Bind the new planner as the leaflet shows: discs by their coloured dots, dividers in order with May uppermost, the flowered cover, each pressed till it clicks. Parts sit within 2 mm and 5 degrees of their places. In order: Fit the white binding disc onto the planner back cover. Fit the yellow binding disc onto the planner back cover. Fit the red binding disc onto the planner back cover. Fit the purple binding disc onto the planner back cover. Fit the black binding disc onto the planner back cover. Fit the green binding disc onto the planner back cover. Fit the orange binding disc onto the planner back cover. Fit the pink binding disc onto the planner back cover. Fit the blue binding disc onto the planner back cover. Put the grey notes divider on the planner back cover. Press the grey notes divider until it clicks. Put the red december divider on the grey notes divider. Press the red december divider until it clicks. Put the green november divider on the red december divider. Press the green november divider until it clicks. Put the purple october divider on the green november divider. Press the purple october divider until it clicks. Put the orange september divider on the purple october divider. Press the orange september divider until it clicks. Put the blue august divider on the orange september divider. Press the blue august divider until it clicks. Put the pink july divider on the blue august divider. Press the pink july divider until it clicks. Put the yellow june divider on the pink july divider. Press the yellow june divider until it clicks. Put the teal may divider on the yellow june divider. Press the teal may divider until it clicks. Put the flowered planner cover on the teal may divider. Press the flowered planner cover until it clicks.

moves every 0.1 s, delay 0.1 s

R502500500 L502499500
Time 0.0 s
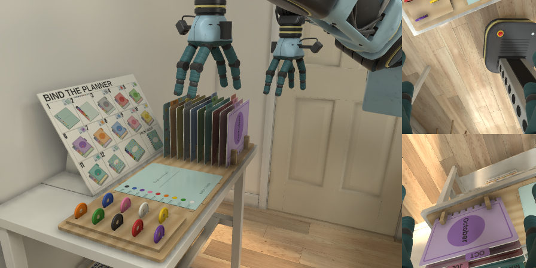C519 R558539466500600500429500430112t519434631i519566631m481566631r481434631e614493518 L503528404500600500571500570111t519566631i519434631m481434631r481566631e524484331

B503503504
B509512516
B518524532
R496500498 B525535547
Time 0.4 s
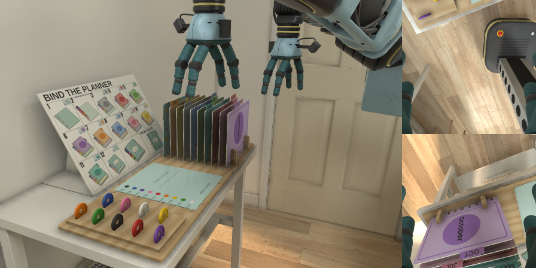C519 R554539464500600500431500428112t519434631i519566631m481566631r481434631e609493518 L501527401500600500569501572111t519566631i519434631m481434631r481566631e523484329

B531543558
B535549564
B536551566
B535549565
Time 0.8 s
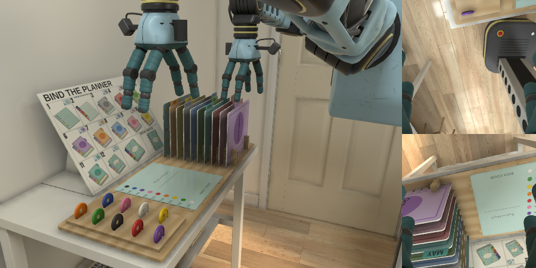C519 R522539447500600500444500417112t519434631i519566631m481566631r481434631e572493510 L480528375500600500556500583111t519566631i519434631m481434631r481566631e516484311

B531544558
B525536547
B518525533
L505498502 B510512518
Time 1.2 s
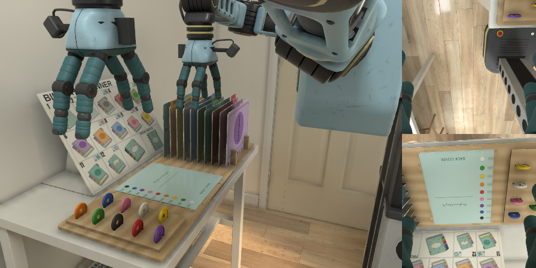C519 R496539425501600500458501409112t519434631i519566631m481566631r481434631e534493496 L466528348501600500542499591111t519566631i519434631m481434631r481566631e513484290

hold
hold
hold
hold
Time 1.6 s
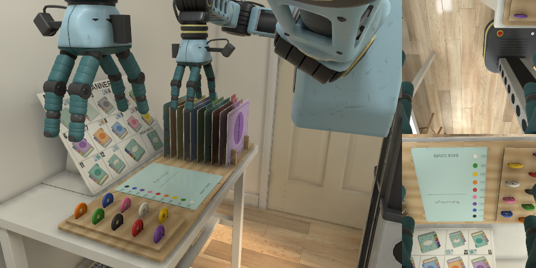C519 R495539424500600500460500409112t519434631i519566631m481566631r481434631e527493493 L466527346500600500540500591111t519566631i519434631m481434631r481566631e512484286

hold
hold
hold
hold
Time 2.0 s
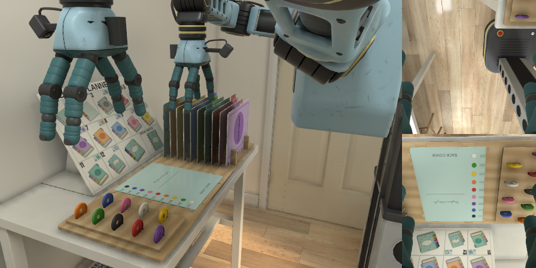C519 R494539423500600500460500409112t519434631i519566631m481566631r481434631e527493492 L465528345500600500540500592111t519566631i519434631m481434631r481566631e512484286

hold
hold
hold
Le497505500
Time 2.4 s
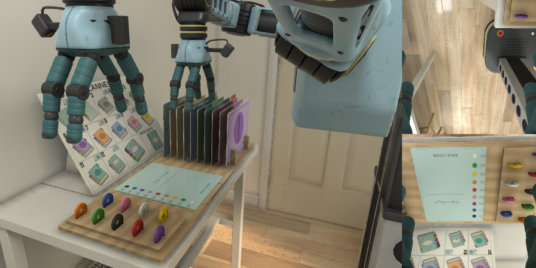C519 R495539424500600500460500409112t519434631i519566631m481566631r481434631e527493492 L466528346500600500540500591111t519566631i519434631m481434631r481566631e512484286

Le491522498
Le486532499
Le485535499
Le488527500
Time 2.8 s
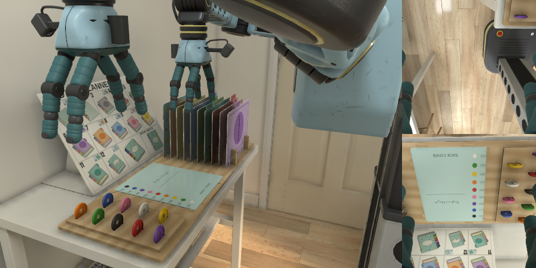C519 R495539424500600500460500409112t519434631i519566631m481566631r481434631e527493492 L466527346500600500540500592111t519566631i519434631m481434631r481566631e510489286

hold
Le492513501
hold
Le495508501
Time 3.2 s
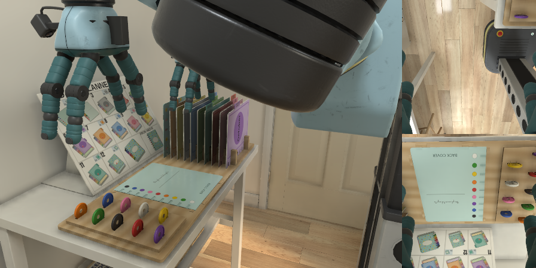C519 R495539424500600500460500409112t519434631i519566631m481566631r481434631e527493492 L466528346500600500540500591111t519566631i519434631m481434631r481566631e507495286

Le496505501
Le497504500
Le497503500
Le497503500
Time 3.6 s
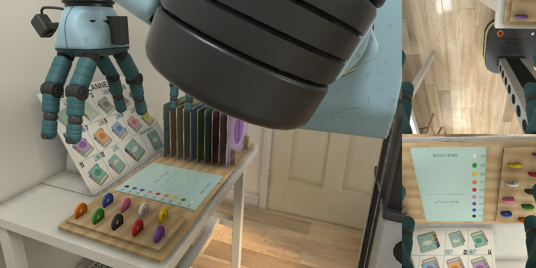C519 R495539424500600500460500409112t519434631i519566631m481566631r481434631e527493492 L466528346500600500540500592111t519566631i519434631m481434631r481566631e506497286

Le497503500
Le498502500
Le498501500
Le498501500
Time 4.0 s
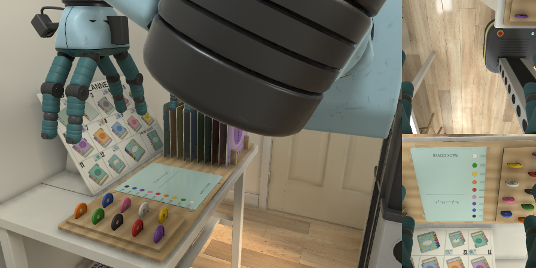C519 R495539424500600500460500409112t519434631i519566631m481566631r481434631e527493492 L466528346500600500540500592111t519566631i519434631m481434631r481566631e506498286

Le498501500
Le498501500
Le499501500
Le499501500
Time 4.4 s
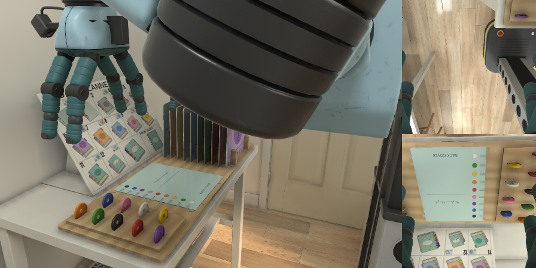C519 R495539424500600500460500409112t519434631i519566631m481566631r481434631e527493492 L466528346500600500540500592111t519566631i519434631m481434631r481566631e506499286

Le499501500
Le499501500
Le499500500
hold
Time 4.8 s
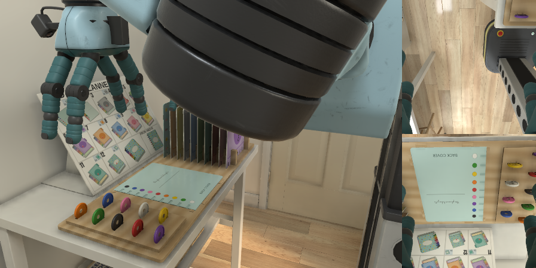C519 R495539424500600500460500409112t519434631i519566631m481566631r481434631e527493492 L466528346500600500540500592111t519566631i519434631m481434631r481566631e506499286

hold
R500504504500495500500t500508500i500492500m500492500r500508500 L502504507500495500500t500492500i500508500m500508500r500492500
R499508508500490500500t500512500i500488500m500488500r500512500 L502510515500490500500t500488500i500512500m500512500r500488500
R497513513500484500500t500511500i500489500m500489500r500511500 L502517524500484500500t500489500i500512500m500512500r500488500
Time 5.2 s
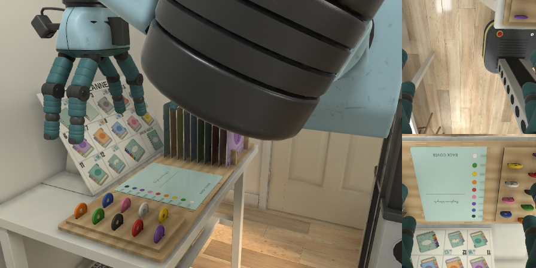C519 R494540424500600500462500407107t519439632i519562632m481562632r481438632e527494492 L466528346500600500538500593107t519561631i519438631m481438631r481562631e506499286

R495517517500480500500t500511499i500489499m500489499r500511499 L502521530500480500500t500489500i500511500m500511500r500489500
R494519518500477500500t500511500i500489500m500489500r500511500 L502524533500477500500t500489500i500511500m500511500r500489500
R494519518500476501500t500503500i500498500m500498500r500502500 L502525534500476501500t500489500i500511500m500511500r500489500
R494519518500476501500t500510500i500484500m500484500r500516500 L503525534500476501500t500489500i500511500m500511500r500489500
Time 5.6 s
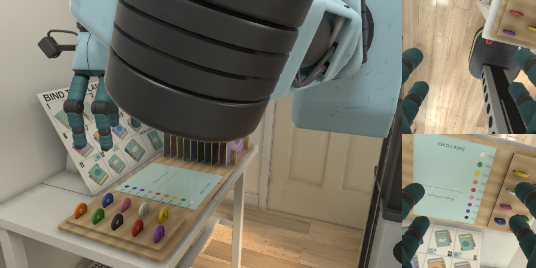C519 R492545429501600500484500401079t519453631i519548631m481548631r481452631e529497496 L466536356501600500515500599078t519547631i519452631m481452631r481548631e499500290

R495519518500476501500t500503500i500496500m500496500r500504500 L503525534501477501500t500489500i500511500m500511500r500489500
R495520519500477500500i500497500m500497500r500503500 L503525534501477500500t500489500i500511500m500511500r500489500
R494519519500477500500t500499500 L502525534501476500500t500490500i500511500m500511500r500489500
R494519519500477500500 L502525534500476500500t500495500i500505500m500505500r500495500
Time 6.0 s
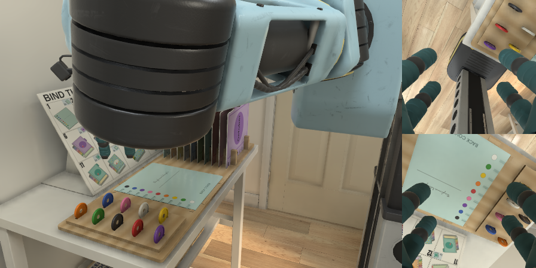C519 R490552435500600500512500401069t519457631i519543632m481543632r481457632e531501499 L466544367500600500488500599052t519533631i519464632m481464632r481536632e491504296

R494519519500476501500 L502525534500476501500t500496500i500505500m500505500r500495500
R495519518500476501500e508505509 L503525534500476501500t500496499i500506499m500506499r500494499
R495519518500476501500 L503525534501476501500t500489497i500517496m500517496r500483496e481513527
R495519518501476500500 L503525534501476501500t500500499i500502500m500502500r500498500e482511528
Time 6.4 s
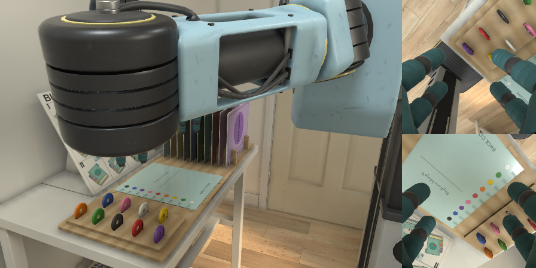C519 R488559441500600500540500408070t519457631i519543632m481543632r481457632e534504502 L466553379500600499460501592039t519527631i519472631m481472631r481528631e484509304

R494519518501476500500 L502525534500476500500t500503501e483512528
R494520519500476500500 L502525534500476500500
R494519519500476501500 L502525534500477500500
R494519518500477501500 L502525534501476501500
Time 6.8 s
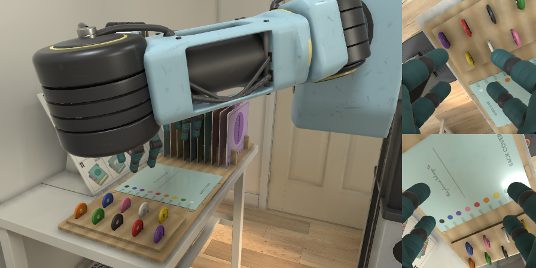C519 R485565448500600500564500423070t519457631i519543632m481543632r481457632e536506504 L467562390501600499436501577038t519528631i519473631m481473631r481527631e478513314

R495519518500477501500 L502525534501476501500
R494519518500476501500 L502525533501476501500
R495519518500477500500 L502524532500477501500
R495517515500480500500 L502521529500480501500
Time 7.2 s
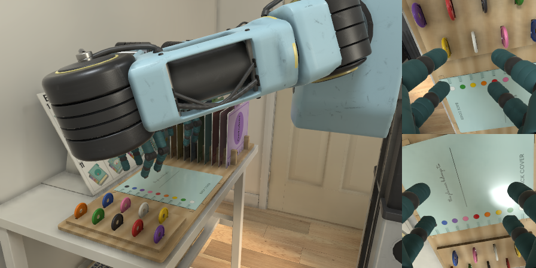C519 R483572454500600500583500444070t519457631i519543632m481543632r481457632e538508506 L467571402501600500418501557039t519528631i519473631m481472631r481528631e474519325

R496513513501484500500 L502517523501484501500
R498508507500490501500 L501510514501490501500
R500503503500495501500
hold
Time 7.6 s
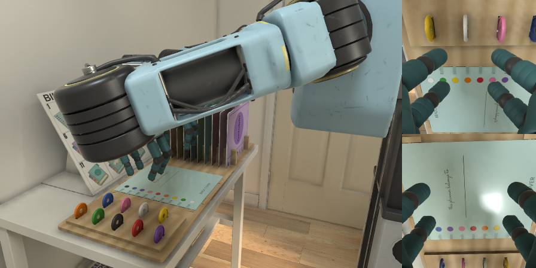C519 R481577458500600500591500459070t519457631i519543632m481543632r481457632e539510507 L467576409500600500409500541039t519528631i519472631m481472631r481528631e473523333

hold
hold
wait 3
R502499499 L502499500
hold
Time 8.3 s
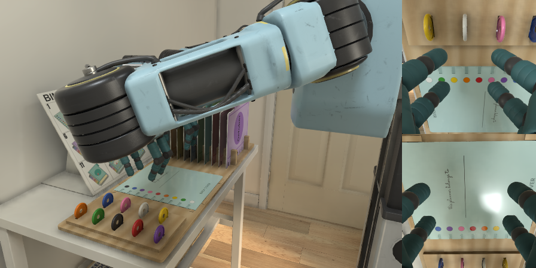C519 R481577458500600500591500459070t519457631i519543632m481543632r481457632e539511507 L467576409500600500409500541039t519528631i519472631m481472631r481528631e473523333

hold
hold
L502510498t500494500i500507500m500507500r500493500
L502522496t500487500i500512500m500512500r500488500
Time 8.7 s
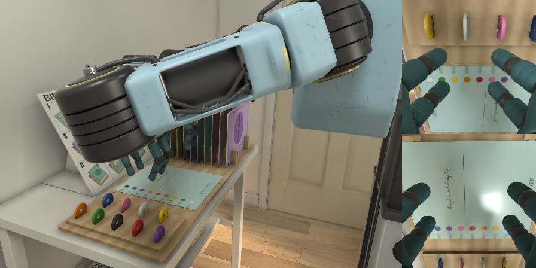C519 R482577458500600500591500459070t519457631i519543632m481543632r481457632e539510507 L468576409500600500409500541039t519528631i519473631m481473631r481527631e473523333

L502531495t500496499i500504499m500504499r500495499
L502533495t500489496i500517494m500517494r500483494
L503534496t500496499i500505499m500505499r500495499
L502532497t500487496i500518493m500518493r500483493
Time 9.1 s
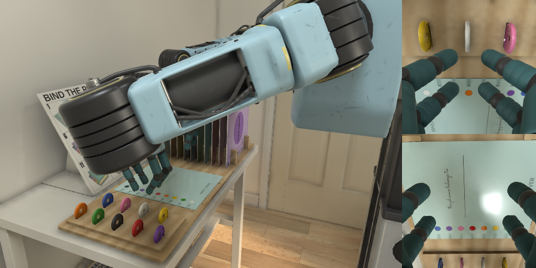C519 R482577458500600500591500459070t519457631i519543632m481543632r481457632e540510507 L468586408500600500409500541014t519516629i519486629m481486629r481514629e474526332

L501524499t500500502i500498502m500498502r500503502
L501514500t500496499i500508498m500508498r500492498
L501506500t500505503i500492504m500492504r500507504
Lm500494503
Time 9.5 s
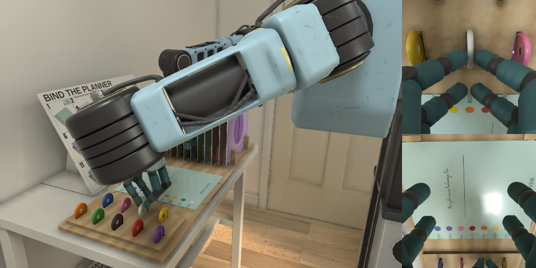C519 R482577458500600500591500459070t519457631i519543632m481543632r481457632e540510507 L468594408500600500409500541003t519511629i519492628m481492628r481508628e475529332

Lt500504502i500492503
Lt500496500i500502501m500503501r500498501
Lm500504500
Lt500495500i500505500m500505500r500495500
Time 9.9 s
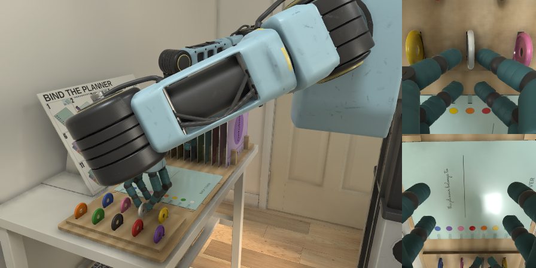C519 R482577458500600500591500459070t519457631i519543632m481543632r481457632e539510507 L468595408500600500409500541009t519513631i519487631m481488631r481512631e476530332

Lt500495500i500505500m500505500r500495500
Lt500495500i500505500m500505500r500495500
Lt500500499i500501500m500505500r500495500
Lt500491495i500515492m500513493r500487493
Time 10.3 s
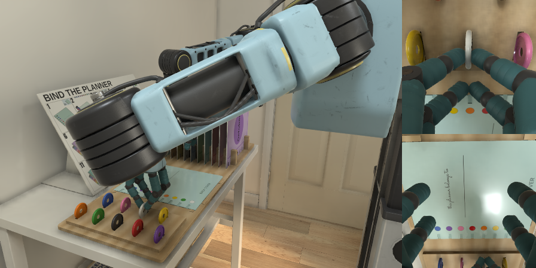C519 R482577458500600500591500459070t519457631i519543632m481543632r481457632e539510507 L468595408500600500409500541002t519508632i519490632m481493631r481507631e476530332

Lt500482489i500528482m500525483r500475483
R501501500 L501498500t500476485i500536473m500534473r500467473
R501508500 L501493500i500535475m500532475r500468475
R502517499 L501487500i500534475
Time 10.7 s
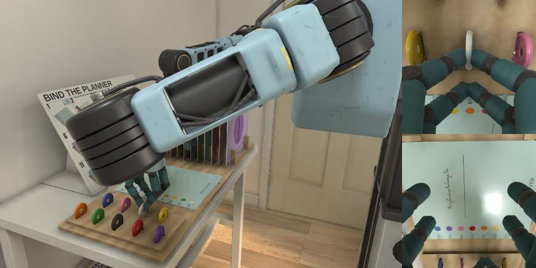C519 R482577458500600500591500459070t519457631i519543632m481543632r481457632e539511507 L468594408500600500409500541000t519507630i519492630m481495630r481505630e476530332

R502527498 L502479500
R502535498 L505473502t500478487
R503540498 L518473507
R503541498 L533478514
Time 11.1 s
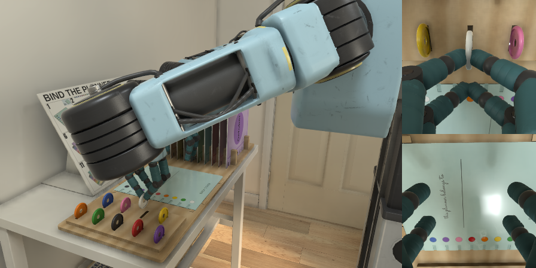C519 R482586457500600500591500460070t519457631i519543632m481543632r481457632e539514506 L469587408499600500409499541000t519507630i519492630m481495630r481505630e475528332

R503536498e497513493 L545486520
R502529498 L550495522
R502522499 L550506521
R501517499 L544516518
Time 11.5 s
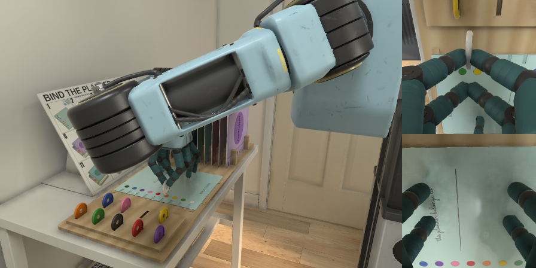C519 R482598457500600500591500459070t519457631i519543632m481543632r481457632e538519504 L483583414499600500409499541000t519507630i519492630m481495630r481505630e474528337

R501511500 L530523512
L516525506
Ri500499500 L505518502
Rm500499500 L501510500
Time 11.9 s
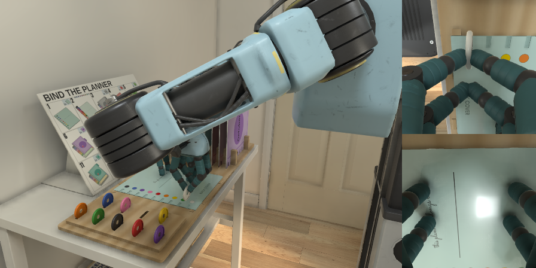C519 R482600456500600500591500459070t519457631i519543631m481543631r481457631e538521503 L493591418499600500409500541000t519507630i519492630m481495630r481505630e476533344

Rr500500499
Ri500499500
Rm500499500
hold
Ri500498500r500500501
Rm500498500
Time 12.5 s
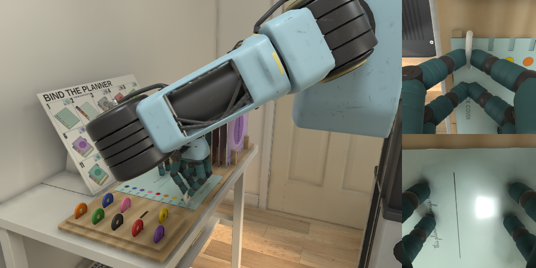C519 R482600456500600500591500460071t519457631i519544631m481544631r481457631e538521503 L493592418500600500409500541000t519507630i519492630m481495630r481505630e476534344

L499500500
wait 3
L499503501499500497500i500535474
Ri500497501 L499507502498500495500
Rm500498501 L499511502498500495500
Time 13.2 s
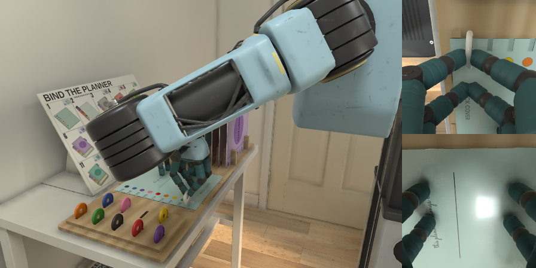C519 R482600456499600500591500460071t519457631i519544631m481544631r481457631e538521503 L493592418500600500409500541000t519507630i519492630m481495630r481505630e476534344

Rm500497501 L500512501
L500512500
L500511500
hold
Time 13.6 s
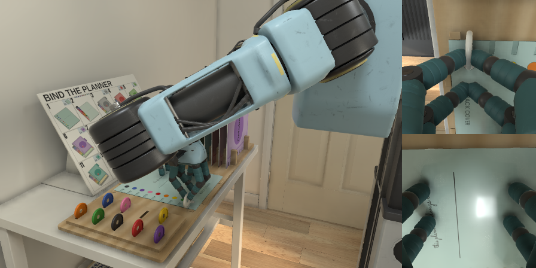C519 R482600456500600500591500459070t519457631i519543631m481543631r481457631e538521503 L493595419505600498409505541000t519507629i519492630m481495630r481505630e477535345

Rr500501500 Lt500478487i500534475
L500505499
Rt500501500 L500500499
L500497499
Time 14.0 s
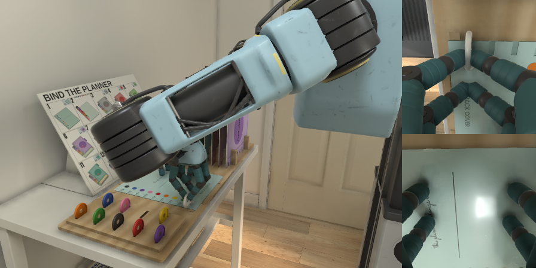C519 R482600456500600500591500460070t519456631i519543631m481543631r481456631e538521503 L493595419504600497409505541000t519506629i519492630m481495630r481505630e477535345

L500495499
Ri500497501r500501500 L500495500
hold
L500496500
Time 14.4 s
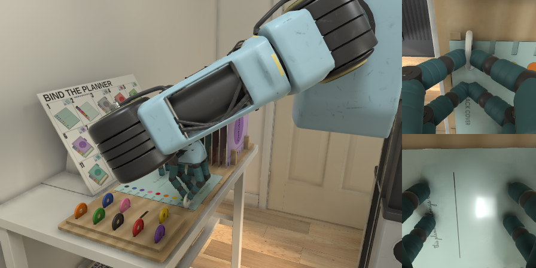C519 R482600456500600500591500459070t519457631i519544631m481544631r481457631e538521503 L492595419505600498409505541000t519507629i519492630m481495630r481505630e477535345

hold
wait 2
Lt500488494i500519490m500518490r500482490
Ri500496500 Lt500501500i500501500m500500499r500501500
Lt500502500i500498500m500498500r500502500
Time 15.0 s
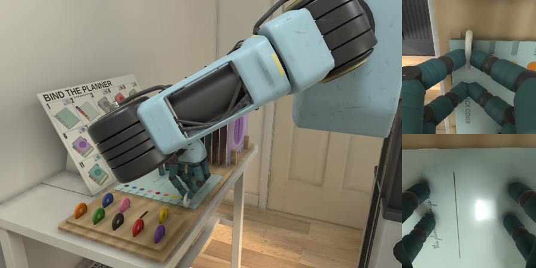C519 R482600456500600499591500459070t519457631i519544631m481544631r481457631e538521503 L492594419505600498409505541000t519507629i519492630m481495630r481505630e476535344

Rm500496500 Lt500504500i500496500m500496500r500504500
Rm500497500 Li500498499
Rt500501501 Lt500501500
Lt500501500m500496500r500504500
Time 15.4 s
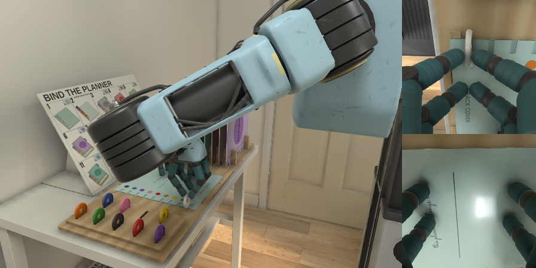C519 R482600456500600500591500459070t519457631i519543631m481543631r481457631e538521503 L492594419505600498409505541007t519511630i519488631m481491630r481509630e476535345

Lt500502501i500499501
L500497500500500501500m500496501r500504501
L501491500501500504500t500502501i500499501
L496485495502500505500t500503501i500498500m500497501r500503501
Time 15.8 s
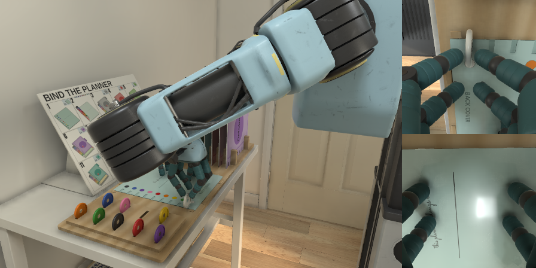C519 R482600456500600500591500459070t519457631i519543631m481543631r481457631e538521503 L492593418504600498409504541009t519513631i519487631m481487631r481513631e476535345

Rm500498500 L489481485
Rt500502500 L479483474
L472490465
L471498464e501485461
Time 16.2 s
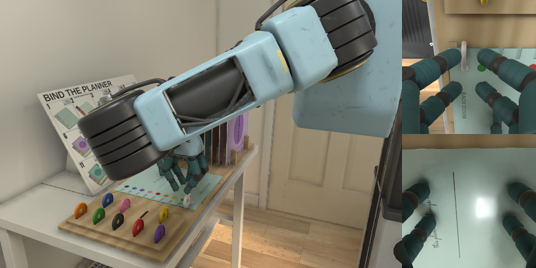C519 R482600456500600500591500459070t519457631i519543631m481543631r481457631e538521503 L488587413500600500409500541013t519515631i519485631m481485631r481515631e475532340

Rr500499500 L476504469
L484505479
L491504489
R501506500500500500500i500496501
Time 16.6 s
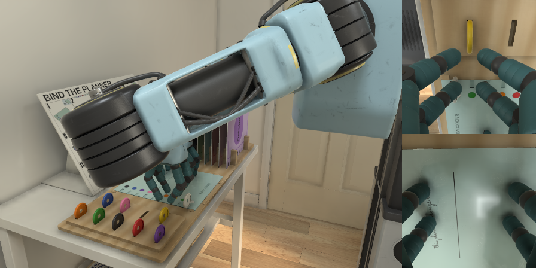C519 R482600456500600500591500459070t519457631i519543631m481543631r481458631e538521503 L480588403500600500409500541014t519515631i519485631m481485631r481515631e476528328

Rm500498501
Ri500495501
hold
L501501500
L501510500
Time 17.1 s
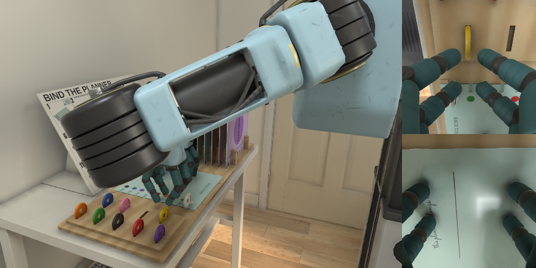C519 R482600456500600500591500460070t519457631i519543631m481543631r481457631e538521503 L480589403500600500409500541014t519515631i519485631m481485631r481515631e476528327

Ri500495500r500498500 L501518501
L501519501
Rt499502500 L501513501
hold
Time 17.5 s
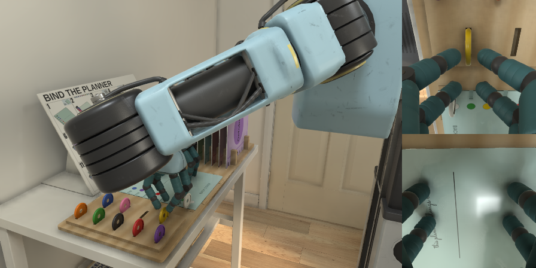C519 R482600456500600500591500460070t519457631i519543631m481543631r481457631e538521503 L480594403500600500409500541014t519515631i519485631m481485631r481515631e477529327

L500502500
hold
Rt500502500 Lt500494500i500505500m500506500r500495500
Ri500497500
Rm500498500 Lt500494500i500505500m500506500r500495500
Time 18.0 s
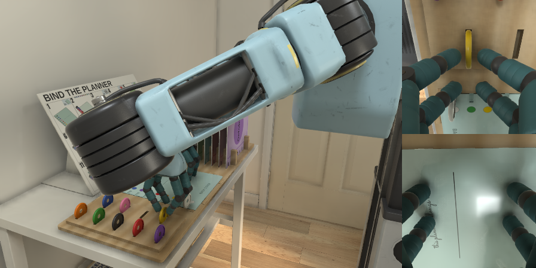C519 R482600456500600500591500459069t518457631i519542631m481543631r481456631e538521503 L480595403500600500409500541012t519514631i519486631m481486631r481514631e477530327

Lt500494500i500505500m500506500r500495500
Rr500500501 L500499500t500494500i500505500m500506500r500495500
L500494500t500500499i500500499r500495500
L500487500t500490495i500516492m500513493r500487493
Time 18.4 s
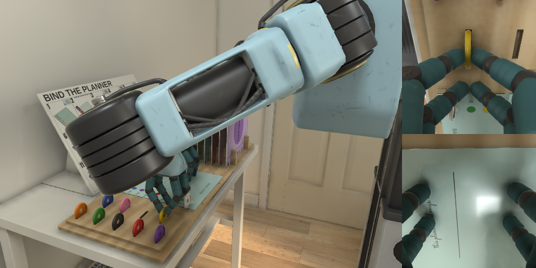C519 R482600456500600500591500460069t518457631i519542631m481543631r481456631e538521503 L480594403500600500409500541002t519508632i519490632m481493632r481508631e477530327

Rt501501501i500498501 L500477502t500481489i500529482m500526483r500474483
L501471507t500475484i500537473m500534472r500466473
L502474524i500536474m500533473
L503482541t500476485i500536474m500533474r500467475
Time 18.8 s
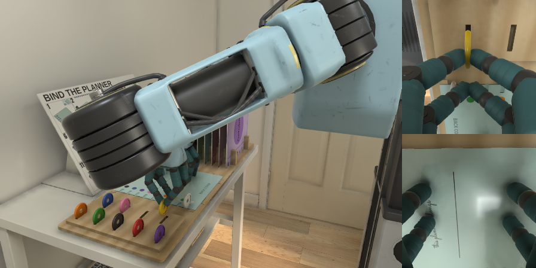C519 R482600456500600500591500460068t519458631i519542631m481543631r481456631e538521503 L480588404500600500409500541000t519506631i519491631m481496631r481505630e476528328

L504496553
Rt500499500r500501500 L504509553
L503521537
Ri500499501 L502526519
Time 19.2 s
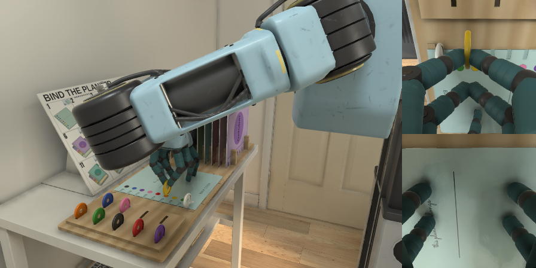C519 R482600456500600500592500460068t519458632i519542631m481543631r481456632e538521503 L481585418500600499409501541000t519506630i519491631m481496630r481505630e474529343

L501521506
Ri500499500
Rt500498500m500499501r500501500 L500504500
hold
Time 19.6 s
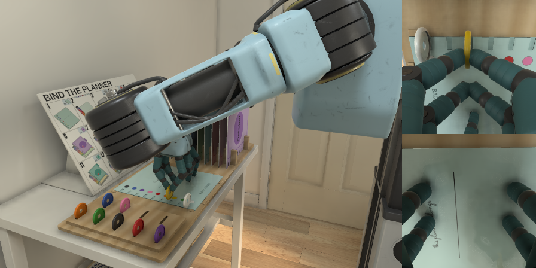C519 R482600456500600500592500460068t519458631i519542631m481543631r481456631e538521503 L482592423500600499409500541000t519506630i519491631m481496630r481505630e475532348

hold
L499504500
Rr500502500 L498508500
Rt500497499i500500501 L498511500
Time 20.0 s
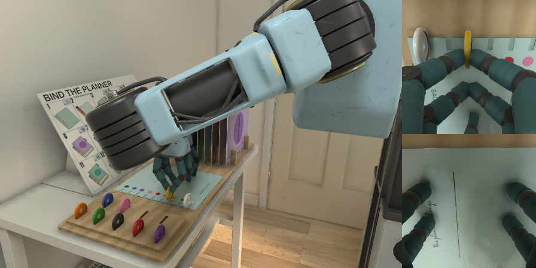C519 R482600456500600500592500460068t519458631i519542631m481542631r481456631e538521503 L481592423500600500409500541000t519506630i519491631m481496630r481505630e475532348

L498512500
L500511500
Rt500501500m500499500 L500511500
L500511499
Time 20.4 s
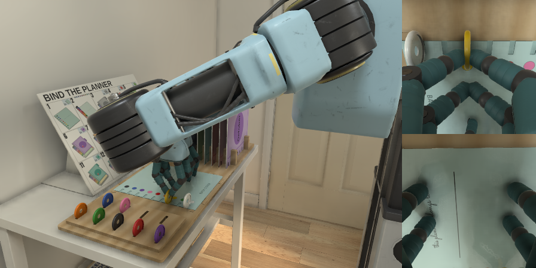C519 R482600456500600500591500460071t519455630i519542631m481543631r481457631e538521503 L481595424500600500409500541000t519506630i519491631m481496630r481505630e475533348

Ri500501500r500502500
L499506499
Rm500501500 L499501499
L499497499
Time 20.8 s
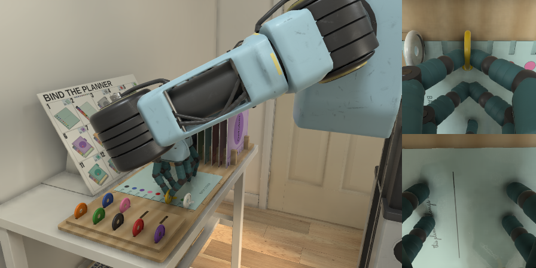C519 R482600456500600500591500460069t519457631i519542631m481542631r481456631e538521502 L481595424499600499409500541000t519506630i519491630m481496630r481505630e475533349

Ri500501500 L499495499
Ri500501500
R502506500t500500501
hold
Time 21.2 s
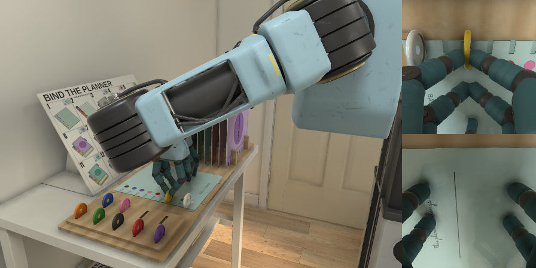C519 R482600456500600500591500460069t519457631i519543631m481543631r481457631e538521503 L481595424500600500409500541000t519506630i519491631m481496630r481505630e475533348

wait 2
Lt500482489i500529482m500526482r500474482
Rr500501501 Lt500493497i500511495m500510495r500490495
Lt500501500i500499500m500499500r500501500
Lt500503500i500497500m500497500r500503500
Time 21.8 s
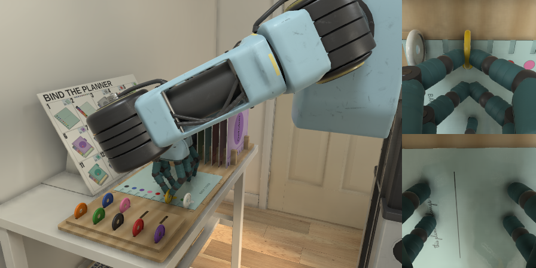C519 R482600456500600500591500460069t519457631i519543631m481543631r481458631e538521503 L481595424500600500409500541000t519506630i519490631m481495631r481506630e475533348

Rt500499501i500501501 Lt500505500i500496500m500495500r500505500
Rt500499500 Lt500506500i500496499m500493500r500505500
Lr500505500
Rm500500501 Li500499500
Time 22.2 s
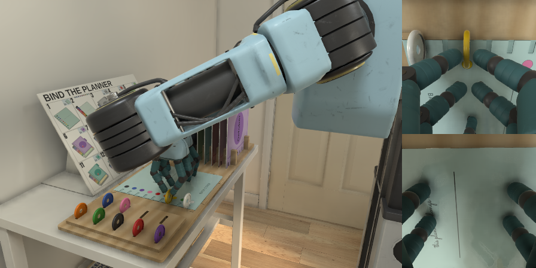C519 R482600456500600500591500460069t519457632i519543631m481543631r481457631e538521503 L481594423500600500409500541010t519512630i519485631m481489631r481511631e475533348

L501499500i500501500m500498500
Rr500500499 L501492500
L500486497t500502500i500500501m500498500r500502500
L494481484
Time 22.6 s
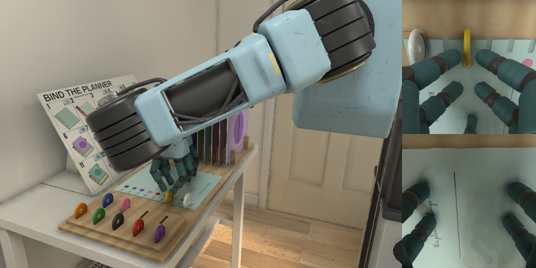C519 R482600456500600500591500460070t519457631i519543631m481543631r481458631e538521503 L481593423500600500409500541012t519514631i519486631m481486631r481514631e475533348

Rr500499500 L488482469i500499500
L481488454
L479494446
L477499442
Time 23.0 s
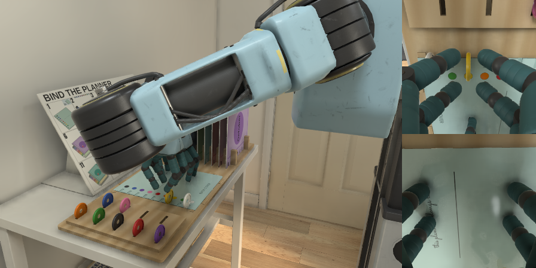C519 R482600456500600500591500460070t519457631i519543631m481543631r481457631e538521503 L477587413500600500409500541014t519515631i519485631m481485631r481515631e474529339

Ri500502500 L478501443
L481504452
Rm500499500 L486505463e510488469
L491505479
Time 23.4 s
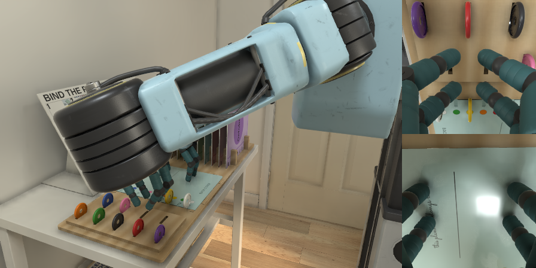C519 R482600456500600500591500460070t519456631i519543631m481543631r481457631e538521503 L469588395500600501409500541014t519515631i519485631m481485631r481515631e478525321

Rt500501500 L496502490
hold
Ri500502500 L500500500
hold
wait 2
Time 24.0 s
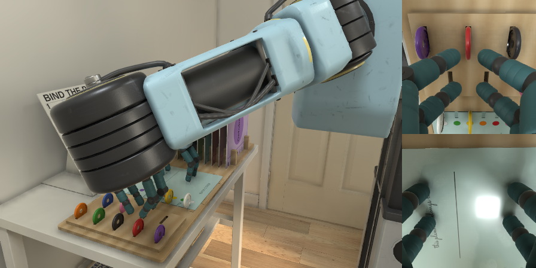C519 R482600456500600500591500460070t519457631i519543631m481543631r481457631e538521503 L468589391500600500409500541014t519515631i519485631m481485631r481515631e479523316

Rr500500501 L501510501
L502518502
L502519502
L501512501
hold
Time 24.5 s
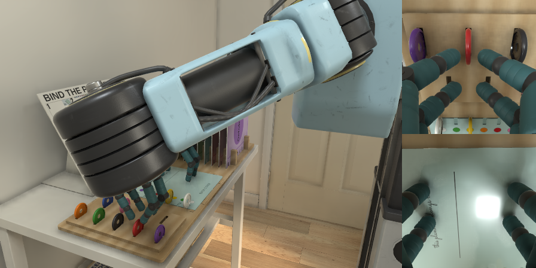C519 R482600456500600500591500460070t519457631i519543631m481543631r481457631e538521503 L468593391500600500409500541014t519515631i519485631m481485631r481515631e479525317

L500502500
hold
Lt500496500i500505500m500505500r500496500
Ri500502500
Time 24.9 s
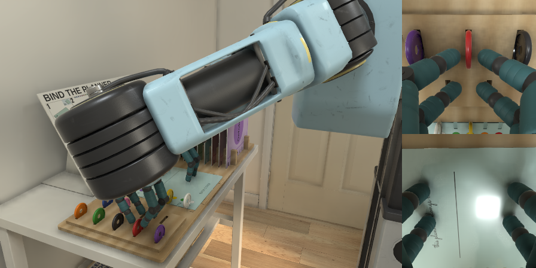C519 R482600456500600500591500460070t519457631i519543631m481543631r481457631e538521503 L468595391500600500409500541014t519515631i519485631m481485631r481515631e479525317

Li500505500m500505500
Lt500496500i500505500m500505500r500496500
Li500505500m500505500r500496500
Lt500496500i500505500m500505500r500496500
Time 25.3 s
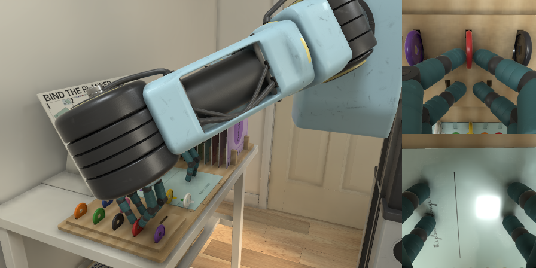C519 R482600456500600500591500460070t519457631i519543631m481543631r481457631e538521503 L468595391500600500409500541005t519511631i519490631m481490631r481511631e479525317

Lt500501500i500500499m500504500r500496500
Li500500499r500496500
Lt500499500i500503499m500502499r500499500
Lt500489496i500518493m500515492r500486493
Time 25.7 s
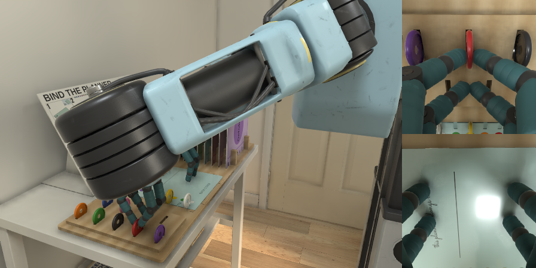C519 R482600456500600500591500460070t519457631i519543631m481543631r481457631e538521503 L468595391500600500409500541004t519511631i519491631m481494632r481508631e479525317

Rt500501501 Lt500480489i500530482m500528481r500473482
Ri500502501 Lt500475485i500536473m500535473r500466474
L500499500
L500494501m500533474
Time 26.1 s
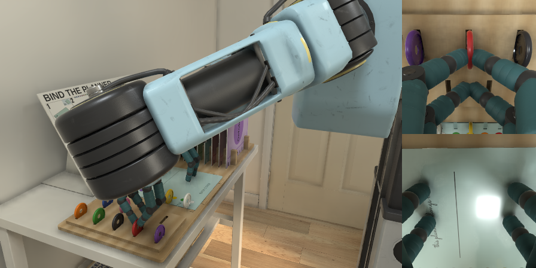C519 R482600456500600500591500460070t519457631i519543631m481543631r481457631e538521503 L468595391500600500409500541000t519508630i519493631m481496630r481506630e479525317

Rt500501500r500500499 L500488501
L501479502
L501473506
Rt500501500 L502473520
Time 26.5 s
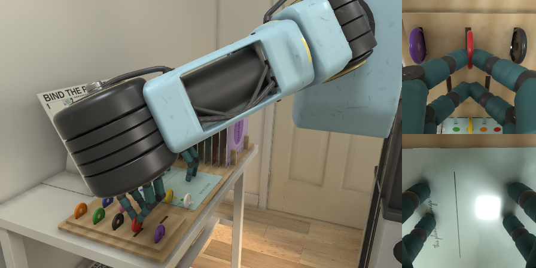C519 R482600456500600500591500460070t519457631i519543631m481543631r481457631e538521503 L468591391500600500409500541000t519508630i519494631m481496630r481506630e479524317

Ri500502500 L502478536
L503487550
L503494556
Rt500501500 L504498558
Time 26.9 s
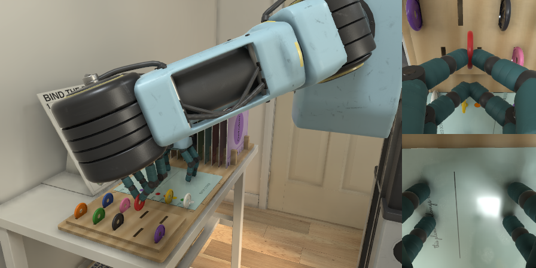C519 R482600456500600500591500460070t519457631i519543631m481543631r481457631e538521503 L468584401500600500409500541000t519508630i519494631m481496630r481506630e475524325

L505501557
L504507554
L504516548
L503523533
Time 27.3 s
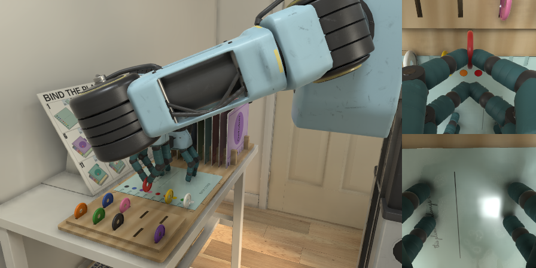C519 R482600456500600500591500460070t519457631i519543631m481543631r481457631e538521503 L470584420501600499409501541000t519508630i519494631m481496630r481506630e473527344

L502526517
L501519505
hold
Rm500498500
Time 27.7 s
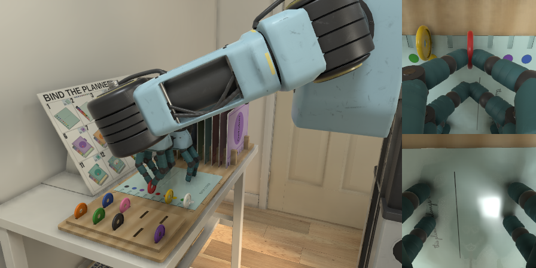C519 R482600456500600500591500460070t519457631i519543631m481543631r481457631e538521503 L470591429501600499409501541000t519508630i519494631m481496630r481506630e474530353

hold
L500501500
hold
Rm500498501 L500503500
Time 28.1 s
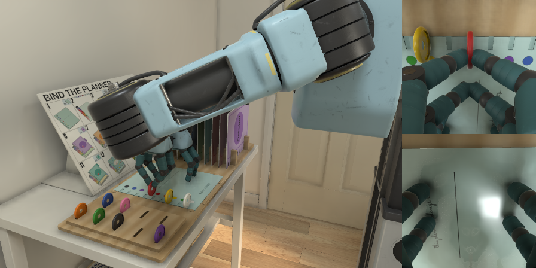C519 R482600456500600500591500460070t519457631i519543631m481543631r481457631e538521503 L470592428500600500409500541000t519508630i519494631m481496630r481506630e474530353

Rr500500501 L500506499
L500509498
L500511498
L500511499
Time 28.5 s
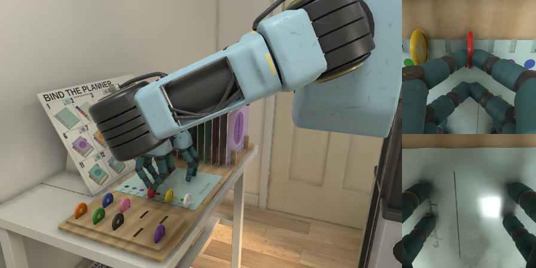C519 R482600456500600500591500460070t519457631i519543631m481543631r481457631e538521503 L470594428500600500409500541000t519508630i519494631m481496630r481506630e475531352

L500511500
L500512500
hold
Rr500501500 L499508499
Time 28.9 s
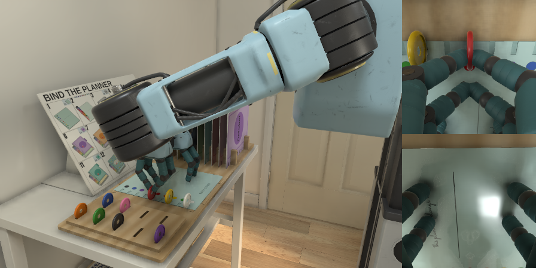C519 R482600456500600500591500460069t519457631i519543631m481542631r481456631e538521503 L470595428499600500409500541000t519508629i519494630m481496630r481506630e475532353

L499503499
L499499499
L500496499
Rt500501501m500499500r500501500 L500495499
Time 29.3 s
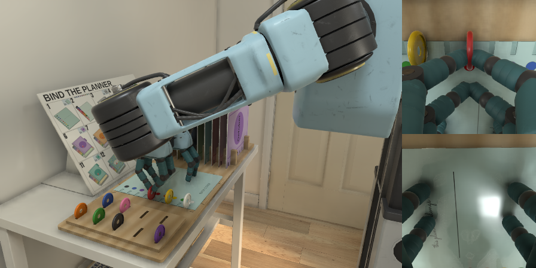C519 R482600456500600500591500460069t519457631i519543631m481543631r481457631e538521503 L470595428500600499409500541000t519508629i519493630m481496630r481506630e475532353

Rm500499500
Rt500500501
hold
Rt500499500
hold
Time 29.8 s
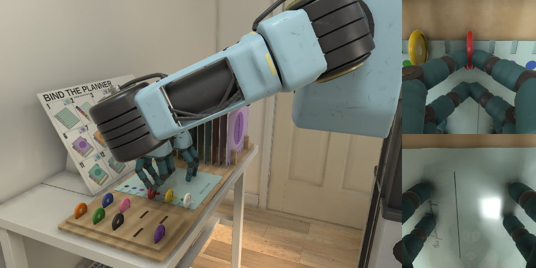C519 R482600456500600500591500460069t519458631i519544631m481543631r481457631e538521503 L470594428500600500409500541000t518508630i519493630m481496630r481506630e475531352

Lt500482490i500528482m500526482r500474483
Lt500494497i500510495m500510495r500491495
Lt500501500i500499500m500499500r500501500
Rt500498500 Lt500503500i500497500m500497500r500503500
Lt500503500i500497500m500496500r500503500
Rr500499500
Rm500499501 Lt500501500i500498500m500497500r500502500
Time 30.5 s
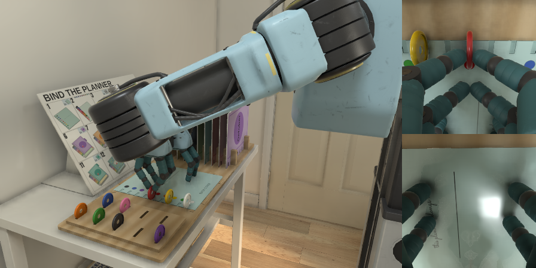C519 R482600456500600500591500460069t519458631i519543631m481543631r481457631e538521503 L470594428500600500409500541005t518511630i519490631m481493631r481509630e475531352

Ri500501500 Li500497500m500495500r500503500
L500499500t500501501
Rt500498500 L500493500m500496501r500503501
L501486498t500503501i500498500m500496501r500503501
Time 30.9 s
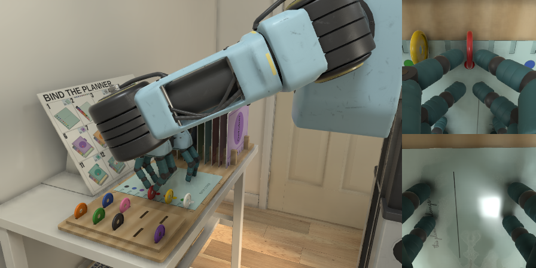C519 R482600456500600500591500460069t519457631i519543631m481543631r481457631e538521503 L470594428500600500409500541009t518512630i519487631m481489630r481512630e475531352

Rr500501500 L504482485
L507482469m500498500
L510488454i500499500
L512494446
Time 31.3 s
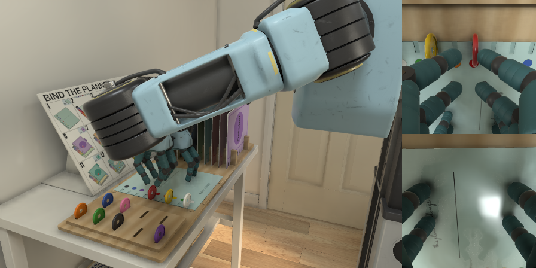C519 R482600456500600500591500460069t519457631i519543631m481543631r481457631e538521503 L471589424500600500409500541013t518515631i519486631m481485631r481514631e474529348

L514499442
Ri500501501 L514501441e510489444
L514502441
L514502443
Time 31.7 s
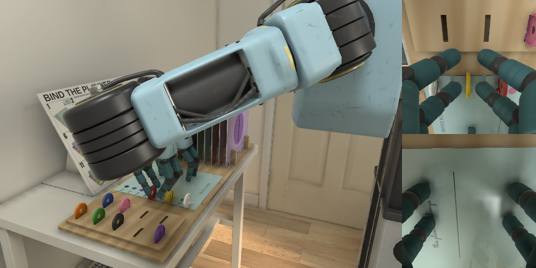C519 R482600456500600500591500459070t519457631i519543631m481543631r481457631e538521503 L475587406499600501409499541014t518515631i519485631m481485631r481515631e475527329

Rt500497500 L512504452
L510505463
L506505478
L503503489
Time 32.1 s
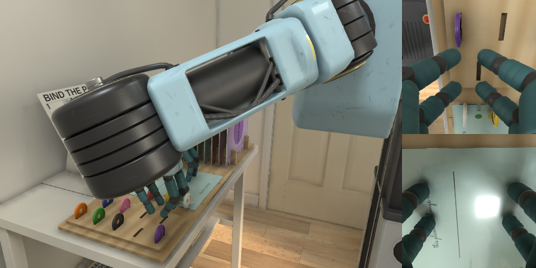C519 R482600456500600500591500460071t519456631i519543631m481543631r481457631e538521503 L479588389499600501409499541014t518515631i519485631m481485631r481515631e481523313

Rt500499501m500500501r500501501
Rt500500501i500501500m500501500
Rm500501500
Rt500503500i500495500m500494500r500507500
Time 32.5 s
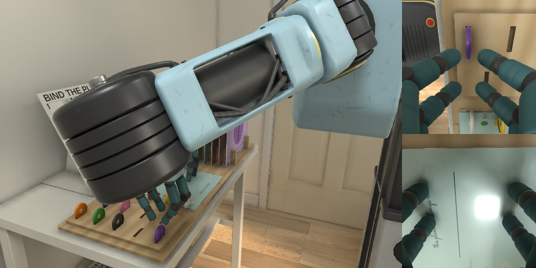C519 R482600456500600500591500460071t519456631i519543632m481543632r481457631e538521503 L480589386500600500409500541014t518515631i519485631m481485631r481515631e482522310

Rt500510499i500485499m500484499r500516499 L500505501
Rt500517498i500475497m500474497r500526496 L500514502
Rt500516498m500476497r500523497 L501519502
Rt500505500i500489499m500490499r500509499 L501516501
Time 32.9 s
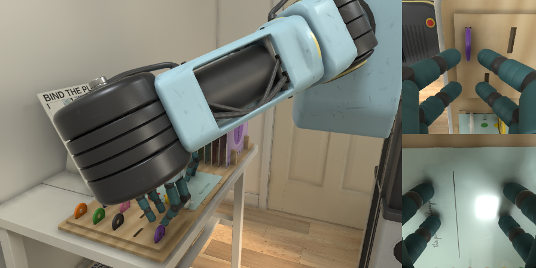C519 R482600456500600500591500460055t519464631i519535631m481535631r481467631e538521503 L479590386500600500409500541014t518515631i519485631m481485631r481515631e482523311

Rt500497501i500503501m500503501r500494501
Rt500494501i500510502m500510502r500488502
Rt500492501i500512502m500512502r500488502
Rt500492501i500513502m500513502r500489502
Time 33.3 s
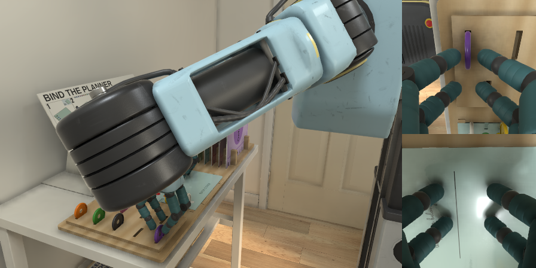C519 R482600456500600500591501460039t519469630i519524629m481524629r481474630e538521503 L480595386500600500409500541014t518515631i519485631m481485631r481515631e483524311

Rt500494501i500512502m500513502r500490501 L500500501t500495500i500505500m500505500r500495500
Rt500495500i500511501m500511501r500490501
Rt500496500i500510501m500510501 Lt500495500i500505500m500505500r500494500
Ri500510501r500493500 Lt500495500i500505500m500505500r500494500
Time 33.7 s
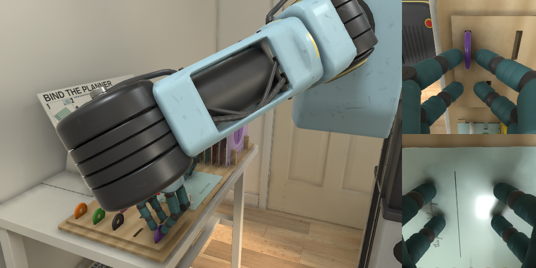C519 R482600456500600500591500459052t519462631i519531630m481531630r481466631e538521503 L479595386500600500409500541007t518512631i519488631m481488631r481512631e483524311

Rm500508501 Lt500495500i500505500m500505500r500494500
Ri500508501 Lt500499500i500501500m500505500
Lt500495497i500509496m500507496r500493496
Rt500498500r500497500 Lt500485492i500523487m500521488r500479487
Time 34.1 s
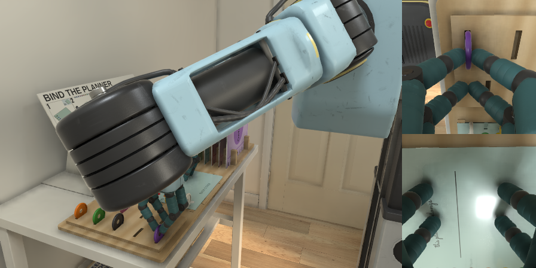C519 R482600456500600500591500459058t519460631i519534631m481535631r481462631e538521503 L479595386500600500409500541002t518509632i519490632m481492632r481506632e483524311

Lt500477486i500534477m500531477r500468476
Ri500507500m500506500 Lt500476485i500536474m500533475r500467474
L501497500
L501491500
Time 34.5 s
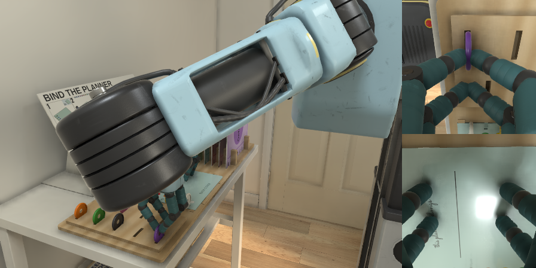C519 R482600456500600500591500459061t519459631i519536631m481536631r481460631e538521503 L479595386500600500409500541000t518507630i519492631m481495630r481504630e483524311

L500482502
Ri500504501m500505501 L499473504
L495471514
Rm500505501 L488476530
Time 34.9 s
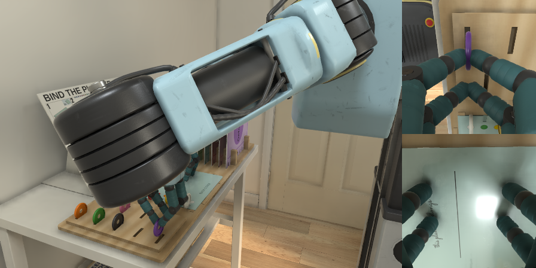C519 R482600456500600500591500459063t519459631i519538630m481537630r481460631e538521503 L479590386500600500409500541000t518507630i519492631m481495630r481504630e482523311

L481485545
L477492554
L476497557
L475499558
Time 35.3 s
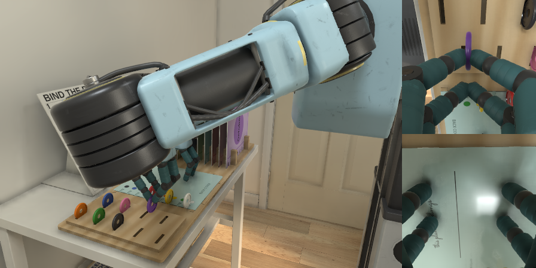C519 R482600456500600500591500459063t519459631i519538631m481537631r481460631e538521503 L474584398501600500409501541000t518506630i519492631m481495630r481504630e476524323

L475500558
L475499558
L476503556
L478510553
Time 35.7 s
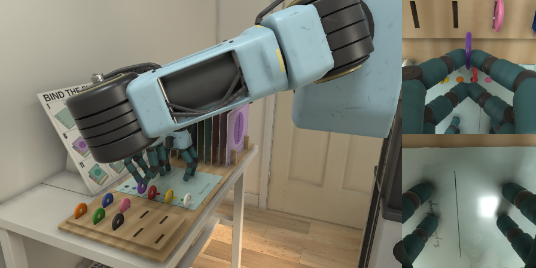C519 R482600456500600500591500459063t519459631i519538631m481537631r481460631e538521503 L465583418501600499409501541000t518506630i519492631m481495630r481504630e472526342

L483519542
L490526526
L495524511
L499516502
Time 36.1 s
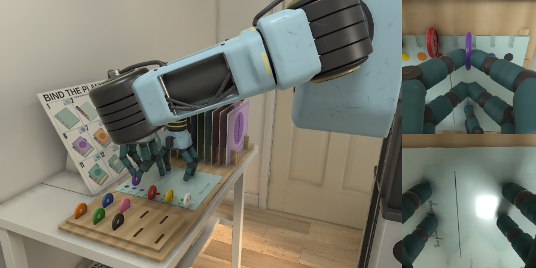C519 R482600456500600500591500459063t519459631i519538631m481537631r481460631e538521503 L459588433501600499409502541000t518506630i519492631m481495630r481504630e474527359

hold
hold
hold
L499504499t500478487i500536473
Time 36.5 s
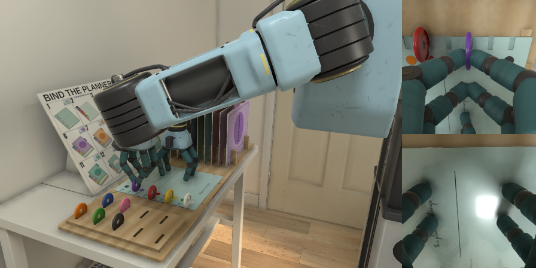C519 R482600456500600500591500459063t519459631i519538631m481537631r481460631e538521503 L459592434500600500409500541000t518506630i519492631m481495630r481504630e474529359

L498508498
L498511498
L499512499
L500511500
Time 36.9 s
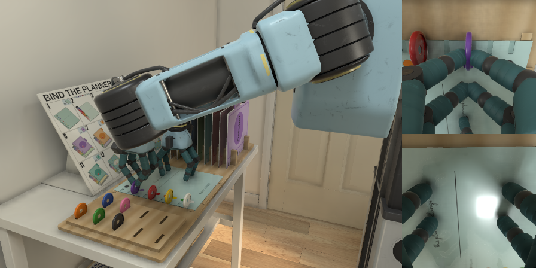C519 R482600456500600500591500459063t519459631i519538631m481537631r481460631e538521503 L458594433500600500409500541000t518507630i519492631m481495630r481504630e475529359

L500511500
L500512499500500499500
L500510499t500477486i500535475
L500506499
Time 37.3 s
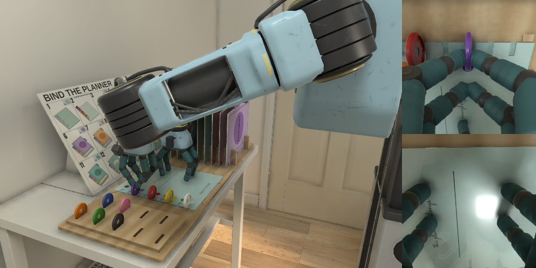C519 R482600456500600500591500459063t519458631i519537631m481537631r481459631e538521502 L458595433500600500409500541000t518506630i519492630m481495630r481504630e475530360

L500501499
L500498499
L500496499
L500496499
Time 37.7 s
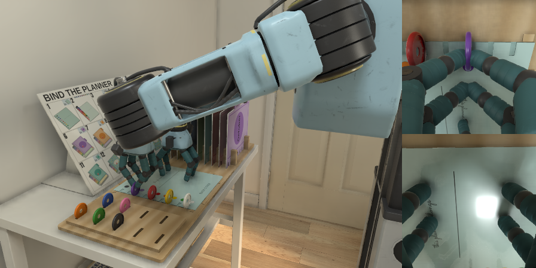C519 R482600456500600500591500459063t518458631i519538631m481538631r481459631e538521502 L458595433501600499409501541000t518506630i519492630m481495630r481504630e475530360

hold
hold
Lt500482490i500528482m500526483r500474482
Lt500494497i500510495m500509495r500490495
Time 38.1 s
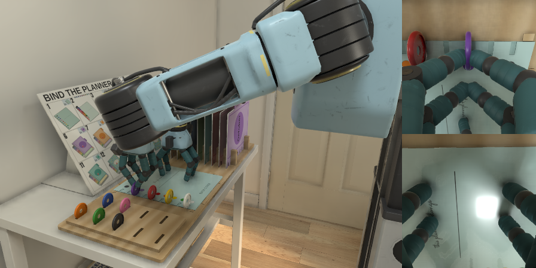C519 R482600456500600500591500459063t518459631i519538631m481539631r481460631e538521503 L458595433501600500409501541000t518506630i519492631m481495630r481504630e475530359

Lt500501500i500499500m500499500r500501500
Lt500503500i500497500m500497500r500503500
Lt500504500i500496500m500496500r500504500
hold
Lm500497500r500503500
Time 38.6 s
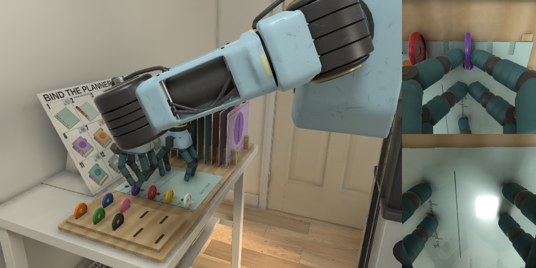C519 R482600456500600500591500459063t518459631i519538631m481539631r481460631e538521503 L458594433501600500409501541005t518510630i519488631m481491630r481507630e475529359

Lt500502500m500497500r500504500
L500498500t500502501r500504501
L500492500m500498501r500504501
L500485497500500501500t500502501i500499500m500497501r500504501
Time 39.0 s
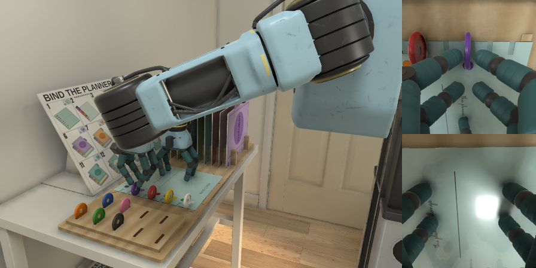C519 R482600456500600500591500459063t518459631i519538631m481539631r481460631e538521503 L458594433501600500409501541010t518513631i519486631m481488630r481512631e475529359

L500481482
L498482464i500499500r500502500
L497488447
L497495439
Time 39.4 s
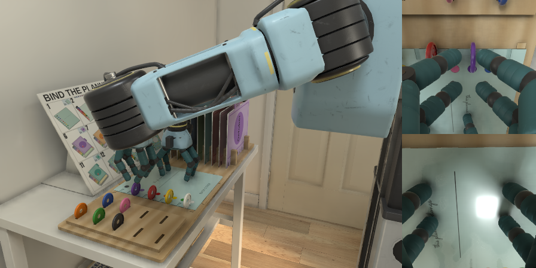C519 R482600456500600500591500459063t518459631i519538631m481539631r481460631e538521503 L458588426499600500409499541012t518514631i519485631m481485631r481515631e473527353

L497499435
L497501436t501501500
L497504445
L498506457e508491464
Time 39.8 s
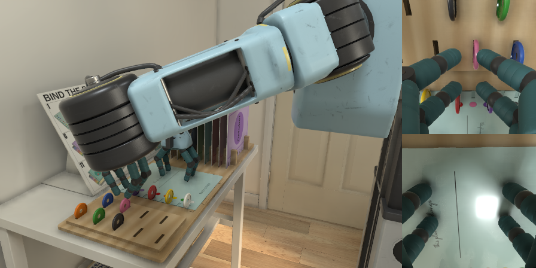C519 R482600456500600500591500459063t518459631i519538631m481539631r481460631e538521503 L456587405499600501409499541013t519515631i519485631m481485631r481515631e474526333

L499505474e505494480
hold
hold
hold
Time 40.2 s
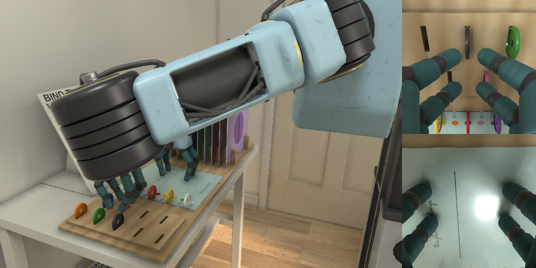C519 R482600456500600500591500459063t518459631i519538631m481539631r481460631e538521503 L456589396500600500409500541013t519515631i519485631m481485631r481515631e476523323

hold
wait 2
L501510501
L501519502
L501520502
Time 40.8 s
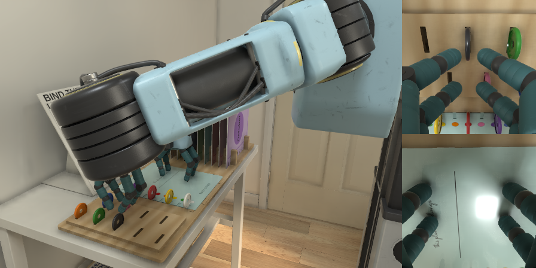C519 R482600456500600500591500459063t518459631i519538631m481539631r481460631e538521503 L456590396500600500409500541013t519515631i519485631m481485631r481515631e476524323

L500513501
hold
hold
hold
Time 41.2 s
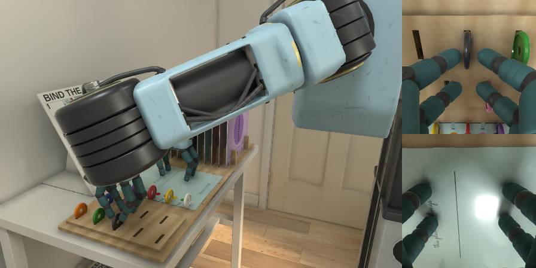C519 R482600456500600500591500459063t518459631i519538631m481539631r481460631e538521503 L456595397500600500409500541013t519515631i519485631m481485631r481515631e476526325

Lt500495500i500505500m500505500r500495500
hold
Lt500494500i500505500m500505500r500495500
Lt500494500i500505500m500506500r500495500
Lt500494500i500505500m500505500r500495500
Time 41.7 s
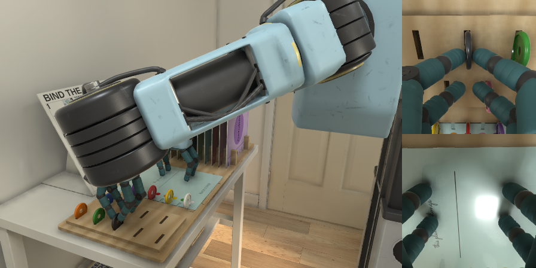C519 R482600456500600500591500459063t518459631i519538631m481539631r481460631e538521503 L456595397500600500409500541004t519510631i519489631m481489631r481511631e476526324

Lt500500499i500501500m500505500r500495500
Lt500494497i500509496m500507497r500493497
Lt500485492i500524487m500521488r500480488
Lt500476486i500534476m500532476r500469477
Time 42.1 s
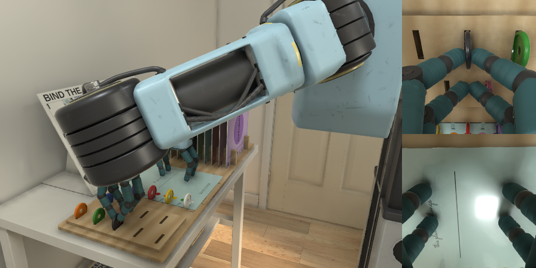C519 R482600456500600500591500459063t518459631i519538631m481539631r481460631e538521503 L456595397500600500409500541002t519508631i519490632m481494632r481507631e476526324

Lt499475484i500536473m500533474r500467474
L501499501i500536473m500533474
L501494501t500476485r500468475
L501486501
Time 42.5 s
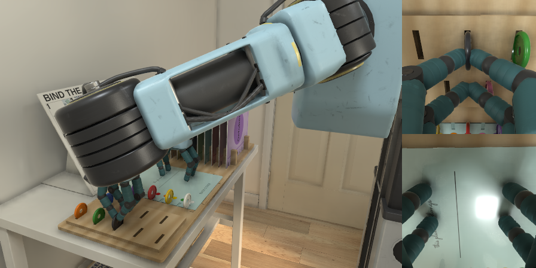C519 R482600456500600500591500459063t518459631i519538631m481539631r481460631e538521503 L456595397500600500409500541000t518506630i519492631m481495630r481505630e476526324

L500477503
L499471508
L495473524
L492480541
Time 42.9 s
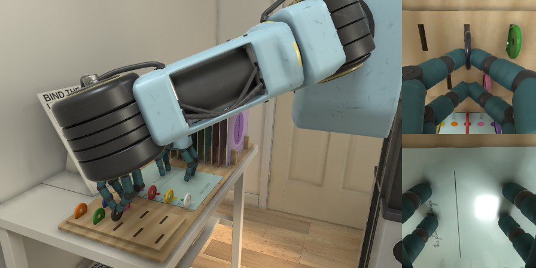C519 R482600456500600500591500459063t518459631i519538631m481539631r481460631e538521503 L456588397500600500409500541000t519506630i519492631m481495630r481505630e476524324

L489489556
L489495562
L489498563
L489500563
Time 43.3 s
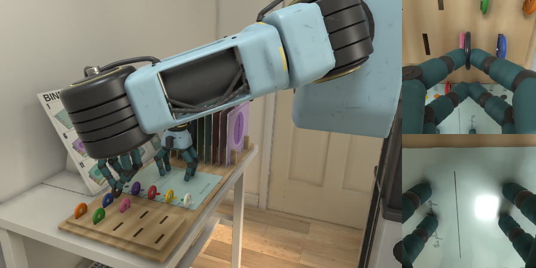C519 R482600456500600500591500459063t518459631i519538631m481539631r481460631e538521503 L452583413501600500409501541000t519506630i519492631m481495630r481505630e472524340

L489507560
L490514555
L493522538
L496526520
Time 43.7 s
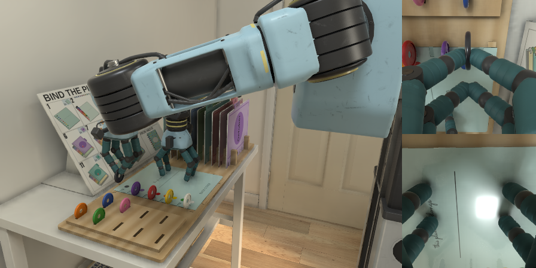C519 R482600456500600500591500459063t518459631i519538631m481539631r481460631e538521503 L448585433501600499409502541000t519506630i519492631m481495630r481505630e473524362

L499521506
hold
hold
hold
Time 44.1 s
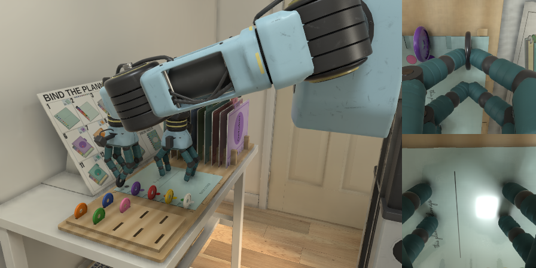C519 R482600456500600500591500459063t518459631i519538631m481539631r481460631e538521503 L447592439501600500409501541000t519506630i519492631m481495630r481505630e476526369

hold
L499504500
L498508499500500499500
L498511499
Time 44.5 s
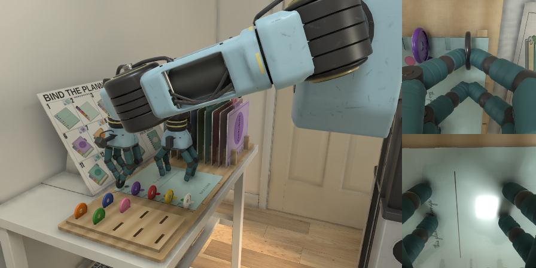C519 R482600456500600500591500459063t518459631i519538631m481539631r481460631e538521503 L447593438500600500409500541000t519506630i519492631m481495630r481505630e476526368

L499512499
L500512499
L500512500t500477486
L500512499
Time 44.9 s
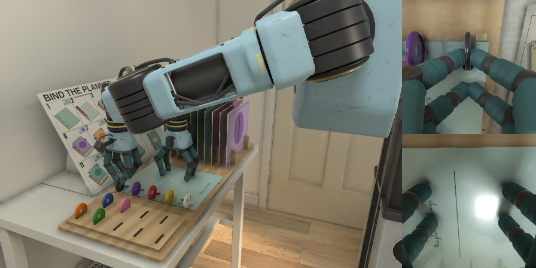C519 R482600456500600500591500459063t518458631i519538631m481538631r481459631e538521502 L447595438501600500409501541000t519506630i519492631m481495630r481505630e476527370

L500511499500500499500
L500506499
L500501499
L500498499
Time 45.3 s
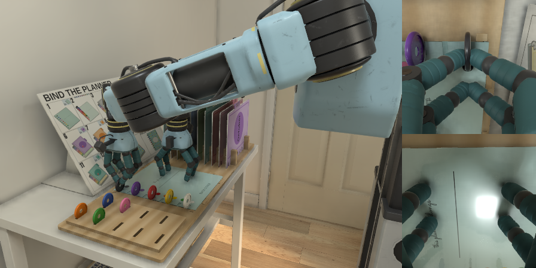C519 R482600456500600500591500459063t518458631i519537631m481538631r481459631e538521502 L447595438501600499409501541000t519506630i519492630m481495630r481505630e477527371

L500496499
L500496499
hold
hold
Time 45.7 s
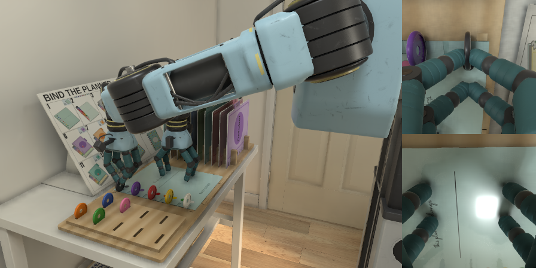C519 R482600456500600500591500459063t518459631i519538631m481539631r481460631e538521503 L447595438502600499409502541000t519506630i519491631m481495630r481505630e476527370

Lt500482490i500529482m500526482r500474483
L500497500t500494497i500511495m500510495r500491495
Lt500501500i500499500m500499500r500501500
Lt500503500i500497500m500497500r500503500
Lt500505500i500496500m500495500r500504500
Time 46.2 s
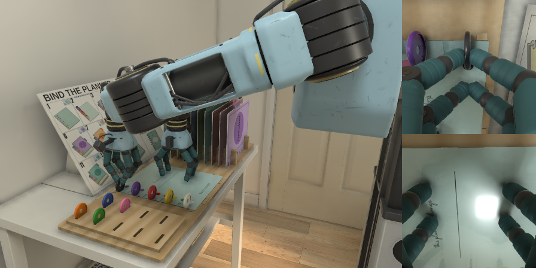C519 R482600456500600500591500459063t518459631i519538631m481539631r481460631e538521503 L447595438502600500409502541001t519507630i519490631m481494631r481506630e476527369

Li500497499
Lt500502500
Lt500502500i500500499m500496500r500503500
L501499500i500501500r500503500
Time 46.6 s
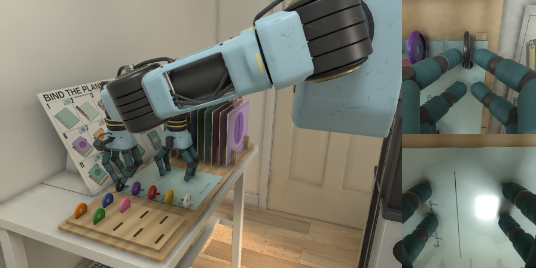C519 R482600456500600500591500459063t518459631i519538631m481539631r481460631e538521503 L447594438502600500409502541009t519511630i519486631m481490631r481510630e476526369

L501492500500500501500t500502501r500503501
L501485497t500502501i500499501m500497501r500503501
L499481482
L498482464500500501500t500501500i500499500m500498500r500502500
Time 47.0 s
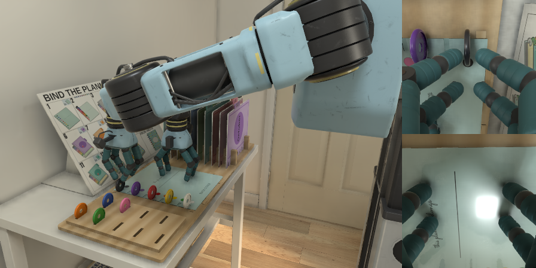C519 R482600456500600500591500459063t518459631i519538631m481539631r481460631e538521503 L447592438501600500409501541011t519514631i519486631m481487631r481513631e476526368

L496488447m500499500
L496494438
L495499435
L496502436
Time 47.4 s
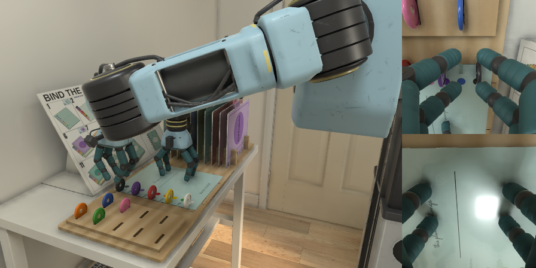C519 R482600456500600500591500459063t518459631i519538631m481539631r481460631e538521503 L446587424499600500409499541013t519514631i519485631m481485631r481515631e472524352

L496504445
L497505458
L499505475
L500503488
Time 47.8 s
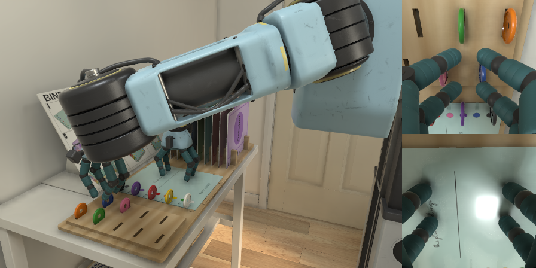C519 R482600456500600500591500459063t518459631i519538631m481539631r481460631e538521503 L444588405499600500409499541013t519515631i519485631m481485631r481515631e473524334

hold
hold
hold
hold
L501509501
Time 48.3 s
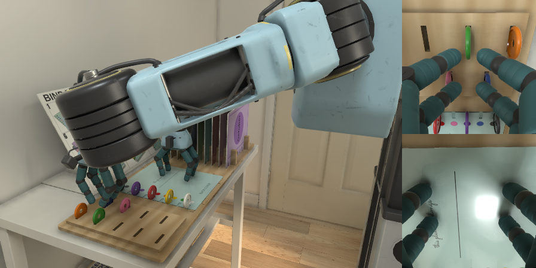C519 R482600456500600500591500459063t518459631i519538631m481539631r481460631e538521503 L444589402500600500409500541013t519515631i519485631m481485631r481515631e473524332

L501518501
L501519501
L500512501
L500505500
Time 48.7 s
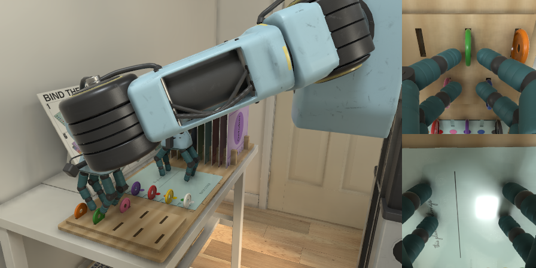C519 R482600456500600500591500459063t518459631i519538631m481539631r481460631e538521503 L444594402500600500409500541013t519515631i519485631m481485631r481515631e474526333

hold
hold
Lt500495500i500505500m500505500r500495500
hold
Lm500505500r500495500
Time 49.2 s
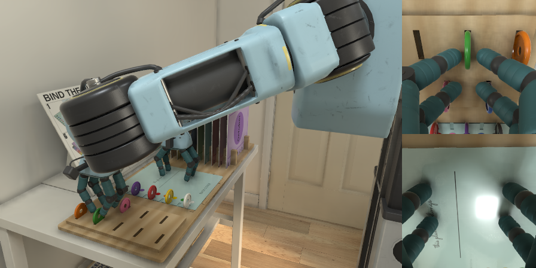C519 R482600456500600500591500459063t518459631i519538631m481539631r481460631e538521503 L444595402500600500409500541011t519514631i519486631m481486631r481514631e474526333

Lt499495500i500505500m500505500r500495500
Li500505500m500505500r500495500
Lt499500500i500500499m500505500r500495500
Lt500495497i500508496m500507497r500494497
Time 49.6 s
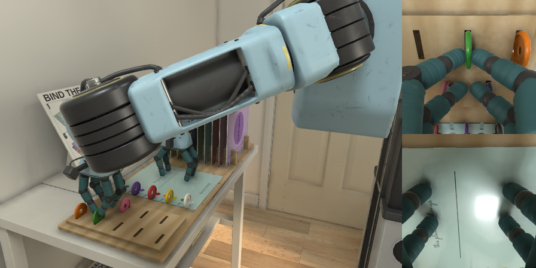C519 R482600456500600500591500459063t518459631i519538631m481539631r481460631e538521503 L444595402500600500409500541002t518509631i519490632m481492631r481508631e474526333

Lt500485492i500522487m500520488r500481488
Lt500477486i500533478m500531477r500469477
Lt500476486i500536475m500533475r500467475
L501499501i500535475r500468476
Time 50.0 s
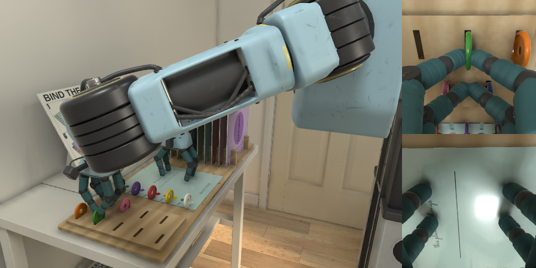C519 R482600456500600500591500459063t518459631i519538631m481539631r481460631e538521503 L444595402500600500409500541000t518507630i519492630m481495630r481505630e474526333

L501493501
L501485501
L504475501
L509469504
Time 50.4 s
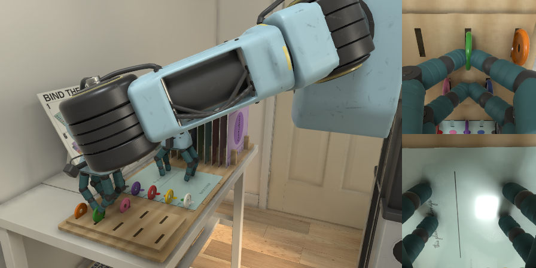C519 R482600456500600500591500459063t518459631i519538631m481539631r481460631e538521503 L444593402500600500409500541000t518507630i519492630m481495630r481505630e474525333

L526473512
L543482520
L557491525
L562497528
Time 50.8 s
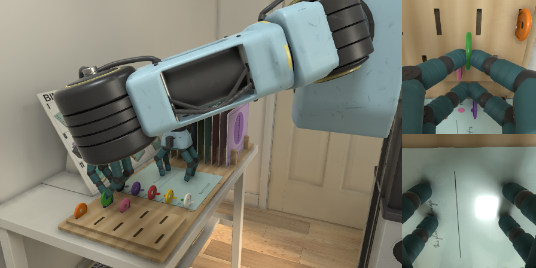C519 R482600456500600500591500459063t518459631i519538631m481539631r481460631e538521503 L451584405499600500409499541000t518506630i519492630m481495630r481505630e473523332

L564500528
L564502529
L562507527
L556513525
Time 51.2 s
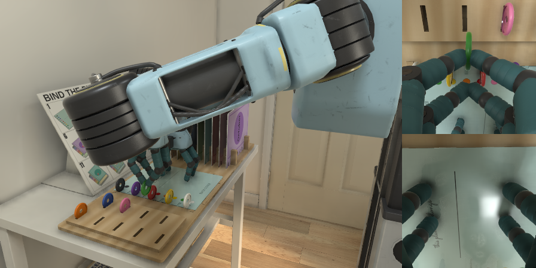C519 R482600456500600500591500459063t518459631i519538631m481539631r481460631e538521503 L472583414499600500409499541000t518506630i519492630m481495630r481505630e473526338

L539521517
L522526509
L508521503
hold
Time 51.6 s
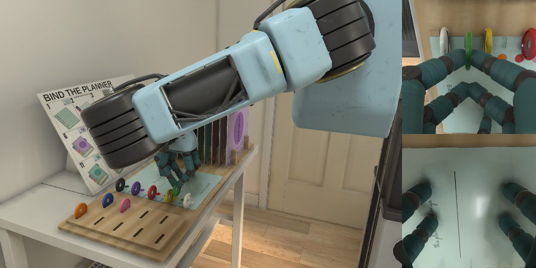C519 R482600456500600500591500459063t518459631i519538631m481539631r481460631e538521503 L486589421499600499409500541000t518506630i519492630m481495630r481505630e474531346

hold
L500501500
hold
hold
hold
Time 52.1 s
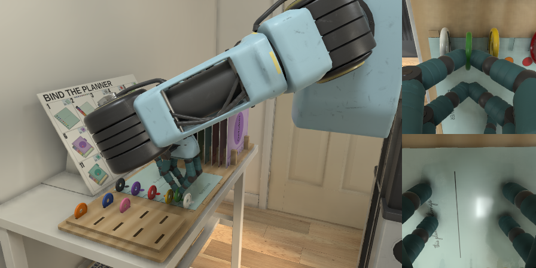C519 R482600456500600500591500459063t518459631i519538631m481539631r481460631e538521503 L487592421500600500409500541000t518506630i519492630m481495630r481505630e475533346

L499503500
L499507499500500499500
L499511499
L500512500
L500512500
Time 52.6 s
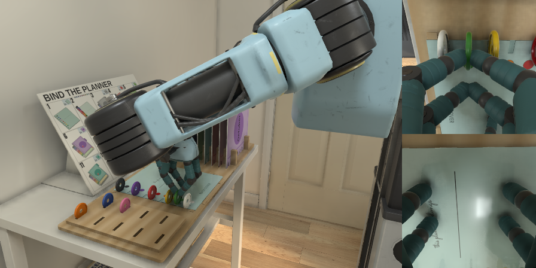C519 R482600456500600500591500459063t518459631i519538631m481539631r481460631e538521503 L487594421501600500409501541000t518506630i519492630m481495630r481505630e475533346

L501512500
L500513499
L500511499
L500506499
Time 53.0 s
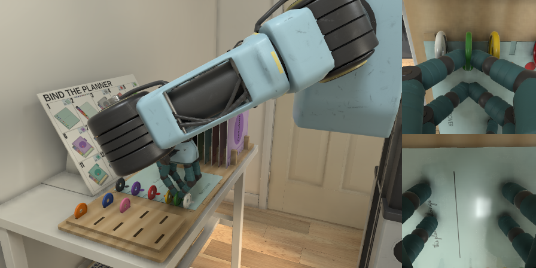C519 R482600456500600500591500459063t518458631i519538631m481538631r481459631e538521502 L487595421500600499409500541000t518506629i519492630m481495630r481505630e476534346

L500501499
L500497499
L500495499
hold
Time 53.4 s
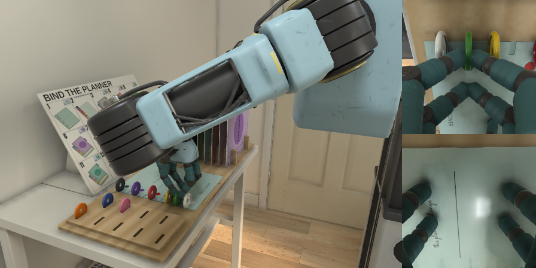C519 R482600456500600500591500459063t519458631i519538631m481539631r481459631e538521502 L487595421500600499409501541000t518506630i519492630m481495630r481505630e476534346

Le498495499
hold
hold
hold
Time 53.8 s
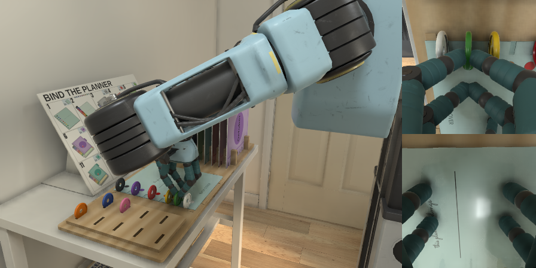C519 R482600456500600500591500459063t519459631i519538631m481539631r481460631e538521503 L487595421501600500409501541000t518506630i519492630m481495630r481505630e475533346

Lt500482490i500528483m500525483r500475483
Lt500494497i500510495m500509495r500491495
Lt500501500i500499500m500499500r500501500
Lt500503500i500497500m500497500r500503500
Lt500503500i500497500m500497500r500503500
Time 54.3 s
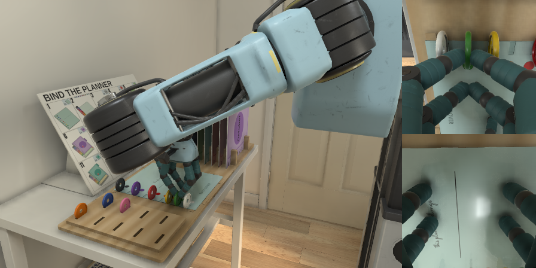C519 R482600456500600500591500459063t519459631i519538631m481539631r481460631e538521503 L487594421501600500409501541002t518508630i519489631m481493630r481507630e475533346

L501499500
hold
Lt500501500i500501500m500497500r500503500
L501499500t500502501i500501500m500496501r500503501
L501493500i500500501r500503501
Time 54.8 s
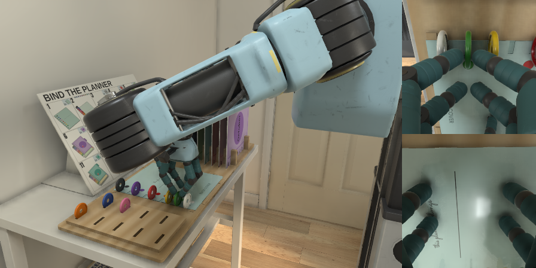C519 R482600456500600500591500459063t519459631i519538631m481539631r481460631e538521503 L487594421501600500409501541006t518511630i519488631m481490630r481510630e475532346

L498486499500500501500t500504501i500497501m500496501r500504501
L484481496i500497500m500497500
L468481492r500503500
L452486488
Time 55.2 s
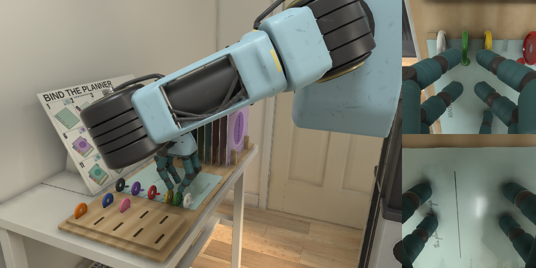C519 R482600456500600500591500459063t519459631i519538631m481539631r481460631e538521503 L484589420500600500409500541012t518514631i519486631m481486631r481514631e474531345

L444493485m500499500
L440498485
L439500485
L440501484
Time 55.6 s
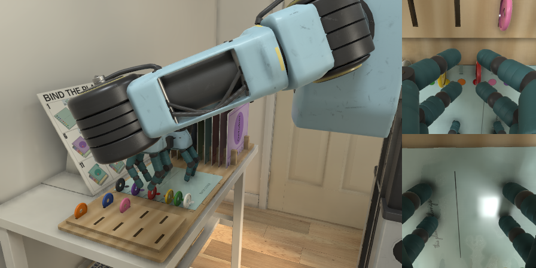C519 R482600456500600500591500459063t519459631i519538631m481539631r481460631e538521503 L465587415501600500409501541013t518515631i519485631m481485631r481515631e473527340

L439501484
L439501484
L441501485
L450503487
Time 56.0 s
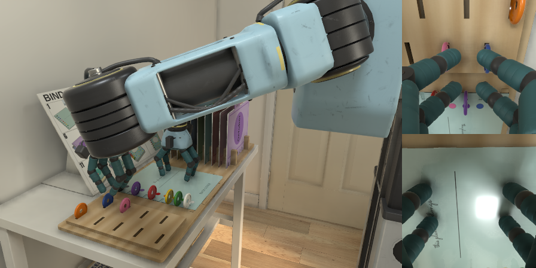C519 R482600456500600500591500459063t519459631i519538631m481539631r481460631e538521503 L445587410501600500409501541013t518515631i519485631m481485631r481515631e472524339

L462504490
L478504494
L490502498
hold
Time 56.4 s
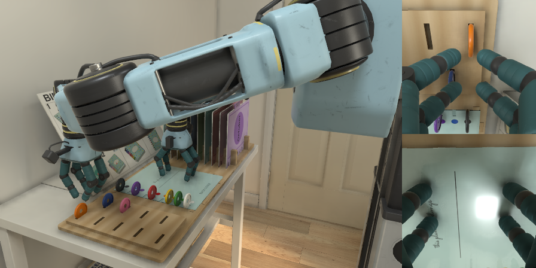C519 R482600456500600500591500459063t519459631i519538631m481539631r481460631e538521503 L432589407501600500409501541013t518515631i519485631m481485631r481515631e471523342

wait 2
L501500500
hold
L501506500
L501515501
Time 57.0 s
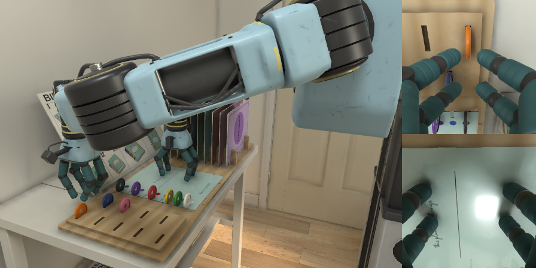C519 R482600456500600500591500459063t519459631i519538631m481539631r481460631e538521503 L432589407500600500409500541013t518515631i519485631m481485631r481515631e471523342

L501520501
L500516501
L501509501
hold
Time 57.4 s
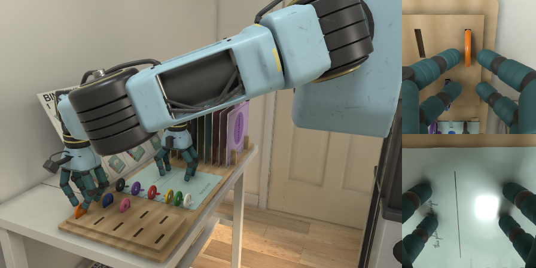C519 R482600456500600500591500459063t519459631i519538631m481539631r481460631e538521503 L432594407500600500409500541013t518515631i519485631m481485631r481515631e472525343

hold
hold
Lt501494500i500505500m500505500r500496500
hold
Lt500494500i500505500m500505500r500496500
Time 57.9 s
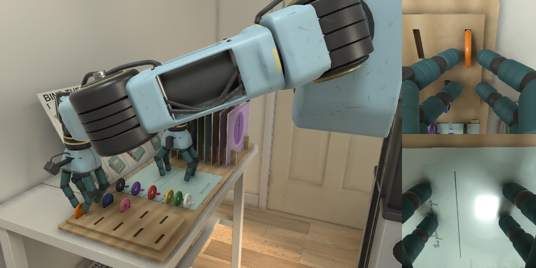C519 R482600456500600500591500459063t519459631i519538631m481539631r481460631e538521503 L432595407500600500409500541011t518514631i519486631m481486631r481514631e472525344

Lt500494500i500505500m500505500r500496500
Li500505500m500505500r500496500
Lt500500499i500500499m500505500r500496500
Li500500499m500504500r500496500
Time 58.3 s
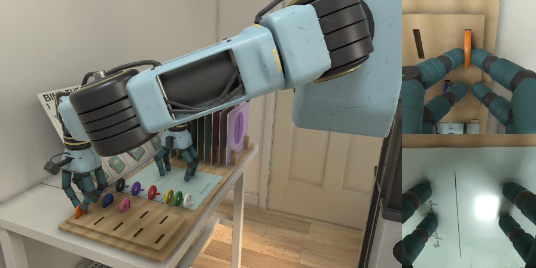C519 R482600456500600500591500459063t519459631i519538631m481539631r481460631e538521503 L432595407500600500409500541002t519507632i519489632m481492631r481509631e472525344

L500500500t500496499i500504499m500501500r500499500
Lt500486495i500518492m500515492r500486493
Lt500478488i500531482m500527481r500473482
Lt500474483i500539472m500534473r500466474
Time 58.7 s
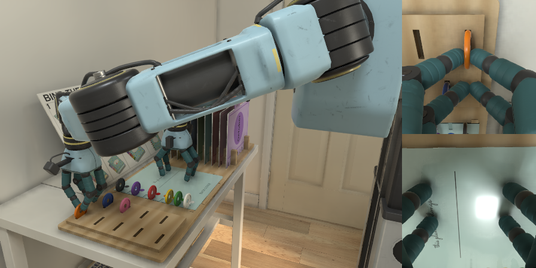C519 R482600456500600500591500459063t519459631i519538631m481539631r481460631e538521503 L432595407500600500409500541001t519506631i519490632m481495631r481507631e472525344

Lm500533474r500467475
L501496500t500476485m500532475
L501489500
L502480501i500538473
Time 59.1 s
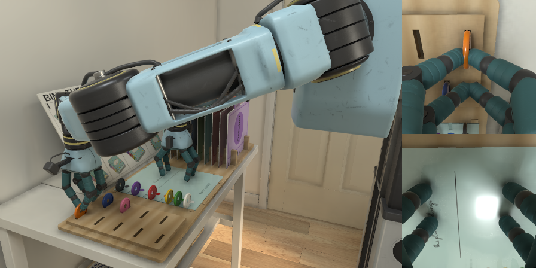C519 R482600456500600500591500459063t519459631i519538631m481539631r481460631e538521503 L432595407500600500409500541000t519505631i519490631m481496630r481506630e472525343

L505471503
L518471508
L536477516
L552487522
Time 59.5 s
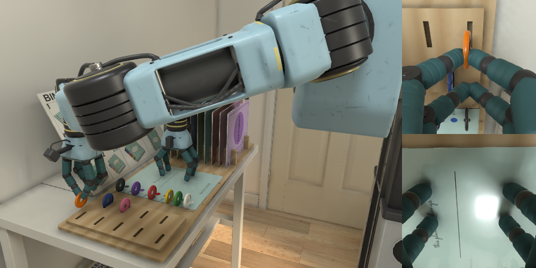C519 R482600456500600500591500459063t519459631i519538631m481539631r481460631e538521503 L434586408500600500409500541000t519505631i519490631m481496630r481506630e471523342

L561494526
L564499528
L565500528
L564504528
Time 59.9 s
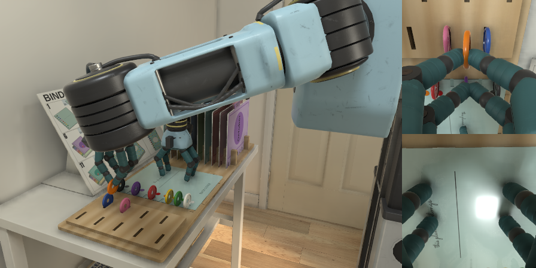C519 R482600456500600500591500459063t519459631i519538631m481539631r481460631e538521503 L452583416499600500409499541000t519505631i519490631m481496630r481506630e472523342

L562509527
L550518521i500538472
L531526513
L514525506
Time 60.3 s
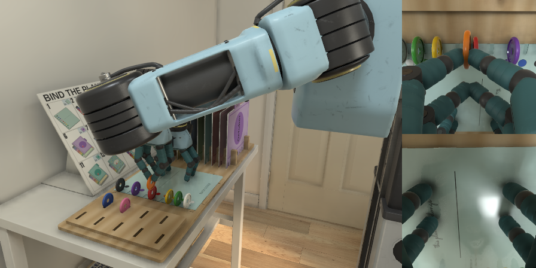C519 R482600456500600500591500459063t519459631i519538631m481539631r481460631e538521503 L472586424499600500409500541000t519505631i519490631m481496630r481506630e473527348

L505517501
hold
hold
hold
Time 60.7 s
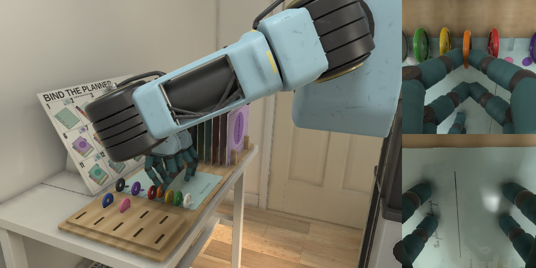C519 R482600456500600500591500459063t519459631i519538631m481539631r481460631e538521503 L476592426500600500409500541000t519505631i519490631m481496630r481506630e474530350

hold
L498504501500500498500
L497507502499500496500
L497511502
L499512502
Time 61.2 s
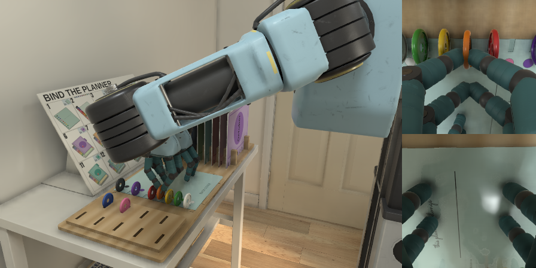C519 R482600456500600500591500459063t519459631i519538631m481539631r481460631e538521503 L475593426502600499409502541000t519505631i519490631m481496630r481506630e474531350

L500512501
L500513499
hold
hold
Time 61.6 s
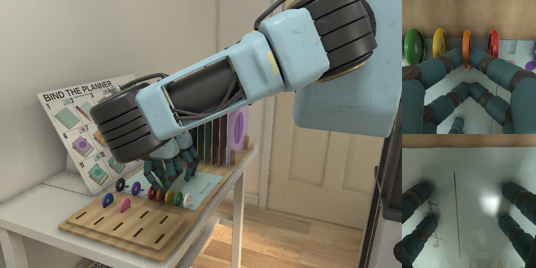C519 R482600456500600500591500459063t519458631i519538631m481538631r481459631e538521502 L475595427503600499409503541000t519504630i519490631m481496630r481506630e475532352

L499507499
L499501499
L500498499
L500495499
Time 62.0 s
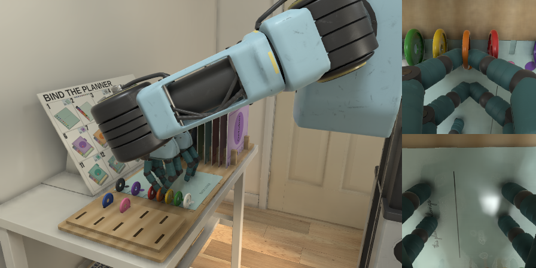C519 R482600456500600500591500459063t519458631i519538631m481538631r481459631e538521502 L475595426503600498409503541000t519504630i519490631m481496630r481506630e475531352

hold
hold
hold
L500497500t500487493i500521489m500518489r500482490
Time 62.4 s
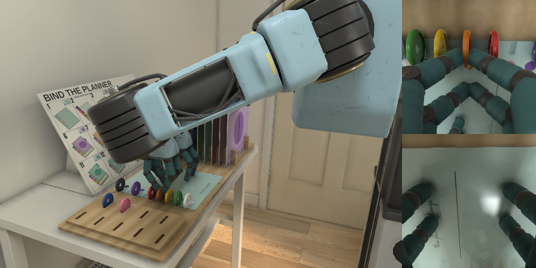C519 R482600456500600500591500459063t519459631i519539631m481539631r481460630e538521503 L475595426503600499409504541000t519504630i519490631m481496630r481506630e475531351

Lt500499500i500499500m500501500r500501500
Lt500502500i500498500m500498500r500502500
Lt500504500i500497500m500496500r500504500
Lt500507500i500497499m500494500
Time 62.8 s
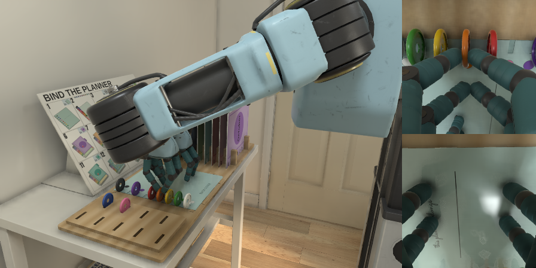C519 R482600456500600500591500459064t519459631i519539631m481539631r481460631e538521503 L475594426503600499409504541003t519506631i519487632m481494631r481509631e474531351

Li500497499m500494500r500503500
Lt500506500i500499499
Li500502500r500502501
L500497500500500501500t500506501
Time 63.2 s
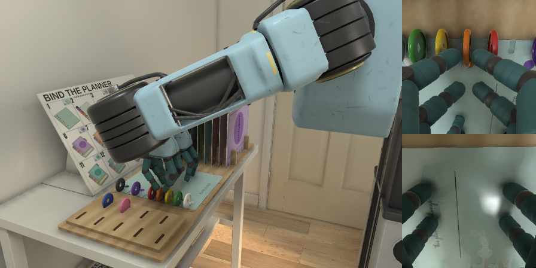C519 R482600456500600500591500459064t519459631i519538631m481539631r481460631e538521503 L475594426503600499409504541008t519510630i519485631m481488631r481512630e474531351

L500490500501500503500t500506502
L493484496501500504500t500509502i500499500m500497501r500503500
L481481487
L468484478t500501501
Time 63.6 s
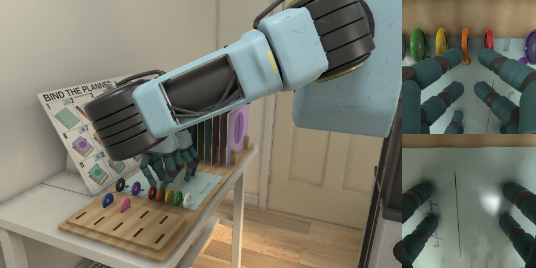C519 R482600456500600500591500459064t519459631i519538631m481539631r481460631e538521503 L474590426500600500409500541015t519517631i519486631m481487631r481514631e474530350

L458491471500500500500t500497500m500499500
L458499470
L464504475
L476505483
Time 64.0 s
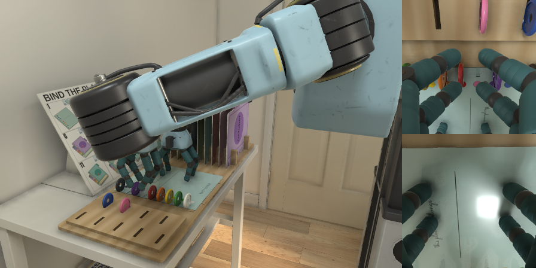C519 R482600456500600500591500459064t519459631i519538631m481539631r481460631e538521503 L461588416500600500409500541014t519516632i519485631m481485631r481515631e473526342

L487504491
hold
hold
hold
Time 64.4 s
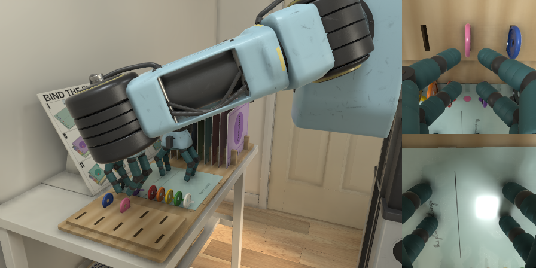C519 R482600456500600500591500459064t519459631i519538631m481539631r481460631e538521503 L456589413500600500409500541014t519515631i519485631m481485631r481515631e473526339

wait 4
L501500501
hold
hold
L501500500
hold
hold
L500509499
L499518499
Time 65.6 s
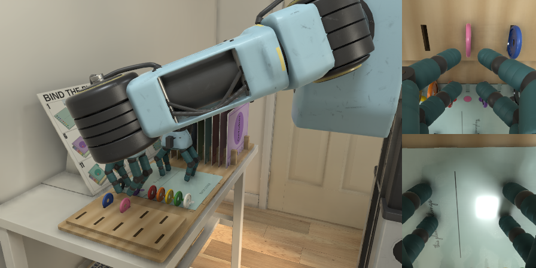C519 R482600456500600500591500459064t519459631i519538631m481539631r481460631e538521503 L456589413500600500409500541014t519515631i519485631m481485631r481515631e473526339

L500519499
L500512500
L501505500
hold
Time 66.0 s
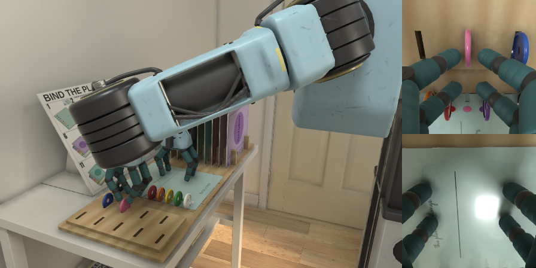C519 R482600456500600500591500459064t519459631i519538631m481539631r481460631e538521503 L456594413500600500409500540014t519515631i519485631m481485631r481515631e473528340

hold
Lt500494500i500505500m500505500r500495500
hold
Lt500494500i500505500m500505500r500495500
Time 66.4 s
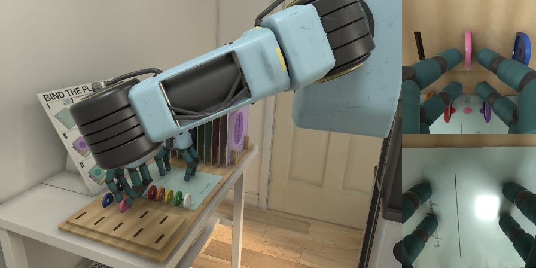C519 R482600456500600500591500459064t519459631i519538631m481539631r481460631e538521503 L456595413500600500409500541009t519513632i519487631m481487631r481513631e474528339

Lt500494500i500505500m500505500r500495500
Lt500494500i500505500m500505500r500495500
Lt500499499i500501500m500505500r500495500
L500500500t500494497i500509496m500506497r500494497
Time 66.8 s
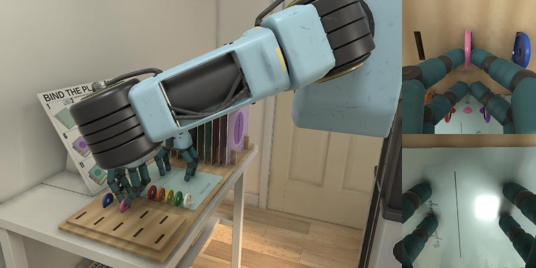C519 R482600456500600500591500459064t519459631i519538631m481539631r481460631e538521503 L456594413500600500409500541002t519507632i519489632m481493631r481508631e474528339

Lt500484491i500524487m500520488r500481488
Lt500476486i500535477m500531478r500469478
Lt500474484i500537473m500533475r500467475
L500499500
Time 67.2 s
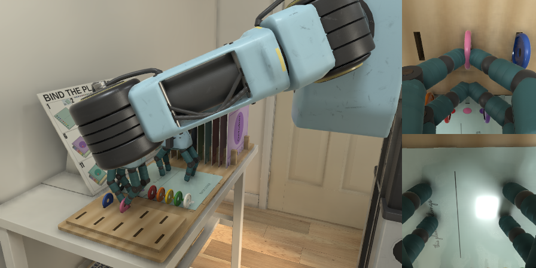C519 R482600456500600500591500459064t519459631i519538631m481539631r481460631e538521503 L456595413500600500409500541000t519506631i519491631m481495630r481505630e474528339

L500494501t500476485
L501487501
L502477502
L504471506
L510473521
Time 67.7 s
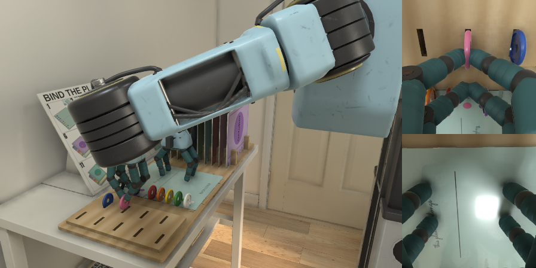C519 R482600456500600500591500459064t519459631i519538631m481539631r481460631e538521503 L456591413500600500409500541000t519506631i519491631m481495630r481505630e473527339

L517481536
L522496546
L522510546
L516521532
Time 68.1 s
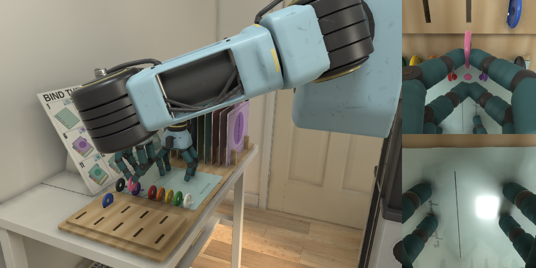C519 R482600456500600500591500459064t519459631i519538631m481539631r481460631e538521503 L460584423500600500409500541000t519506631i519491631m481495630r481505630e472525347

L509525517
L504520505
L501511501
hold
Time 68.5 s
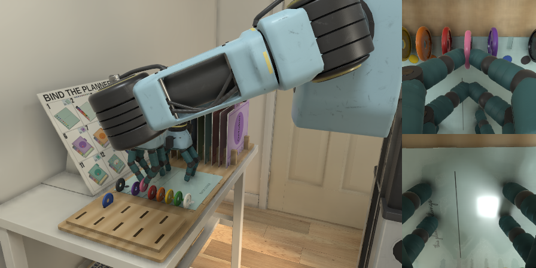C519 R482600456500600500591500459064t519459631i519538631m481539631r481460631e538521503 L465591431500600499409500540000t519506631i519491631m481495630r481505630e474529356

hold
hold
L499504500499500498500i500537472
L498507501499500496500
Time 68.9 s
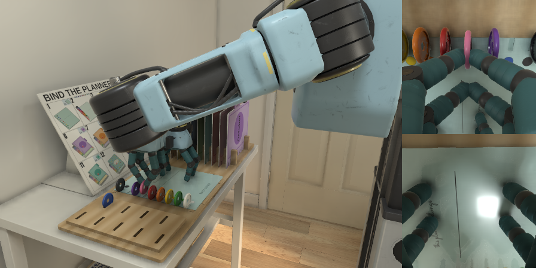C519 R482600456500600500591500459064t519459631i519538631m481539631r481460631e538521503 L464592431500600500409500541000t519506631i519491631m481495630r481505630e474529355

L498511501498500496500
L499512500
L500512500
L500513500
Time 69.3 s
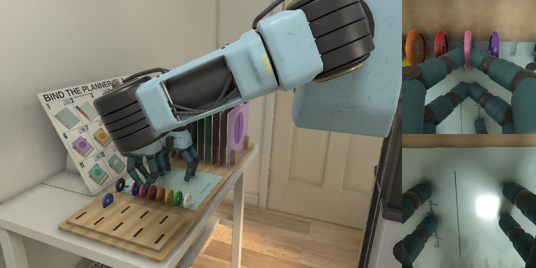C519 R482600456500600500591500459064t519459631i519538631m481539631r481460631e538521503 L464595431504600498409504540000t519505630i519491631m481495630r481505630e475530357

L500513500
L500512499t500476485i500537474
L500506499
L500501499
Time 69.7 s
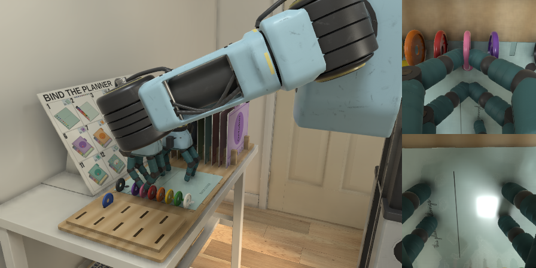C519 R482600456500600500591500459064t519458631i519538631m481538631r481459631e538521502 L464595431503600497409504540000t519505630i519491631m481495630r481505630e475530358

L500498499
L500495499
hold
hold
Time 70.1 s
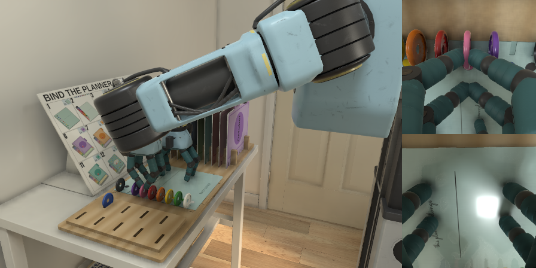C519 R482600456500600500591500459064t519459631i519539631m481539631r481460631e538521502 L464595431504600498409504540000t519505630i519491631m481495630r481505630e475530358

hold
Lt500487493i500521489m500518489r500482490
Lt500499500i500499500m500501500r500501500
Lt500502500i500498500m500498500r500502500
Lt500504500i500496500m500496500r500504500
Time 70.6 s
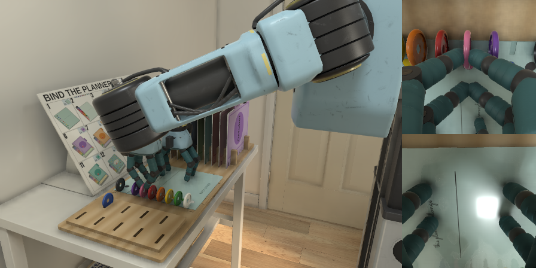C519 R482600456500600500591500459064t519459631i519539631m481539631r481460631e538521503 L464594431504600498409504540000t519506631i519490632m481495630r481506630e474530357

Lt500504499i500497499m500496499
hold
Lt500502500i500500499m500497500
Lt500502501i500501500r500501500
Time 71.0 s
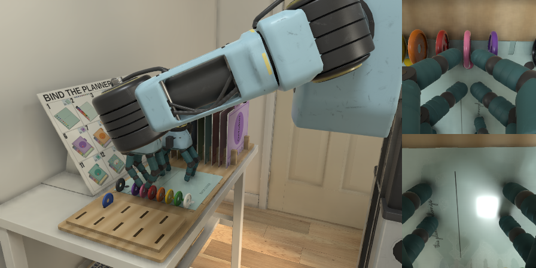C519 R482600456500600500591500459064t519459631i519539631m481539631r481460631e538521503 L464594431504600498409504540007t519509630i519486631m481491630r481509630e474529357

L501496500501500501500
L501489500502500503500t500503501
L494484496502500504500t500505501i500499500m500497501r500503501
L481481487r500504501
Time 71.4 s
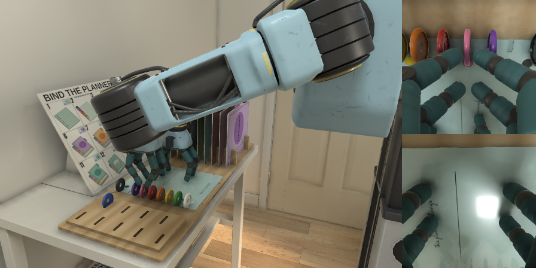C519 R482600456500600500591500459064t519459631i519539631m481539631r481460631e538521503 L464592431502600499409502541009t519512631i519486631m481489630r481510630e474529356

L467485478m500497501
L456491472r500503500
L456499472m500498500r500502500
L463504476
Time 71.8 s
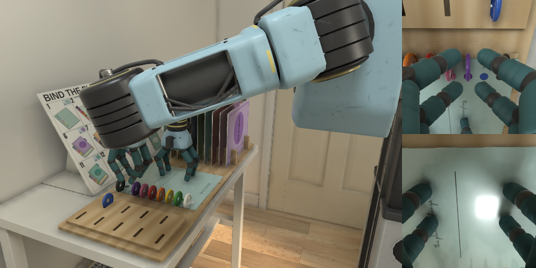C519 R482600456500600500591500459064t519459631i519539631m481539631r481460631e538521503 L453587424500600500409500540013t519515631i519485631m481486631r481514631e472526351

L475505483
L487503491
hold
hold
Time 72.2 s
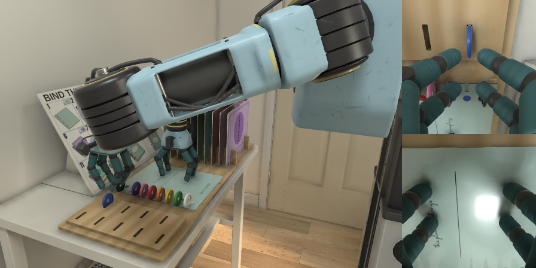C519 R482600456500600500591500459064t519459631i519539631m481539631r481460631e538521503 L444589418501600500409501541013t519515631i519485631m481485631r481515631e472525348

hold
L500510501
L500518502
L500519501
L501513501
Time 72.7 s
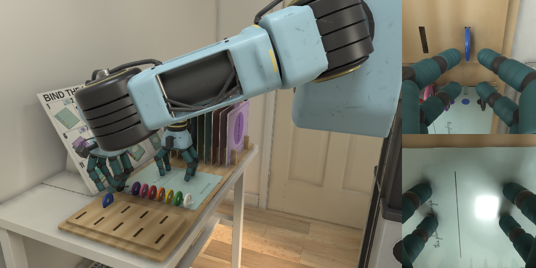C519 R482600456500600500591500459064t519459631i519539631m481539631r481460631e538521503 L444591418500600500409500540013t519515631i519485631m481485631r481515631e472526348

hold
hold
hold
Lt500495500i500505500m500505500r500495500
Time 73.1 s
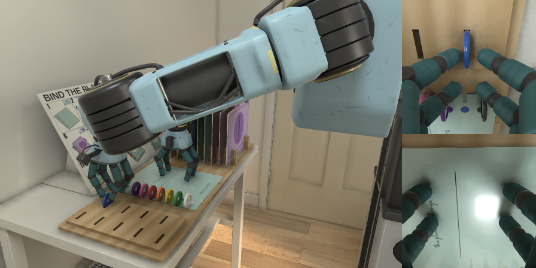C519 R482600456500600500591500459064t519459631i519539631m481539631r481460631e538521503 L444595419500600500409500540013t519515631i519485631m481485631r481515631e473527349

hold
Lt500494500i500505500
Lt500494500i500505500m500505500r500495500
Lt500494500i500505500m500505500r500495500
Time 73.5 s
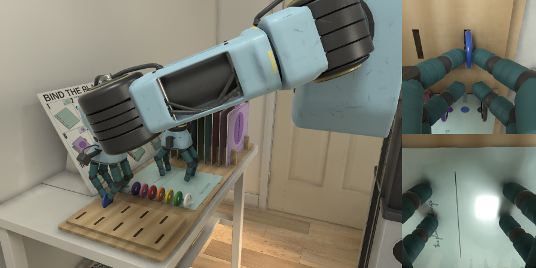C519 R482600456500600500591500459064t519459631i519539631m481539631r481460631e538521503 L444595419500600500409500540003t519510631i519490631m481489631r481510631e473527349

Lt500500499i500500499m500505500r500495500
Lt500497499i500503499m500501500r500499500
Lt500488495i500518492m500514493r500486493
Lt500479489i500530482m500526483r500474483
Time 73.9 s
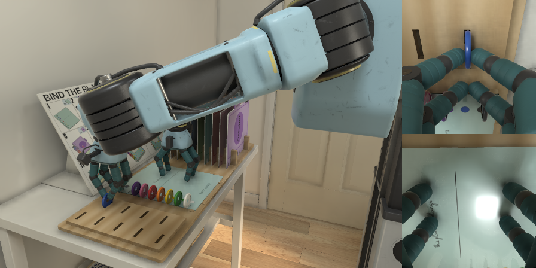C519 R482600456500600500591500459064t519459631i519539631m481539631r481460631e538521503 L444595419500600500409500540002t519508631i519490632m481493631r481507631e473527349

Lt500474483i500538472m500534474r500466474
L500499500t500475484
L500494500
L500487500
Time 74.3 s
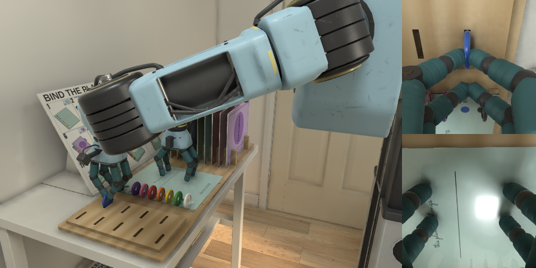C519 R482600456500600500591500459064t519459631i519539631m481539631r481460631e538521503 L444594419500600500409500540000t519506631i519491631m481495630r481505630e473527349

L502477502
L504472506
L511474520
L518481535
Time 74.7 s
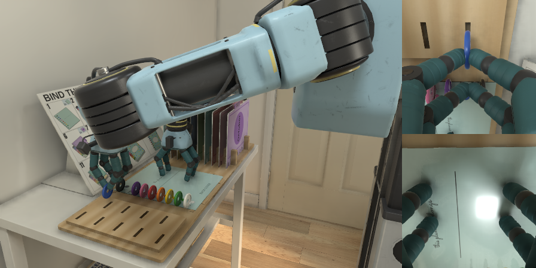C519 R482600456500600500591500459064t519459631i519539631m481539631r481460631e538521503 L445587420500600500409500540000t519506631i519491631m481495630r481505630e472525348

L524495545
L524509545
L517521531
L509525516
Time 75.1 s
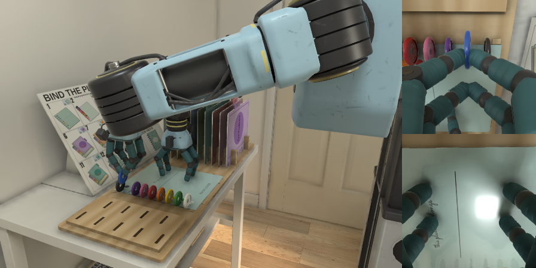C519 R482600456500600500591500459064t519459631i519539631m481539631r481460631e538521503 L452586433500600499409501540000t519505631i519491631m481495630r481505630e473524359

L503520505
hold
hold
hold
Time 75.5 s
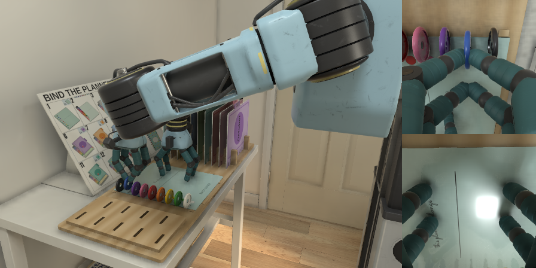C519 R482600456500600500591500459064t519459631i519539631m481539631r481460631e538521503 L453592436500600500409500540000t519505631i519491631m481495630r481505630e475527364

hold
L500504500
L499508499
L499511499
L500513500
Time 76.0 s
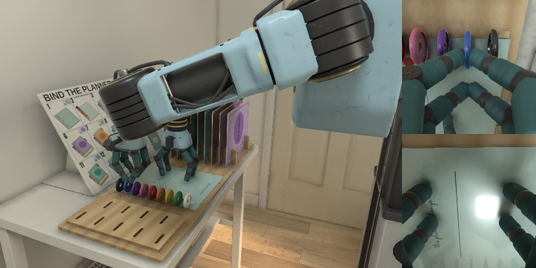C519 R482600456500600500591500459064t519459631i519539631m481539631r481460631e538521503 L453594436500600500409500540000t519505631i519491631m481495630r481505630e475527364

L501513500
L501513500
L500513499
hold
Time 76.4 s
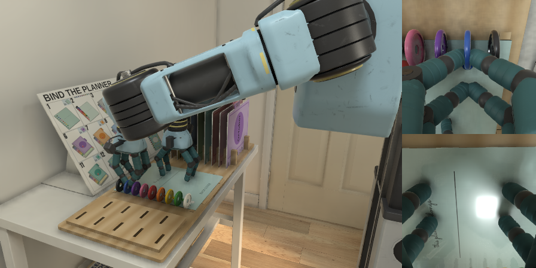C519 R482600456500600500591500459064t519458631i519538631m481538631r481459631e538521502 L453595436500600500409500541000t519505630i519491631m481495630r481505630e475528364

L500507498
L500501498
L500498498
L500496499
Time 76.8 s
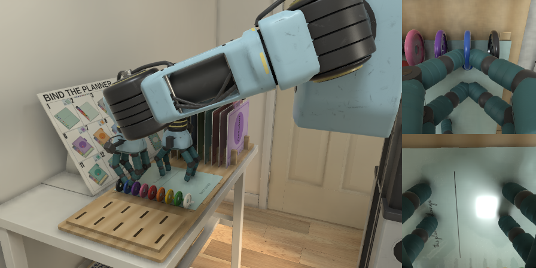C519 R482600456500600500591500459064t519458631i519538631m481539631r481459631e538521502 L453595436500600499409500541000t519505630i519491631m481495630r481505630e475528365

L500496499
hold
hold
Lt500481489i500530482m500525483r500475483
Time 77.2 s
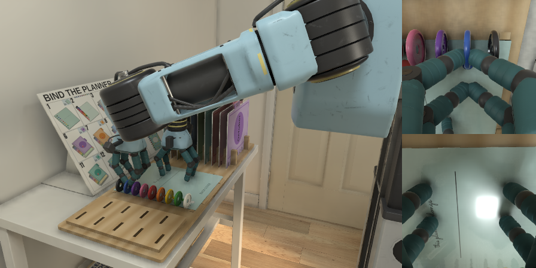C519 R482600456500600500591500459064t519459631i519539631m481539631r481460631e538521503 L453595436500600500409500540000t519505630i519491631m481495630r481505630e475528364

Lt500493497i500511495m500509495r500491495
Lt500501500i500499500m500499500r500501500
Lt500503500i500497500m500497500r500503500
Lt500504500i500496500m500496500r500504500
hold
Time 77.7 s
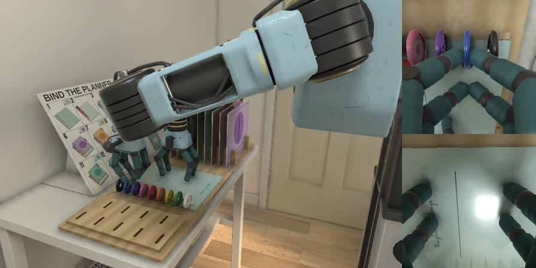C519 R482600456500600500591500459064t519459631i519539631m481539631r481460631e538521503 L453594436500600500409500540003t519508631i519488632m481493630r481507630e475528364

Li500499499r500503500
Lt500502500i500501499m500498500
L501499500i500501500
L501492500t500502500
R502504501 L501485497t500505500i500498500m500497500r500503500
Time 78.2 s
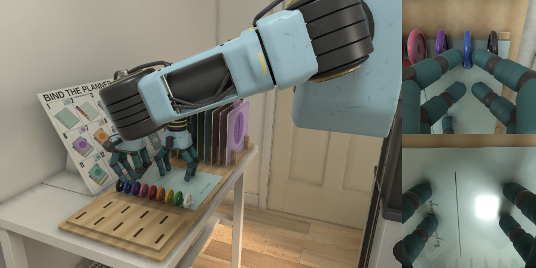C519 R482600456500600500591500459064t519459631i519539631m481539631r481460631e538521503 L453594436500600500409500540007t519510630i519487631m481489630r481511630e475528364

R502493502 L507480484
R501478504 L513480468t500506501i500494500m500493501r500507501
R500456505 L520486453t500516501i500483500m500482501r500518501
R500440505t500499500i500503500m500502500r500498500 L524493444t500527501i500472501m500471501r500529501
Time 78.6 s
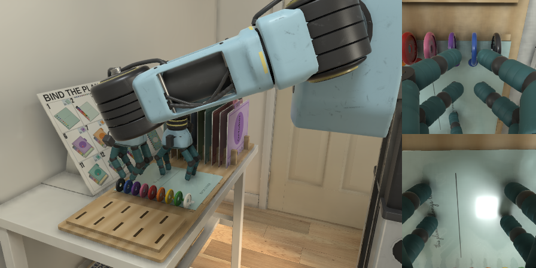C519 R482598457500600500591500459066t519458631i519541631m481541631r481459631e538520503 L454589432500600500409500541014t519516631i519485631m481486630r481514630e473526358

R500433506i500502500 L523498447t500523500i500476500
R500431507t500506501i500494500m500494500r500507501 L519500457
R499431508t500512501i500489500m500488500r500513501e503469507 L512501473r500507499
R499431509t500512500i500489500r500512500e502468505
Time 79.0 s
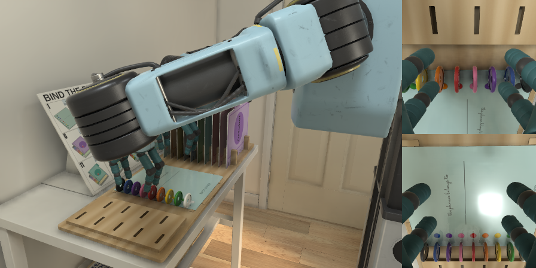C519 R482578459499600500591501459067t519459631i519541631m481541631r481459631e541511508 L461586415499600501409499540066t519542632i519459632m481460632r481540632e473526339

R501432513t500512500i500488500m500488500r500512500 Le499497498
R503435519t500513500i500488500m500488500r500513500
R507449534t500513500i500487500m500487500r500512500
R511465548i500487500m500487500r500512500
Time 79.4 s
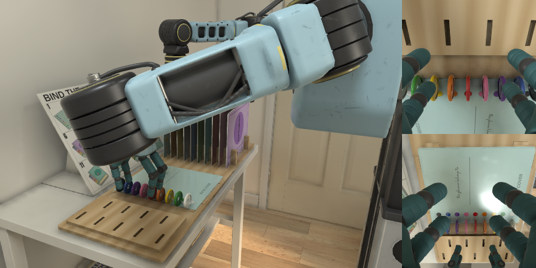C519 R482555463499600500591501459037t519475632i519527632m481527631r481474631e543501510 L463587412500600500409500541069t519543631i519457631m481457631r481543631e473525336

R515482560t500506500i500494500m500494500r500506500
R516492564t500504500i500494500m500495500r500505500
R515502557t500508497i500490496m500491496r500510496
R512506544t500501500i500497500m500498500r500501500e524502511
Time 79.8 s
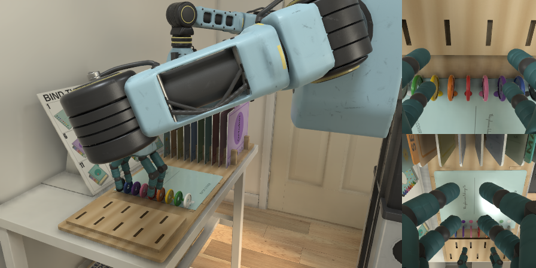C519 R485546481499600500591500459016t519485632i519517632m481516631r481484631e553499517 L463587412500600500409500540069t519543631i519457631m481457631r481543631e473525336

R508506526t500499500r500499500e514501506
Re505499502
hold
hold
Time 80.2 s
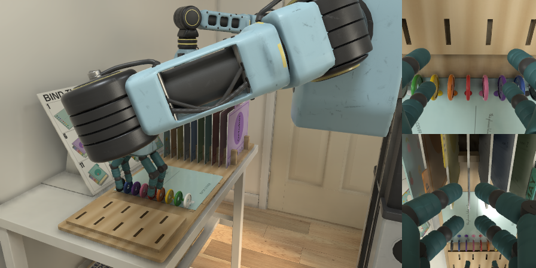C519 R488548493500600500591500460011t519486631i519513631m481514631r481487631e560499520 L463587412500600500409500540069t519543631i519457631m481457631r481543631e473525336

hold
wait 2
L501499498
hold
hold
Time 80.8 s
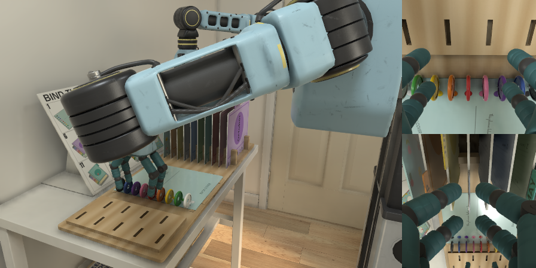C519 R488548493500600500591500460012t519486631i519514632m481514631r481486631e560499520 L463587412500600500409500540069t519543631i519457631m481457631r481543631e473525336

hold
hold
R501506499
R501514499
R501521499
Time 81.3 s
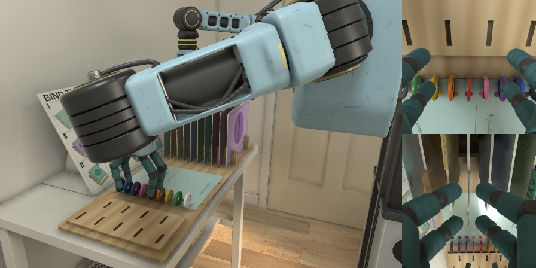C519 R488549493500600500591500459012t519486631i519514632m481514631r481486631e560499520 L463587412500600500409500540069t519543631i519457631m481457631r481543631e473525336

R501523499
R501519499
R501513499
R501507499
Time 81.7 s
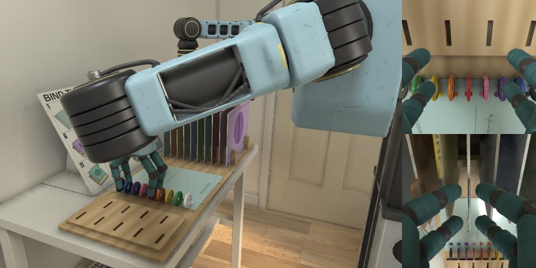C519 R488556493500600500591500459012t519486631i519514632m481514631r481486631e560502520 L463587412500600500409500540069t519543631i519457631m481457631r481543631e473525336

hold
hold
Rt500505500i500494499m500494499r500504500
hold
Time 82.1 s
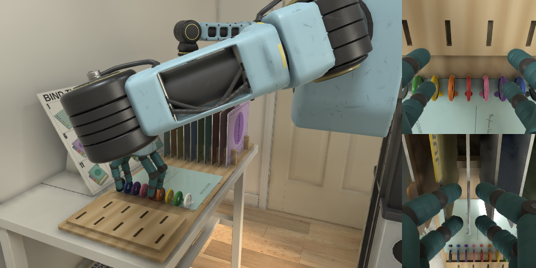C519 R488558493500600500591500460011t519486631i519514631m481514631r481486631e560503520 L463587412500600500409500540069t519543631i519457631m481457631r481543631e473525336

Rt500505500i500494500m500495500r500504500
Rt500505500i500495500m500496500r500504500
Rt500505500i500496500m500496500r500504500
Rt500499500i500499500m500496500r500504500
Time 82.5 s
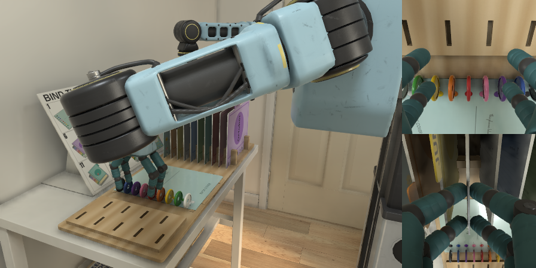C519 R488558493500600500591500460000t518492631i519508631m481508631r481491631e560503520 L463587412500600500409500540069t519543631i519457631m481457631r481543631e473525336

Rt500499499i500500499m500501500r500505500
Rt500514493i500480489m500482490r500517491
Rt500526484i500464474m500466474r500533475
Rt500532477i500456459m500457459r500542460
R501498499t500530478i500457460m500458461r500540462
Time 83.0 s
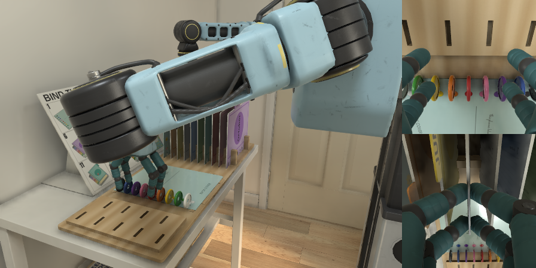C519 R488558493500600500591500459000t518495630i519506631m481506630r481495630e560503520 L463587412500600500409500540069t519543631i519457631m481457631r481543631e473525336

R501492499r500539463
R501484499t500529479
R501472500
R500461497
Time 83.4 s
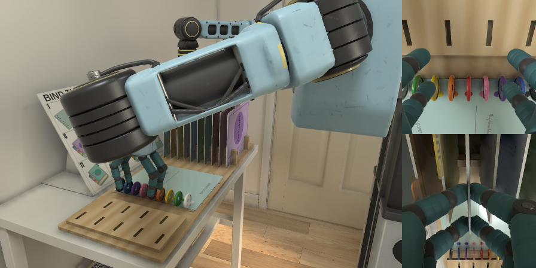C519 R488555493500600500591500459000t518495629i519505630m481506630r481495630e560502520 L463587412500600500409500540069t519543631i519457631m481457631r481543631e473525336

R494457485e485483493
R487461470e475483488
R480472454e464484481 L500500499
R476483443
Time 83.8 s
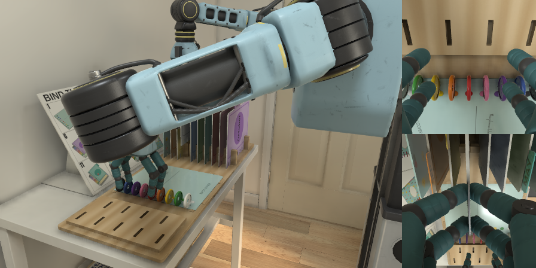C519 R486542487500600500591500459000t518495629i519505630m481506630r481496630e557497518 L463587412500600500409500540069t519543631i519457631m481457631r481543631e473525336

R474492437
R473494435
R473495435
R473495435e458494457
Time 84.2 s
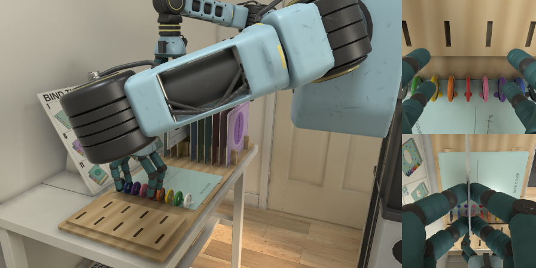C519 R476538467501600500591500459000t518495629i519505630m481506630r481496630e542494509 L462587411500600500409500540069t519543631i519457631m481457631r481543631e473525336

R474496435e460495453
R474496437e464494450
R474496447498506500500i500458459r500539464e470496452
R475496461497512499500
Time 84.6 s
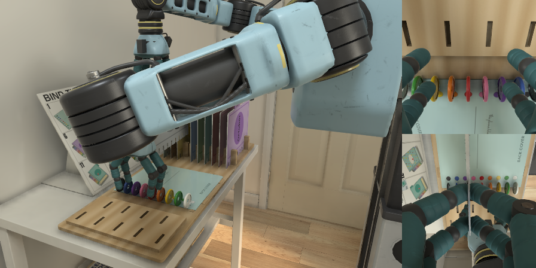C519 R467537445501600500591499459000t518495629i519505630m481506630r481496630e528492494 L462587411500600500409500540069t519543631i519457631m481457631r481543631e473525336

R479497480496518498500
R483498496496521497500
R486499506496523497500
R488499510495524496500
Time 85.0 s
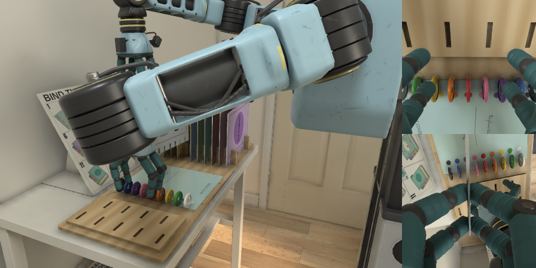C519 R460536438504600496581494442000t518495629i519505630m481506630r481496630e522492482 L462587411500600500409500540069t519543631i519457631m481457631r481543631e473525336

R490500511495524496500
R492502512494523496500
R494504513493523497500
R496505515492523497500
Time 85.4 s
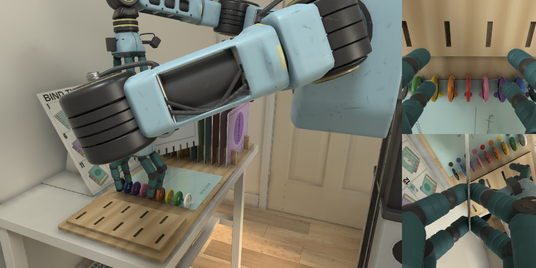C519 R456536441507599488562486423000t518495629i519505630m481506630r481496630e521493480 L462587411500600500409500540069t519543631i519457631m481457631r481543631e473525336

R498506516491522497500
R501508518490522497500r500538465e507509519
R503510519489521498500e511510525
R506511520489521498500
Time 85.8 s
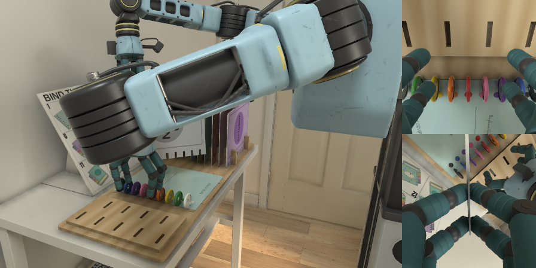C519 R455539446506597476539475411000t518495629i519505630m481506630r481496630e523496485 L462587411500600500409500540069t519543631i519457631m481457631r481543631e473525336

R509513521488521498500
R511514521487521498500
R512516522486520499500
R512517522486520499500
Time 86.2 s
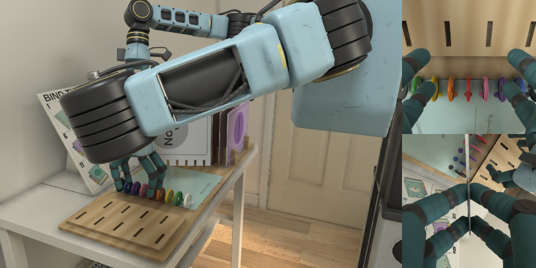C519 R457543453499592462516462409000t518495629i519505630m481506630r481496630e529501496 L462587411500600500409500540069t519543631i519457631m481457631r481543631e473525336

R513517523486520499500
R513517522486520499500
R513516522486520499500
R513517522486520499500
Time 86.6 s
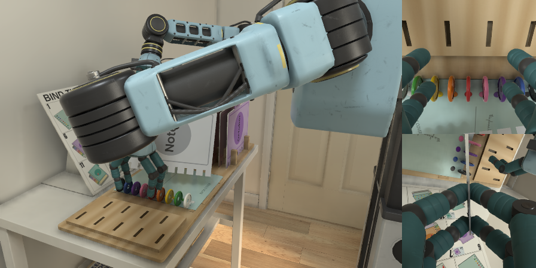C519 R460549460489585449495448415000t518495629i519505630m481506630r481496630e539508507 L463587411500600500409500540069t519543631i519457631m481457631r481543631e473525336

R513518521486520499500e533517520
R512521519486519499500e533515517
R509525512489515499500
R505527504492511500500
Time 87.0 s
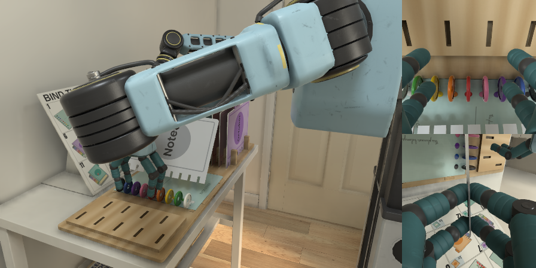C519 R464556467477576440476435428000t518495629i519505630m481506630r481496630e551514514 L463587412500600500409500540069t519543631i519457631m481457631r481543631e473525336

R502521499i500457458m500458461r500538466
R501511498498503500500
R500503499
R501500499
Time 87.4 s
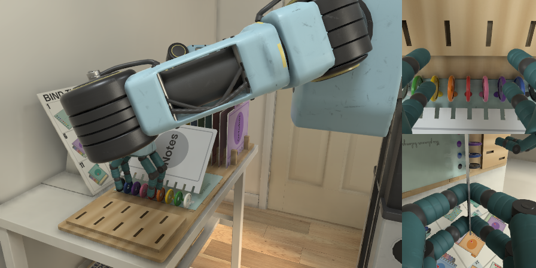C519 R464562467472573437471432433000t518495629i519505630m481506630r481496630e555518516 L463587412500600500409500540069t519543631i519457631m481457631r481543631e473525336

hold
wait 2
R500502497499500499500
R499504495
R498505494
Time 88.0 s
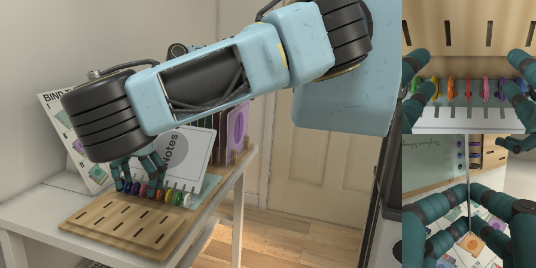C519 R464562467472573437470431434000t518495629i519505630m481506630r481496630e555518516 L463587412500600500409500540069t519543631i519457631m481457631r481543631e473525336

R498504494500500499500
R498503493
R498503492
R498503492
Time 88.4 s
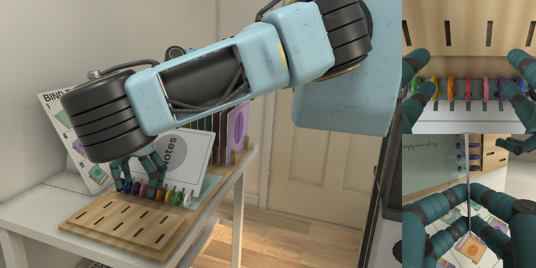C519 R463564465473573437470432434000t518495629i519505630m481506630r481496630e554519514 L463587412500600500409500540069t519543631i519457631m481457631r481543631e473525336

R498504493
R499506495i500457457r500538467
R500509497
R501509498
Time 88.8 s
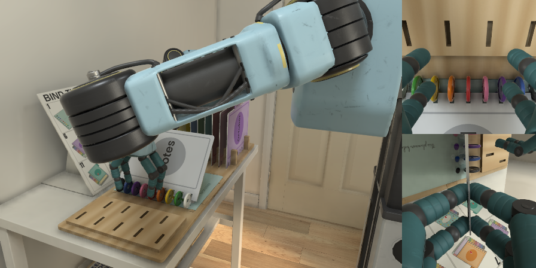C519 R462566463473573437470432434000t518495629i519505630m481506630r481496630e552520513 L463587412500600500409500540069t519543631i519457631m481457631r481543631e473525336

R501508499
hold
hold
hold
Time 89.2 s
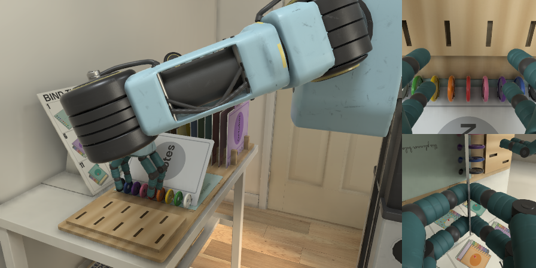C519 R462569463473573437470432434000t518495629i519505630m481506630r481496630e552521513 L463587412500600500409500540069t519543631i519457631m481457631r481543631e473525336

hold
R500498493t500516491i500473482m500475484r500522486
R500496485500500501500t500500499i500499500m500501500r500500501
R507498478t500498500i500502500m500502500r500498500
R516502472500500501500t500496500i500504500m500504500r500496500e506499504
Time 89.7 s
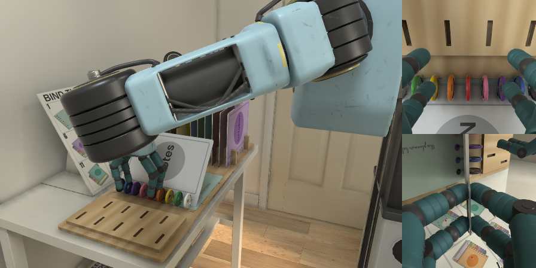C519 R462568461472573437470431434000t518494629i519507631m481508631r481494630e552521513 L463587412500600500409500540069t519543631i519457631m481457631r481543631e473525336

R527506467t500489501i500511499m500510500r500489500
R533503468t500474501i500525499m500524500r500475500
R536500472t500472501i500528500m500528500r500471500
R533499478t500481500i500520500m500520500r500479500
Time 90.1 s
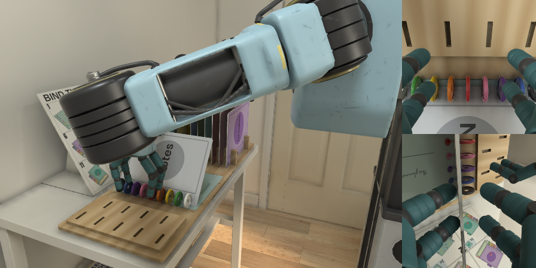C519 R470569451472573438470432433032t518475631i519523631m481523631r481478631e555521515 L463587411500600500409500540069t519543631i519457631m481457631r481543631e473525336

R526504490t500492500
R519511503501499499500
R514521514507499497500
R512529518513499494500
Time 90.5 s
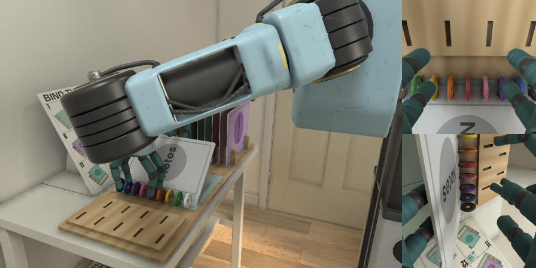C519 R478571448472573438470432433059t518462631i519537631m481537631r481462631e561521517 L463587411500600500409500540069t519543631i519457631m481457631r481543631e473525336

R510536520518500492500e490496497
R509540519521500491500
R507541516521500491500
R507539513520500492500 L502499501
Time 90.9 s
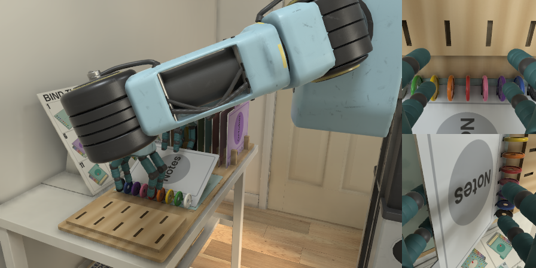C519 R482584455480586454465449421059t518462631i519538631m481538631r481462631e560521517 L463587412500600500409500540069t519543631i519457631m481457631r481543631e473525336

R505535509516500493500 L506499511
R505529507513500495500 L511498523
R505519508511500495500 L518497538
R506510510510500496500 L523498549
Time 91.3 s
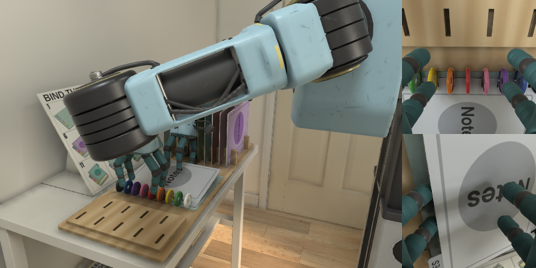C519 R483596459487594470462467413059t518462631i519538631m481538631r481462631e554522514 L465587416500600500409500540069t519543631i519457631m481457631r481543631e473525339

R502503503508501497500 L524506551
R498500494 L523517547
R496500490 L516527532
R497500492 L509530517
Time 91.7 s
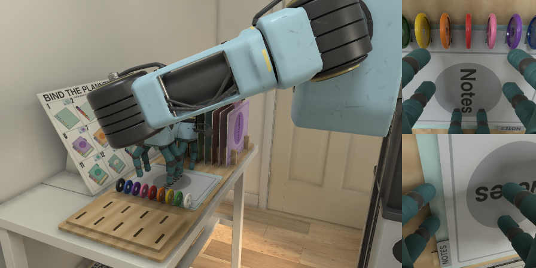C519 R484597460490597478461476411059t518462631i519538631m481538631r481462631e551522512 L472590433501600499409501541069t519543631i519457631m481457631r481543631e473528355

L504522506
hold
hold
hold
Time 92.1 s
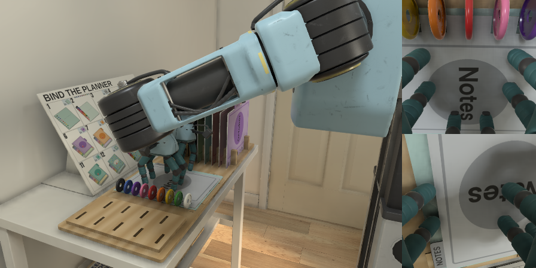C519 R483598458490597478461476411059t518462631i519538631m481538631r481462631e550522511 L473597436500600500409501540069t519543631i519457631m481457631r481543631e476531360

hold
R502495501t500497500i500503500m500503500r500498500 L500504498
R503491503 L500508498
R503491503r500498500 L500511498
L501509498
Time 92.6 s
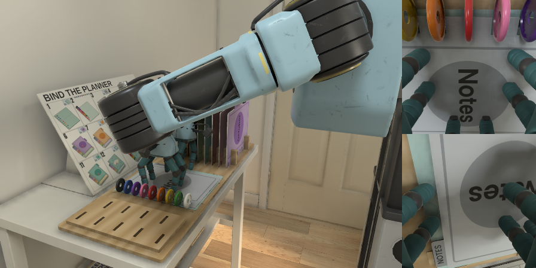C519 R483596459490597478461476411063t518460631i519539631m481539631r481461631e550522512 L473598435500600500409500540069t519543631i519457631m481457631r481543631e476531360

R501498500 L501506499
L501503500
hold
L501503501
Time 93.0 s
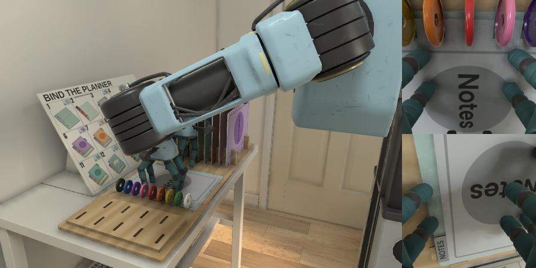C519 R484595459490597478461476411065t518459631i519540631m481540631r481460631e551521512 L473599435500600500409500540070t519543631i519457631m481457631r481543631e476532360

hold
L502502502
L502498501
L502494501i500501500
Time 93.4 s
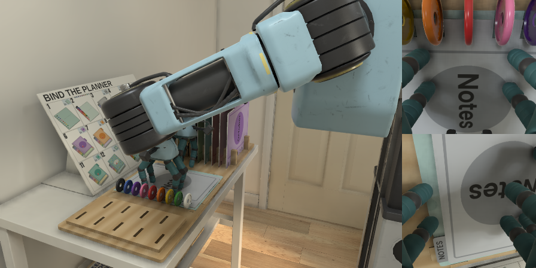C519 R484595459490597478461476411065t518459631i519540631m481540631r481460631e551521512 L473600436500600500409500540070t519543631i519457631m481457631r481543631e476532360

L501491499
L500490498
hold
hold
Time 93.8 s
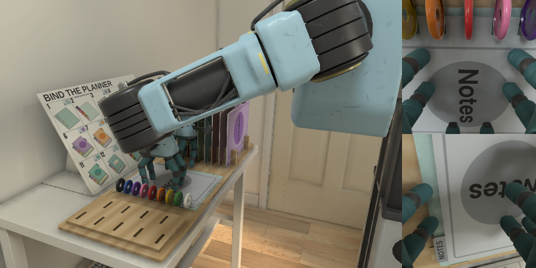C519 R484595459490597478461476411065t518459631i519540631m481540631r481460631e551521512 L473597436500600500409500540069t519543631i519457631m481457631r481543631e476531360

hold
hold
R501493501502500499500t500499500i500502500m500502500r500498500 L501503499
R502487502503499499500e496490501 L501508499
R503482502504495499500 L501511499
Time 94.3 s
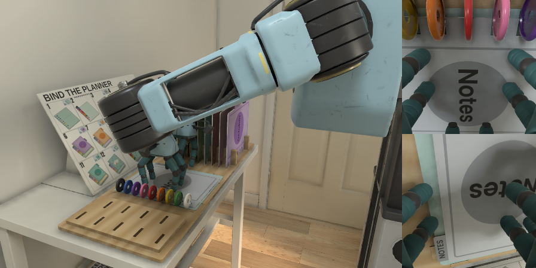C519 R484594460491597479460477411066t518459631i519541631m481541631r481459631e551521512 L473597436500600500409500540069t519543631i519457631m481457631r481543631e476531360

R503479500503490500500 L501512499
R504475499503484500500 L501510499
R504470499503480501500t500506500i500494500m500494500r500506500 L501511499
R504467499503478501500t500512500i500488500m500488500r500512500 Li500499500
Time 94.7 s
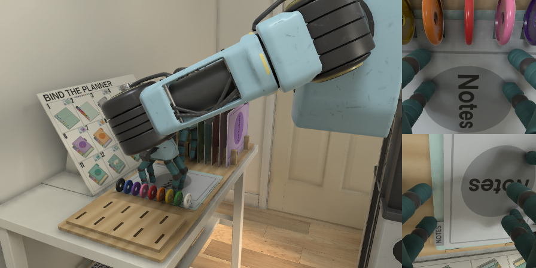C519 R485587460493598482472480406067t518459631i519542631m481542631r481459631e550517513 L473600436500600500409500540069t519543631i519458631m481457631r481543631e476532360

R503467499503477501500t500512500i500488500m500488500r500512500
R503467498503477500500t500512500i500488500m500488500r500512500 L500507499
R503466498504477500500t500512500i500488500m500488500r500512500 L500503499
R503465498504477501500t500512500i500488500m500488500r500512500 L501502501
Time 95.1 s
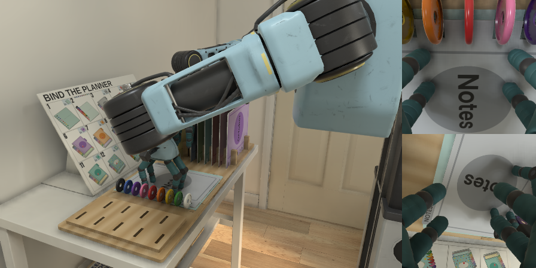C519 R487576460496599484498484401039t518474631i519528631m481528631r481472631e550512514 L473600436500600500409500540069t519543631i519457631m481457631r481543631e476532360

R504465498503477501500t500510500i500488500m500488500r500512500 L502502502
R505465498503477501500t500505500i500495500m500494500r500505500 L504502504
R506466498503477501500t500503500i500495500m500495500r500505500e495482498 L505501506
R506466499503476501500t500504498i500495498m500494498r500505498 L504499506t499501500
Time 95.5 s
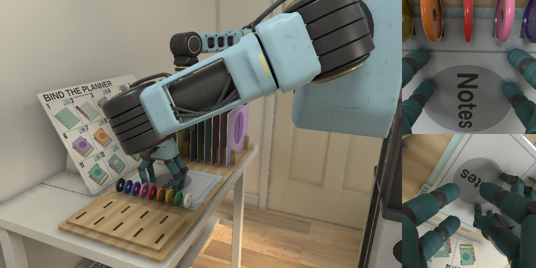C519 R488564459498599487525488404017t518485631i519517631m481517631r481483631e549508514 L474600436500600500408500540070t519543631i519456631m481456631r481543631e476532361

R506466500504476501500t500510496i500485494m500485494r500515494 L503496503m500501500
R507467503504477501500t500503499i500496499m500495499r500504499 L501492499m500501500
R510468507504477501500t500506498i500490496m500490496r500509496 L499490495
R517473518503478501500t500495502i500506503m500507503r500494503 L499492495
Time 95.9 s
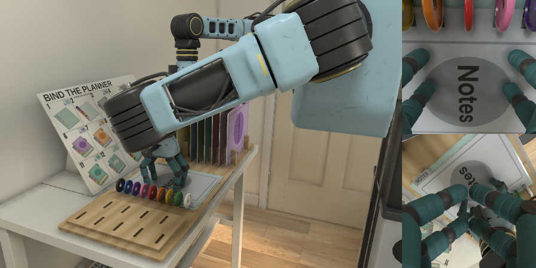C519 R490553460500600491550492414001t518491629i519508628m481508629r481492628e548502514 L474598438500600500409500540070t518543631i519456631m481457631r481543631e476532362

R523478530503478500500t500495502
R529487543503481500500
R533494552502484500500e549498520
R535498557502487500500
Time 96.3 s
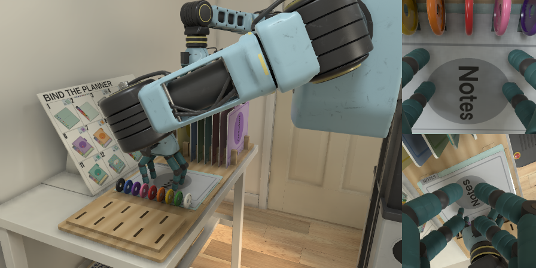C519 R497546471500600494570496429010t518487631i519513631m481513631r481487631e556499518 L474597437500600500409500540070t518543631i519456631m481457631r481543631e476531361

R536500558502488500500
R536500558503488500500
R536501557503488500500
R536500558503488500500
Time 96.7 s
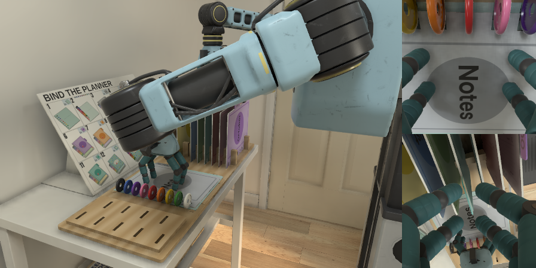C519 R509546490500600496580497440011t518486631i519514631m481514631r481487631e575500524 L474597437500600500409500540070t518543631i519456631m481457631r481543631e476531361

R536500558502488500500
R536500558502488500500
R535501556503489500500
R530504548503490500500
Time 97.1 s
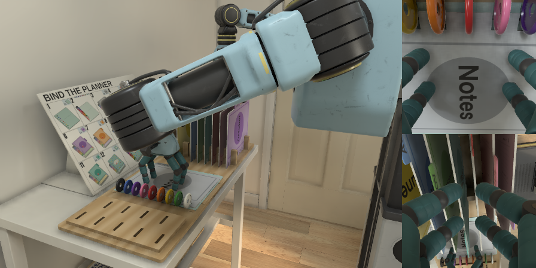C519 R521546510500600498588499452011t518486631i519514631m481514631r481487631e594501524 L474597437500600500409500540070t518543631i519456631m481457631r481543631e476531361

R524507537502492500500
R515507523
hold
hold
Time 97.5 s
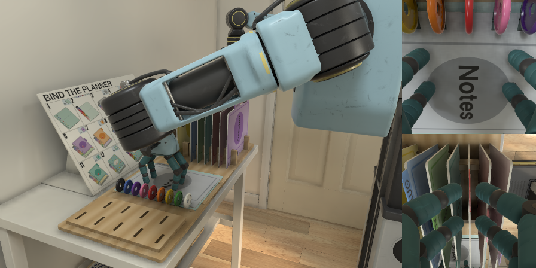C519 R528548522500600499592500460011t518486631i519514631m481514631r481487631e604501521 L474597437500600500409500540070t518543631i519456631m481457631r481543631e476531361

hold
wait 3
R500499498
R500499497
hold
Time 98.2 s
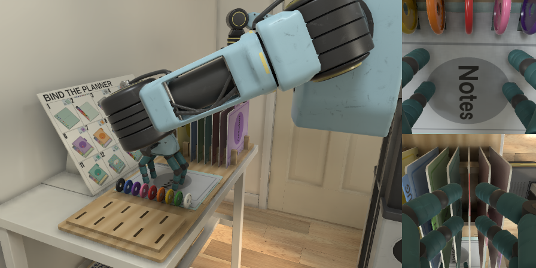C519 R528548522500600500592500460011t518486631i519514631m481514631r481487631e605501521 L474597437500600500409500540070t518543631i519456631m481457631r481543631e476531361

hold
hold
R501507499
R502514499
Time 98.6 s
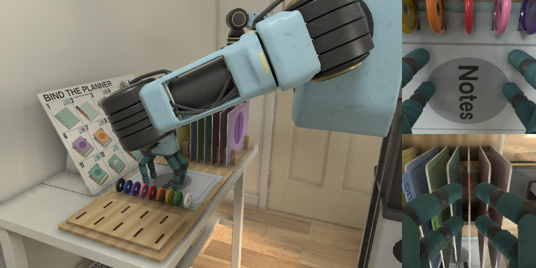C519 R528548522500600500592500460011t518486631i519514631m481514631r481487631e604501521 L474597437500600500409500540070t518543631i519456631m481457631r481543631e476531361

R502521499
R501523499
R500519499
R500514499
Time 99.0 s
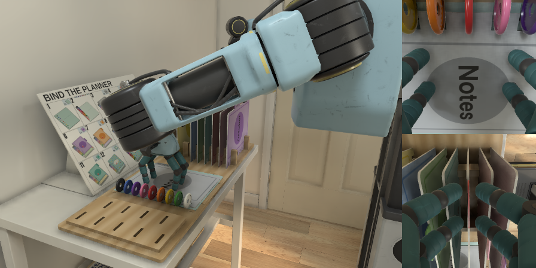C519 R528555522500600499592500460011t518486631i519514631m481514631r481487631e605502521 L474597437500600500409500540070t518543631i519456631m481457631r481543631e476531361

hold
hold
hold
Rt500504500i500496500m500495500r500504500
hold
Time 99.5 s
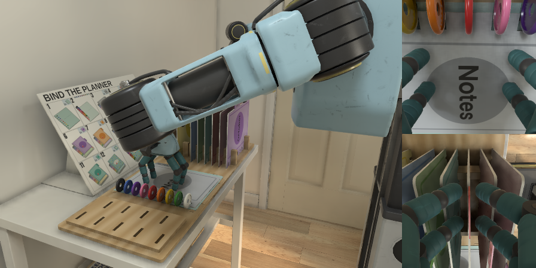C519 R528558522500600500592500460011t518486631i519514631m481514631r481487631e605502521 L474597437500600500409500540070t518543631i519456631m481457631r481543631e476531361

Rt500504500i500495500m500495500r500504500
Rt500504500i500495500m500495500r500504500
Rt500504500i500496500m500495500r500504500
Rt500504500i500495500m500495500r500504500
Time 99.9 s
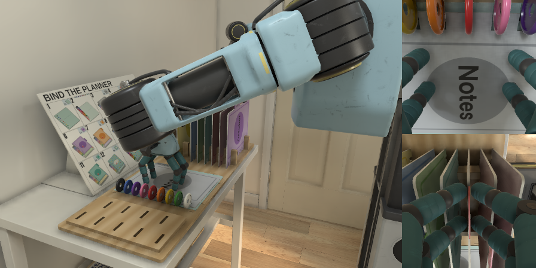C519 R528558522500600500592500460001t518491631i519509631m481509631r481491631e605502521 L474597437500600500409500540070t518543631i519456631m481457631r481543631e476531361

Rt500505498i500492497m500491496r500508497
R501500499t500517490i500474484m500473483r500526484
Rt500528480i500461466m500460465r500539467
Rt500530477i500458460m500458459r500541461
R501498498t500528479i500459461m500458461r500540463 L500498498
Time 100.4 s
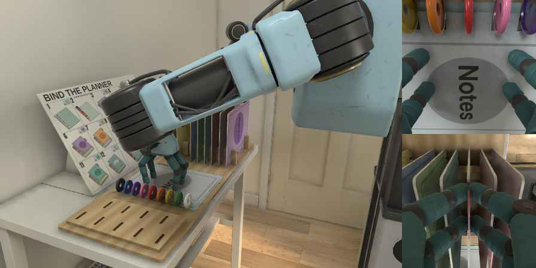C519 R528558522500600500592500460000t518495630i519506630m481505631r481495630e605502521 L474597437500600500409500540070t518543631i519456631m481457631r481543631e476531361

R501492498 L499490496
R500484498 L497481492
R500471499 L494472485
R499461496 L491470477
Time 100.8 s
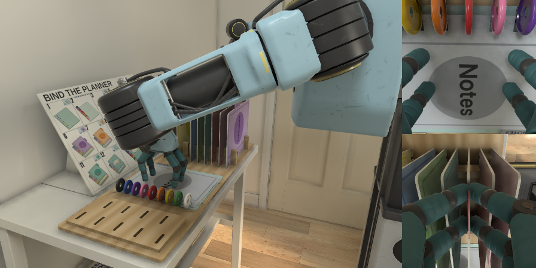C519 R528555522500600500592500460000t518495629i519505630m481505631r481495630e605502521 L473593436500600500409500540070t518543631i519456631m481457631r481543631e475530360

R494457485 L487477468
R488461470 L484487461
R480472453 L481496456
R475483442e462493507 L481500456e499498474
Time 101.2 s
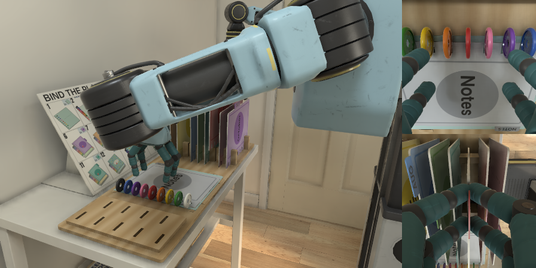C519 R526542517500600500591500460000t518495629i519505630m481505631r481495630e602501522 L469586425500600500409500540070t518543631i519456631m481457631r481543631e473527350

R473491437 L484501461e501496466
R473494435 L488500469
R473495434 L493499479
R473496433
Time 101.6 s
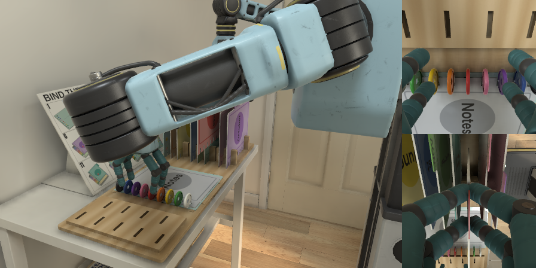C519 R517538496500600501591500460000t518495629i519505630m481505631r481495630e588499524 L463586413500600500409500541070t518543631i519456631m481457631r481543631e473525338

R473496434 L499500496
R473496435499501500500e439490487
R475496442498506499500
R478496452497512498500t500527481i500459461m500459460
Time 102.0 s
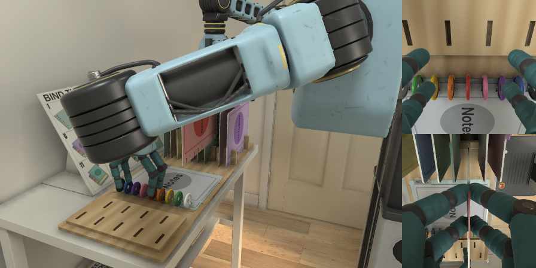C519 R507537475500600501591500459000t518495629i519505630m481505631r481495630e568496522 L463586411500600500409500540070t518543631i519456631m481457631r481543631e473525336

R483497468496517497500
R488498481495521497500
R492499489495523497500
R493500493494524496500
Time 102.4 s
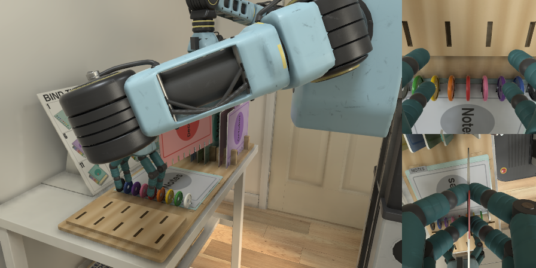C519 R501536464504600496581495442000t518495629i519505630m481505630r481495630e555494517 L462586411500600500409500540070t518543631i519456631m481457631r481543631e473525336

R494500493494524496500 L501499500
R495502493493523496500
R496503493492523497500e502502501
R498505493491522497500
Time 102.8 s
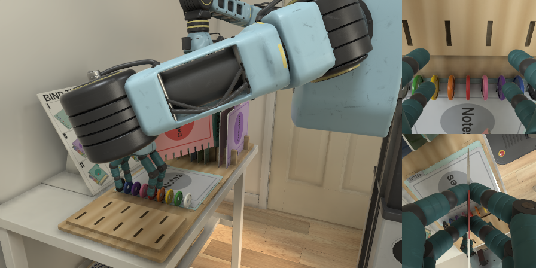C519 R499536462507599488562486423000t518495629i519505630m481505630r481495630e553495516 L463586411500600500409500540070t518543631i519456631m481457631r481543631e473525336

R499506494491522497500
R501508494490522497500
R502510495489522498500
R503512494488521498500
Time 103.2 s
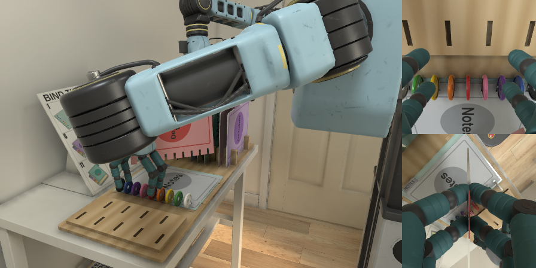C519 R498539459506597476539475411000t518495629i519505630m481505630r481495630e555497518 L463586411500600500409500540070t518543631i519456631m481457631r481543631e473525336

R505513495487521499500
R506515494487521499500
R507516495486521499500
R507516495486520499500i500459460
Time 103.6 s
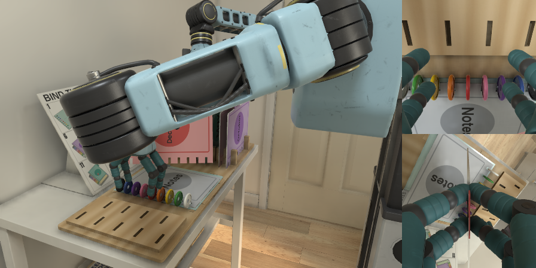C519 R499544457499592461516462409000t518495629i519505630m481505630r481495630e562501521 L463586411500600500409500540070t518543631i519456631m481457631r481543631e473525336

R507516495486520500500
R507516494486520500500
R508517494486520500500
R508517494486520499500
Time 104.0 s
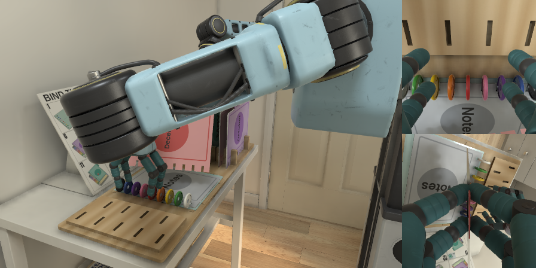C519 R501549455489585448495447415000t518495629i519505630m481505630r481495630e572505523 L463586411500600500409500540070t518543631i519456631m481457631r481543631e473525336

R508518494486520499500
R507520492486519500500
R504525490489515500500e515505500
R502527489492511500500t500526482i500459459m500458459e505505499
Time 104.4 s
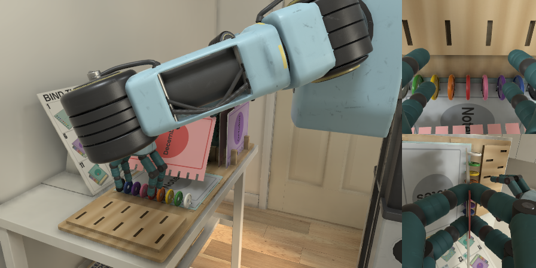C519 R503556453477576439476435428000t518495629i519505630m481505630r481495630e581508524 L463586411500600500409500540070t518543631i519456631m481457631r481543631e473525336

R500521491e498505499
hold
hold
hold
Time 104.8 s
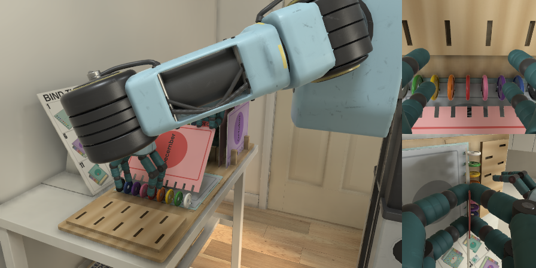C519 R503562450473573437471431434000t518495629i519505630m481505630r481495630e583510524 L463586411500600500409500540070t518543631i519456631m481457631r481543631e473525336

hold
R502502496500500501500
R502504494501500502500
R502505493
R501505493
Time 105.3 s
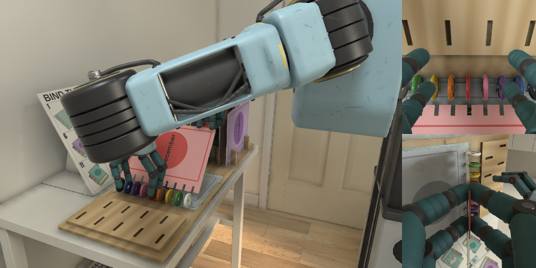C519 R503563449472572437471431433000t518495629i519505630m481505630r481495630e583510524 L463586412500600500409500540070t518543631i519456631m481457631r481543631e473525336

R500504493
R499503492
R498503492
R498504493
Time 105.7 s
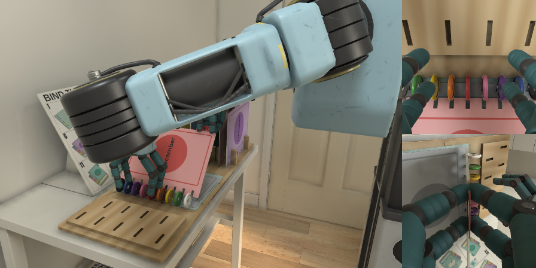C519 R503564447471573438472431433000t518495629i519505630m481505630r481495630e581511524 L463586411500600500409500540070t518543631i519456631m481457631r481543631e473525336

R499506495
R500507497
R500507498
R501506499
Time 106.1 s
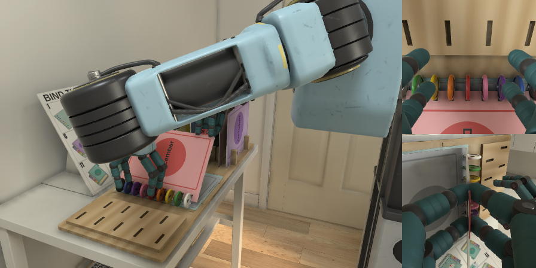C519 R502566445471573438472431433000t518495629i519505630m481505630r481495630e579512523 L463586411500600500409500540070t518543631i519456631m481457631r481543631e473525336

R501504499
hold
hold
hold
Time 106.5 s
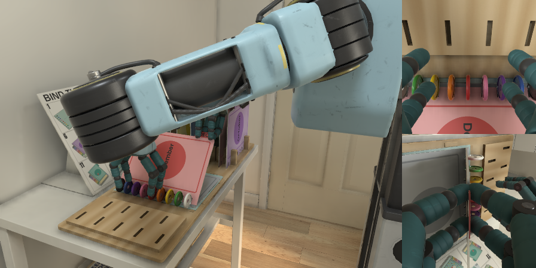C519 R502568445471573438472431433000t518495629i519505630m481505630r481495630e579513523 L463586411500600500409500540070t518543631i519456631m481457631r481543631e473525336

R496498494t500520488i500465471m500465471r500533475
R491496489500500499500t500507497i500486493m500486493r500513494
R480498489t500499500i500501500m500501500r500499500
R469502492t500497500i500503500m500503500r500497500
R455506497t500495500i500504499m500504499r500495500
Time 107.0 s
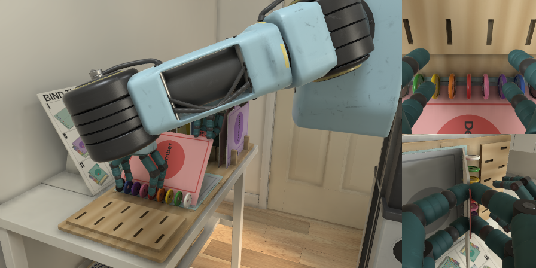C519 R501567444472573437471432433000t519494629i519507631m481507631r481494630e576513523 L463586412500600500409500541070t518543631i519456631m481457631r481543631e473525336

R450505501t500482500i500517499m500518499r500482500
R455501506500501500500t500467500i500530499m500531499r500468499
R464498508t500474501i500526500m500526500r500473500e474501491
R478502513t500486501i500516500r500484500
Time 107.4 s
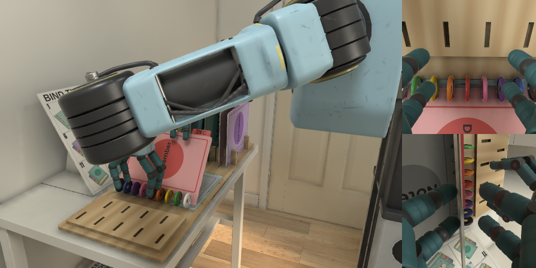C519 R485569443473573437471432433031t519476630i519522631m481523631r481477631e564516519 L462587411500600500409500540070t518543631i519456631m481457631r481543631e473525336

R491510517501500500500m500506500
R501521520507500498500
R507529521513500495500
R510536520519501493500
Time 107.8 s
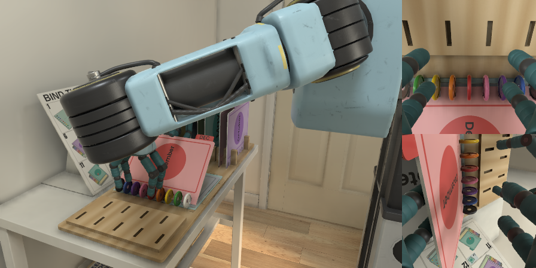C519 R479572449473574438470433432060t518461631i519538631m481538631r481462631e561517518 L463586411500600500409500540070t518543631i519456631m481457631r481543631e473525336

R510540519521501491500
R508542516521501491500
R506541513520500491500e478502489 L502499501
R505536509517500493500e479502489 L506499511
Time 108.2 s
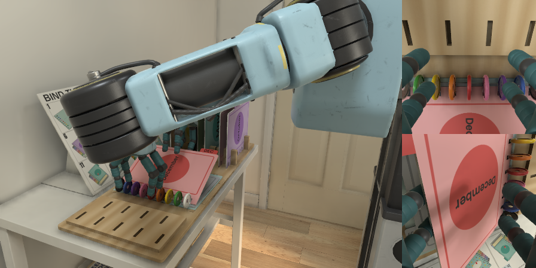C519 R482585456481588456464452420060t518461631i519538631m481538631r481462631e557517517 L463586411500600500409500540070t518543631i519456631m481457631r481543631e473525336

R504529507513500495500e482502490 L511499523
R505519508511500496500 L518498537
R506510510510500496500 L523499547
R503504504 L524507550
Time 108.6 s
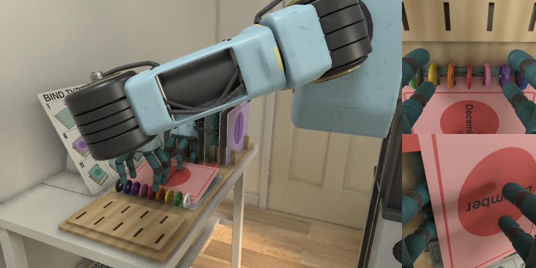C519 R484596459487595471462469413060t518461631i519538631m481538631r481461631e552518514 L465586418500600500409500541070t518543631i519456631m481457631r481543631e472526342

R499501496 L523517547
R497500492 L516526533
R498500493501500500500 L510528519
L504521506
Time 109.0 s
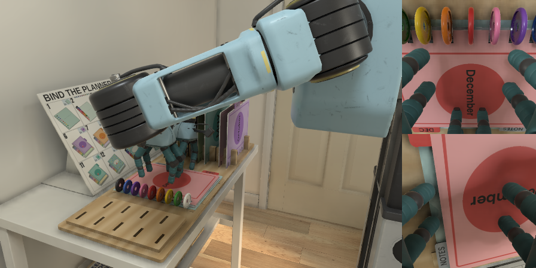C519 R484597460490597477461475411060t518461631i519538631m481538631r481461631e549517513 L473591434501600499409501540070t518543631i519456631m481457631r481543631e474529358

L502512501
hold
hold
hold
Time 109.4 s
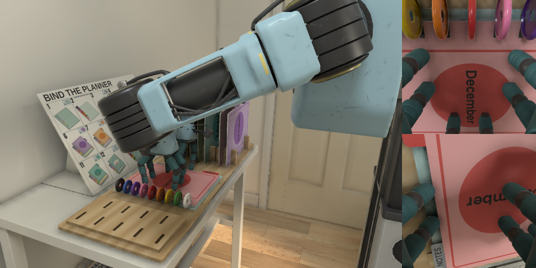C519 R484598459490597478461476411060t518461631i519538631m481538631r481461631e548517512 L474596435500600500409500540070t518543631i519456631m481457631r481543631e475531360

hold
L500503500
Rt500501499 L499507501
L499510501
Rt500501500 L500509500
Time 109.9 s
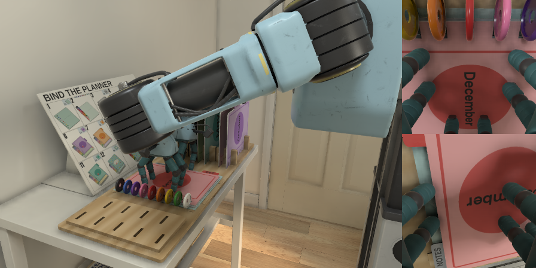C519 R484598459490597478461476411060t518462631i519538631m481538631r481461631e548517512 L473598436500600500409500540070t518543631i519456631m481457631r481543631e476531360

L502506498
L504503497t501500500
R500500499 L504503496m500499500
L503503495
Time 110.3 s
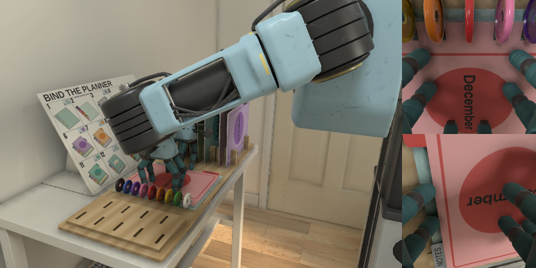C519 R484598459490597478461475411060t518462631i519538631m481538631r481461631e548517512 L473599436500600500409500540070t518544631i519457631m481459631r481543631e476532360

R500500498 L502502495t500498500
L500501495m500497500
Rt500499500 L499498496
L499494497t500498500
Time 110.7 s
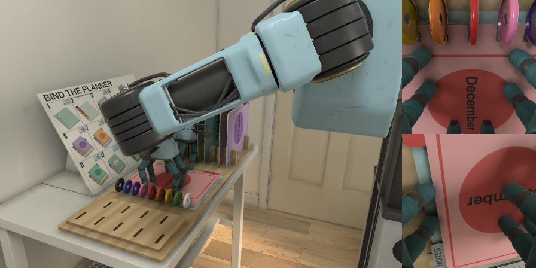C519 R484598459490597478461476411060t518462631i519538631m481538631r481461631e548518512 L474599435500600500409500540070t519544631i519457631m481458631r481543631e476532359

L500491500
L501490503t500500501m500501500
R501499499 Lt500501500m500501500
Rt500501500
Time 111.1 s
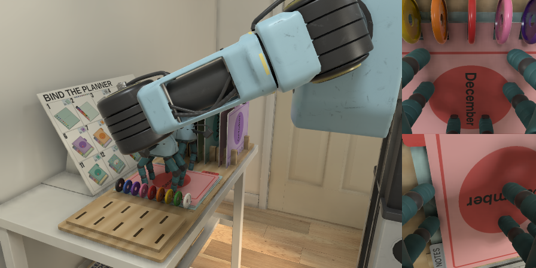C519 R484598458490597478461476411060t519461631i519538631m481538631r481461631e548518512 L473596435500600500409500541069t519542631i519457631m481456631r481543631e475531359

hold
L501499499
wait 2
R501494501502500499500t500498500i500502500m500502500r500498500 L501504499
R502488502503499498500 L501508499
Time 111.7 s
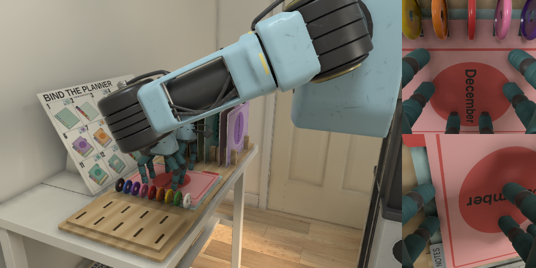C519 R484598458490597478461476411060t519462631i519538631m481538631r481461631e548517512 L474596435500600500409500540070t519543631i519457631m481457631r481543631e475531359

R502482502504496499500 L501511499
R502479501503491500500 L501512499
R502474501503485501500 L501511499
R502469500503481501500t500506500i500494500m500494500r500506500 L501510499
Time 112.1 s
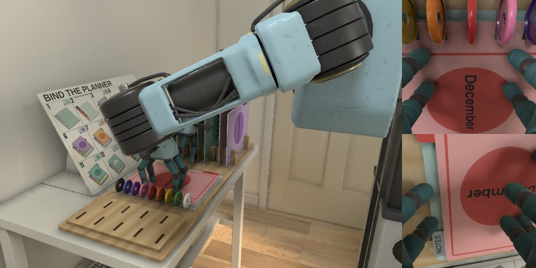C519 R484592459492598481466479408063t519460631i519540631m481540631r481460631e548515512 L473599435500600500409500540070t519543631i519457631m481457631r481543631e476532360

R501466500503478501500t500512500i500488500m500488500r500512500 L500511499
R500465500503477500500t500512500i500488500m500488500r500512500 L500510499
R500465501503477500500t500512500i500488500m500488500r500512500e495481499 L500506499i500500501
R500465501504477501500t500512500i500488500m500488500r500512500 L501502499t500500501m500500501
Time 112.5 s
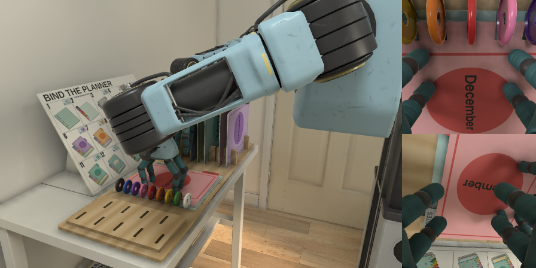C519 R485580459495598483491482402042t519471631i519529631m481529631r481470631e548510513 L473599435500600500409500540070t519543631i519457631m481457631r481543631e476532360

R500464501504477501500t500512500i500488500m500488500r500511500 L501501500i500501501r500499501
R501464500504477501500t500505500i500490500m500489500r500511500 L502501502
R502463499503477501500t500505500i500495500m500495500r500504500 L503502503m500501501
R503464499503477501500i500496500m500496500r500504500 L504502504
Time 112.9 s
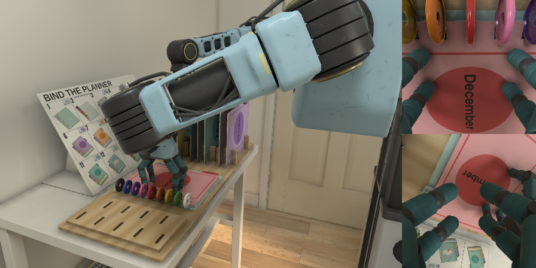C519 R485568460498599486518487402018t519483631i519517631m481516631r481483631e547504513 L473599436500600500408500540070t519543631i519457631m481456631r481543631e476532360

R502464501503477501500t500508497i500490496m500490496r500510496 L503499503m500501500
R502465502503478501500t500501500i500499500m500499500r500502500 L503496503
R503466504503478501500i500501501r500500501 L501493500i500502500m500501500r500498500
R506467508504477501500 L500490497t500495500i500508500m500508500r500492500
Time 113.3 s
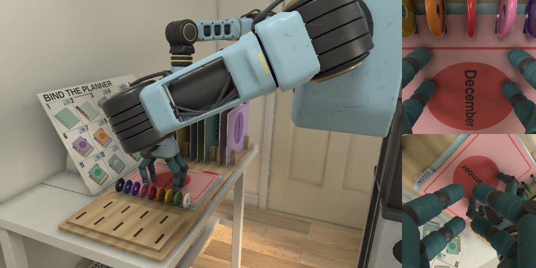C519 R485556461499599489543490410008t519488630i519512630m481511630r481488630e547499513 L474598437500600500409500540069t519543632i519457631m481457631r481542631e476532361

R511471516504477501500e510486505 L500492496t500500499i500499500m500500499r500501500
R515476526504477501500e519487510 Lm500498500
R521484540503480500500 Lt500502500
R525492551503482500500 Lm500498500
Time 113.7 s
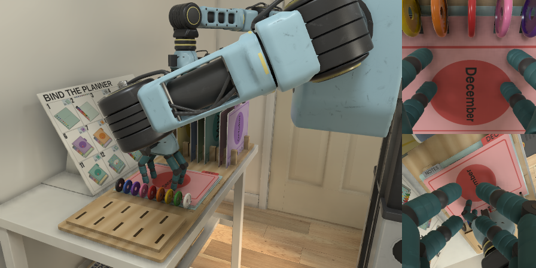C519 R489547467500600493566495425012t519486631i519514631m481514631r481486631e550495515 L474596436500600500409500540068t519543631i519458632m481458631r481542632e476531360

R528497557503484500500
R529499559503484500500
R530500559503485500500
R530500559503485500500
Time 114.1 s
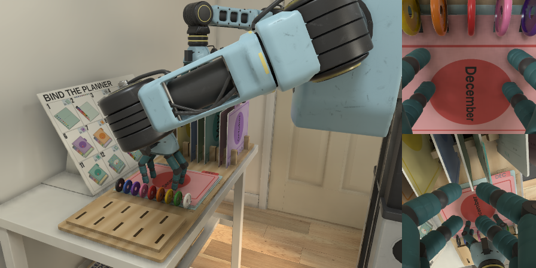C519 R498546486500600496579497439012t519486631i519514631m481514631r481486631e564495521 L474596436500600500409500540069t519543631i519457632m481457631r481543631e476531360

R530500560503485501500
R529501558503485501500
R525504550502488500500
R519507539502491500500
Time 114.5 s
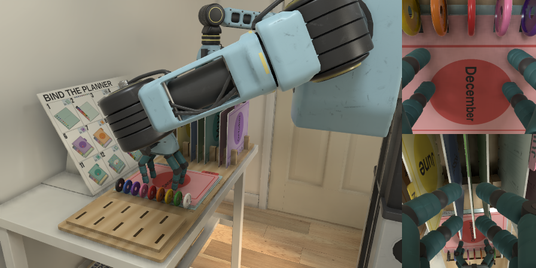C519 R507546506499600498589500454012t519486631i519514631m481514631r481486631e580498524 L474596436500600500409500540069t519543631i519457632m481457631r481543631e476531360

R512506523502495500500
R506503510502497500500
R502501502
hold
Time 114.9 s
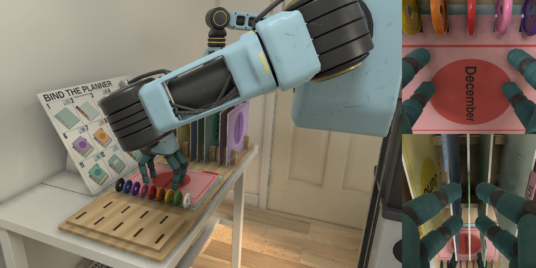C519 R511548514500600500592500460012t519486631i519514631m481514631r481486631e587499524 L474596436500600500409500540069t519543631i519457632m481457631r481543631e476531360

hold
hold
R500506498
R500514498
R500521498e499502500
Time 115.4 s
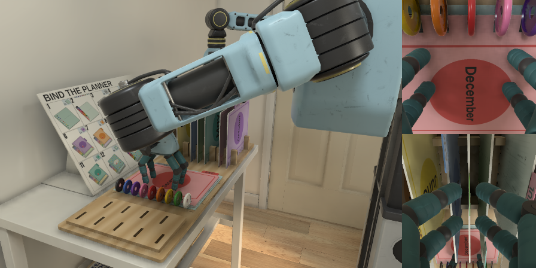C519 R511549514500600500592500460012t519486631i519514631m481514631r481486631e587499524 L474596436500600500409500540069t519543631i519457632m481457631r481543631e476531360

R500524498e499500499
R501520498e499500500
R501514498e499501500
R501506499e498502500
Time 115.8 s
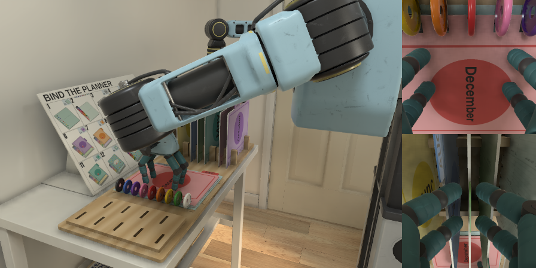C519 R511557514500600500592500460012t519486631i519514631m481514631r481486631e587500524 L474596436500600500409500540069t519543631i519457632m481457631r481543631e476531360

hold
hold
Rt500505500i500495500m500495500r500505500
hold
Rt500505500i500495500m500495500r500505500
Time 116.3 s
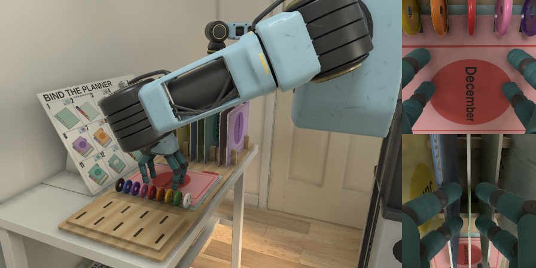C519 R511558514500600500592500460010t519487631i519513631m481513631r481487631e587500524 L474596436500600500409500540069t519543631i519457632m481457631r481543631e476531360

Rt500505500i500495500m500495500r500505500
Rt500505500i500495500m500495500r500505500 L500498498
R501493499t500501500i500498500m500499500r500501500 L499491496
R501484499t500512493i500480489m500481489r500519489 L497482493
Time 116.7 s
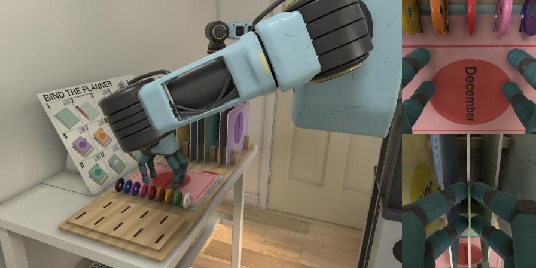C519 R511558514500600500592500460000t519493632i519508632m481508631r481492632e587500524 L474596436500600500409500540069t519543631i519457632m481457631r481543631e476531360

R500471498t500524484i500465473m500465474r500534474 L494474486
R499461496t500530477i500457460m500458461r500542461 L491471478
R494457484r500540463 L487479468
R488460469t500528479 L484488461
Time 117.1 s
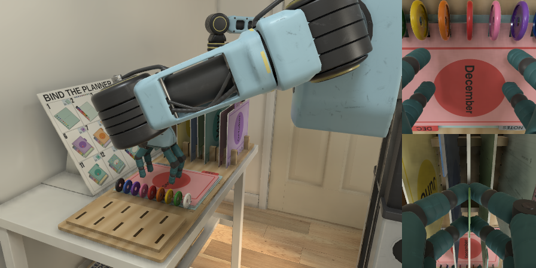C519 R511550514499600500592501460000t519495630i519506631m481506630r481495630e587499524 L472589433500600500409500540069t519543631i519457632m481457631r481543631e474528356

R481472453 L482497457
R476483442t500527480 L482500457
R473492437e454489493 L484501462
R473494435e450488489 L488500469
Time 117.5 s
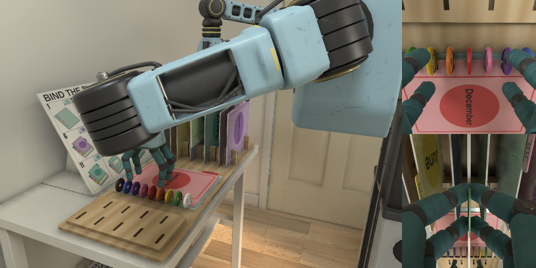C519 R505539501500600501592501460000t519496629i519506631m481506630r481495630e578496524 L466586420500600500409500540069t519543631i519457632m481457631r481543631e472526343

R473495435e448488485 L493500481
R473495434e446489480
R473496434e446491476
R473496436499501500500e448492472
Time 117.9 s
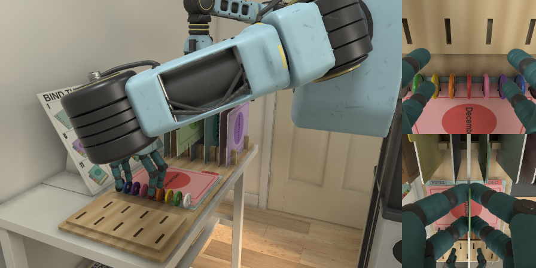C519 R496538480500600501592500460000t519496629i519506631m481506630r481495630e561492519 L463586412500600500409500540069t519543631i519457632m481457631r481543631e473525336

R475496444498506499500e455493472 L500499499
R478496455497512498500
R484497471496518498500 L501499499
R489498484495521497500
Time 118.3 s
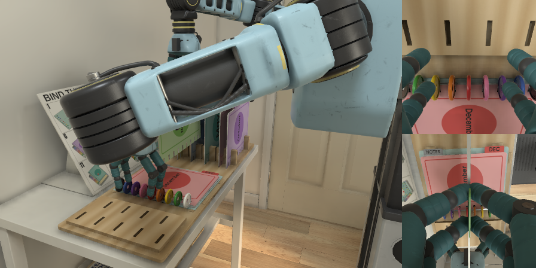C519 R487536461502600500589498455000t519496629i519506631m481506630r481495630e544489510 L462586411500600500409500540069t519543631i519457632m481457631r481543631e473525336

R493499494495523497500
R495499497494524496500
R496500498494524496500
R497501498493523496500
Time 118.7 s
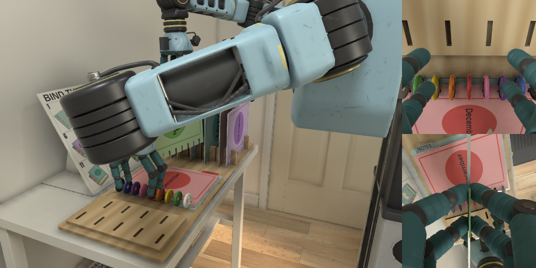C519 R484536456505600494575492434000t519496629i519506631m481506630r481495630e541489507 L463586411500600500409500540069t519543631i519457632m481457631r481543631e473525336

R498503499493523496500
R499505500492522497500t500527481i500458460r500539464e506505506
R501507500491522497500e510506509
R503508501490522497500
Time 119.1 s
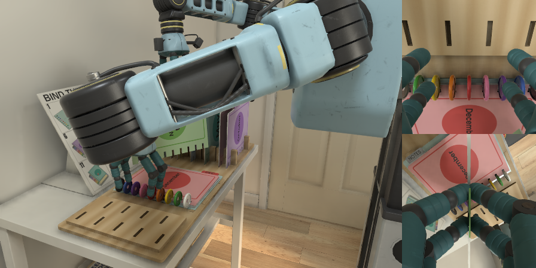C519 R482537456507598484553482417000t519496629i519506631m481506630r481495630e541491508 L463586411500600500409500540069t519543631i519457632m481457631r481543631e473525336

R505510501489522497500
R506512502488521498500
R507513502487521499500
R508514503487521499500
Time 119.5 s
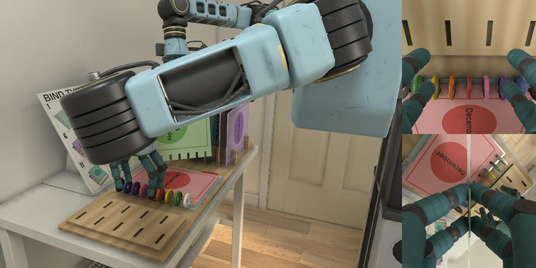C519 R483540456504595470530471409000t519496629i519506631m481506630r481495630e546494512 L463586411500600500409500540069t519543631i519457632m481457631r481543631e473525336

R510515503487520499500
R510517503486520499500
R510517503486520499500
R510517503486520499500e531513513
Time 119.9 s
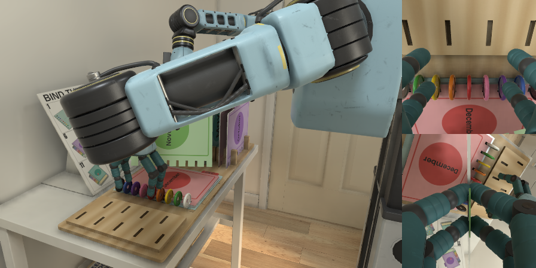C519 R486546456496590456508456410000t519496629i519506631m481506630r481495630e555500518 L463586412500600500409500540069t519543631i519457632m481457631r481543631e473525336

R511516503486520500500e531510511
R511517503486520500500i500458458m500459461
R511518502486520500500
R510520500486519499500
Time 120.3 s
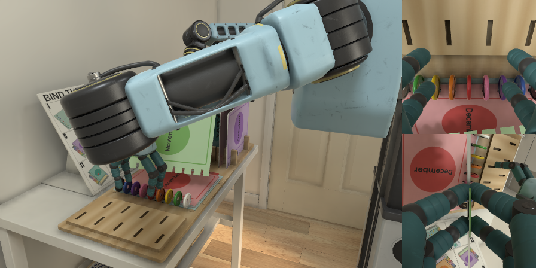C519 R488551457484582444487442419000t519496629i519506631m481506630r481495630e566504522 L463586412500600500409500540069t519543631i519457632m481457631r481543631e473525336

R506525497489515499500
R503527494492511500500
R500521494
hold
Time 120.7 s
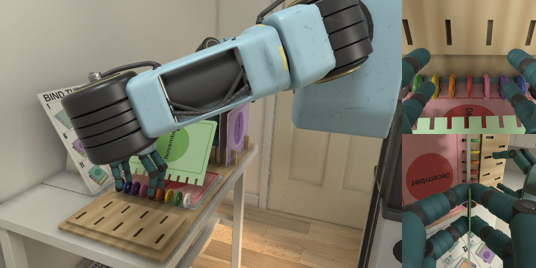C519 R490559457474574438472432432000t519496629i519506631m481506630r481495630e573508523 L463586412500600500409500540069t519543631i519457632m481457631r481543631e473525336

hold
hold
hold
R501502497
R501504495500501501500
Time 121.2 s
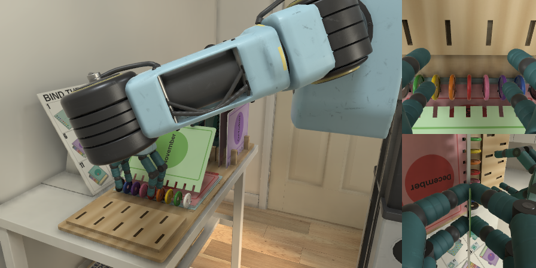C519 R490562456472573437471431433000t519496629i519506631m481506630r481495630e574510523 L463586412500600500409500540069t519543631i519457632m481457631r481543631e473525336

R500506494
R500505495
R499504494
R499503493
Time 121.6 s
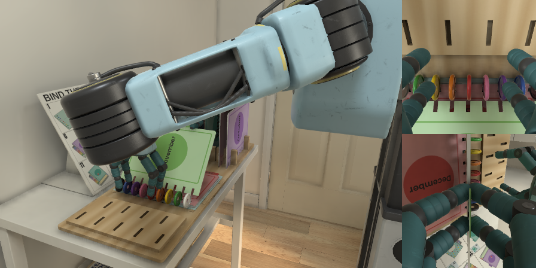C519 R490564454471573437471431433000t519496629i519506631m481506630r481495630e573510523 L463586412500600500409500540069t519543631i519457632m481457631r481543631e473525336

R498503492t500526482r500539465
R498503493
R499504494
R500504497
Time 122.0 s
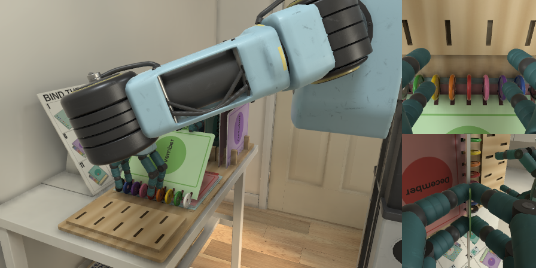C519 R489565452471573438471431433000t519496629i519506630m481506630r481495630e571511522 L463586412500600500409500540069t519543631i519457632m481457631r481543631e473525336

R501505498
R501505499
R501504499
hold
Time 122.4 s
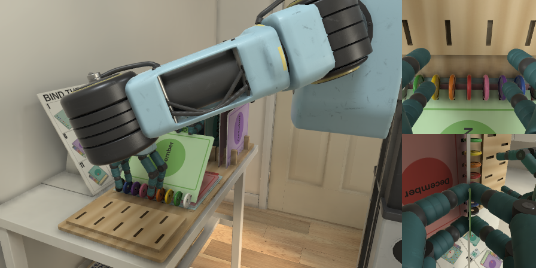C519 R489567451471572437471431434000t519496629i519506630m481506630r481495630e571512522 L463586412500600500409500540069t519543631i519457632m481457631r481543631e473525336

hold
hold
R498496494t500520488i500464471m500466473r500532476
R496493490500500499500t500507497i500486493m500487493r500512494
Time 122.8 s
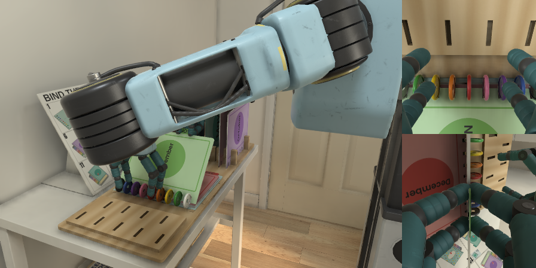C519 R489568451471572438471431434000t519496629i519506631m481506630r481495630e570512522 L463586412500600500409500540069t519543631i519457632m481457631r481543631e473525336

R495493487t500499500i500501500m500501500r500499500
R496495487500499499500t500497500i500503500m500503500r500497500
R496497488t500495500i500504500m500504500r500495500
R496498488t500481501i500517499m500517500r500481501
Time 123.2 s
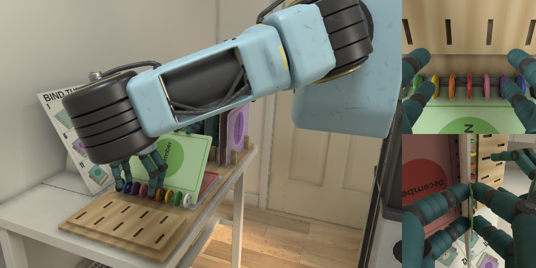C519 R487565448472573437471431433000t519493630i519509631m481509631r481493630e568511522 L463586412500600500409500540069t519543631i519457632m481457631r481543631e473525336

R496497491t500467500i500531498m500530499r500466499
R499497494t500474500i500526499m500526500r500473500e493496498
R502504502503499499500t500486500i500516500m500516500r500484500
R506513509508498497500m500506500
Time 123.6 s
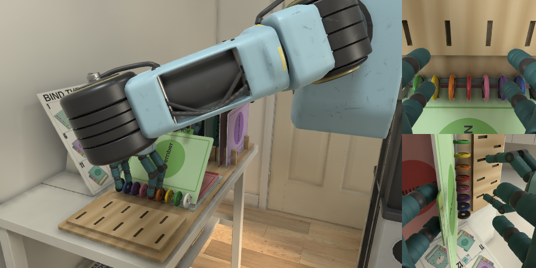C519 R486565445472573437471432433056t519463630i519535630m481535631r481464630e565511521 L463586411500600500409500540069t519543631i519457632m481457631r481543631e473525336

R509525517514497494500
R511534521518497493500
R512542523521497492500
R512545522522497492500r500501500
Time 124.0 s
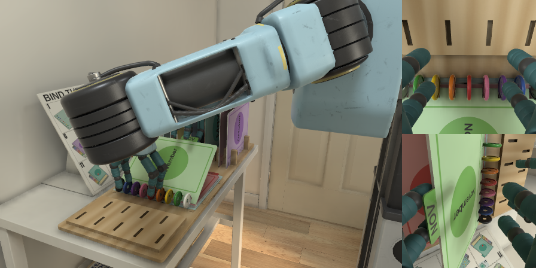C519 R489574451479583448469445423061t519462631i519538631m481538631r481461631e563510520 L463586412500600500409500540069t519543631i519457632m481457631r481543631e473525336

R510546518523497491500
R508545514522497492500e473502488 L502499501
R506540509519498493500 L505499510
R505533507515499495500 L510499522
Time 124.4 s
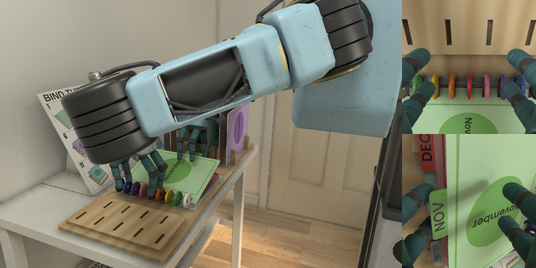C519 R492590458490595470468468411061t519462631i519538631m481538631r481462631e557512518 L463586412500600500409500540069t519543631i519457632m481457631r481543631e473525336

R505523508512500496500 L517498537
R506515509510500497500 L522498547
R503507504508500498500 L523505551
R500503497 L522514547
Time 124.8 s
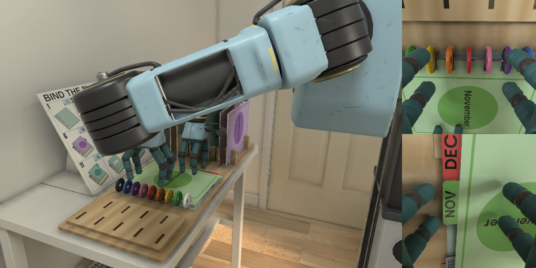C519 R494598461494598483467483407061t519462631i519538631m481538631r481462631e551513515 L468586424500600499409501540069t519543631i519457632m481457631r481543631e472526346

R498501493 L516524534
R498500493 L510527519
L504521507
hold
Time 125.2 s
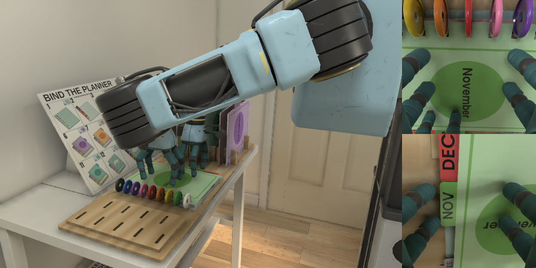C519 R493598460495599486467486407061t519462631i519538631m481538631r481462631e549513513 L473593435501600499409501540069t519543631i519457632m481457631r481543631e475530359

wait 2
L501500499
hold
R501495499500499500500t500497500i500503500m500503500r500497500
R503486500501496501500
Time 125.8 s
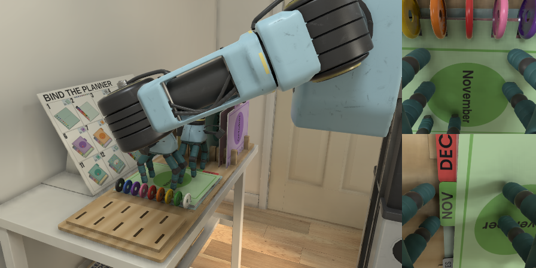C519 R493598459495599486467485407061t519462631i519538631m481538631r481462631e548513513 L473595436500600500409500541069t519543631i519457632m481457631r481543631e475531360

R504483499502491501500
R506487497503484502500i500501500
R506493495504480502500
R507498494505477502500
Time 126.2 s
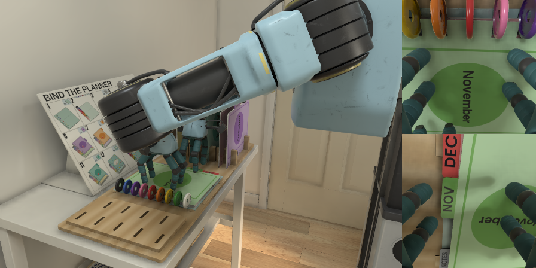C519 R494594459495599488476487404066t519459631i519541631m481541631r481459631e549511514 L473595436500600500409500540069t519543631i519457632m481457631r481543631e475531360

R507499493506477502500e491494495
R507499493506476502500
R506499493506476502500
R507499493505476502500
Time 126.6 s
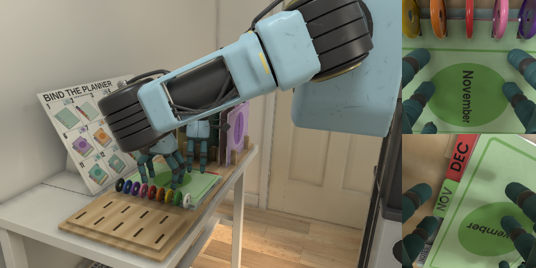C519 R496594457495600492503492400066t519459631i519541631m481541631r481459631e547509513 L473595436500600500409500540069t519543631i519457632m481457631r481543631e475531360

R507499493505477502500
R507499493505477502500
R507499493506477502500
R507499493506477502500
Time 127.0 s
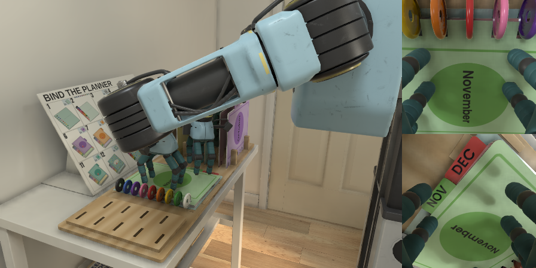C519 R498594455494600497530499405066t519459631i519541631m481541631r481459631e545508512 L473595436500600500409500540069t519543631i519457632m481457631r481543631e475531360

R507499492505476502500
R507499492505476502500
R507499493505476502500e493494495
R507499493505477503500e493493495
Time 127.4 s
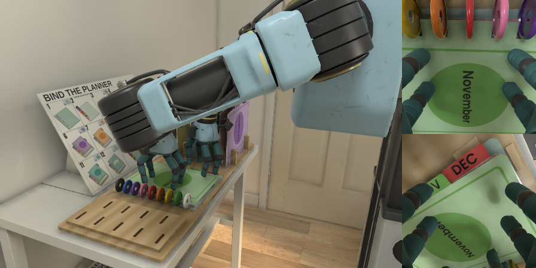C519 R500593453492600501555505417066t519459631i519541631m481541631r481459631e543507510 L473595436500600500409500540069t519543631i519457632m481457631r481543631e475531360

R507499493505477503500
R507499493505477502500
R507499494506477502500
R508499494506476502500
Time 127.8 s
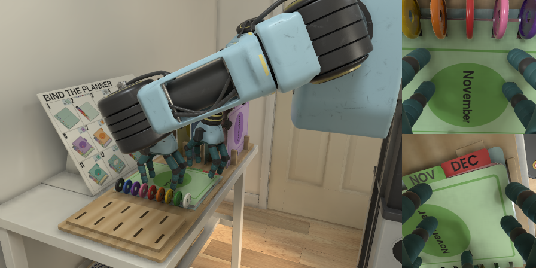C519 R502593451488599504575512435066t519459631i519541631m481541631r481459631e541505509 L473595436500600500409500540069t519543631i519457632m481457631r481543631e475531360

R507505494505479502500
R505514495503485501500
R502517498502491501500
R498512501
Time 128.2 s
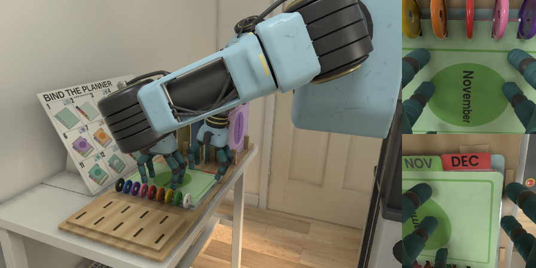C519 R504595449485599507589517457066t519459631i519541631m481541631r481459631e539505507 L473595436500600500409500540069t519543631i519457632m481457631r481543631e475531360

R497505503
R497501503
R498500502
hold
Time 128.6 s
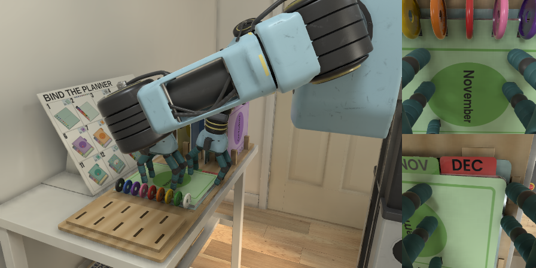C519 R503598450484598507590518460066t519459631i519541631m481541631r481459631e539506507 L473595436500600500409500540069t519543631i519457632m481457631r481543631e475531360

R501497500
R503491499
R504489498
hold
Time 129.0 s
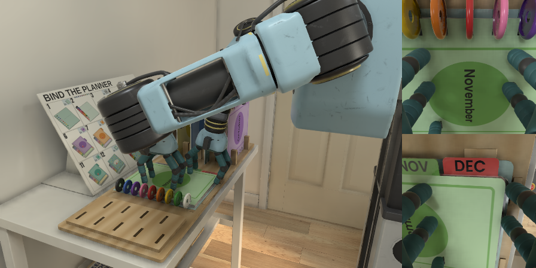C519 R503597450484598507590518460066t519459631i519541631m481541631r481459631e539506507 L473595436500600500409500540069t519543631i519457632m481457631r481543631e475531360

R502496499
hold
hold
hold
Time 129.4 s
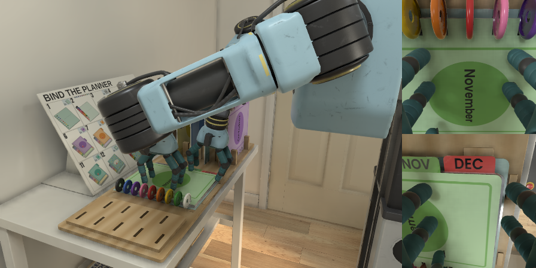C519 R504595450484598507590518460066t519459631i519541631m481541631r481459631e540505508 L473595436500600500409500540069t519543631i519457632m481457631r481543631e475531360

R501494501502500499500t500499500i500501500m500501500r500498500 L501503499
R502487502503500498500 L501508499
R502476502 L501511499
R503467501501500498500i500501500 L501512500
R503455500499500497500e510475507 L501510500
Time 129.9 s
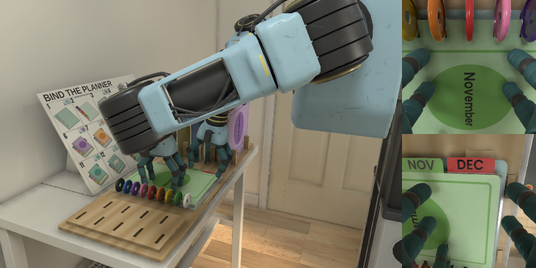C519 R504592451485598509590517461067t519458631i519542631m481542631r481458631e540502508 L473598436500600500409500540069t519543631i519457632m481457631r481543631e476532360

R503446500498500496500t500506500i500494500m500494500r500506500e513470508 L501511499
R503440501497500495500t500512500i500488500m500488500r500512500e516468508 Lt500501500
R503438502497500495500t500512500i500488500m500488500r500512500
R503437502497500495500t500512500i500488500m500488500r500512500 L501507499
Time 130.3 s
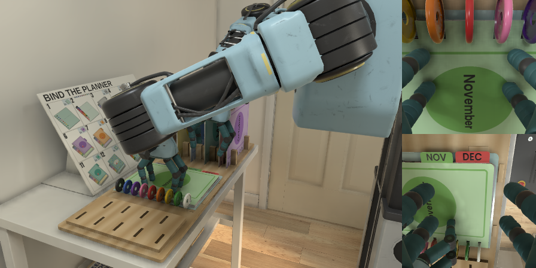C519 R505575451488599507591514460058t519464631i519537631m481537631r481462631e544493510 L473598436500600500409500540070t519543631i519457631m481457631r481543631e476532360

R504438504497500495500t500512500i500488500m500488500r500512500 L501503499
R509443513497500495500t500512500i500488500m500488500r500512500 L502502501
R516451525498500496500t500511500i500488500m500488500r500512500 L502502503i500501500
R524467539498500496500t500504499i500493498m500494498r500507498 L503502505i500501500
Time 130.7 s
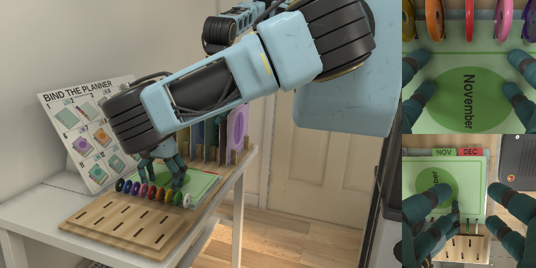C519 R507554453493600504591508460028t519479631i519523631m481523631r481477631e551485513 L473598436500600500409500540070t519543631i519457631m481457631r481543631e476532360

R528482549t500514495i500477491m500478491r500523491e559506523 L504501506r500501500
R530494555499500497500t500503499i500494498m500495498r500506498 L504499505
R531499556499500497500t500513495i500480491m500480491r500520491 L503496503
R531500556499500497500t500495503i500507504m500507504r500493504 L501492499
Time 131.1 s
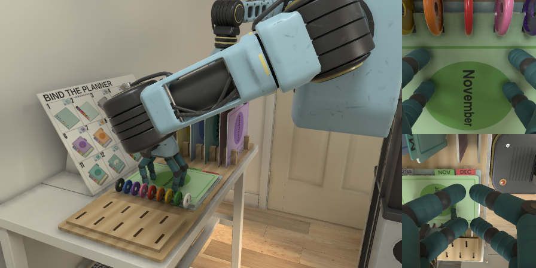C519 R515546467496600502591504460000t519491628i519506627m481507627r481493627e570486521 L474598437500600500409500540070t519543631i519457631m481457631r481543631e476532362

R531501554t500505498i500492497m500492497r500508497 L499490495
R527504546500500498500t500495503i500509504m500507504r500492504 L499492494
R521507535
R513507521501500498500t500495502m500507503r500493503
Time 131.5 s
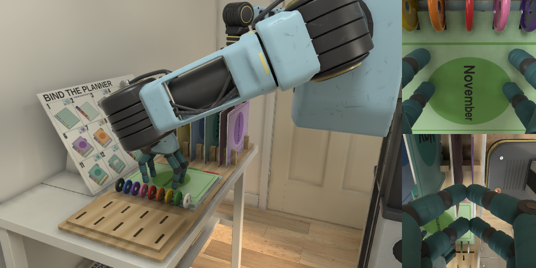C519 R525546485498600499592502460000t519491629i519505628m481507628r481493628e592495523 L474596437500600500409500540070t519544631i519457631m481457631r481543631e476531361

R506504510
Ri500502501
hold
hold
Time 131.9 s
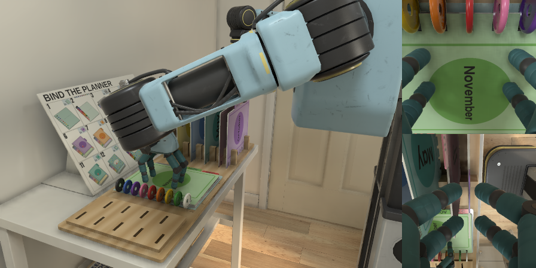C519 R528548491500600500592500460011t519486631i519513631m481514631r481487631e597497523 L474595437500600500409500540070t519544631i519457631m481457631r481543631e476531361

R501507498
R502514498
R501522498
R501523499
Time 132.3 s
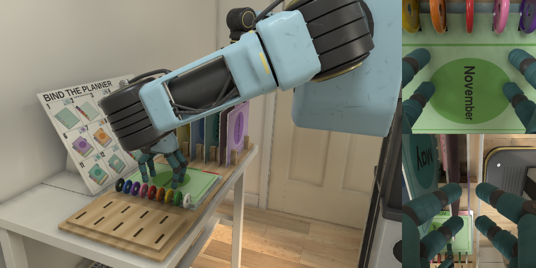C519 R528550491500600500592500460012t519486631i519514631m481514631r481486631e597498523 L474595437500600500409500540070t519544631i519457631m481457631r481543631e476531361

R501520499
R501514499
hold
hold
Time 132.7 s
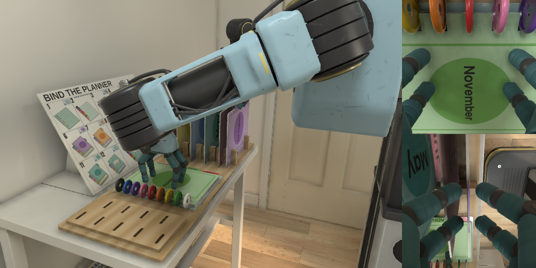C519 R528557491500600500592500460012t519486631i519514631m481514631r481486631e597499523 L474595437500600500409500540070t519544631i519457631m481457631r481543631e476531361

hold
Rt500505500i500495500m500496500r500505500
hold
Rt500505500i500495500m500495500r500505500
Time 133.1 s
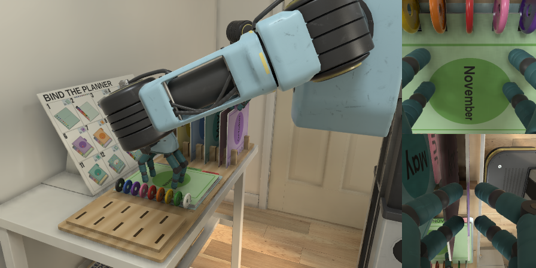C519 R528558491500600500592500460007t519488631i519512631m481512631r481488631e598499523 L474595437500600500409500540070t519544631i519457631m481457631r481543631e476531361

Rt500505500i500495500m500495500r500505500
Rt500505500i500495500m500495500r500505500
Rt500501500i500499500m500495500
Rt500506497i500489495m500490495r500510495
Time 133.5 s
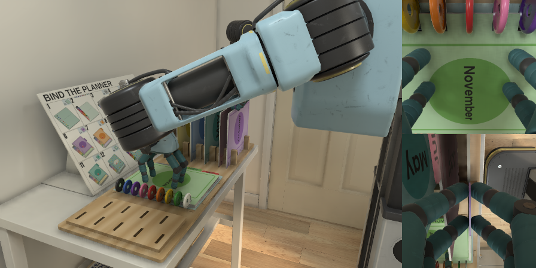C519 R528557491500600500592500460000t519493632i519508632m481508632r481493632e598499523 L474595437500600500409500540070t519544631i519457631m481457631r481543631e476531361

Rt500519489i500471481m500472482r500528482
Rt500529479i500459464m500460465r500540464
Rt500530477i500458460m500459461r500542460
R501498498i500458461r500541462 L500498498
R501493498t500528480 L499491496
R500484499 L498482492
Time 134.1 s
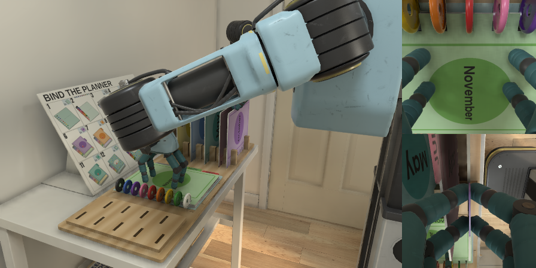C519 R528558491500600500592500460000t519496629i519506630m481506630r481495630e598499523 L474595437500600500409500540070t519544631i519457631m481457631r481543631e476531361

R500471499 L495475484
R499461496 L491474475
R494458484e482482501 L487481467
R488461469 L483490461
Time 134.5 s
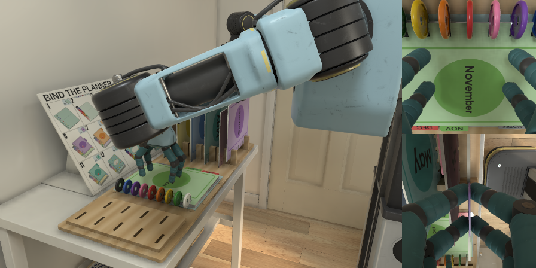C519 R528550491499600500592501460000t519496629i519506630m481506630r481495630e598498523 L472589433500600500409500540070t519544631i519457631m481457631r481543631e474528356

R480472454 L482497457
R475483443 L482500457
R473492436e433468489 L485500462
R473495434e431469482 L488500470
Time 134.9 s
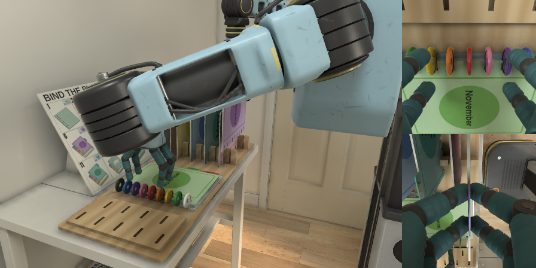C519 R522539479500600501592501460000t519496629i519506630m481506630r481495630e584489523 L466586419500600500409500540070t519544631i519457631m481457631r481543631e472526343

R473496433e431472475 L493500481
R473495434e433477469
R473496433e436481464
R472496436498501500500e441484459
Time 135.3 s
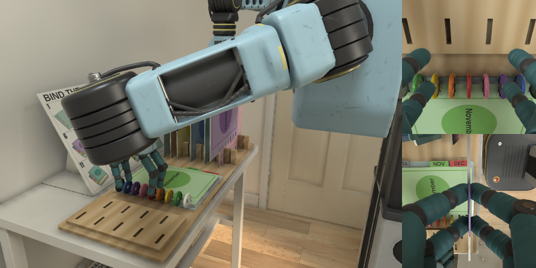C519 R513538457500600501592500460000t519496629i519506630m481506630r481495630e560479516 L463586412500600500409500540070t519544631i519457631m481457631r481543631e473525336

R469496447497506500500
R465497462496512499500
R463497483496518498500
R464498499495521497500
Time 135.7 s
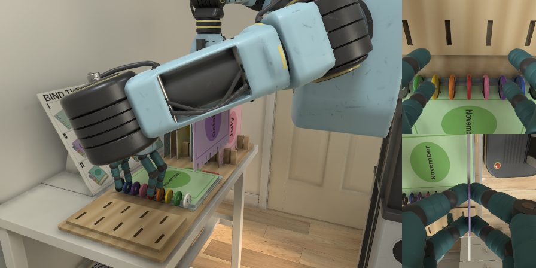C519 R502536438502600500589498455000t519496629i519506630m481506630r481495630e543475503 L463586411500600500409500540070t519544631i519457631m481457631r481543631e473525336

R465499510495523496500
R467500514495524496500e494507497
R470501514494524496500e495506498
R472502514494524497500
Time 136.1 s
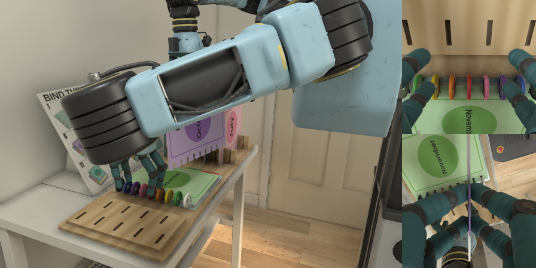C519 R490536439506600494575491434000t519496629i519506630m481506630r481495630e538477500 L463586412500600500409500540070t519544631i519457631m481457631r481543631e473525336

R476503514493523497500
R479505515492523497500
R483507516491522497500
R486509516490522498500
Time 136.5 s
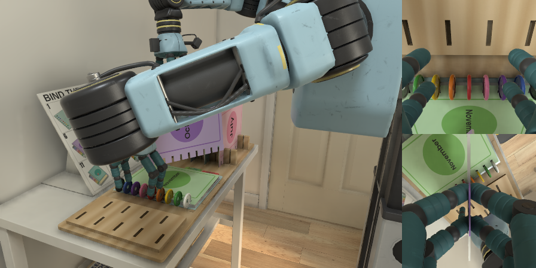C519 R481537444507598484554482417000t519496629i519506630m481506630r481495630e537480500 L463586412500600500409500540070t519544631i519457631m481457631r481543631e473525336

R490511516490522498500
R494512516489522499500t500527481i500458460m500459461e512512516
R498513516488521499500
R501514516487520499500
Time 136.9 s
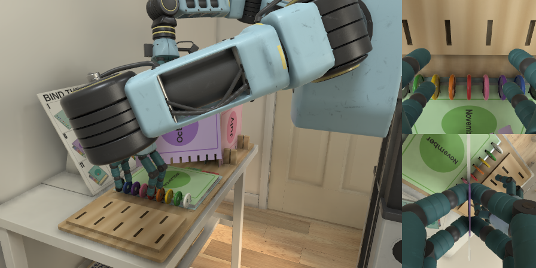C519 R476540449504595471530471409000t519496629i519506630m481506630r481495630e540484505 L463586412500600500409500540070t519544631i519457631m481457631r481543631e473525336

R503515516486520499500
R504517516486520499500
R505517515486520500500
R505517515486520500500
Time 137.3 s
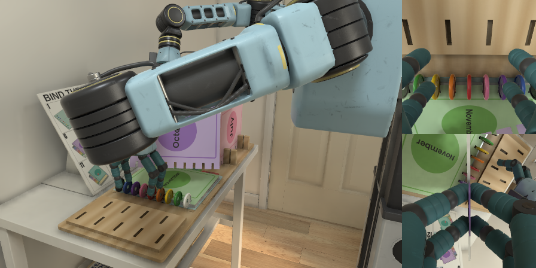C519 R476545454496590456508456410000t519496629i519506630m481506630r481495630e547490512 L463586412500600500409500540070t519544631i519457631m481457631r481543631e473525336

R505517515486520499500e526516516
R505517515486520499500
R504518515486520499500
R504520513487520500500
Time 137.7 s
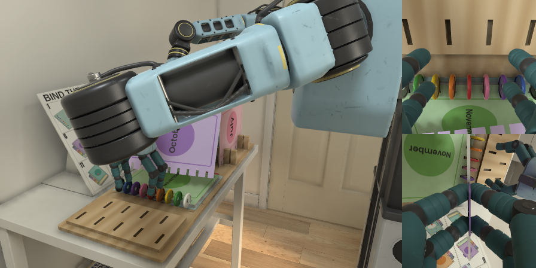C519 R477551459485582444488442419000t519496629i519506630m481506630r481495630e556496518 L463586412500600500409500540070t519544631i519457631m481457631r481543631e473525336

R502525507489516500500
R500527501493511500500
R500521497496506500500
hold
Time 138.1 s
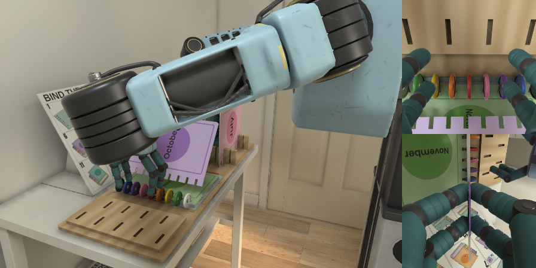C519 R478559462473574438473432432000t519496629i519506630m481506630r481495630e563502521 L463586412500600500409500540070t519544631i519457631m481457631r481543631e473525336

hold
Rm500459460
hold
hold
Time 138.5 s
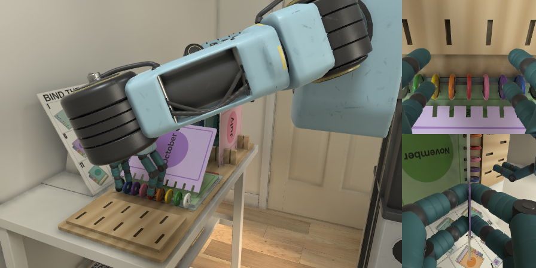C519 R477562461472573437471431433000t519496629i519506630m481506630r481495630e563503521 L463586412500600500409500540070t519544631i519457631m481457631r481543631e473525336

R499502498
R498505497
R498507496500499500500
R499506496
R499505495
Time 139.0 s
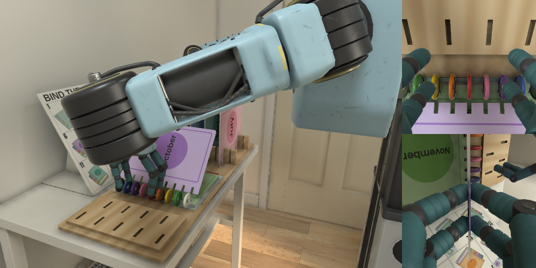C519 R477563461472573437471431433000t519496629i519506630m481506630r481495630e562504520 L463586412500600500409500540070t519544631i519457631m481457631r481543631e473525336

R499504494e494499498
R498503493
R498503493
R498505494
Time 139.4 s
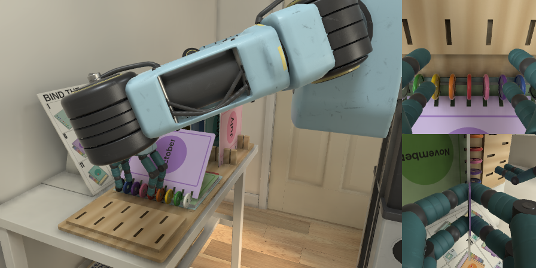C519 R476565459473573437472431433000t519496629i519506630m481506630r481495630e560504520 L463586412500600500409500540070t519544631i519457631m481457631r481543631e473525336

R499506496
hold
hold
Rt500526482i500458459m500459459r500540463
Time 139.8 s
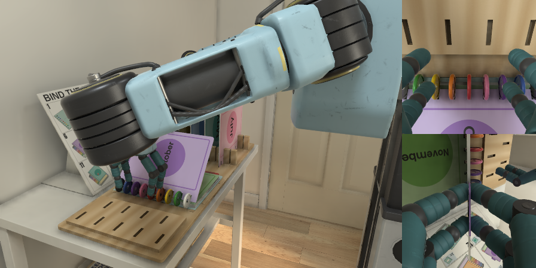C519 R475567458473573437472431433000t519496629i519506630m481506630r481495630e559504519 L463586412500600500409500540070t519544631i519457631m481457631r481543631e473525336

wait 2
R499496494t500514492i500474483m500475483r500524484
R497493489t500501500i500501500m500500501r500501500
R495492486500501500500t500498500i500502500m500502500r500498500
R495495487t500496500i500504500m500504500r500496500
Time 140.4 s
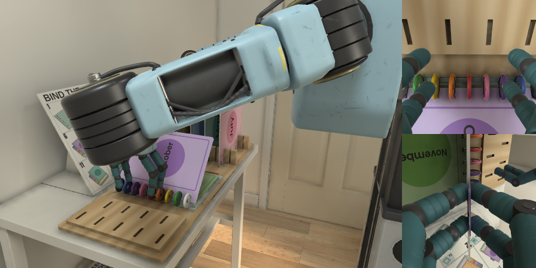C519 R475566456473573437472431433000t519495630i519507631m481507631r481495630e558504519 L463586412500600500409500540070t519544631i519457631m481457631r481543631e473525336

R494497488t500489500i500510499m500510499r500488500
R494498489t500473500i500524499m500524499r500474500
R495496491t500470501i500528500m500528500r500470500
R497497494t500480501i500520500m500521500r500479500
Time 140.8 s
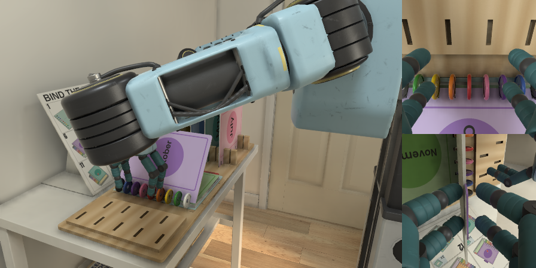C519 R473565453472573437471432433020t519482630i519518631m481518631r481483631e555503518 L463586412500600500409500540070t519544631i519457631m481457631r481543631e473525336

R501504502503501498500m500511500
R504513511508502496500m500504500e497494498
R508526519513503494500e493490496
R509535523518503492500
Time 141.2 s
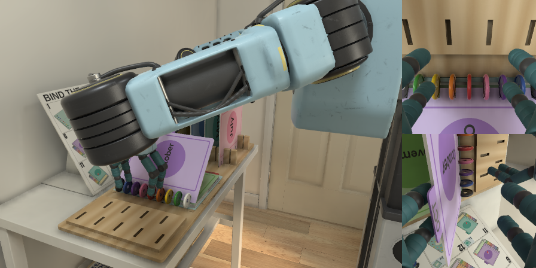C519 R472566453473575440469434431059t519462631i519537631m481538631r481462631e554503517 L463586412500600500409500540070t519544631i519457631m481457631r481543631e473525336

R510542524520503491500
R510546523522504490500
R508547519522504490500
R506546515521504490500e469499479 L501499501
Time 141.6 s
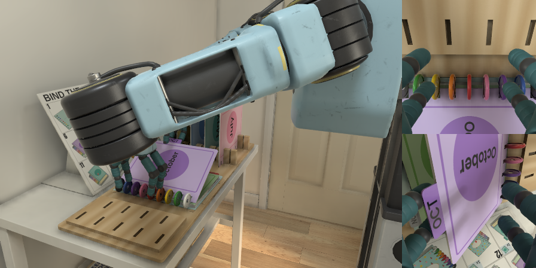C519 R475580461479588458461453421060t519462631i519538631m481538631r481462631e550500515 L463586412500600500409500540070t519544631i519457631m481457631r481543631e473525336

R504540510517502491500 L505499510
R504533507514501493500 L510499521
R505524507511501494500e485509489 L517499536
R505514509510500495500e490508493 L521499546
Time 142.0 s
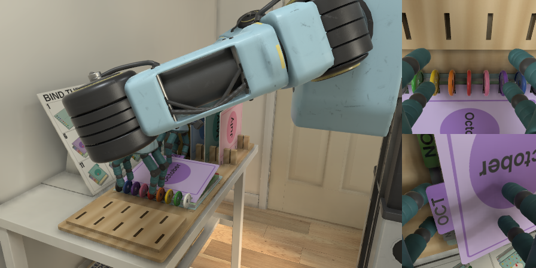C519 R477594466489597478454475415060t519462631i519538631m481538631r481462631e541500509 L464586414500600500409500540070t519544631i519457631m481457631r481543631e473525339

R503506504507500497500 L523504550
R500502497 L522512547
R498501493 L517521534
R498500493 L511526520
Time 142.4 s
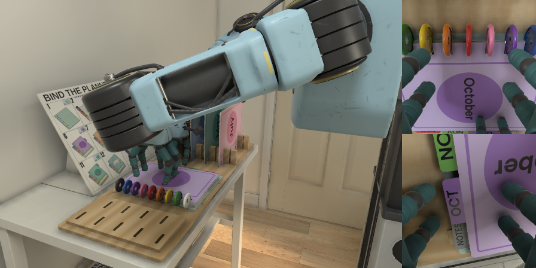C519 R478598468493599486453485413060t519462631i519538631m481538631r481462631e538502507 L471588430500600499409501540070t519544631i519457631m481457631r481543631e473528354

L504520508
hold
L501503499
hold
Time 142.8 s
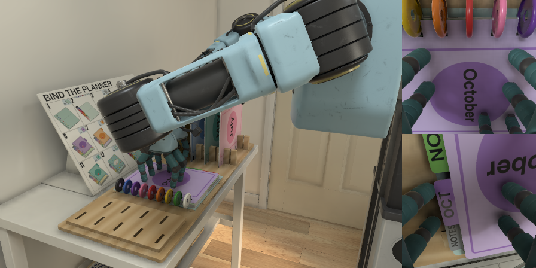C519 R477598466493599487453485413060t519462631i519538631m481538631r481462631e537502506 L473595436500600499409501540070t519544631i519457631m481457631r481543631e475531360

hold
hold
hold
R501491501500497500500t500497500i500503500m500503500r500497500
R500484502500494500500
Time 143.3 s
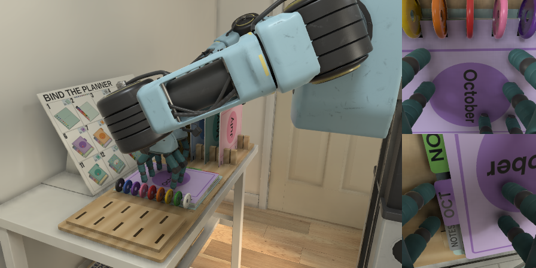C519 R477598466493599487453485413060t519462631i519538631m481538631r481462631e537502506 L473595435500600500409500540070t519544631i519457631m481457631r481543631e475531359

R498483502500487500500
R495490501500482500500
R493495500500478500500
R492499499500476500500
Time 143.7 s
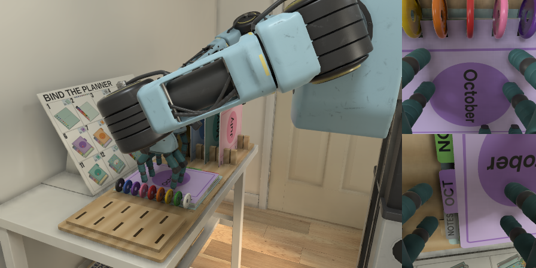C519 R476594467494599486464485408065t519459631i519540631m481540631r481460631e538501506 L473595435500600500409500540070t519544631i519457631m481457631r481543631e475531359

R492499499500476500500
R493499500500476500500e491505491
R493498500500476500500
R493499500500476500500
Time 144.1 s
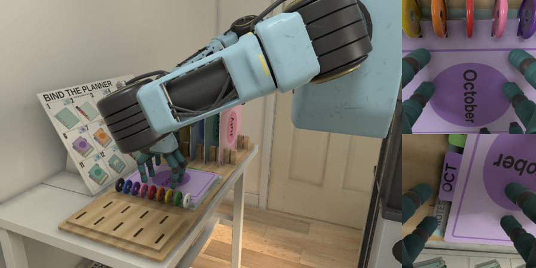C519 R473594467499599484491484402065t519459631i519540631m481541631r481459631e536504504 L473595435500600500409500540070t519544631i519457631m481457631r481543631e475531359

R492499499500476500500
R492499499500476500500
R493499499500476500500
R493498499500476501500
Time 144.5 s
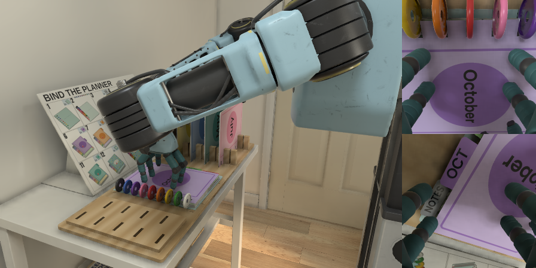C519 R471594467504599485519484403065t519459631i519540631m481541631r481459631e533506501 L473595435500600500409500540070t519544631i519457631m481457631r481543631e475531359

R493499500500477501500
R493499500500477500500
R492499499500476500500e490504485
R493499499500476500500
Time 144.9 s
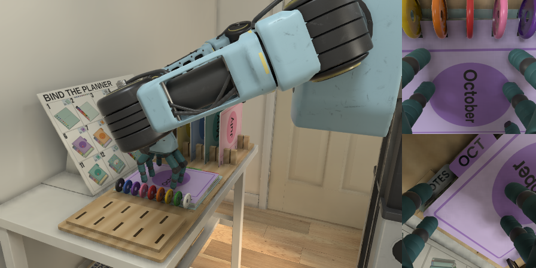C519 R468593467508599486545484412065t519459631i519540631m481541631r481459631e531508498 L473595435500600500409500540070t519544631i519457631m481457631r481543631e475531359

R493499499500476500500
R493499499500476500500
R493498499500476500500
R493498500500476501500
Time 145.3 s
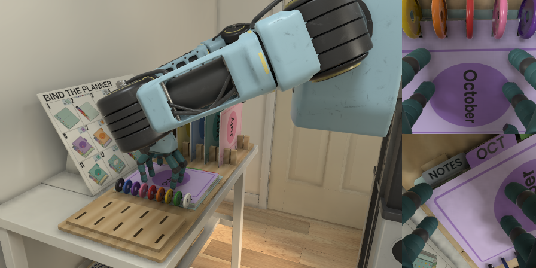C519 R466593467512599488568483429065t519459631i519540631m481541631r481459631e527510493 L473595435500600500409500540070t519544631i519457631m481457631r481543631e475531359

R493499500500476501500
R494501500500477500500
R495509499500482500500
R497516499500488500500
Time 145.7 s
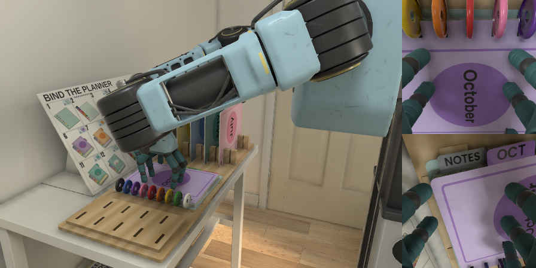C519 R463593467515599491585483451065t519459631i519540631m481541631r481459631e525512488 L473595435500600500409500540070t519544631i519457631m481457631r481543631e475531359

R502515499500494501500
R506509500
R508502500e502497506
R507500500500500500500e501496503
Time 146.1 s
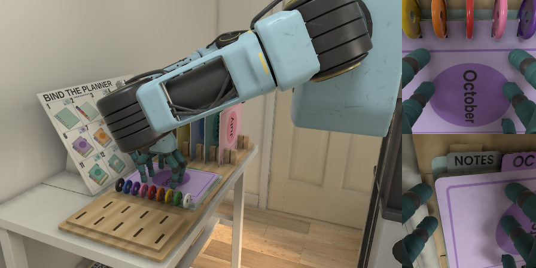C519 R462598467516599493590483460065t519459631i519540631m481541631r481459631e524515486 L473595435500600500409500540070t519544631i519457631m481457631r481543631e475531359

hold
R502498500
R500493500
R499489501
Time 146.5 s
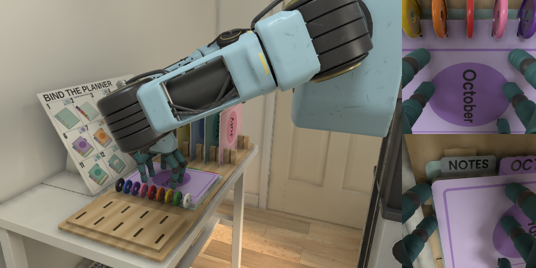C519 R464598467516599493590483460065t519459631i519540631m481541631r481459631e524513487 L473595435500600500409500540070t519544631i519457631m481457631r481543631e475531359

R500489501
hold
R501497500
hold
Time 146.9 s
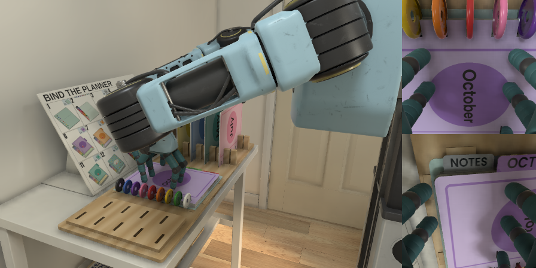C519 R463595468516598493590483460065t519459631i519540631m481541631r481459631e524512488 L473595435500600500409500540070t519544631i519457631m481457631r481543631e475531359

hold
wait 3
R502499500
hold
hold
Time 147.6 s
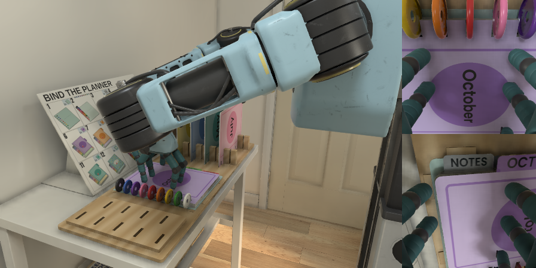C519 R463595468516598493590483460065t519459631i519540631m481541631r481459631e524512488 L473595435500600500409500540070t519544631i519457631m481457631r481543631e475531359

hold
R502493502502500499500t500499500i500502500m500502500r500498500 L501504500
R503486503503500499500 L501508500
R503475503504500500500 L501511499
R503465502502500502500t500499500 L501511499
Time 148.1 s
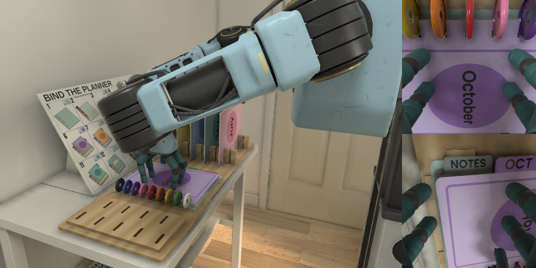C519 R464593468516598494590483460067t519458631i519541631m481542631r481458631e524511488 L473596435500600500409500540070t519544631i519457631m481457631r481543631e476531360

R502451501502500503500e507470515 L501510499
R503440501501500504500t500506500i500493500m500494500r500507500e509464516 L501511499
R502433502501500504500t500512500i500487500m500488500r500513500e512461515 Lt500499500
R502431503501500504500t500512500m500488500e513462513 Li500499500r500499500
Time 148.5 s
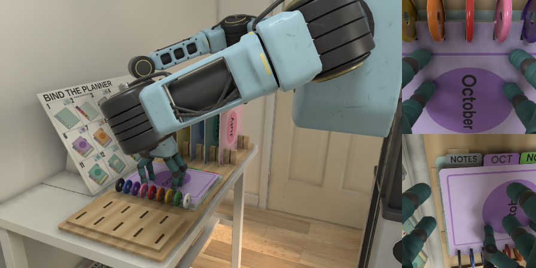C519 R464578469513599497591487459066t519459631i519541631m481541631r481458631e527502493 L473598435500600500409500540070t519544631i519458631m481457631r481544631e476532360

R503431506501499504500t500512500i500488500m500488500r500512500 L501507499
R506434511501499505500t500512500i500488500m500488500r500512500 L501503499
R512446526500500505500t500512500i500488500m500488500r500512500 L502502500i500499501
R520462542500500504500t500512500i500488500m500488500r500512500e534482529 L502502502
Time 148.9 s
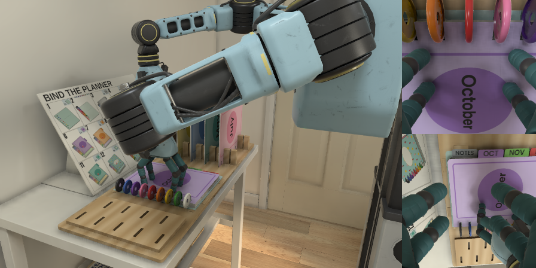C519 R465556471507600499591493460035t519475631i519526631m481527631r481473631e532489498 L473598436500600500409500540070t519543631i519457631m481457631r481543631e476532360

R527479555501500503500t500506500i500493500m500492500r500510500e538490532 L503502503
R529491560501500503500t500505500i500495500m500495500r500505500e540498532 L504501504
R526501553t500504499i500496499m500495499r500504499e534504526 L504499504
R520506542500500502500t500512496i500484494m500484494r500514494e526505519 L503496503t499499501
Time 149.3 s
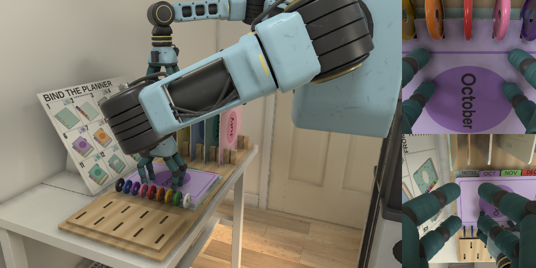C519 R472546486501600500592499460014t519485631i519516631m481516631r481485631e545485509 L473597436500600500409500540070t519543631i519456631m481457631r481543631e476532361

R512506525t500504498i500495498m500494498r500505498 L501492500
R506503511t500497501i500502501m500502501r500498501 L500490496i500501500
Ri500506503 L499492495t500501499
hold
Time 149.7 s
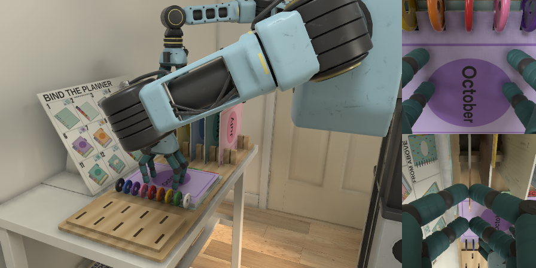C519 R477548498499600499592500460002t519491630i519509629m481509629r481491629e552486514 L474596437500600500409500541070t518542632i519456631m481457631r481543631e476531361

Rm500502501r500498501
hold
hold
R502507498
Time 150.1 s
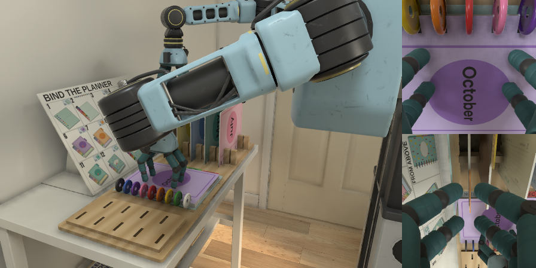C519 R477548498500600499592500460009t519487631i519513631m481513631r481487631e552486514 L473595436500600500409500540070t518543631i519457631m481457631r481543631e476531360

R503514496
R503522497
R502524498
R501521499
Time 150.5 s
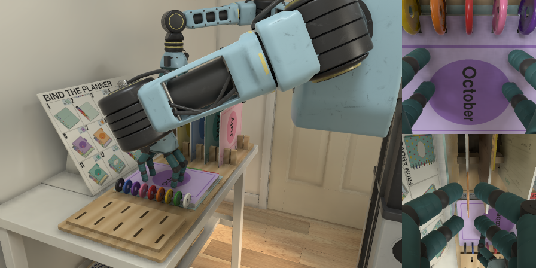C519 R478552497500600500592500460009t519487631i519513631m481513631r481487631e552488515 L473595436500600500409500540070t518543631i519457631m481457631r481543631e476531360

R501514498
R501507498
hold
R501500499
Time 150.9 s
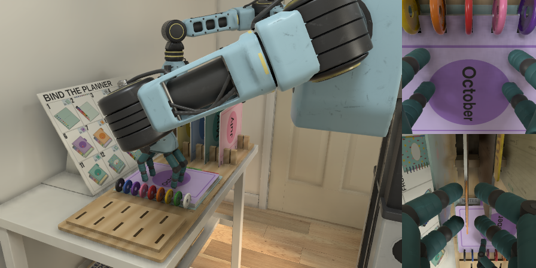C519 R478558497500600499592500460009t519487631i519513631m481513631r481487631e552490515 L473595436500600500409500540070t518543631i519457631m481457631r481543631e476531360

Rt500505500i500495500m500495500r500504500
hold
Rt500505500i500495500m500495500r500504500
Rt500505500i500495500m500495500r500504500
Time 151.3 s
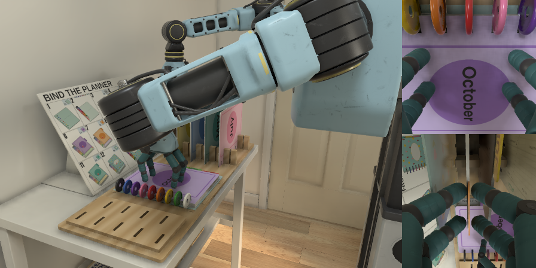C519 R478558497500600499592500460002t519491631i519509631m481509631r481490631e552490515 L473595436500600500409500540070t518543631i519457631m481457631r481543631e476531360

R501498499t500501500i500495500m500495500r500504500 L501498498
R500492499i500500499m500499500r500504501 L500491496
R500484499t500508496i500489495m500489495r500509496 L498483492
R499471499t500521488i500471481m500472481r500527482e500488497 L494477484
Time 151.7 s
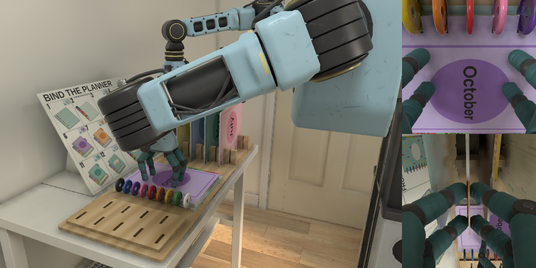C519 R478557497500600499592500460000t519492632i519508632m481508632r481492632e552490515 L473593436500600500409500540070t518543631i519457631m481457631r481543631e475531360

R499461497t500530479i500459465m500459464r500539465e498484495 L491476476
R494457485t500531477i500457459m500457459r500541461 L487483467
R487460471t500530478i500458460m500458460r500540463 L484491461
R480472454 L482497458
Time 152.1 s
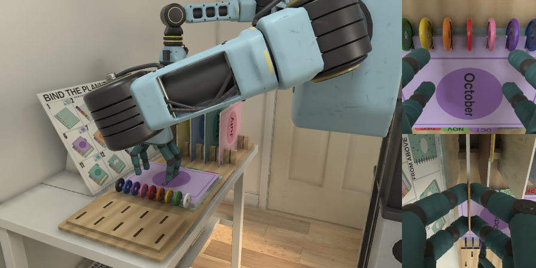C519 R476544495499600499592500460000t519495630i519506631m481506631r481495630e552485514 L470586428500600500409500540070t518543631i519457631m481457631r481543631e473528353

R475484443e463490470 L482500458
R473492436t500529479m500458460e460493465 L485500463
R473494435e460495461 L489500471
R474495435e461498458 L494500482
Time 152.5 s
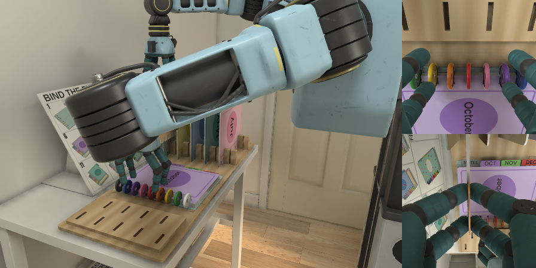C519 R468539477500600500592500460000t519495630i519505630m481506631r481495630e542482505 L464586415500600500409500540070t518543631i519457631m481457631r481543631e473526340

R474495435e463500454
R474495435e465502450
R474496437500501501500e466504445
R476496446499506500500
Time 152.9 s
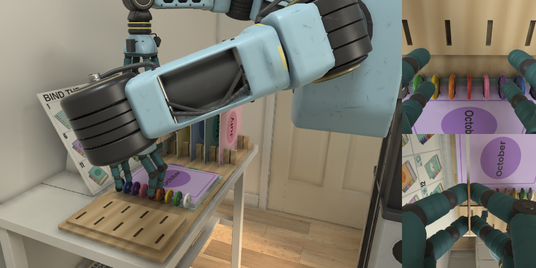C519 R458537455500600500592500460000t519495630i519505630m481506631r481495630e529481490 L463586412500600500409500540070t518543631i519457631m481457631r481543631e473525336

R480496459498512498500
R486497477497518497500
R492498492496521497500
R496499502495523497500
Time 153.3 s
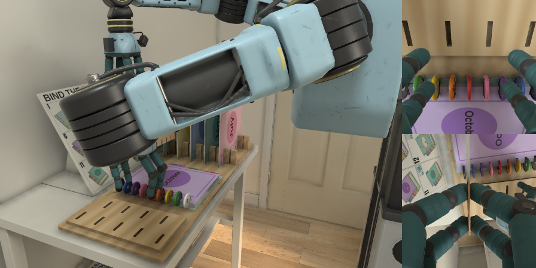C519 R451536442503600497585496447000t518495630i519505630m481506631r481495630e521483474 L463586411500600500409500540070t518543631i519457631m481457631r481543631e473525336

R498499506495523496500
R499500508494523496500
R500501508494523496500
R502503510493523496500e503503510
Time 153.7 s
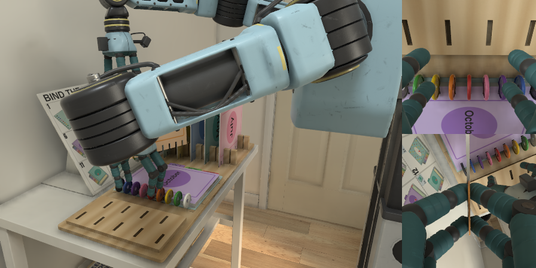C519 R450536443506599490567488427000t518495630i519505630m481506631r481495630e520486472 L463586412500600500409500540070t518543631i519457631m481457631r481543631e473525336

R504505512492523496500
R506507513491522497500
R508508515490522497500
R510510516489522497500
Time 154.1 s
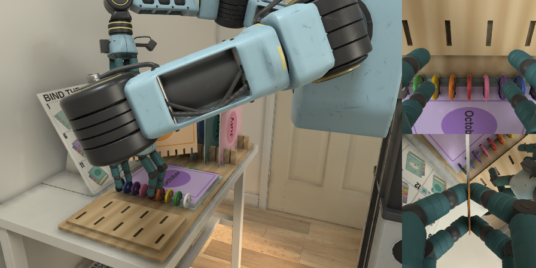C519 R451538447506598479545479413000t518495630i519505630m481506631r481495630e521486478 L463586411500600500409500540070t518543631i519457631m481457631r481543631e473525336

R511511517488521497500
R513513519488521498500
R514515520487520499500
R515516521487520499500e525512538
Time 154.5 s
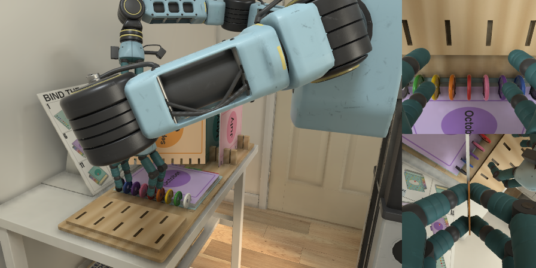C519 R454542452501594465522466409000t518495630i519505630m481506631r481495630e526489490 L463586412500600500409500540070t518543631i519457631m481457631r481543631e473525336

R516516521486520499500e526513536
R516516521486520499500e529513534
R516516521486520499500
R516517521485520499500
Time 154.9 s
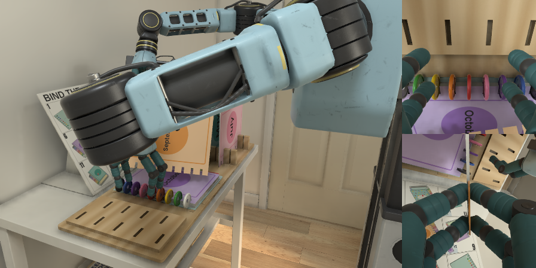C519 R458548459492587452500451413000t518495630i519505630m481506631r481495630e536493504 L463586412500600500409500540070t518543631i519457631m481457631r481543631e473525336

R516517520485520499500t500528480i500458460m500458459
R516519520486520499500
R515520518487519499500
R510524511489515499500
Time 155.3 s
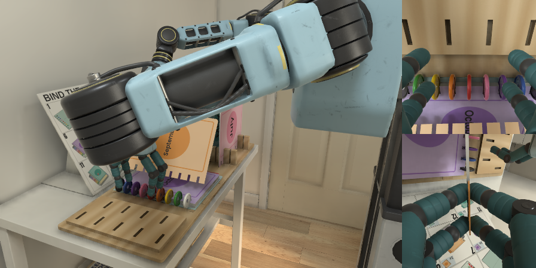C519 R463554466479578441480438424000t518495630i519505630m481506631r481495630e547499513 L463586412500600500409500540070t518543631i519457631m481457631r481543631e473525336

R506527503492511499500e511514506
R502521499 L500500499
hold
hold
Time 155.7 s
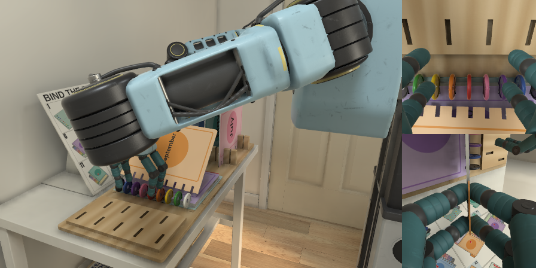C519 R465562467473573437471432433000t518495630i519505630m481506631r481495630e553504517 L463586412500600500409500540070t518543631i519457631m481457631r481543631e473526336

L501499499
hold
R501499499499500500500
hold
hold
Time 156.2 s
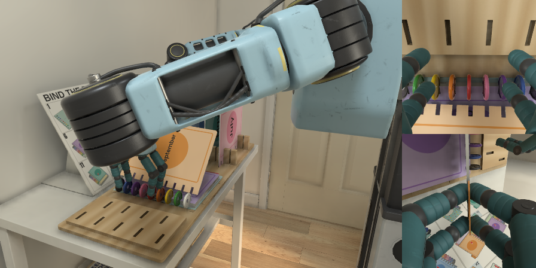C519 R465562467473573437471431433000t518495630i519505630m481506631r481495630e553504517 L463586412500600500409500540070t518543631i519457631m481457631r481543631e473526336

hold
R500502498
R499505497499499499500
R498506496499499498500
R498505496
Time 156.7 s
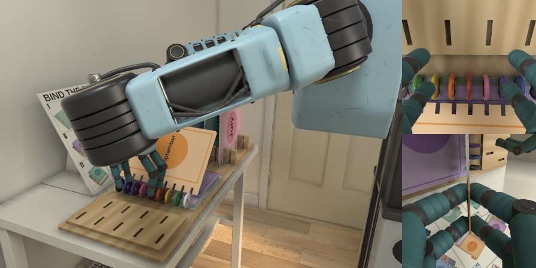C519 R464563467473573437471431434000t518495630i519505630m481506631r481495630e553505516 L463586412500600500409500540070t518543631i519457631m481457631r481543631e473526336

R499503497
hold
R500501497
R499501494
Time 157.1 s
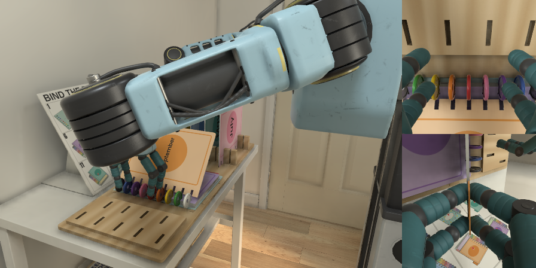C519 R463564466474573436470431434000t518495630i519505630m481506631r481495630e551506516 L463586412500600500409500540070t518543631i519457631m481457631r481543631e473526336

R498503492
R498503492t500528481m500457458r500539462
R498503494
R499503496
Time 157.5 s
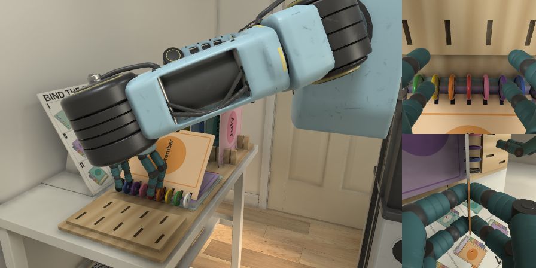C519 R463565464474573436470431434000t518495630i519505630m481506631r481495630e550506515 L463586412500600500409500540070t518543631i519457631m481457631r481543631e473526336

hold
hold
hold
R500498492t500522487i500465472m500464471r500533474
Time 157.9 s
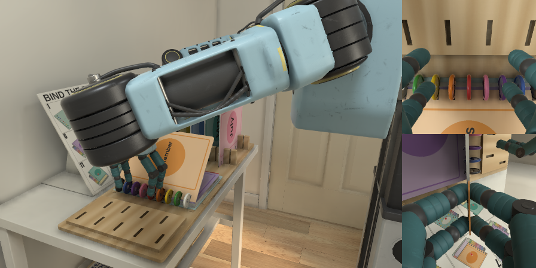C519 R462566463475573436470431434000t518495630i519505630m481506631r481495630e549507514 L463586412500600500409500540070t518543631i519457631m481457631r481543631e473526336

R500496484501501501500t500508497i500486493m500486493r500513494
R507497476501501502500t500499500i500501500m500501500r500499500
R516502471t500497500i500503500m500503500r500497500
R528506465t500495500i500504500m500504500r500495500e508494505
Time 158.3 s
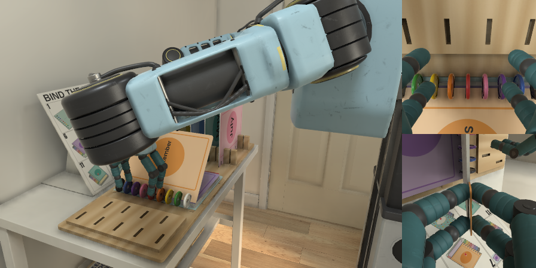C519 R462565460473573437470431434000t518494630i519508631m481508632r481494630e549506514 L463586412500600500409500541070t518543631i519457631m481457631r481543631e473526336

R534504465500500501500t500482500i500517499m500517499r500482500
R536500470t500468500i500529499m500529499r500468500
R533499477t500474501i500526500r500473501
R526503491t500486500i500516500m500516500r500484500
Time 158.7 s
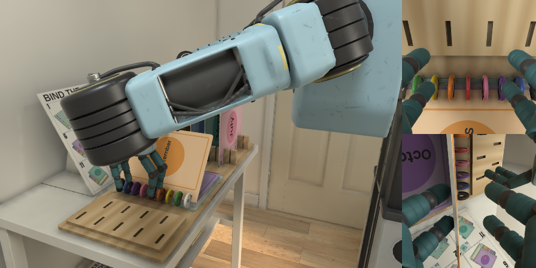C519 R473567448472573437471431433042t518470631i519527631m481528631r481472631e553504516 L463586411500600500409500540070t518543631i519457631m481457631r481543631e473525336

R519510504501500499500
R514520514505500498500
R512528519509500496500e499498500
R510535520515499493500
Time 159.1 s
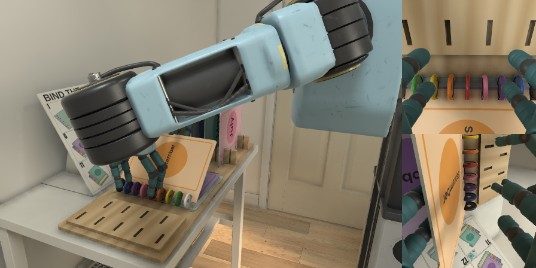C519 R479571449473575439470433432060t518462631i519538631m481538631r481462631e557503519 L463586412500600500409500540070t518543631i519457631m481457631r481543631e473525336

R509539519518500492500
R507541516521500491500
R506540513521500491500 L501499501
R505535509518500492500 L506499510
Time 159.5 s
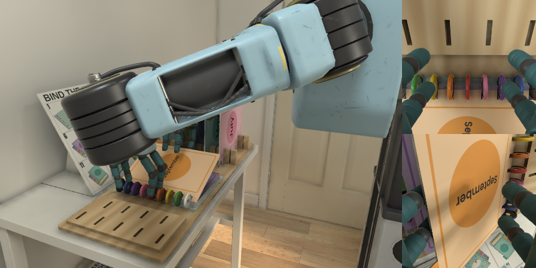C519 R482584456480587455465451420060t518462631i519538631m481538631r481461631e553502517 L463586412500600500409500540070t518543631i519457631m481457631r481543631e473525336

R504529508514500494500 L511499521
R505519509512500495500 L517498535
R505510510511500496500 L521499545
R503503503508500497500e491501494 L522503550
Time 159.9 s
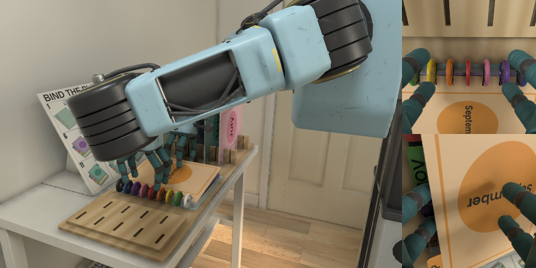C519 R484594460487595470462468413060t518462631i519538631m481538631r481461631e545501512 L466586419500600500409501540070t518543631i519457631m481457631r481543631e473526342

R499501494 L522511547
R497500490 L517519535
R498500492 L511524521
R499500495 L505519509
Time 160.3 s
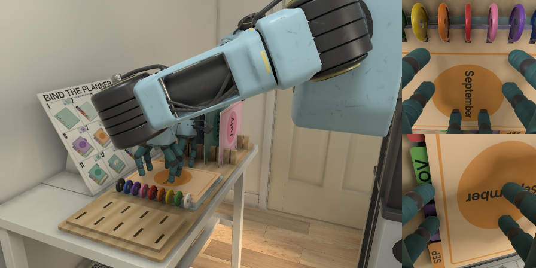C519 R483595459490596475461473412060t518462631i519538631m481538631r481462631e543501510 L473590434500600499409501541070t518543631i519457631m481457631r481543631e474529357

hold
Rr500501500
hold
hold
hold
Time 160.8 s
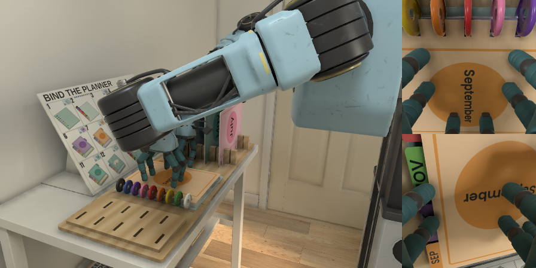C519 R483595458489596476461473412060t518462631i519538631m481538631r481461631e542502510 L473594436500600500409500541070t518543631i519457631m481457631r481543631e475531360

R502494501502500499500t501498500i500502500m500502500r500499500 L500504499
R502488502504500499500 L500508499
R502482503504496499500t500498500 L501511499
R501479502503491500500 L501511499
R501475501503484501500 L501510499
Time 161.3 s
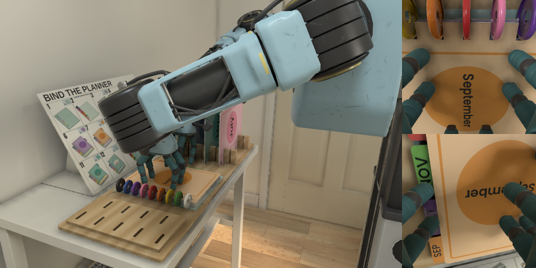C519 R483592459490597479462477411063t519460631i519539631m481539631r481461631e542499510 L473596436500600500409500540070t518543631i519457631m481457631r481543631e476531360

R500471501503480501500t500506500i500494500m500494500r500506500 L501511499
R500468501504478501500t500512500i500488500m500488500r500512500 Lr500501500
R499467501504477501500t500512500i500488500m500488500r500512500
R499466501504477501500t500512500i500488500m500488500r500512500e502484499 L501507499t501499501
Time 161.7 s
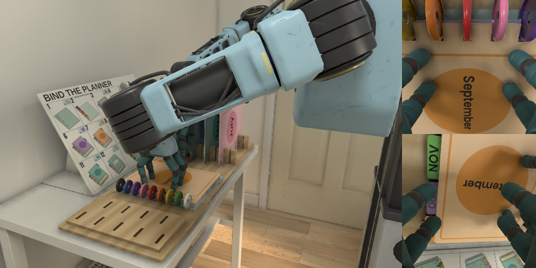C519 R484583459493598481481480404053t519465631i519535631m481535631r481465631e543496510 L473597436500600500409500540070t518544631i519457631m481457631r481543631e476532360

R499466502503477501500t500512500i500488500m500487500r500512500e501485498 L501503499r500500501
R499466502503477501500t500512500i500488500m500487500r500512500e502484498 L501502500
R500466501504477501500t500504499i500492498m500492498r500507498 L502502501
R501466501504477501500t500515494i500476490m500476490r500524490 L502502502
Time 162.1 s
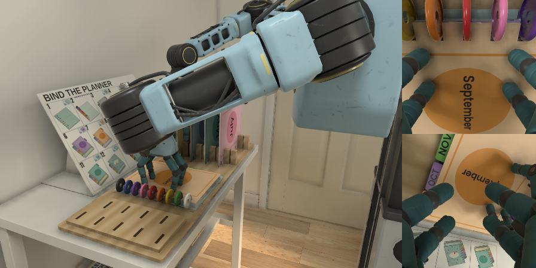C519 R483571460497599483508483402024t519481631i519521631m481520632r481479631e544491510 L473597436500600500409500541070t519543631i519456631m481457631r481543631e476532360

R501465501504477501500t500505499i500492498m500492498r500507498 L503502503
R501466502504477501500t500514495i500480491m500479490r500521491 L503499503i500501500r500501500
R500466503504477501500t500499501i500501501m500500501r500500501 L503496503
R502468506504477501500t500494503i500510505m500509504r500492504 L501493500t499499500
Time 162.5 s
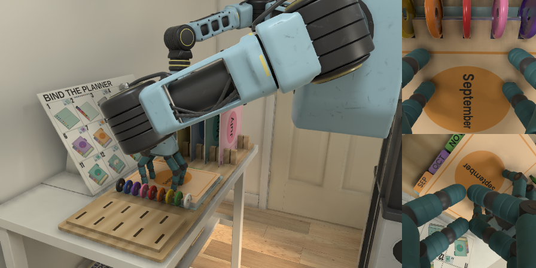C519 R484560461499599487535488407000t519491628i519505626m481506627r481493627e545486510 L473597436500600500409500540070t519543631i519457631m481457631r481543631e476532361

R505469510504477501500i500511505e506487500 L500490498
R510473521503477501500r500493503 L500492496t499500500
R515478534503478501500
R520486547503481501500
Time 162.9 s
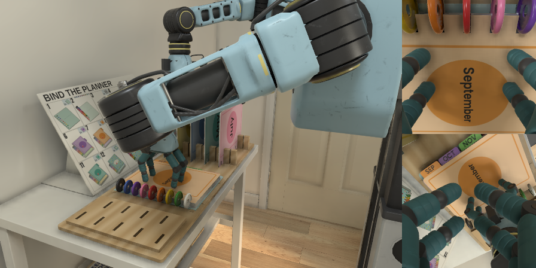C519 R485549464500600491559493419012t519485631i519513631m481513631r481487630e548482511 L473594436500600500409500540069t518542631i519457631m481457631r481543631e476531360

R524493556503485501500e538506521
R526498561503487500500e541507520
R527500562503488500500e540509517
R527501562503488500500e541511515
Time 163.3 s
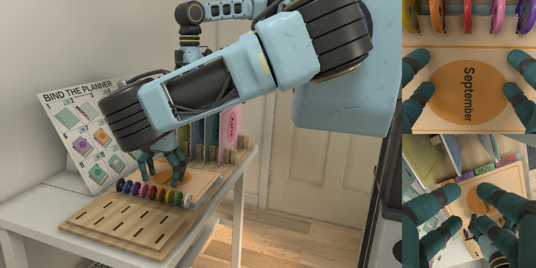C519 R492546482500600494574496433013t519485631i519515631m481514631r481485631e561484517 L473594436500600500409500540069t518543631i519457631m481457631r481543631e475531360

R526501562503488500500e539512512
R527501562503488500500e536511509
R527500562503488500500
R527500562503488501500
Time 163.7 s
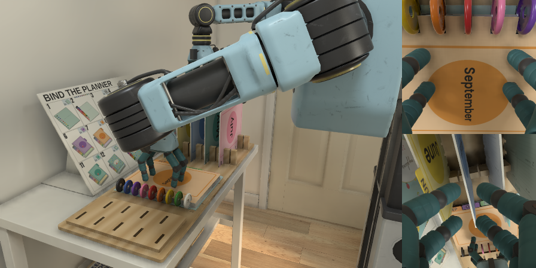C519 R500546503500600496583498444013t519485631i519515631m481515631r481485631e575488522 L474594436500600500409500540069t518543631i519457631m481457631r481543631e475531360

R526501560503488501500
R522505551503490500500
R518507540502492500500
R511507524
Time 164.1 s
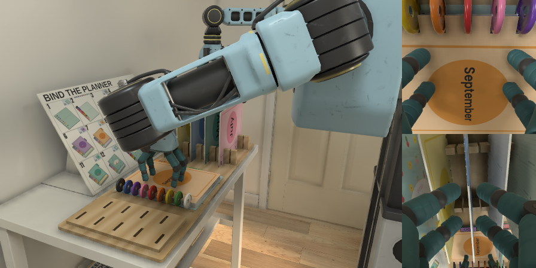C519 R509546523499600498590500456013t519485631i519515631m481515631r481485631e586492524 L474594436500600500409500540069t518543631i519457631m481457631r481543631e475531360

hold
hold
hold
R501499499501500500500
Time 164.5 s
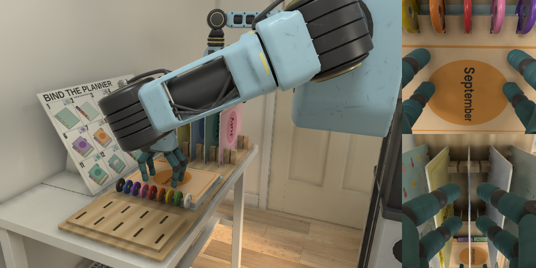C519 R511548530499600499592500460013t519485631i519515631m481515631r481485631e588494524 L473594436500600500409500540069t518543631i519457631m481457631r481543631e475531360

hold
hold
R501507498
R500515498
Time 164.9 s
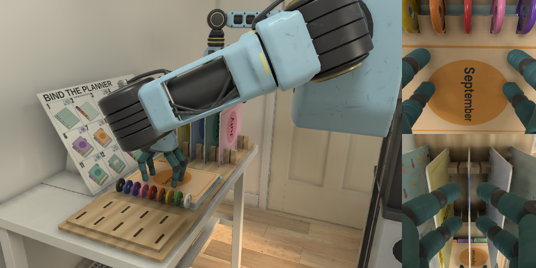C519 R511548530499600500592500460013t519485631i519515631m481515631r481485631e588494524 L473594436500600500409500540069t518543631i519457631m481457631r481543631e475531360

R501523498
R500525498
R501521498
R501515498
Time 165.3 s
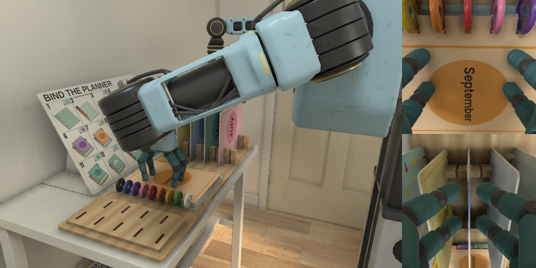C519 R511556530500600500592500460013t519485631i519515631m481515631r481485631e588495524 L473594436500600500409500540069t518543631i519457631m481457631r481543631e475531360

R501508499
hold
hold
Rt500505500i500495500m500495500r500505500
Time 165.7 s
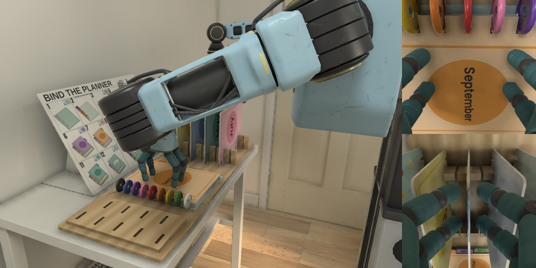C519 R511559530500600500592500460013t519485631i519515631m481515631r481485631e588496524 L474594436500600500409500540069t518543631i519457631m481457631r481543631e475531360

hold
Rt500505500i500495500m500495500r500505500
Rt500505500i500495500m500495500r500505500
Rt500505500i500495500m500495500r500505500
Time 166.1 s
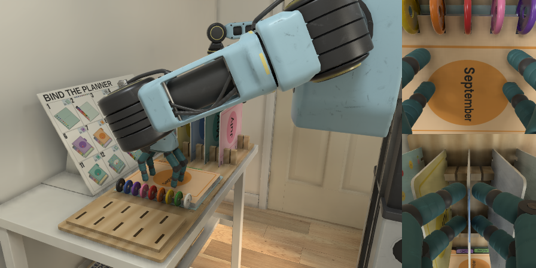C519 R511559530499600500592500460003t519490631i519510631m481510631r481490631e588496524 L473594436500600500409500540069t518543631i519457631m481457631r481543631e475531360

Rt500505500i500495500m500495500r500505500
Rt500506497i500490495m500490495r500509495
Rt500518489i500472482m500472482r500527483
Rt500528479i500460465m500459465r500539466
Rt500530477i500458461m500458460r500542461
R501498498t500529478m500459461r500541462 L500498498
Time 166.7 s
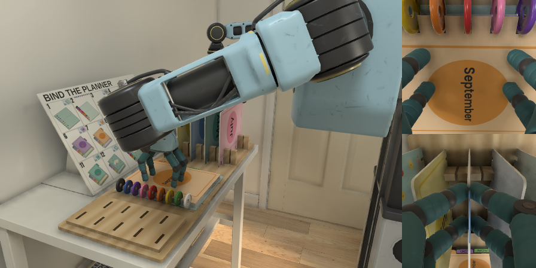C519 R511559530499600500592500460000t519494630i519506630m481506631r481494630e588496524 L473594436500600500409500540069t518543631i519457631m481457631r481543631e475531360

R500492498 L499491496
R500483498 L497483492
R500470498t500528479e498490499 L494478484
R500461496 L491477475
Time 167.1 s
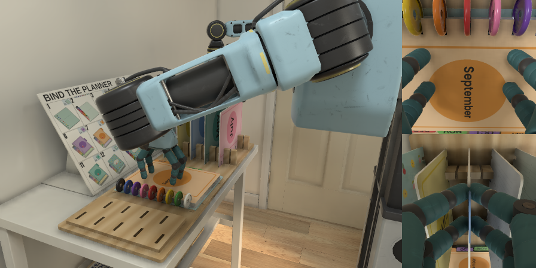C519 R511556530499600500592500460000t519494630i519506630m481506630r481494630e588496524 L473591435500600500409500540069t518543631i519457631m481457631r481543631e475530359

R495457484 L487484466
R488461470 L484492461
R480472453 L482498459
R476483443 L482500459
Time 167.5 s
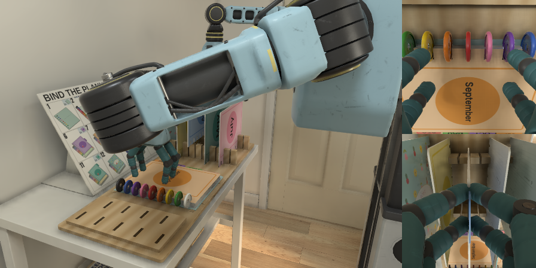C519 R509543524499600500592501460000t519494629i519506630m481506630r481494630e587492523 L468586424500600500409500540069t518543631i519457631m481457631r481543631e473527349

R473491437e465482494 L485500464
R473494434 L489500471
R473495434 L494500482
R473496433
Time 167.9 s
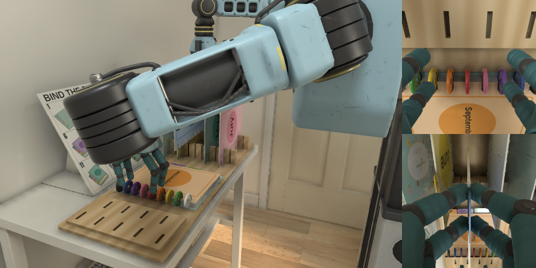C519 R500539504500600501592501460000t519494629i519506630m481506630r481494630e576486522 L463586413500600500409500541069t518543631i519457631m481457631r481543631e473526338

R473496434499500500500e453484482
R474496435499501500500e453485479
R479496441498506499500e459486478
R486496449497512498500
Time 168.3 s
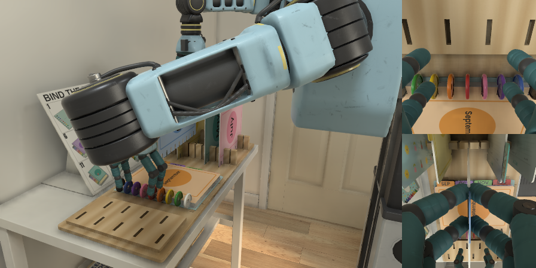C519 R490538482500600501591500459000t519494629i519506630m481506630r481494630e561481517 L463586412500600500409500540069t518543631i519457631m481457631r481543631e473525336

R494497463495518497500
R501498475495521497500
R505499484494523496500
R507499487494523496500
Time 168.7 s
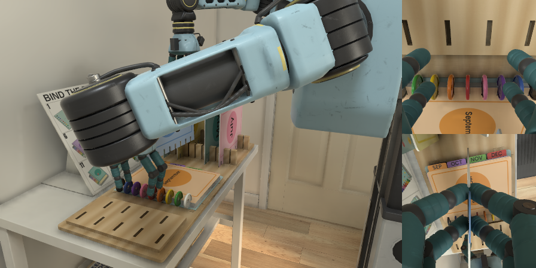C519 R488537470504600497581495442000t519494629i519506630m481506630r481494630e552478511 L463586412500600500409500540069t518543631i519457631m481457631r481543631e473525336

R508500487494523496500
R508501487493523496500e503500502
R509503487492523496500e505501503
R509504488491523496500e507503505
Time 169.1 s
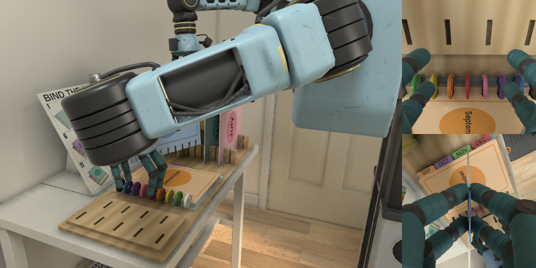C519 R490537465506599488562487423000t519494629i519506630m481506630r481494630e552478512 L463586412500600500409500540069t518543631i519457631m481457631r481543631e473525336

R509507489491522497500e508506507
R509508490490522497500e511508509
R510510491489522497500
R510511491488522498500
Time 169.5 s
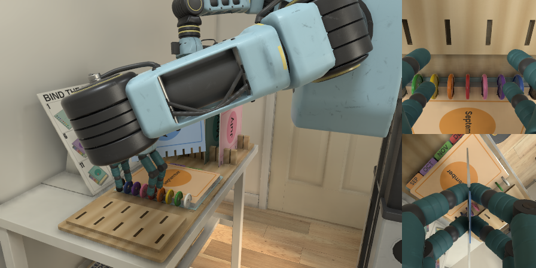C519 R493540461505597476539476411000t519494629i519506630m481506630r481494630e555480514 L463586412500600500409500540069t518543631i519457631m481457631r481543631e473525336

R511513492487521498500
R511514492486520499500t500528480m500459461
R511515492486520499500
R511515492486520499500
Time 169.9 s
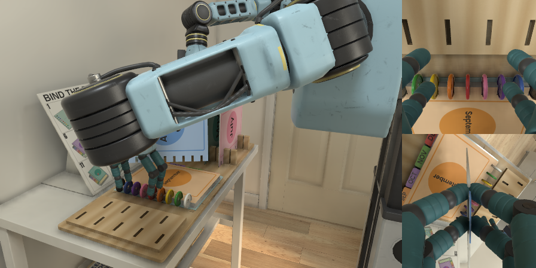C519 R496544458500592461516462409000t519494629i519506630m481506630r481494630e561484518 L463586412500600500409500540069t518543631i519457631m481457631r481543631e473525336

R511516492486520500500e524515510
R511516492486520500500e525514509
R511516492486520500500
R511516492486520499500
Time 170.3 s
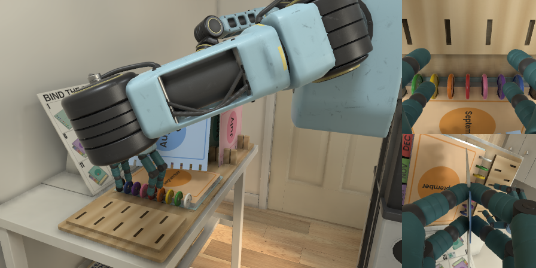C519 R499550455489585448495448415000t519494629i519506630m481506630r481494630e570489521 L463586412500600500409500540069t518543631i519457631m481457631r481543631e473525336

R511518492486520499500
R510520490486519500500
R507524489489516500500
R504526488492511500500
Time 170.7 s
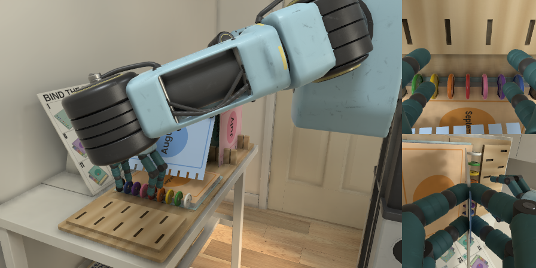C519 R502556452477576439476435428000t519494629i519506630m481506630r481494630e578495524 L463586412500600500409500540069t518543631i519457631m481457631r481543631e473525336

R502520490496506500500
R501511494 L500500499
hold
hold
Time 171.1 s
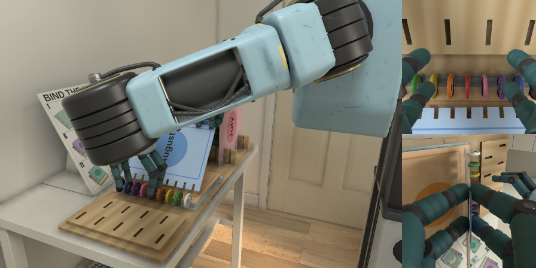C519 R503562449472573437471431433000t519494629i519506630m481506630r481494630e579498524 L463586412500600500409500540069t518543631i519457631m481457631r481543631e473525336

Rt500527481i500459461
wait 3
R499500499
hold
hold
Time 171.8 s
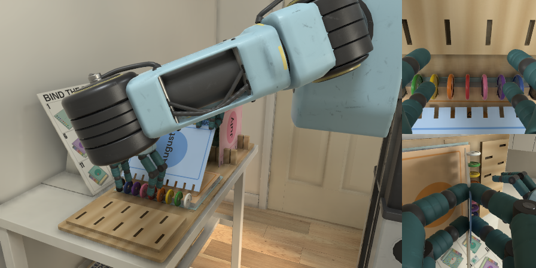C519 R502562449472573437471431433000t519494629i519506630m481506630r481494630e579499524 L463586412500600500409500540069t518543631i519457631m481457631r481543631e473525336

hold
hold
R502502496500500501500
R502505493
R502506491501500502500
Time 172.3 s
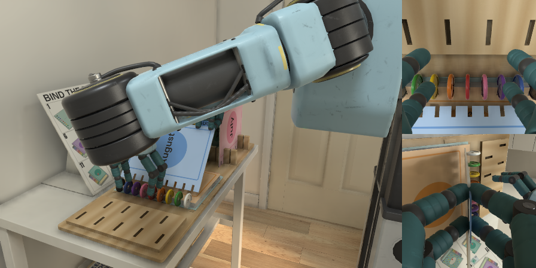C519 R502563449472573437471431433000t519494629i519506630m481506630r481494630e578499524 L463586412500600500409500540069t518543631i519457631m481457631r481543631e473525336

R502505492
R501503492
R500503492e491495499
R498503492e488495498
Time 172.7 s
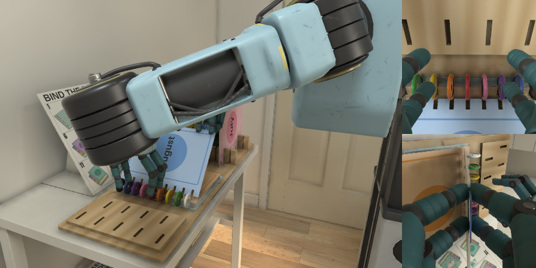C519 R502565446471573438472431433000t519494629i519506630m481506630r481494630e576499524 L463586412500600500409500540069t518543631i519457631m481457631r481543631e473525336

R497502492e490497499
R498502493e492501499
R499501495e494500499
R500501497
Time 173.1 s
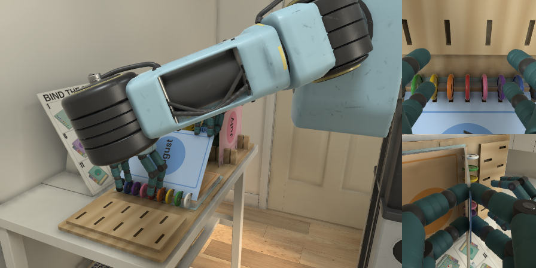C519 R501566444471573438472432433000t519494629i519506630m481506630r481494630e573498523 L463586412500600500409500540069t518543631i519457631m481457631r481543631e473525336

hold
hold
hold
R497497494t500515493i500475484m500475484r500525485
R492496490499500499500t500499500i500499500m500501500r500501500
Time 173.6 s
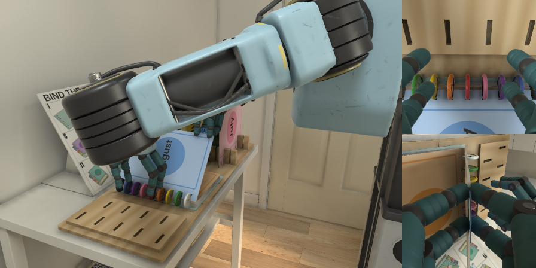C519 R501566444471573438472431433000t519494629i519506630m481506630r481494630e572497523 L463586412500600500409500540069t518543631i519457631m481457631r481543631e473525336

R482497491t500498500i500502500m500502500r500498500
R470501495t500496500i500504500m500504500r500496500
R458503501t500489500i500510499m500511499r500489499
R454502505500500500500t500474500i500524499m500525499r500475499
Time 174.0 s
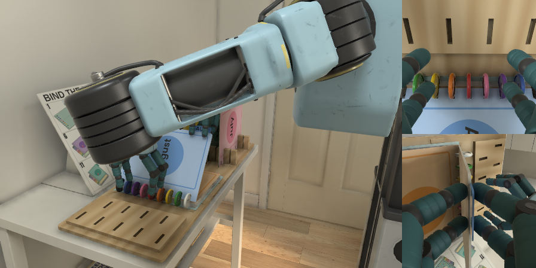C519 R497565441472573437471431433001t519491630i519509631m481509631r481491631e566497522 L463586412500600500409500540069t518543631i519457631m481457631r481543631e473525336

R457499508t500473501i500527500m500527500r500472500e473505490
R463498509r500480500
R477502513t500492500r500490500
R491511516501501500500t500498500
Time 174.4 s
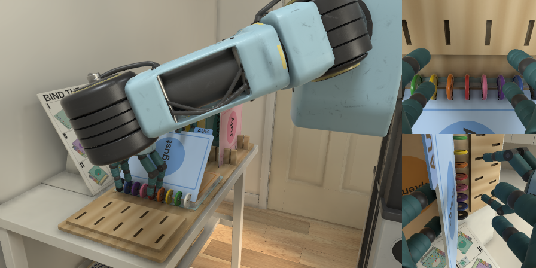C519 R482566444473573437471431433053t519464631i519534631m481534631r481465631e557499518 L462586412500600500409500540069t518543631i519457631m481457631r481543631e473525336

R502520520504501499500
R508528521509500497500
R510535521514500494500e491495495
R509540519519500492500
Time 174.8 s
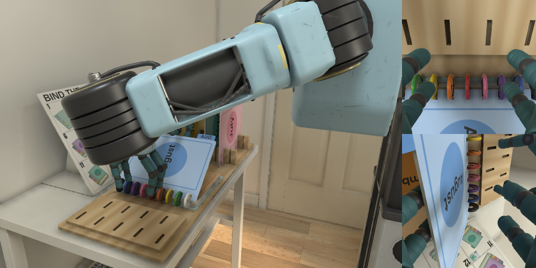C519 R480571450474575440470434431060t519462631i519538631m481538631r481462631e557502518 L463586412500600500409500540069t518543631i519457631m481457631r481543631e473525336

R508542516521500491500
R506540513521500491500 L501499501
R505536510518500493500 L505499509
R504529507514501495500e481506488 L511498520
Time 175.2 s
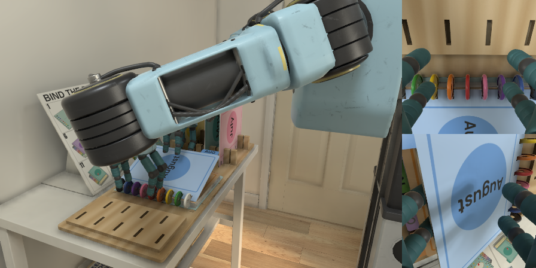C519 R483586456482589457465454419060t519462631i519538631m481538631r481462631e550500515 L463586412500600500409500540069t518543631i519457631m481457631r481543631e473526336

R505519509512501495500 L517498534e497501533
R506510510511500496500 L521498544
R503503505508500497500 L523503549
R500501497 L523509547
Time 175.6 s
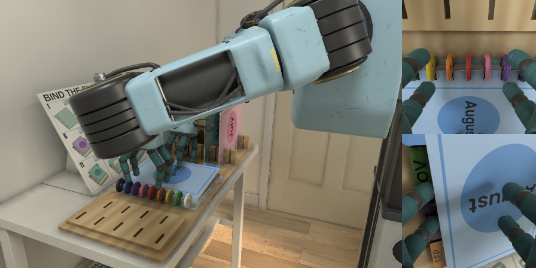C519 R484594460487595471462469413060t519462631i519538631m481538631r481462631e545500512 L467586421500600500409501540069t518543631i519457631m481457631r481543631e472526345

R498500494 L518518535
R499500494 L512522521
L506518509
hold
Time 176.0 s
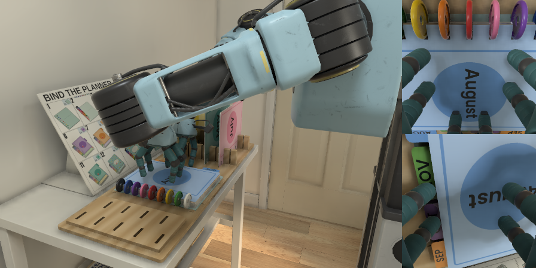C519 R484594459489596475461473412060t519462631i519538631m481538631r481462631e542499510 L473591434501600499409501540069t518543631i519457631m481457631r481543631e474529358

hold
hold
hold
R501494501502500499500t500498500i500502500m500502500r500498500 L501504499
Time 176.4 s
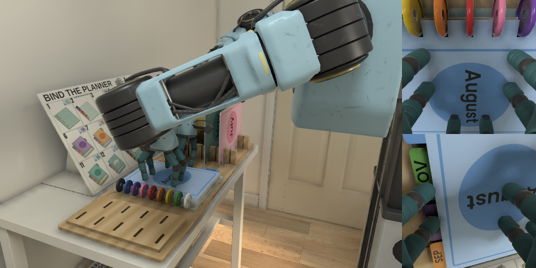C519 R484594459489596475462473412060t519462631i519538631m481538631r481462631e542499510 L474593435500600500409500540069t518543631i519457631m481457631r481543631e475530359

R502488502504499499500 L501508499
R503482501504496499500 L501511499
R504480500504491500500 L500511499
R505475499503485500500 L500510500
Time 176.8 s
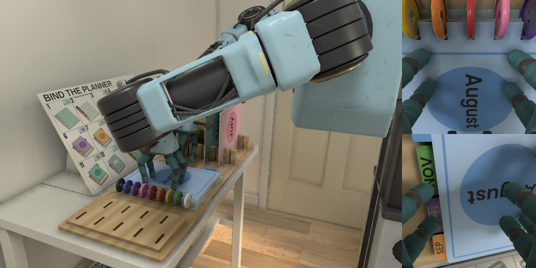C519 R484591459490597478463476410063t519460631i519539631m481539631r481461631e542497510 L474596435500600500409500541069t518543631i519457631m481457631r481543631e475531359

R506471498503480501500t500506500i500494500m500494500r500506500 L500511499
R505468498503478501500t500512500i500488500m500488500r500512500 Lr500499500
R505468498504477501500t500512500i500488500m500488500r500512500 L500510499t501501500
R504467498504477501500t500512500i500488500m500488500r500512500e504485500 L500506499
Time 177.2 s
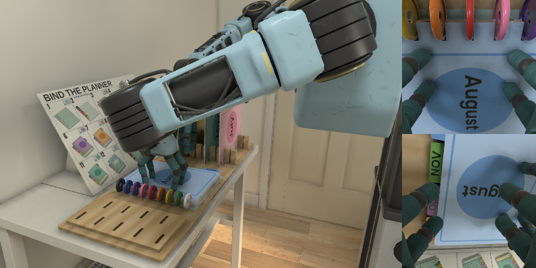C519 R486581459493598480485479403048t519468631i519533631m481533631r481467631e544493511 L474596435500600500409500541069t518542631i519457631m481457631r481543631e476531360

R505467498504477501500t500512500i500488500m500488500r500512500e504483499 L500502499
R506466498504477501500t500512500i500489500m500488500r500512500 L501501500i500500501
R506466498504477501500t500503499i500495499m500495499r500505499 L502501501t500502500
R507466498504477501500t500514495i500479492m500479492r500521492 L502501502
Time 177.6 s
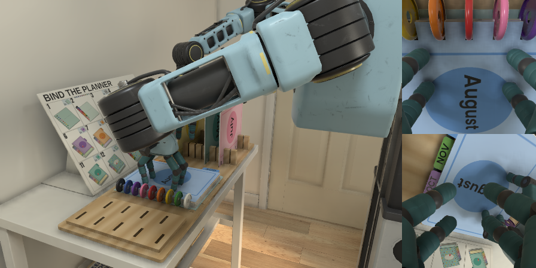C519 R488570459497599483511484402021t519483631i519520631m481519631r481481631e546488511 L473596435500600500409500541069t519542631i519456631m481456631r481543631e475531360

R507466498504477501500t500504499i500495499m500495499r500505499 L503501503
R508466498504477501500t500515494i500480491m500479491r500521491 L503498503i500501500
R508467499504477501500t500495502i500506503m500506503r500494503e504486498 L502495502
R509468501504477501500t500505498i500491497m500491497r500509497e506486499 L501492500t500499500
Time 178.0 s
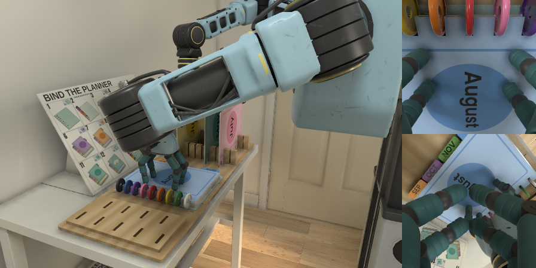C519 R490558458499599487538489408000t519493627i519506626m481506627r481494627e548483511 L474596436500600500409500541071t519544631i519457631m481457631r481543631e476531361

R512469505504477501500t500493504i500509505m500509504r500492504e510487501 L500490497
R518473514504477501500e518492507
R524478524504478501500m500508503r500492503e528497514 L500496497r500501500
R531486537503480500500e539504520
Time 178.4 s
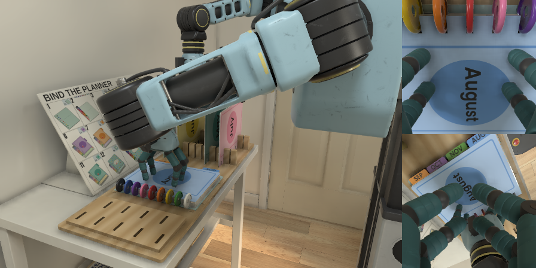C519 R494548461500600492561494421010t519486631i519512630m481513630r481488630e552479512 L474593436500600500409500540069t519543631i519457631m481457631r481542631e475530360

R536493547503482500500t500499500e548510522
R539498552503484500500e555515522
R541500554503485500500e558520519
R541500553503485500500e559523515
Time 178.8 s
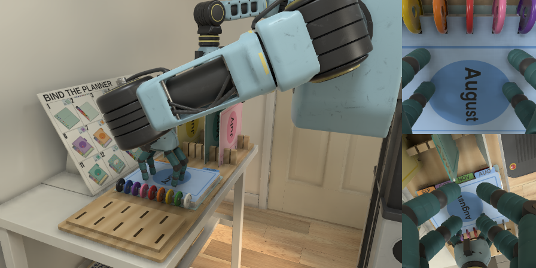C519 R506546477500600495576497436013t519485631i519515631m481515631r481485631e568481519 L474593436500600500409500540069t519543631i519457631m481457631r481543631e475530360

R541501554503485500500
R540501553503485500500
R539502552503486500500
R534505545503488500500
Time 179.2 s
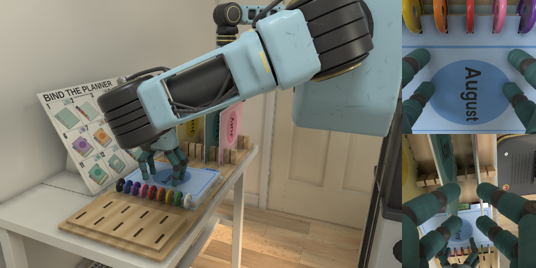C519 R519546495499600497587499450013t519485631i519515631m481515631r481485631e589490523 L474593436500600500409500540069t519543631i519457631m481457631r481543631e475530360

R527508534503491500500
R517507520503494499500
hold
hold
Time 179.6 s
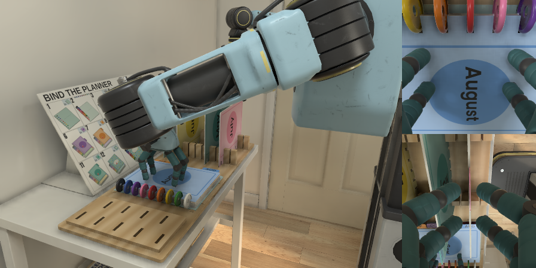C519 R528548506499600499592500460013t519485631i519515631m481515631r481485631e603499522 L474593436500600500409500540069t519543631i519457631m481457631r481543631e475530360

hold
hold
hold
R501507499
R501515499
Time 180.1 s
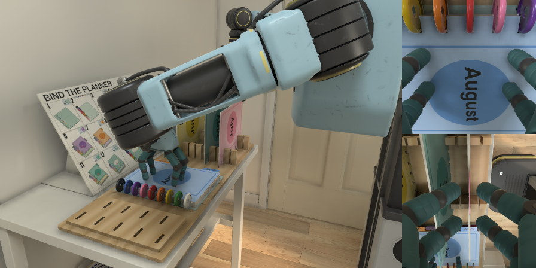C519 R528548507500600500592500460013t519485631i519515631m481515631r481485631e603499522 L474593436500600500409500540069t519543631i519457631m481457631r481543631e475530360

R501523499
R501526499
R501522499
R501515499
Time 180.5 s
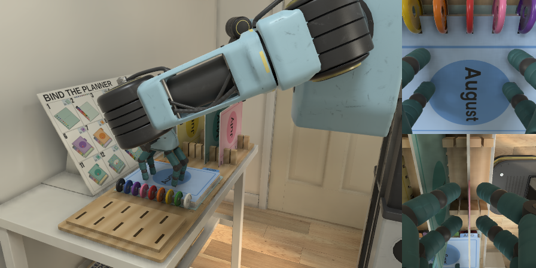C519 R528556507500600500592500460014t519485631i519515631m481515631r481485631e603500522 L474593436500600500409500540069t519543631i519457631m481457631r481543631e475530360

R501508499
hold
hold
Rt500505500i500495500m500496500r500504500
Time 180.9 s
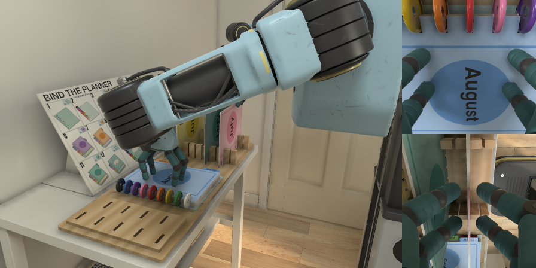C519 R528559507500600500592500460014t519485631i519515631m481515631r481485631e603501522 L474593436500600500409500540069t519543631i519457631m481457631r481543631e475530360

hold
Rt500505500i500495500m500496500r500504500
Rt500505500i500495500m500496500r500504500
Rt500505500i500495500m500496500r500504500
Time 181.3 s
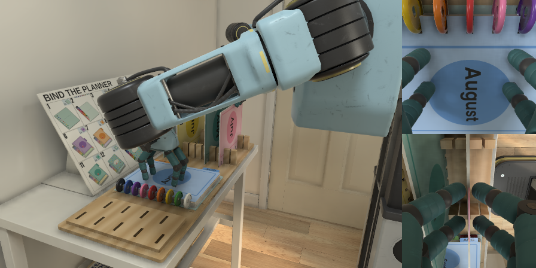C519 R528559507500600500592500460003t519490631i519510631m481511631r481489631e603501522 L474593436500600500409500540069t519543631i519457631m481457631r481543631e475530360

Rt500505500i500495500m500496500r500504500
Rt500500499i500500499m500495500r500504500
Rt500507497i500490496m500492497r500508497
Rt500520489i500471482m500474484r500526484
Rt500530480i500459466m500461468r500539468
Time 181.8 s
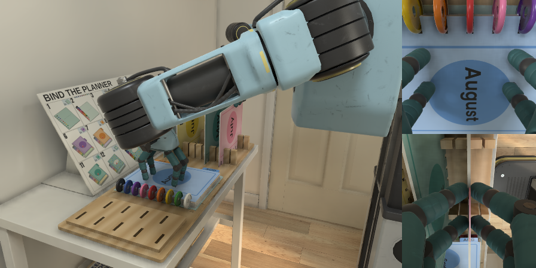C519 R528559507500600500592500460000t519493631i519507631m481507631r481493631e603501522 L474593436500600500409500540069t519543631i519457631m481457631r481543631e475530360

R500498498t500532476i500456459m500458461r500541461 L500498498
R500492498m500459462r500541462 L499491496
R500483498r500540463 L496484492
R501470499t500530477 L493479483
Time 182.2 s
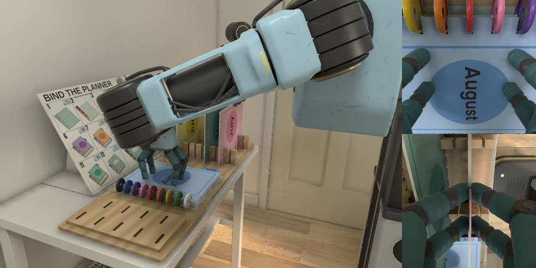C519 R528558507500600500592500460000t519495630i519506631m481506630r481495630e603501522 L473592436500600500409500540069t519543631i519457631m481457631r481543631e475530359

R500460497 L489480474
R494457485 L486486466
R487461469 L484493462
R480472453e464468504 L483498460
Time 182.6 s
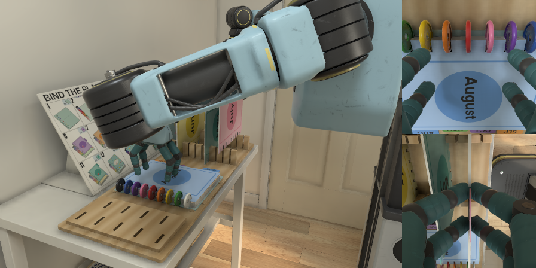C519 R527545505500600500592500460000t519495630i519506631m481506630r481495630e602499522 L470586427500600500409500540069t519543631i519457631m481457631r481543631e473527352

R476484442 L483501460
R474491437 L485501465
R473494434 L488500472
R473495434e440466487 L493499482
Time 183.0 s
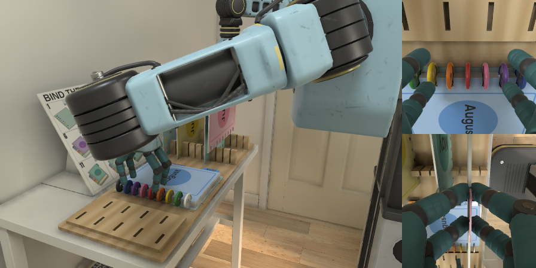C519 R519540486500600501592500460000t519495630i519506631m481506630r481495630e588488523 L464586415500600500409500540069t519543631i519457631m481457631r481543631e472525340

R473496433e439467481
R473496433e439471475
R473496435498501501500e441476471
R472496445497506500500e448483471
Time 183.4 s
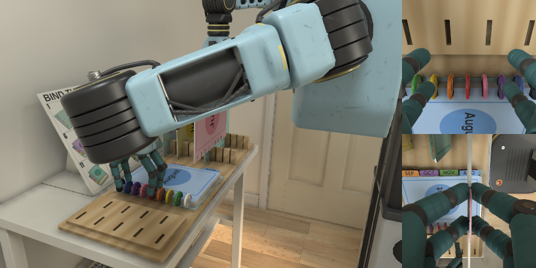C519 R509538465501600502592500460000t519495630i519506631m481506630r481495630e567476517 L463586412500600500409500540069t519543631i519457631m481457631r481543631e473525336

R472496457496512499500
R473497475495518497500t500530479m500459462
R476498490495521497500
R478499499495523496500
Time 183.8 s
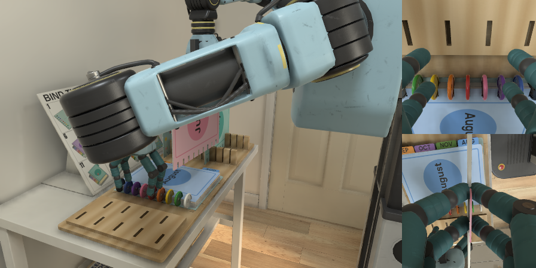C519 R500537451503600498585496447000t519495630i519507631m481506630r481495630e552472508 L462586411500600500409500540069t519543631i519457631m481457631r481543631e473525336

R480499503495523496500
R482500503494523496500e494503497
R484502503493523497500
R486503504493523497500
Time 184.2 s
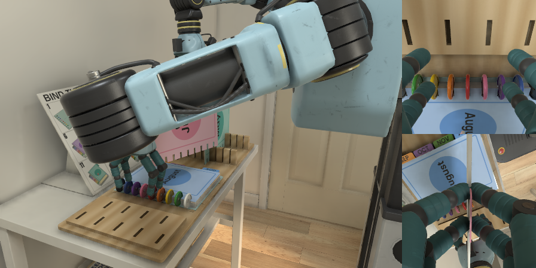C519 R493537452507599490567488427000t519495630i519506631m481506630r481495630e548473506 L463586412500600500409500540069t519543631i519457631m481457631r481543631e473525336

R489504504492523497500
R491506505491523497500
R494508504490522497500 L501500500
R496510504489522498500e509510511
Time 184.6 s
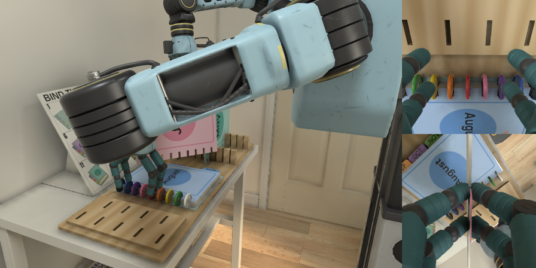C519 R489539453507598479545478413000t519495630i519507631m481506630r481495630e548475507 L463586412500600500409500540069t519543631i519457631m481457631r481543631e473525336

R499511504488521498500
R501512504488521499500
R503513505487521499500
R505514505487521499500
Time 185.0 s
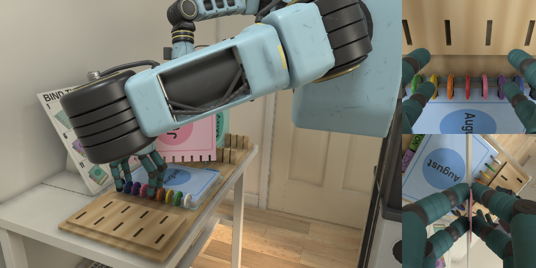C519 R488543454502594465522465409000t519495630i519507631m481506630r481495630e551479511 L463586412500600500409500540069t519543631i519457631m481457631r481543631e473525336

R506515505486520499500
R506516504486520500500
R506516504486520500500e524516514
R506516504486520500500e524514512
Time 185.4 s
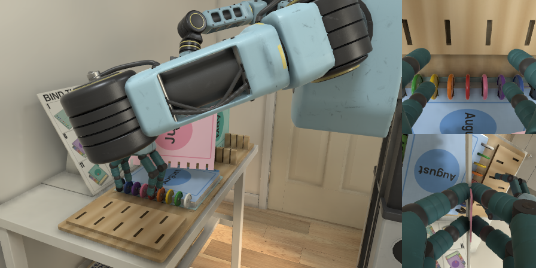C519 R489548455492587451500451413000t519495630i519507631m481506630r481495630e559485517 L463586412500600500409500540069t519543631i519457631m481457631r481543631e473525336

R506516504486520499500e523517511
R506517504486520499500e523518510
R505519502487519500500
R503524498489516500500
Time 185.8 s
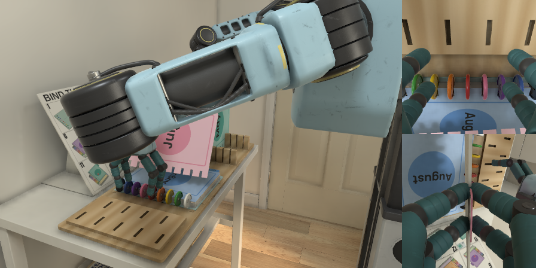C519 R490553456480578441480438424000t519495630i519507631m481506630r481495630e567490521 L463586412500600500409500540069t519543631i519457631m481457631r481543631e473525336

R501526494492511500500t500529479i500456458m500459460r500540462
R500520494
R500511496
hold
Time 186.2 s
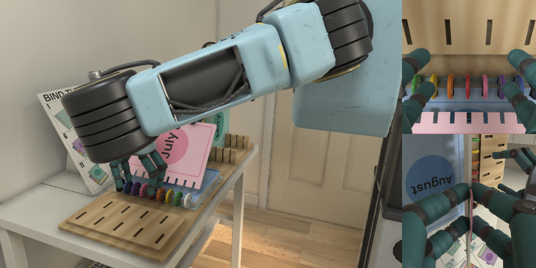C519 R490561455473573437471431433000t519495630i519506631m481506630r481495630e570496522 L463586412500600500409500540069t519543631i519457631m481457631r481543631e473525336

hold
hold
hold
R500503496
R500507492500500501500
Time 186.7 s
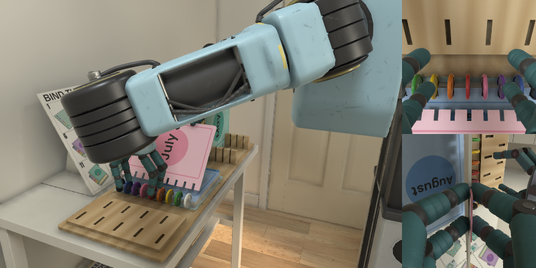C519 R490562455473573437471431433000t519495630i519506631m481506630r481495630e570496522 L463586412500600500409500540069t519543631i519457631m481457631r481543631e473525336

R499508491
R499507492
R499504492
R499502492
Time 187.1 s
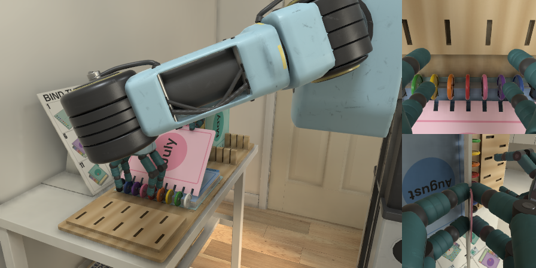C519 R490564452472573437471431433000t519495630i519506631m481506630r481495630e568497522 L463586412500600500409500540069t519543631i519457631m481457631r481543631e473525336

R498501492
R498500492
R498500493
R498500493e492496497
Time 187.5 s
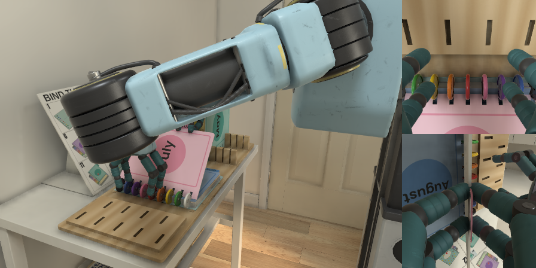C519 R489565450472573437472431433000t519495630i519506631m481506630r481495630e565497521 L463586412500600500409500540069t519543631i519457631m481457631r481543631e473525336

Rt500529480
R500500497
hold
hold
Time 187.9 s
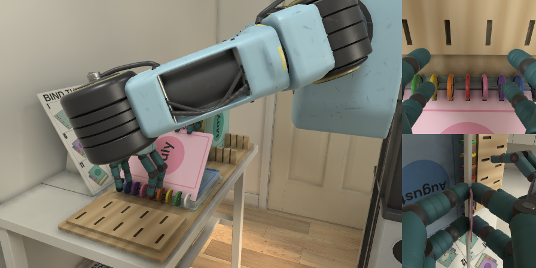C519 R488565449472573437472431433000t519495630i519506631m481506630r481495630e564496521 L463586412500600500409500540069t519543631i519457631m481457631r481543631e473525336

R499496495t500522486i500463471m500466472r500533474
R498493491t500508496i500486493m500486493r500513493
R497492489t500499500i500501500m500501500r500499500
R497494490500500500500t500497500i500503500m500503500r500497500
R498496492t500496500i500505500m500505500r500496500
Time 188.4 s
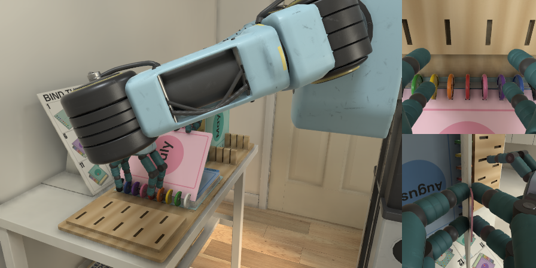C519 R487564447472573437472431433000t519494630i519508631m481507631r481493630e562495520 L463586412500600500409500540069t519543631i519457631m481457631r481543631e473525336

R498497493t500482500i500517499m500517500r500482500
R498497494t500470500i500528499m500529500r500470500
Rm500525500
R502504503502499499500t500486500i500515500r500484500
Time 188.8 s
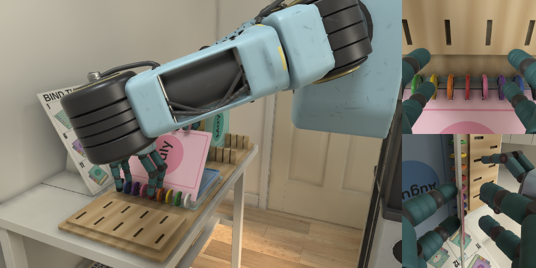C519 R486562444472573437471431433030t519476631i519523631m481523631r481478631e560494519 L463586412500600500409500540069t519543631i519457631m481457631r481543631e473525336

R506513512504498498500r500493500
R510525519510497496500m500502500
R511535522515497494500
R511542522520497492500i500501500e483499493
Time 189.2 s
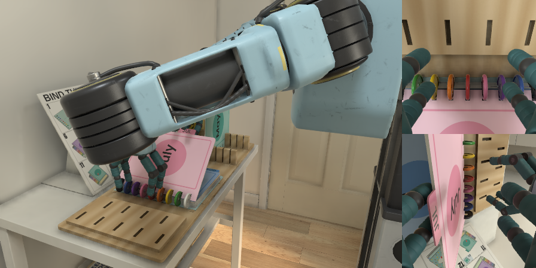C519 R487566447475576440471435430059t519462631i519537631m481538631r481462631e560494519 L463586412500600500409500540069t519543631i519457631m481457631r481543631e473525336

R511546521522497492500e480507492
R510547518523497492500e478512491
R508546514522497492500e474514488 L502499501
R506541510519498494500e472512485 L506499510
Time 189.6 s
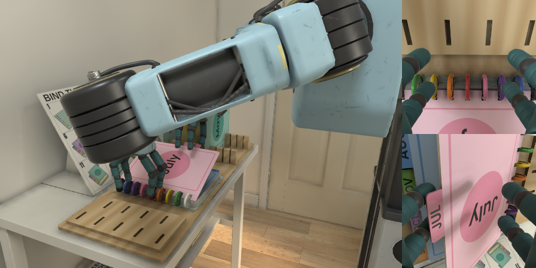C519 R491581455485589458469455416059t519462631i519538631m481538631r481461631e555496517 L463586412500600500409500540069t519543631i519457631m481457631r481543631e473525336

R504534507515499495500e478512488 L510498520
R505523508513500496500e486511492 L516498533
R505514509512500497500e490508494 L521498543
R504506506509500498500 L524502548
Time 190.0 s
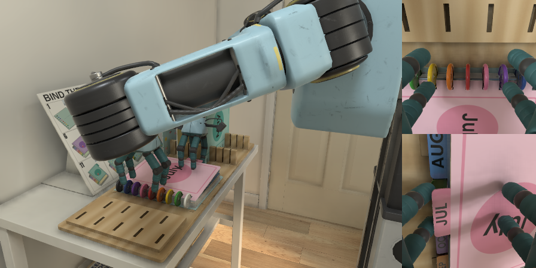C519 R493594459492597476468474409059t519462631i519538631m481538631r481461631e547500513 L465586417500600500409500540069t519543631i519457631m481457631r481543631e472526341

R501502500r500501500 L523508546
R500500496 L518516535
R499500495 L512520522
L506516510
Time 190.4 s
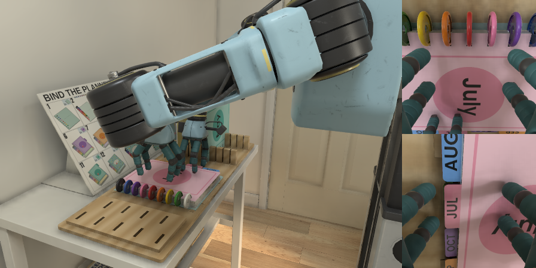C519 R493596460494598483468482407059t519462631i519538631m481538631r481461631e545501512 L472588433500600499409501540069t519543631i519457631m481457631r481543631e474528356

L502509503
hold
R501499499
hold
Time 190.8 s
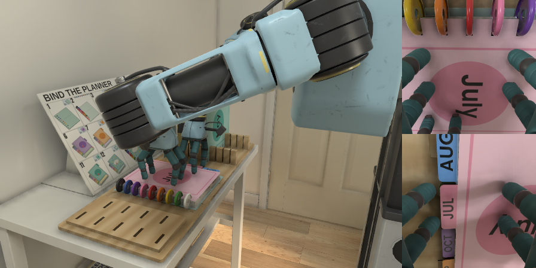C519 R493596459494598483468482407059t519462631i519538631m481538631r481461631e545501512 L473592435500600500409500540069t519543631i519457631m481457631r481543631e475529359

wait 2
R501493501502500499500t500498500i500502500m500502500r500498500 L501504499
R502487502503500499500 L501508499
R501481502503496499500 L501511499
R499479502503491499500 L501511499
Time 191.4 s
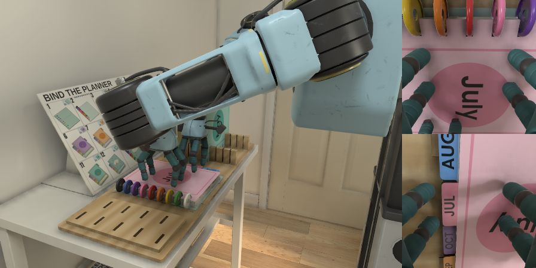C519 R493594460494599485468484407062t519461631i519539631m481539631r481461631e545500512 L474594435500600500409500540069t519543631i519457631m481457631r481543631e475530359

R496473502503484500500 L501510500
R494468501503480501500t500506500i500494500m500494500r500506500 L501510499
R493464502502477501500t500512500i500488500m500488500r500512500e502482499
R492463502502476501500t500512500i500488500m500488500r500512500
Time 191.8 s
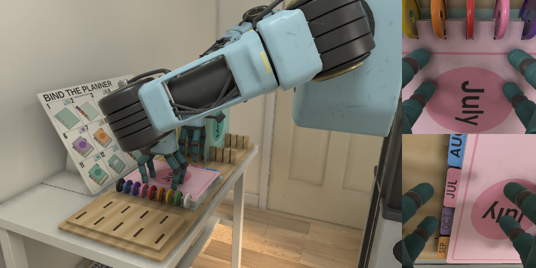C519 R493586460496599487482487402061t519462631i519539631m481539631r481461631e546496512 L474596435500600500409500541069t519543631i519457631m481457631r481543631e476531360

R492463503502476500500t500512500i500488500m500488500r500512500 L500506499
R492462503503476501500t500512500i500488500m500488500r500512500 L500502500r500499500
R492462503503476501500t500511500i500487500m500488500r500512500 L501501501i500500501
R493462502503476501500t500505500i500494500m500495500r500507500 L502501503
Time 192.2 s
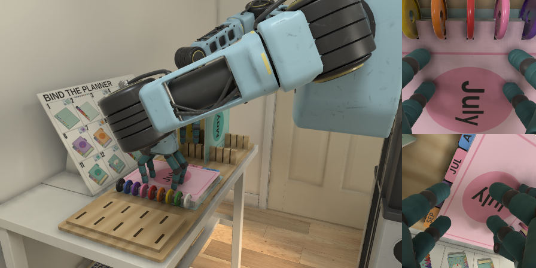C519 R490573461498599489510489401031t519477631i519524631m481524631r481475631e547490512 L474596435500600500409500541069t519543631i519457631m481457631r481543631e475531360

R493462501502476501500t500504500i500495500m500495500r500505500 L503501504r500500501
R494462502502476501500t500503499i500495499m500495499r500504499e499485495 L504500505
R494463504502476501500t500510496i500484494m500485494r500514494 L503498505
R495464507503477501500t500504499i500493498m500494498r500506498 L503495503
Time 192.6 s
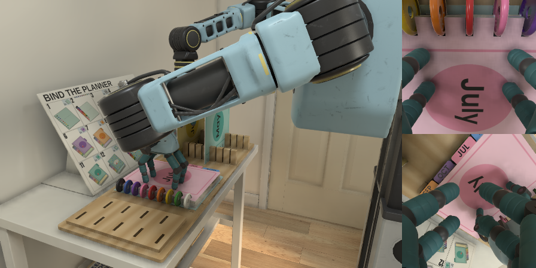C519 R487560462500600492538492408015t519484631i519516631m481516631r481483631e547486511 L474595436500600500409500540070t519543631i519457631m481457631r481543631e476531361

R496467512503477501500t500498501i500503501m500502501r500499501 L501492499
R497471520503477501500 L499490496i500500499
R500479535503477501500 L499492495
R503487548503477501500e521502513
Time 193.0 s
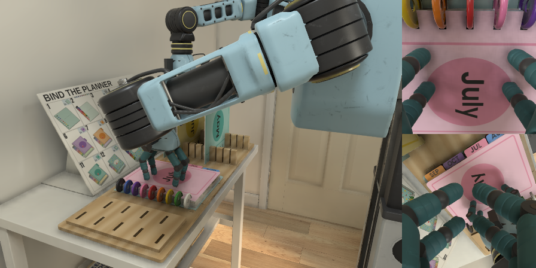C519 R486549467500600495561496421010t519486631i519512630m481513630r481487630e549482511 L474593437500600500409500540069t519543631i519457632m481457631r481543632e475530361

R505493560502478501500e524505515
R506497566502479501500e526507515
R507500568503480501500e523509513
R507502566503481501500e521509511
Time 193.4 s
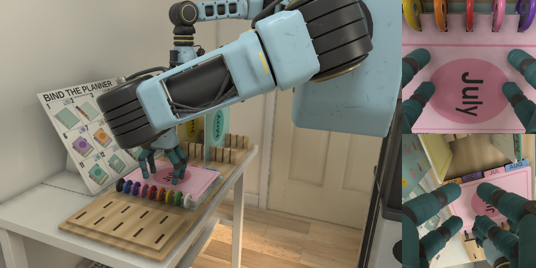C519 R486546485500600496580498440013t519485631i519515631m481514631r481486631e557484516 L474592436500600500409500540069t519543631i519457631m481457631r481543632e475530360

R506504556503484500500
R505507544503488500500
R503506526502493500500
R502504512
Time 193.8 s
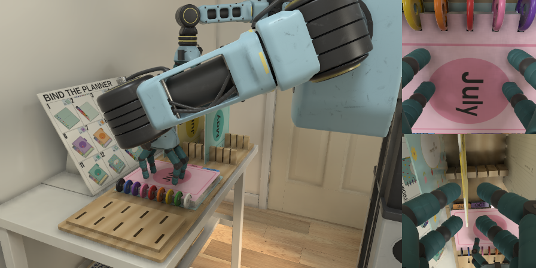C519 R488547505500600499590499457013t519485631i519515631m481514631r481486631e564487519 L474592436500600500409500540069t519543631i519457631m481457631r481543632e475530360

hold
hold
hold
hold
hold
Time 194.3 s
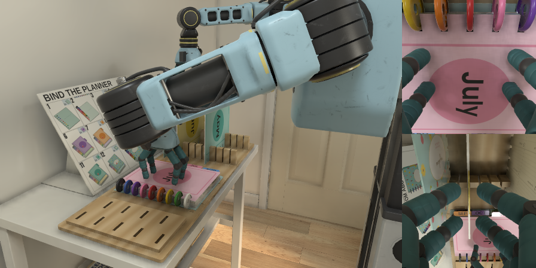C519 R489548508500600500591500459013t519485631i519515631m481514631r481486631e565487520 L474592436500600500409500540069t519543631i519457631m481457631r481543632e475530360

R500499498
hold
hold
R501499498
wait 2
R501507499
R501515499
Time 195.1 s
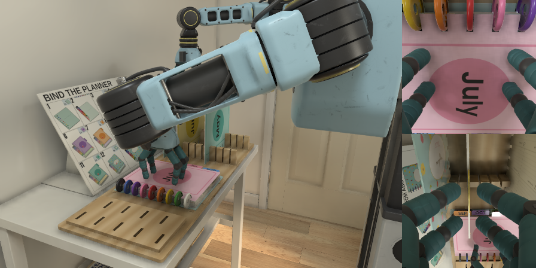C519 R489548508500600500591500459013t519485631i519515631m481514631r481486631e565487520 L474592436500600500409500540069t519543631i519457631m481457631r481543632e475530360

R501523499
R501526499
R501522499
R501515498
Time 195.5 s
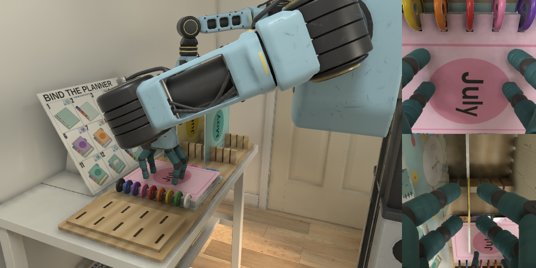C519 R489556508500600500591500459013t519485631i519515631m481515631r481486631e564490520 L474593436500600500409500540069t519543631i519457631m481457631r481543632e475530360

R501508498
hold
R501500499
Rt500504500i500495500m500496500r500504500
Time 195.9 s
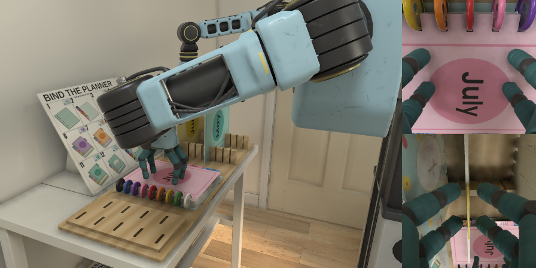C519 R489559508500600500591500459013t519485631i519515631m481515631r481486631e564491520 L474592436500600500409500540069t519543631i519457631m481457631r481543632e475530360

hold
Rt500505500i500495500m500496500r500504500
Rt500505500i500495500m500496500r500504500
Rt500504500i500495500m500496500r500504500
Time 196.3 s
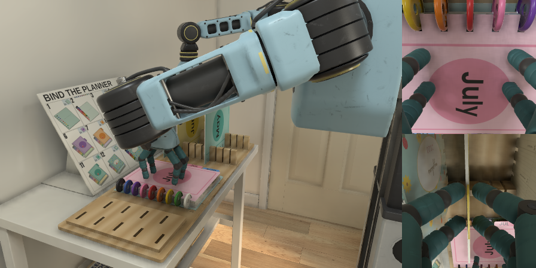C519 R489559508500600500591500459004t519490631i519510631m481511631r481489631e564491520 L474593436500600500409500540069t519543631i519457631m481457631r481543632e475530360

Rt500505500i500495500m500496500r500504500
Rt500499500i500500499m500495500r500504500
Rt500506497i500490495m500491496r500508496
Rt500519489i500472482m500473483r500526484
Rt500529480i500459467m500461467r500539467
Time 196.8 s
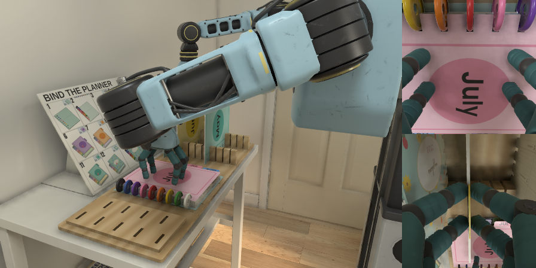C519 R489559508500600500591500459000t519493631i519507631m481507631r481493631e564491520 L474593436500600500409500540069t519543631i519457631m481457631r481543632e475530360

R500498498t500531478i500457461m500459462r500542462 L500498499
R500492498t500530478r500541462 L499492495
R500484499e499492498 L496485491
R501471499 L492482481
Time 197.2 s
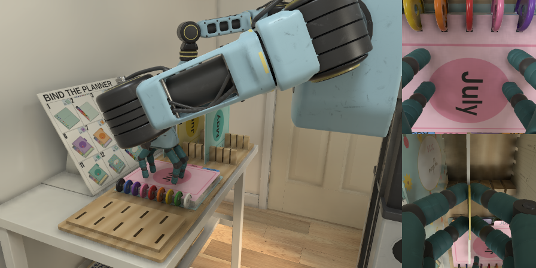C519 R489558508500600500591500459000t519494630i519506630m481506630r481494630e564491520 L474591436500600500409500540069t519543631i519457631m481457631r481543632e475530360

R500460497 L488482473
R494456484 L484488465
R487460470 L483494461
R480472453e472485485 L483499460
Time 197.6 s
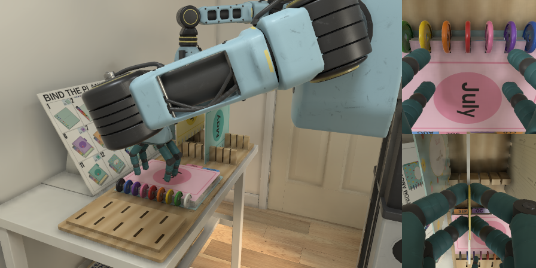C519 R488545506500600500591500459000t519494630i519506630m481506630r481494630e564487519 L469586427500600500409500540069t519543631i519457631m481457631r481543632e473527352

R476484443500499500500e464485480 L483501460
R474491436 L486501465
R473494435 L489500472
R473495434 L494499483
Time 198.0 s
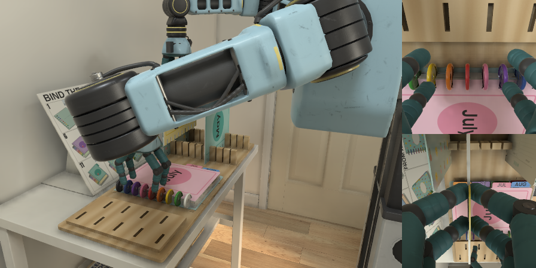C519 R479539487500600500592500460000t519494630i519506630m481506630r481494630e554482514 L464586415500600500409500540069t519543631i519457631m481457631r481543632e473526340

R473496435e458494465 L497499492
R473496435e459494461
R474495437500501501500e461496458
R478495444499506500500e467499461
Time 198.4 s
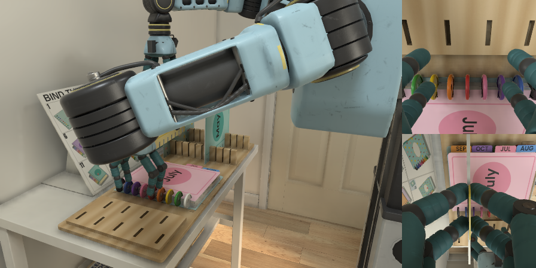C519 R470538466500600500592500460000t519494630i519506630m481506630r481494630e540480503 L462586412500600500409500540069t519543631i519457631m481457631r481543632e473525336

R482496455498512498500e474502466
R489497472496518497500e483503477
R495498486495521497500e491503488
R499498496495523497500
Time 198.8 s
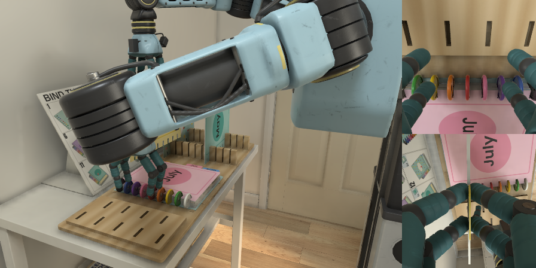C519 R464537451503600498585496447000t519494630i519506630m481506630r481494630e530479491 L462586411500600500409500540069t519543631i519457631m481457631r481543632e473525336

R501499500495523496500t500529479
R502500501494523496500
R503501501493523496500
R504503502492523496500
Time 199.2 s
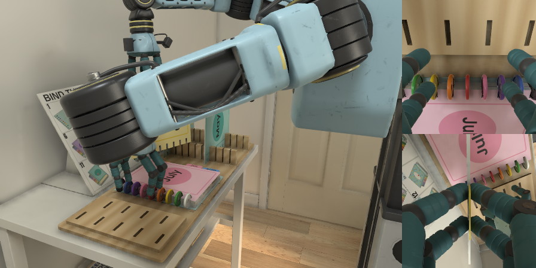C519 R463537451506599490567489427000t519494630i519506630m481506630r481494630e529480490 L462586412500600500409500540069t519543631i519457631m481457631r481543632e473525336

R505504503492523496500e505504510
R507506505491522496500
R508507506490522497500
R510509508489522497500
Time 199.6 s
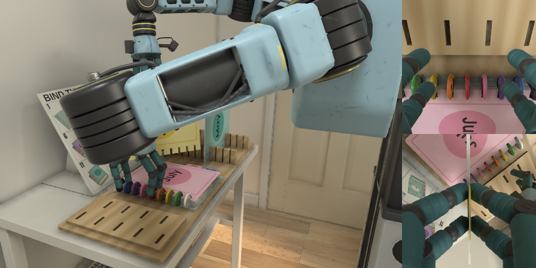C519 R465539452506598479545478413000t519494630i519506630m481506630r481494630e531482494 L462586412500600500409500540069t519543631i519457631m481457631r481543632e473525336

R511510509488521498500
R512512510488521498500
R512513510487520498500
R513514510486520499500e524512525
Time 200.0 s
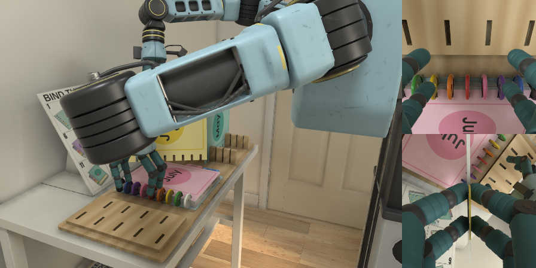C519 R468542454501594465522466409000t519494630i519506630m481506630r481494630e537485503 L462586412500600500409500540069t519543631i519457631m481457631r481543632e473525336

R514515510486520499500
R515515511486520499500
R515515511486520499500
R515515511486520499500
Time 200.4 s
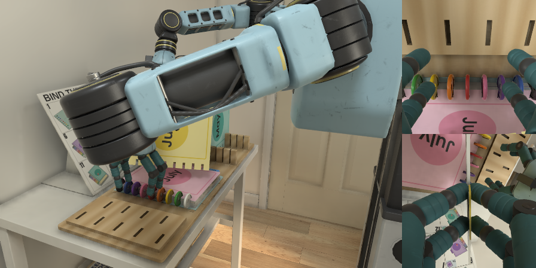C519 R472547457492587451500451413000t519494630i519506630m481506630r481494630e546490511 L462586412500600500409500540069t519543631i519457631m481457631r481543632e473525336

R514515511486520499500
R514517510486520499500
R513519508486519499500
R509524503489515500500e520514509 L501500499
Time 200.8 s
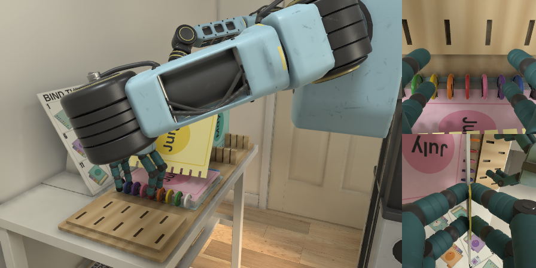C519 R476553461480578441480438424000t519494630i519506630m481506630r481494630e557495518 L463586412500600500409500540069t519543631i519457631m481457631r481543632e473525336

R505526498492511500500
R502520496
Rt500528480i500458462m500459461
hold
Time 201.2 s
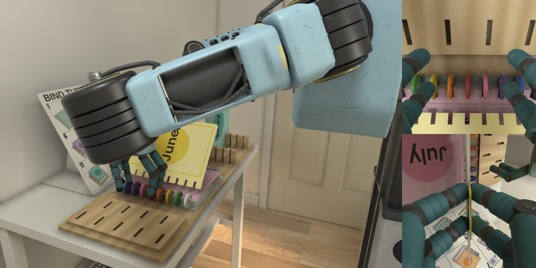C519 R477560461472573437471431433000t519494630i519506630m481506630r481494630e562500521 L463586412500600500409500540069t519543631i519457631m481457631r481543632e473525336

hold
R501499499
hold
R500501498
R498505495
R497508494
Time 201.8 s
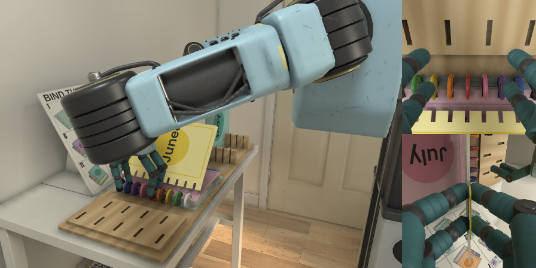C519 R477561460472573437471431433000t519494630i519506630m481506630r481494630e562500521 L463586412500600500409500540069t519543631i519457631m481457631r481543632e473525336

R497508494500500499500
R498506494
R498503493
R498501492
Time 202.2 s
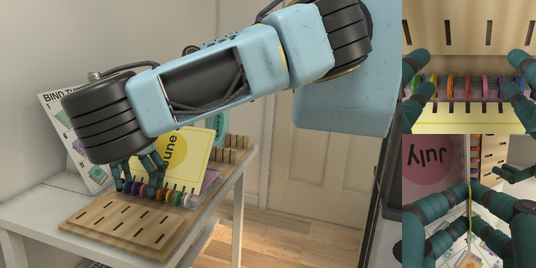C519 R476564459473573437471432433000t519494630i519506630m481506630r481494630e560501520 L463586412500600500409500540069t519543631i519457631m481457631r481543632e473525336

R498500492
R498500493
R498501494
hold
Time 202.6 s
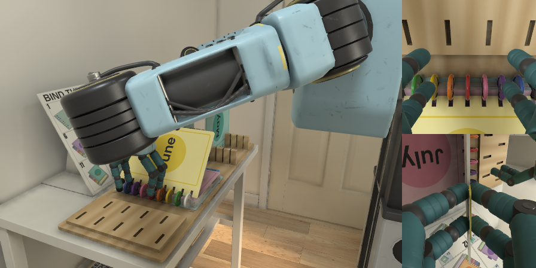C519 R475564456473573437471432433000t519494630i519506630m481506630r481494630e558501519 L463586412500600500409500540069t519543631i519457631m481457631r481543632e473525336

hold
hold
R501497497t500522486i500466474m500466473r500534473
R500495496t500508496i500487493m500487493r500513493
R500495496500500501500t500499500i500501500m500501500r500499500
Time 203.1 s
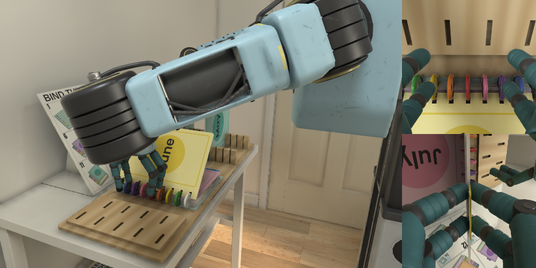C519 R475564455473573437471432433000t519494630i519506630m481506630r481494630e557502519 L463586412500600500409500540069t519543631i519457631m481457631r481543632e473525336

R499495498t500497500i500503500m500503500r500497500
Rt500495500i500504500m500504500r500495500
R499497501t500482500i500518500m500518500r500482500
R499499501t500471500i500529500m500529500r500471500
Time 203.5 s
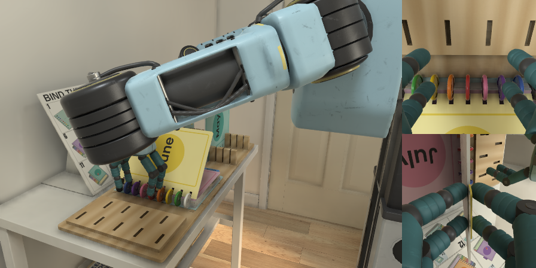C519 R474563455472573437471431433003t519490630i519509631m481509631r481491630e557501519 L463586412500600500409500540069t519543631i519457631m481457631r481543632e473525336

R499502502t500476500m500525500r500475500
R501509505504501498500t500487501r500485500
R504517509509503496500
R506527513515503493500t500499500e488489494
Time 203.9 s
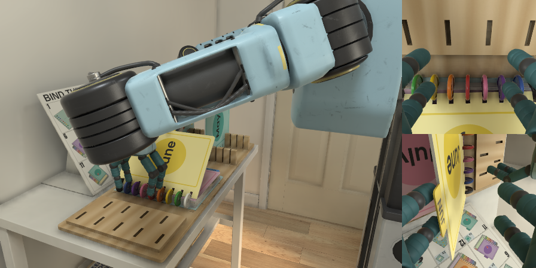C519 R474564456473573438471432433056t519463631i519536631m481535631r481464631e557501518 L463586412500600500409500540069t519543631i519457631m481457631r481543632e473525336

R507535516518504492500i500501500e483487491
R507540516521503491500e477486487
R506543515521504490500
R505543513521504490500
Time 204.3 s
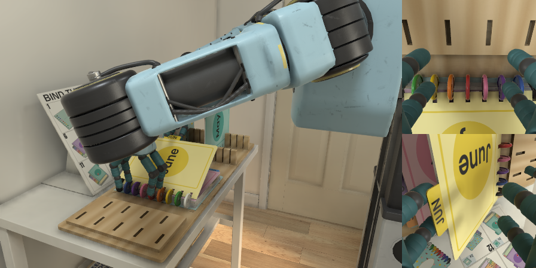C519 R476575461477585453463448423060t519462631i519538631m481538631r481462631e552498516 L463586412500600500409500540069t519543631i519457631m481457631r481543632e473525336

R504541510519503491500 L501499501
R504536507515502493500e476511484 L505499509
R503530505512501494500e482512487 L510498520
R504521506510501495500e488511491 L517498533
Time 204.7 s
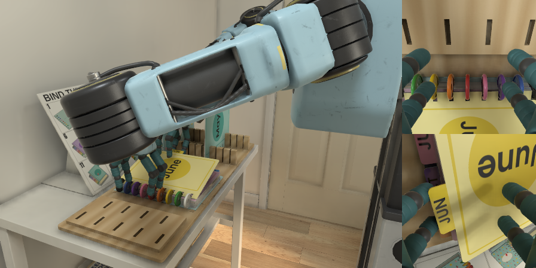C519 R477589465486595473456470416060t519462631i519538631m481538631r481462631e543498510 L463586412500600500409500541069t519543631i519457631m481457631r481543632e473525337

R505513508510501495500e490506492 L521498543
R503505503e494505495 L523501547
R500502498504500498500e495506496 L523505547
R498500494 L518513536
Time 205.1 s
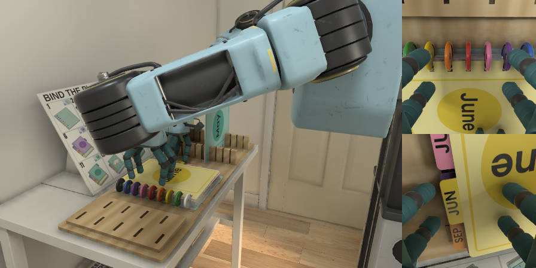C519 R478595468492598484453482413060t519462631i519538631m481538631r481462631e540500508 L469586425500600499409501540069t519543631i519457631m481457631r481543632e472527349

L512518524
L507516511
hold
R501499498
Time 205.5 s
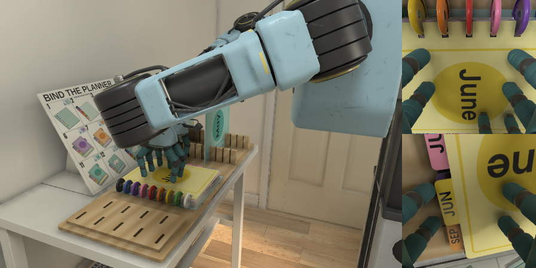C519 R477595466492599485453483413060t519462631i519538631m481538631r481462631e539502507 L473591435500600499409501540069t519543631i519457631m481457631r481543632e475529359

hold
hold
hold
R500491501500497500500t500497500i500503500m500503500r500497500
R500483502500494500500t500496500
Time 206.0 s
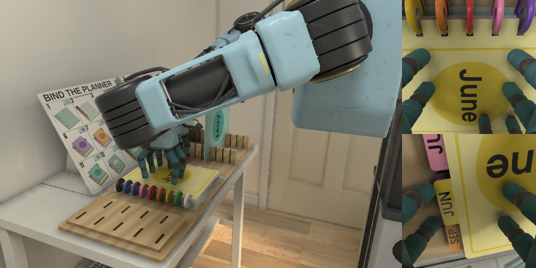C519 R477595466492599485453483413060t519462631i519538631m481538631r481462631e539502507 L474592435500600500409500540069t519543631i519457631m481457631r481543632e475530359

R497483502500487501500r500497500
R495490501500482500500t500499500
R493496500500478500500
R493499500500476500500
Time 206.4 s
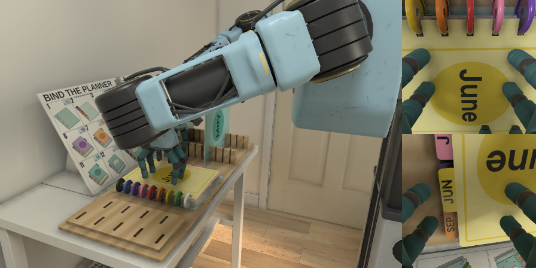C519 R477591467494599484464483408066t519458631i519540631m481540631r481460631e540500508 L474592435500600500409500540069t519543631i519457631m481457631r481543632e475530359

R493499499500476500500
R493499500500476500500e492505492
R493498499500476500500e490503490
R493499499500476501500
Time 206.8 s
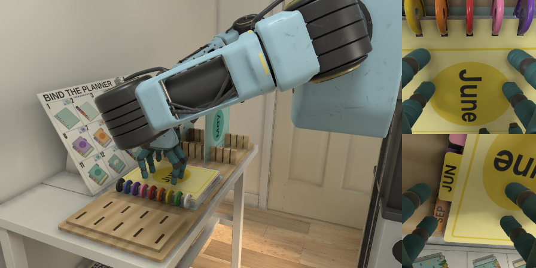C519 R474591467499599483491483402066t519458631i519541631m481540631r481459631e537503506 L474592435500600500409500540069t519543631i519457631m481457631r481543632e475530359

R493499499500476501500
R492499500500476501500
R492499500501476500500
R493499499501476500500
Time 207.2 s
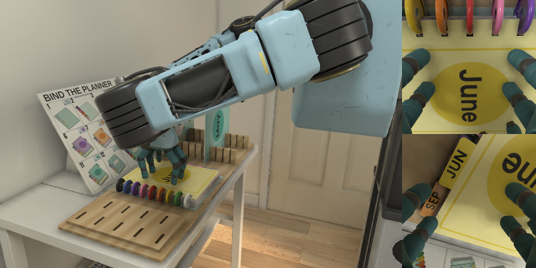C519 R471590467503598483519483403066t519458631i519541631m481540631r481459631e535504503 L474592435500600500409500540069t519543631i519457631m481457631r481543632e475530359

R493499499501477500500
R493499499500476501500
R493499500500476500500
R493499500500476500500
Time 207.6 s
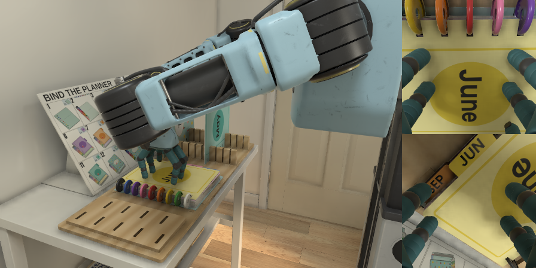C519 R469590467508599485545483412066t519458631i519541631m481540631r481459631e531507499 L474592435500600500409500540069t519543631i519457631m481457631r481543632e475530359

R493499500500477500500e490502485
R493499499500477501500
R493499499500476501500
R493498499500476501500
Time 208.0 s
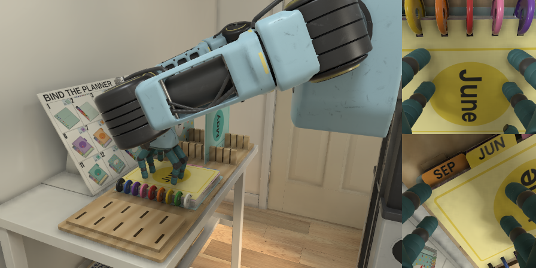C519 R466590467512598487568482429066t519458631i519541631m481540631r481459631e528508495 L474592435500600500409500540069t519543631i519457631m481457631r481543632e475530359

R493499499501476500500
R493501499501477500500
R495509500501482500500
R497516500500487501500
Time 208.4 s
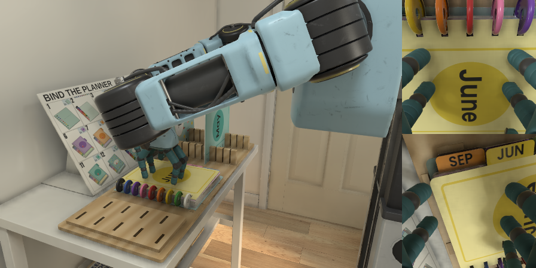C519 R463590467515598491585482450066t519458631i519541631m481540631r481459631e525510490 L474592435500600500409500540069t519543631i519457631m481457631r481543632e475530359

R502515499
R506509499
R507502499
R506500500
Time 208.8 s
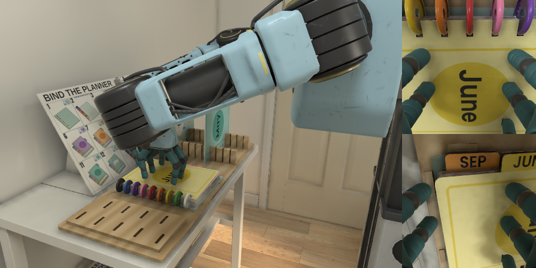C519 R463595467516598493590483460066t519458631i519541631m481540631r481459631e524513487 L473592435500600500409500540069t519543631i519457631m481457631r481543632e475530359

hold
R502498500
R500493500
R499489500
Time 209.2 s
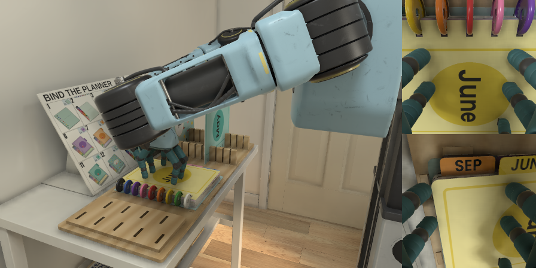C519 R464595467515599493590483460066t519458631i519541631m481540631r481459631e525512489 L474592435500600500409500540069t519543631i519457631m481457631r481543632e475530359

R499489500
hold
hold
hold
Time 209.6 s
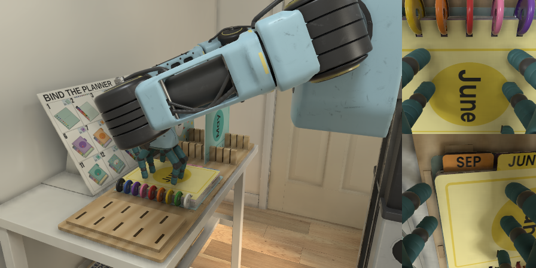C519 R463592467515599493590483460066t519458631i519541631m481540631r481459631e525511489 L474592435500600500409500540069t519543631i519457631m481457631r481543632e475530359

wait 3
R502500501
hold
hold
R502499500
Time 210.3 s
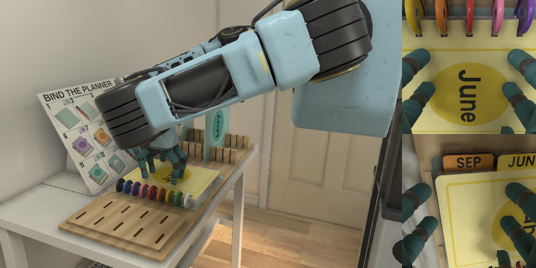C519 R463592468515599493590483460066t519458631i519541631m481540631r481459631e525511489 L474592435500600500409500540069t519543631i519457631m481457631r481543632e475530359

hold
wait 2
R502494501502500499500t500499500i500502500m500502500r500498500 L501504500
R503487502503500499500e498490499 L501508500
R506475501504500500500e500481505 L501511500
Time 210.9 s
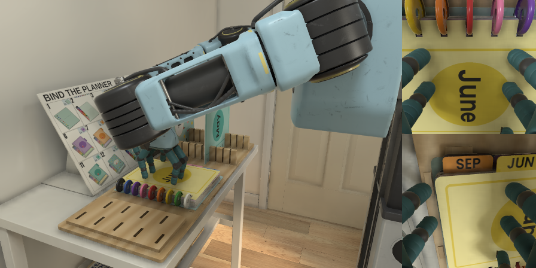C519 R464592468516599493590483460066t519458631i519541631m481541631r481459631e525511490 L474592435500600500409500540069t519543631i519457631m481457631r481543632e475530359

R510465499503500501500e506473513 L501511499
R515452497502500503500 L500510499
R518442495501500504500t500507500i500494500m500494500r500506500 L501510499
R519435494500500505500t500513500i500488500m500488500r500512500 L500510499
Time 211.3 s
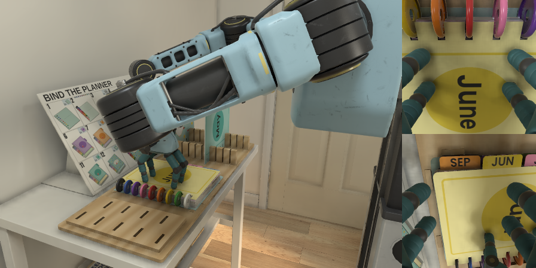C519 R466581468514599497590486460068t519458631i519542631m481542631r481457631e527502494 L474595436500600500409500541069t519543631i519457631m481457631r481543631e475531359

R520433495500500504500t500513500i500488500m500488500r500512500e522464521
R522434499501500504500t500512500i500488500m500488500r500512500e526463520 L500506499i500500501r500500499
R526438505501500504500t500512500i500488500m500488500r500512500e529466520 L500502499i500500501
R534451518501500503500t500512500i500488500m500488500r500512500e539475527 L501501500
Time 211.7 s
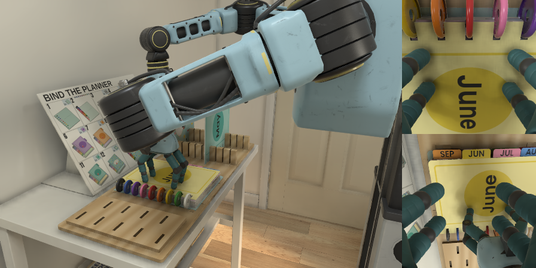C519 R473560466508600498591492459043t519472631i519531631m481530631r481469631e535490502 L474595436500600501409500541069t519543631i519457630m481457631r481543631e475531360

R542467531500499503500t500507500i500488500m500488500r500512500e548484532 L502501501r500500501
R548482542500500502500t500505500i500495500m500495500r500505500 L503501503r500500501
R550492548500500501500i500495500m500495500r500505500 L503500504
R551497551500500501500t500508498i500489496m500489496r500512496 L503498504t500500501
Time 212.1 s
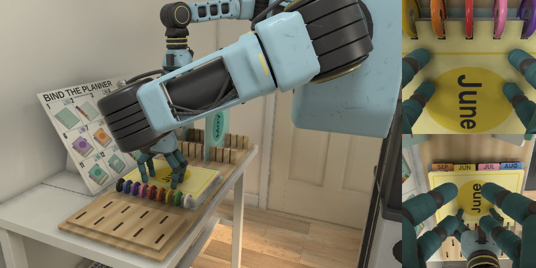C519 R485547475502600499591497460019t519483631i519518631m481518631r481482631e551483512 L474595436500600500409500540069t519543631i519457631m481457631r481543631e475531360

R550500552t500501500i500498500m500498500r500503500 L502495502
R550500552501500501500t500508498i500488496m500488496r500512496 L500491499r500499500
R548501549t500497502i500503502m500504502r500496502e561516513 L499490496
R542504541t500497501r500496501 L499492496t500500499
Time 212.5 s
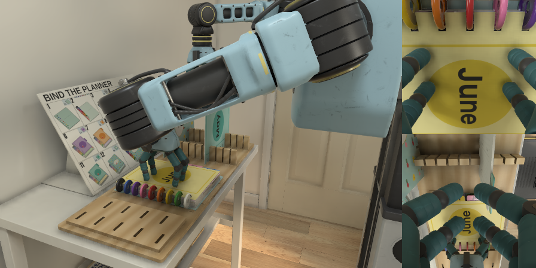C519 R502546492500600499591499459007t519488630i519511629m481511629r481489630e573488522 L474594437500600500409500540070t519543632i519457631m481457631r481543631e475530361

R533507532501500500500
R520506519m500503501
hold
R503501502
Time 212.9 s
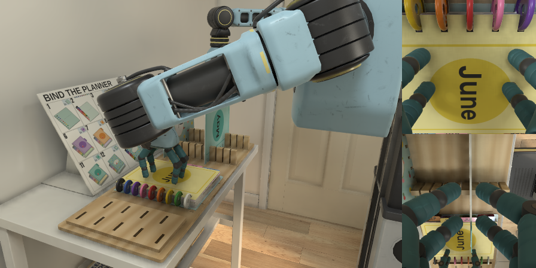C519 R514548504499600499591501459013t519485631i519514631m481515631r481486631e588493524 L474592436500600500409500540070t519543631i519457631m481457631r481543631e475530360

hold
hold
hold
R504499507
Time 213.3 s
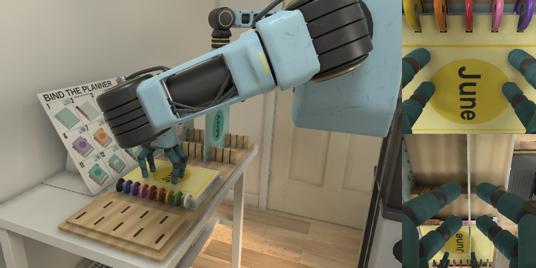C519 R514548505499600500591500459013t519485631i519515631m481515631r481485631e589493524 L474592436500600500409500540070t519543631i519457631m481457631r481543631e475530360

R507499513
R507499513
hold
hold
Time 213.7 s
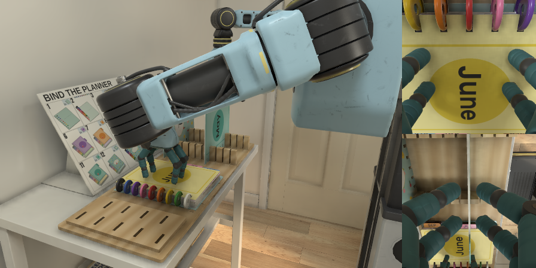C519 R516548509499600500591500459013t519485631i519515631m481515631r481485631e591494523 L474592436500600500409500540070t519543631i519457631m481457631r481543631e475530360

hold
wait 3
R500499498
hold
hold
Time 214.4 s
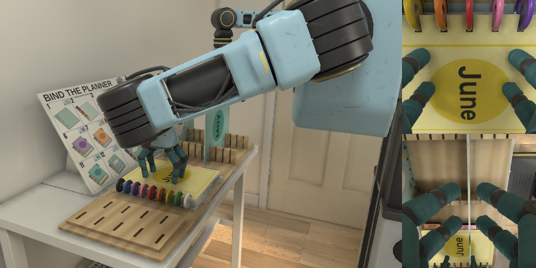C519 R516548509499600500591500459013t519485631i519515631m481515631r481485631e592494523 L474592436500600500409500540070t519543631i519457631m481457631r481543631e475530360

hold
hold
R501510499
R501522499
R501534499
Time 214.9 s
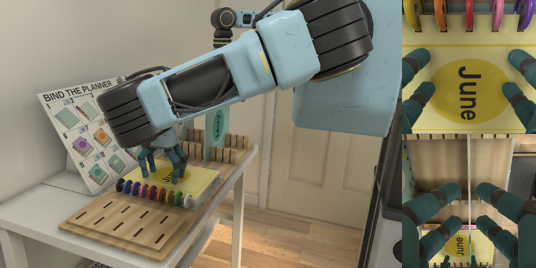C519 R516549509499600500591500459013t519485631i519515631m481515631r481485631e591494524 L474592436500600500409500540070t519543631i519457631m481457631r481543631e475530360

R500537499
R501531499
R501522499
R501511499
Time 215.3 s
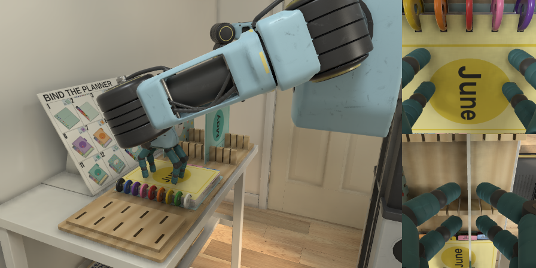C519 R516560509500600500591500459013t519485631i519515631m481515631r481485631e591497524 L474592436500600500409500540070t519543631i519457631m481457631r481543631e475530360

hold
hold
Rt500505500i500495500m500495500r500504500
hold
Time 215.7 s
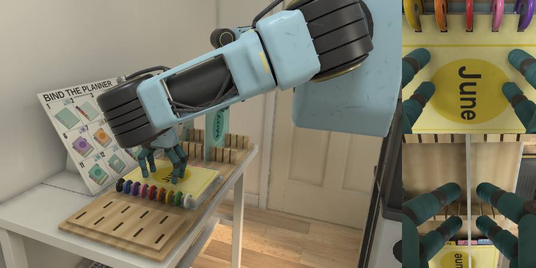C519 R516563509500600500591500459013t519485631i519515631m481515631r481485631e591498524 L474592436500600500409500540070t519543631i519457631m481457631r481543631e475530360

Rt500505500i500494500m500495500r500504500
Rt500505500i500494500m500495500r500504500
Rt500505500i500494500m500495500r500504500
Rt500505500m500495500r500504500
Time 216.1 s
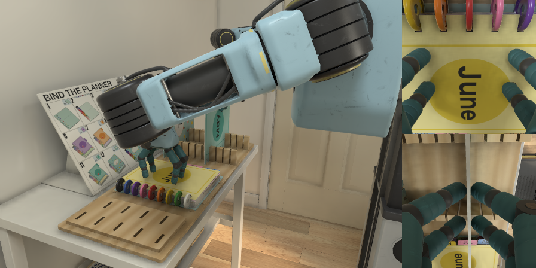C519 R516563509499600500591500459002t519491631i519509631m481509631r481489631e591498524 L474592436500600500409500540070t519543631i519457631m481457631r481543631e475530360

Rt500500499i500500499m500500499r500504500
Rt500507497i500489495m500490496r500508497
Rt500520489i500470481m500472482r500526484
Rt500530480i500458465m500459466r500538468
R501498498t500532476i500456458m500457459r500542461 L500498498
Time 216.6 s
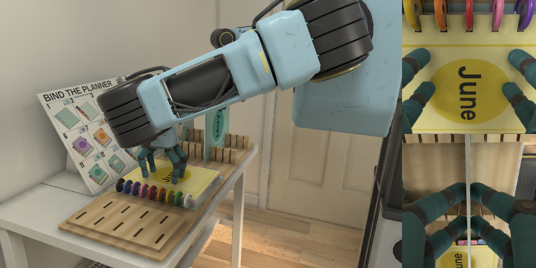C519 R516563509499600500591500459000t519493631i519506631m481506631r481493631e591498524 L474592436500600500409500540070t519543631i519457631m481457631r481543631e475530360

R501492498m500458460r500541462 L499493494
R500484498m500458461 L496486489
R500472499t500531478 L492484480
R499462496 L488485472
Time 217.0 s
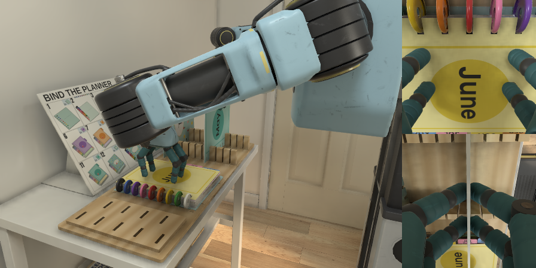C519 R516561509500600500591500460000t519494630i519506631m481506630r481494630e591497524 L473590435500600500409500540070t519543631i519457631m481457631r481543631e474529358

R495458486e491485499 L485490465
R489460472 L484495462
R482471457 L483499460
R477482445 L483501461
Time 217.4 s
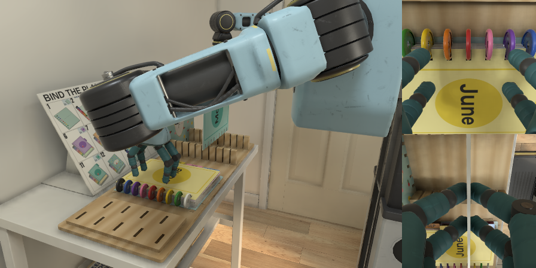C519 R514549506499600500591501459000t519494630i519506631m481505630r481494630e589493524 L469586425500600500409500540070t519543631i519457631m481457631r481543631e472527348

R475491439e450479492 L485500466
R474495436e447479488 L489500473
R474496436e446479484 L494500483
R474496436e445482480
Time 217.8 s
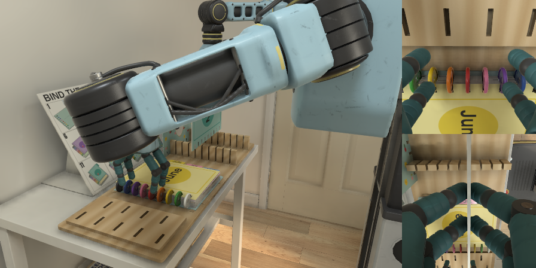C519 R506544487500600501591501459000t519494630i519506631m481505630r481494630e574486522 L463586413500600500409500541070t519543631i519457631m481457631r481543631e473525337

R473496436e444484475
R473496436e445487471
R473496436499501500500e447488466
R473495439498503500500e451492464
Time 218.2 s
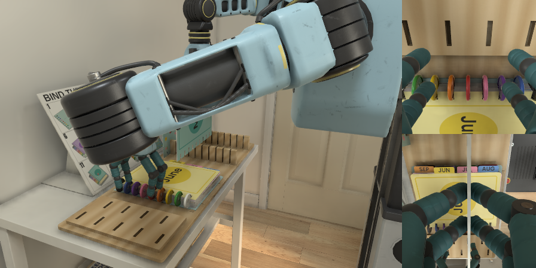C519 R497543466500600501591500459000t519494630i519506631m481505630r481494630e555480514 L463586411500600500409500540070t519543631i519457631m481457631r481543631e473525336

R475496454497509499500e462496470
R478497473496516498500e474501479
R482498489495521497500e485503488 L501499500
R484499498495522497500e491504493
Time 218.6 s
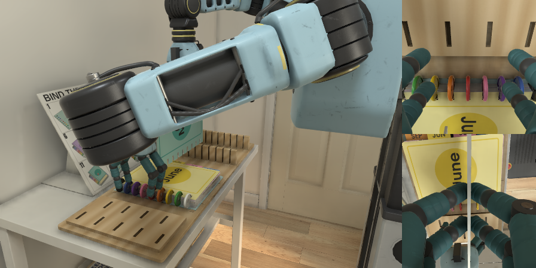C519 R488541449502600499588498452000t519494630i519506631m481505630r481494630e541478503 L462586411500600500409500540070t519543631i519457631m481457631r481543631e473525336

R486499502495523496500e494504496
R487499503495523496500e495505498
R489500503494523496500e497506500
R491501503493522497500e499506502
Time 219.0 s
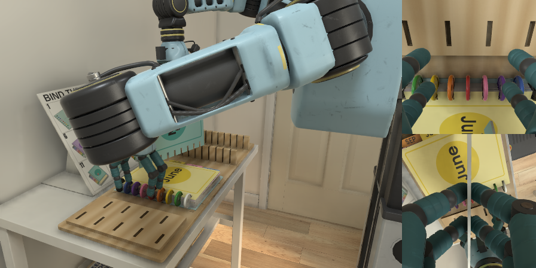C519 R482541449506600492571490431000t519494630i519506631m481505630r481494630e539479501 L462586411500600500409500540070t519543631i519457631m481457631r481543631e473525336

R493503504492522497500
R494504504491522497500
R496506505491522498500
R498507505490521498500
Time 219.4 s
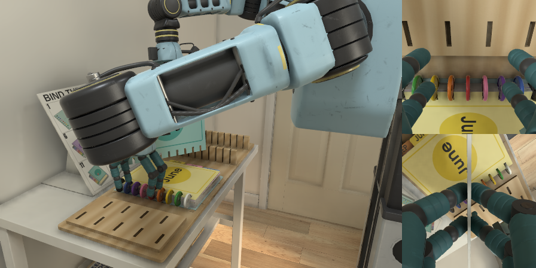C519 R479542450507598482551481416000t519494630i519506631m481505630r481494630e539481503 L462586411500600500409500540070t519543631i519457631m481457631r481543631e473525336

R500508505489520498500
R502509505488520498500
R504511506488520499500e516511516
R506512507487520499500e519510517
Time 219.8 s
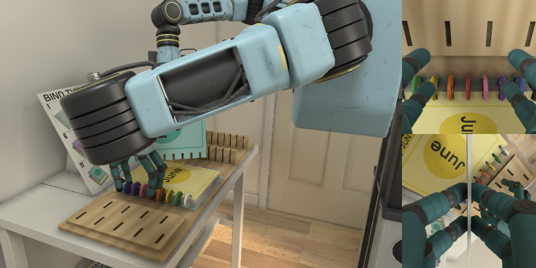C519 R478545451503595469529469409000t519494630i519506631m481505630r481494630e542485507 L462586411500600500409500540070t519543631i519457631m481457631r481543631e473525336

R507512507487520499500e520512517
R507513506486520499500
R507513506486519500500
R507513506487519500500
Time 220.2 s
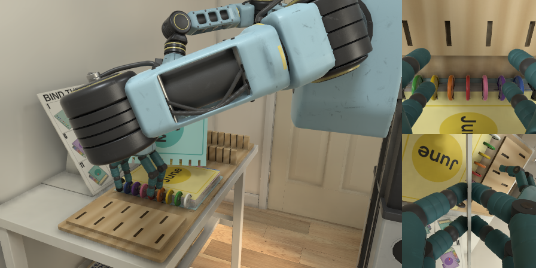C519 R480549453496589455506455411000t519494630i519506631m481505630r481494630e550489513 L463586411500600500409500540070t519543631i519457631m481457631r481543631e473525336

R508513506487519500500
R508514506487520499500t499530478i500456458r500541461
R507515505486520499500
R507516505487518499500
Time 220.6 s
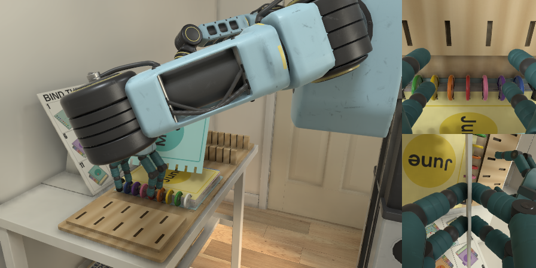C519 R482554455484581444487442419000t519494630i519506631m481505630r481494630e558495519 L463586411500600500409500540070t519543631i519457631m481457631r481543631e473525336

R505511503491513500500
hold
R501501500498502500500
R501500499
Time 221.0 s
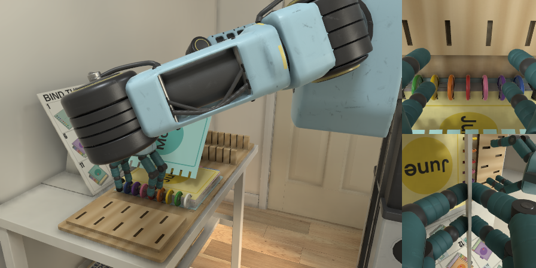C519 R483558457474575439474433430000t518494630i519506631m481506630r481494630e565499521 L463586412500600500409500540070t519543631i519457631m481457631r481543631e473525336

hold
hold
hold
R500510496499502500500e496502499
R499519493498504500500e493506498
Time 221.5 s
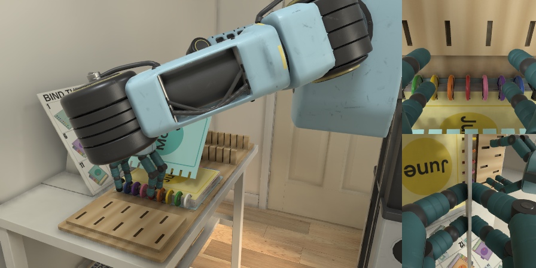C519 R483558456475574438473433431000t518494630i519506631m481506630r481494630e565499521 L463586411500600500409500540070t519543631i519457631m481457631r481543631e473525336

R499519494498504500500e494505498
hold
Rt500530479
R501499499
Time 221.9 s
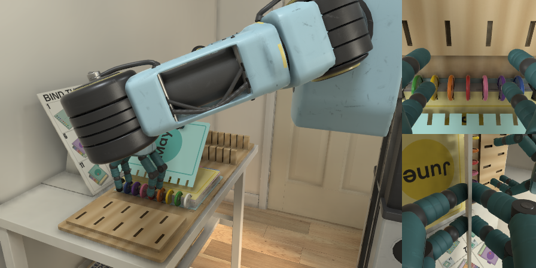C519 R482564455473573437471432433000t518494630i519506631m481506631r481494630e564500521 L463587411500600500409500540070t519543631i519457631m481457631r481543631e473525336

hold
hold
R503501497
R505503494
R508505491
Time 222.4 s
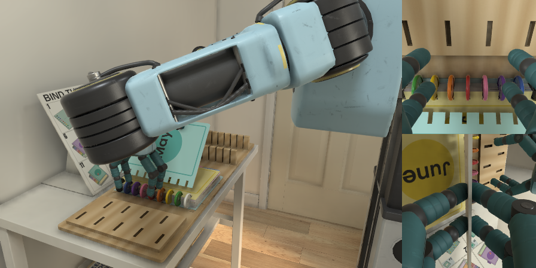C519 R483564454472573438471432433000t519494630i519506631m481506630r481494630e564500521 L463586411500600500409500540070t519543631i519457631m481457631r481543631e473525336

R509506490500499501500
R509506490
R508505492
R505503495
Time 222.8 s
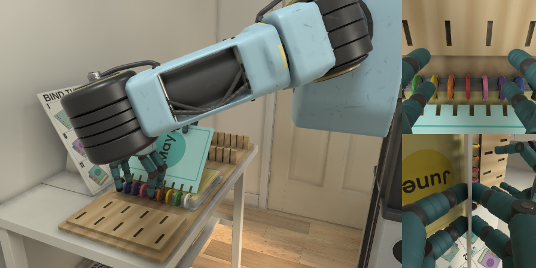C519 R485566451472573437472431433000t519494630i519506631m481506630r481494630e564501521 L463586411500600500409500540070t519543631i519457631m481457631r481543631e473525336

hold
hold
hold
R500499496
R499499494
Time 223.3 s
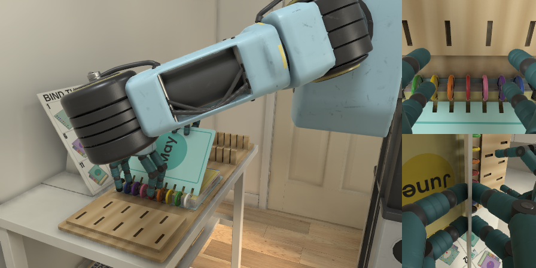C519 R486567451472573437472431433000t519494630i519506631m481506630r481494630e564501521 L463586411500600500409500540070t519543631i519457631m481457631r481543631e473525336

R498499492
R498500492
R499500493
R499501495
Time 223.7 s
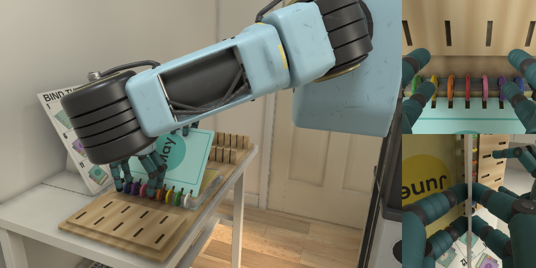C519 R485567448472573437472431433000t519494630i519506631m481506630r481494630e562501521 L463586411500600500409500540070t519543631i519457631m481457631r481543631e473525336

R500500497
hold
hold
R500497498t500523486i500463471m500465473r500534473
R499495497t500508496i500485493m500486493r500513493
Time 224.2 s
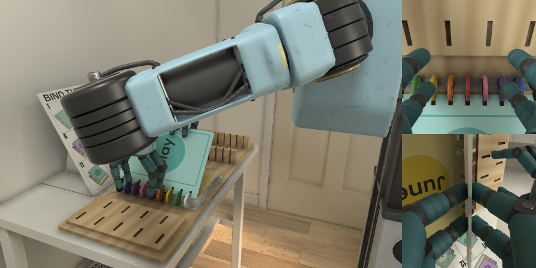C519 R485567447472573437472431433000t519494630i519506631m481506631r481494630e561501520 L463586411500600500409500540070t519543631i519457631m481457631r481543631e473525336

R496494497500501500500t500499500i500501500m500501500r500499500
R494494499t500497500i500503500m500503500r500497500
R492495502t500496500i500505500m500505500r500496500
R491497504t500483500i500518499m500517499r500483500
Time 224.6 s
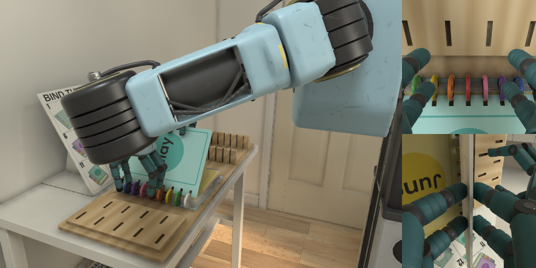C519 R483565447472573437471431433001t519491631i519509632m481509631r481491631e560501520 L463586411500600500409500540070t519543631i519457631m481457631r481543631e473525336

R491499504t500471499i500528499m500528499r500472500
R493502504t500475500i500525499m500525500r500475500
R497506507500500500500t500486500
R502513510i500507500e500504501
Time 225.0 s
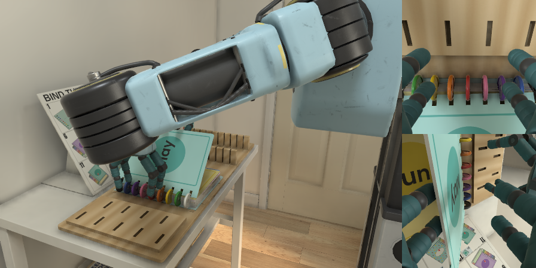C519 R480565449472573437471431433053t519464631i519534631m481533631r481466631e559501519 L463586411500600500409500540070t519543631i519457631m481457631r481543631e473525336

R505521514504500498500
R507527515509500496500
R507533514515500493500
R506536512519500492500
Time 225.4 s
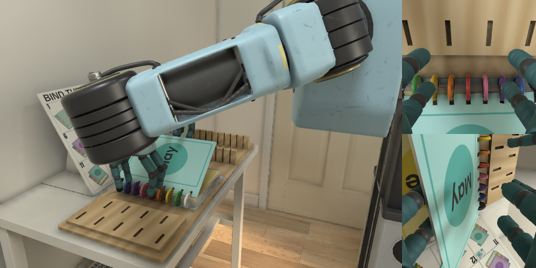C519 R481573453474577441470436430060t519462631i519538631m481537631r481462631e559502519 L463586411500600500409500540070t519543631i519457631m481457631r481543631e473525336

R505537510520500492500
R504535508519500492500e471490484 L501499501
R504531506515501494500 L505499509
R503525505512501495500 L510498520
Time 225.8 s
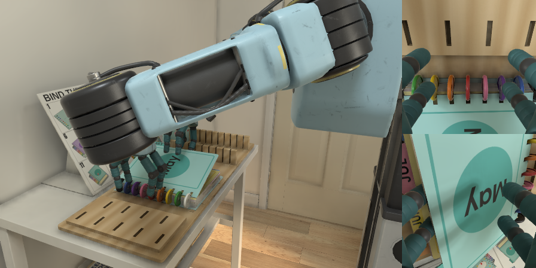C519 R483586457482589459464455418060t519462631i519538631m481538631r481462631e551500516 L463586412500600500409500540070t519543631i519457631m481457631r481543631e473525336

R504516508511500496500e486500491 L516498532
R505508510511500496500e492503495 L521497542
R503502504508500497500 L523500547
R500500495 L523504546
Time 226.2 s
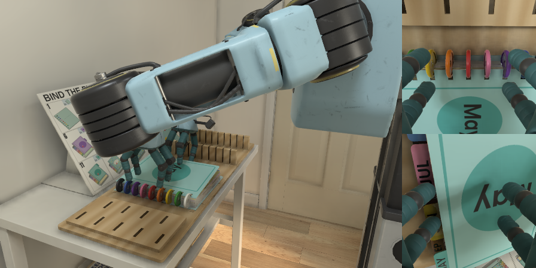C519 R484591460487595471462468413060t519462631i519538631m481538631r481462631e546499513 L468586423500600499409501541070t519543631i519457631m481457631r481543631e472526345

R498500492502500499500 L518511536
R498501492 L513516524
L507514512
L503508505
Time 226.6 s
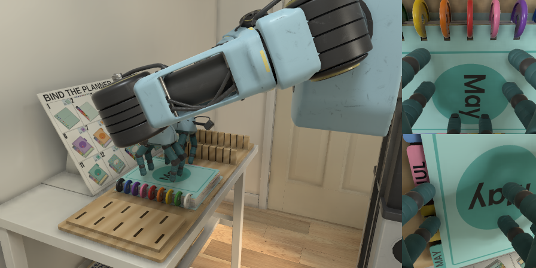C519 R483592458488596473462471412060t519462631i519538631m481538631r481462631e544499511 L473590435500600499409501540070t519543631i519457631m481457631r481543631e474528358

hold
hold
hold
R500491501500498500500t500497500i500503500m500503500r500497500
R499484503500494500500
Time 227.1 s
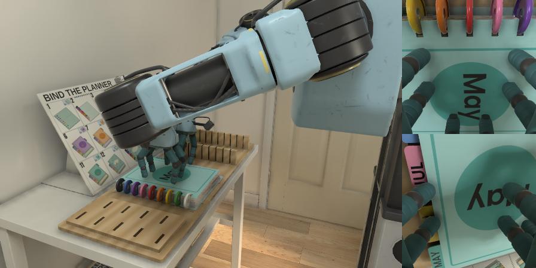C519 R483592458488596473462471412060t519462631i519538631m481538631r481462631e544500511 L473591435500600500409500540070t519543631i519457631m481457631r481543631e475529359

R496484504501488501500m500503500
R493491504502482501500
R490497504502479501500
R489500503502477500500
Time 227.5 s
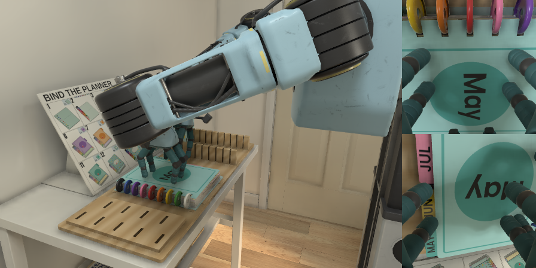C519 R482587459491596473475472407065t519459631i519541631m481540631r481460631e544499511 L474591435500600500409500540070t519543631i519457631m481457631r481543631e475529359

R489500503502477500500
R490500503502477501500e487506491
R490500503502478501500e488504490
R490500503502478501500e487504488
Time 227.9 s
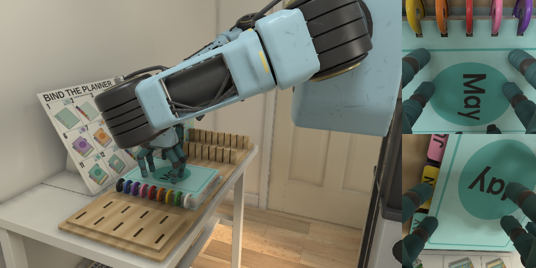C519 R478588461498596473501473404065t519459631i519541631m481541631r481460631e541502509 L473591435500600500409500540070t519543631i519457631m481457631r481543631e475529359

R490500503502477501500
R490500503502477501500
R490501503502477501500
R490501504502478501500
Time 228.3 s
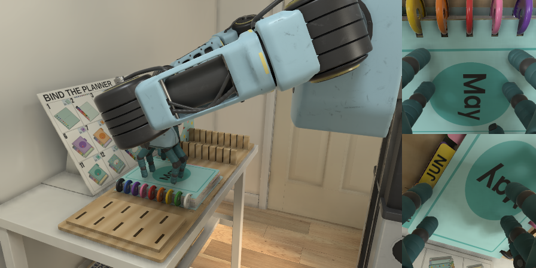C519 R474588462505597476527475407065t519459631i519541631m481541631r481460631e537503505 L473591435500600500409500540070t519543631i519457631m481457631r481543631e475529359

R489500504503477502500
R489500503503477502500
R490501503502477501500
R490501503502477501500e487503483
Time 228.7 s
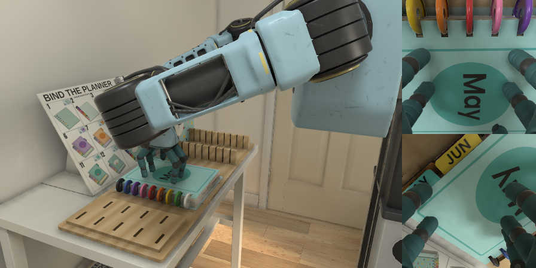C519 R471588464509598480551478417065t519459631i519541631m481541631r481460631e533505501 L473591435500600500409500540070t519543631i519457631m481457631r481543631e475529359

R490500503502478501500
R490500503503478501500
R490500503503478501500
R490500503502477501500
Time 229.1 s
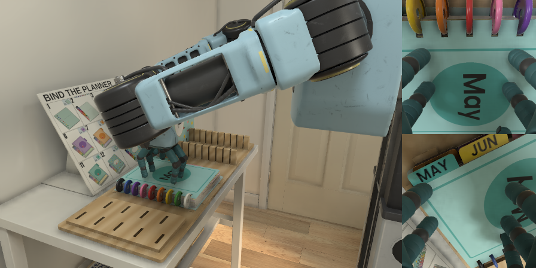C519 R467589465513598485571480433065t519459631i519541631m481541631r481460631e529507495 L473591435500600500409500540070t519543631i519457631m481457631r481543631e475529359

R490501503502477502500
R491503503502478502500
R493510503502482501500
R496517501502488501500
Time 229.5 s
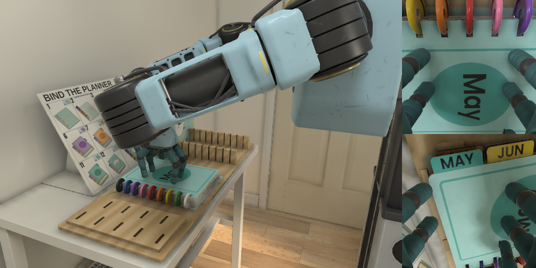C519 R463589467515598491587482454065t519459631i519541631m481541631r481460631e525509490 L473591435500600500409500540070t519543631i519457631m481457631r481543631e475529359

R501515501501494501500
R505509500
R507502500
R506500500
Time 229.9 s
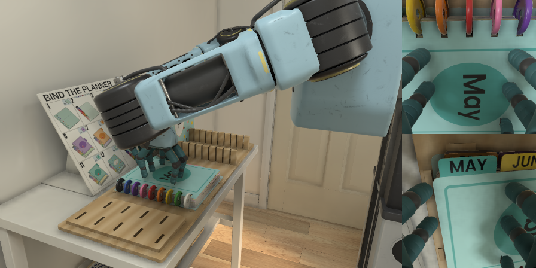C519 R463594467515599493590483461065t519459631i519541631m481541631r481460631e524512488 L473591435500600500409500540070t519543631i519457631m481457631r481543631e475529359

hold
R502498499
R500493500
R499489500
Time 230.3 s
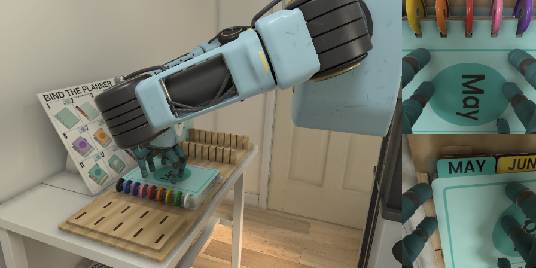C519 R464594467515599493590483460066t519459631i519541631m481541631r481459631e525511489 L473591435500600500409500540070t519543631i519457631m481457631r481543631e475529359

R499489501
hold
hold
hold
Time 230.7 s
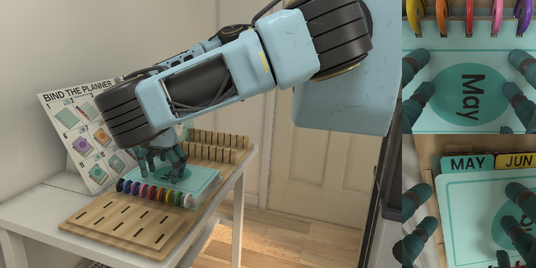C519 R463591467515599493590483460066t519459631i519541631m481541631r481459631e525510489 L473591435500600500409500540070t519543631i519457631m481457631r481543631e475529359

hold
hold
hold
R502500500
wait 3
R502493501502500499500t500499500i500502500m500502500r500498500 L501504499
R503486503503500499500e497491499 L501508499
R502475503504500500500e499482502 L501511499
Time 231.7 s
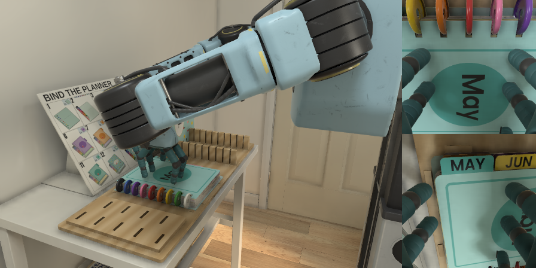C519 R464591468516599493590483460066t519459631i519541631m481541631r481459631e525510489 L473591435500600500409500540070t519543631i519457631m481457631r481543631e475529359

R501466503503500501500t500499500e503477506 L501511500
R500453502502500503500e506472510 L501510500
R500442503501500504500t500506500i500494500m500494500r500507500e507470512 L501510500
R499436504501500505500t500512500i500488500m500488500r500513500e511467513
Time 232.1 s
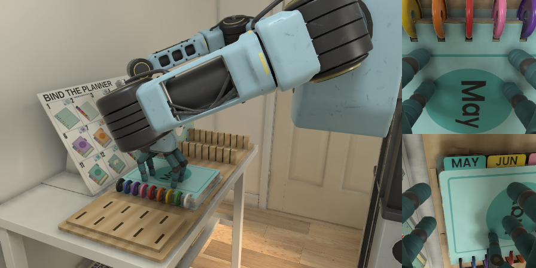C519 R464581469514599497590486460068t519458631i519542631m481542631r481458631e526502492 L473594435500600500409500540070t519543631i519457631m481457631r481543631e475530359

R499434505501500505500t500512500m500488500r500513500e511468511
R499435510501500505500t500512500i500488500m500488500r500512500e513468510 L501505500
R502439517500500504500t500512500i500488500m500488500r500512500e516471512 L501502500t500499501r500500501
R509453532500500504500t500512500i500488500m500488500r500512500e522479520 L501501501
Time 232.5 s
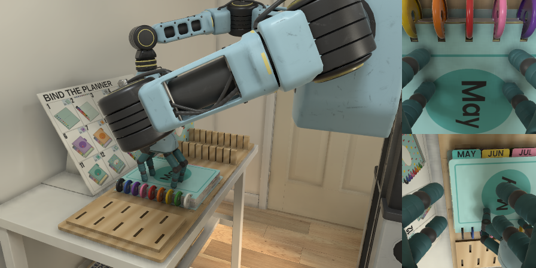C519 R463559470507600499591493460044t519471631i519531631m481531631r481471631e530491496 L473594435500600500409500540070t519543631i519457631m481457631r481543631e475531360

R516468546500500503500i500488500m500488500r500511500e528486526 L502501502
R521484557501500502500t500509497i500486496m500486496r500513496e532494529 L503501503
R523493562501500502500t500503500i500495500m500496500r500503500e531499528 L503500504r500501500
R523498563t500509497i500486495m500486495r500513496e531502525 L502498503
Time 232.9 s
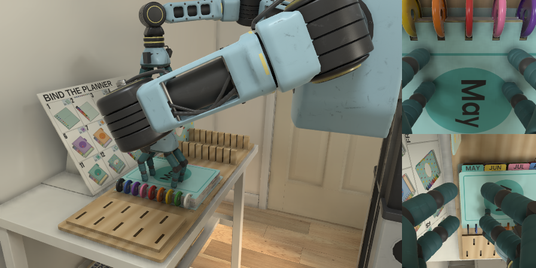C519 R467546483503600499591497459017t519484631i519517631m481516631r481484630e539485505 L474594436500600500409500540070t519543631i519457631m481457631r481543631e475531360

R523500563501500501500t500518491i500473485m500474485r500526486e529504522 L502495501t499500500
R523501563501500501500t500503499i500495498m500495498r500504499e529504519 L501491499
R523502560501500502500t500493504i500511504m500510504r500491504 L500490496
R519507549t500492504r500490504 L499492496
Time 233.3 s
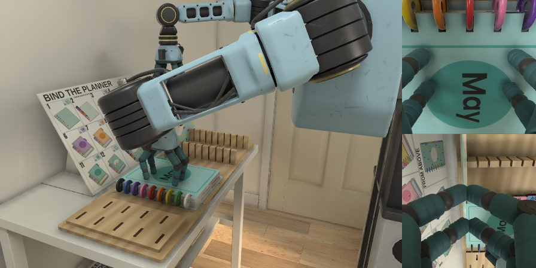C519 R474546505501600499591499460000t519492627i519504626m481506627r481494627e550486513 L474593437500600500409500540069t518543631i519457631m481457631r481543631e475530360

R515512535 L500496497t501500500
R508512520r500497501
Ri500501501m500501501
hold
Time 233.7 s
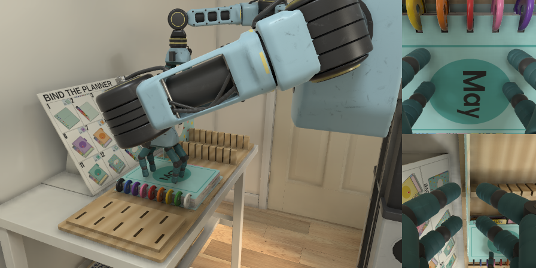C519 R480549520500600499591500460014t519485631i519515630m481515631r481485631e557488517 L474591436500600500409500540069t519543631i519457631m481457631r481543631e475529360

hold
hold
hold
hold
R500499498
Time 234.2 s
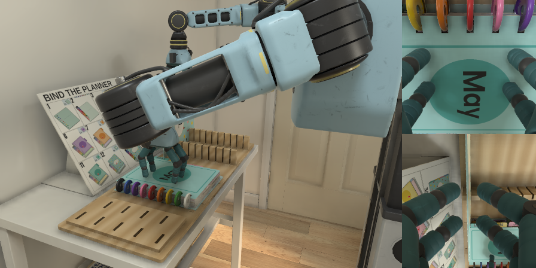C519 R480550520500600500591500460014t519485631i519515631m481515631r481485631e557489517 L474591436500600500409500540069t519543631i519457631m481457631r481543631e475529360

hold
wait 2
R500508498
R500517499
R500526499
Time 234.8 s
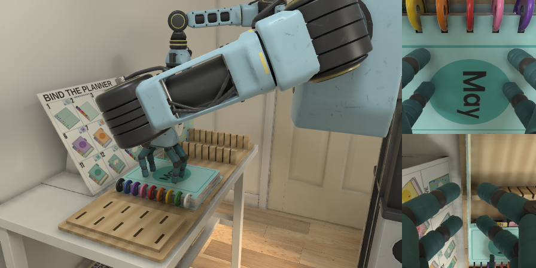C519 R480550520500600500591500460014t519485631i519515631m481515631r481485631e556489517 L474591436500600500409500540069t519543631i519457631m481457631r481543631e475529360

R500529499
R500525499
R501517498
R501508499
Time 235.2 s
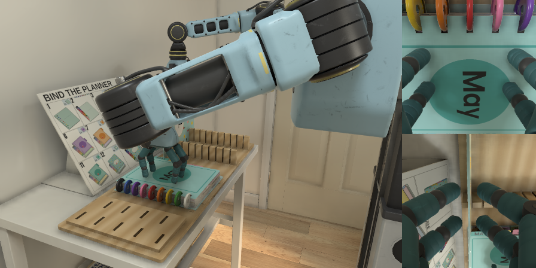C519 R479560520500600500591500460014t519485631i519515631m481515631r481485631e555493517 L474591436500600500409500540069t519543631i519457631m481457631r481543631e475529360

hold
hold
Rt500505500i500495500m500494500r500504500
hold
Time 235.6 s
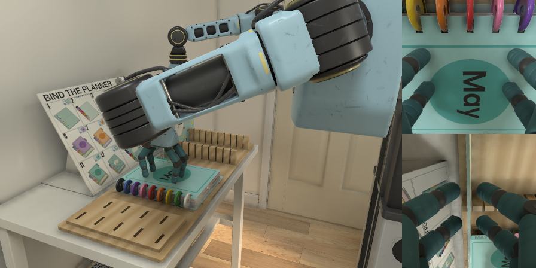C519 R479562520500600500591500460014t519485631i519515631m481515631r481485631e555494517 L474591436500600500409500540069t519543631i519457631m481457631r481543631e475529360

Rt500505500i500495500m500494500r500505500
Rt500505500i500495500m500494500r500505500
Rt500505500i500495500m500494500r500505500
Rt500505500i500495500r500505500
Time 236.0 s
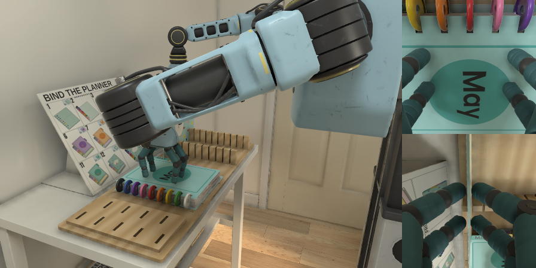C519 R479562520500600500591500460003t519491631i519509631m481509632r481490631e555494517 L474591436500600500409500540069t519543631i519457631m481457631r481543631e475529360

Rt500501500i500498500m500498499r500503500
Rt500513493i500481489m500479488r500518490
Rt500524484i500465474m500463472r500534475
Rt500531476i500457459m500456458r500542460
R501498498i500458461r500541462 L500498498
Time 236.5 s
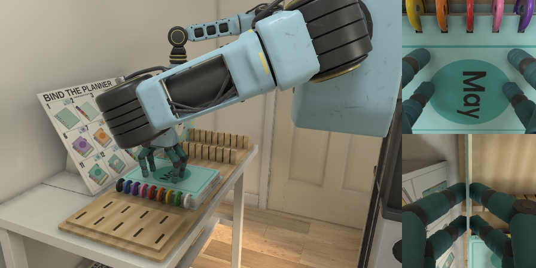C519 R479562520500600500591500460000t519494630i519506631m481506631r481494630e555494517 L474591436500600500409500540069t519543631i519457631m481457631r481543631e475529360

R501492498t500530478m500457459 L498493495
R501484498t500529478e500491498 L495487489
R502471498 L491485480
R502461495 L487487471
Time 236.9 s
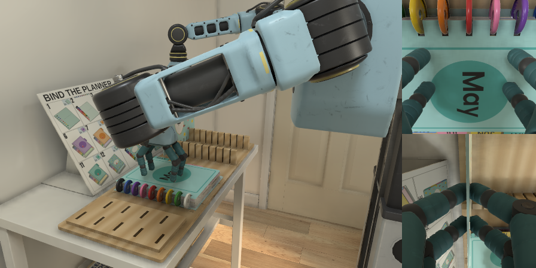C519 R479559520500600500592500460000t519495630i519505630m481505631r481494630e556493517 L473589434500600500409500541069t519543631i519457631m481457631r481543631e474529358

R497456483 L485492465
R490460469 L485496462
R482472453 L484499461
R477483442e472488481 L484500462
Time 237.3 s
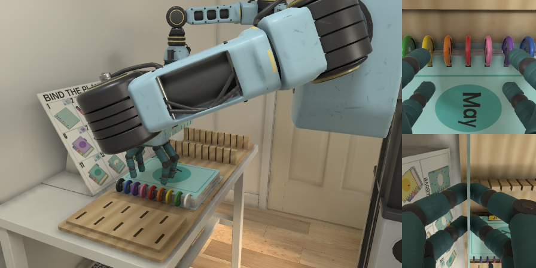C519 R478546514500600500591500460000t519495630i519505631m481505631r481494630e556488516 L468586423500600500409500541069t519543631i519457631m481457631r481543631e472527348

R474491436e467491477 L486501467
R473494434e465491473 L489500474
R473495434 L494500483
R473495435
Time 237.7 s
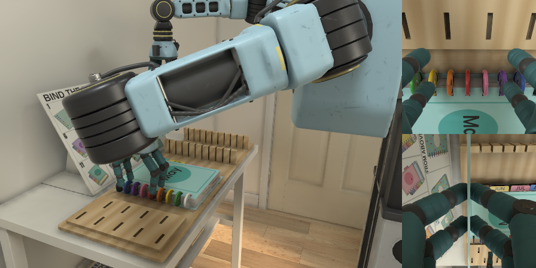C519 R469542493500600500591500460000t519495630i519505631m481505631r481494630e546484509 L463586413500600500409500541069t519543631i519457631m481457631r481543631e473525337

R473495435
R475496436e466500461
R481496442499505500500e473499464
R490496452498512499500e480499471
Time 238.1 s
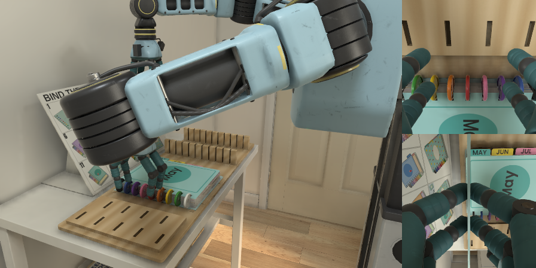C519 R459541472501600500591500459000t519495630i519505631m481505631r481494630e533483498 L462586411500600500409500540069t519543631i519457631m481457631r481543631e473525336

R501496466496518497500e489500483
R508497479495521497500e496499494
R513498487495523496500t500529479i500458460
R515499491495523496500
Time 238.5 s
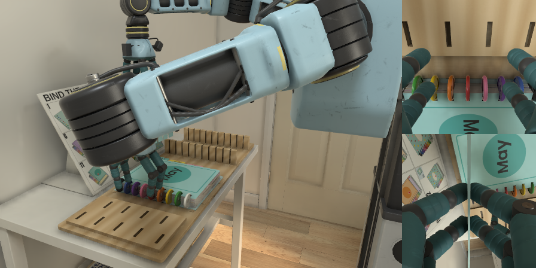C519 R459540460503600496581495442000t519495630i519505631m481505631r481494630e528483490 L462586411500600500409500540069t519543631i519457631m481457631r481543631e473525336

R515500492494523495500
R515501492493523495500
R515502494492523496500
R515503495491523496500
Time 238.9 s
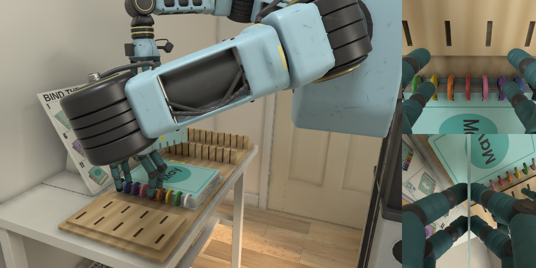C519 R463540457506599488562487423000t519495630i519505630m481505631r481494630e530483493 L462586411500600500409500540069t519543631i519457631m481457631r481543631e473525336

R516505497491522496500e513503517
R516506498490522497500e513504518
R516508499489521497500e516505520
R516509499488521498500
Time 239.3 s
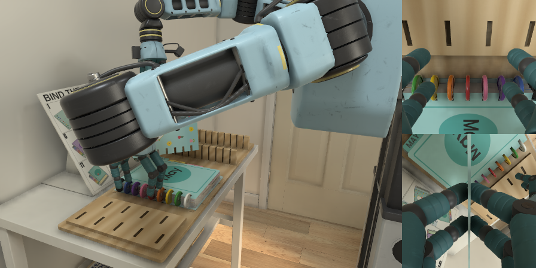C519 R468542456505597476539476411000t519495630i519505630m481505631r481494630e535483499 L462586411500600500409500540069t519543631i519457631m481457631r481543631e473525336

R516511501487521498500
R516512502486521498500
R516512504486520499500
R516513504486520499500t500528480r500541462
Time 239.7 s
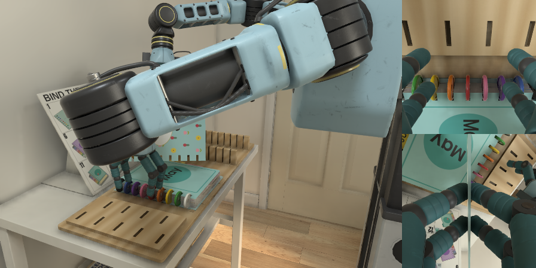C519 R473546455499592461516462409000t519495630i519505631m481505631r481494630e542487507 L462586411500600500409500540069t519543631i519457631m481457631r481543631e473525336

R516513504486520499500
R516513503486520499500e528513519
R516513503486520499500e530513518
R516514503486520499500e530513516
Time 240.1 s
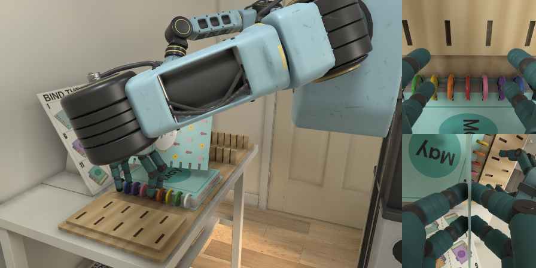C519 R478551456489585449495448415000t519495630i519505630m481505631r481494630e552492515 L463586411500600500409500540069t519543631i519457631m481457631r481543631e473525336

R516515503486520500500e531516515
R515518501486519500500e528516512
R511522497489515500500
R506525494492511499500
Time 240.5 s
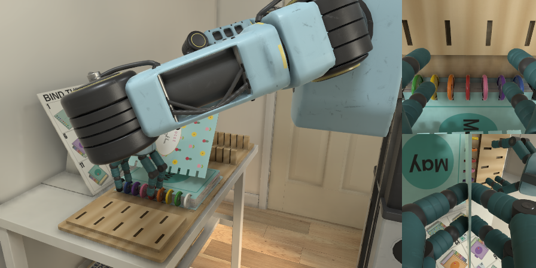C519 R482556457476576440476435428000t519495630i519505631m481505631r481494630e563496520 L463586412500600500409500540069t519543631i519457631m481457631r481543631e473525336

R503520494
hold
R501503498
hold
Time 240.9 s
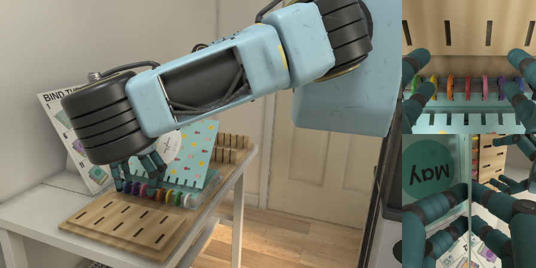C519 R483562455473573438471432433000t519495630i519505631m481505631r481494630e565500521 L462586412500600500409500540069t519543631i519457631m481457631r481543631e473525336

hold
R500503497500500501500
R498506495
R498508494500500501500
R498507494500500501500
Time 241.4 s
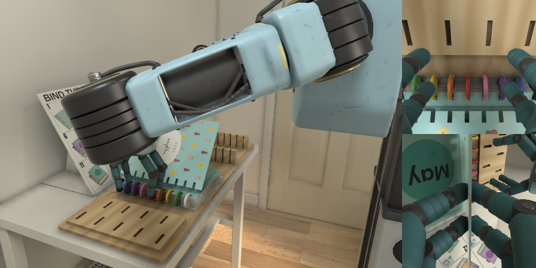C519 R483563455472573438471432433000t519495630i519505631m481505631r481494630e564500521 L463586412500600500409500540069t519543631i519457631m481457631r481543631e473525336

R499504493
R498502492
R498500492
R498500493
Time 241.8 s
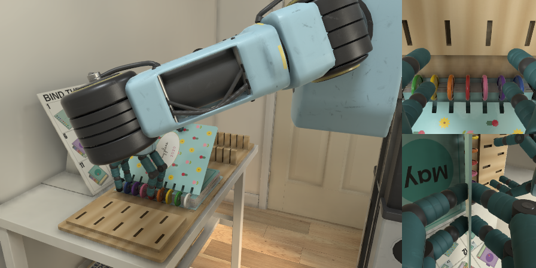C519 R482565453471573437472431433000t519495630i519505631m481505631r481494630e562501521 L463586412500600500409500540069t519543631i519457631m481457631r481543631e473525336

R499500495
R500501496
hold
hold
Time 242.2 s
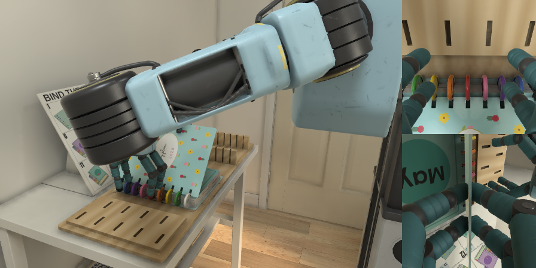C519 R481565451472573438472431433000t519495630i519505631m481505631r481494630e561501520 L463586411500600500409500540069t519543631i519457631m481457631r481543631e473525336

Rt499528481i500458459r500541461
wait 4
R501499500
hold
hold
R500497498t500515492i500474483m500474483r500525484
R500495497t500501500i500501500m500499500r500499500
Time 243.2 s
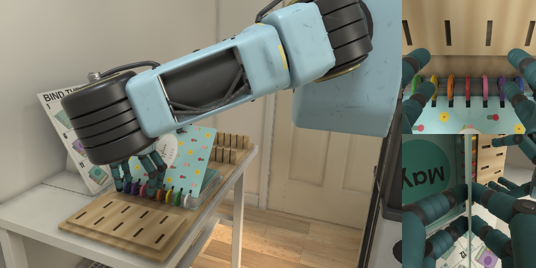C519 R481565451471573437472431433000t518495630i519505630m481505631r481494630e561501520 L463586411500600500409500540069t519543631i519457631m481457631r481543631e473525336

R499494496500500499500t500498500i500502500m500502500r500498500
R499495498t500496500i500504500m500504500r500496500
R499496499t500489500i500510500m500511499r500490500
Rt500475500i500523500m500525499r500476500
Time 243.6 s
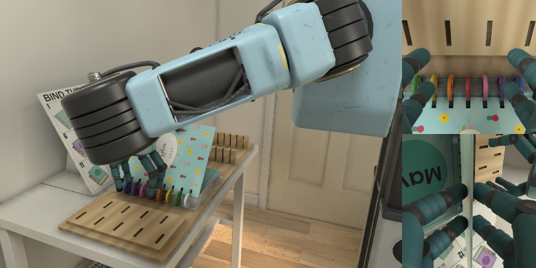C519 R480564450472573437471432433002t518491630i519509631m481509631r481491631e560500520 L463586411500600500409500540069t519543631i519457631m481457631r481543631e473525336

R500499500t500472500i500528500m500528499r500472500
R501501501t500481500i500521500m500521500r500479500
R503507505
R505513510501500500500m500504500e504504501
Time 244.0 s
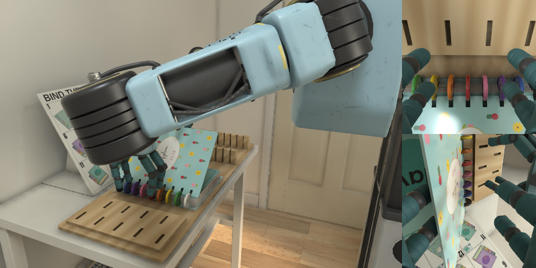C519 R480564450472573437471432433056t518463631i519535631m481536631r481464631e560500520 L463586411500600500409500540069t519543631i519457631m481457631r481543631e473525336

R506523514507500497500e497500499
R507530515513500494500e488494495
R507536514519500492500e478489490
R507538513521500491500e473488487
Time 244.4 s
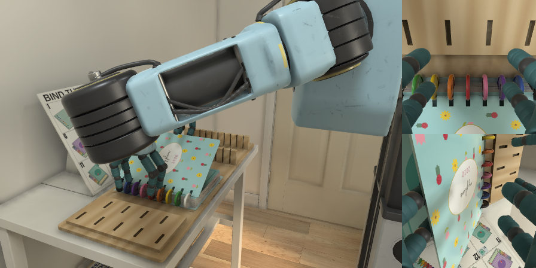C519 R482572455475579444469439428060t518462631i519538631m481538631r481462631e559501520 L463586412500600500409500540069t519543631i519457631m481457631r481543631e473525336

R506538511521500491500e471490485
R505536509519500492500 L501499501
R504532506516500494500 L505499509
R503527505513500495500e480507488 L510498520
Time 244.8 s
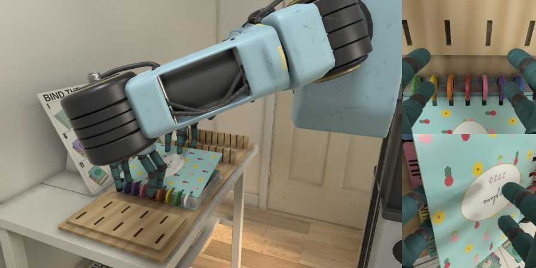C519 R484585459484592463464460416060t518462631i519538631m481538631r481462631e551497515 L463586412500600500409500540069t519543631i519457631m481457631r481543631e473525336

R504518507512501495500e487506492 L516498532
R505510510511501496500e491501494 L520498541
R503503504508500497500 L523500547
R500501496 L523503546
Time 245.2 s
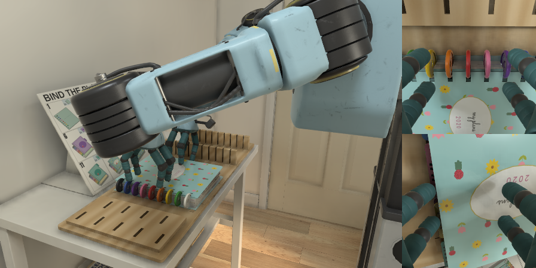C519 R485592462489596476461473412060t518462631i519538631m481538631r481462631e546499512 L467586423500600499409501541069t519543631i519457631m481457631r481543631e472526345

R498500492 L518510537
R498500493 L513515525
L507513513
hold
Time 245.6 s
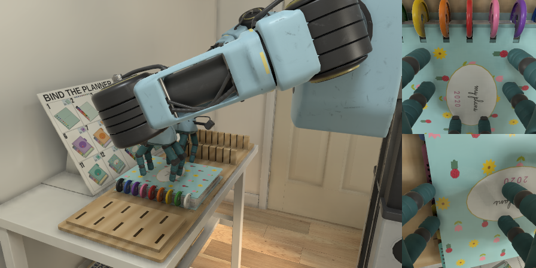C519 R484592461490597478462476411060t518462631i519538631m481538631r481462631e543498510 L473590435500600499409501540069t519543631i519457631m481457631r481543631e474529358

hold
hold
hold
L500504500
L499508501
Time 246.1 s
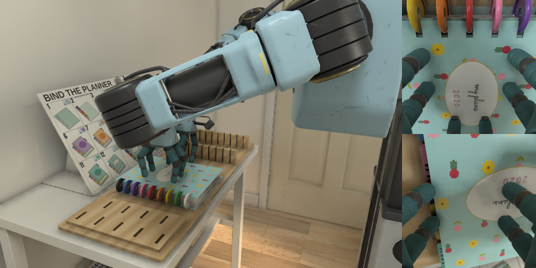C519 R484592460490597478462476411060t518462631i519538631m481538631r481462631e543498510 L473591436500600500409500540069t519543631i519457631m481457631r481543631e475529359

L499510501
L500509500
R501500499 L502506498
L503503496
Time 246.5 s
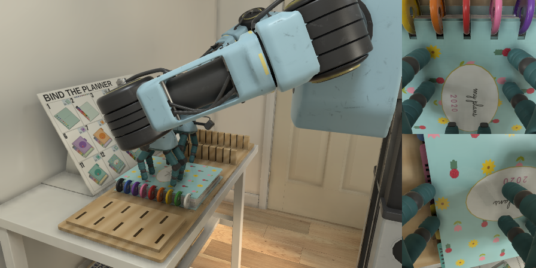C519 R484592461490597478462476411060t518462631i519538631m481538631r481462631e543498510 L473593436500600500409500541069t519543631i519457631m481457631r481543631e475530360

L503502495
R500500499 L502502495t499499500
L501502495i500498500r500499500
R500499498 L500501496
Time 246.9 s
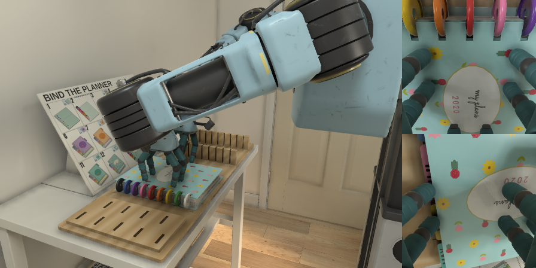C519 R484592461490597478462476411060t518462631i519538631m481538631r481462631e543498510 L474594435500600500409500540069t519544631i519458631m481457631r481544631e475531359

L499497497
L499493498t500498500i500498500
L499491500i500499500
L501491502t501500500
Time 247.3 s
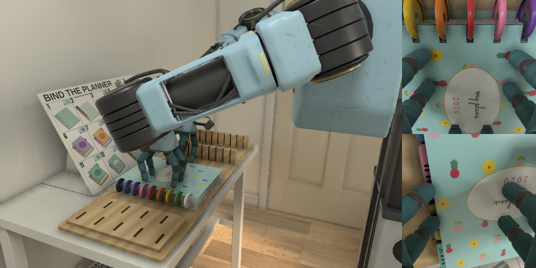C519 R484592460490597478462476411060t518462631i519538631m481538631r481462631e543498510 L473593435500600500409500541070t518543631i519457631m481457631r481543631e475530358

L502494502
hold
hold
hold
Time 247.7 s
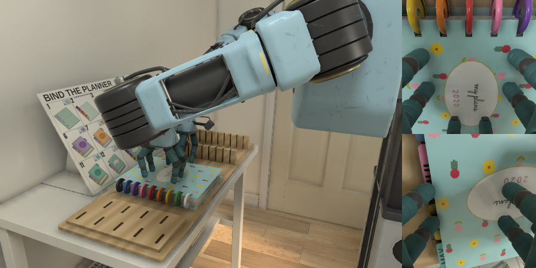C519 R484592460490597478462476411060t518462631i519538631m481538631r481462631e543498510 L473591435500600500409500540070t519543631i519457631m481457631r481543631e475529359

R501494501502500499500t500498500i500502500m500502500r500498500 L501504500
R502488503504500499500 L501508500
R504480508503500499500 L501511499
R507474513 L501511499
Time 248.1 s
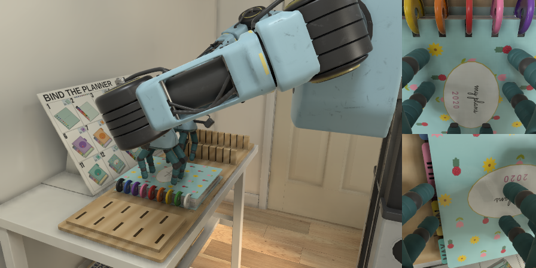C519 R484590461491598480461478410063t518460631i519539631m481539631r481460631e543497510 L473592436500600500409500540070t519543631i519457631m481457631r481543631e475530359

R510466520 L501510499
R512459525499500500500e530483516 L501510499
R513455529498500500500e536483517
R512455529498500500500e536485515 Li500500501
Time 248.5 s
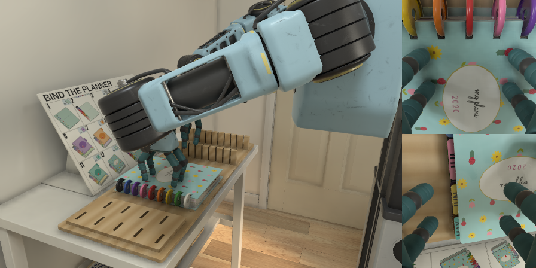C519 R488578468490598481461478410063t518460631i519540631m481540631r481460631e550492514 L474594435500600500409500540070t519543631i519457631m481457631r481543631e475531360

R511460526498500500500e532490512 L500506499t499500500
R508468521 L500502499
R505480513 L501501500
L502501501
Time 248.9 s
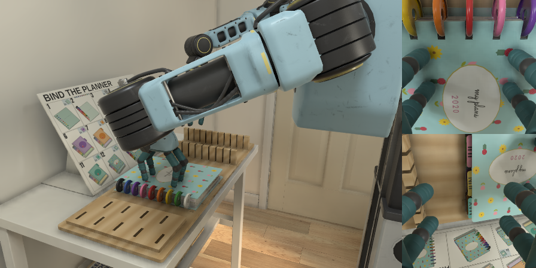C519 R491565476489597478461476411063t518460631i519540631m481540631r481460631e562488519 L473594436500600500409500540070t518543631i519457631m481457631r481543631e475530360

L503501503
L503501503
L502498503
R501499499 L501494501i500501499
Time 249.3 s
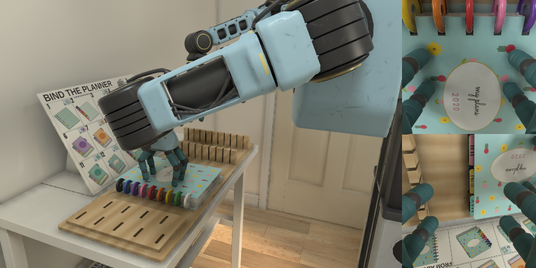C519 R491564477490597478461476411063t518460631i519540631m481540631r481460631e564488519 L474594436500600500409500541070t518543631i519457632m481457631r481543631e475530360

L499486497
L497477492t501500500
L495465485i500499500
L493455480
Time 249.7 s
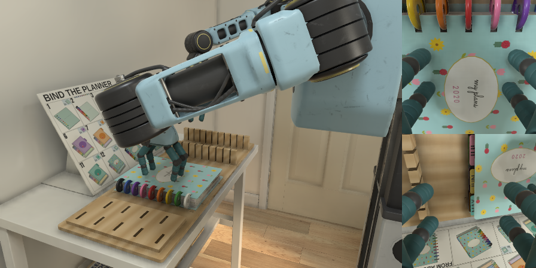C519 R491564477490597478461476411063t518460631i519540631m481540631r481460631e564487519 L473589436500600500409500540069t518543631i519458631m481457631r481543631e475529360

L491447478
L490446477
L492452480
L493462484
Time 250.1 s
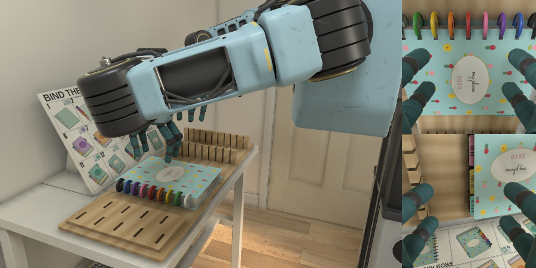C519 R491564477490597478461476411063t518460631i519540631m481540631r481460631e564487519 L470572429500600501409499540070t519543631i519457631m481457631r481543631e471523353

L496476490
L498488494
hold
hold
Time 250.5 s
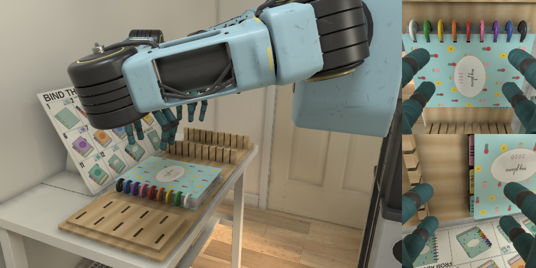C519 R491564477490597478461476411063t518460631i519540631m481540631r481460631e563487519 L469564425500600500409500540070t519543631i519457631m481457631r481543631e470519349

hold
hold
hold
hold
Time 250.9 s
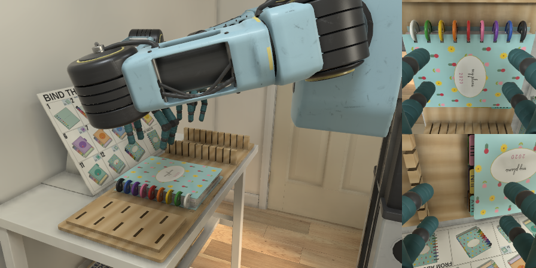C519 R491564477490597478461476411063t518460631i519540631m481540631r481460631e563487519 L469564425500600500409500540070t519543631i519457631m481457631r481543631e470518349

hold
hold
hold
hold
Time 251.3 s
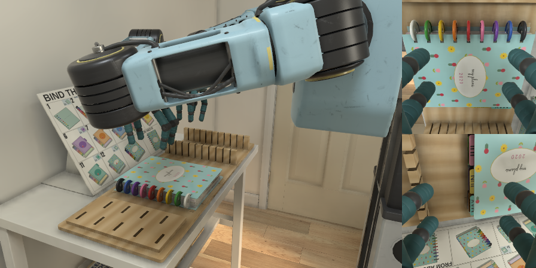C519 R491564477490597478461476411063t518460631i519540631m481540631r481460631e563487519 L469564425500600500409500540070t519543631i519457631m481457631r481543631e470518349

done
